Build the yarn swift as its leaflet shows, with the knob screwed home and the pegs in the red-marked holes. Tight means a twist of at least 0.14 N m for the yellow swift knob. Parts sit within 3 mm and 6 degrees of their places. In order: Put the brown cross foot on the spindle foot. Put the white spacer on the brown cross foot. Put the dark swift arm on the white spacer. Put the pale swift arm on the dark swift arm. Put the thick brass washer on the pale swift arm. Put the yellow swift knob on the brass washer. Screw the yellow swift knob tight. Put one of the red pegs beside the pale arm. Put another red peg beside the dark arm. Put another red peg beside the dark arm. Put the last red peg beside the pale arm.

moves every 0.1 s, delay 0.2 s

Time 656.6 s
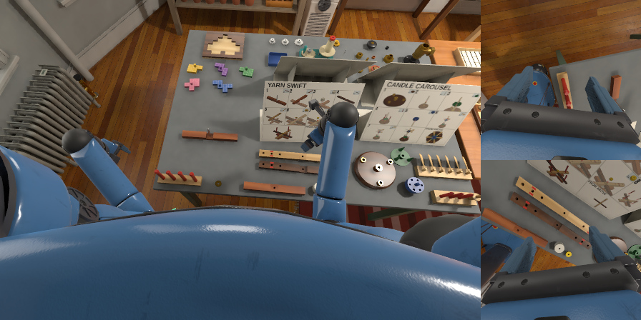C568 R569679346502598521578485561094e557648259 L385694330496599511544492590094e440648264

hold
R507496500503504501500 L508498500502494499500
R519490500508511502500 L521495500504485498500
R534484499514519504500 L537491501506474495500
R547477499519526507500 L553488501509464491500
R554473499522529509500 L561487499509459487500
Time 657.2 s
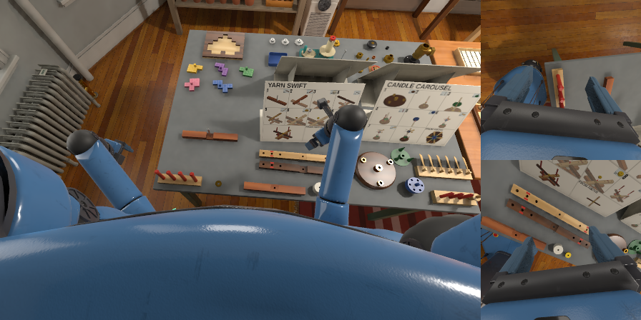C568 R575676346503596529585483550094e557648257 L392693330496599515528487595094e443648261

R555472499524529511500 L563487499508458484500
R548475499522525511500 L561487500507459481500
R538479499517519509500 L560487500505460478500
R527484500513514507500 L559488499502461476500
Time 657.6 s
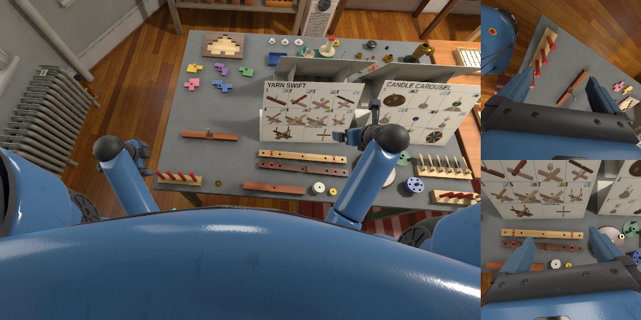C568 R598665346508582557599488504094e556649250 L418687330503596527464476590094e452648247

R518490501509509505500 L560488498498462474500
R511494500505505503500 L561487498496464473500
R505497500 L560487497493466473500
R501499500501501500500 L559487496489466472500
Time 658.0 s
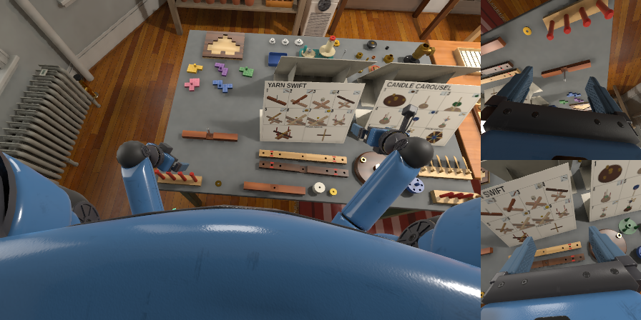C568 R609658345511571569599499484094e556649248 L445681329519592534414498551094e454646234

L558487496485467472500
L558488495482469472500
L558488495479470473500
L558487494476470474500
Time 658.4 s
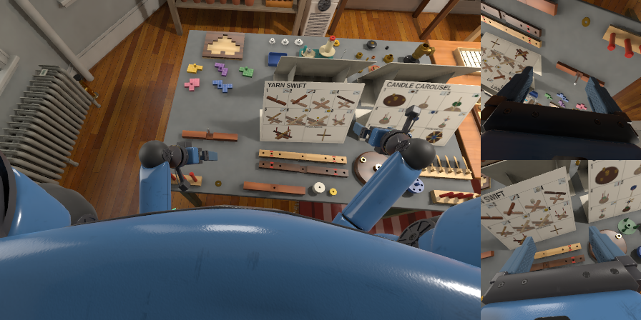C568 R610658345512570570598500483094e556649248 L471676327538587532408540499094e448645231

L558487493472472476500
L557487493468473478500
L556487493465474481500
L557487492463475484500
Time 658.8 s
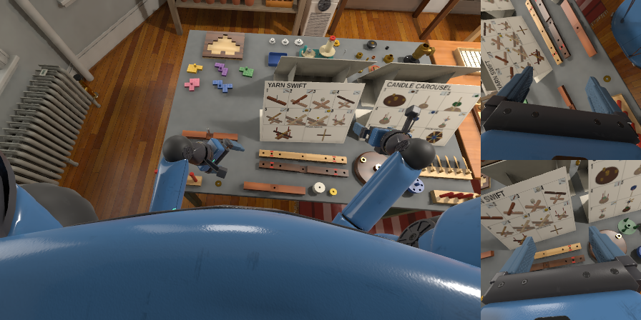C568 R610658345512571570598500483094e556649248 L497670324557580521441557442094e443647237

L552487492464479487500
L542489492468483491500
L531492494475488494500
L521494496483492496500
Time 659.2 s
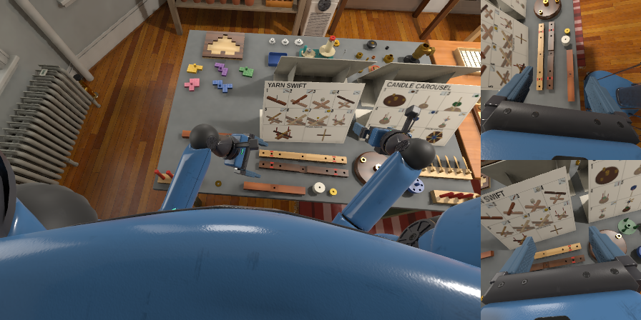C568 R610658345512571570598500483094e556649248 L520665320569572501479522405094e445649250

L512496498490495498500
hold
L501500500499500500500
hold
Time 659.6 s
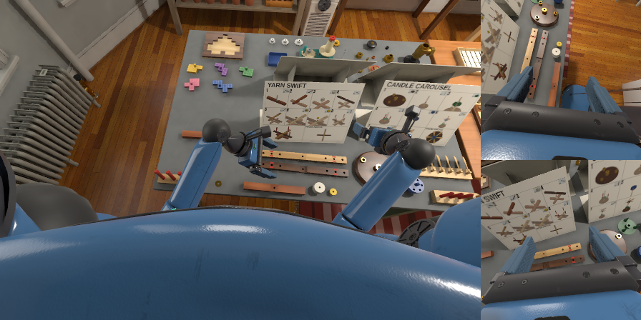C568 R610658345512571570598500483094e556649248 L528663318572569493490500400094e448649257

hold
R500501500 L500501500
R500505500e501505501 L500505500e500505500
R500510500e501511501 L500510500e500511500
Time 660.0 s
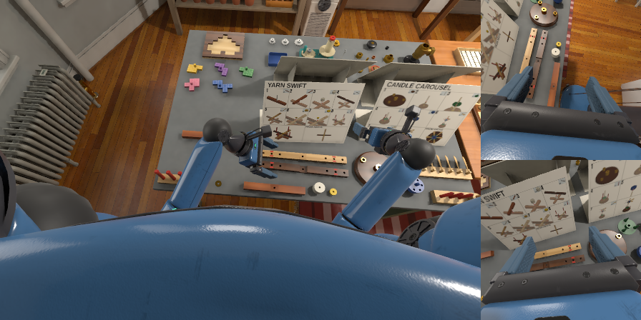C568 R610658345512571570598500483094e556649248 L528663318572569493490500400094e448649257

R500515500e501517501 L500515500e500517500
R500520500e500520500 L500520500e500520500
R500524500e499521499 L500524500e499521499
R500525500e499520499 L500525500e499520499
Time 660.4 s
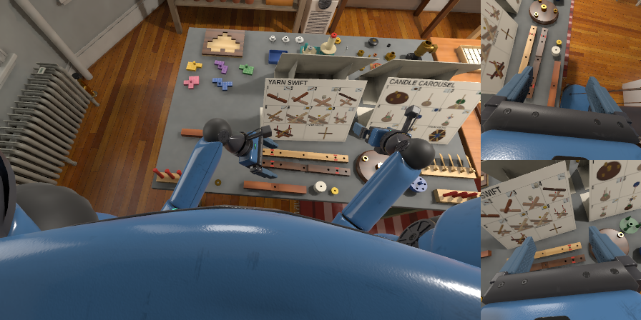C568 R610658345512571570599500483094e556648248 L528663318572569493490500400094e448648257

R500522500e500520500 L500522500e500520499
R500521499e500520500 L500521500e500520500
R500519499e500520500 L500519500e500520500
R500519500e500520501 L499519500e500520500
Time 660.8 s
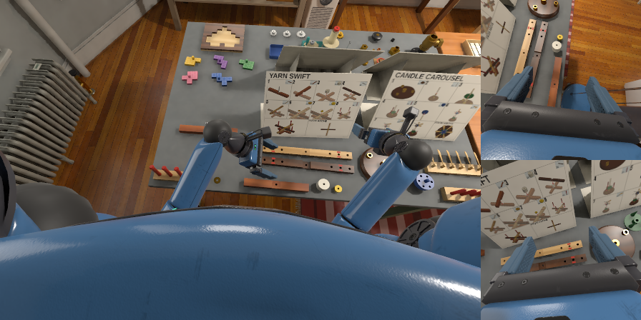C568 R610660345512571570599500483094e556648247 L528664318572569493490500400094e448648257

R500520500e501520501 L499520500e500520500
R500521500e500520500 L500521499e500520500
R500519500e500520501 L500519499e500520500
R500519500e501520501 L500519500e500520500
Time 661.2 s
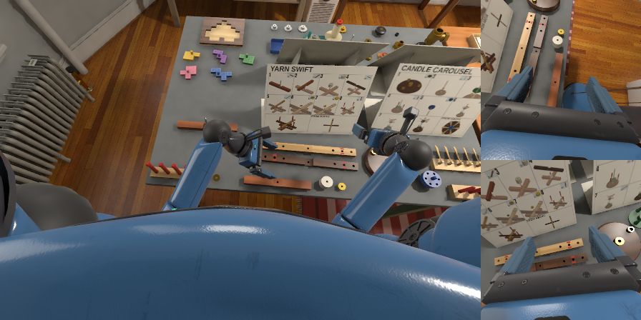C568 R610660345512571570599500483094e555648247 L528665318572569493490500400094e448648257

R500519500e500520500 L500519500e500520500
R500519500e500520500 L500519500e500520500
R499520500e500520500 L500520500e500520500
R499520500e500520500 L500520500e500520500
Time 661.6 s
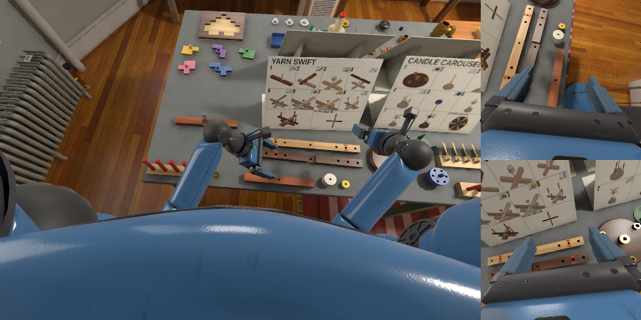C568 R610660345512571570598500483094e556648247 L528664318572569493490500400094e448648257

R500519499e500520500 L500519500e500520500
R500519499e501520501 L500519500e500520500
R500518500e501520501 L500518500e500520500
R500515500e502520502 L500515500e501520501
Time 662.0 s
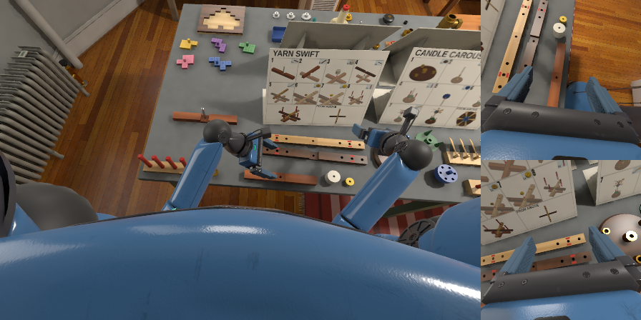C568 R610660345512571570598500483094e555648247 L528664318572569493490500400094e448648257

R500509500e502515502 L500509500e501515502
L500504500
R500501500
hold
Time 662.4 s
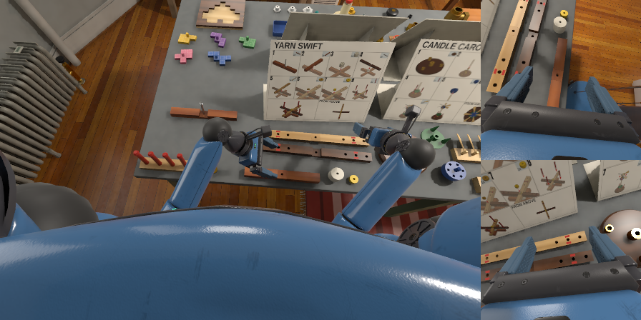C568 R610658345512571570598500483094e556648248 L528662318572569493490500400094e448648257

hold
R500500500
R500499500 L500501500500500500460
R500492500 L500507500500500500460
R500483500 L500516499500500500460
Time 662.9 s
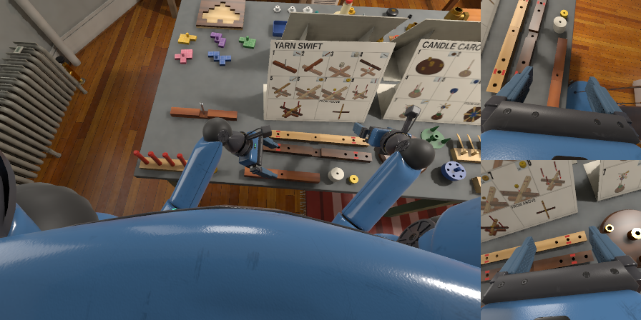C568 R610658345512571570599500483094e556649248 L528663318572569493490500400094e448649257

R500478500 L500527499500500500463
R500477500 L500534500
R500481500 L500532500
R500487500 L499525500
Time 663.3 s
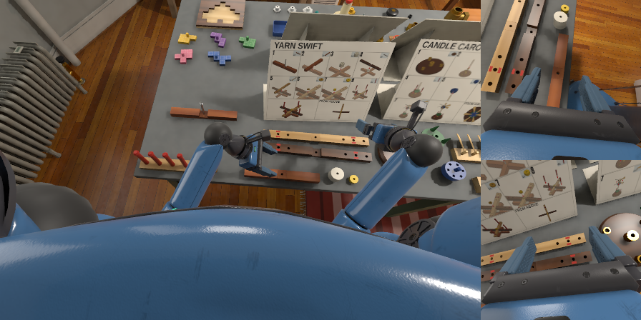C568 R610652345512570570598500483094e558649250 L528670318572569492490500401061e447649255

R500493500 L499518500
L500512500
L500506499
hold
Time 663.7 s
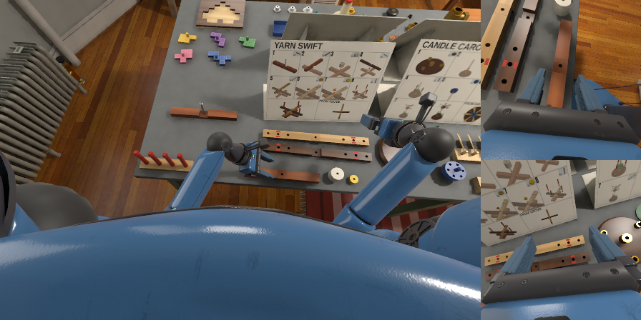C568 R610646345512571570598500483094e560648253 L528682318572569493490500400053e446649253

hold
hold
L503504501
L506510501500501500500
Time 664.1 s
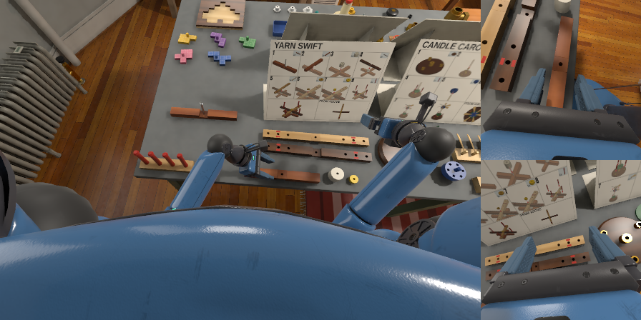C568 R610645345512571570598500483094e560648253 L528683318572569493490500400053e446649253

L506515500
L505518500
L502517500
L500514500
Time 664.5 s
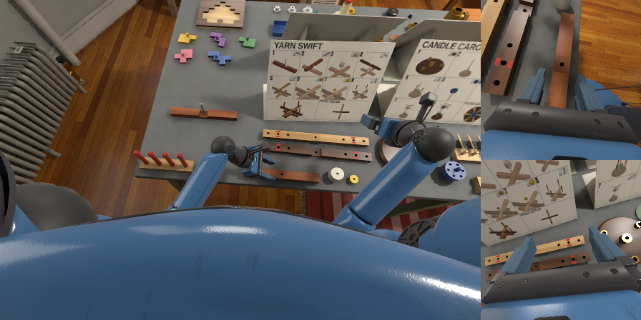C568 R610646345512571570598500483094e560648253 L531688318572569492489500401053e447649254

L500509500
L500505500
hold
hold
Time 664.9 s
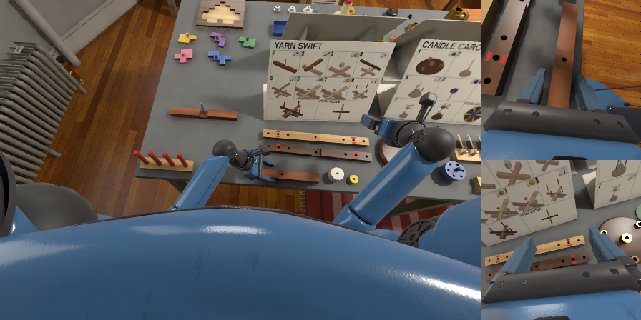C568 R610646345512571570598500483094e560648253 L531694318572569492489500401053e447649255

hold
L500500500501500500460
L500500500501500500460
L500500500500500500460
L500500500500500500460
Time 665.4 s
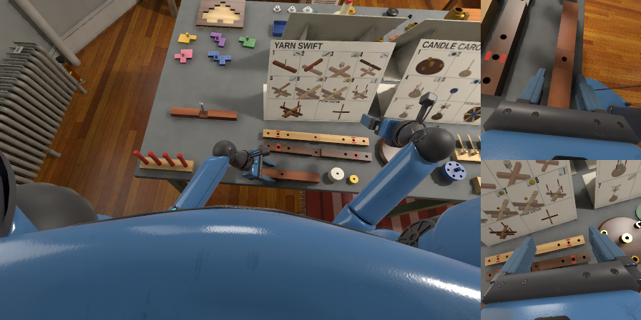C568 R610646345512571570598500483094e560648253 L531694318572569493489500401053e447649255

L500499500500500500464
hold
L500493500
L500480500
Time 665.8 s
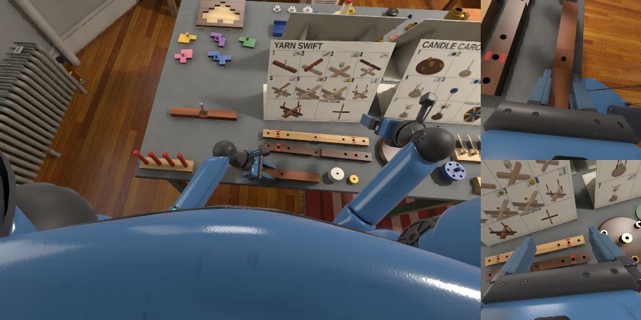C568 R610646345512571570598500483094e560648253 L531694318572569492489500401034e447649255

L491471505
L475467514499499500500
L462469523499493499500
L455475529500486499500
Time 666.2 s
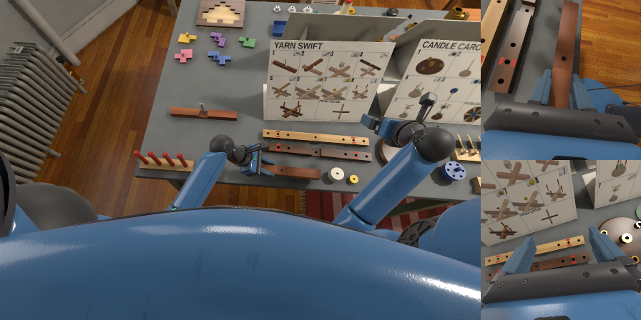C568 R610646345512571570598500483094e560648253 L528685320572569493489500401034e447649255

L451480531500481500500
L450482532500479500500
L450483532500479500500
L449485532500479500500
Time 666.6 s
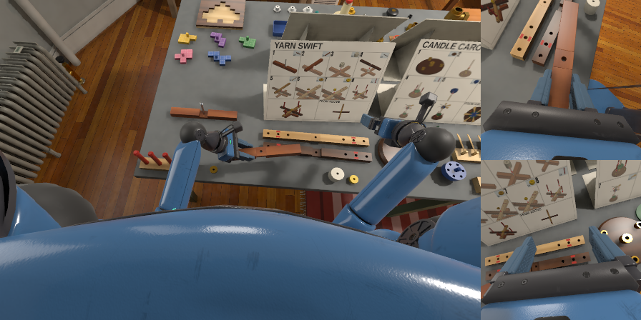C568 R610646345512571570599500483094e560648253 L508674333572569509512500401034e447649252

L447486532500479500500
L447487532500479501500
L446488532500479501500
L446488531500479500500
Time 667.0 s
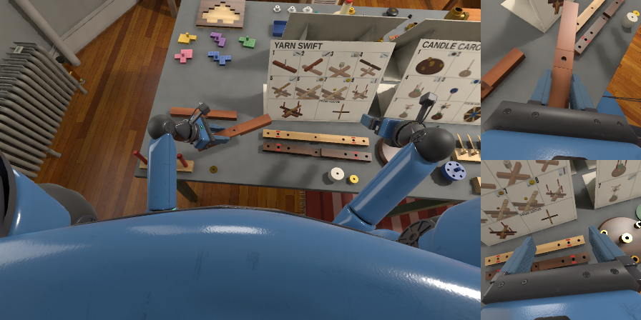C568 R610646345512571570599500483094e560648253 L485667347566569531543500410034e447649252

L445490530501479500500
L444491530501479500500
L443492530500479500500
L443493530500479500500
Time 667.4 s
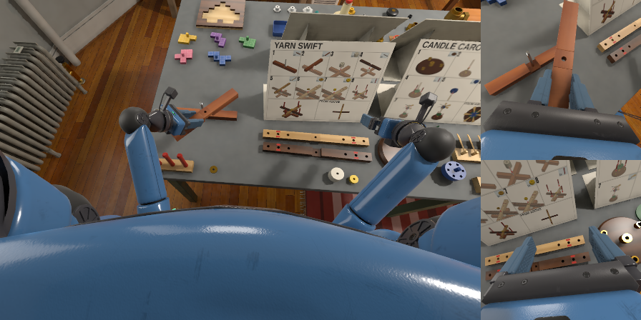C568 R610646345512571570599500483094e560648253 L461663361553569550569500427034e447649257

L443494529500479500500
L442496527500478501500
L441498526501478501500
L440500526501479500500
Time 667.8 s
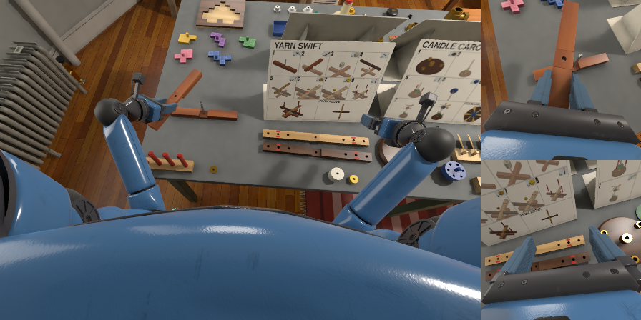C568 R610646345512571570599500483094e560648253 L436660374535569563588499453034e444648266

L445502523500481500500
L455504518500484501500
L468506512501488501500
L478505507501491500500
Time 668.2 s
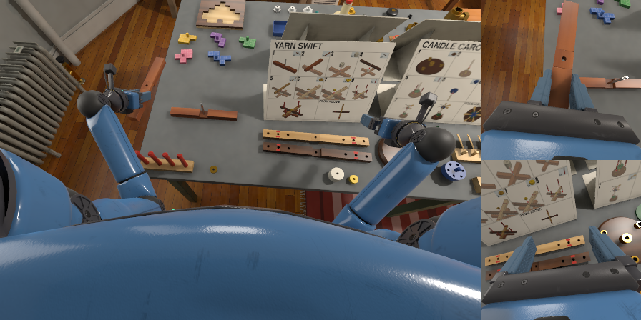C568 R610646345512571570599500483094e560648253 L412660384515569571598499480034e438646275

L487504503500495500500
hold
L499500501
hold
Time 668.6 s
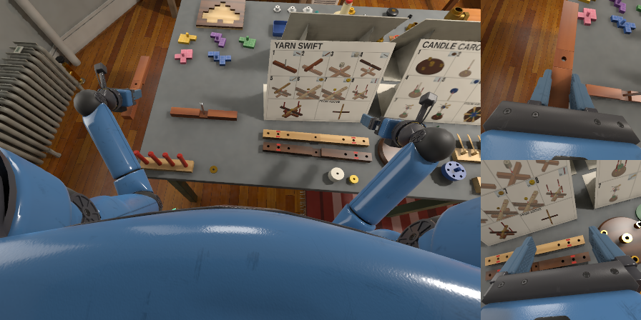C568 R610646345512571570598500483094e560648253 L403663387507569572600500491034e436645278

hold
B500498500
B499491500
B498482500
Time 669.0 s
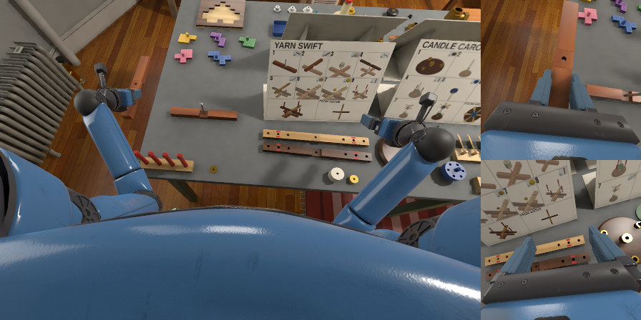C568 R610646345512571570598500483094e560648253 L403663387506569572600500491034e436645278

B496473500
B495464500
B495457499
L502498499501499500500 B494452499
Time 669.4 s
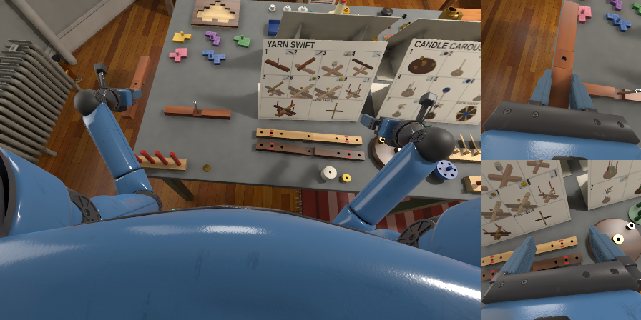C568 R610645345513571570598500483094e559648253 L404663387507569572600500491034e435645278

B493449500
B493447500
B493446500
B494447500
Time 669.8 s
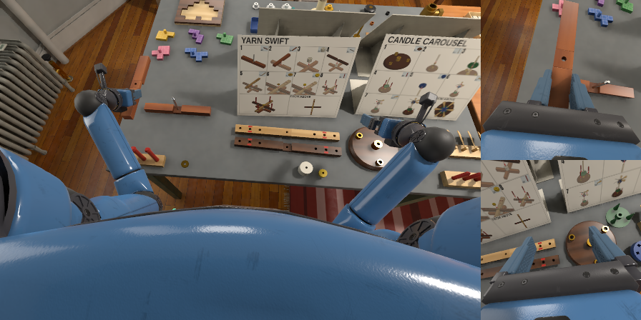C568 R610646345512571570598500483094e557648253 L403663387506569572600500492034e433645278

B494451500
B494456499
B495462499
B496469500
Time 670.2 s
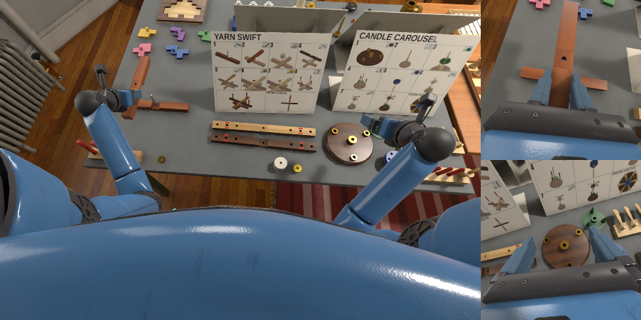C568 R610646345512571570598500483094e557648254 L403663387506569572600500492034e432645278

B497477500
B498486500
hold
hold
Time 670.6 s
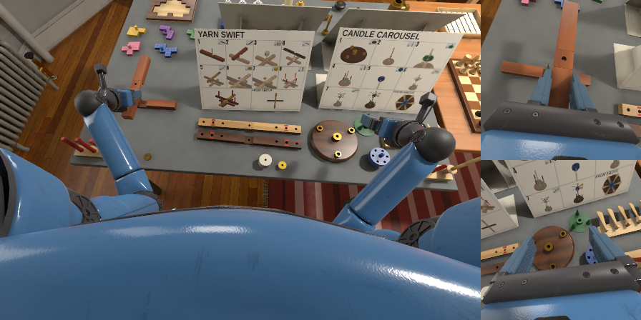C568 R610646345512571570599500483094e559648253 L403662388506569572600500492034e434645278

hold
hold
hold
hold
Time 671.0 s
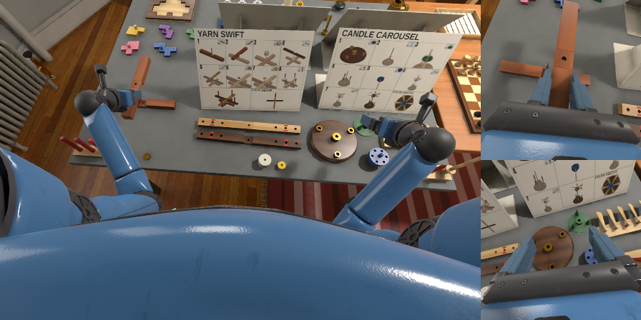C568 R610645345512571570599500483094e561648253 L404663387506569572600499492034e437645277

hold
hold
hold
L499503499
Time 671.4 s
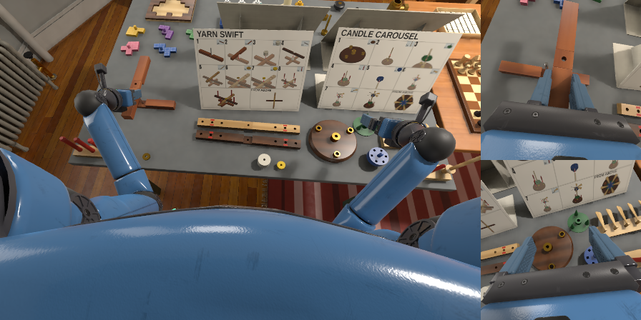C568 R610646345512571570598500483094e560648253 L403663388506569572600500492034e435645277

L500506499
L500508499
L500509499500499500500
L500507499
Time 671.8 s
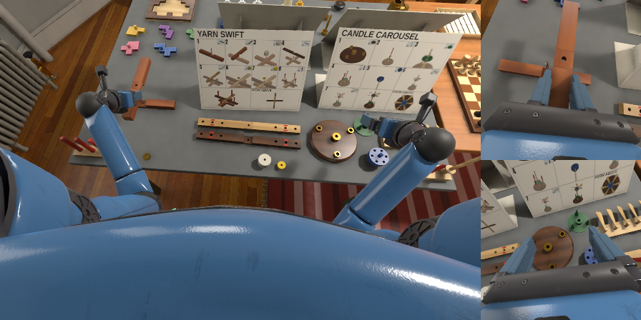C568 R610646345512571570598500483094e560648253 L403665387506569572600500492034e436645277

L500504499
L500502499
hold
hold
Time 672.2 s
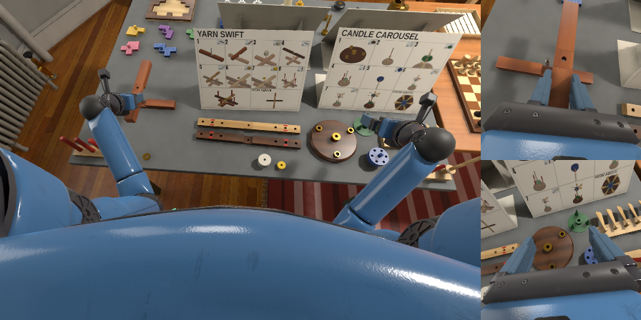C568 R610646345512571570598500483094e560648253 L403668387506569572600500493034e437646276

hold
hold
L493500504
L486502508
L483503509
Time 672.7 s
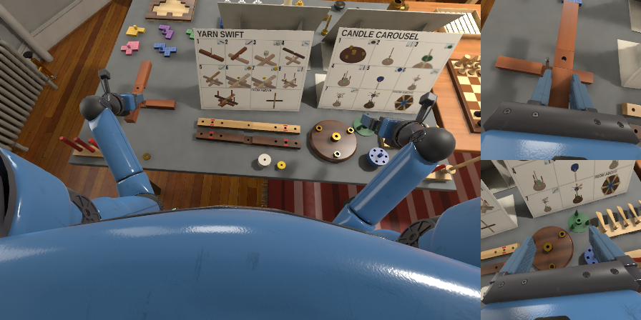C568 R610646345512571570598500483094e560648253 L403668387506569572600500493034e437646276

L484503508
L490507505
L496511502
L499508500501501500500
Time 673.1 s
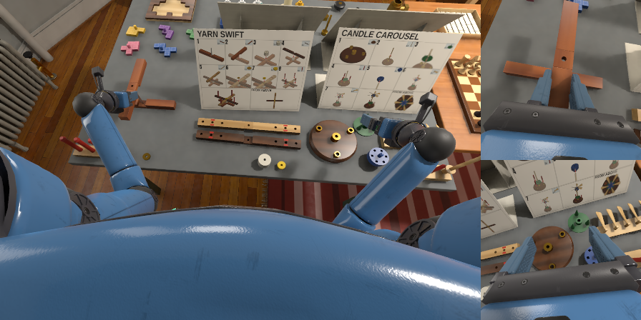C568 R610646345512571570598500483094e560648253 L396670391506569572600499493034e433644280

hold
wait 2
L500500499
L500503499
L500505500
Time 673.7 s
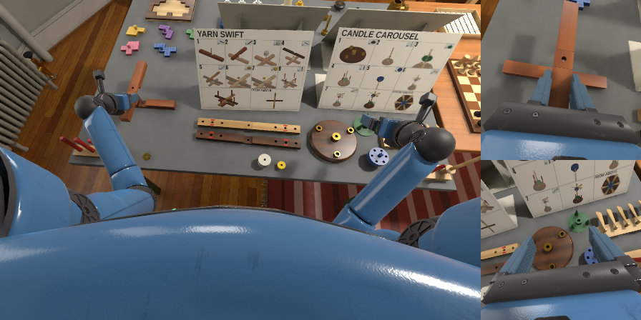C568 R610646345512571570598500483094e560648253 L395673391506569573600499492034e432644281

L500505500
L500504499
L500505499
L500505500
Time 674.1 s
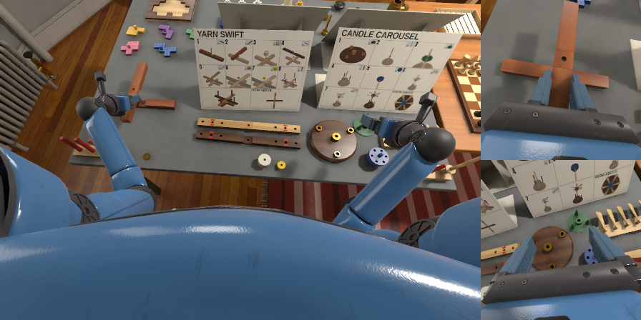C568 R610646345512571570598500483094e560648253 L395675391506569573600499492034e432644281

L501505500
L501503500
L500502499
hold
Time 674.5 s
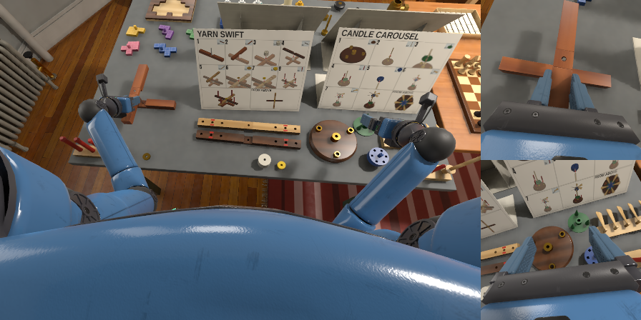C568 R610646345512571570598500483094e560648253 L395677391506569573600499492034e433644280

hold
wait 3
L501498500
hold
hold
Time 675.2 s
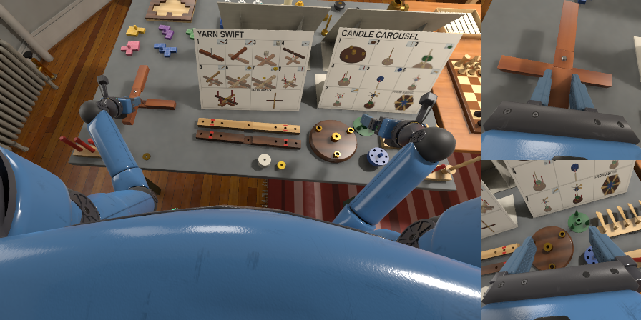C568 R610646345512571570598500483094e560648253 L395678391506569573600499492034e433644280

hold
L500507500
L500516500
L500518500
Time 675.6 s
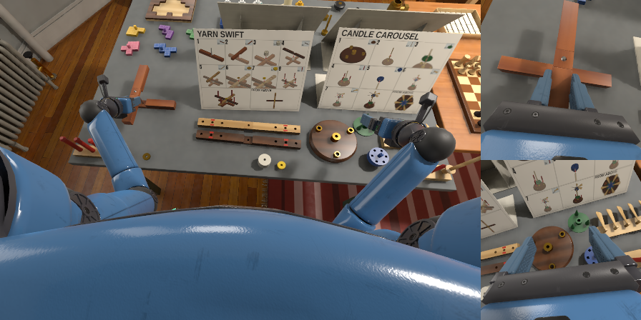C568 R610646345512571570598500483094e560648253 L395678391506568573600499492034e433644280

L500518500
L500518499
L500516499
L500509500
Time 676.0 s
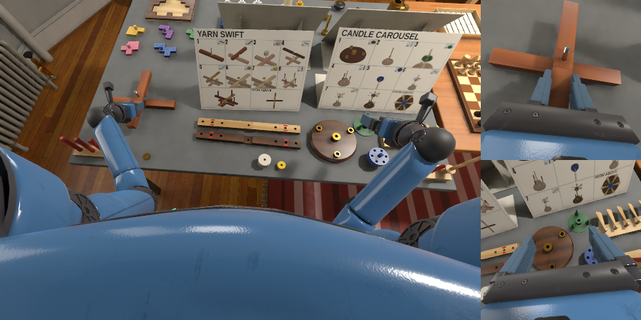C568 R610646345512571570598500483094e560648253 L395687391507568573600499492034e433644280

L500502500
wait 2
L500500500
L500501500
L500502500
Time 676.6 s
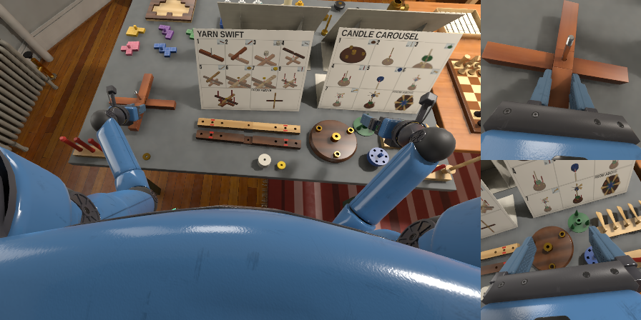C568 R610646345512571570598500483094e560648253 L395690391507569573600499492034e433644280

L500502500
L500502499
L500502499
L500504499
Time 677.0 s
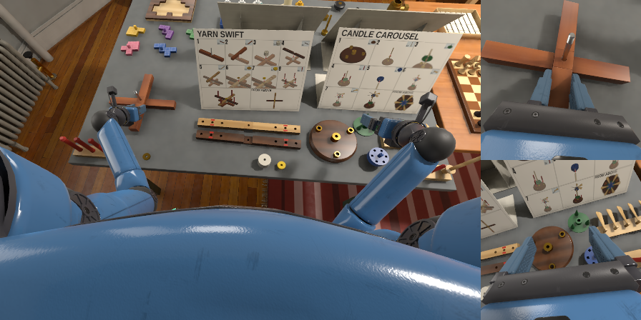C568 R610646345512571570598500483094e560648253 L395691391506568573600499492034e433644280

L500506499
L500508499
L500500500499500500500
hold
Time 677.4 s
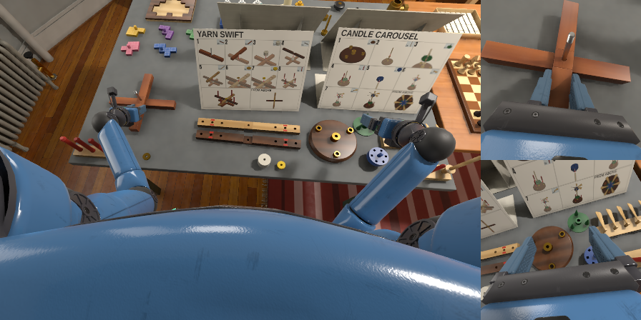C568 R610646345512570570598500483094e560648253 L395692392506567574600500492034e432644281

hold
hold
hold
hold
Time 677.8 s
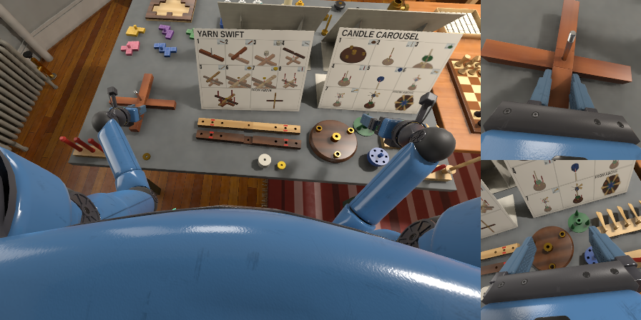C568 R610646345512571570598500483094e560648253 L395692391506568573600500492034e433644280

hold
L500498500
hold
L501499500499500500500
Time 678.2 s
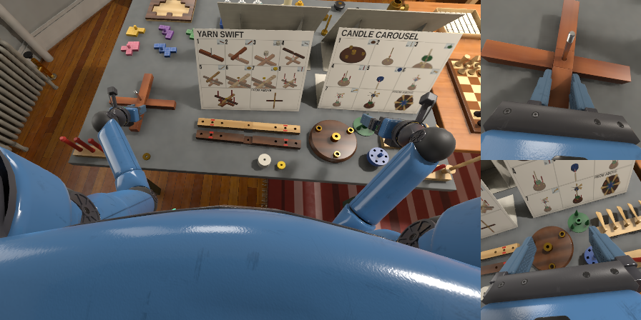C568 R610646345512571570598500483094e560648253 L395692391506568573600500492034e433644280

L501500499
L500501500
L500502500
L500503500
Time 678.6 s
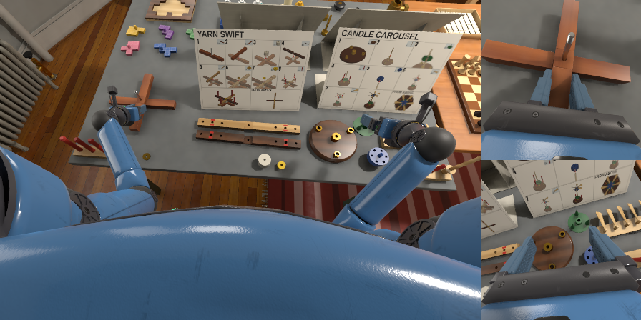C568 R610646345512571570598500483094e560648253 L396691391506569572600500492034e433644281

L500505499
L500507499
L500500500500500500500
L500494502501500500500
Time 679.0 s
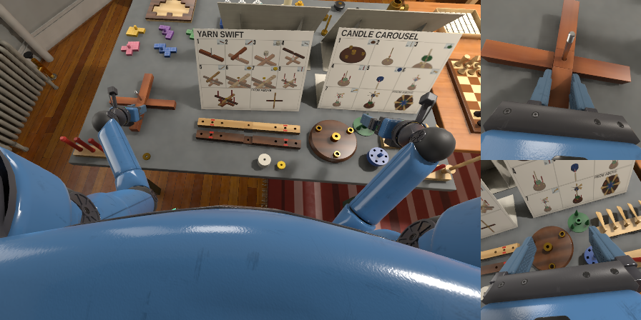C568 R610646345512570570598500483094e560648253 L395692392506568573600500492034e432644281

L500496500
hold
hold
hold
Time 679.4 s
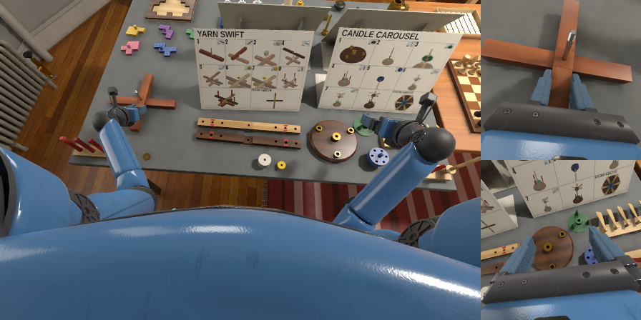C568 R610646345512571570598500483094e560648253 L396692391506569573600500492034e433644280

hold
L500498500
L501497500
L501498500
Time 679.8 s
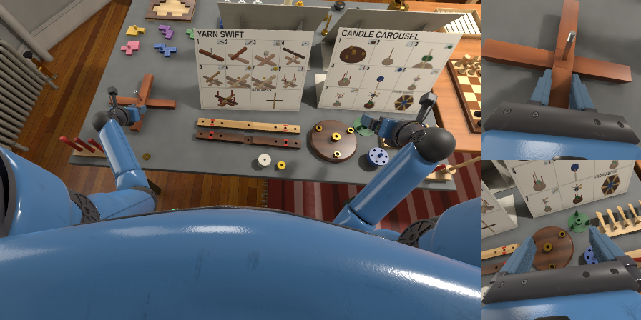C568 R610646345512571570598500483094e560648253 L396692391506568573600500492034e433644280

L500500500
L500502500500500500500
L500502500
L500503500
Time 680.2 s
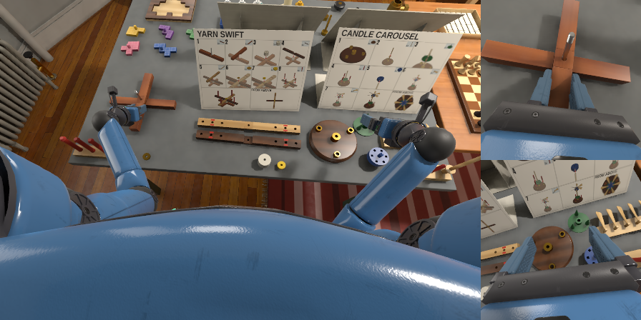C568 R610646345512571570598500483094e560648253 L396691392506568573600500492034e433644281

L500504500
L500500500500500500500
hold
hold
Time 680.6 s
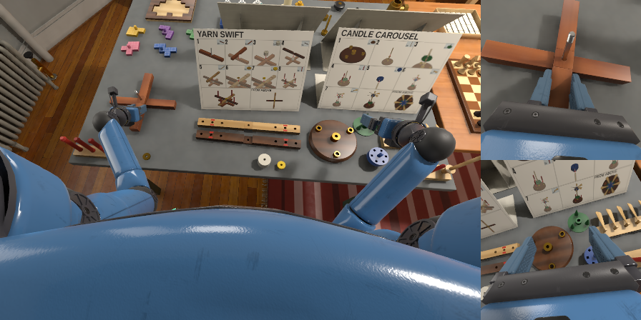C568 R610646345512570570598500483094e560648253 L395692392506568573600500492034e432644281

hold
hold
hold
hold
L500499500499500500500
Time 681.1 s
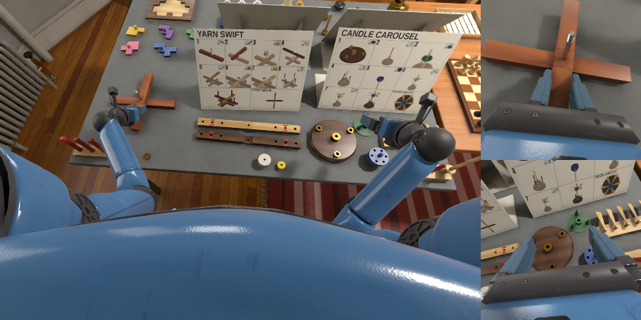C568 R610646345512571570598500483094e560648253 L396692392506568573600500492034e433644281

L499498500
hold
L500499500
L500501500
L500502500
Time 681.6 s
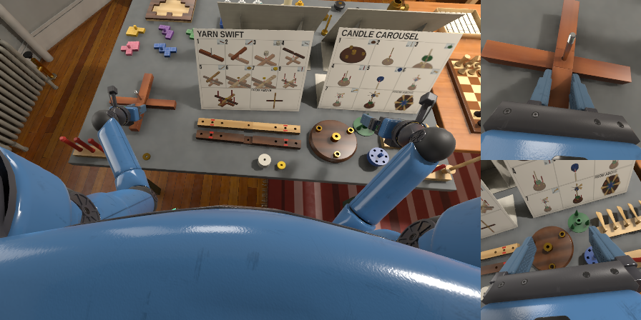C568 R610646345512571570598500483094e560648253 L395691392506569572600500492034e433644281

L500503499
L500504499
L500506500
L500500500500500500500
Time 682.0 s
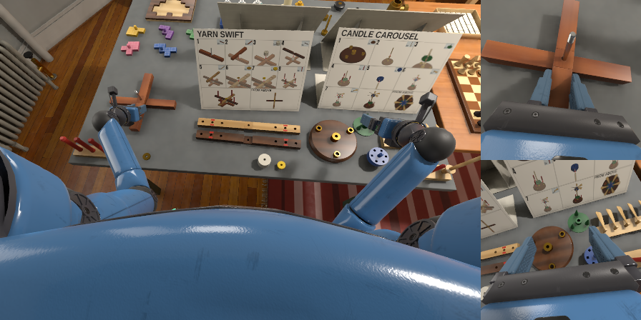C568 R610646345512571570598500483094e560648253 L395692392506568573600500492034e432644281

L500500500499500500500
hold
hold
hold
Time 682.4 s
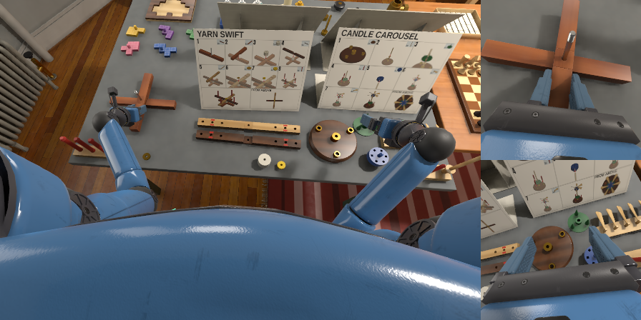C568 R610646345512571570598500483094e560648253 L395692392506568573600500492034e433644281

hold
hold
L500498500
L501497500
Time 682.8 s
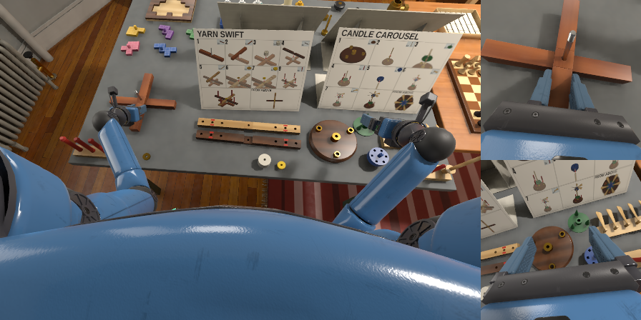C568 R610645345512571570598500483094e560648253 L395692392506568573600500492034e433644281

hold
L501500499
L500502499
L500503500
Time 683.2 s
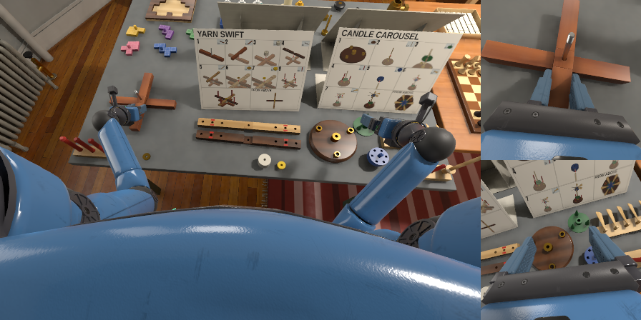C568 R610646345512571570598500483094e560648253 L396691392506568573600500492034e433644281

L500503500
L500504500
L500507500
L500500500500500500500
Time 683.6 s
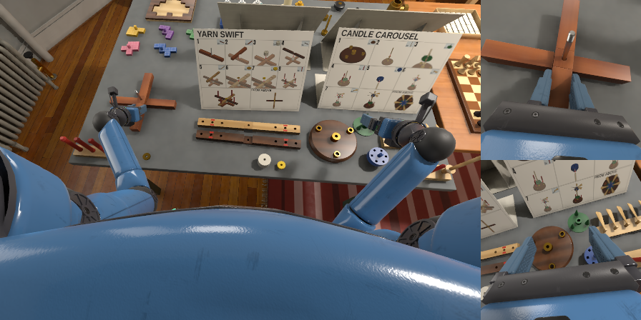C568 R610646345512570570598500483094e560648253 L396692392506568573600500492034e432644281

L500500500499500500500
hold
hold
hold
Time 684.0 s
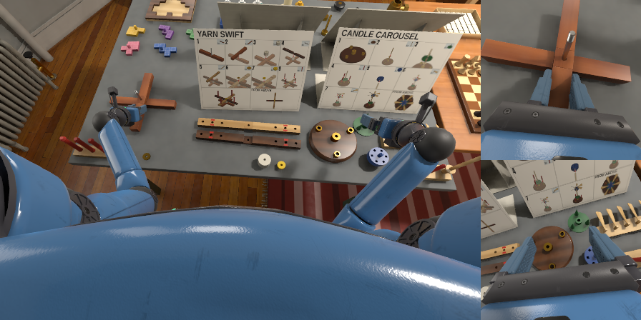C568 R610646345512571570598500483094e560648253 L396692392506568573600500492034e433644280

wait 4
L500501500
L500502500
L500503500499500500500
hold
L500505500
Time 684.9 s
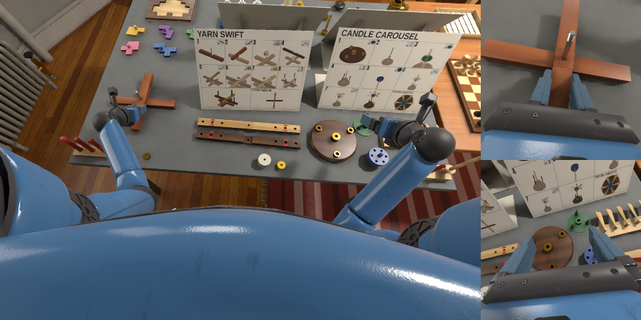C568 R610645345512571570598500483094e560648253 L396692392507568573600500492034e433644281

L500506500
L500503501
L500502501
L500503500
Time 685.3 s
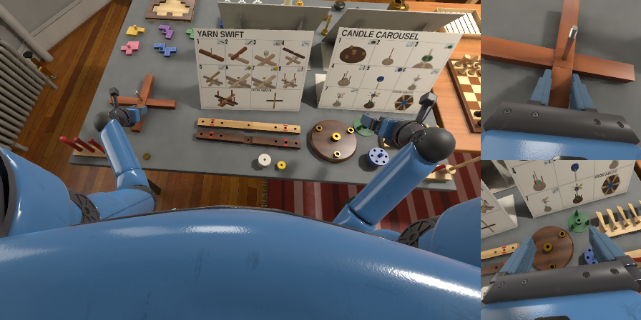C568 R610646345512571570598500483094e560648253 L396694392506569572600500492034e433644281

L500503500
L500503500
hold
hold
L500500500
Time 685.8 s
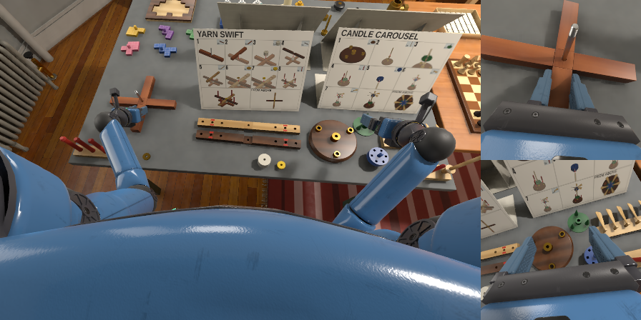C568 R610646345512570570598500483094e560648253 L396694392506569572600500492034e432644282

hold
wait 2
L500499500
hold
hold
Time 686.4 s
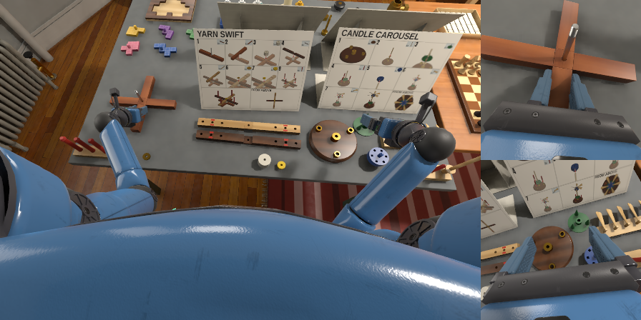C568 R610646345512571570598500483094e560648253 L396694392506569572600499492034e432644281

hold
L500500500500500500533
hold
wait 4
L500499499
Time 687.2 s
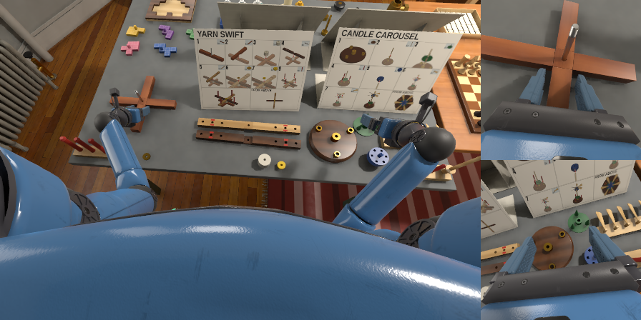C568 R610646345512571570598500483094e560648253 L396694392506569572600500492060e432644281

L500491499
L502481499
L517477492500501500500
L535478483500503500500
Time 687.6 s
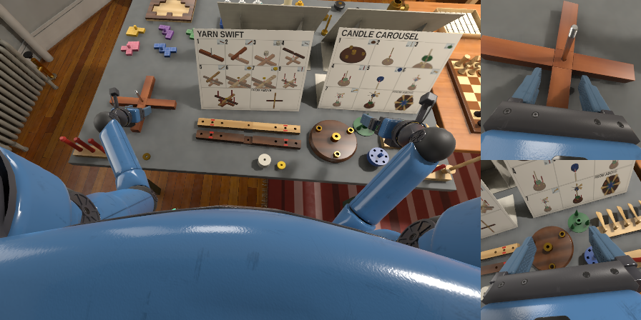C568 R610646345512571570598500483094e560648253 L396693392507569572600500491067e433644281

L547483477501507500500
L553488475501512500500
L554491475500514500500
L554493476500514500500
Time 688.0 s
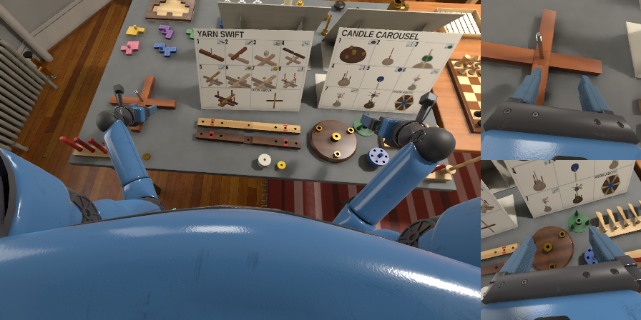C568 R610646345512571570598500483094e560648253 L409684385510569572599500486067e439647272

L555495475500514499500
L556495475500514499500
L556495475500514500500
L555496474500514500500
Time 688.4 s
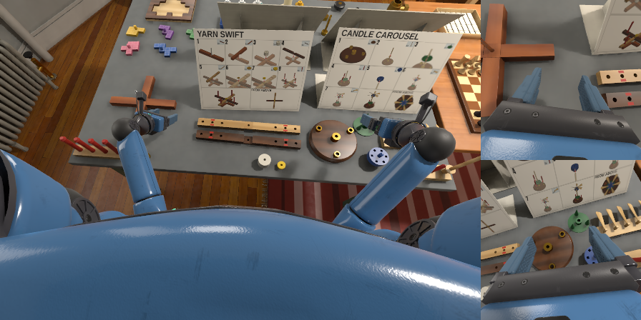C568 R610646345512571570598500483094e560648253 L433680374524569568594500466067e446649259

L555496474500514499500
L556497475500514499500
L555498475500514499500
L555498474500514499500
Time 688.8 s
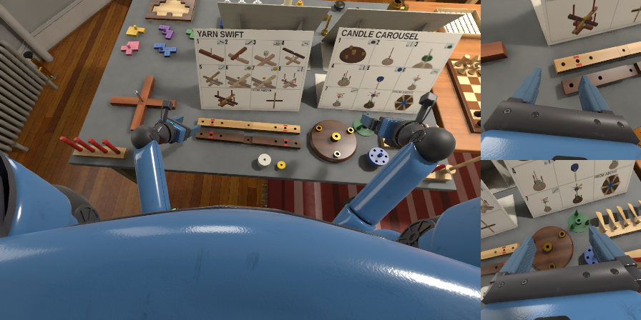C568 R610646345512571570598500483094e560648253 L457678362537569562585501448067e449648248

L556499474500514500500
L555500474500515500500
L555500475500515499500
L555501475499514499500
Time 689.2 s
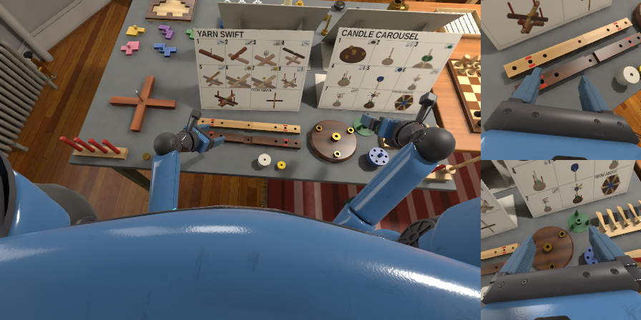C568 R610646345512571570598500483094e560648253 L481677351549569553573501432067e446647241

L555503474499514499500
L555504475500514499500
L547505478500512500500
L537507483500509500500
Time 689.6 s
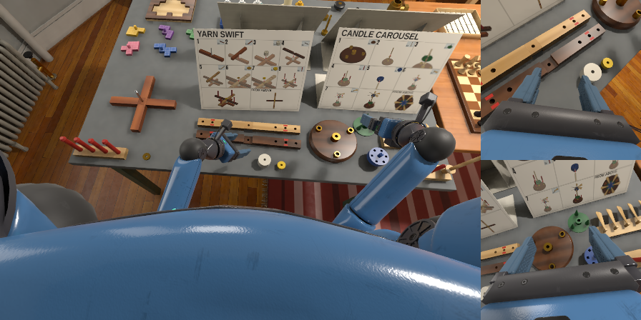C568 R610646345512571570598500483094e560648253 L505678340559569541557500418067e442647241

L526508488500505499500
L516508493
L508506497
hold
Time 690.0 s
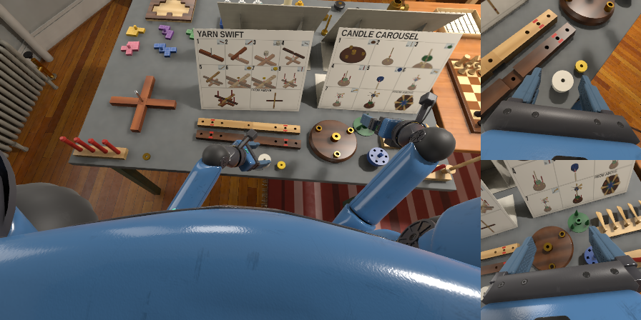C568 R610646345512571570598500483094e560648253 L522681332564569533546501411067e441648245

hold
L502504501
L505510502
L506516503
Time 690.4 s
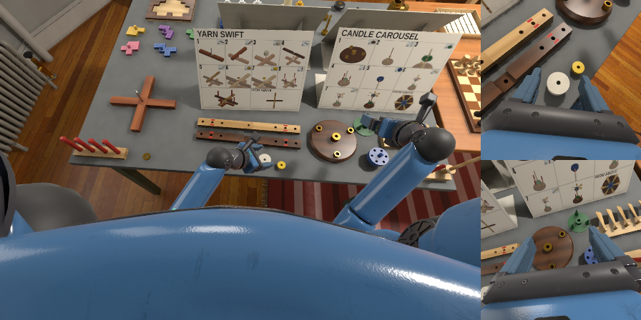C568 R610646345512571570598500483094e560648253 L524682331564569533546500411067e441648246

L504519502
L502517501
L500514500
L499510500
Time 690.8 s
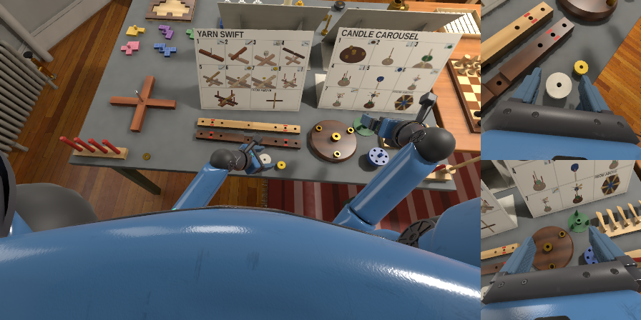C568 R610646345512571570598500483094e560648253 L526689332565569533545500411067e442648248

L499505500
L500502500
hold
hold
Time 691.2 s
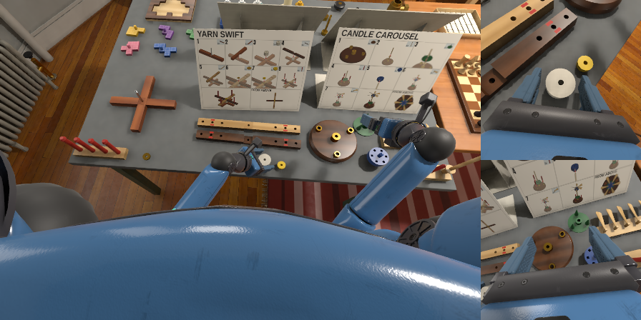C568 R610646345512571570598500483094e560648253 L526694332565569533546500411067e442648248

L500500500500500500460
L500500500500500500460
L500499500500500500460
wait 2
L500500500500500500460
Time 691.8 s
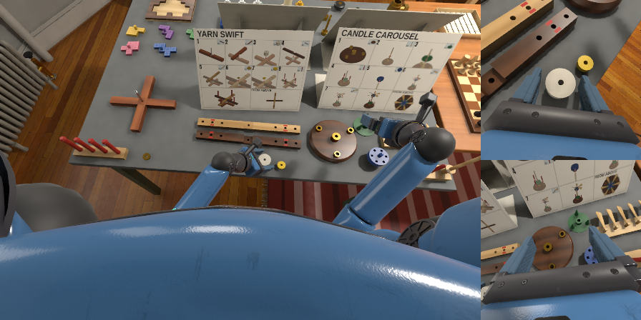C568 R610646345512571570598500483094e560648253 L526694332565569533545500411058e442648248

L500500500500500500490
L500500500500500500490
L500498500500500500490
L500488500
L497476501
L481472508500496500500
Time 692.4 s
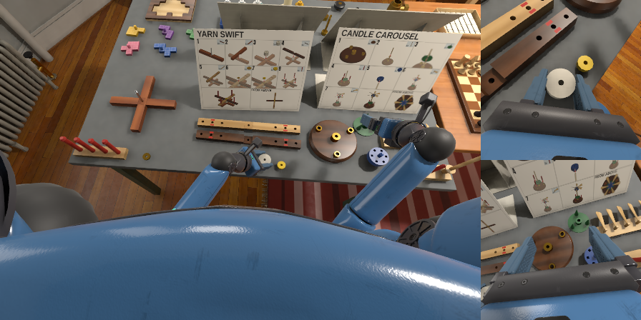C568 R610646345512571570598500483094e560648253 L526693332565569533546500411046e442648248

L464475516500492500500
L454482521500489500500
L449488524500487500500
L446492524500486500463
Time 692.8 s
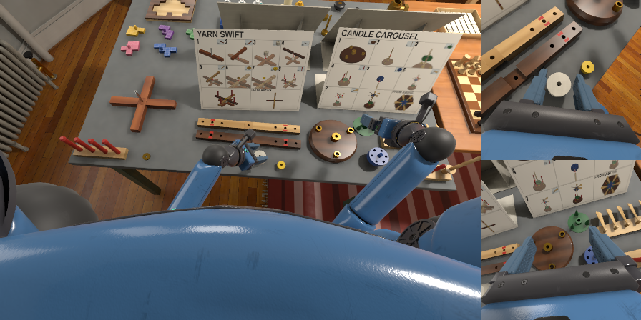C568 R610646345512571570598500483094e560648253 L518682336563569537551500414047e441648245

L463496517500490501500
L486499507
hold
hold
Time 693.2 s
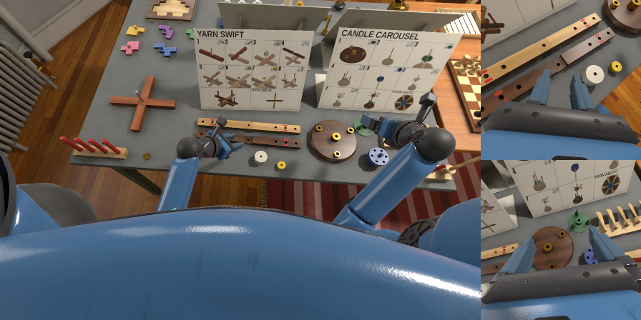C568 R610646345512571570599500483094e560648253 L498678345555569547565500424036e444648241

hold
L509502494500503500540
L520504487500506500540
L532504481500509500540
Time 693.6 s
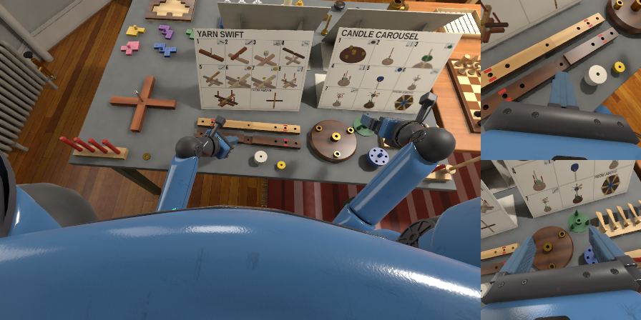C568 R610646345512571570598500483094e560648253 L497678346555569547565500424000e443648242

L541503478500512500540
L538500481500511500540
L530497487500507500532
L519501493500504499500
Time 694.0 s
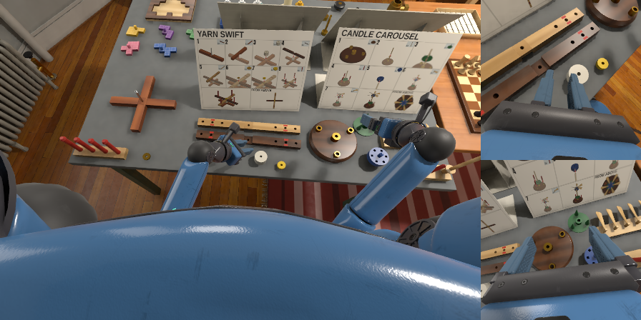C568 R610646345512571570598500483094e560648253 L510680338560569540555500416035e441648243

L510506497
hold
hold
L500500500
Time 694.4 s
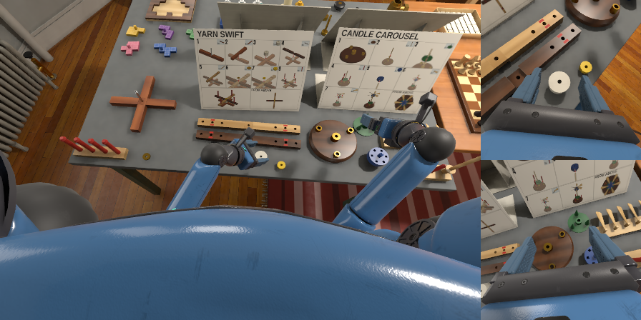C568 R610646345512571570598500483094e560648253 L520681334563569536549500413067e441648245

hold
hold
hold
L503505501
L506511503
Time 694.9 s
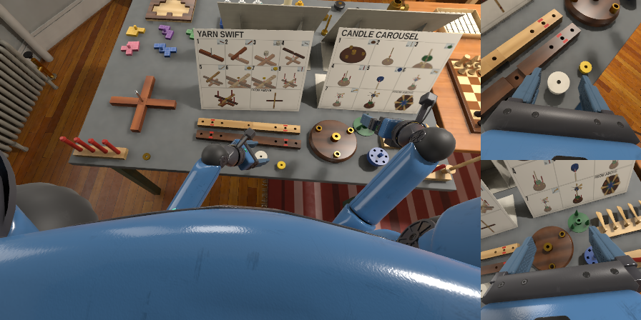C568 R610646345512571570598500483094e560648253 L520682334563569535549500413067e441648245

L506516503
L505520503499500501500
L502520501
L500515500
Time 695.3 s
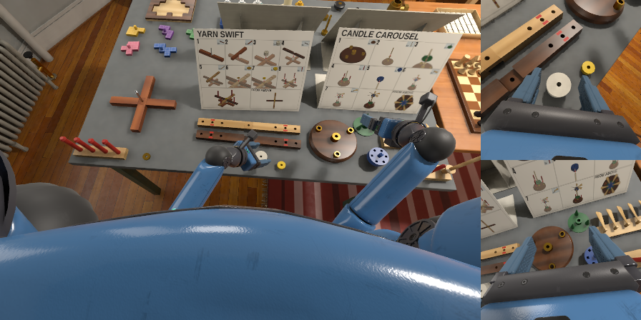C568 R610646345512571570598500483094e560648253 L522687335563569535549500413067e442648247

L500510500
L500506500
hold
hold
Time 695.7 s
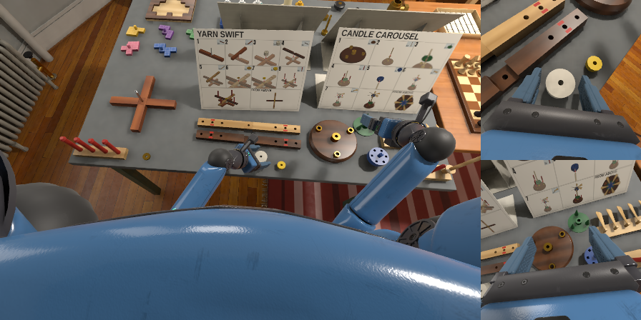C568 R610646345512571570598500483094e560648253 L523693336563570535549500413067e443648248

hold
L500500500500500500460
L500500500500500500460
L500499500500500500460
hold
L500500500500500500460
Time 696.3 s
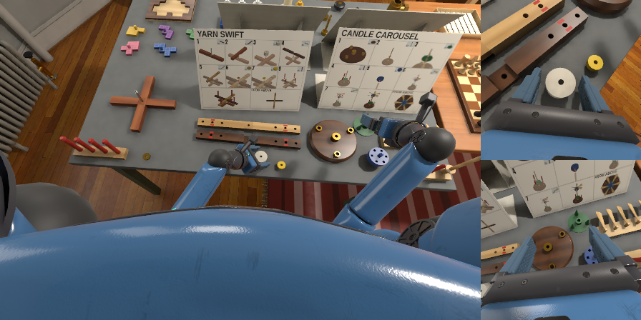C568 R610646345512571570598500483094e560648253 L523694336563570535549500413063e443648248

L500500500500500500490
L500493500500500500490
L500481500500500500490
L489472505500498500500
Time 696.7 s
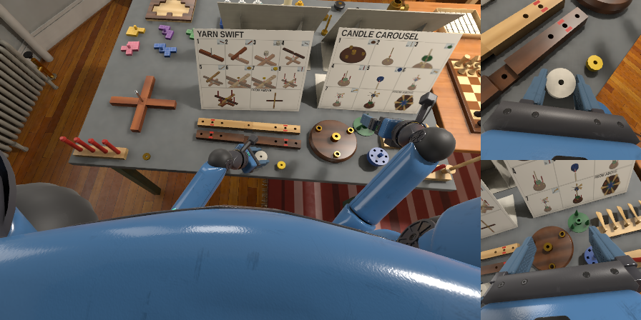C568 R610646345512571570598500483094e560648253 L522693336563570535549500413047e443648248

L469471513500494500500
L454475520500490500500
L447483523500486500500
L443488525500485500500
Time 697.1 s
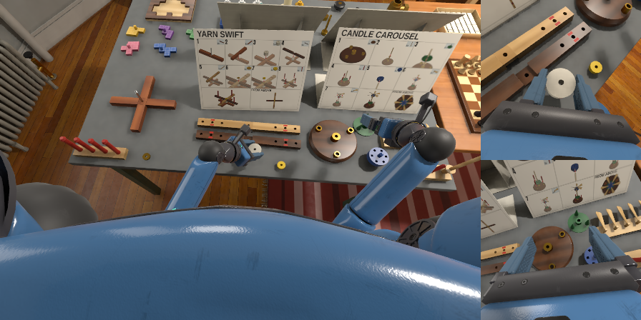C568 R610646345512571570599500483094e560648253 L513682340561570539554500416047e442648246

L442490526500485500500
L442491526500484501500
L442491525500484501500
L441492525501484501500
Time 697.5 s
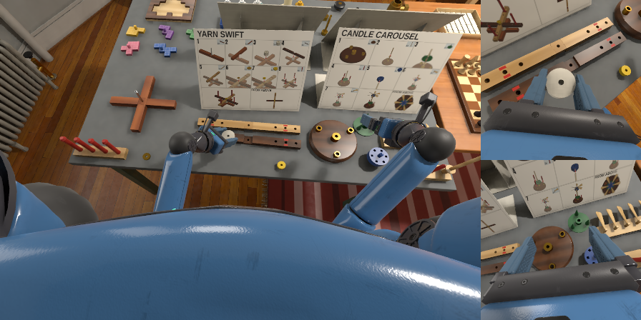C568 R610646345512571570599500483094e560648253 L488676351551569551571499430047e445648243

L441493525501484501500
L441493525500485500500
L441492525500485500500
L440493524500484501500
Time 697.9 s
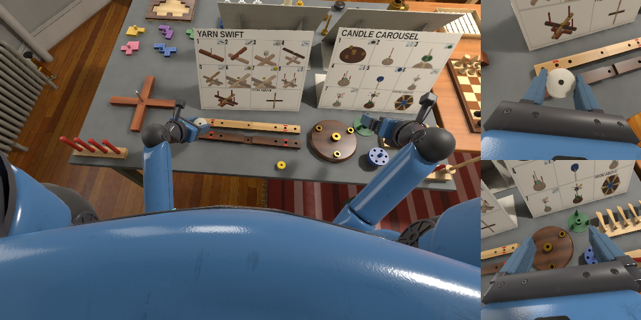C568 R610646345512571570599500483094e560648253 L463673362537569562586500448047e448648247

L440494524500484501500
L441493524500484500500
L440494524500484500500
L439494524500484501500
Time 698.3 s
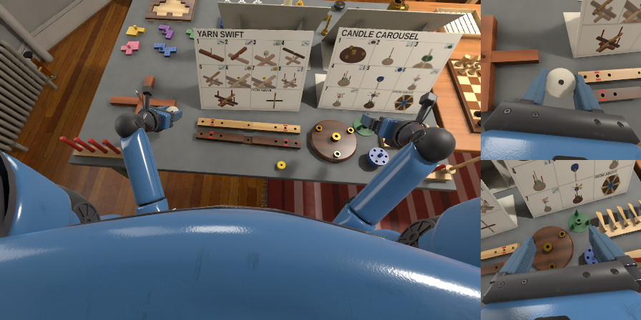C568 R610646345512571570599500483094e560648253 L436669373522569569595500469047e447649257

L440495523500484501500
L446496521500486500500
L455497517500489500500
L467499512500492501500
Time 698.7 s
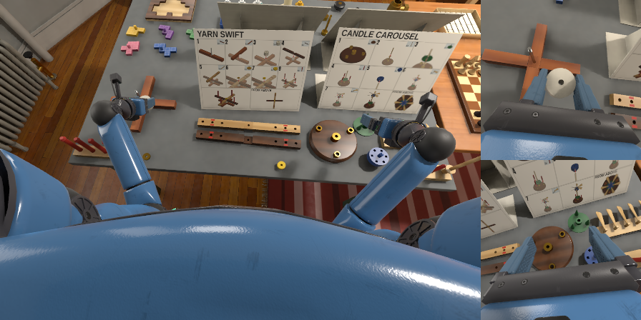C568 R610646345512571570599500483094e560648253 L410667383506569572600500492047e441647270

L478501508501495501500
L487502505
L495501502500499500500
hold
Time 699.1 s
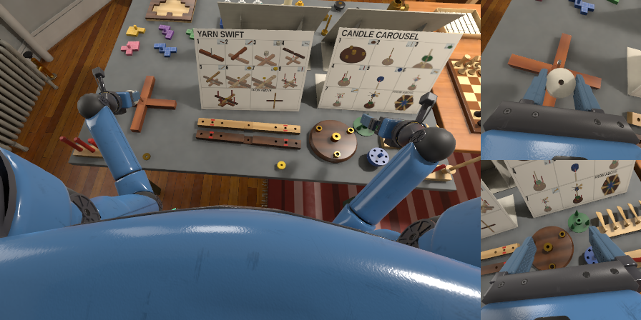C568 R610646345512571570598500483094e560648253 L397667388498569572600500502047e436645277

hold
L500500508
L500501517
L500502520
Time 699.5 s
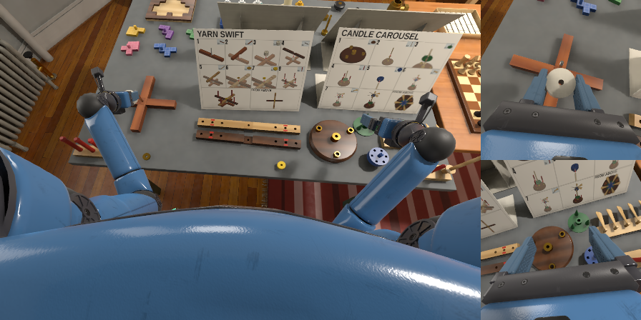C568 R610646345512571570598500483094e560648253 L397668389498569572600500503047e435645278

L499502519
L499501519
L500501517
L500502512
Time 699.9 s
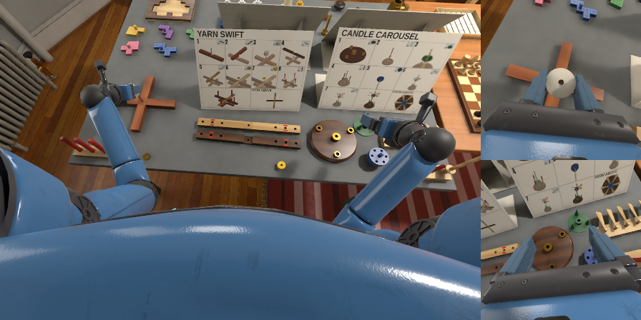C568 R610646345512571570598500483094e560648253 L396669398498569572600500503047e433643284

L500503506
hold
hold
L500499500
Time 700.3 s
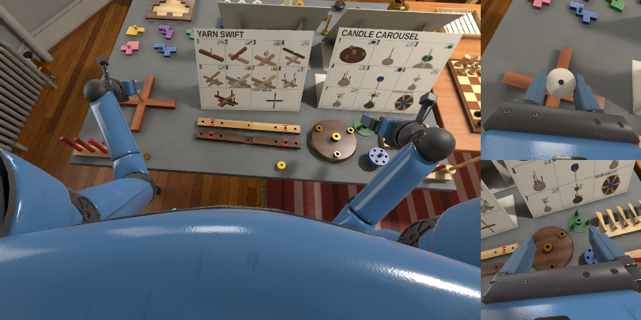C568 R610646345512571570598500483094e560648253 L396670402498569572600500503047e432641289

hold
L500500500
L499502500
L499504500
L500505500
L500506499
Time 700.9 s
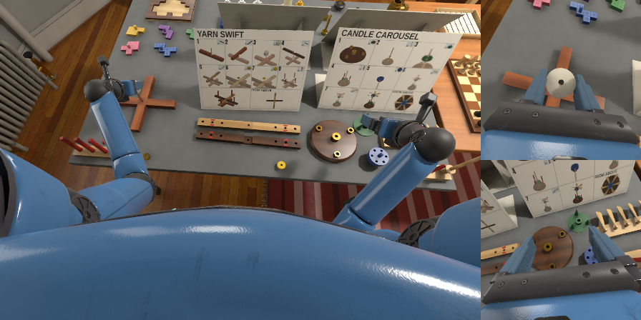C568 R610646345512571570598500483094e560648253 L396670403498569572600500503047e432641289

L500507499
L500506500
L500505500
L500504500
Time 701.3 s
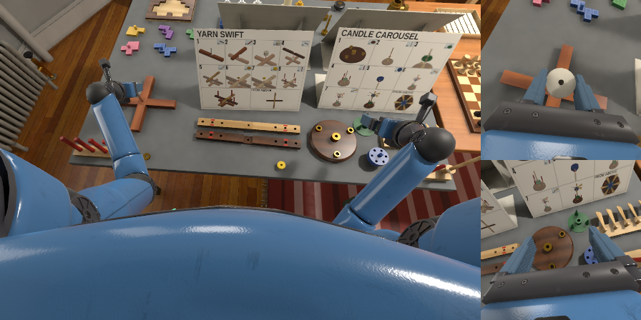C568 R610646345512571570598500483094e560648253 L396672403498569572600500503047e432641289

L500504499
L500505500
L499501501500500500500
L500501500
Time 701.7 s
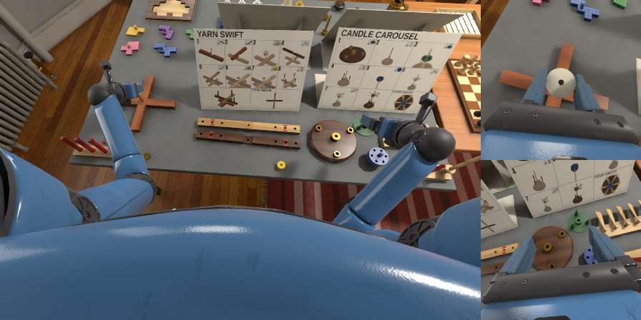C568 R610646345512570570598500483094e560648253 L396674403498569573600500503047e432641289

hold
hold
hold
hold
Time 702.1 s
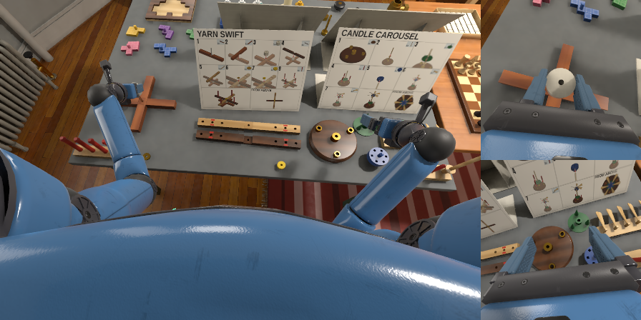C568 R610646345512571570598500483094e560648253 L396673403498568573600500503047e432641288

L500501500499500500500
L500500500
L500499499
hold
L500499500
L500500500
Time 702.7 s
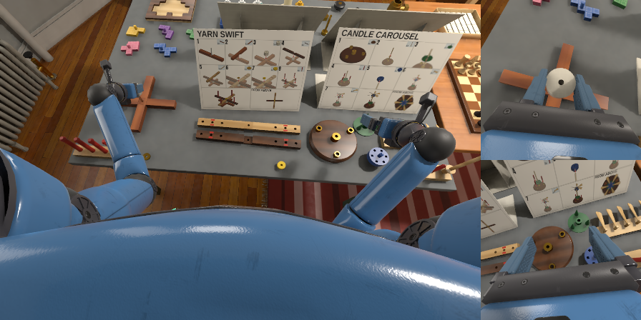C568 R610646345512571570598500483094e560648253 L396673402498569572600500503047e432641288

L500502500
L500503500
L500504500
L500505500
L500506500
L500501501500500500500
L500501500499500500500
hold
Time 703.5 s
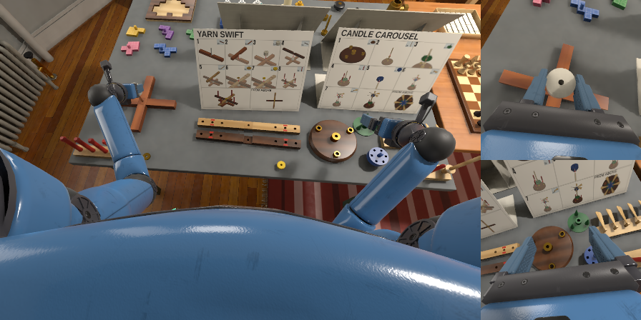C568 R610646345512570570598500483094e560648253 L396674403497568573600501503047e432641289

hold
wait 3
L501500500
L501499500
hold
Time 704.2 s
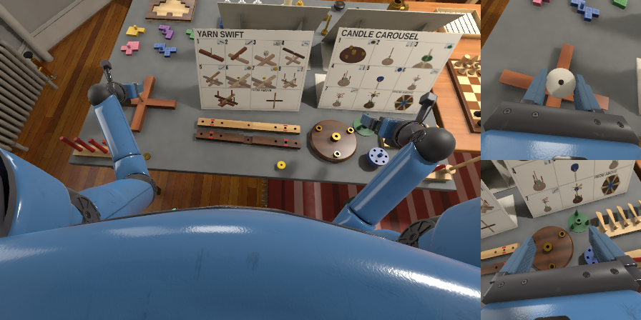C568 R610646345512571570598500483094e560648253 L396673403497569572600501503047e432641288

L500499500500500499500
L500500500
L500502500
L500503500
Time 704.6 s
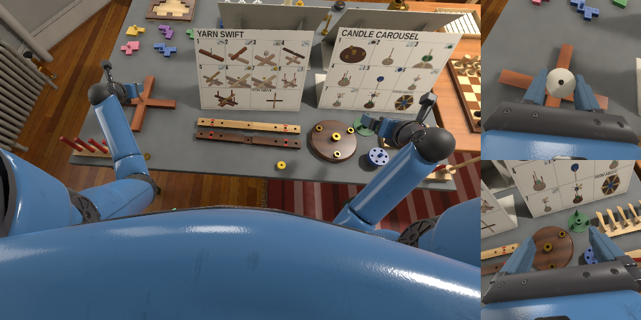C568 R610646345512571570598500483094e560648253 L397674403498569572600500503047e432641288

hold
L500502499
hold
hold
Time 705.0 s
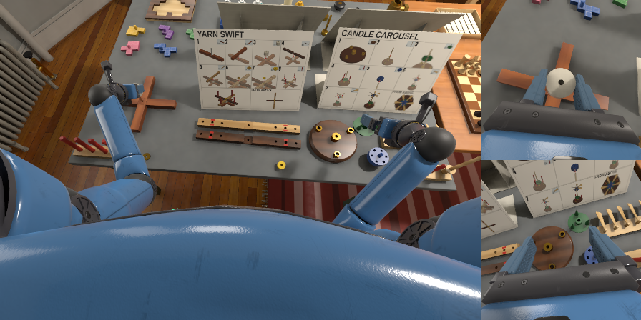C568 R610646345512571570598500483094e560648253 L396675403498569572600500503047e432641288

L500500500
hold
hold
L500507500
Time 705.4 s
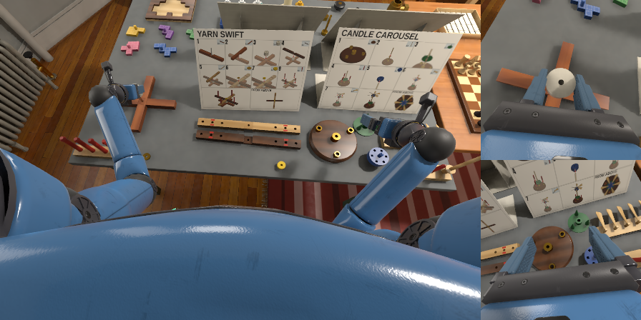C568 R610646345512571570598500483094e560648253 L396675402498569572600500503047e432641288

L500514500
L500517500
L500517500
L500517500
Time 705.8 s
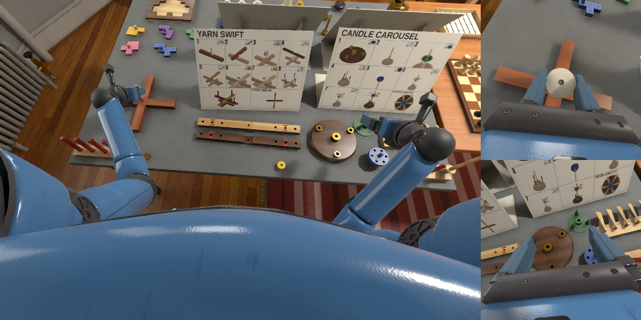C568 R610646345512571570598500483094e560648253 L396678403498569572600500503047e432641288

L500516499
L500511499
L500506500
L500502500
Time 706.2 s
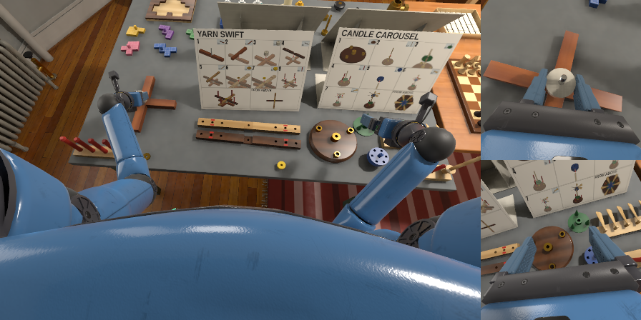C568 R610646345512571570598500483094e560648253 L396686403498569572600500503047e432641288

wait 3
R500500500500500500460 L500501500500500500520
R500500500500500500460
R500500500500500500460
hold
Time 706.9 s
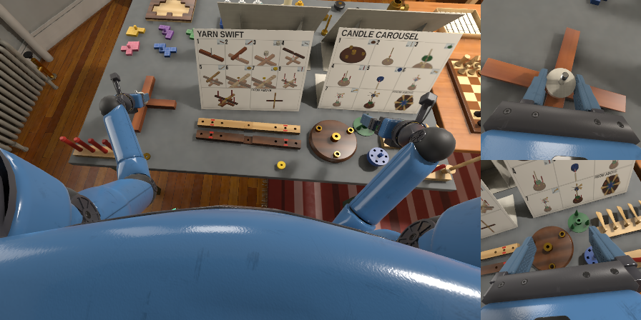C568 R610646345512571570598500483094e560648253 L396688403498569572600500503047e432641288

L500499500
R500499500500500500470
hold
hold
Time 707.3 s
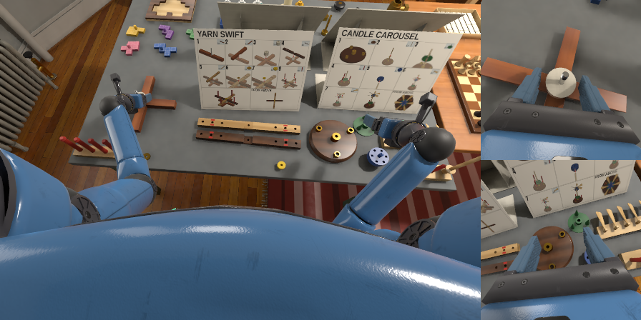C568 R610646345512571570598500483068e560648253 L396688403498569572600500503067e432641288

R498501500500499500500 L500498499
R488505500500494500500 L500492491
R475511501501487500500 L500484482
R460516503501479500500 L503474471
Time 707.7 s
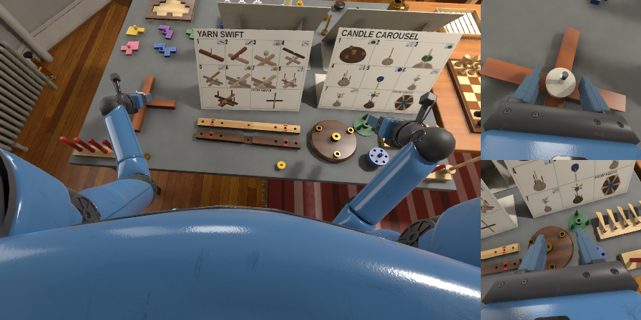C568 R610646345512571570599500483053e560648253 L396688402498569572600500503067e432641288

R448520504501473500500 L507467463
R444521504501470500500 L511468459499501500500
R443521505501470501500 L514470459
R442520506501470501500 L517472459499501500500
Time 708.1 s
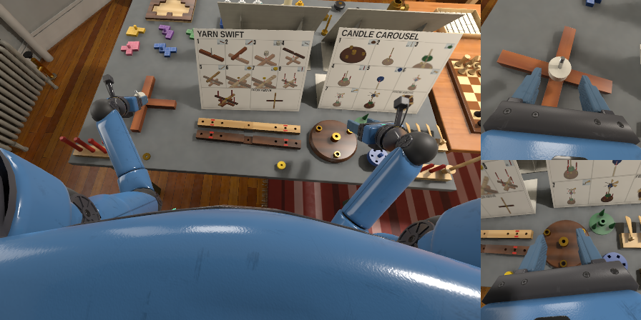C568 R593653347491570571599500513053e556649248 L398677390498569572600500503067e436645277

R443520505501469501500 L519474459499501500500
R443520504501469501500 L517478465499501500500
R444520504501470501500 L513483473499501500500
R444520505500470501500 L509489481
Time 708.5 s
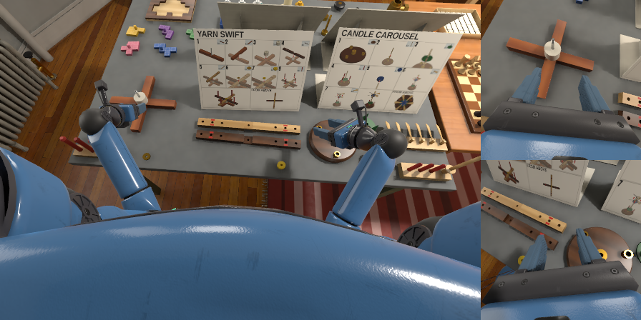C568 R567662349459569560583500556053e556649248 L405664372499570571600500502067e443648264

R445520505500469501500 L506493488
R446521505501469501500 L504497495
R448521504501471501500 L501499499
R457519503500476501500
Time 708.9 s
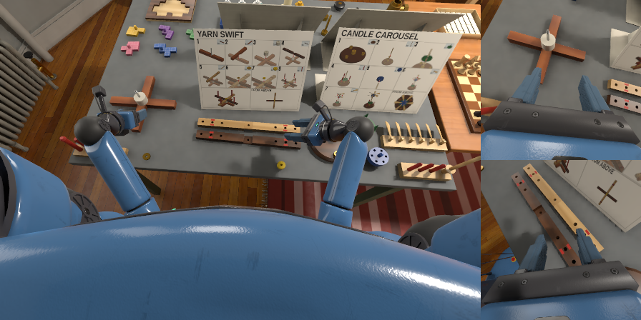C568 R543671351436568535548500587053e558648256 L409658362499571571600500501067e447649257

R469517503500483500500 L500500500500501500500
R480514503500491500500
R489510502
R496505501 L500499499
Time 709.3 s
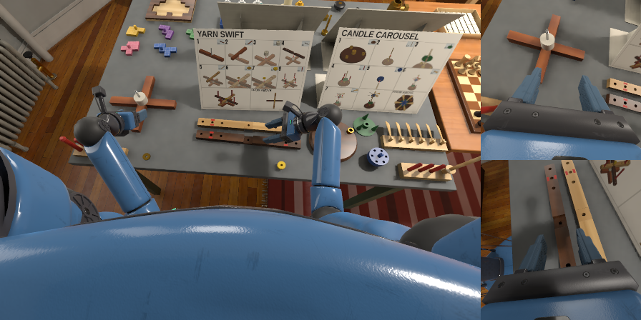C568 R524680353427567510514500599053e557646267 L410658362499571571600500500067e447649257

R499501500
hold
hold
hold
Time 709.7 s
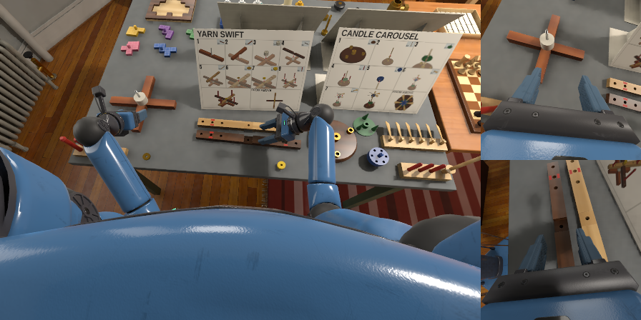C568 R520683354426567509512500599053e557646269 L410658362500571571600500500067e447649257

hold
L499500500
hold
L500500500
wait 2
R496504500500500500490
R493510500
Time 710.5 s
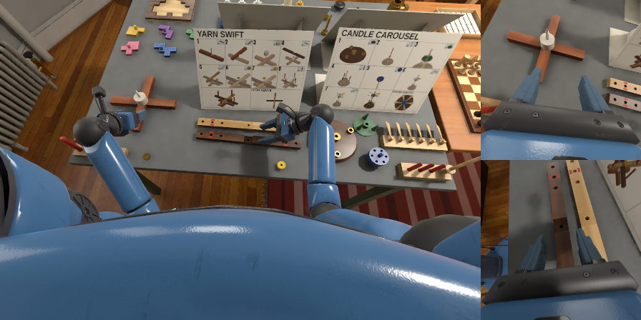C568 R521683354426567509512500599053e557646269 L409658362500571571600500500067e447649257

R492516501
R494518501
R497517500
R499514500
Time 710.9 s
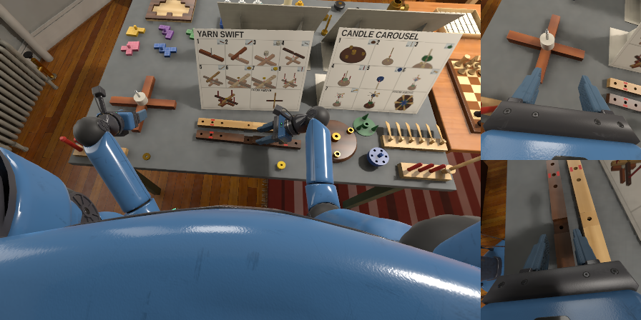C568 R518688354426567509512500599043e556646269 L409658362500571571600500500067e447649257

R500510500
R500506500
hold
hold
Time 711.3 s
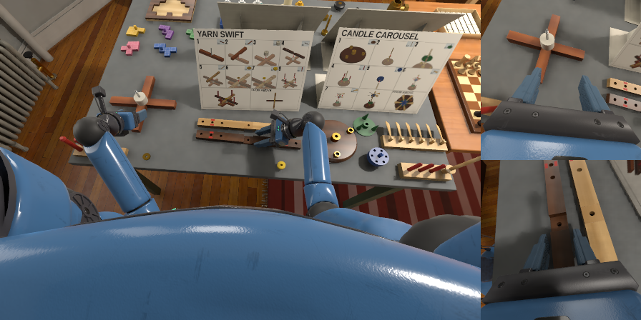C568 R517694354426567509512500599043e556646270 L409658362500571571600500500067e447649257

hold
R500500499500500500460
R500500499500500500460
R500499500500500500460
hold
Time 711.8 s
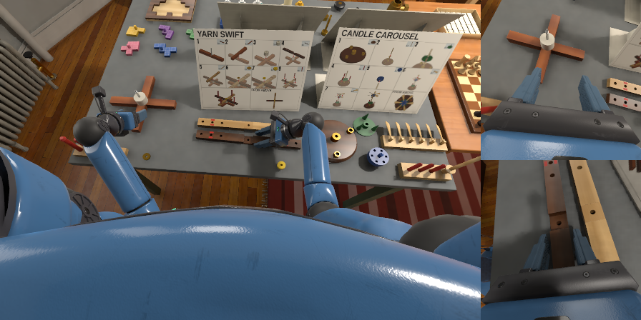C568 R517695354426567509512500599043e556646270 L409658362500571571600500500067e447649257

R500500500500500500466
hold
R500493500
R500481500
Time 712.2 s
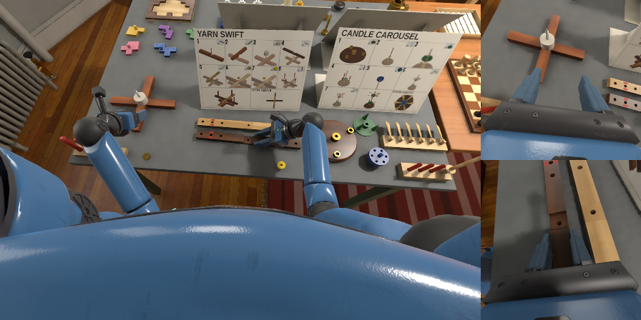C568 R517695354426567509512500599033e556646270 L409658362500571571600500500067e447649257

R495469506500501500500
R485460517500504501500
R476459527500507501500
R469464534500509500500
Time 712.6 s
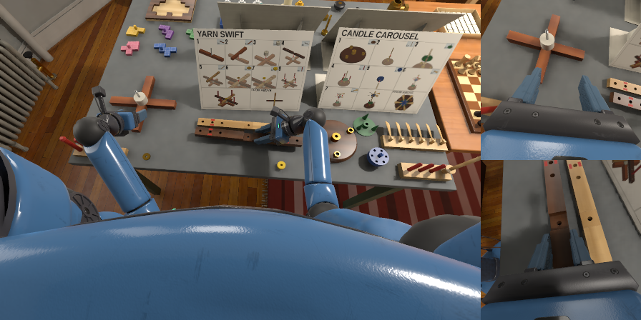C568 R516687355427568509513500599033e556646270 L409658362500571571600500500067e447649257

R465468537500509501500
R464469537501510501500
R464470536501510501500
R463470535501510501500
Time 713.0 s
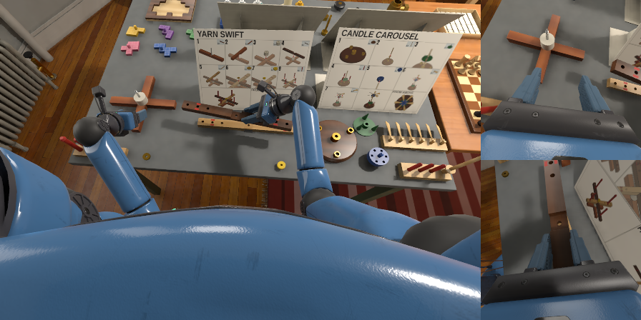C568 R503671369428567518525500597033e552642280 L409658362500571571600500500067e447649257

R466473531500510500500
R471478525500508500500
R479483518501506501500
R486489512501504501500
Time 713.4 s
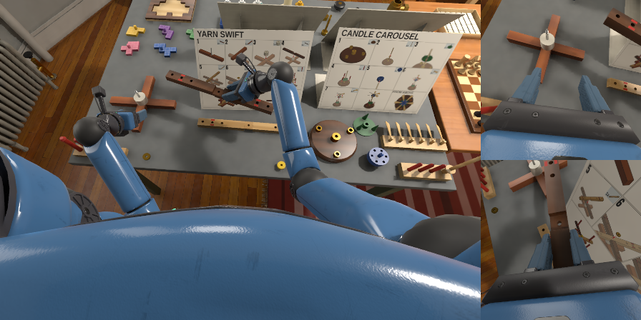C568 R487658385432568529540500592033e545636291 L409658362500571571600500500067e447649257

R492493506
hold
R500499500
hold
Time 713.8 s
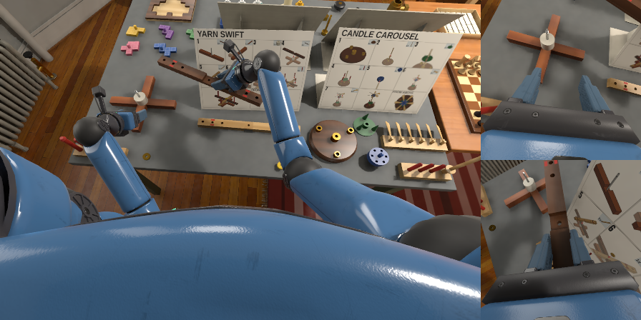C568 R480653391434567534546500589033e541633296 L410658362500571571600500500067e447649257

hold
B502502504
B506506516
B512513533
B517519547
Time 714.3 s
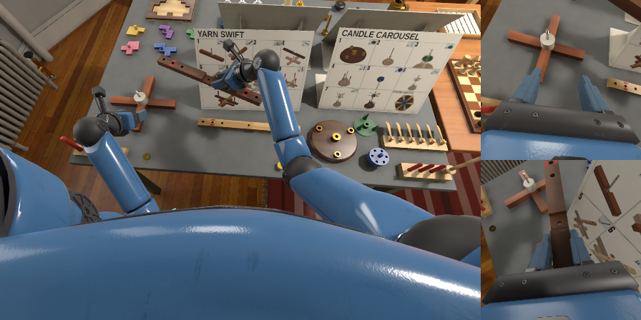C568 R480653391434567534546500589033e540633297 L409658362500571571600500500067e446649257

B520523557
B522525563
B522526563
B520524558
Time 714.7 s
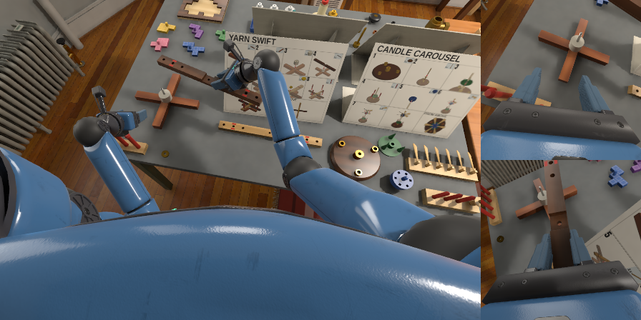C568 R480653391434567534546500589033e540633296 L409658362499571571600501500067e446649257

B517519548
B512513535
B506507519
hold
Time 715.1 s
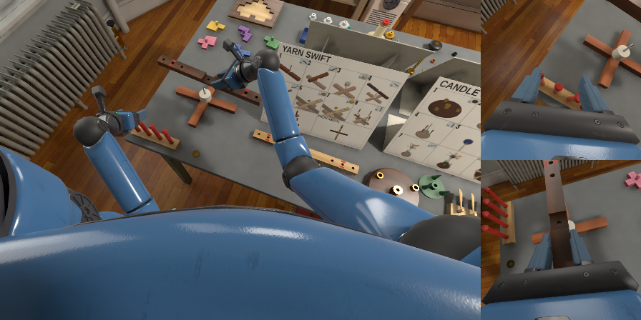C568 R480653391434567534546500589033e541632296 L410659362500571571600500500067e448649256

hold
hold
hold
hold
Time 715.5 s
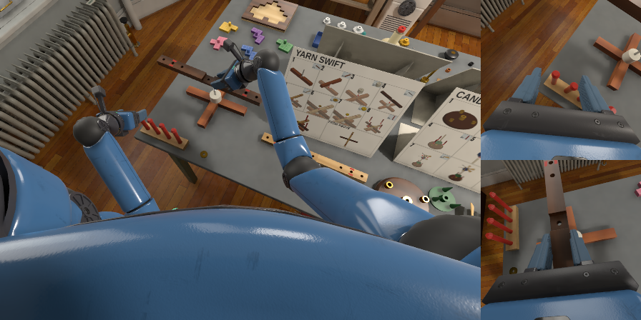C568 R480653391434567534546500589033e540633296 L409658362500571571600500500067e447649257

hold
hold
hold
hold
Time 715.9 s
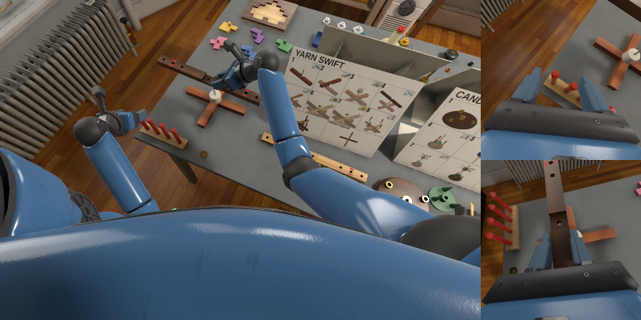C568 R480653391434567534546500589033e541633296 L410659362500571571600500500067e447649257

R500501499
R501510499
R502520499
R503526499
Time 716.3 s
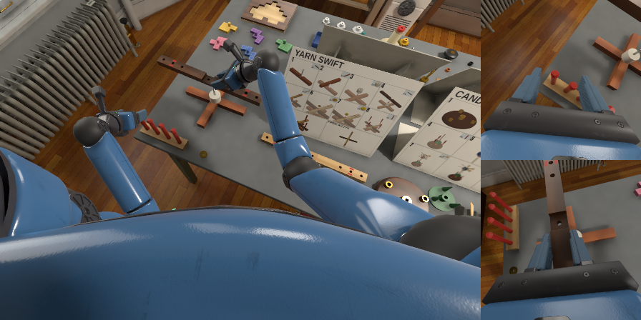C568 R480653391434567534546500589033e540633296 L409658362500571571600500500067e447649257

R504527498
R503521498
R502514499
R501506500
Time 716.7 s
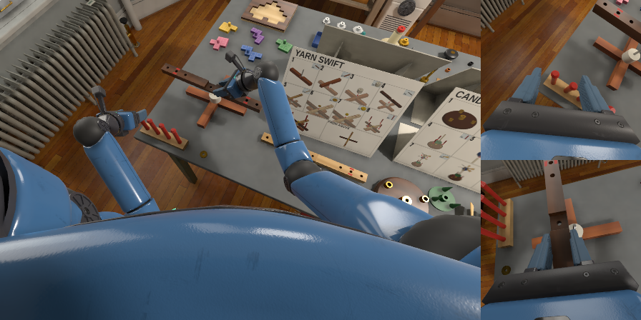C568 R481664390434567534545500589033e542634294 L409658362500571571600500500067e447649257

R500501500
hold
hold
hold
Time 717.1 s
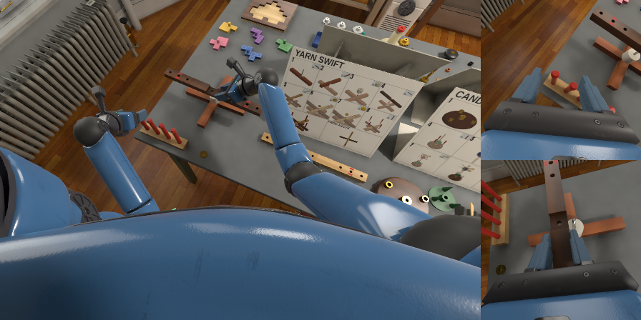C568 R482668390434567534546500589033e542635293 L409658362500571571600500500067e447649257

hold
hold
hold
R500498500
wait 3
R500501507
R500502515
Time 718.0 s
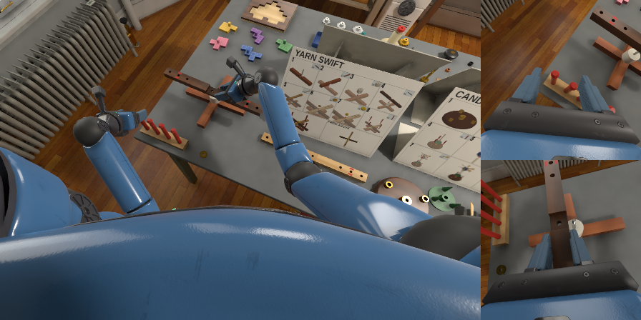C568 R482668390434567534545500589033e542635294 L409658362500571571600500500067e447649257

R501502518
R501502516
R501503510
R500503504
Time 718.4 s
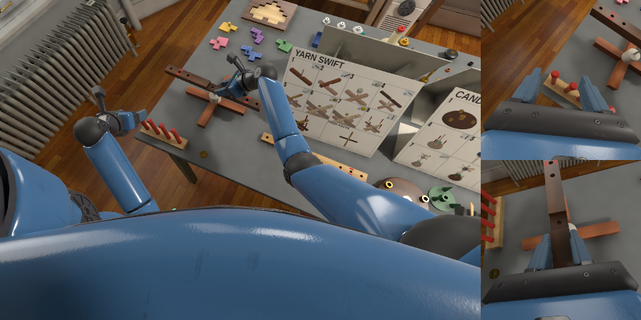C568 R482669397434567534545500589033e541631299 L409658362500571571600500500067e447649257

R500501501
hold
hold
R500500500
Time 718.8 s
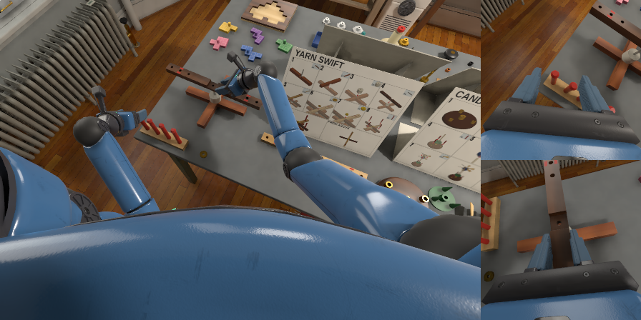C568 R482670399434567534546500589033e541629301 L409658362500571571600500500067e447649257

R500502500
R500504500
R501505499
R501504499
R499497500
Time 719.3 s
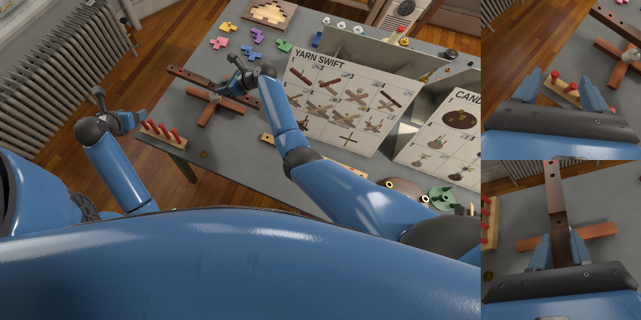C568 R482671399434567534545500589033e541629302 L409658362500571571600500500067e447649257

hold
R500497500
hold
hold
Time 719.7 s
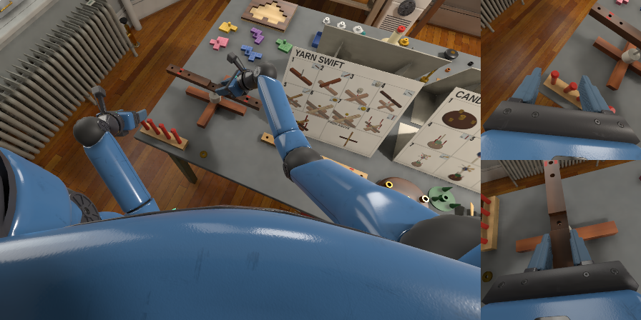C568 R482671399434567534546500589033e541629301 L409658362500571571600500500067e447649257

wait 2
R501498500
R501497500
hold
R500501499
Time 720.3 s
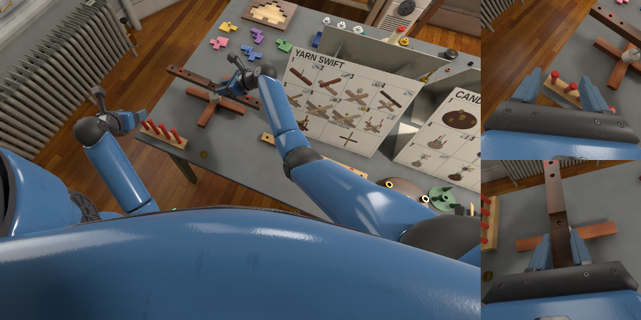C568 R482671399434567534546500589033e541629301 L409658362500571571600500500067e447649257

R500502499
R500502500
R500502500
R500502500
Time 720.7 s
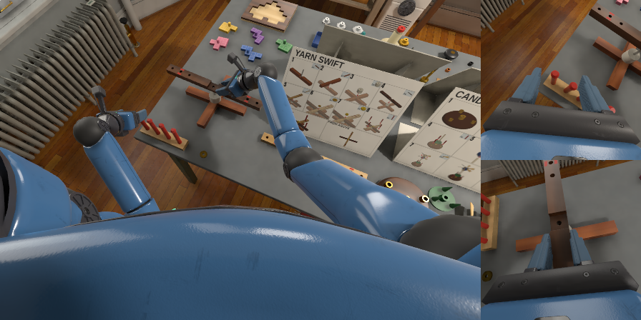C568 R482672399434567534545500589033e541629301 L409658362500571571600500500067e447649257

R500504499
R500505500
R500505500
R501504500
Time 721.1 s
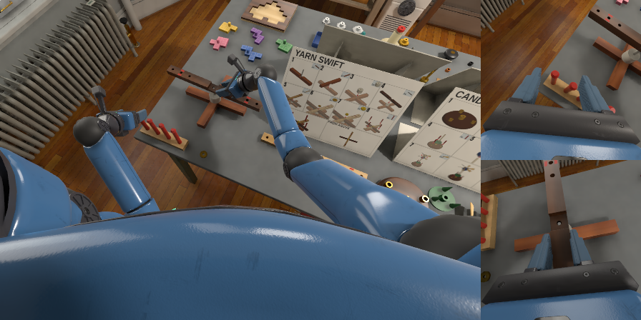C568 R482674399434567534546500589033e541629302 L409658362500571571600500500067e447649257

R501504499
R500504499
R500505500
R500505500
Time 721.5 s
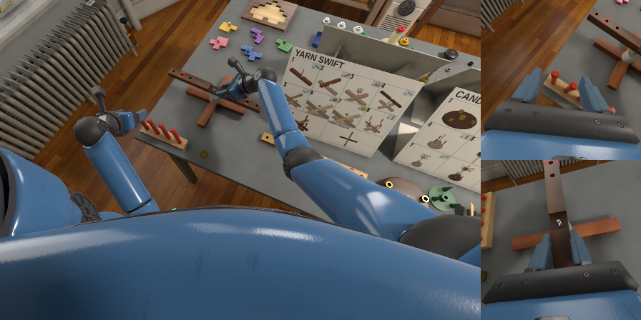C568 R482676399434567534546500589033e541629302 L409658362500571571600500500067e447649257

R500504500
R500504500
R500504500
R500504499
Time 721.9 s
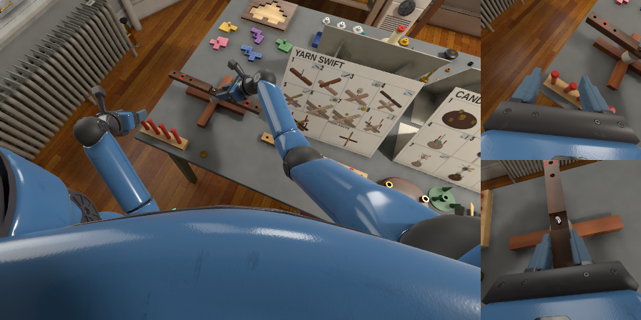C568 R482679399434567534545500589033e541628302 L409658362500571571600500500067e447649257

R500503499
R500502500
R500501500
R500501500
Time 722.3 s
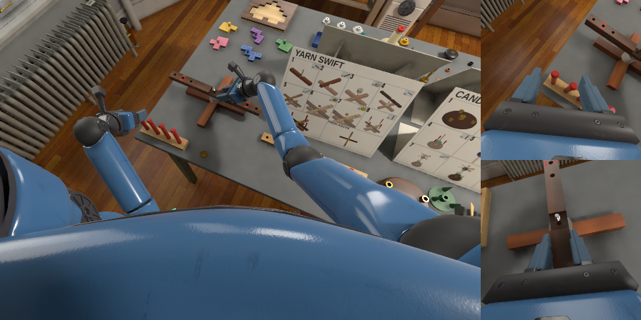C568 R482681399434567534545500589033e541628302 L409658362500571571600500500067e447649257

hold
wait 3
R501500499
hold
hold
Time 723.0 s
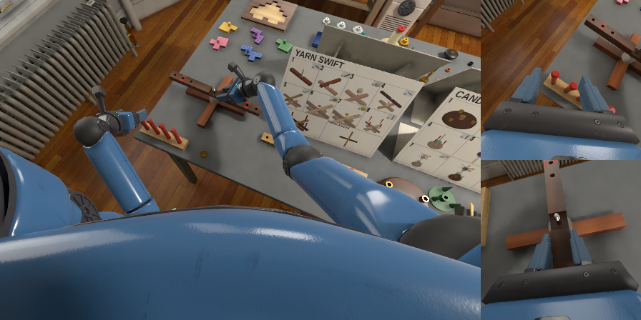C568 R482681399434567534545500589033e540628303 L409658362500571571600500500067e447649257

hold
R500501500500500500520 L500500500500500500486
hold
hold
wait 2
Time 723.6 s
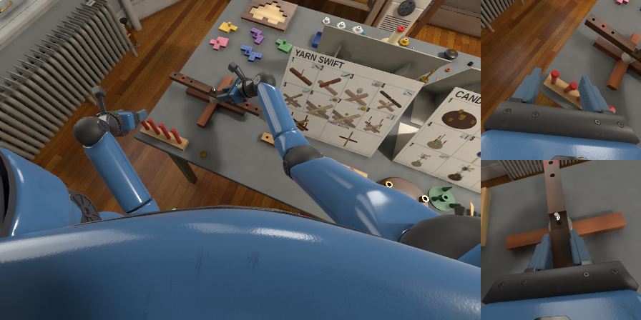C568 R482681399434567534546500589033e541628303 L409658362500571571600500500067e447649257

hold
R505494497 L508499499500503500500
R513485493 L521499497500508500500
R525478488500502500500 L536499495501513500500
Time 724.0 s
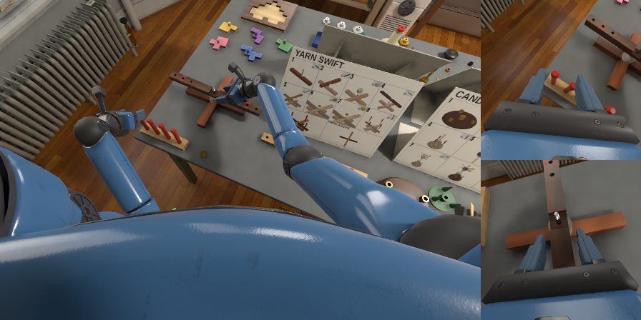C568 R482681399434567534545500589053e541628302 L410658362500571571600500500053e447649257

R538473483500506500500 L551500493501518500500
R546471480500511500500 L560500493501522500500
R551473479500514499500 L563501492501523500500
R553476479499516499500 L563502491500524499500
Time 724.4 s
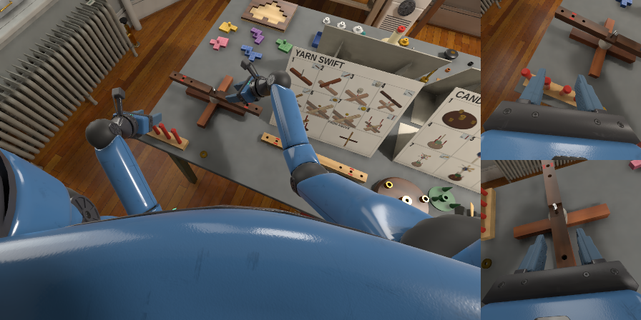C568 R496671393436567539552499586053e546635293 L428659359516570569597501477053e449649252

R554478479499517500500 L563504492500524499500
R556480479499518500500 L563505492500524499500
R557481478499518500500 L563505491500524499500
R557482478499517499500 L563505491500524499500
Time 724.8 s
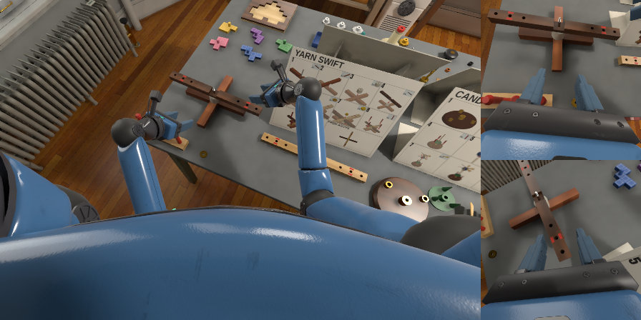C568 R520660383449568553571499570053e553643278 L456660356540570560583501444053e449648248

R557482478499517499500 L563506491500524499500
R557483478499517500500 L562507491501524499500
R558484478499517500500 L561508491500524499500
R558483478499518499500 L560508491500524499500
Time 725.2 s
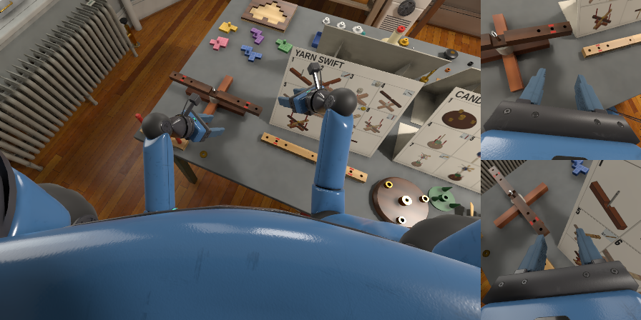C568 R545652373465568564587500549053e557647265 L484663352559569542557501418053e447649251

R558483477499518499500 L561509491500524499500
R559484477499517500500 L560510491500524499500
R559484477499517500500 L559511491500524499500
R559484477499518500500 L559512492499524499500
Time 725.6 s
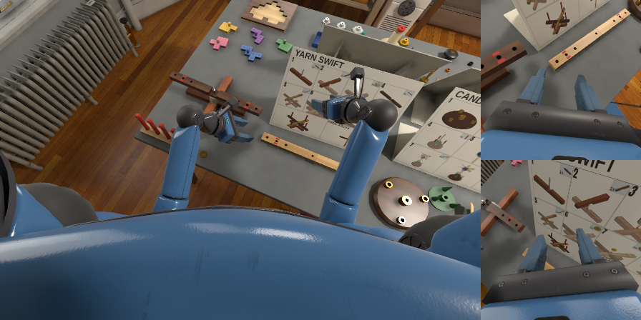C568 R570644362483569570597500524053e559648259 L511667347570569518524501403053e449649261

R559485476499518499500 L559513492499524499500
R554486478499516499500 L558515492500524499500
R545488482499513500500 L556517492500523499500
R535491487499510500500 L550517493500521499500
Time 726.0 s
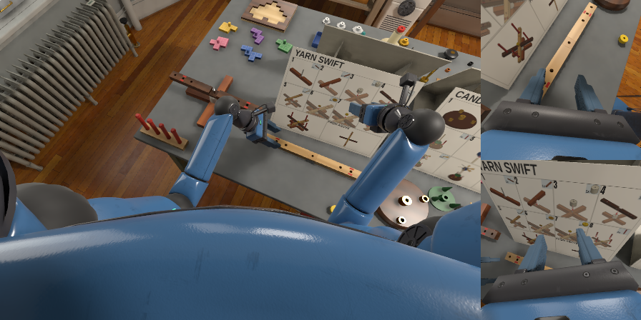C568 R596637351502570571600500498053e562648258 L537673343573568491487500401053e457646276

R524494491499508500500 L540516495500517499500
R514496494 L529514497500511500500
R505498497500502499500 L518512499
L509508500
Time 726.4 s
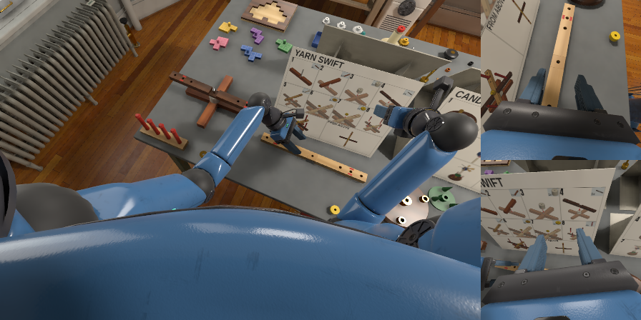C568 R609634346511571570599501484053e565647260 L557681340568567470459500409053e471638291

R499499500 L503503500
hold
hold
L502505500
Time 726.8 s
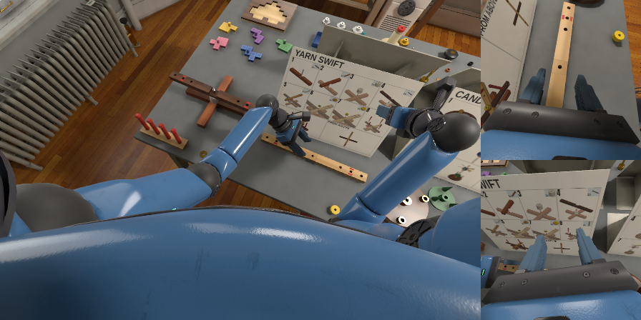C568 R610633345512571570599500483053e566647260 L562684340567567468457500410053e476635294

L504511500500501500500
L504516499
L503518500
L501516500
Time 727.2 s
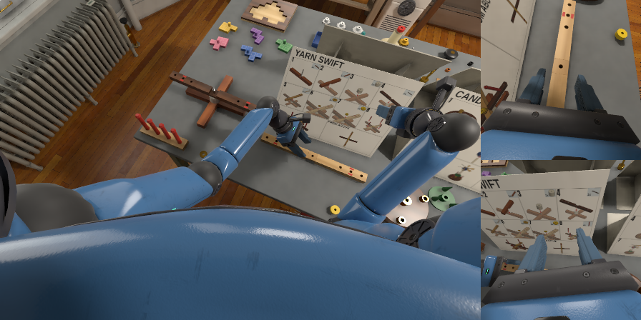C568 R610633345512571570599500483053e566647260 L563687340567567468457500410053e476635295

L500513499
L500509500
L500504500
L500501500
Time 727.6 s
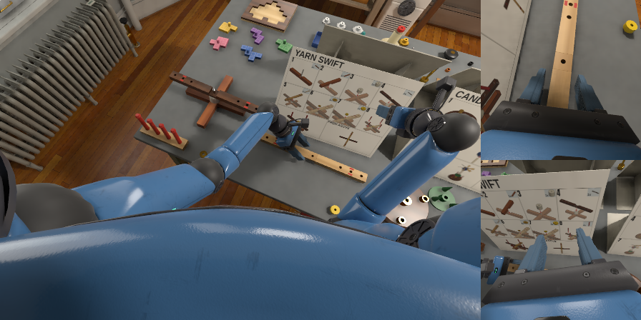C568 R610633345512571570599500483053e566647260 L563694339567567468457500410053e478633296

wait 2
L500500500
L500500500500500500460
L500500500500500499460
L500500500500500500460
hold
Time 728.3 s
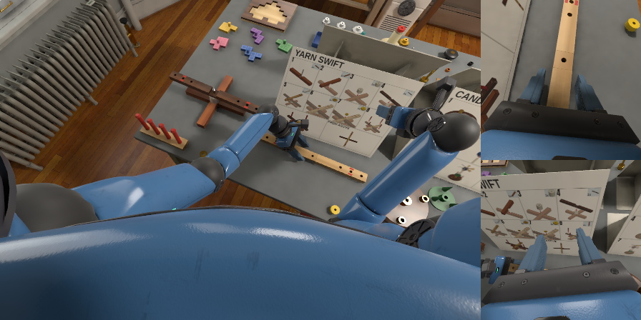C568 R610633345512571570599500483053e566647260 L563695339567567468457500410053e478633297

L500499500500500500460
L500499500500500500490
L500497500500500500490
L500487500500500500490
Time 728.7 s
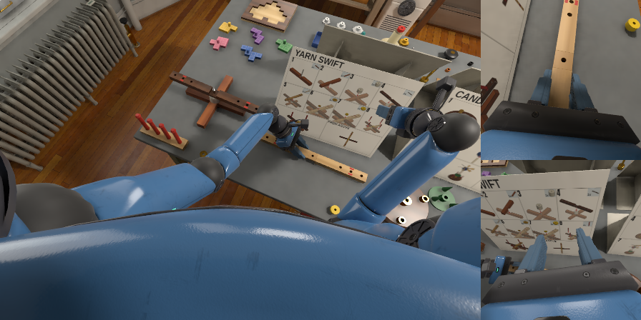C568 R610633345512571570599500483053e566647260 L563695340567567468457500410034e478633297

L498475499
L486468496500496500500
L473466493500492499500
L464466492499487499500
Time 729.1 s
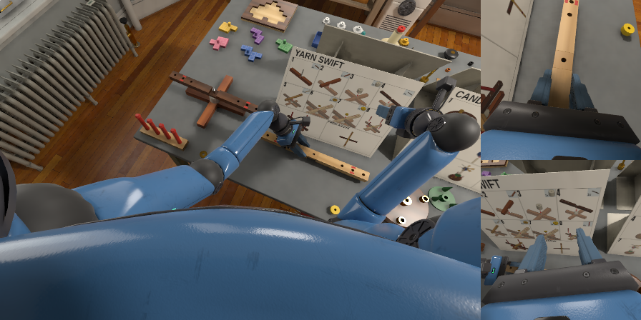C568 R610633345512571570599500483053e566647260 L563689339566568468457500410034e477634295

L458469494499482499500
L454471495500479499500
L450472496500478500500
L448473499499478500500
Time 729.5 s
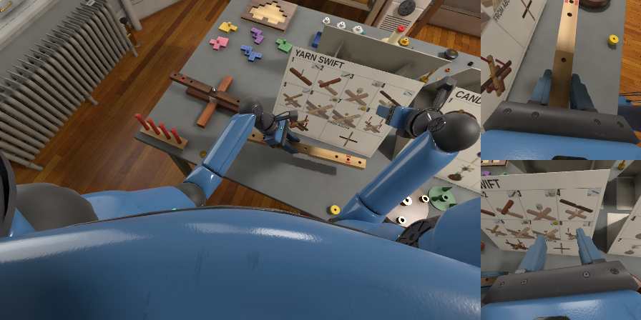C568 R610633345512571570599500483053e566647260 L548675337572568483476500403034e463644280

L447475503499478499500
L446477507500478499500
L445478510500477500500
L444481515500477500500
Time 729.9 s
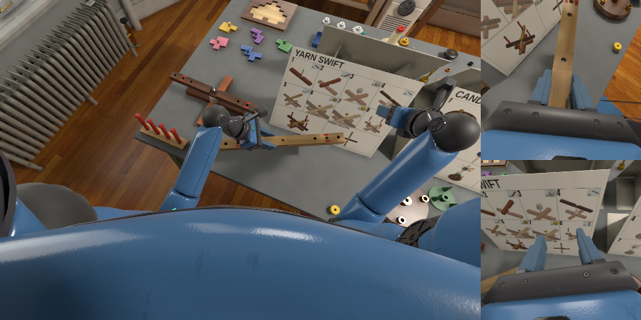C568 R610633345512571570599500483053e566647260 L525663337573567508510500401034e451648263

L444485522500477500500
L447490530500477500500
L450496537500477500500
L456503545501477500500
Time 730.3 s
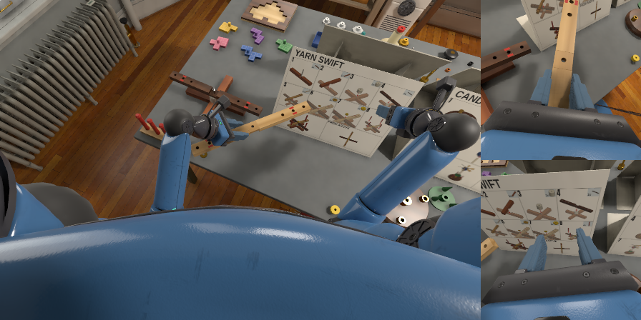C568 R610633346512571570599500483053e566647260 L500654344566567533544500410034e447649254

L464509551501476500500
L472515555501476500500
L481521556500477500500
L489522551500481500500
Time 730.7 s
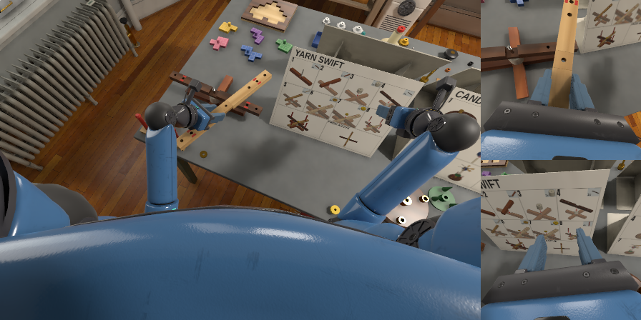C568 R610633345512571570599500483053e566647260 L481655362551567554573500431034e448649258

L496520541501489500500
L500516528501495500500
L501512518
L501508510
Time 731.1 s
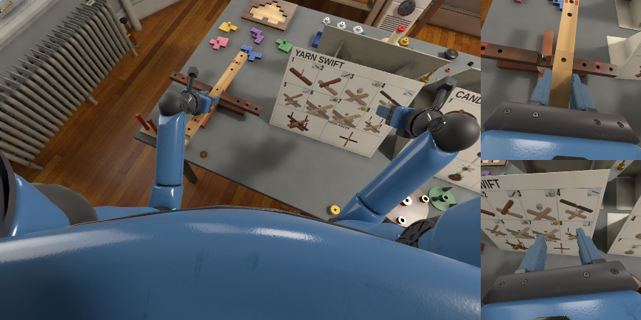C568 R610633345512571570599500483053e566647260 L476664384535567565588500453034e449648269

hold
hold
hold
L495501505
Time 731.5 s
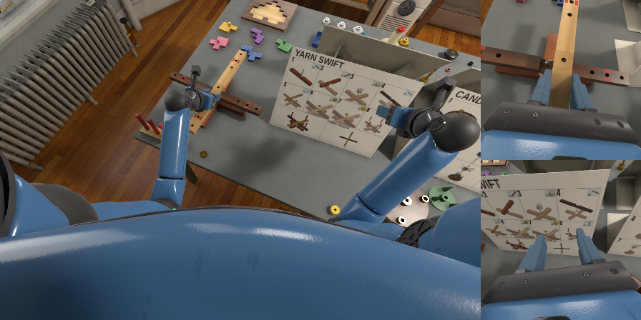C568 R610633345512571570599500483053e566647260 L476668389534567566589500455034e449647273

L490502511
L488502513
L488503511
L492508507
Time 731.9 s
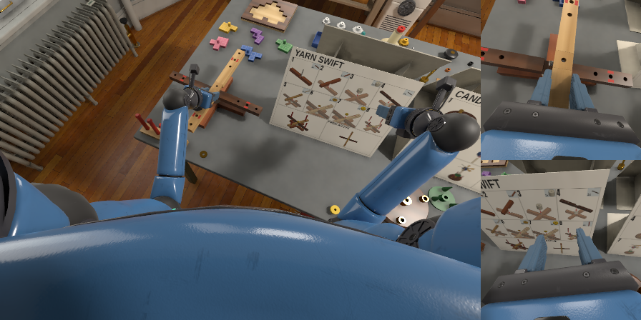C568 R610633345512571570599500483053e566647260 L474669392534567566589500454034e449647275

L497511503
L499507501
hold
hold
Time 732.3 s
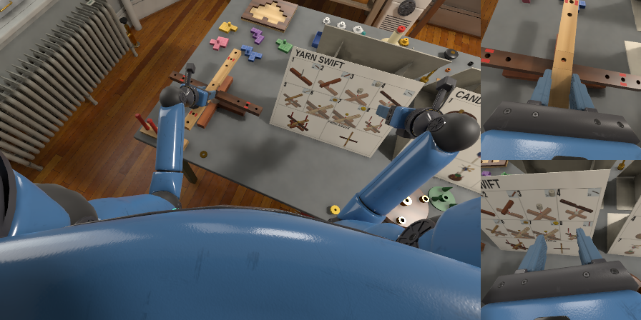C568 R610633345512571570599500483053e566647260 L471672395534567566589500454034e448646278

L500499499
L500501499
L500504499
L500505500
L499505500
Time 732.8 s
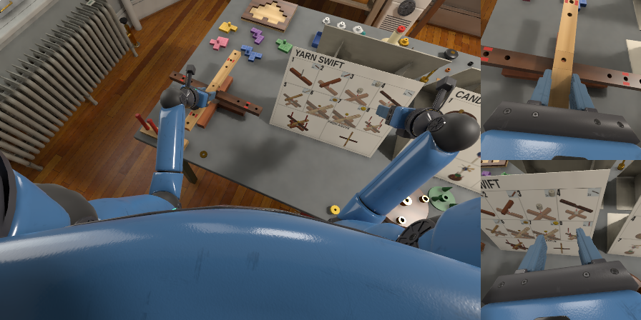C568 R610633345512571570599500483053e566647260 L471674395534567566589500455034e448646277

L499505500501500500500
L500505499
L500504499
L500504500
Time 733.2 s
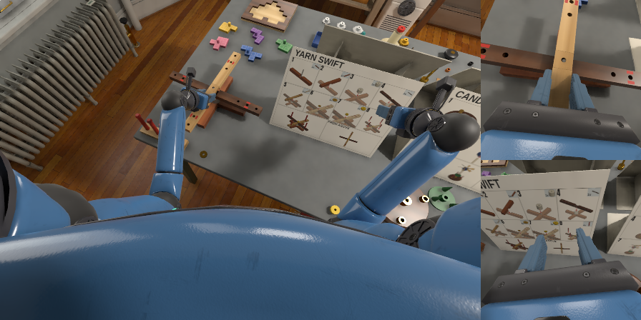C568 R610633345512571570599500483053e566647260 L471676395534567566589500455034e448646277

L500504500
L500503500
L500502499
L500501499
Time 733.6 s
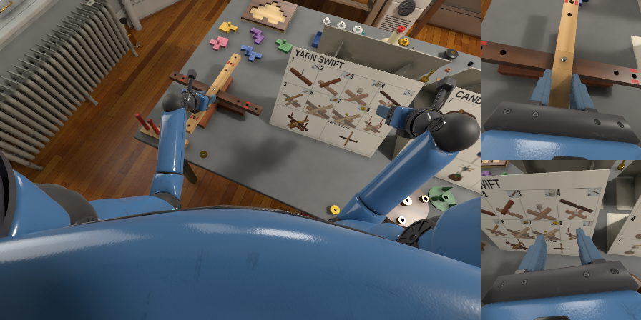C568 R610633345512571570599500483053e566647260 L471678395534567566589500455034e448646277

L500502499
L500503500
L500505500
L500507500
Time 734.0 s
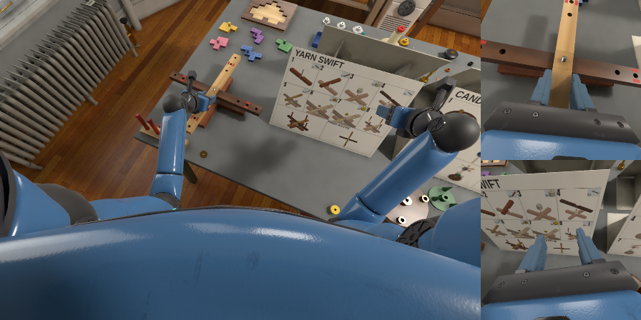C568 R610633346512571570599500483053e566647260 L471679396534566567589500455034e448646277

L500500500499500500500
hold
hold
hold
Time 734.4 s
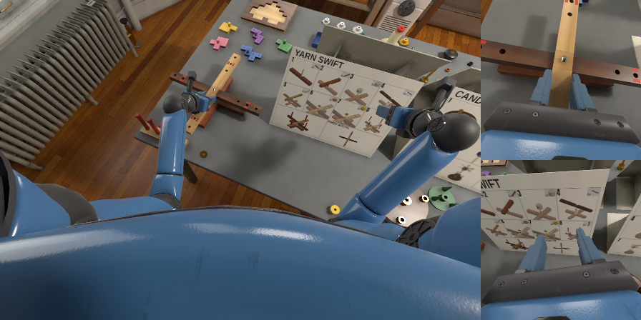C568 R610633346512571570599500483053e566647260 L471679395534566567589500455034e448646276

hold
hold
hold
L501500500499500500500
L501501499
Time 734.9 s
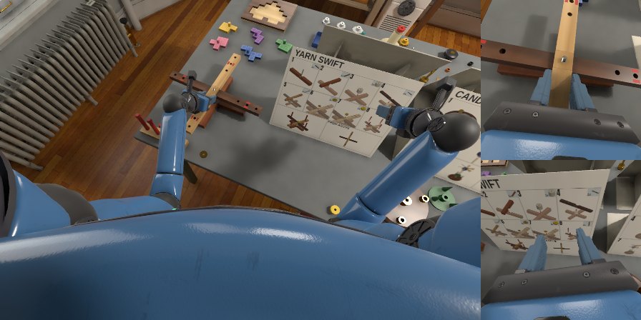C568 R610633345512571570599500483053e566647260 L471679396534566567589500455034e448646277

hold
L501502500
L500501501
L500501500
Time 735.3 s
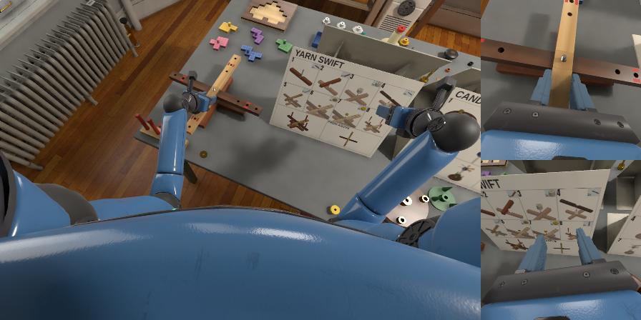C568 R610633345512571570599500483053e566647260 L471680395534567566589500455034e448646277

L500501500
L500502500
L500502500
L500502500
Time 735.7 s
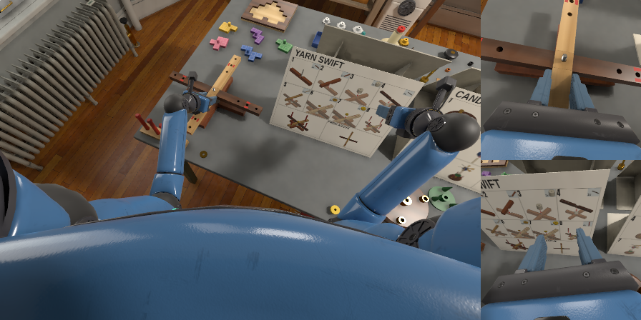C568 R610633345512571570599500483053e566647260 L471681395534567566589500455034e448646277

hold
hold
L500501500500500500520
hold
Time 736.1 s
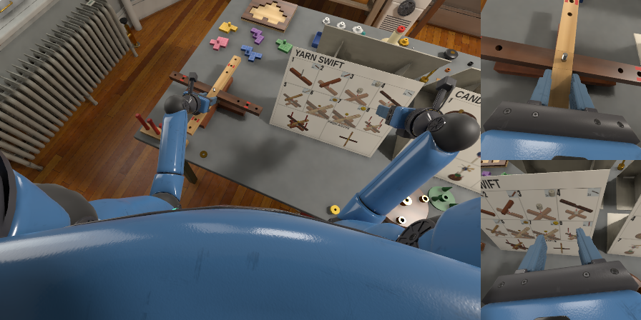C568 R610633346512571570599500483053e566647260 L471681396534567566589500455034e448646277

hold
hold
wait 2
L499496497
L495489489
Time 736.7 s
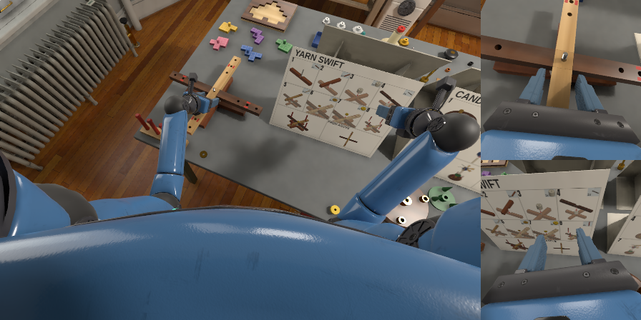C568 R610633345512571570599500483053e566647260 L471682395534567566589500455054e448646277

L492482478
L494478464
L498480453499501501500
L501486447
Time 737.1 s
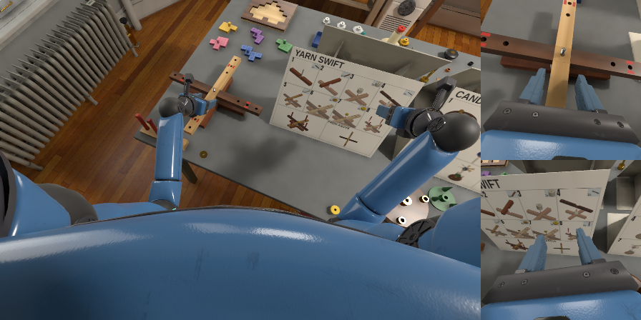C568 R610633345512571570599500483053e566647260 L468676388534567566589500455054e448647272

L503492445498501500500
L502499444498502500500
L500506445498502501500
L497514446
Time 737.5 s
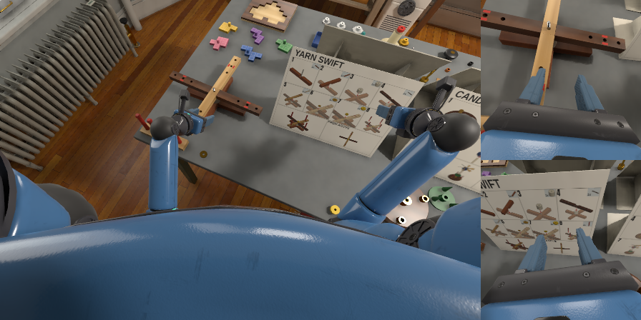C568 R610633346512571570599500483053e566647260 L469670365534568565589500454054e447649252

L495520453499501501500
L494523465
L495522479499501500500
L497519489
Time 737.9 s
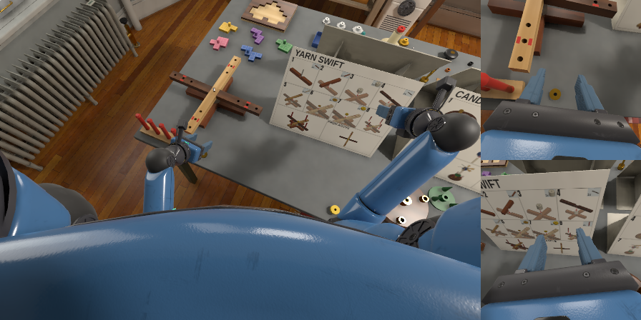C568 R610633346512571570599500483053e566647260 L467677343534570563588501452054e448644228

L498514496
L499506499
hold
hold
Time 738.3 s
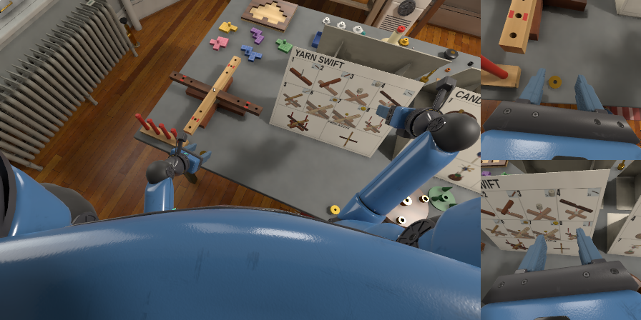C568 R610633345512571570599500483053e566647260 L465685338534570562587500451054e449642222

L500504504
L500509508
L500514509
L500518507
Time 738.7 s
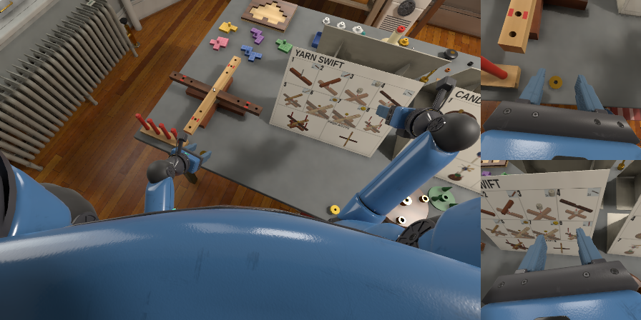C568 R610633346512571570599500483053e566647260 L465686340534571562587500451054e449643223

L500517504
L500514501
L500509500
L500505500
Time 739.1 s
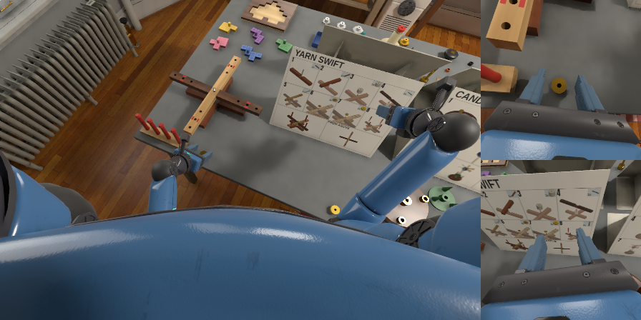C568 R610633345512571570599500483053e566647260 L465693342535571562587500451054e449644226

hold
hold
hold
L500500500500500500460
L500500500500500500460
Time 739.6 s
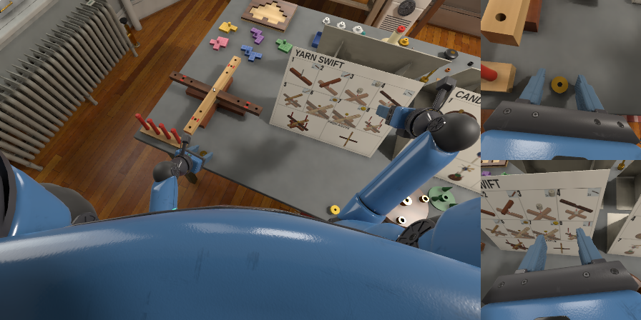C568 R610633345512571570599500483053e566647260 L466695342534571562587500451054e449644226

L500500500500500500460
hold
L500499500500500500460
L500499500500500500465
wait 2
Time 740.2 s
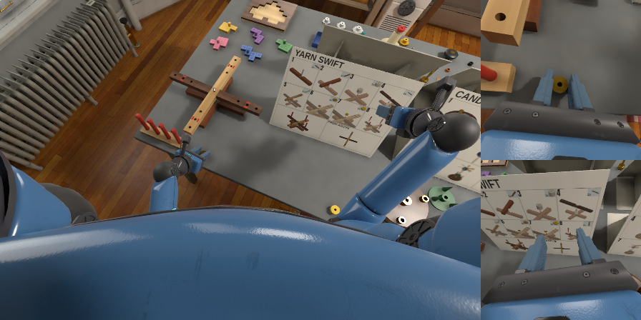C568 R610633345512571570599500483053e566647260 L466695342534571562587500451028e449644226

L500493499
L500480499
L505468505
L514458515
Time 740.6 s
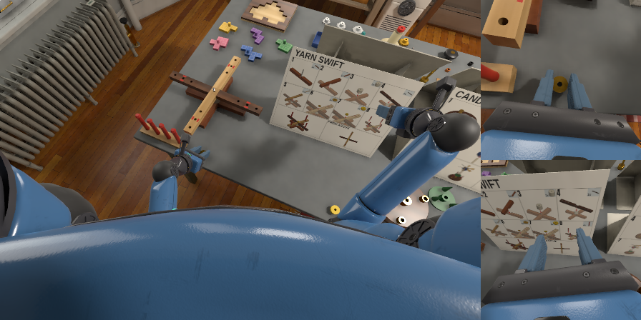C568 R610633345512571570599500483053e566647260 L466693342534571562587500451028e449644226

L520459529
L520469543
L516478553
L510483558500499500500
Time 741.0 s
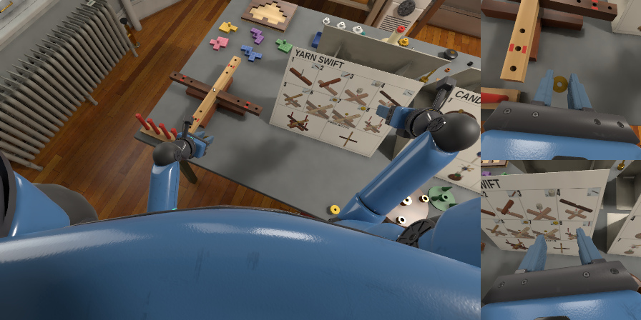C568 R610633346512571570599500483053e566647260 L472676352534571562587500451028e446646234

L502487559
L496490559500499500500
L493493553
L491496543
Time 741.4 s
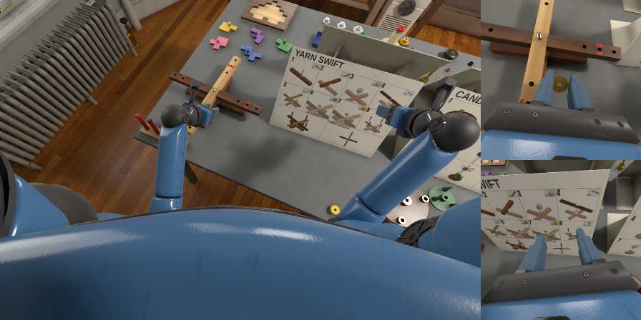C568 R610633345512571570599500483053e566647260 L475669377534571562588500452028e448649260

L491499532501499500500
L493502520
L496503510
L498501504
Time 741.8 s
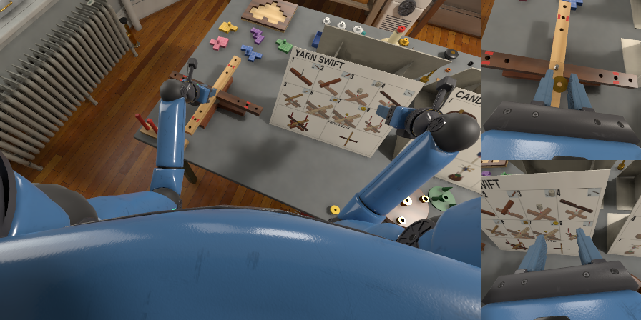C568 R610633345512571570599500483053e566647260 L472668395533571562588500453028e449645280

hold
hold
L504501506
L507502513
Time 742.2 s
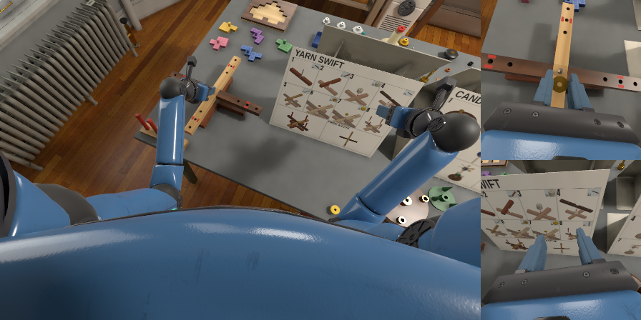C568 R610633345512571570599500483053e566647260 L471669397533571563588500453028e449645282

L508503516
L508503515
L505502510
L502502504
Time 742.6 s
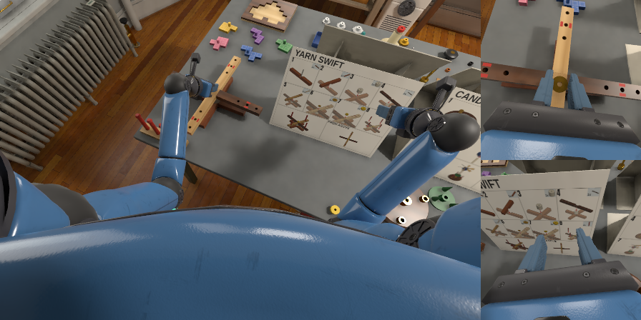C568 R610633345512571570599500483053e566647260 L474670403533571563588500453028e449643286

L501501501
hold
hold
hold
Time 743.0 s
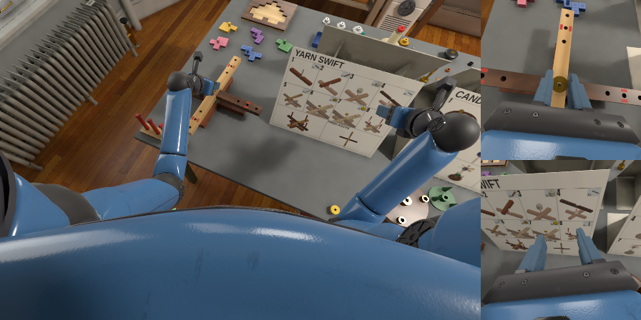C568 R610633345512571570599500483053e566647260 L476671405533571563588500453028e450642289

L500501499
L499503499
L499505500
L500505500
L500505500
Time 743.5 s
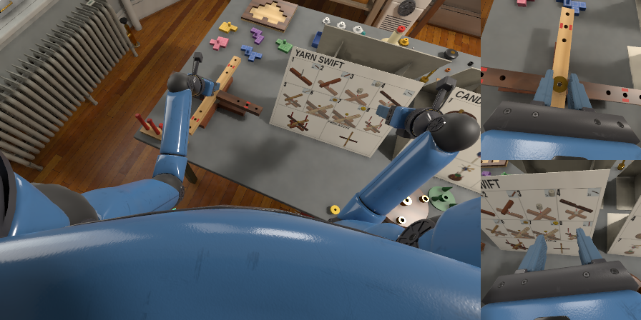C568 R610633345512571570599500483053e566647260 L475672404533571563588500453028e450642289

L500505500
L500505500
L500505499
L500505499
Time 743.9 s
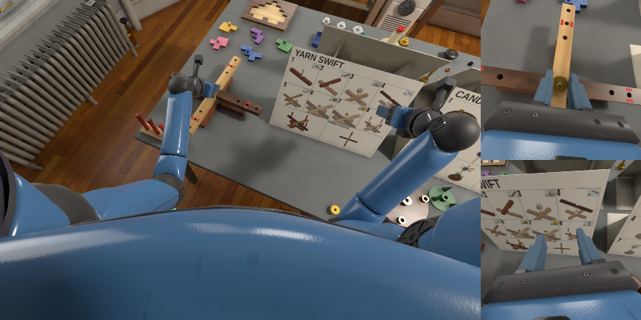C568 R610633345512571570599500483053e566647260 L475675405533571563588500453028e450643289

L500505500
L500503500
hold
hold
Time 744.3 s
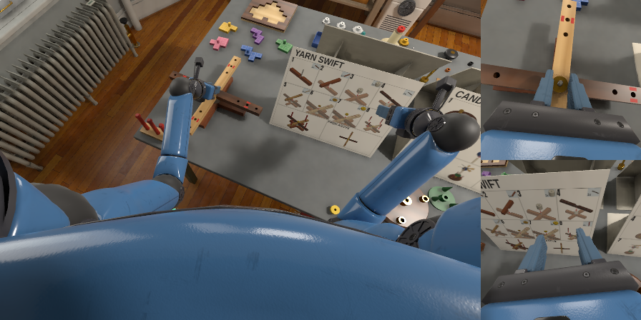C568 R610633345512571570599500483053e566647260 L475677405533571563588500453028e450643288

L499500500500500500520
hold
hold
hold
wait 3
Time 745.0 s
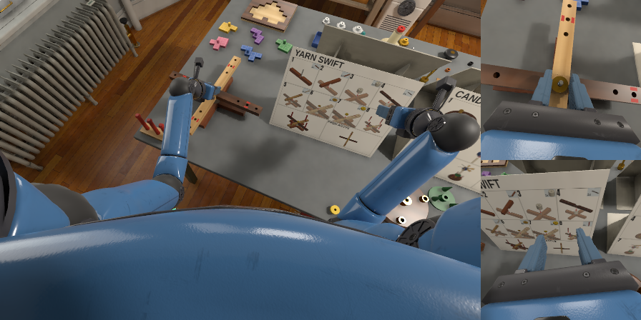C568 R610633345512571570599500483053e566647260 L475677405533571563588500453039e450643288

hold
L499495495
L495487488
L500481480498502501500
L515478473495507503500
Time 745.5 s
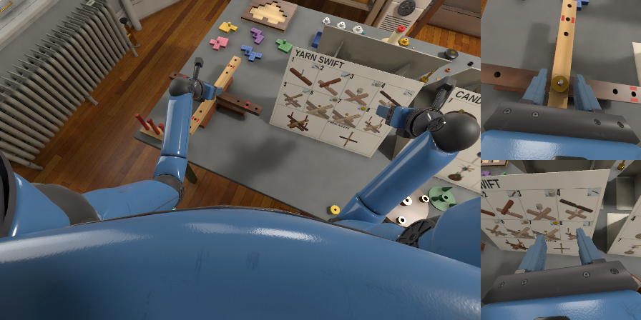C568 R610633345512571570599500483053e566647260 L475676404533571563588500453048e450643288

L532481470492512505500
L544488471489516507500
L550493473487519509500
L552495474487520511500
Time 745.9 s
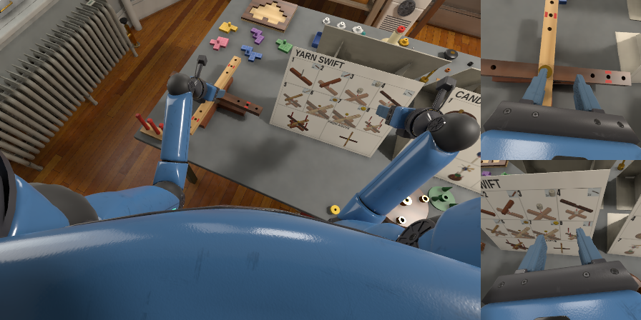C568 R610633346512571570599500483053e566647260 L481668393536576554583501445048e451644285

L551496474489520512500
L550496473490519512500
L549497473490519513500
L548498474491520514500
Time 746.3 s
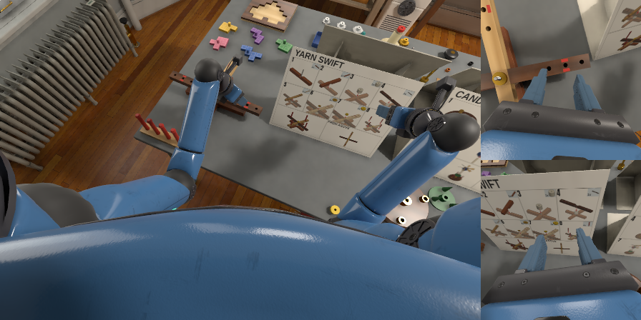C568 R610633345512571570599500483053e566647260 L503665381534589529564501423048e460640292

L548499474492520514500
L547499474493519514500
L542500477495517513500
L534501481497514511500
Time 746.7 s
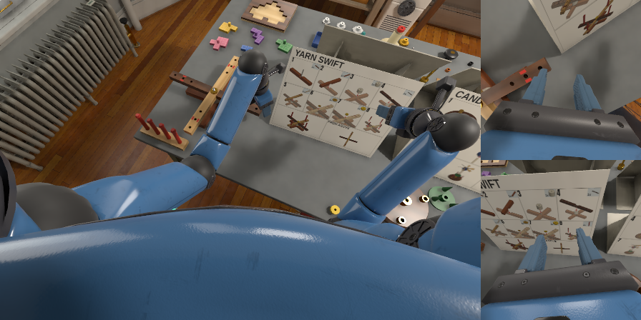C568 R610633345512571570599500483053e566647260 L525665369519598508538501407048e474633299

L525501486498510508500
L516502491499507505500
L508502495500504503500
L503501498500502501500
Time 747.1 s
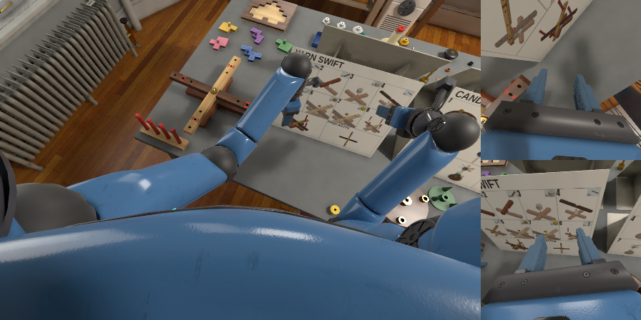C568 R610633345512571570599500483053e566647260 L540665360502600500517500401048e487625302

hold
hold
hold
B498501493
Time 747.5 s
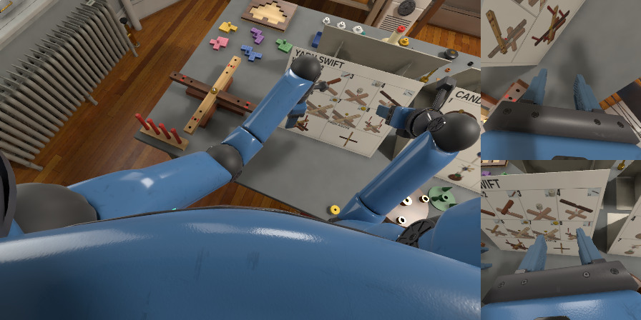C568 R610633345512571570599500483053e566647260 L542666359500600500513500401048e490624301

B494503482
B489505469
B485507458
B482510448
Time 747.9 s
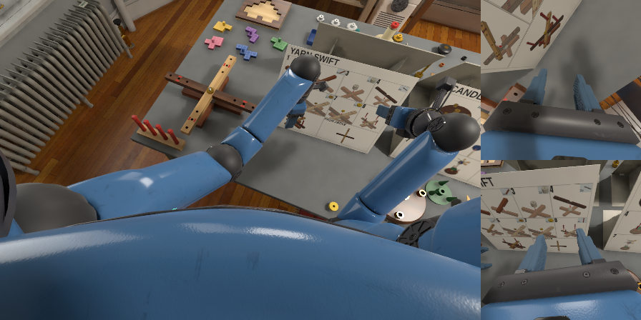C568 R610634345512571569599500483053e566647260 L542666359500600500513500401048e489624301

B480511439
B478512432
B477513429
B476514427
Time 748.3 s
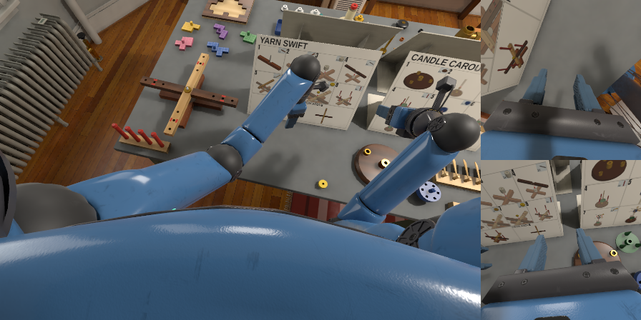C568 R610633345512571570599500483053e566647263 L542666359500600500513500401048e488624302

B476514427
B477513430
B478512435
B481510442
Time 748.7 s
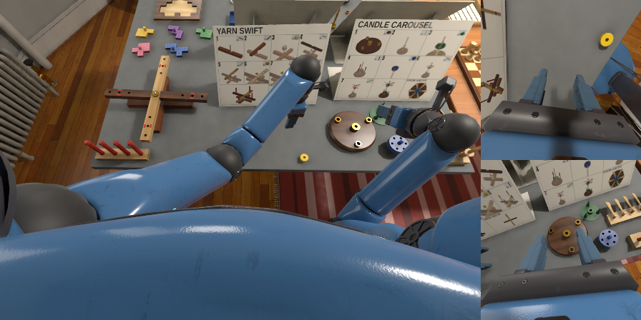C568 R610633346512571570599500483053e566647263 L542666359500600500513500401048e488624303

B484508451
B488506462
B491504475
B496502487
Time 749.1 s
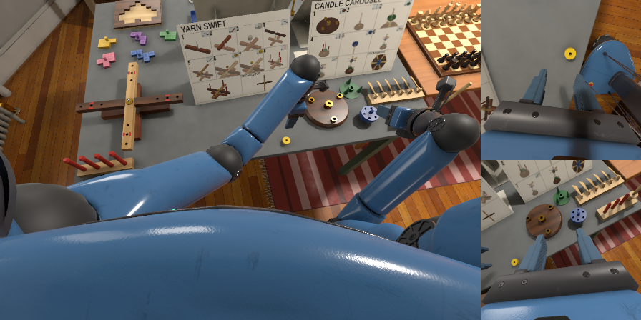C568 R610633346512570570599500483053e566647262 L542666359500600500513500401048e489624302

hold
hold
hold
hold
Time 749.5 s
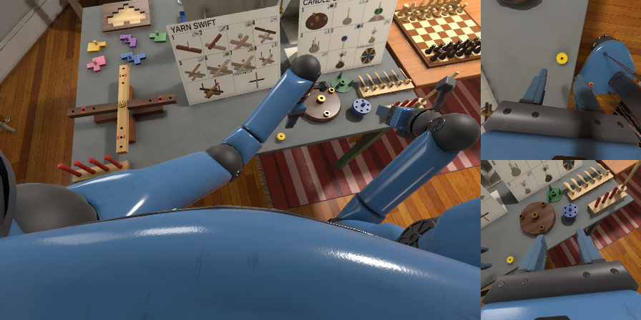C568 R610633346512571570599500483053e566647260 L542666359500600500513500401048e490624302

hold
L501507498500500500503
L503517499
L504528499
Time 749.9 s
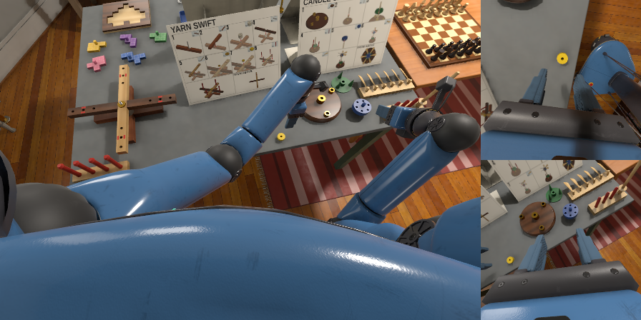C568 R610633346512571570599500483053e566647260 L542666359500600500513500401048e490624302

L504533499500501500500
L503530498
L502523499
L501517499
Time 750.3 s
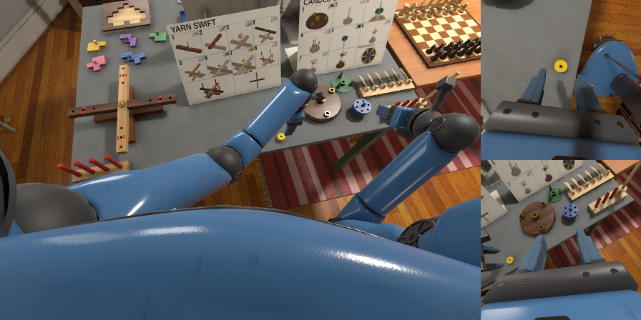C568 R610633345512571570599500483053e566647260 L544679358499600500512500401051e490625300

L500511500
L500505500
hold
hold
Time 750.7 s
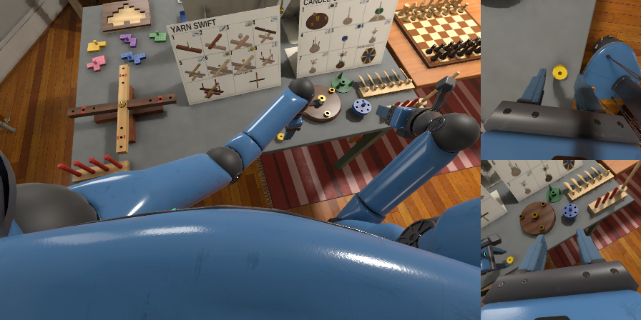C568 R610633345512571570599500483053e566647260 L544686358500600500512500401051e490625300

L497504499500503500500
L495509499500506500500
L495515500500508500500
L496518500500507500500
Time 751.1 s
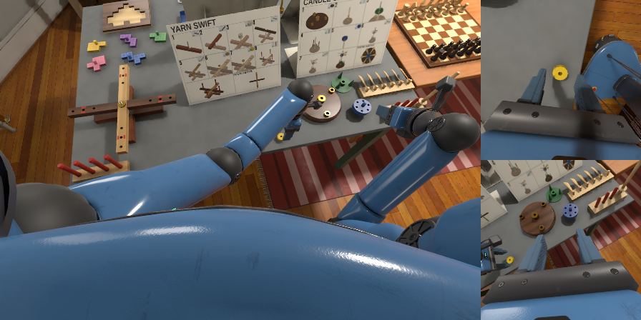C568 R610633345512571570599500483053e566647260 L544687358500600500509500400051e489625300

L498518500500504500500
L499515500
L500509500
L500505500
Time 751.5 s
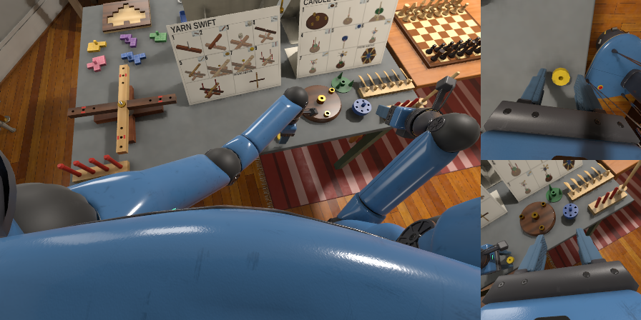C568 R610633345512571570599500483053e566647260 L543695358500600500500500400051e489626300

hold
hold
hold
L500500499500500500460
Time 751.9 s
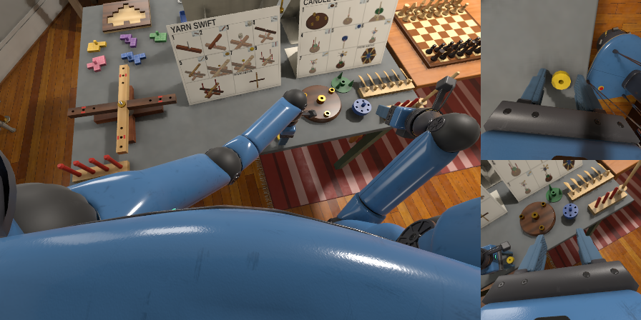C568 R610633345512571570599500483053e566647260 L542697358500600500500500400051e489625300

L500500499500500500460
L500500500500500500460
L500500500500500500460
L500500500500500500470
hold
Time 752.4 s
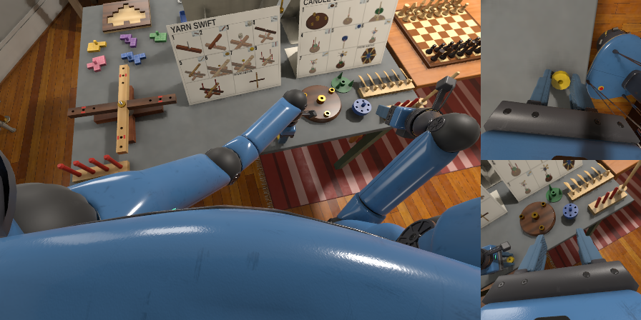C568 R610633345512571570599500483053e566647260 L543697358500600500500500400030e489625300

L499492500
L499480500
L488473502500498500500
L467473506500494500500
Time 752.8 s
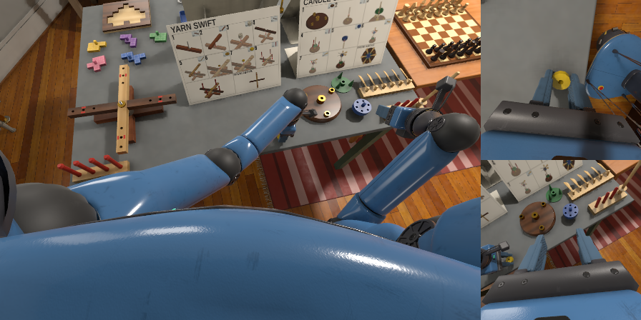C568 R610633345512571570599500483053e566647260 L542694358500600500500500400030e489626300

L450479509500490500500
L441486510500487500500
L439490510499485501500
L439491511499485501500
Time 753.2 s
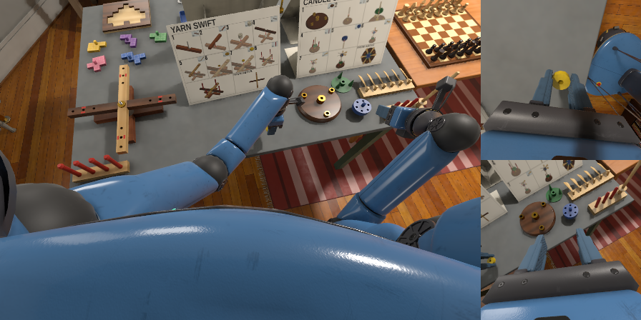C568 R610633345512571570599500483053e566647260 L526684361500600501512501401030e480632297

L439491511500485501500
L439492510500485500500
L439492510501485500500
L438492511502485500500
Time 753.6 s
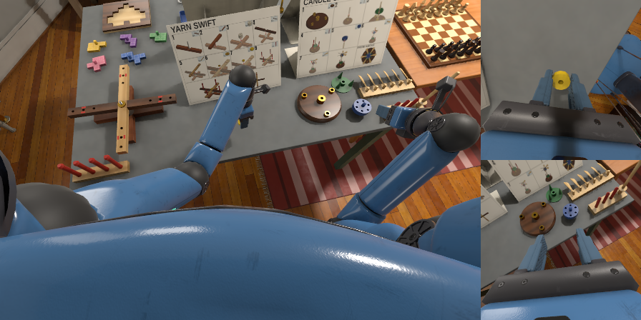C568 R610633345512571570599500483053e566647260 L499680366500600500534500406030e467637295

L439492511502485500500
L440491512502485500500
L439491511502485500500
L439491511502485501500
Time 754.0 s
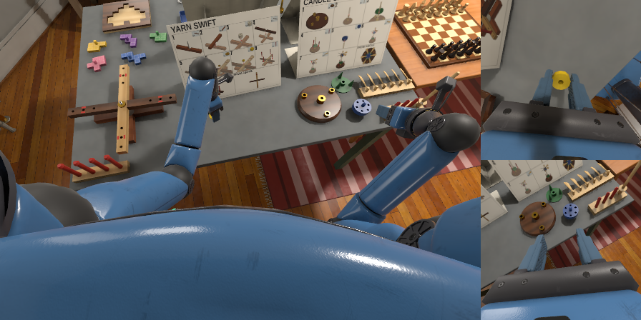C568 R610633345512571570599500483053e566647260 L472676371501600503555502416030e457640294

L439491511502485501500
L439491511501485500500
L440490510500485500500
L440490510500485501500
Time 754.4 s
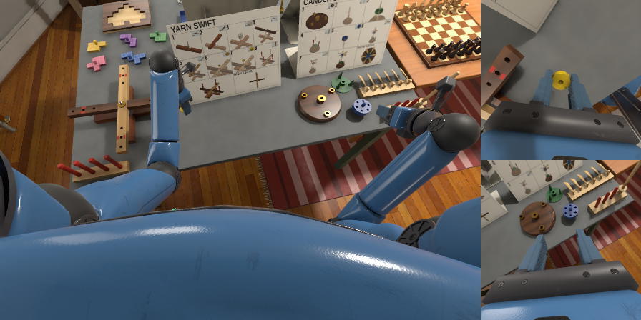C568 R610633345512571570599500483053e566647260 L445672376500600506573504432030e448639296

L440490510499485501500
L440490510499485500500
L440489510498485500500
L440489509497485499500
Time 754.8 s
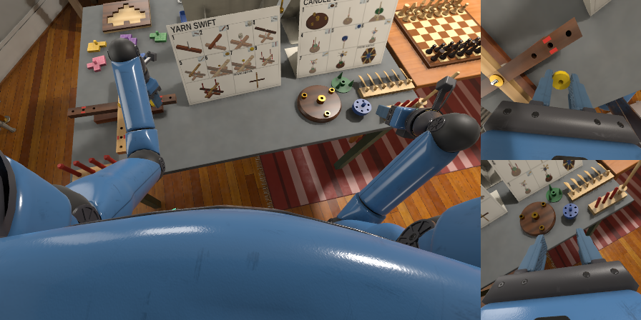C568 R610633345512571570599500483053e566647260 L418668381499600505587503450030e437635303

L446491508498487499500
L456494507499489500500
L467496505499493501500
L478498503500496501500
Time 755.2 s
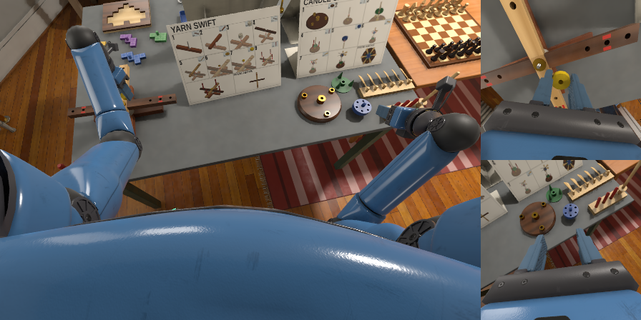C568 R610633345512571570599500483053e566647260 L393664385501600501595500470030e425625312

L488499502
hold
L499499500500500500500
L500500500
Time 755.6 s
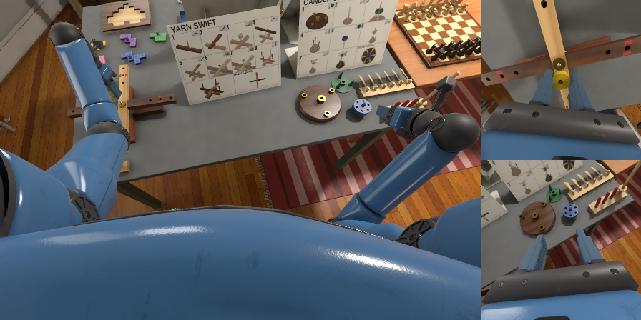C568 R610633345512571570599500483053e566647260 L384663386500600500597500475030e419620315

hold
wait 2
L500505500
L500510501
L500512501
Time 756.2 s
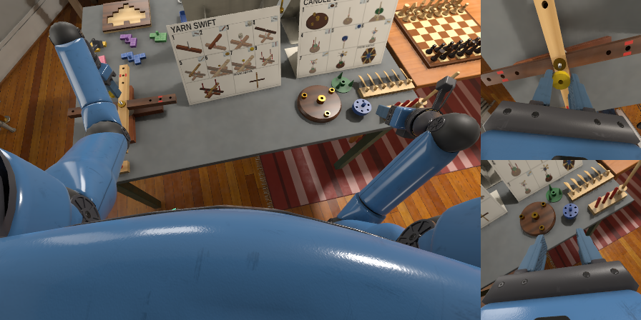C568 R610633345512571570599500483053e566647260 L384664386500600500597500475030e419620315

L499511501
L499511501
L499511501
L500509501
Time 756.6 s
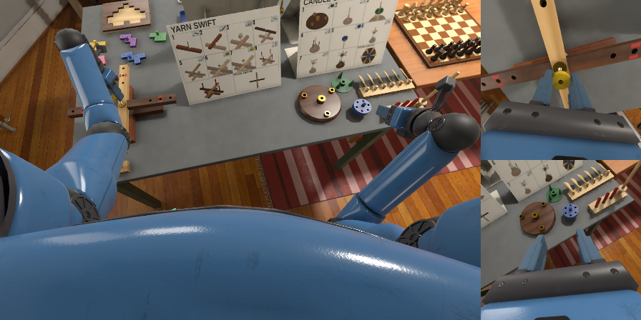C568 R610633345512571570599500483053e566647260 L384669387500600500597500475030e419620315

L500507500
hold
hold
hold
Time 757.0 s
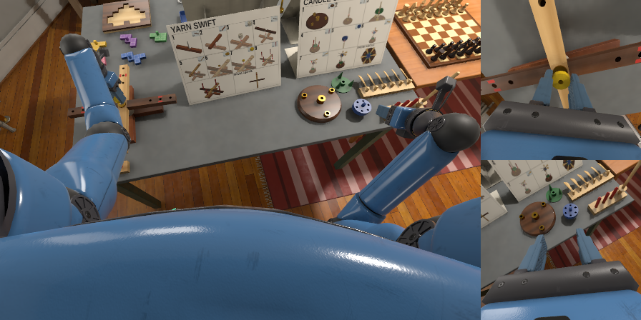C568 R610633345512571570599500483053e566647260 L384673387500600500597500475030e419620315

hold
L500500500
L500502500
L499503501
L499504500
L500504500
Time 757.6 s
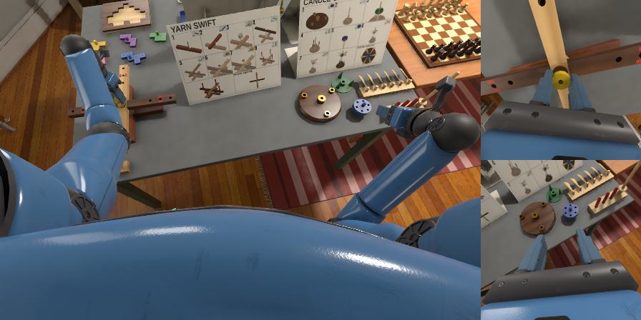C568 R610633345512571570599500483053e566647260 L384673387500600500597500475030e419620315

L500505500
L500504500
L500502500
hold
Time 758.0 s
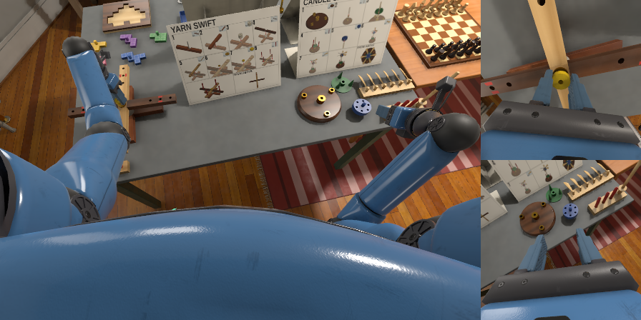C568 R610633346512571570599500483053e566647260 L384675387500600500597500475030e418620316

hold
L500500500500525500500
L500500500500549500500
L500500500500556500500
L500500500500557500500
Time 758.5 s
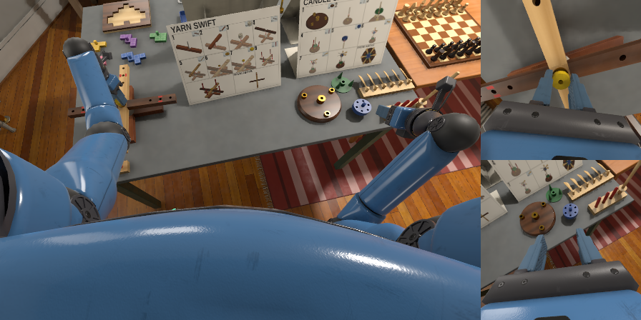C568 R610633345512571570599500483053e566647260 L384676387500600500592500460030e419620315

L500500500500558500500
L500500500500558500500
L500500500500558500500
L500500501500558500500
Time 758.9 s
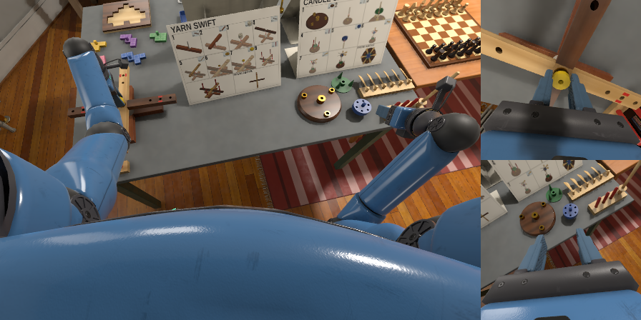C568 R610633345512571570599500483053e566647260 L384676387500600500528500404030e419620315

L500500501500558500500
L500500501501558500500
L500500500501558500500
L500500501500558500500
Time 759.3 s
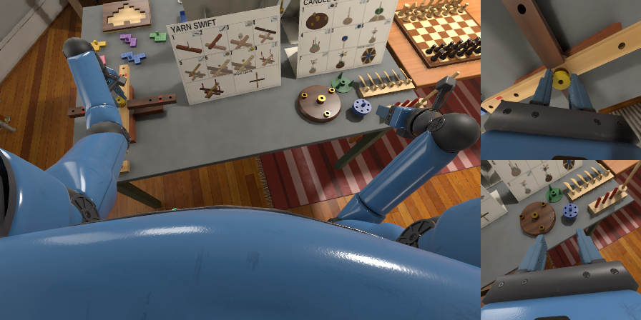C568 R610633346512571570599500483053e566647260 L384676387500600500442500418030e419620316

L500500501500558500500
L500500501501558500500
L500500500501558500500
L500500501501558501500
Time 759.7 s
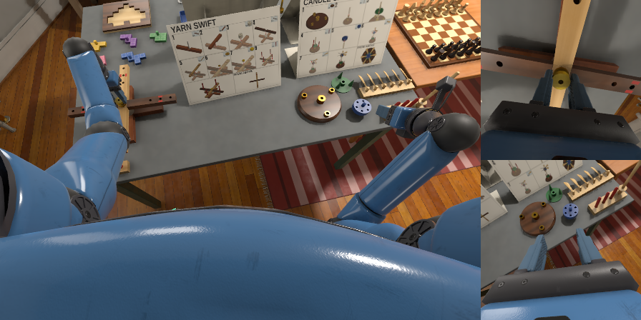C568 R610633346512571570599500483053e566647260 L384676387500600500400500494030e418620316

L500500501501557500500
L500500501500558500500
L500500501500558501500
L501500500501558500500
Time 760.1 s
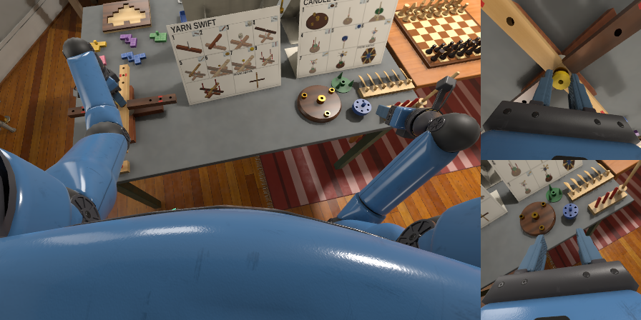C568 R610633346512571570599500483053e566647260 L384676387500600500432500573030e418620315

L501500500501558500500
L500500500500558500500
L500500500500558500500
L501500500501553500500
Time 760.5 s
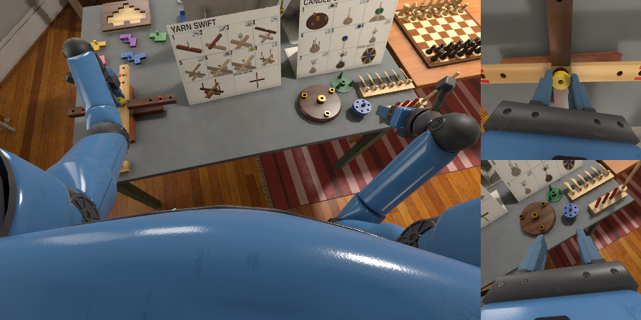C568 R610633345512571570599500483053e566647260 L384676387500600500515500599030e419620315

L501500500501532500500
L500500500500511500500
L500500500500502500500
hold
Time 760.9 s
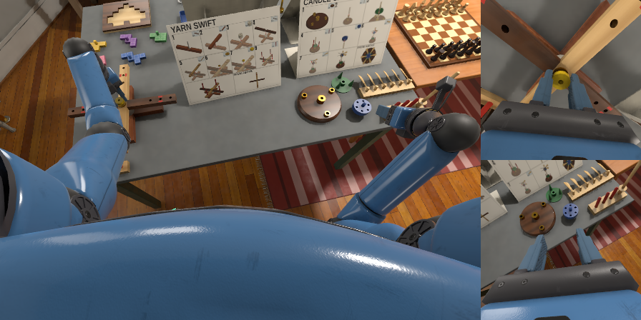C568 R610633345512571570599500483053e566647260 L384676387500600500577500564030e419620315

L500500500500500500514
L500500500500500500512
hold
hold
hold
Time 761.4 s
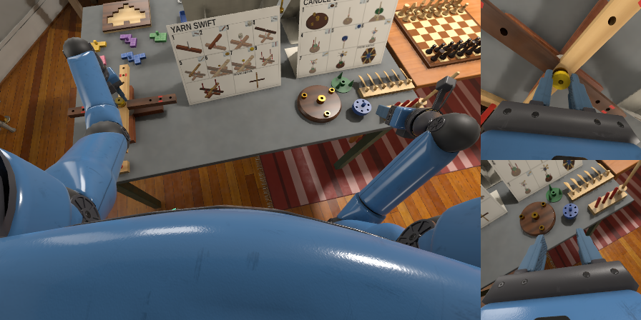C568 R610633345512571570599500483053e566647260 L384676387500600500578500563030e418620316

hold
L500500500501496500500
L500500499501476500500
L500499499500454500500
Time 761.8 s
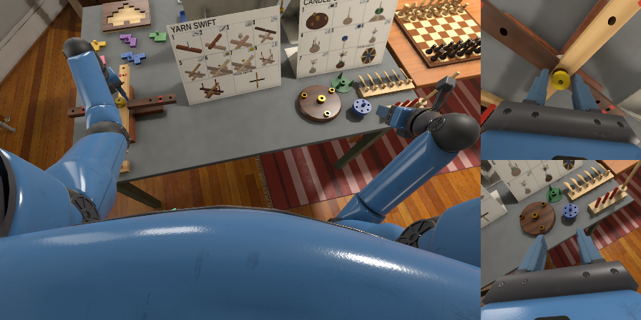C568 R610633345512571570599500483053e566647260 L384676387500600500578500563042e419620315

L500499500500444500500
L500500501500443500500
L500500500500443499500
L500499500500443499500
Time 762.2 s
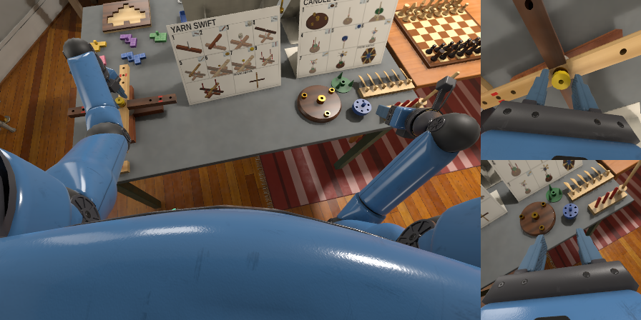C568 R610633345512571570599500483053e566647260 L384676387500600501529500596042e419620315

L500499500500442500500
L500500500500443500500
L500500499500443500500
L500500499500442500500
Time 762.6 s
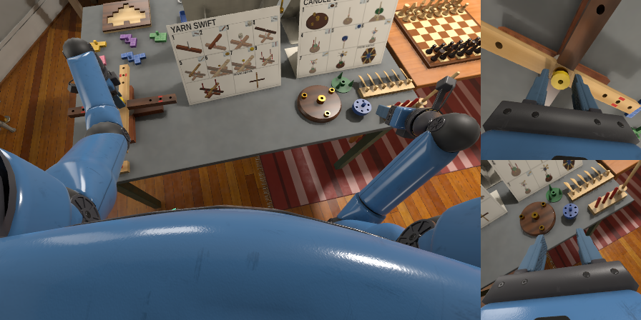C568 R610633345512571570599500483053e566647260 L384676387500600500444500583042e419620315

L500499500500443499500
L500499500500443499500
L500500500500443500500
L500500500500443500500
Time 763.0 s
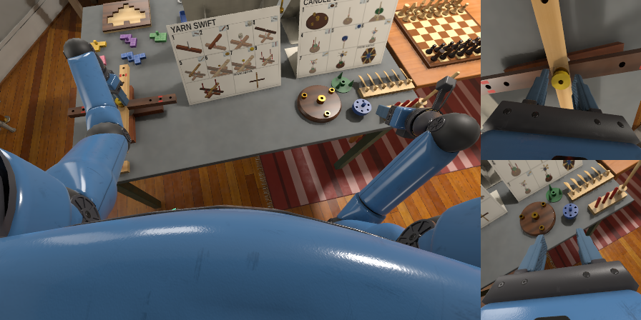C568 R610633345512571570599500483053e566647260 L384676387500600500400500510042e419620315

L500500500500443500500
L500499500500443500500
L500499500500443499500
L500500500501442499500
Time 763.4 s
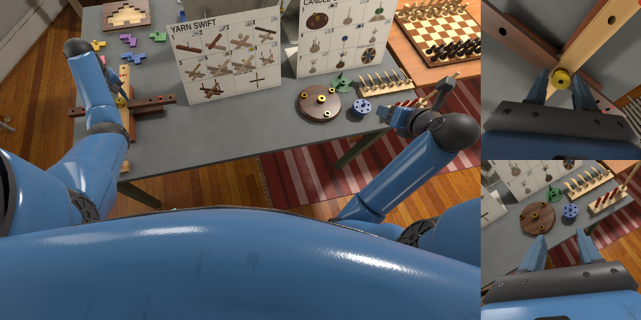C568 R610633345512571570599500483053e566647260 L384676387500600500429500429042e419620315

L500500499500443500500
L500500499500443500500
L500499500500442500500
L500500500500443500500
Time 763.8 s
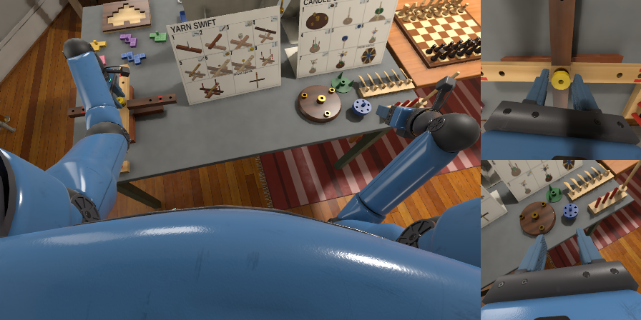C568 R610633345512571570599500483053e566647260 L384676387500600500510500401042e419620315

L500500500500443500500
L501500500500443500500
L500499500500443500500
L500499500500446500500
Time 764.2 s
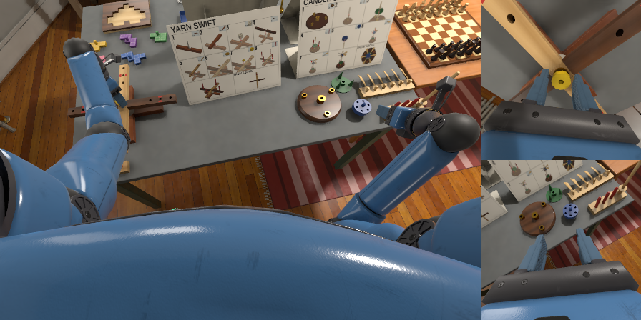C568 R610633345512571570599500483053e566647260 L384676387500600500584500445042e419620315

L500500500500467500500
L500500500500489500500
hold
hold
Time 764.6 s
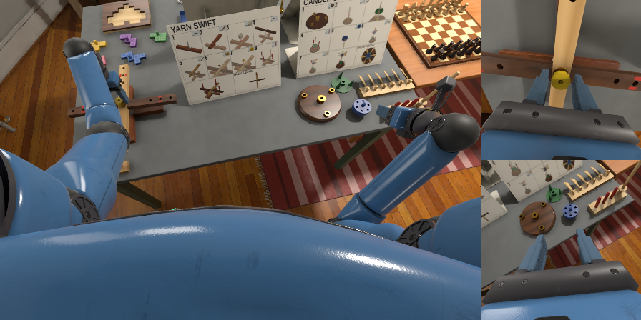C568 R610633345512571570599500483053e566647260 L384676387500600500599500514042e419620315

L500500499501500500460
L500500499501500500460
L500499500500501500460
hold
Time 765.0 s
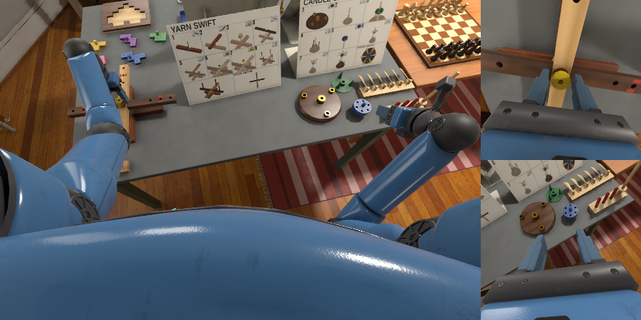C568 R610633345512571570599500483053e566647260 L384676387500600501599500516042e419620315

L500500500500500500469
hold
L500500500500504500500
L500500500500524500500
L500500500500546500500
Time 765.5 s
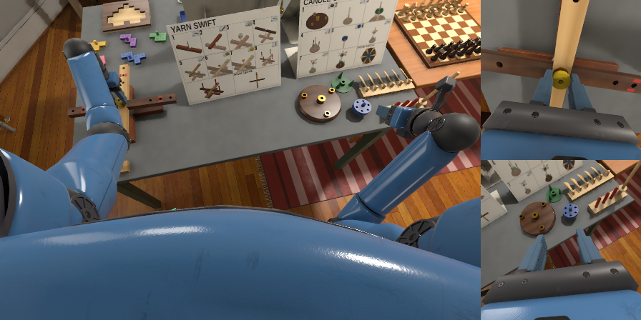C568 R610633345512571570599500483053e566647260 L384676387500600501599500515030e419620315

L500500500500556500500
L500500500500557500500
L500500500500557501500
L500500500500557501500
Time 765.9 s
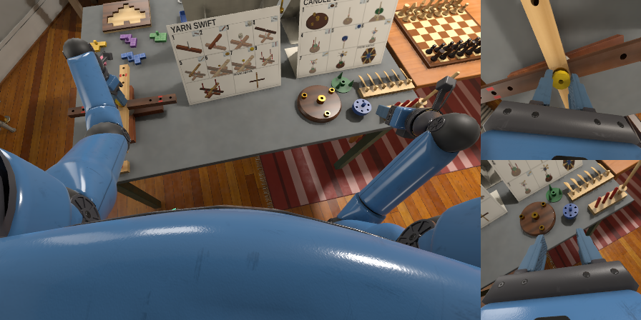C568 R610633345512571570599500483053e566647260 L384676387500600501591500458030e419620315

L500500500500558500500
L500500500500558500500
L500500500500557501500
L500500500500557501500
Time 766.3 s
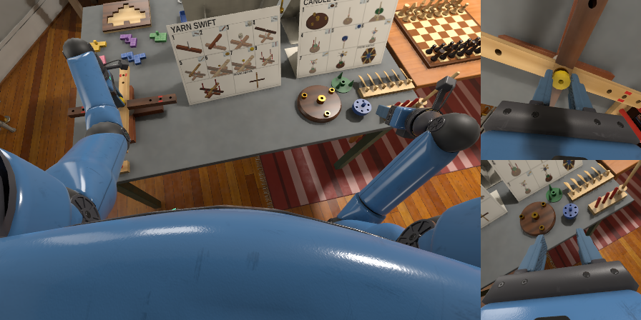C568 R610633345512571570599500483053e566647260 L384676387501600500524500403030e418620315

L500500500500557500500
L500500500500558500500
L500500500501558501500
L500500500501557500500
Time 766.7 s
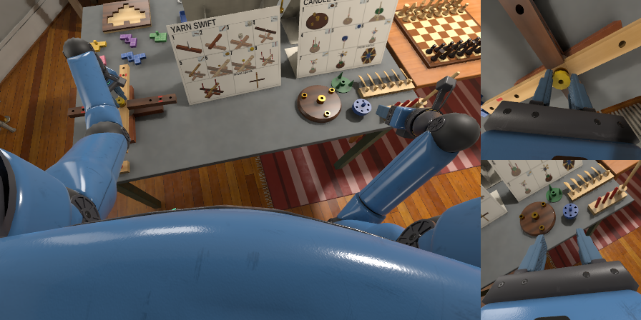C568 R610633345512571570599500483053e566647260 L384676387500600500440500420030e418620315

L500500500500557500500
L500500500500557501500
L500500500500558500500
L500500500500558500500
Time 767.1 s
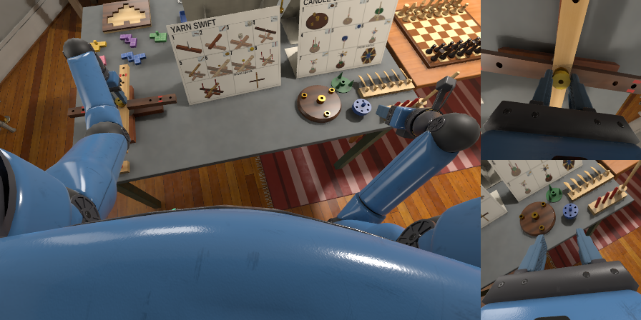C568 R610633345512571570599500483053e566647260 L384676387500600500400500496030e419620315

L500500500501557500500
L500500500501557500500
L500500500500557500500
L500500500500557500500
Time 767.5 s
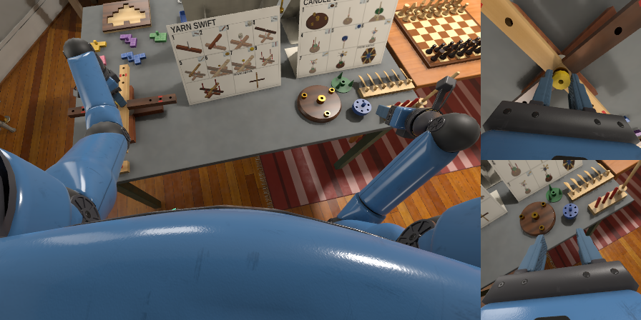C568 R610633345512571570599500483053e566647260 L384676387500600500434500575030e419620315

L500500500501557500500
L500500500501558500500
L500500500500558500500
L500500500500554500500
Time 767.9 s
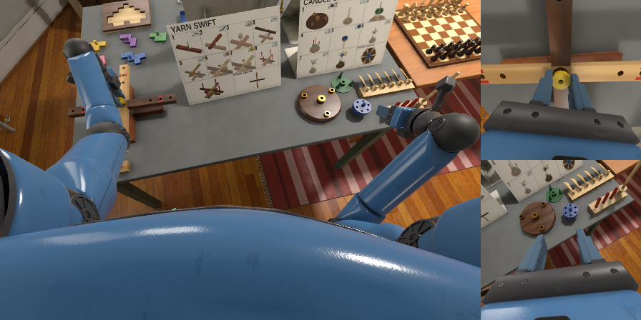C568 R610633345512571570599500483053e566647260 L384676387500600500516500599030e419620315

L500500500501533500500
hold
hold
L500500500500500500500
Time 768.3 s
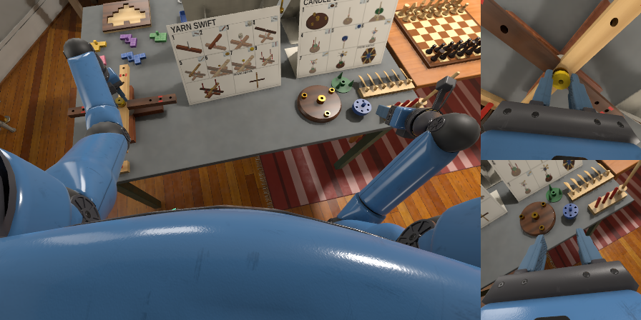C568 R610633345512571570599500483053e566647260 L384676387500600500577500563030e419620315

hold
L500500500500500500514
L500500500500500500512
hold
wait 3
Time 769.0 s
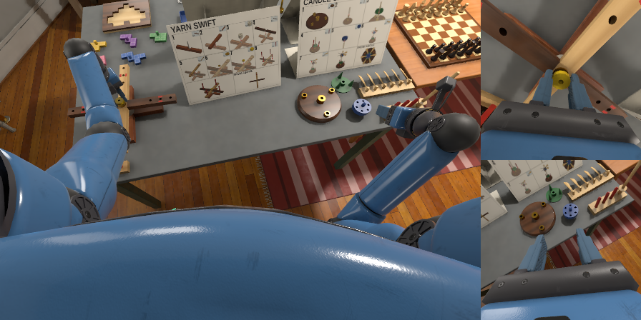C568 R610633345512571570599500483053e566647260 L384676387500600500578500562030e419620315

L500499500500496500500
L500499500500475500500
L500499500501454500500
L500500500501445500500
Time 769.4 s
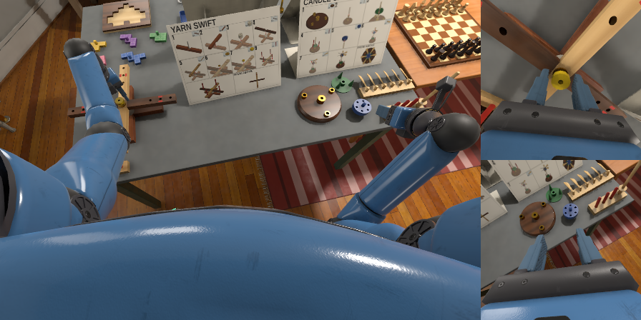C568 R610633345512571570599500483053e566647260 L384676387500600500577500564042e419620315

L500500500500443500500
L500500500500443499500
L500499500500443499500
L500499499500442500500
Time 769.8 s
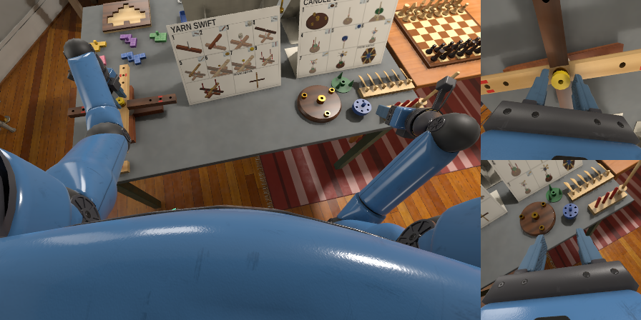C568 R610633345512571570599500483053e566647260 L384676387500600501508500600042e419620315

L500500500500442500500
L500500500500443500500
L500499500500443499500
L500500500500443499500
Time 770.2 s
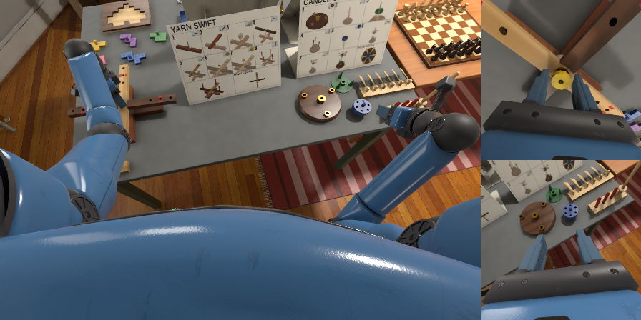C568 R610633345512571570599500483053e566647260 L384676387500600501428499569042e419620315

L500500500500443500500
L500499500500443500500
L500499499500443499500
L500500499500443499500
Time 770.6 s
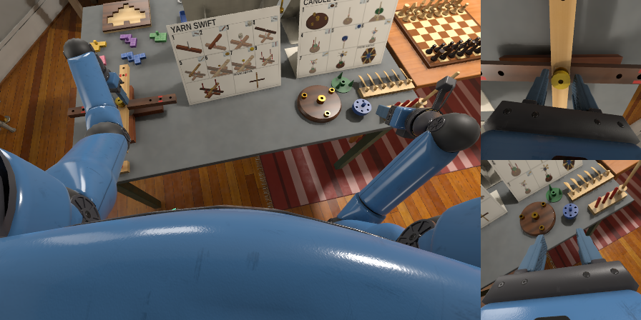C568 R610633345512571570599500483053e566647260 L384676387500600501401500488042e419620315

L500500500500443500500
L500500500500442500500
L500499500500442500500
L500500500500443500500
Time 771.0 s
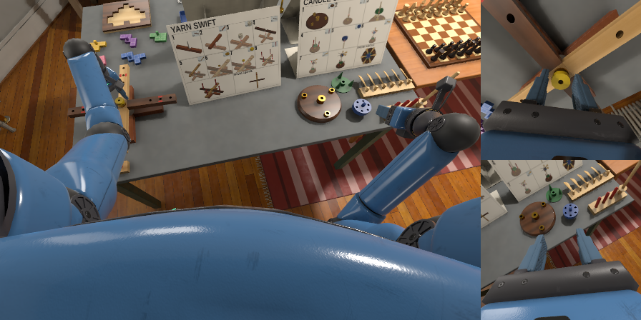C568 R610633345512571570599500483053e566647260 L384676387500600500446500416042e419620315

L500500500500443500500
L500500500500443500500
L500499500501443500500
L500499500501443500500
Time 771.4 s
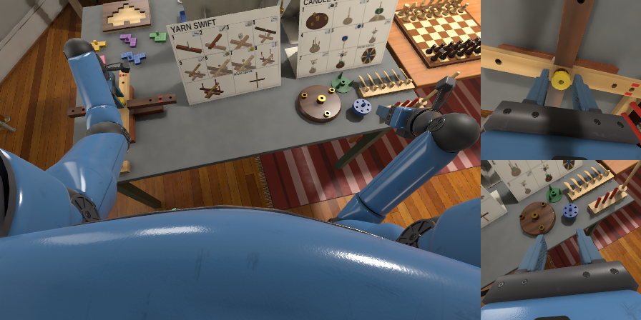C568 R610633345512571570599500483053e566647260 L384676387500600500532500405042e419620315

L500500499500443499500
L500500500500443499500
L500500500500446500500
L500500500500467500500
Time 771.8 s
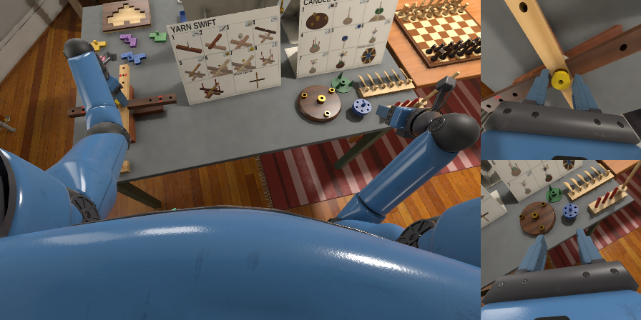C568 R610633345512571570599500483053e566647260 L384676387500600500593500464042e419620315

L500500500500489500500
L500499500
hold
hold
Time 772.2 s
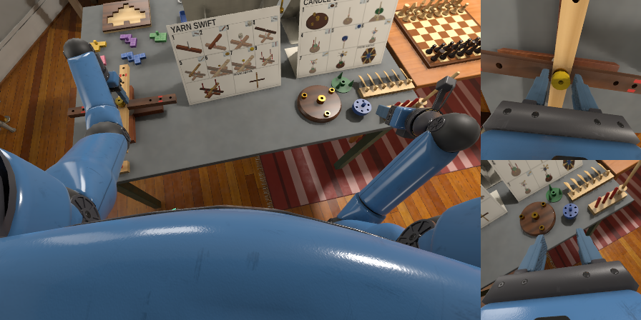C568 R610633345512571570599500483053e566647260 L384676387500600500599500515042e419620315

hold
L500500499500501500460
L500500499500501500460
L500500500500500500460
hold
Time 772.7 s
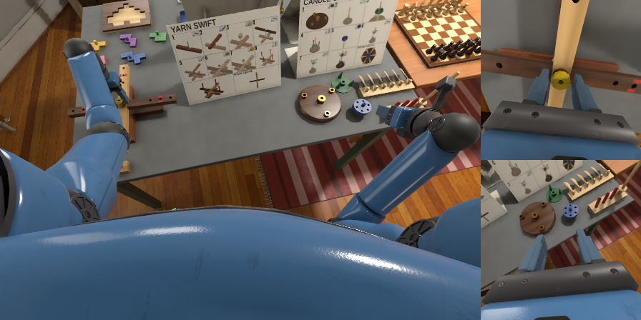C568 R610633345512571570599500483053e566647260 L384676387500600500599500515042e419620315

L500499500500500500469
hold
L500499500500513500500
L500499500500537500500
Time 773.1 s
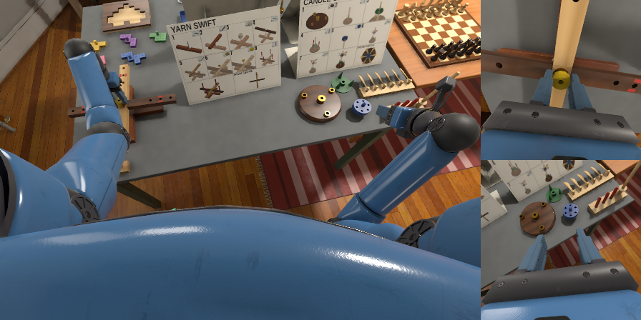C568 R610633345512571570599500483053e566647260 L384676387500600500599500515030e419620315

L500499500500552500500
L500499500500556500500
L500499500500557500500
L500499500500558500500
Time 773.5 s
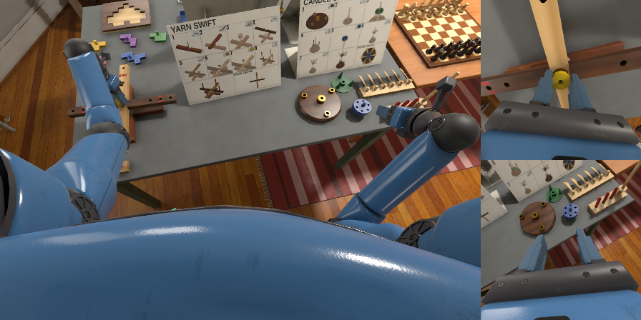C568 R610633345512571570599500483053e566647260 L384676387500600500595500467030e419620315

L500499500500557500500
L500499500501557500500
L500499500501558500500
L500499500500557501500
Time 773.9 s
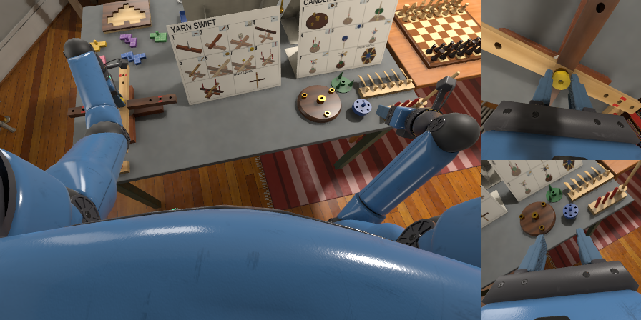C568 R610633345512571570599500483053e566647260 L384676387500600500535500406030e419620315

L500499500500557501500
L500499500500557500500
L500499500500558500500
L500499500501558500500
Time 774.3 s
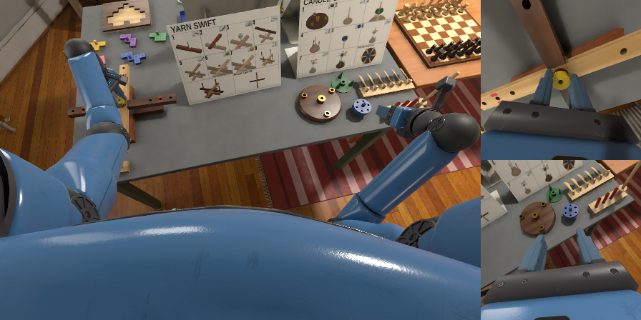C568 R610633345512571570599500483053e566647260 L384676387500600500449500414030e419620315

L500499500501557500500
L500499500500557500500
L500499500500558500500
L500499500501557500500
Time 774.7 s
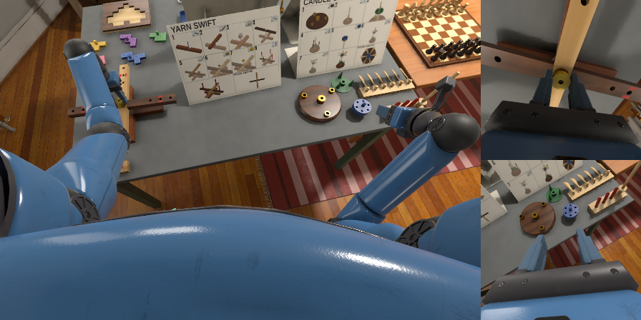C568 R610633345512571570599500483053e566647260 L384677387500600500401500485030e419620315

L500499500501557500500
L500499500500557500500
L500499500500557500500
L500499500500558500500
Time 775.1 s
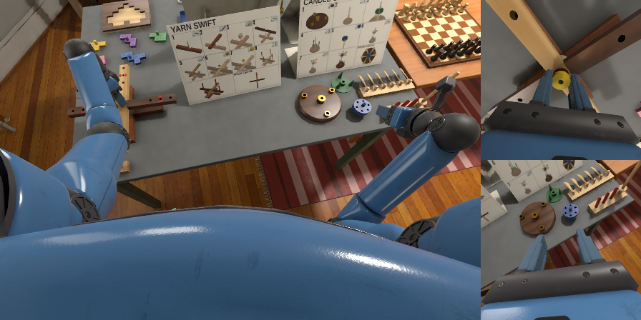C568 R610633345512571570599500483053e566647260 L384677387500600500426500567030e419620315

L500499500501558500500
L500499500501557500500
L500499500500557500500
L500499500500558500500
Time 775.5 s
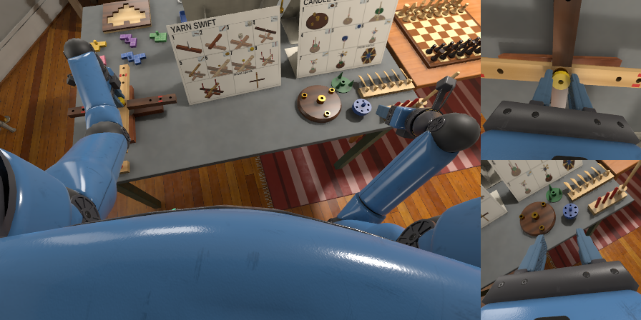C568 R610633345512571570599500483053e566647260 L384677387500600500505500600030e419620315

L500499500501544500500
L500499500501520500500
hold
L500499500500501500500
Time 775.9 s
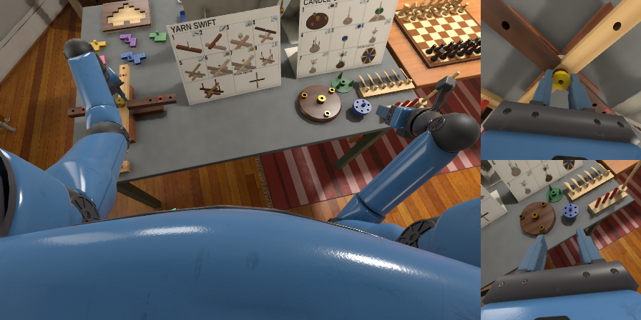C568 R610633345512571570599500483053e566647260 L384677387500600500575500566030e419620315

hold
hold
hold
hold
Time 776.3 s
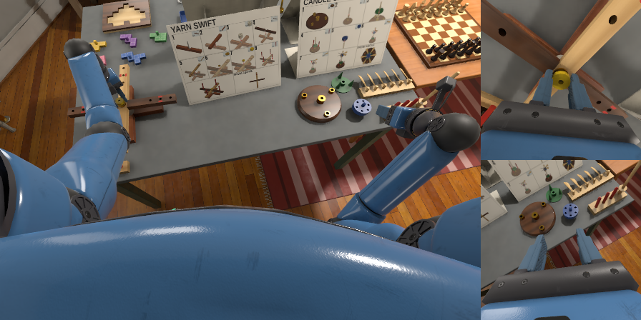C568 R610633345512571570599500483053e566647260 L384677387500600500578500562030e419620315

L501498500
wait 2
L500498500
hold
L500498500501500500515
L500498500501500500512
L500498500500500500500
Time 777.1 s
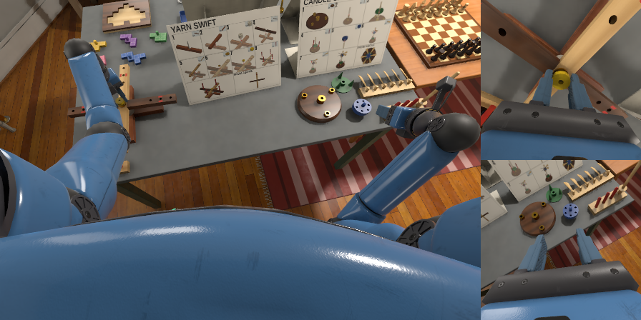C568 R610633345512571570599500483053e566647260 L384677387500600500578500562030e419620315

hold
hold
hold
L500501499500496500500
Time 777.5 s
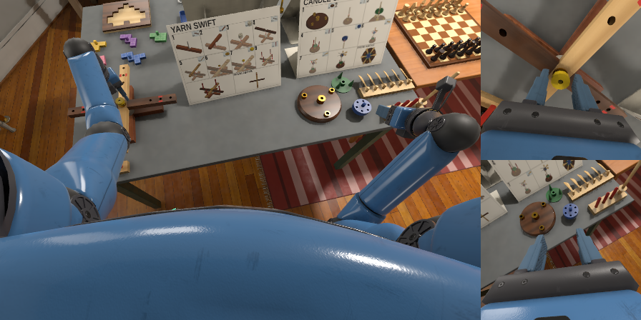C568 R610633345512571570599500483053e566647260 L384676387500600500578500562042e419620315

L500501500500475500500
L500500500500454500500
L500499500500445500500
L500499500500443500500
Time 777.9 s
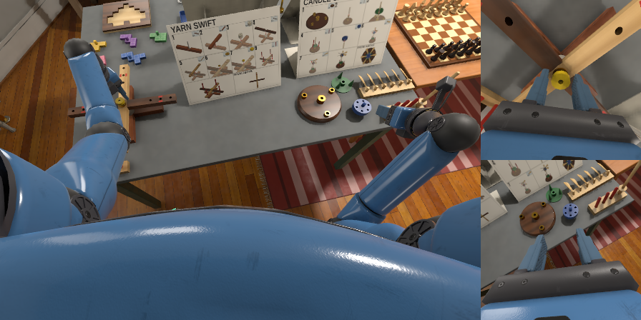C568 R610633345512571570599500483053e566647260 L384676387500600500559500581042e419620315

L500500500500442500500
L500500500500442500500
L500500499500443500500
L500499499500443499500
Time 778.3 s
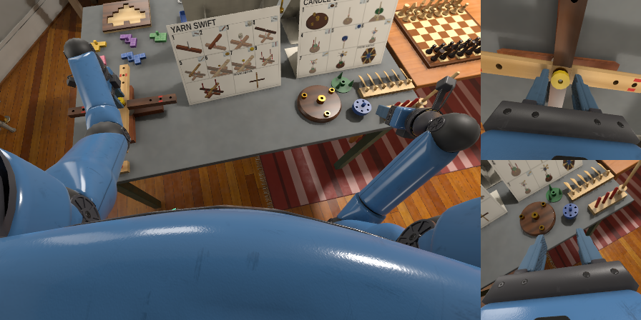C568 R610633345512571570599500483053e566647260 L384676387500600500475500597042e419620315

L500500500500443499500
L500500500500443500500
L501499500500443500500
L501499500500443500500
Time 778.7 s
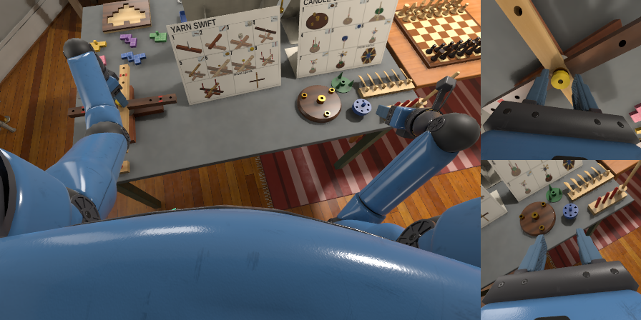C568 R610633345512571570599500483053e566647260 L384676387500600500409500542042e419620315

L500500500500443500500
L500500500500442500500
L500499500500443500500
L500499499500443499500
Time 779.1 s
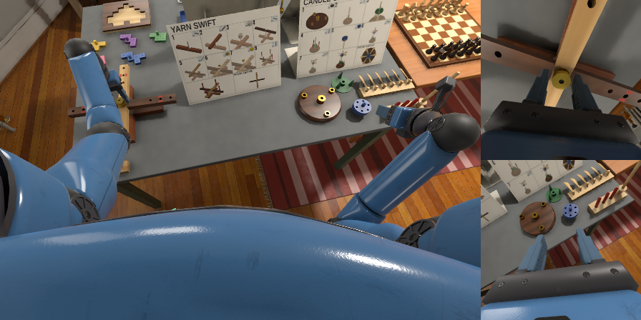C568 R610633345512571570599500483053e566647260 L384676387500600500410500457042e419620315

L500500499501443499500
L499500500500442500500
L500500500500443500500
L500499500500443500500
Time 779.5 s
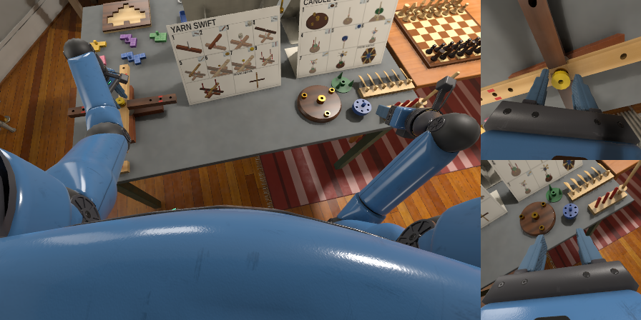C568 R610633345512571570599500483053e566647260 L384676387500600500477500403042e419620315

L500500500500443500500
L500499500500443500500
L500500500500443500500
L500500500500443500500
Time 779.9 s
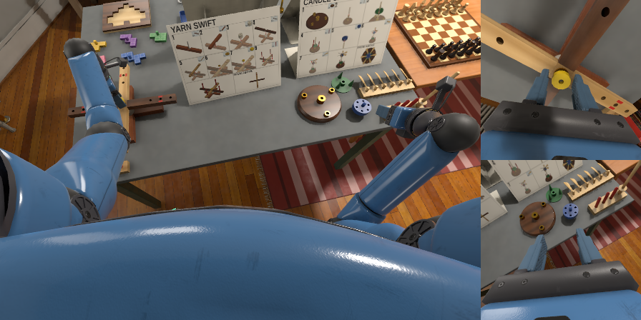C568 R610633345512571570599500483053e566647260 L384676387500600500561500420042e419620315

L500500500500443500500
L500500499501447500500
L500499499501467500500
L500499500500489500500
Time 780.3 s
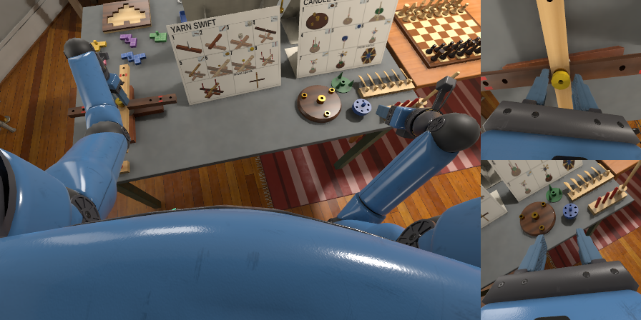C568 R610633345512571570599500483053e566647260 L384676387500600500600500495042e419620316

hold
L500500500500500500500
hold
L500500500500500500460
L500499500500500500460
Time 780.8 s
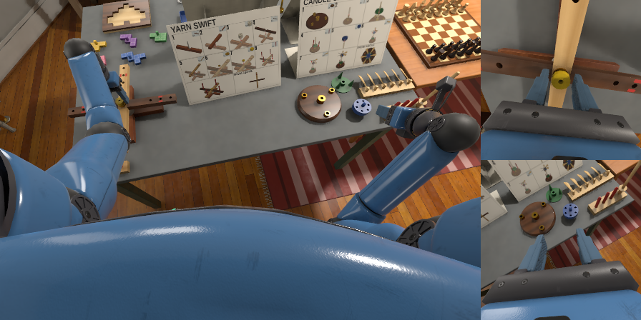C568 R610633345512571570599500483053e566647260 L384676387500600500599500515042e419620315

L500499500500500500460
hold
L500500500500500500469
hold
L500500500500504500500
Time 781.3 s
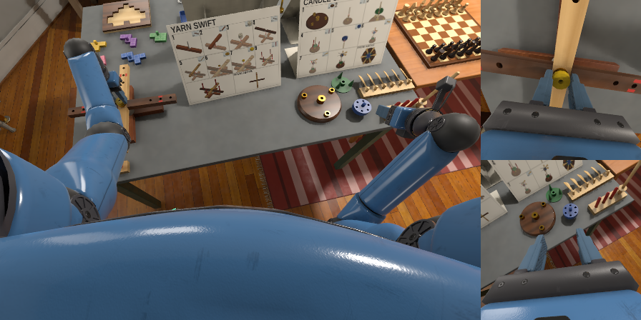C568 R610633345512571570599500483053e566647260 L384676387500600500599500515030e419620315

L500500500500525500500
L500500500500547500500
L500500500500555500500
L500500500500557500500
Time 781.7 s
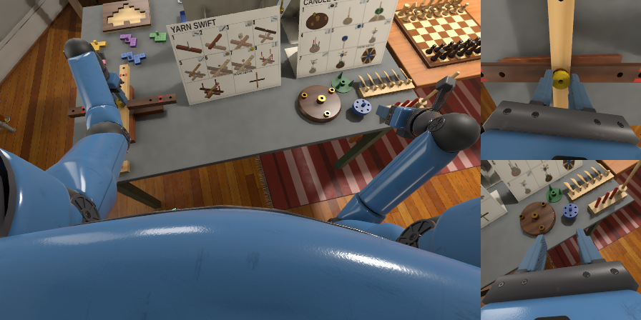C568 R610633345512571570599500483053e566647260 L384676387500600500599500488030e419620315

L500500500500557500500
L500500500500557500500
L500500500500557501500
L500500500500557501500
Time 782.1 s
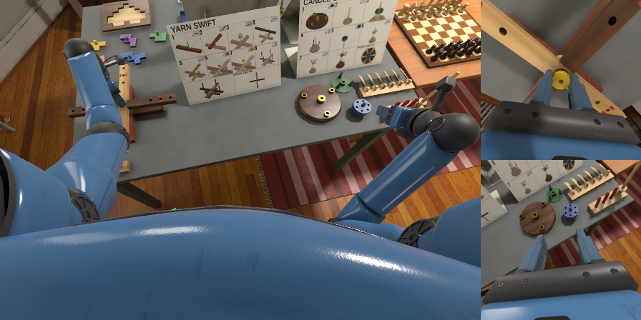C568 R610633345512571570599500483053e566647260 L384676387500600500554500416030e419620315

L500500500500557500500
L500500500500558500500
L500500500500558500500
L500500500500557500500
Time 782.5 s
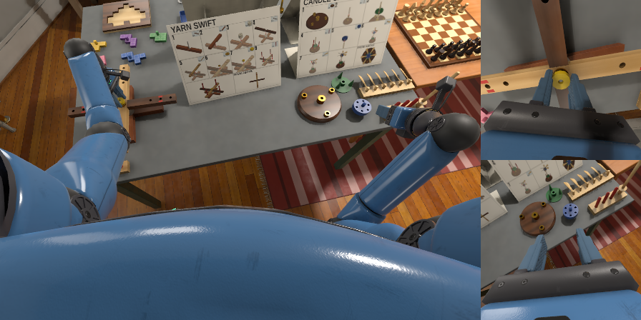C568 R610633345512571570599500483053e566647260 L384676387500600500470500405030e419620315

L500500500500557500500
L500500500501557500500
L500500500501557500500
L500500501500557501500
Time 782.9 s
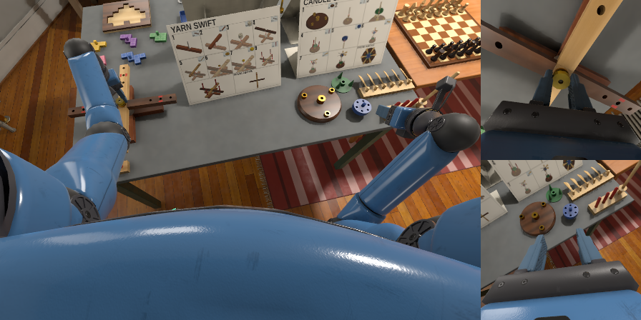C568 R610633345512571570599500483053e566647260 L384676387500600500407500463030e419620315

L500500501500558500500
L500500501501558500500
L500500500501557501500
L500500500500557500500
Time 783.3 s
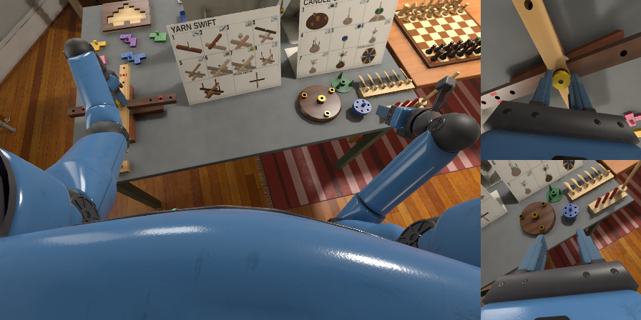C568 R610633346512571570599500483053e566647260 L384676387500600500413500549030e418620316

L500500500500557500500
L500500500501557500500
L501500500501557500500
L501500500500557500500
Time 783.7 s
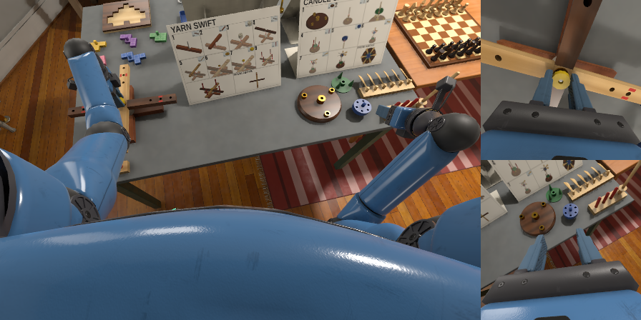C568 R610633345512571570599500483053e566647260 L384676387500600500483500599030e419620315

L501500500500558500500
L500500500500554500500
L500500500500533500500
hold
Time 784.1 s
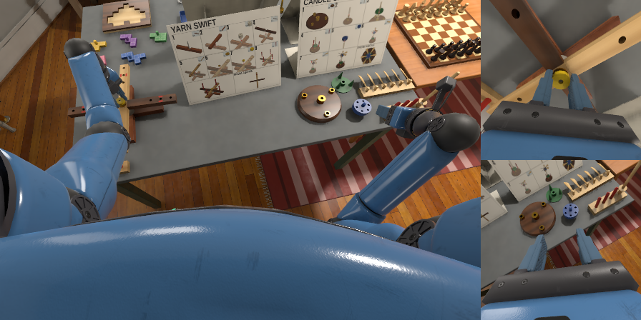C568 R610633345512571570599500483053e566647260 L384676387500600500565500576030e419620315

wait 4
L500501499
hold
hold
L500501500500500500515
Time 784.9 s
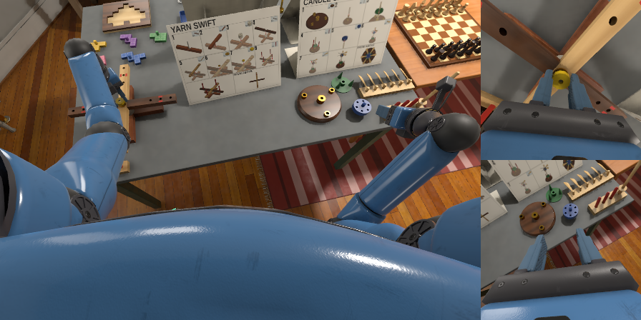C568 R610633345512571570599500483053e566647260 L384677387500600500578500563030e419620315

L500501500500500500512
hold
hold
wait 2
L500499500500489500500
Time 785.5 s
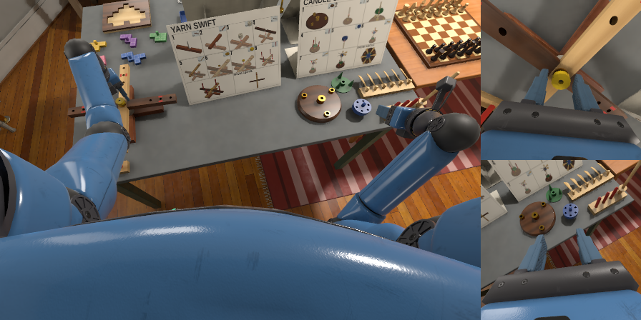C568 R610633345512571570599500483053e566647260 L384677387500600500578500563045e419620315

L500499499500468500500
L500499500500454500500
L500500500500449500500
L500500500501449500500
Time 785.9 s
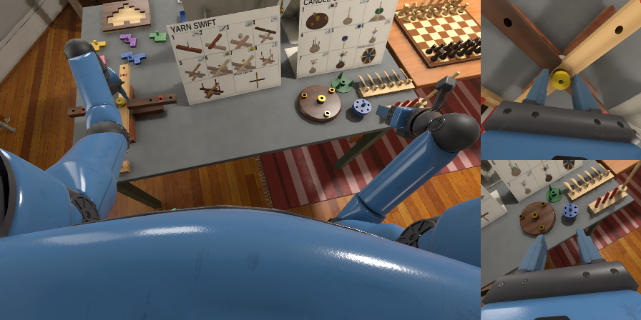C568 R610633345512571570599500483053e566647260 L384677387500600500561500579042e419620315

L500500500500449500500
L500499500500449500500
L500499500500450500500
L500500499500450499500
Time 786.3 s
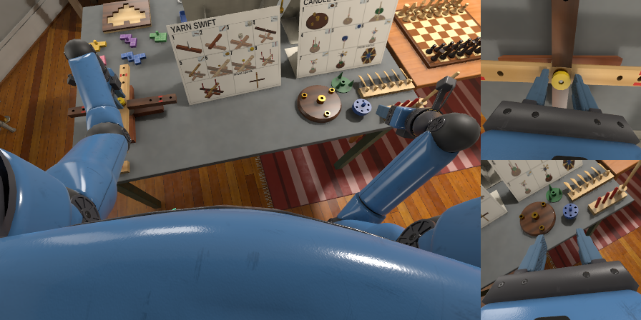C568 R610633345512571570599500483053e566647260 L384677387500600500487500599042e419620315

L500500500500449500500
L500500500500449500500
L501499500500449500500
L500499500500449500500
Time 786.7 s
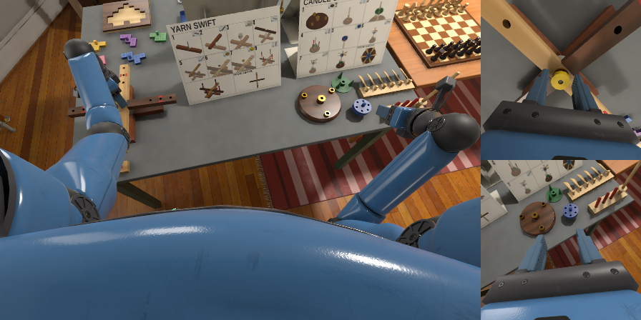C568 R610633345512571570599500483053e566647260 L384677387500600500421500561042e419620315

L500500500500450500500
L500500499500450499500
L500500499501449499500
L500500500500461500500
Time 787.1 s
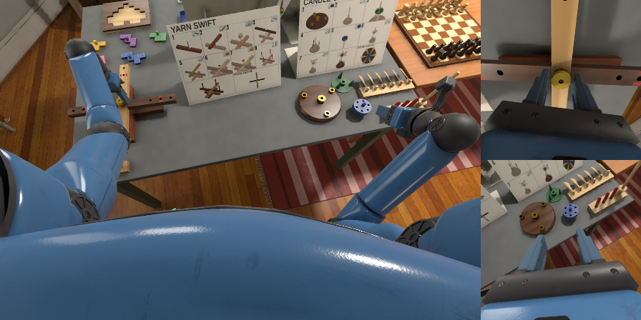C568 R610633345512571570599500483053e566647260 L384677387500600500401500488042e419620315

L500499500500482500500
L500499500
hold
hold
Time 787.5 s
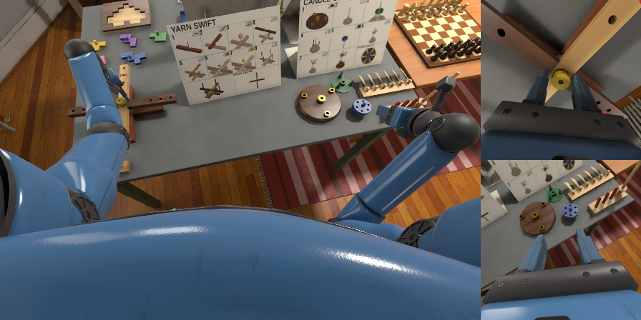C568 R610633345512571570599500483053e566647260 L384677387500600500422500437042e419620315

L500500500500500500460
L500500500500500500460
L500499500500500500460
hold
L500499500500500500466
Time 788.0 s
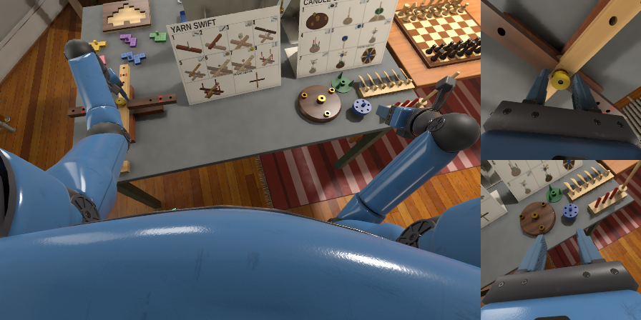C568 R610633345512571570599500483053e566647260 L384677387500600500422500437041e419620315

hold
L500500500500512500500
L500500500500533500500
L500500500500547500500
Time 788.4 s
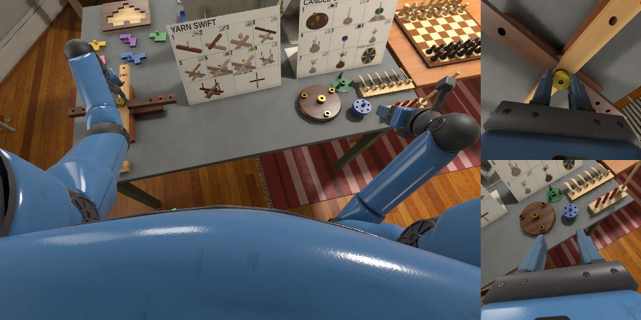C568 R610633345512571570599500483053e566647260 L384677387500600500421500439030e419620315

L500500500500550500500
L500500500500551501500
L500500500500551501500
L500500500500551500500
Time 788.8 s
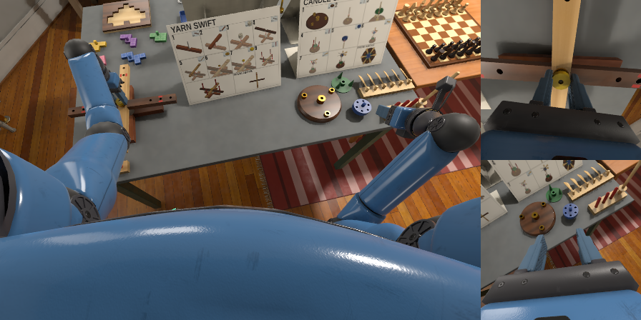C568 R610633345512571570599500483053e566647260 L384677387500600500400500504030e419620315

L500500500500551500500
L500501500500551501500
L500501500501551501500
L500501500500546500500
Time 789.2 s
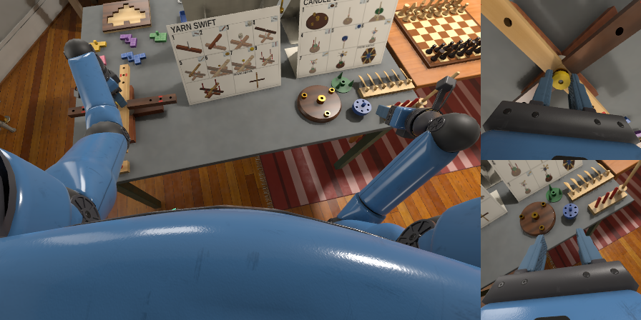C568 R610633345512571570599500483053e566647260 L384677387500600500433500574030e418620315

L500501500500536500500
L500501500500529500500
L500501500501527500500
L500501500501527500500
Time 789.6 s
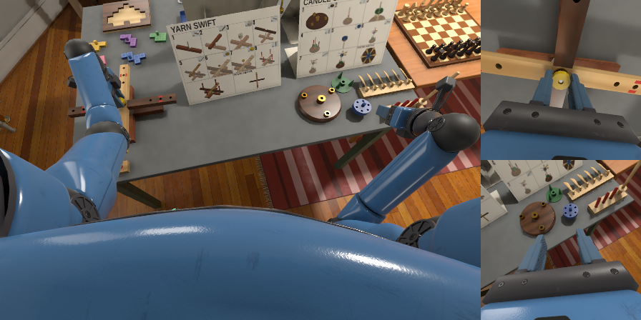C568 R610633345512571570599500483053e566647260 L384677387500600500490500600030e418620316

L500501500500527500500
L500501500500521500500
L500501500501510500500
hold
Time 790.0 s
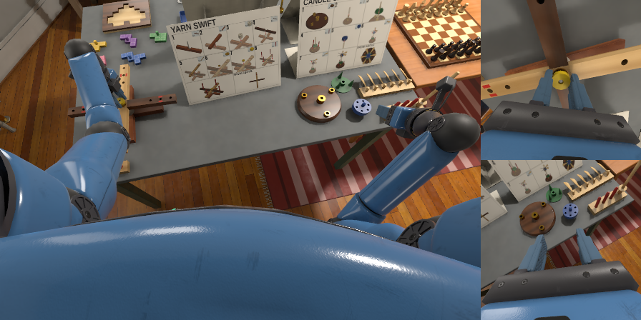C568 R610633345512571570599500483053e566647260 L384677387500600500529500596030e418620316

L500501500500501500500
hold
hold
L500501500500508500500
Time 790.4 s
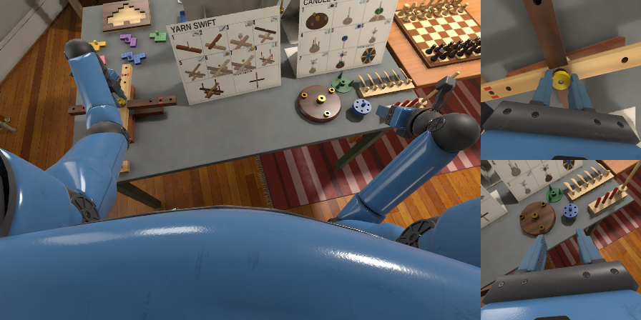C568 R610633346512571570599500483053e566647260 L384677387500600500534500594030e418620316

L500501500500513500500
L500501500500510500500
hold
hold
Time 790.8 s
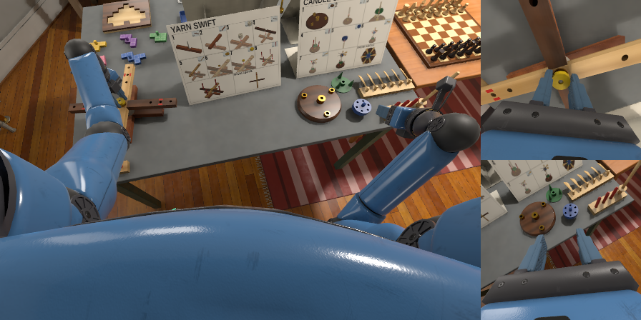C568 R610633345512571570599500483053e566647260 L384677387500600500544500590030e419620316

L500501500500500500515
L500501500500500500514
hold
hold
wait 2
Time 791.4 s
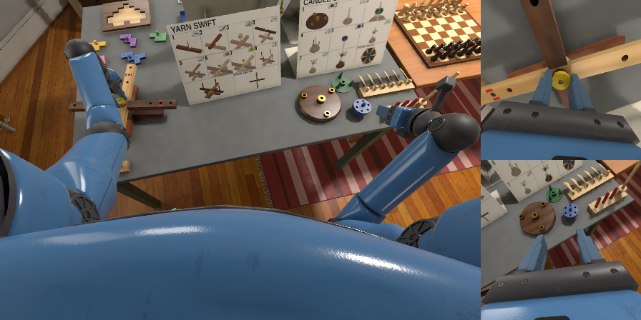C568 R610633345512571570599500483053e566647260 L384677387500600500545500589038e419620316

hold
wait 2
L500486499500500500492
L500474497501500501500
L501474486503497505500
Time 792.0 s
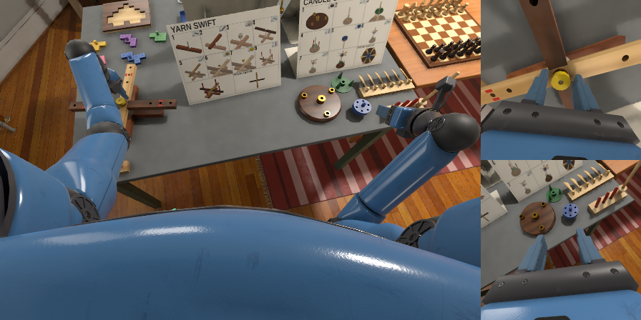C568 R610633345512571570599500483053e566647260 L384677387500600500545500589044e419620315

L502478472504493509500
L503481464504491512500
L504484456505488516500
L504487447506485520500
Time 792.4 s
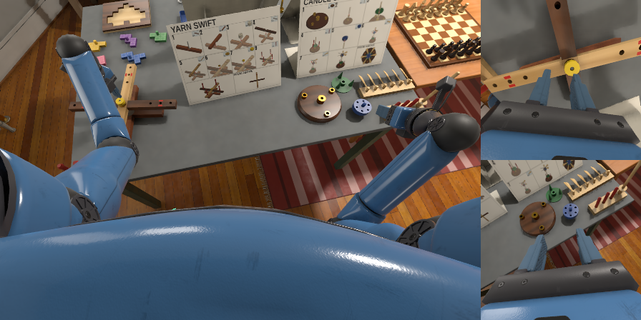C568 R610633345512571570599500483053e566647260 L384665379490599505539499592036e422627308

L504490441505484523500
L504492438504483524500
L505495437503483524500
L505499437501484524500
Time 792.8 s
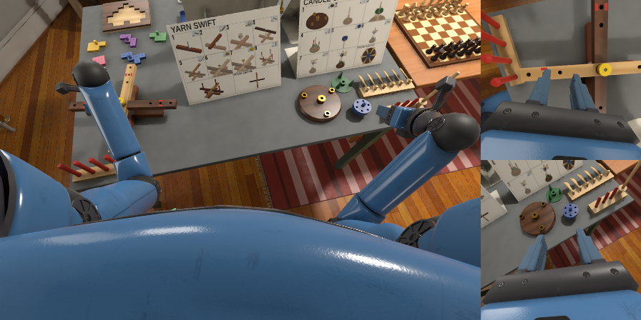C568 R610633345512571570599500483053e566647260 L386660356458591508518499598036e435642288

L504503446499486521500
L503507458499489516500
L503510473499494509500
L502511486
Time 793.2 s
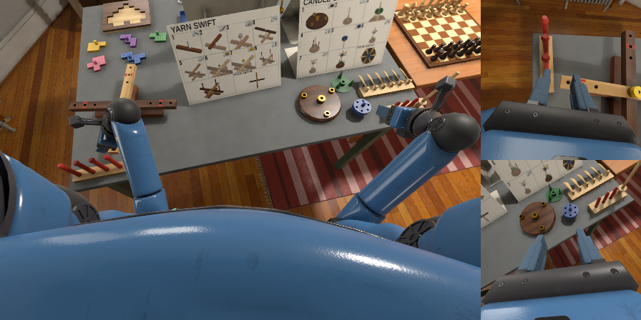C568 R610633346512571570599500483053e566647260 L388659333433574499498499600036e446648263

L501508494
L500503498
L500500499
hold
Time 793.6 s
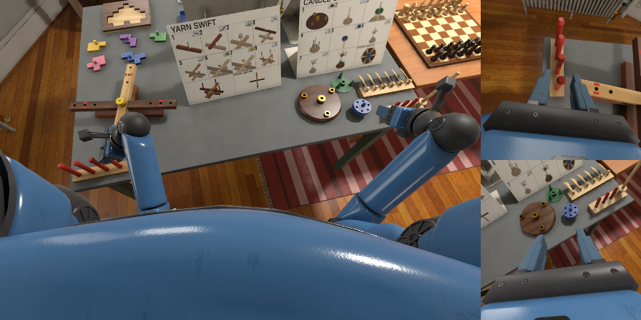C568 R610633345512571570599500483053e566647260 L389663325427568495493500600036e448649254

L499500500500500500493
L494503501
L489508501
L488515501
L489520502
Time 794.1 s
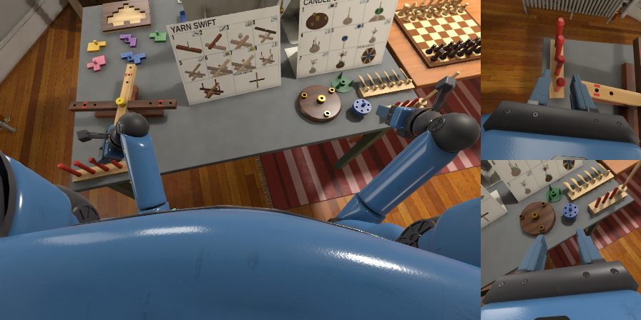C568 R610633345512571570599500483053e566647260 L387664325427568495493500600030e448649254

L493524501
L498526500
L500523499
L500517499
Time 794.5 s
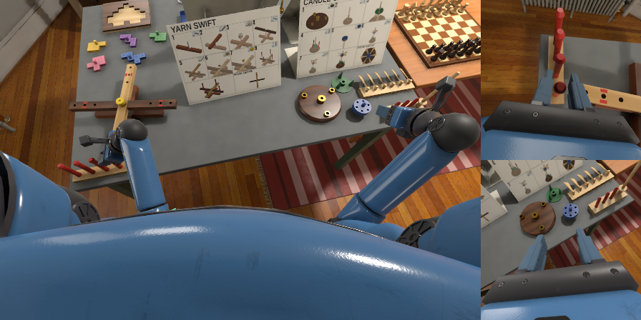C568 R610633345512571570599500483053e566647260 L383674325427568495492500600029e448649254

L500511500
L500507501
L500503500
hold
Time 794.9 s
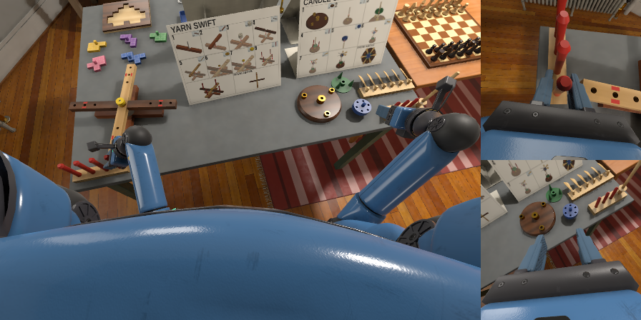C568 R610633345512571570599500483053e566647260 L383681325427568495493500600029e449649252

hold
L500500500500499500471
hold
L500500500500500500500
hold
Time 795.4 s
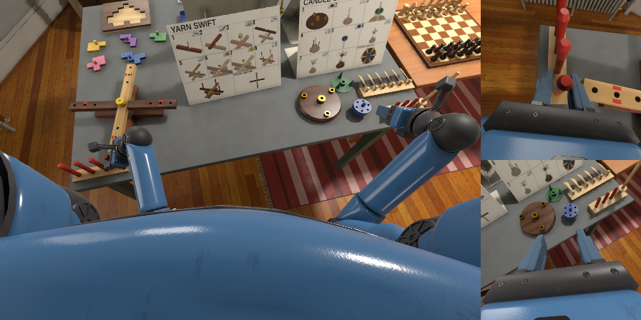C568 R610633345512571570599500483053e566647260 L383682325427568494492500600029e448649252

hold
hold
L500498500
L501488500
L503476502500501500500
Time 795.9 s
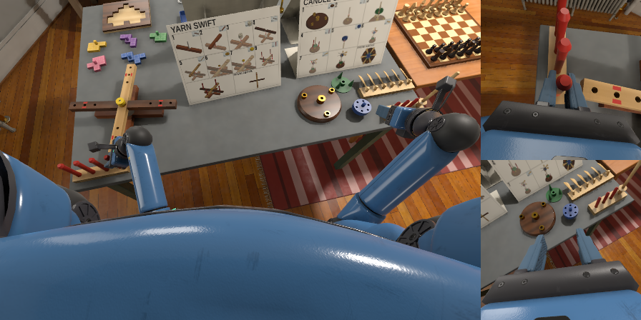C568 R610633345512571570599500483053e566647260 L383682325427568494492500600019e448649252

L513470514500504500500
L524468528500507500500
L523471542500512500500
L515476552500517500500
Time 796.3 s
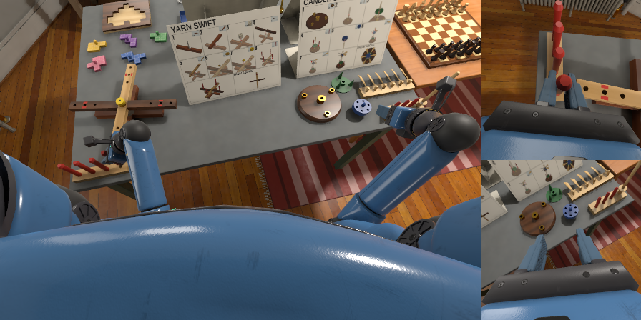C568 R610633346512571570599500483053e566647260 L386673328427569497495499600019e448649254

L505480558500520500500
L498482559500521500500
L493484559500521500500
L490485559501521500500
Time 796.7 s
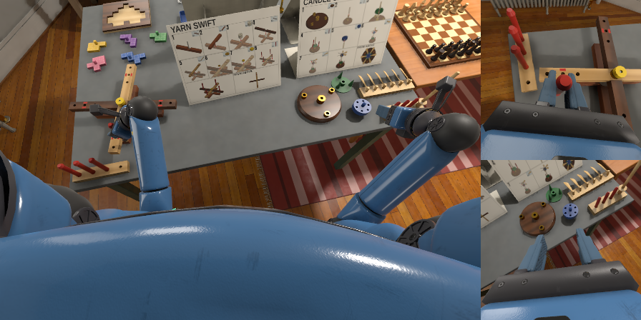C568 R610633345512571570599500483053e566647260 L393662349428568513518500598019e446648267

L487488559501521500500
L485491559500522500500
L482495558500521500500
L481499556501520500500
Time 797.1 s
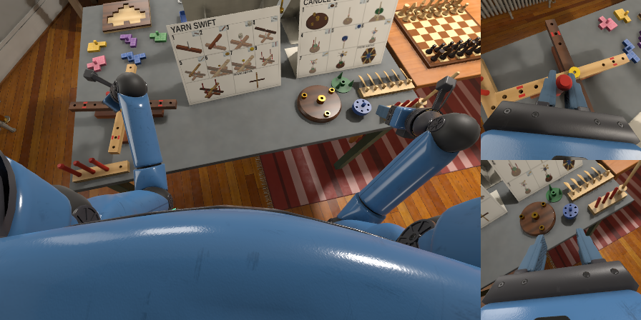C568 R610633345512571570599500483053e566647260 L389655376436568535548500588019e442644283

L483505546501518500500
L486511534501515500500
L491513520501509499500
L495512509501504499500
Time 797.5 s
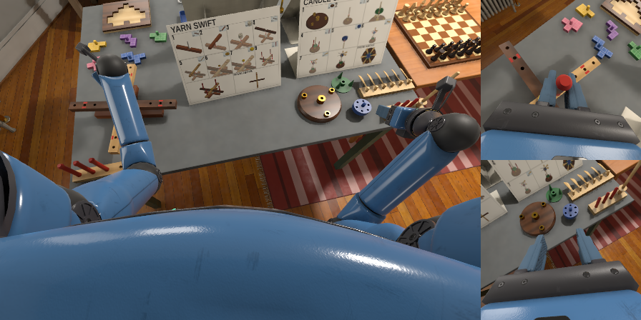C568 R610633345512571570599500483053e566647260 L382655400449569552572501570019e435638296

L499508503
hold
hold
hold
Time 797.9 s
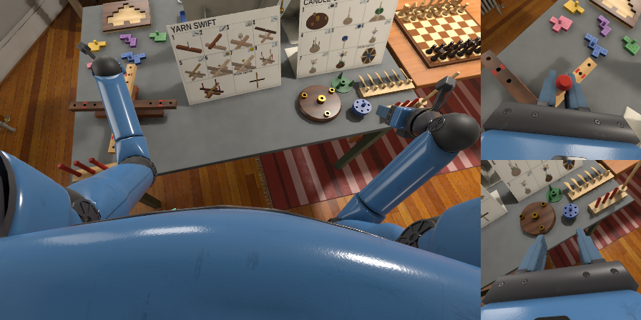C568 R610633345512571570599500483053e566647260 L379660406454568557578499563019e432636299

L500501512
L501502524
L502502529
L502503529
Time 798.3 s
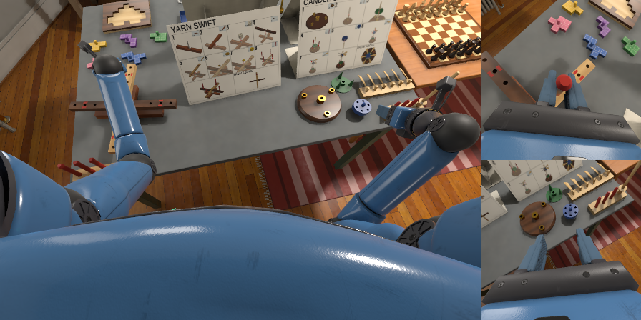C568 R610633346512571570599500483053e566647260 L379660410454568557578500563019e432635301

L501502528
L502501526
L502501520
L501501513
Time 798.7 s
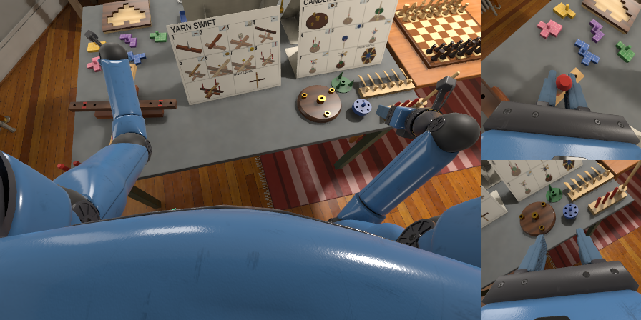C568 R610633345512571570599500483053e566647260 L380662422454569557578500563019e430627311

L500501507
L500502503
L500503501
L500503500
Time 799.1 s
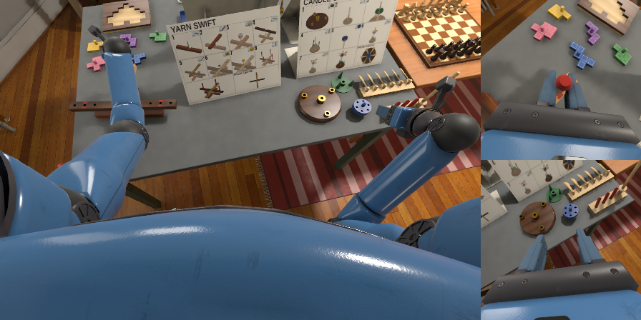C568 R610633345512571570599500483053e566647260 L380662428454568557578499563019e429622318

L500503500
L500503500
L500504499
L500505499
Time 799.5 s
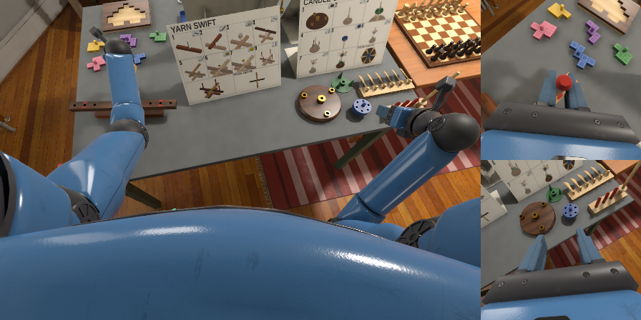C568 R610633345512571570599500483053e566647260 L380664428454568557578499563019e429621318

L500506499
L500506500
L500506500
L500504500
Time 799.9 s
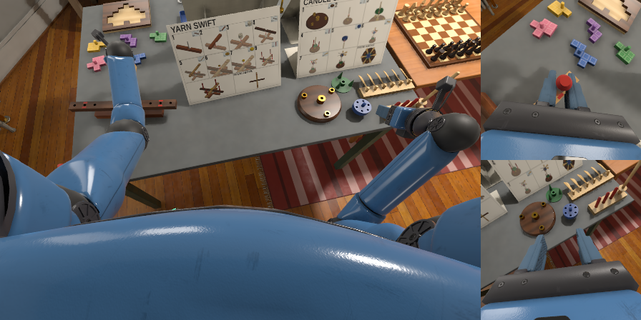C568 R610633345512571570599500483053e566647260 L380667428454568557578500563019e429622318

L500502500
hold
hold
L500500499500500500520
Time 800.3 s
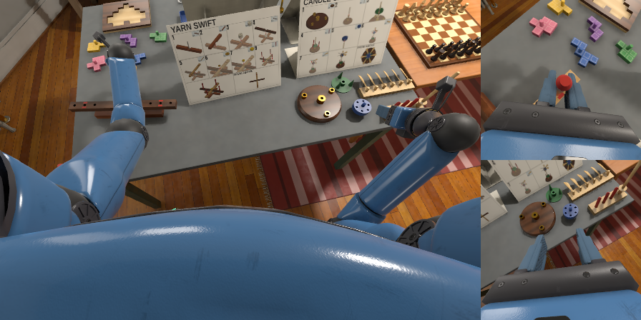C568 R610633345512571570599500483053e566647260 L380668428454568557578499563019e429621318

hold
hold
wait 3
L500497500
L500486500
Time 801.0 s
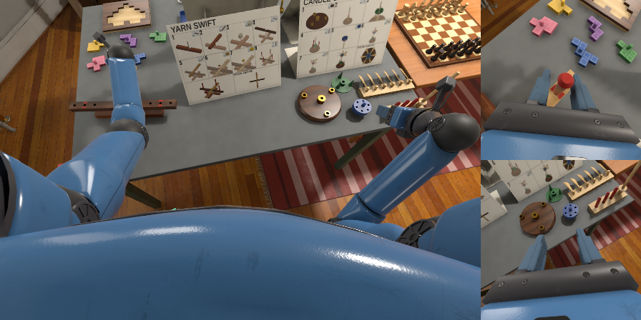C568 R610633345512571570599500483053e566647260 L380668428454568557578499563039e429621318

L501473499500497500500
L504459493500486500500
L510450485499473500500
L519453473499463500500
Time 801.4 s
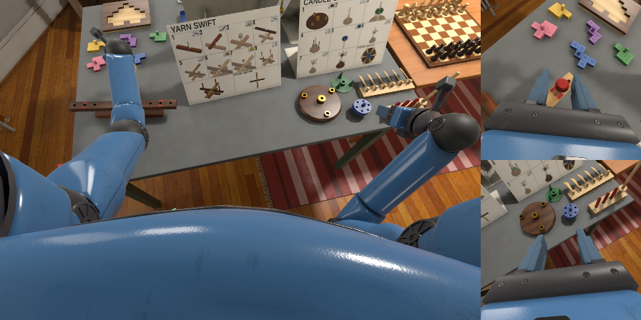C568 R610633345512571570599500483053e566647260 L380662428453568556577499564039e430622318

L527462462499459500500
L531475453499465500500
L531486447500474500500
L526497444500485500500
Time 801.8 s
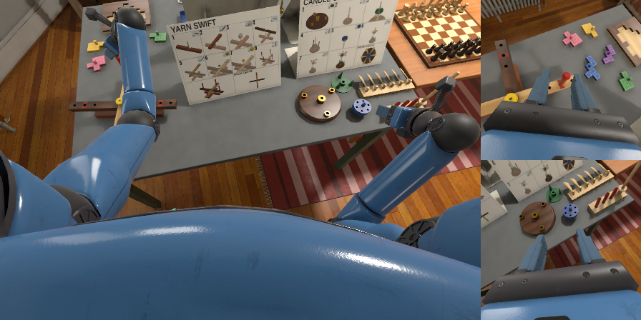C568 R610633345512571570599500483053e566647260 L388643416433569526536500593039e438618323

L520504443
L512511441
L504516441
L494519443
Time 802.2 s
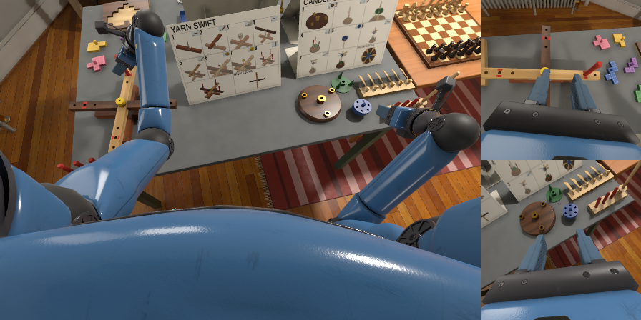C568 R610633345512571570599500483053e566647260 L400640392429569510513499599039e445629312

L486520447
L482518457
L481515468
L485510478
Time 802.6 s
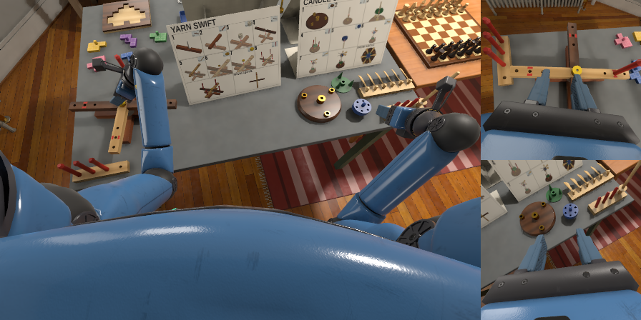C568 R610633345512571570599500483053e566647260 L399647370429569510513499599039e445642290

L490506487
L495503494
hold
L500500500
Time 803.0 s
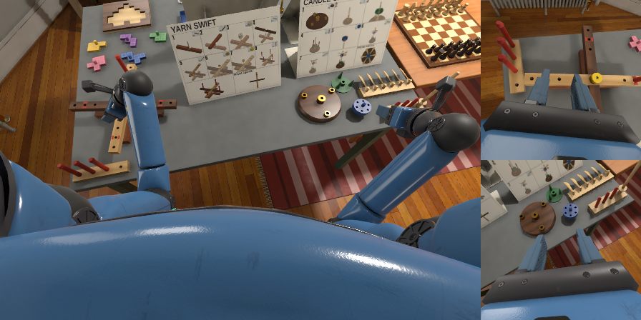C568 R610633345512571570599500483053e566647260 L391653357429569509512500599039e444645280

hold
hold
B502496509
B505490525
B508484541
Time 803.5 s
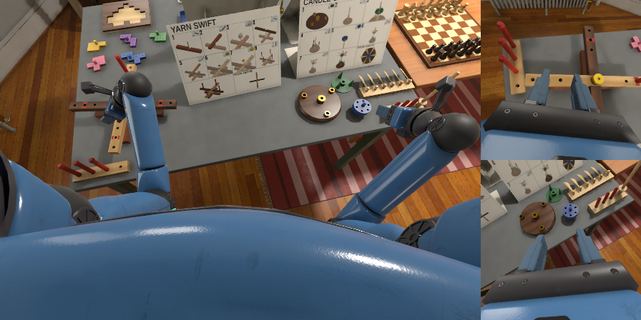C568 R610633345512571570599500483053e566647260 L391653357428569509512500599039e444646280

B511479552
B512475560
B513474564
B513476562
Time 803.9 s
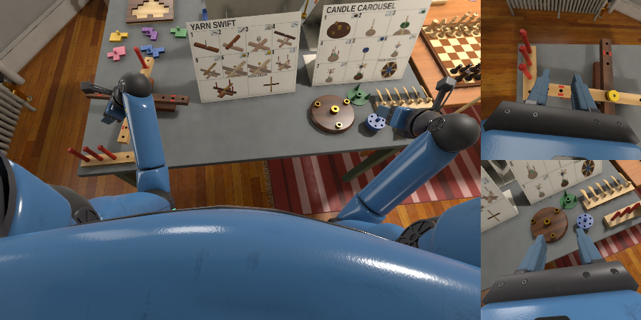C568 R610633346512571570599500483053e565647258 L391653357429569509512500599039e444645280

B511479554
B508483542
B505489527
hold
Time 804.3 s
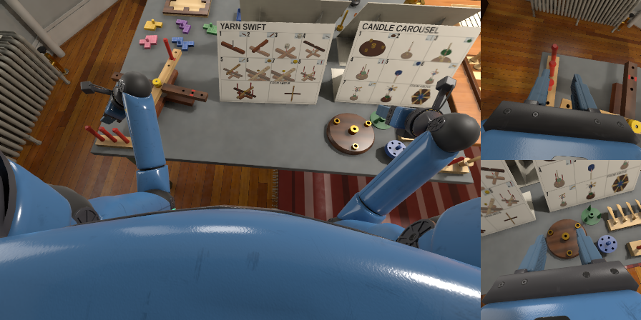C568 R610633345512571570599500483053e565647258 L391653357428569509512500599039e443645280

hold
hold
hold
hold
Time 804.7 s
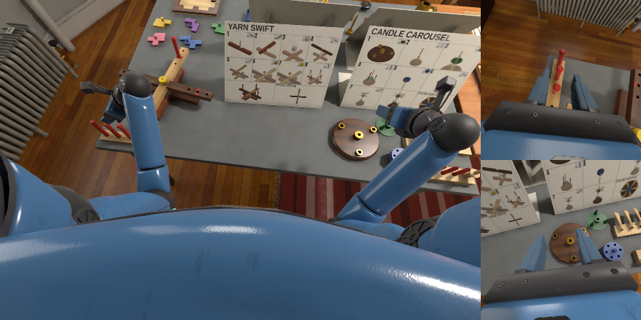C568 R610633346512571570599500483053e566647260 L391653357428569509512500599039e444646279

hold
hold
hold
hold
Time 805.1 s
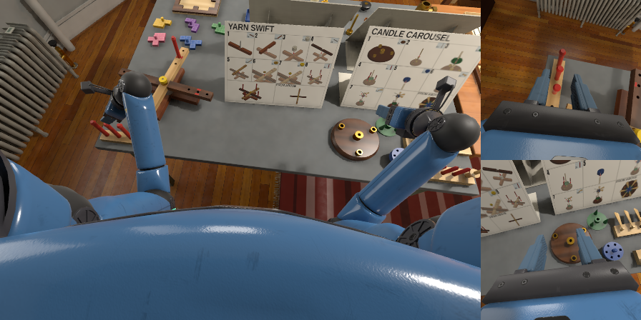C568 R610633345512571570599500483053e566647260 L391653357428569509512500599039e444645279

L500507499500500500497
L500515499
L500518499
L500518499
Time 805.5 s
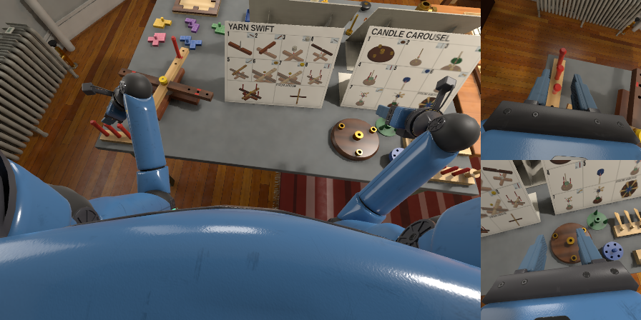C568 R610633345512571570599500483053e566647260 L391655357428569509512500599039e444646279

L500515500
L500510500
hold
hold
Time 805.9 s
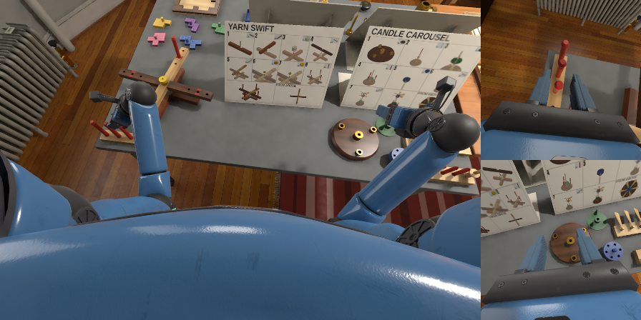C568 R610633345512571570599500483053e566647260 L391663356428569509512500599036e444646276

hold
hold
L496505501
L492511502
L492517502
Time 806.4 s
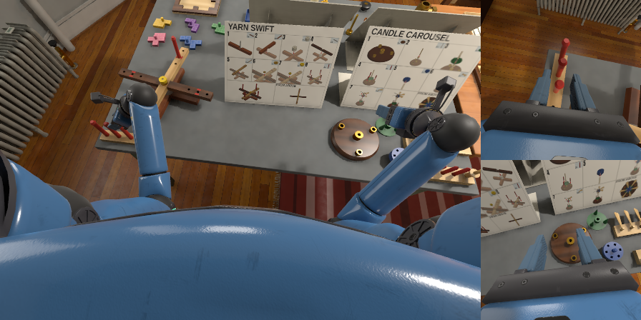C568 R610633345512571570599500483053e566647260 L391663356428569509512500599036e444646276

L495522501
L498525500
L499524500
L500521500
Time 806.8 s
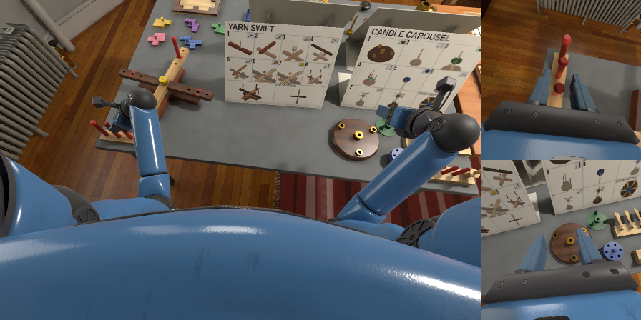C568 R610633345512571570599500483053e566647260 L388671357428569509512500599036e444647275

L500516500
L500510500
L500506499
hold
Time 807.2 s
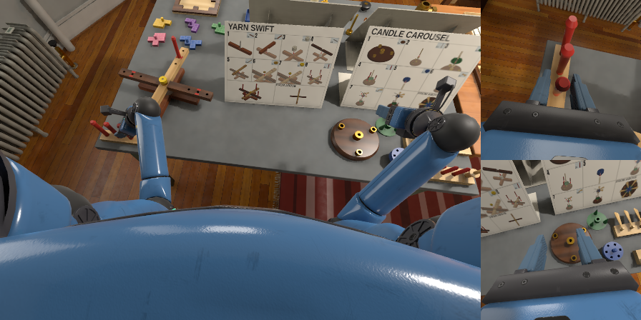C568 R610633345512571570599500483053e566647260 L388680357428569509512500599036e444647274

hold
L500500500
hold
L500500500500500500464
hold
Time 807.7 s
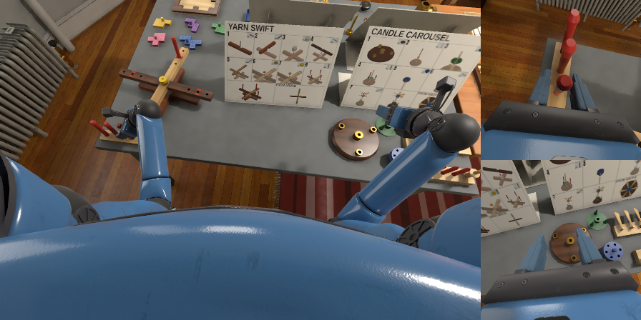C568 R610633345512571570599500483053e566647260 L388682357428569509512500599036e444647273

hold
hold
hold
hold
L500497500
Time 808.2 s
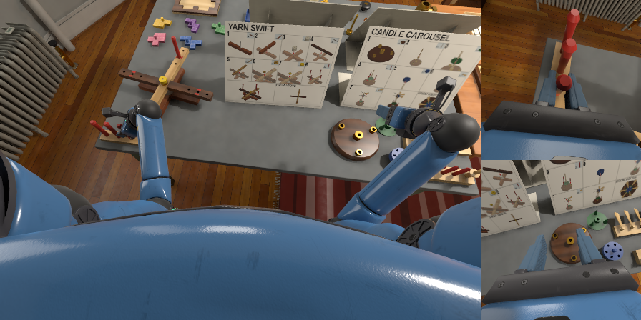C568 R610633345512571570599500483053e566647260 L388682357428569509512500599019e444647273

L501487500
L504476499500501500500
L522474494500509500500
L543478490500517500500
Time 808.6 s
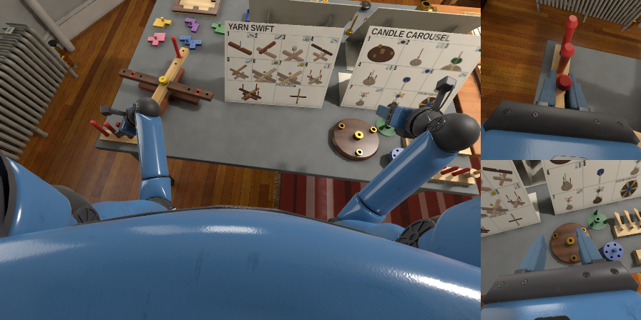C568 R610633345512571570599500483053e566647260 L388678357428569509513500599019e444647273

L555483495500521500500
L559488504500523500500
L559491514500524500500
L559491521500524500500
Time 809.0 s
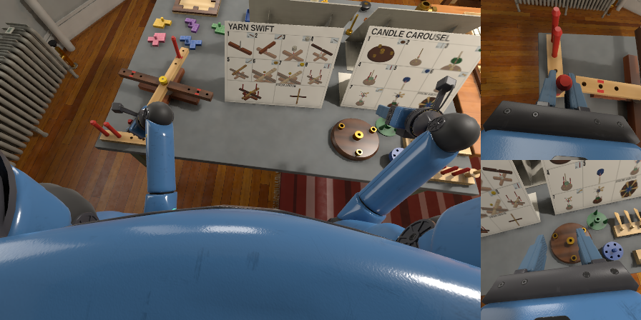C568 R610633346512571570599500483053e566647260 L407669355433569528538500593019e447648263

L558490527500525500500
L556490531500525499500
L555489534500525499500
L553489536500524500500
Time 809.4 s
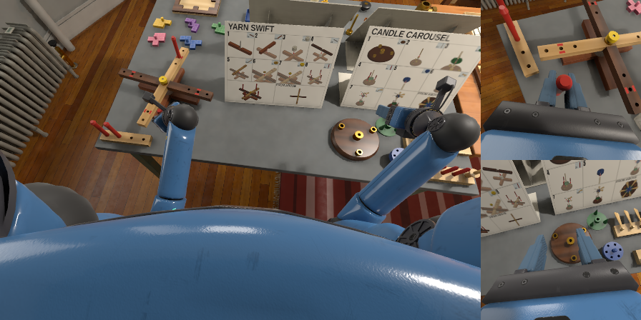C568 R610633345512571570599500483053e566647260 L433664364447569550569500573019e448649260

L544492532500521500500
L533494526500516499500
L523497519500510499500
L514500512500505500500
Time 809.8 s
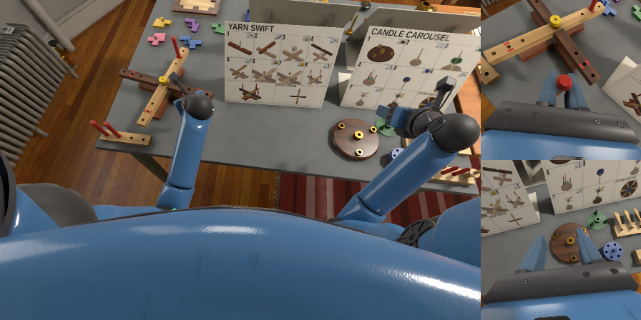C568 R610633345512571570599500483053e566647260 L454660378466569564589501546019e451648268

L506500506
L502500502
hold
hold
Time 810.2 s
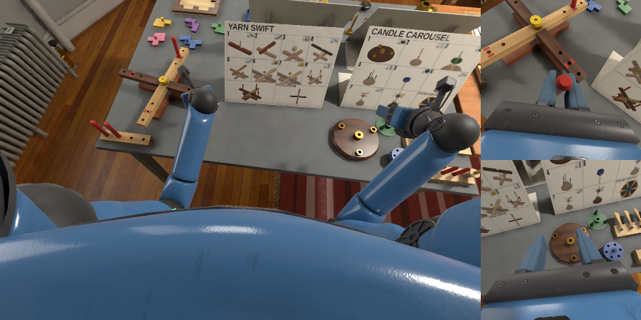C568 R610633345512571570599500483053e566647260 L459660383471569566591500540019e453647273

L498501512
L496501525
L495501530
L496502529
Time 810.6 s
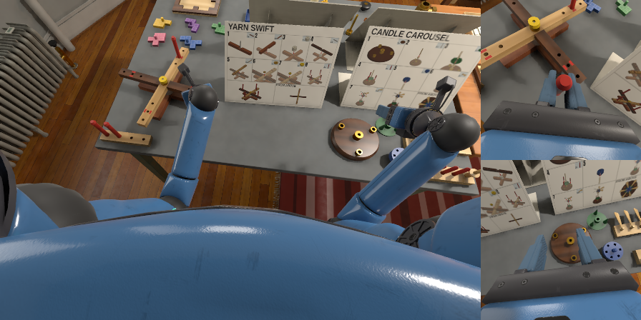C568 R610633346512571570599500483053e566647260 L459661387471569566591500541019e454646275

L496502529
L496501527
L497500521
L498500514
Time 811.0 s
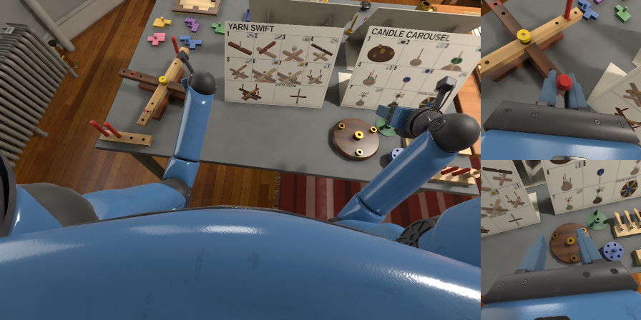C568 R610633345512571570599500483053e566647260 L457662400470569566591500541019e455643286

L499502507
L500502503
L500503500
L500503500
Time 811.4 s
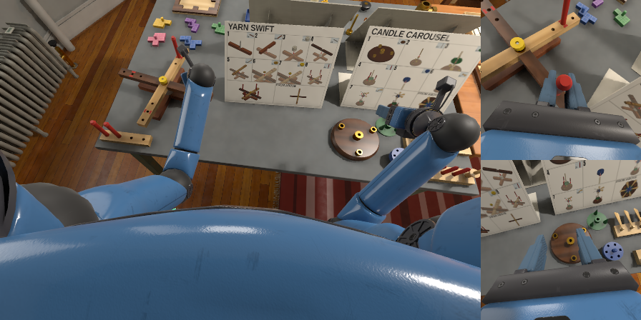C568 R610633345512571570599500483053e566647260 L456662406471569566591500540019e456641291

L500503500
L500503500
L500504499
L500505499
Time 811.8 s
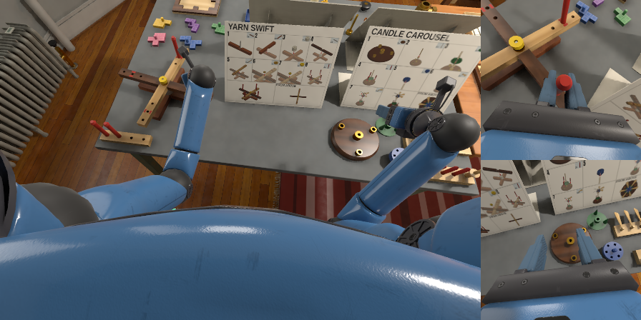C568 R610633345512571570599500483053e566647260 L456664406471569566591500540019e456641291

L500506500
L500506500
L500505500
L500504500
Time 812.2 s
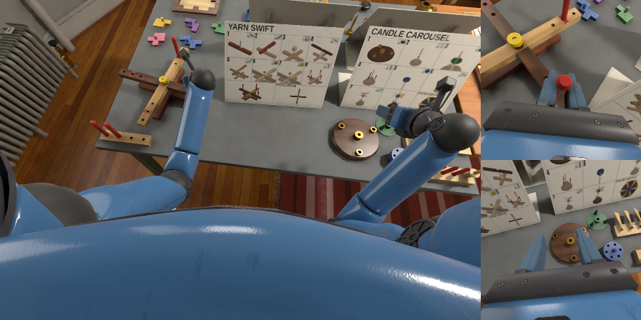C568 R610633345512571570599500483053e566647260 L456666406471569566591500540019e456641291

L500503500
hold
hold
hold
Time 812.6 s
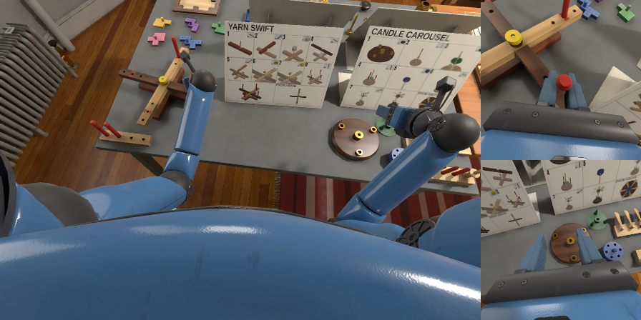C568 R610633345512571570599500483053e566647260 L456668406471569566591500540019e456641291

L500499499500500500520
hold
hold
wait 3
L500493500
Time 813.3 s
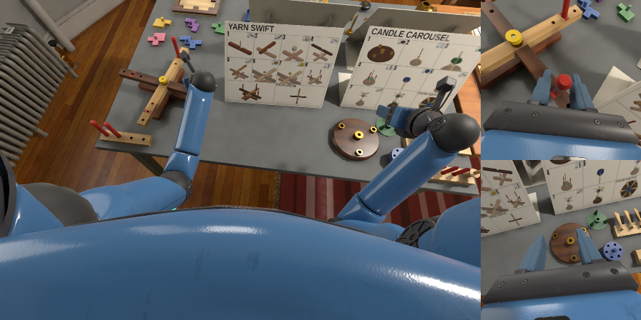C568 R610633345512571570599500483053e566647260 L456668406471569566591500540039e456641290

L500481500
L499465501500498500500
L497451503500494500500
L488448504500490500500
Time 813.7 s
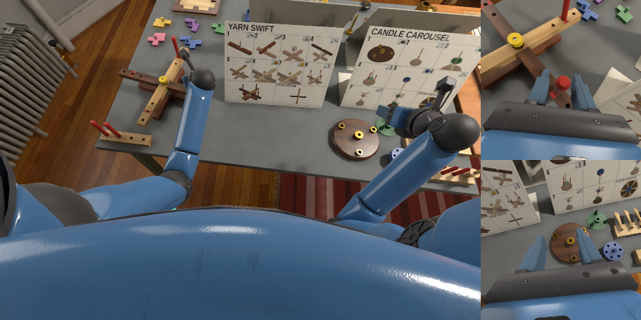C568 R610633345512571570599500483053e566647260 L456664406471569566591500540039e456641291

L474454503500488500500
L461467496501487500500
L450484485501486501500
L445496475500486501500
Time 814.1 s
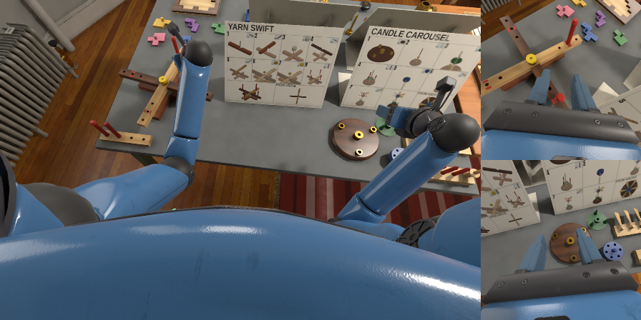C568 R610633345512571570599500483053e566647260 L450643407462569562585500552039e457636300

L446501470500486500500
L449504467500486500500
L451506465500487501500
L451508464500487501500
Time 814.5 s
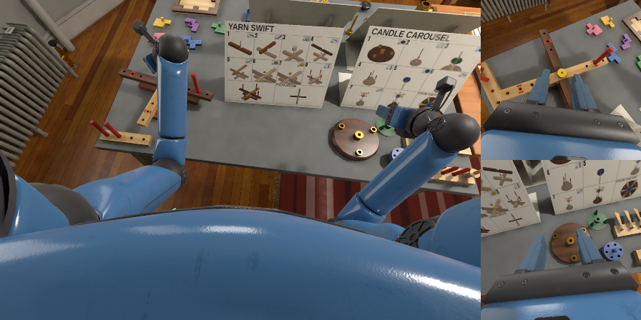C568 R610633345512571570599500483053e566647260 L427639398450569553572500569039e451638297

L452510464500486501500
L453512463501486501500
L454514462501487501500
L457518463500487501500
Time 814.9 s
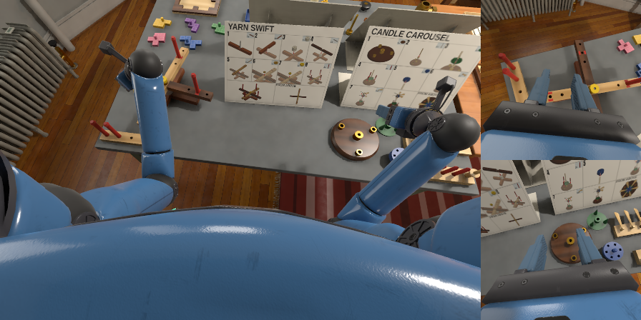C568 R610633345512571570599500483053e566647260 L405643382440568542557500582039e445643288

L460523464500486501500
L466527469500488501500
L476529478500491500500
L487525488500494500500
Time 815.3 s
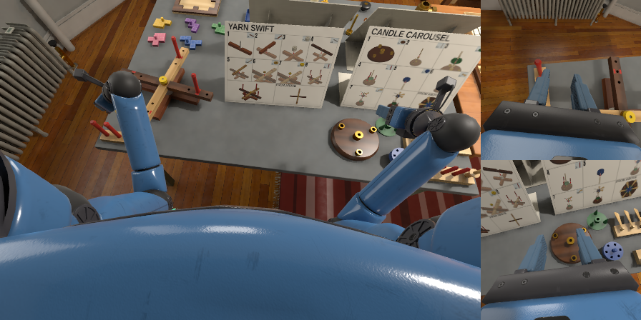C568 R610633345512571570599500483053e566647260 L386651366432567529539499592039e442646278

L494519494
L498511498
L500504499
hold
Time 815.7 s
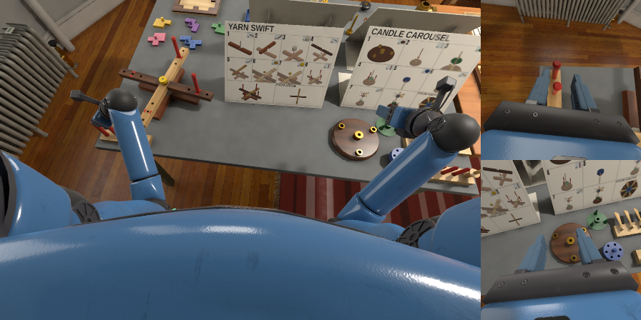C568 R610633345512571570599500483053e566647260 L378662359429567523530499595039e442647273

hold
L497506501
L494512503
L494518502
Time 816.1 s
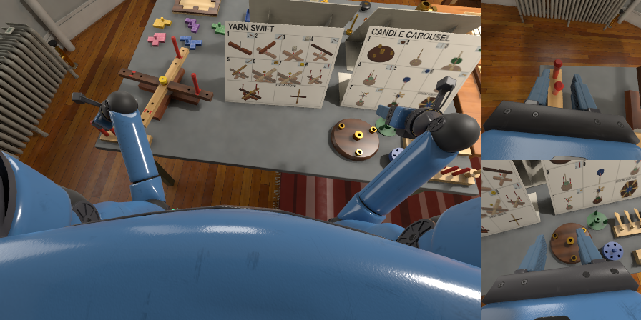C568 R610633345512571570599500483053e566647260 L378663359429567523530499595039e442647272

L495522501
L498524500
L500524500
L500520500
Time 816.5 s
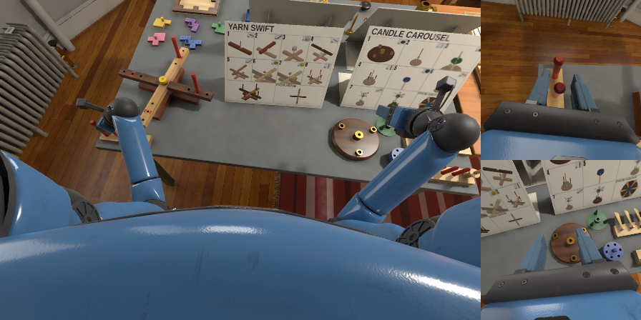C568 R610633345512571570599500483053e566647260 L376672360429567522530500595039e442647272

L500515500
L500510500
L500506500
L500503500
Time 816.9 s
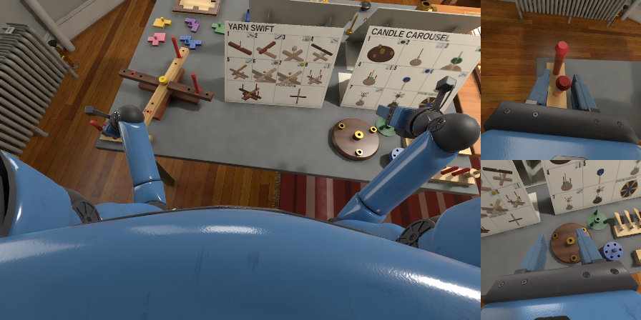C568 R610633345512571570599500483053e566647260 L375681360429567522530500595039e442647271

hold
hold
L500499500500500500461
hold
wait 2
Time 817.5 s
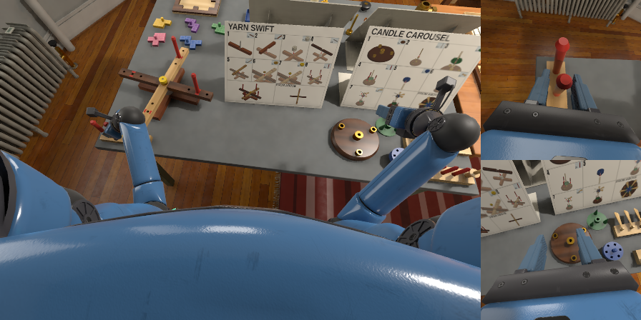C568 R610633345512571570599500483053e566647260 L375682360429567523530500595039e442647271

hold
hold
L500498500
L501487500
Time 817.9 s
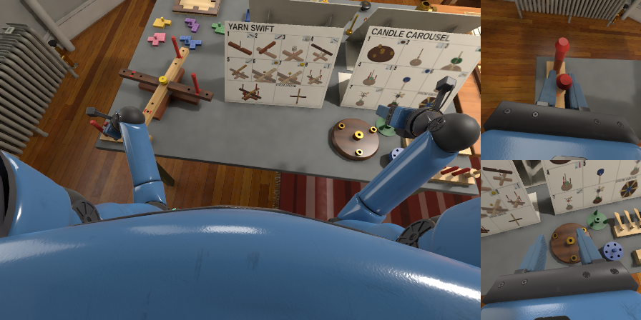C568 R610633345512571570599500483053e566647260 L375682360429567523530500595019e442647271

L503476503
L512474520
L521476539500503500500
L524479552499514500500
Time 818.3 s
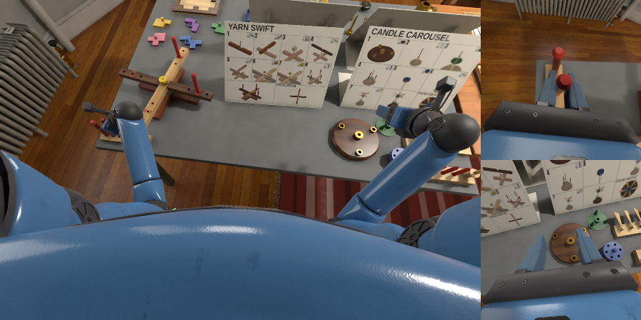C568 R610633346512571570599500483053e566647260 L377675361429567523530499595019e442647272

L522482558500524500500
L519483560500529500500
L516482558500530500500
L512485550501526499500
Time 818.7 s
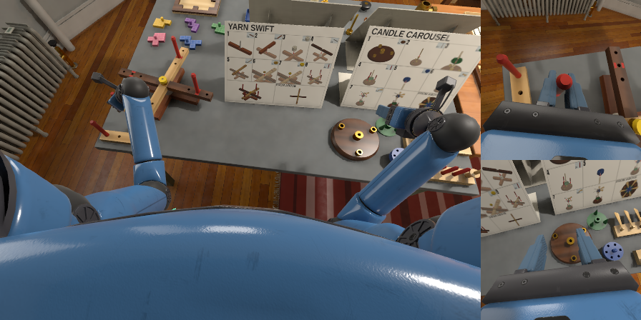C568 R610633345512571570599500483053e566647260 L387666385437567539553500585019e441644284

L509489539501519499500
L506494528501511500500
L503499517500505500500
L502500508
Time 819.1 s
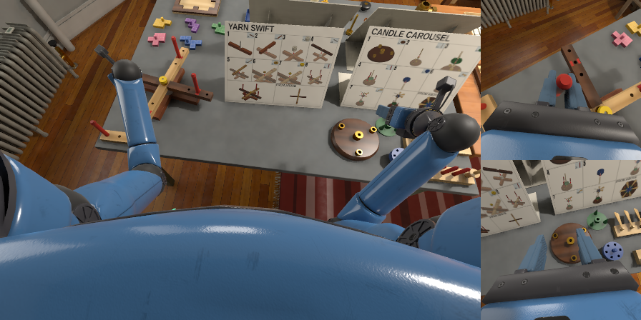C568 R610633345512571570599500483053e566647260 L392660405453567558578500563019e438639295

hold
hold
hold
L494501511
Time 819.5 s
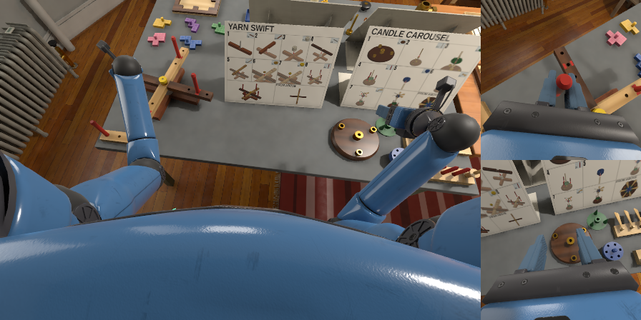C568 R610633345512571570599500483053e566647260 L393660409455567559579500561019e437638298

L490502523
L489503527
L489503527
L489502527
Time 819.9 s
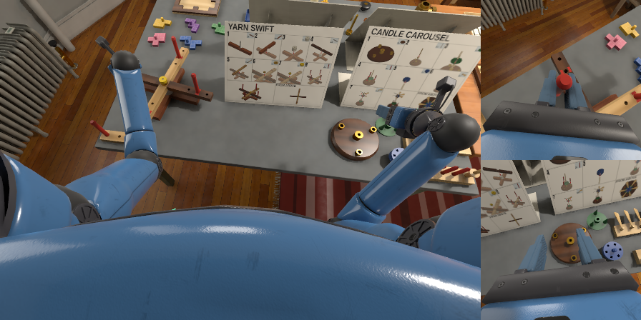C568 R610633345512571570599500483053e566647260 L390661415455567559579500561019e436635303

L489501525
L491500519
L494500512
L497502507
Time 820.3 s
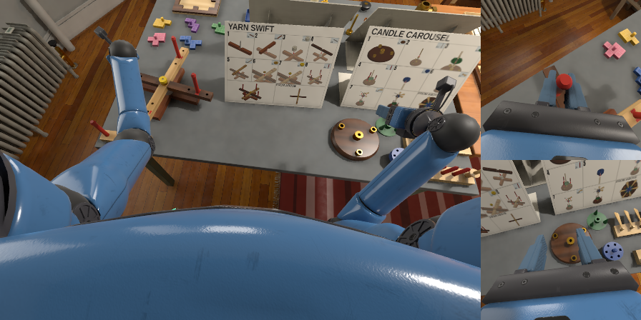C568 R610633345512571570599500483053e566647260 L385662427455567559579500561019e432626314

L499503503
L499502501
L500502500
L500503500
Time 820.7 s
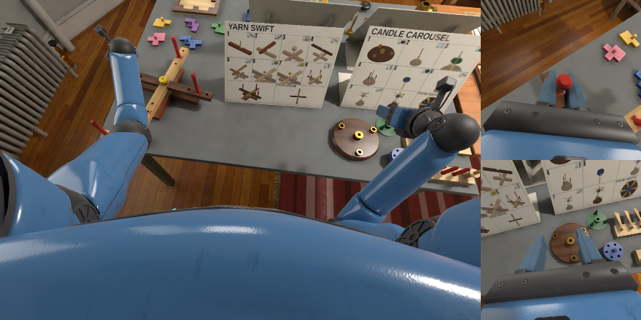C568 R610633345512571570599500483053e566647260 L384663430455567559579500561019e431622318

L500504500
L500504500
L500505499
L500506499
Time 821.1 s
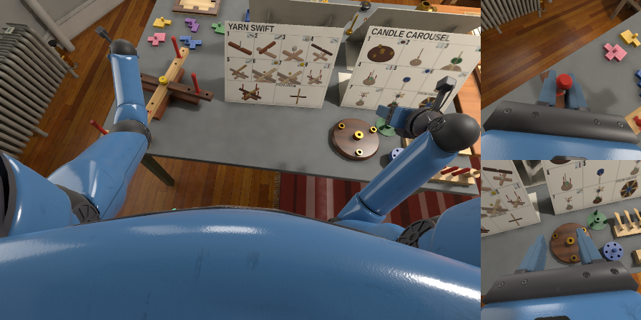C568 R610633345512571570599500483053e566647260 L384665430455567559579500561019e431622318

L500506500
L500505500
L500504500
L500502500
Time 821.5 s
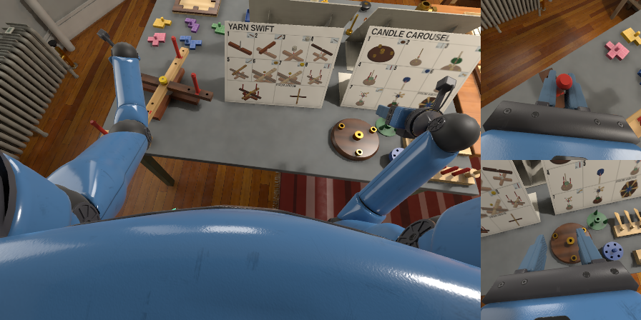C568 R610633345512571570599500483053e566647260 L384667430455567559579500561019e431622318

hold
L500500499
hold
hold
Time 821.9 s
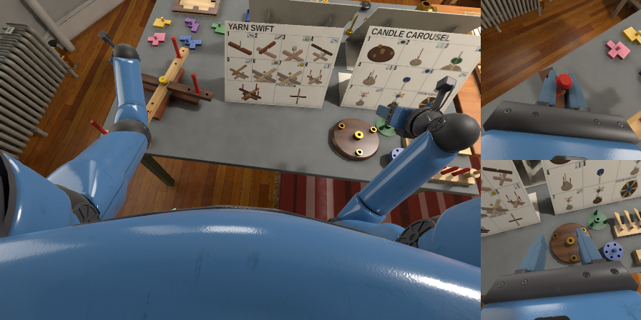C568 R610633345512571570599500483053e566647260 L384668430455567559579500561019e431622318

hold
L500500500500500500520
hold
hold
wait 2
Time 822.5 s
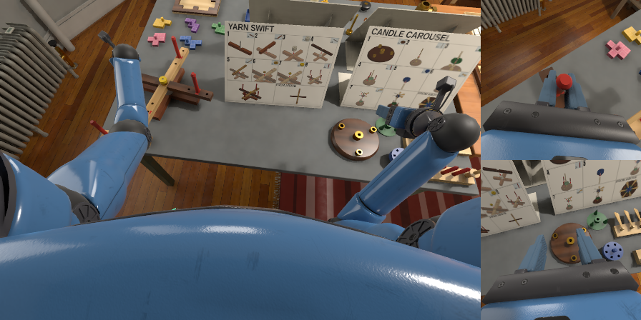C568 R610633345512571570599500483053e566647260 L384668430455567559579500561020e431622318

hold
hold
L500492500
L500480500
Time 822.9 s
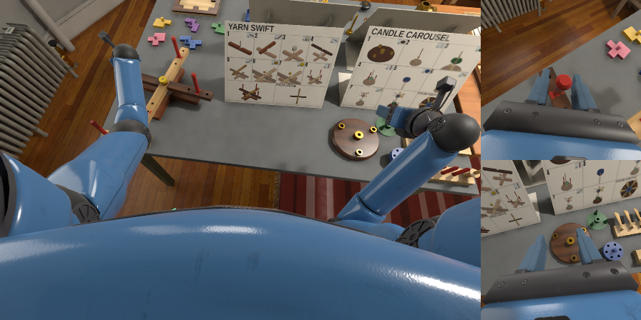C568 R610633345512571570599500483053e566647260 L384668430455567559579500561039e431622318

L501464498
L503451497
L506448489500499500500
L510453477500498500500
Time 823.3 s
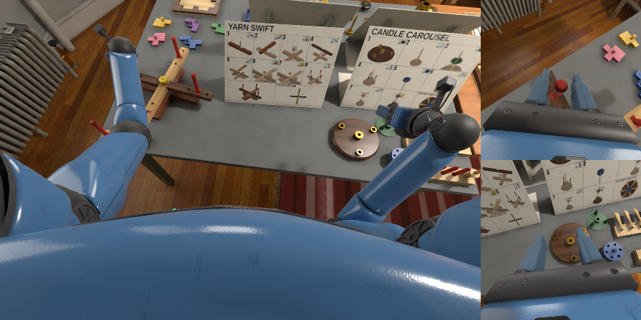C568 R610633345512571570599500483053e566647260 L384660429455567559579500561039e431623317

L509468463500496500500
L504485450499494500500
L497498444499493499500
L490505443499493499500
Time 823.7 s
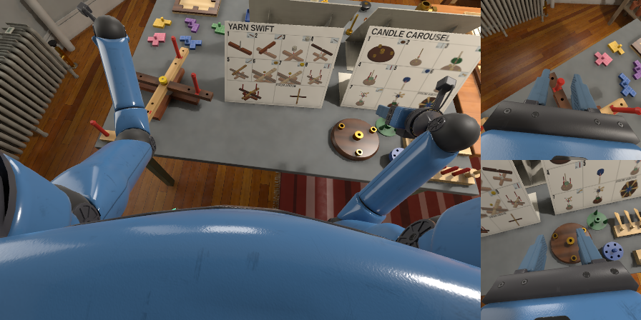C568 R610633345512571570599500483053e566647260 L388640419453567558577500563039e433627312

L484509443499493500500
L480511445499493500500
L477513446499493499500
L475515448499493499500
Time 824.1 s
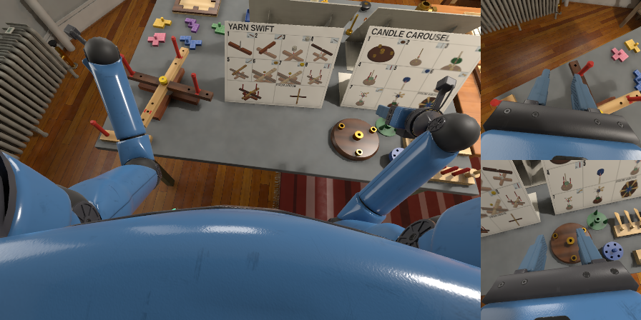C568 R610633345512571570599500483053e566647260 L384641395448568552571500571039e435638296

L474520451499493500500
L474527455499493500500
L479531466499494500500
L487531479500495500500
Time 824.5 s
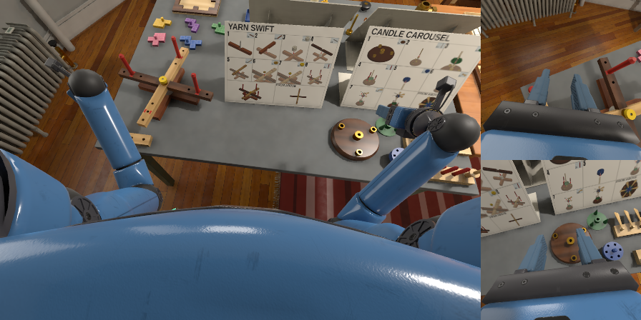C568 R610633345512571570599500483053e566647260 L373648372444569546563500577039e436644281

L493526489500497500500
L497519495
L499511498
L500504499
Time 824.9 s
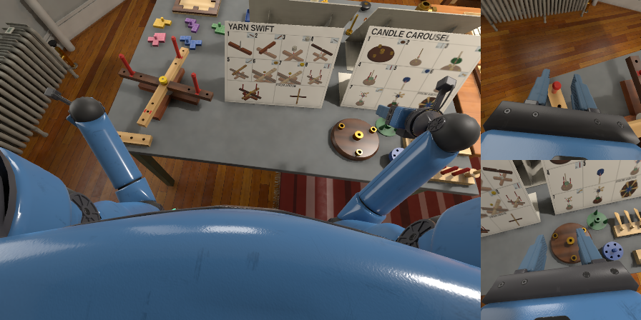C568 R610633345512571570599500483053e566647260 L366661361441569542558500582039e439647271

hold
hold
L496507504
L493516506
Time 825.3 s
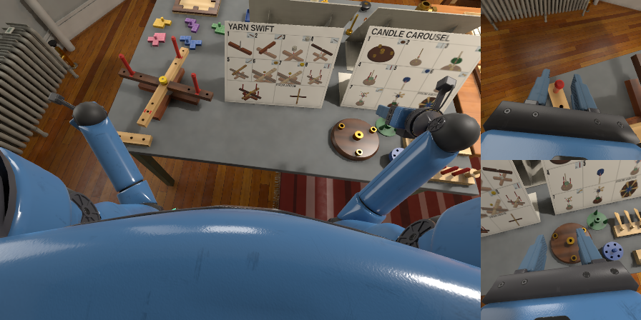C568 R610633345512571570599500483053e566647260 L366664360441569542558500582039e439647270

L494525505
L497531502
L499529500
L500522500
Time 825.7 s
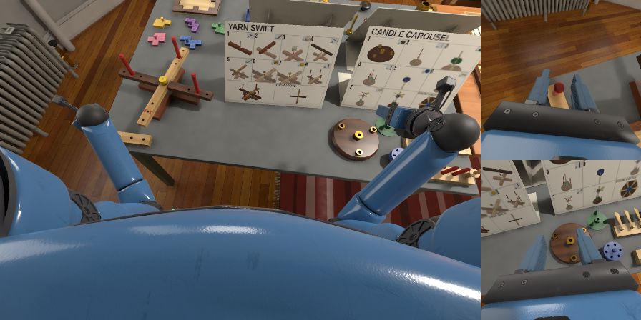C568 R610633345512571570599500483053e566647260 L364670363441569542558500582039e438647271

L500514500
L501508500
L500504500
L500501500
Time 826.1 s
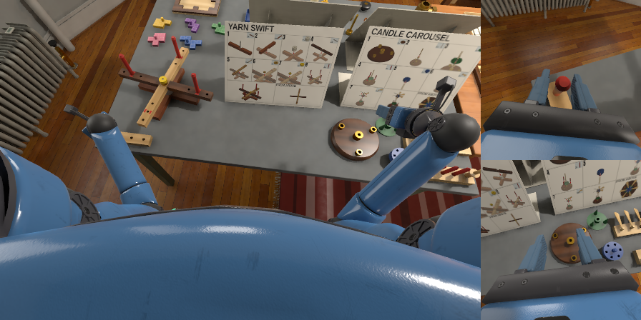C568 R610633345512571570599500483053e566647260 L364681363441569542558500582039e439647270

hold
hold
L500500499500499500461
hold
L500500500
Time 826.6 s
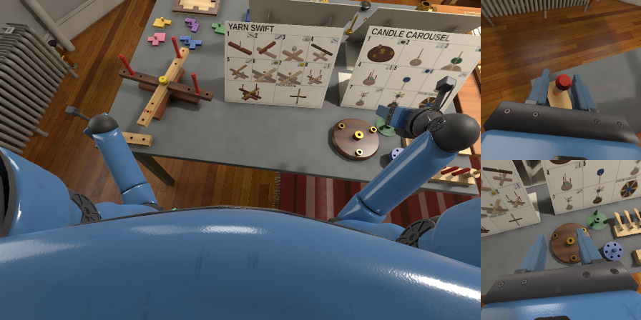C568 R610633345512571570599500483053e566647260 L364682363441569542558500582039e439647270

hold
hold
hold
L500497500
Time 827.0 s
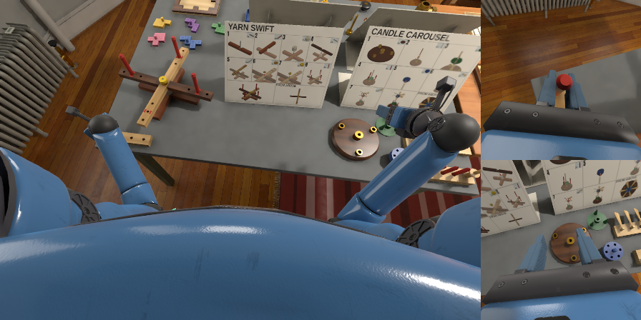C568 R610633345512571570599500483053e566647260 L364682363441569541557500582019e439647270

L500487500500501500500
L503475501
L516464502500501500500
L530459504500502500500
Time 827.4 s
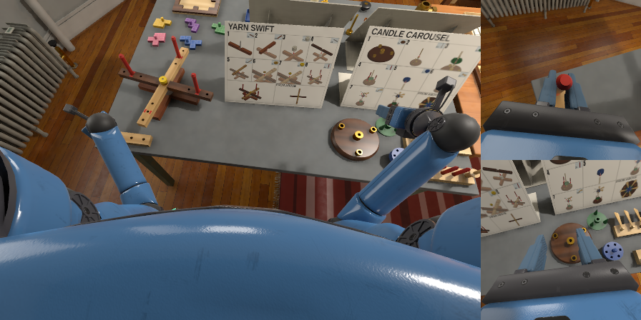C568 R610633345512571570599500483053e566647260 L364678363441569542558500582019e439647270

L542464505500504500500
L550471505500505500500
L554479504500505500500
L556485504499506499500
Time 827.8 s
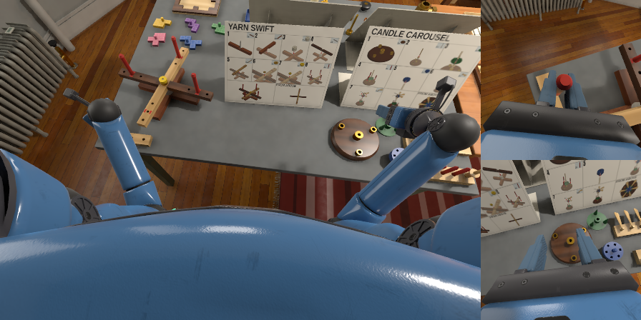C568 R610633345512571570599500483053e566647260 L379662364443569544561500579019e441647269

L557493503499506499500
L556499501500505499500
L549504500500505500500
L538508500500504500500
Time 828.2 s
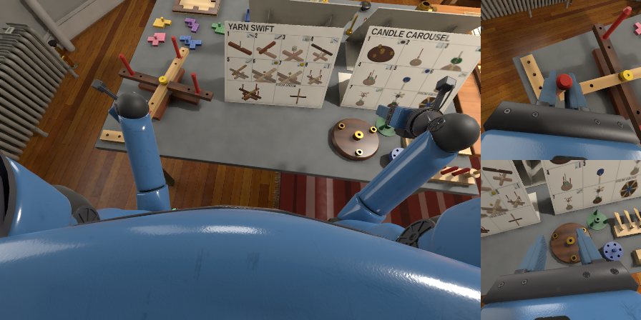C568 R610633345512571570599500483053e566647260 L401656366446569548567500574019e446648266

L525510500
L514509500
L506505500
L502502500500501500500
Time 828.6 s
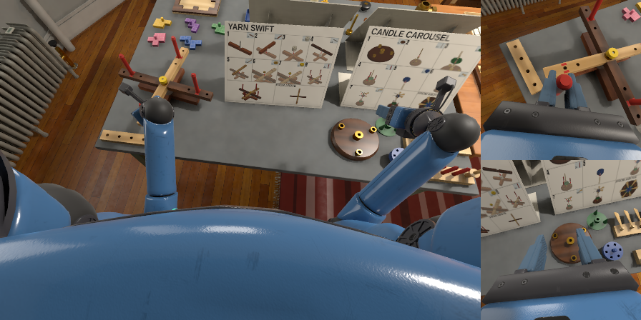C568 R610633345512571570599500483053e566647260 L418659365449569551571500571019e447649262

hold
hold
L490501513
L480502526
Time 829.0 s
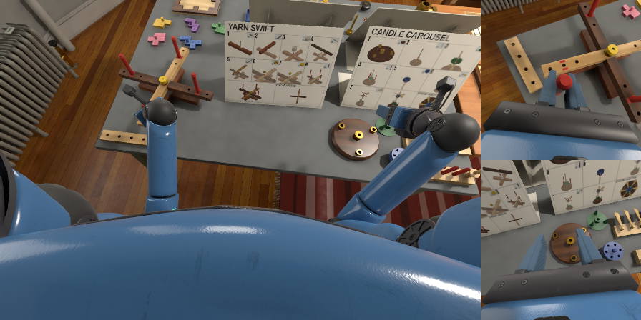C568 R610633345512571570599500483053e566647260 L419660365449569551571500570019e448649261

L477503531
L478504530
L484502521
L492500511
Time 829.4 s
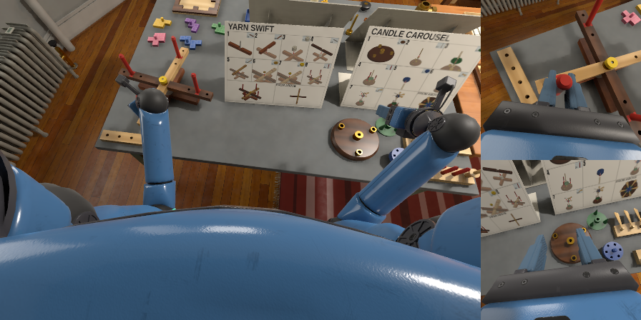C568 R610633345512571570599500483053e566647260 L411661376449569551571500570019e447648269

L496501504
L498502502
L500503501
L500503500
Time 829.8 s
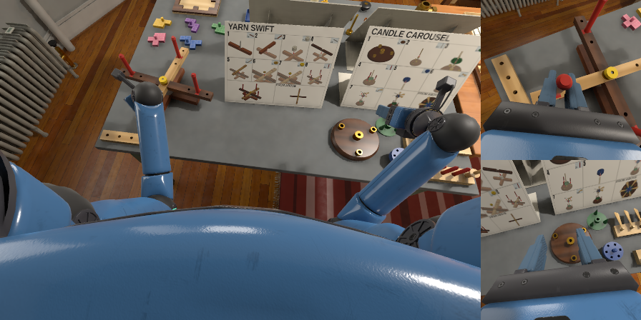C568 R610633346512571570599500483053e566647260 L408662381449569551571500570019e445647276

L500504500
L500504500
L500504499
L500504499
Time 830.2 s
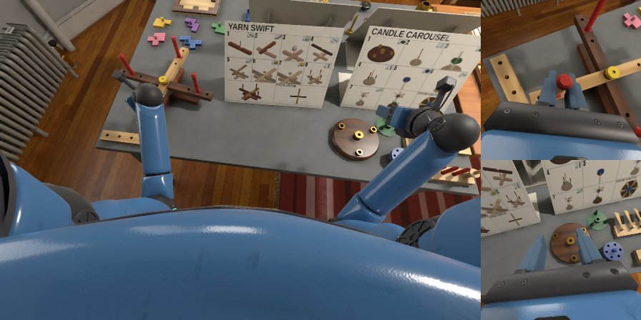C568 R610633345512571570599500483053e566647260 L408664381449569551571500570019e445647275

L500505500
L500506500
L500506500
L500505500
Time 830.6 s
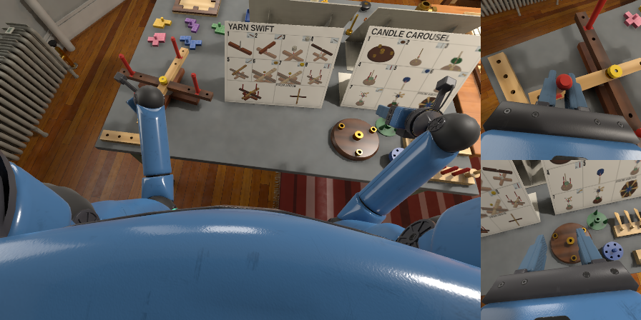C568 R610633345512571570599500483053e566647260 L408666381449569551571500570019e445647275

hold
hold
hold
L500500500
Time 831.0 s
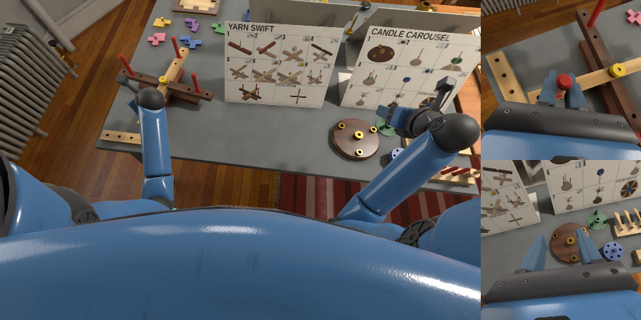C568 R610633345512571570599500483053e566647260 L408668381449569551571500570019e446647274

hold
hold
L500500500500500500531
hold
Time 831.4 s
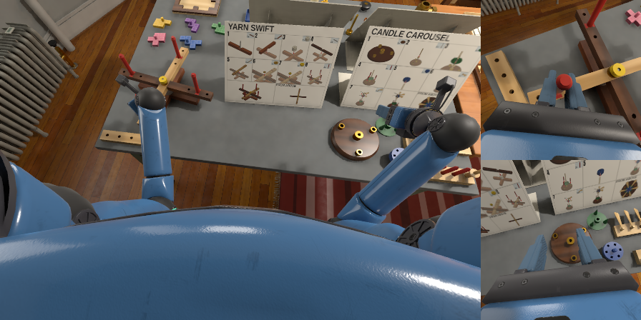C568 R610633345512571570599500483053e566647260 L408668381449569551571500570019e446647274

hold
hold
hold
hold
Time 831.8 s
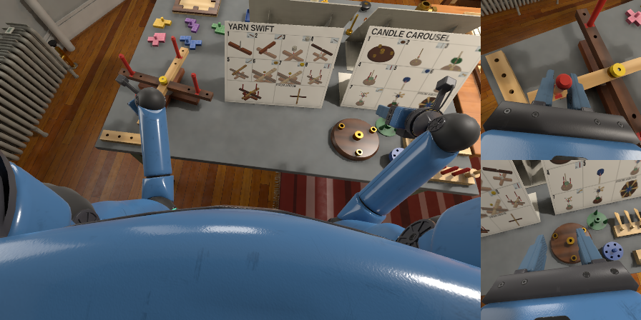C568 R610633345512571570599500483053e566647260 L408668382449569551571500570033e446647274

L500497499
L500487499
L500475500
L499460502
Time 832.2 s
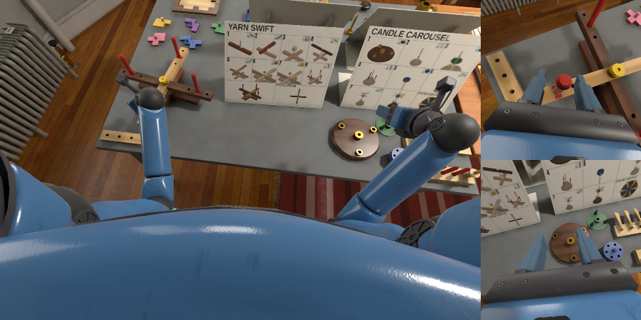C568 R610633345512571570599500483053e566647260 L408667381449569551571500570050e446647274

L497449502
L496446499
L498447494
L503454481
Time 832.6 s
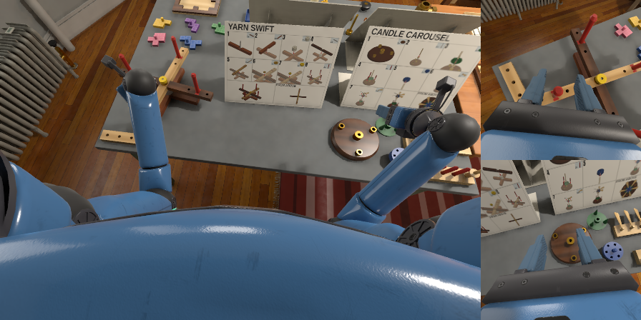C568 R610633345512571570599500483053e566647260 L407648382449569552571500570050e445645280

L509464467
L515483457
L518503454
L513518465
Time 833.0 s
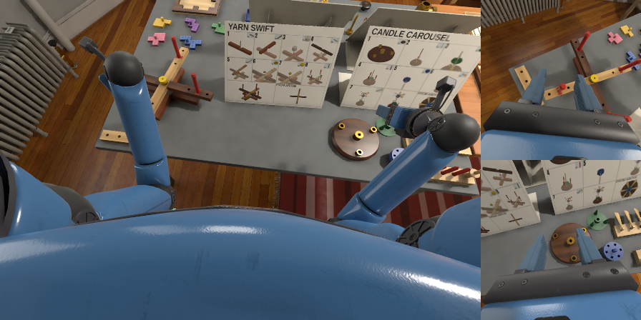C568 R610633345512571570599500483053e566647260 L409630371450569552571499570050e444644284

L508525479
L504523490
L502516496
L501509499
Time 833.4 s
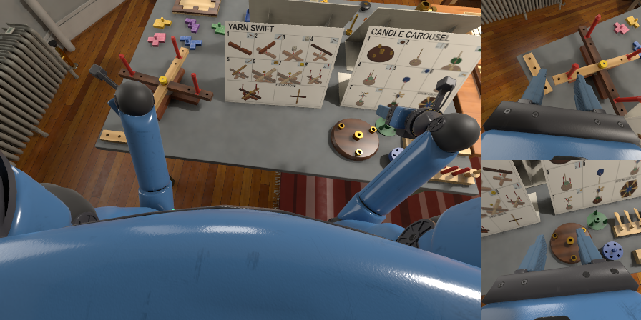C568 R610633346512571570599500483053e566647260 L414637358449569552571500570050e447648268

hold
hold
hold
hold
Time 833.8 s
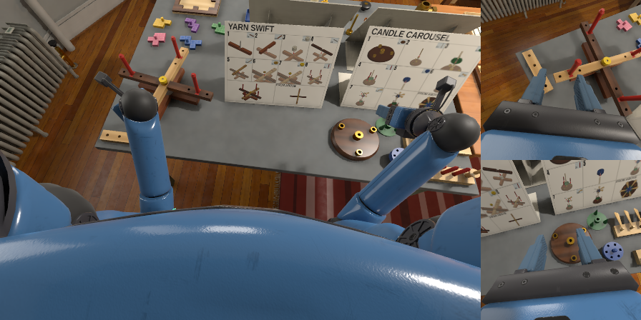C568 R610633345512571570599500483053e566647260 L415641357449569551571500570050e447648264

hold
hold
hold
hold
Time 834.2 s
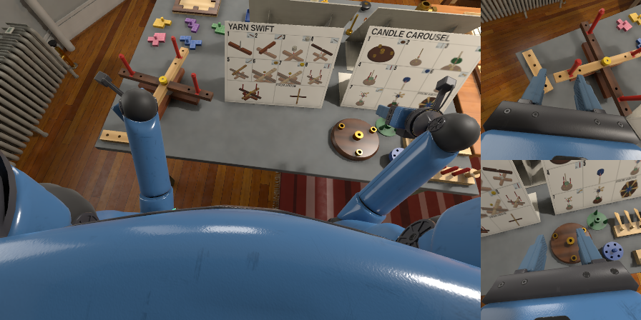C568 R610633345512571570599500483053e566647260 L415641357449569551571500570050e447648264

hold
hold
hold
hold
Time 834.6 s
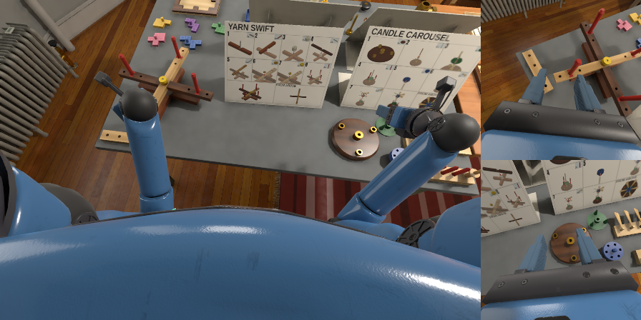C568 R610633345512571570599500483053e566647260 L415641357449569551571500570050e447648264

done
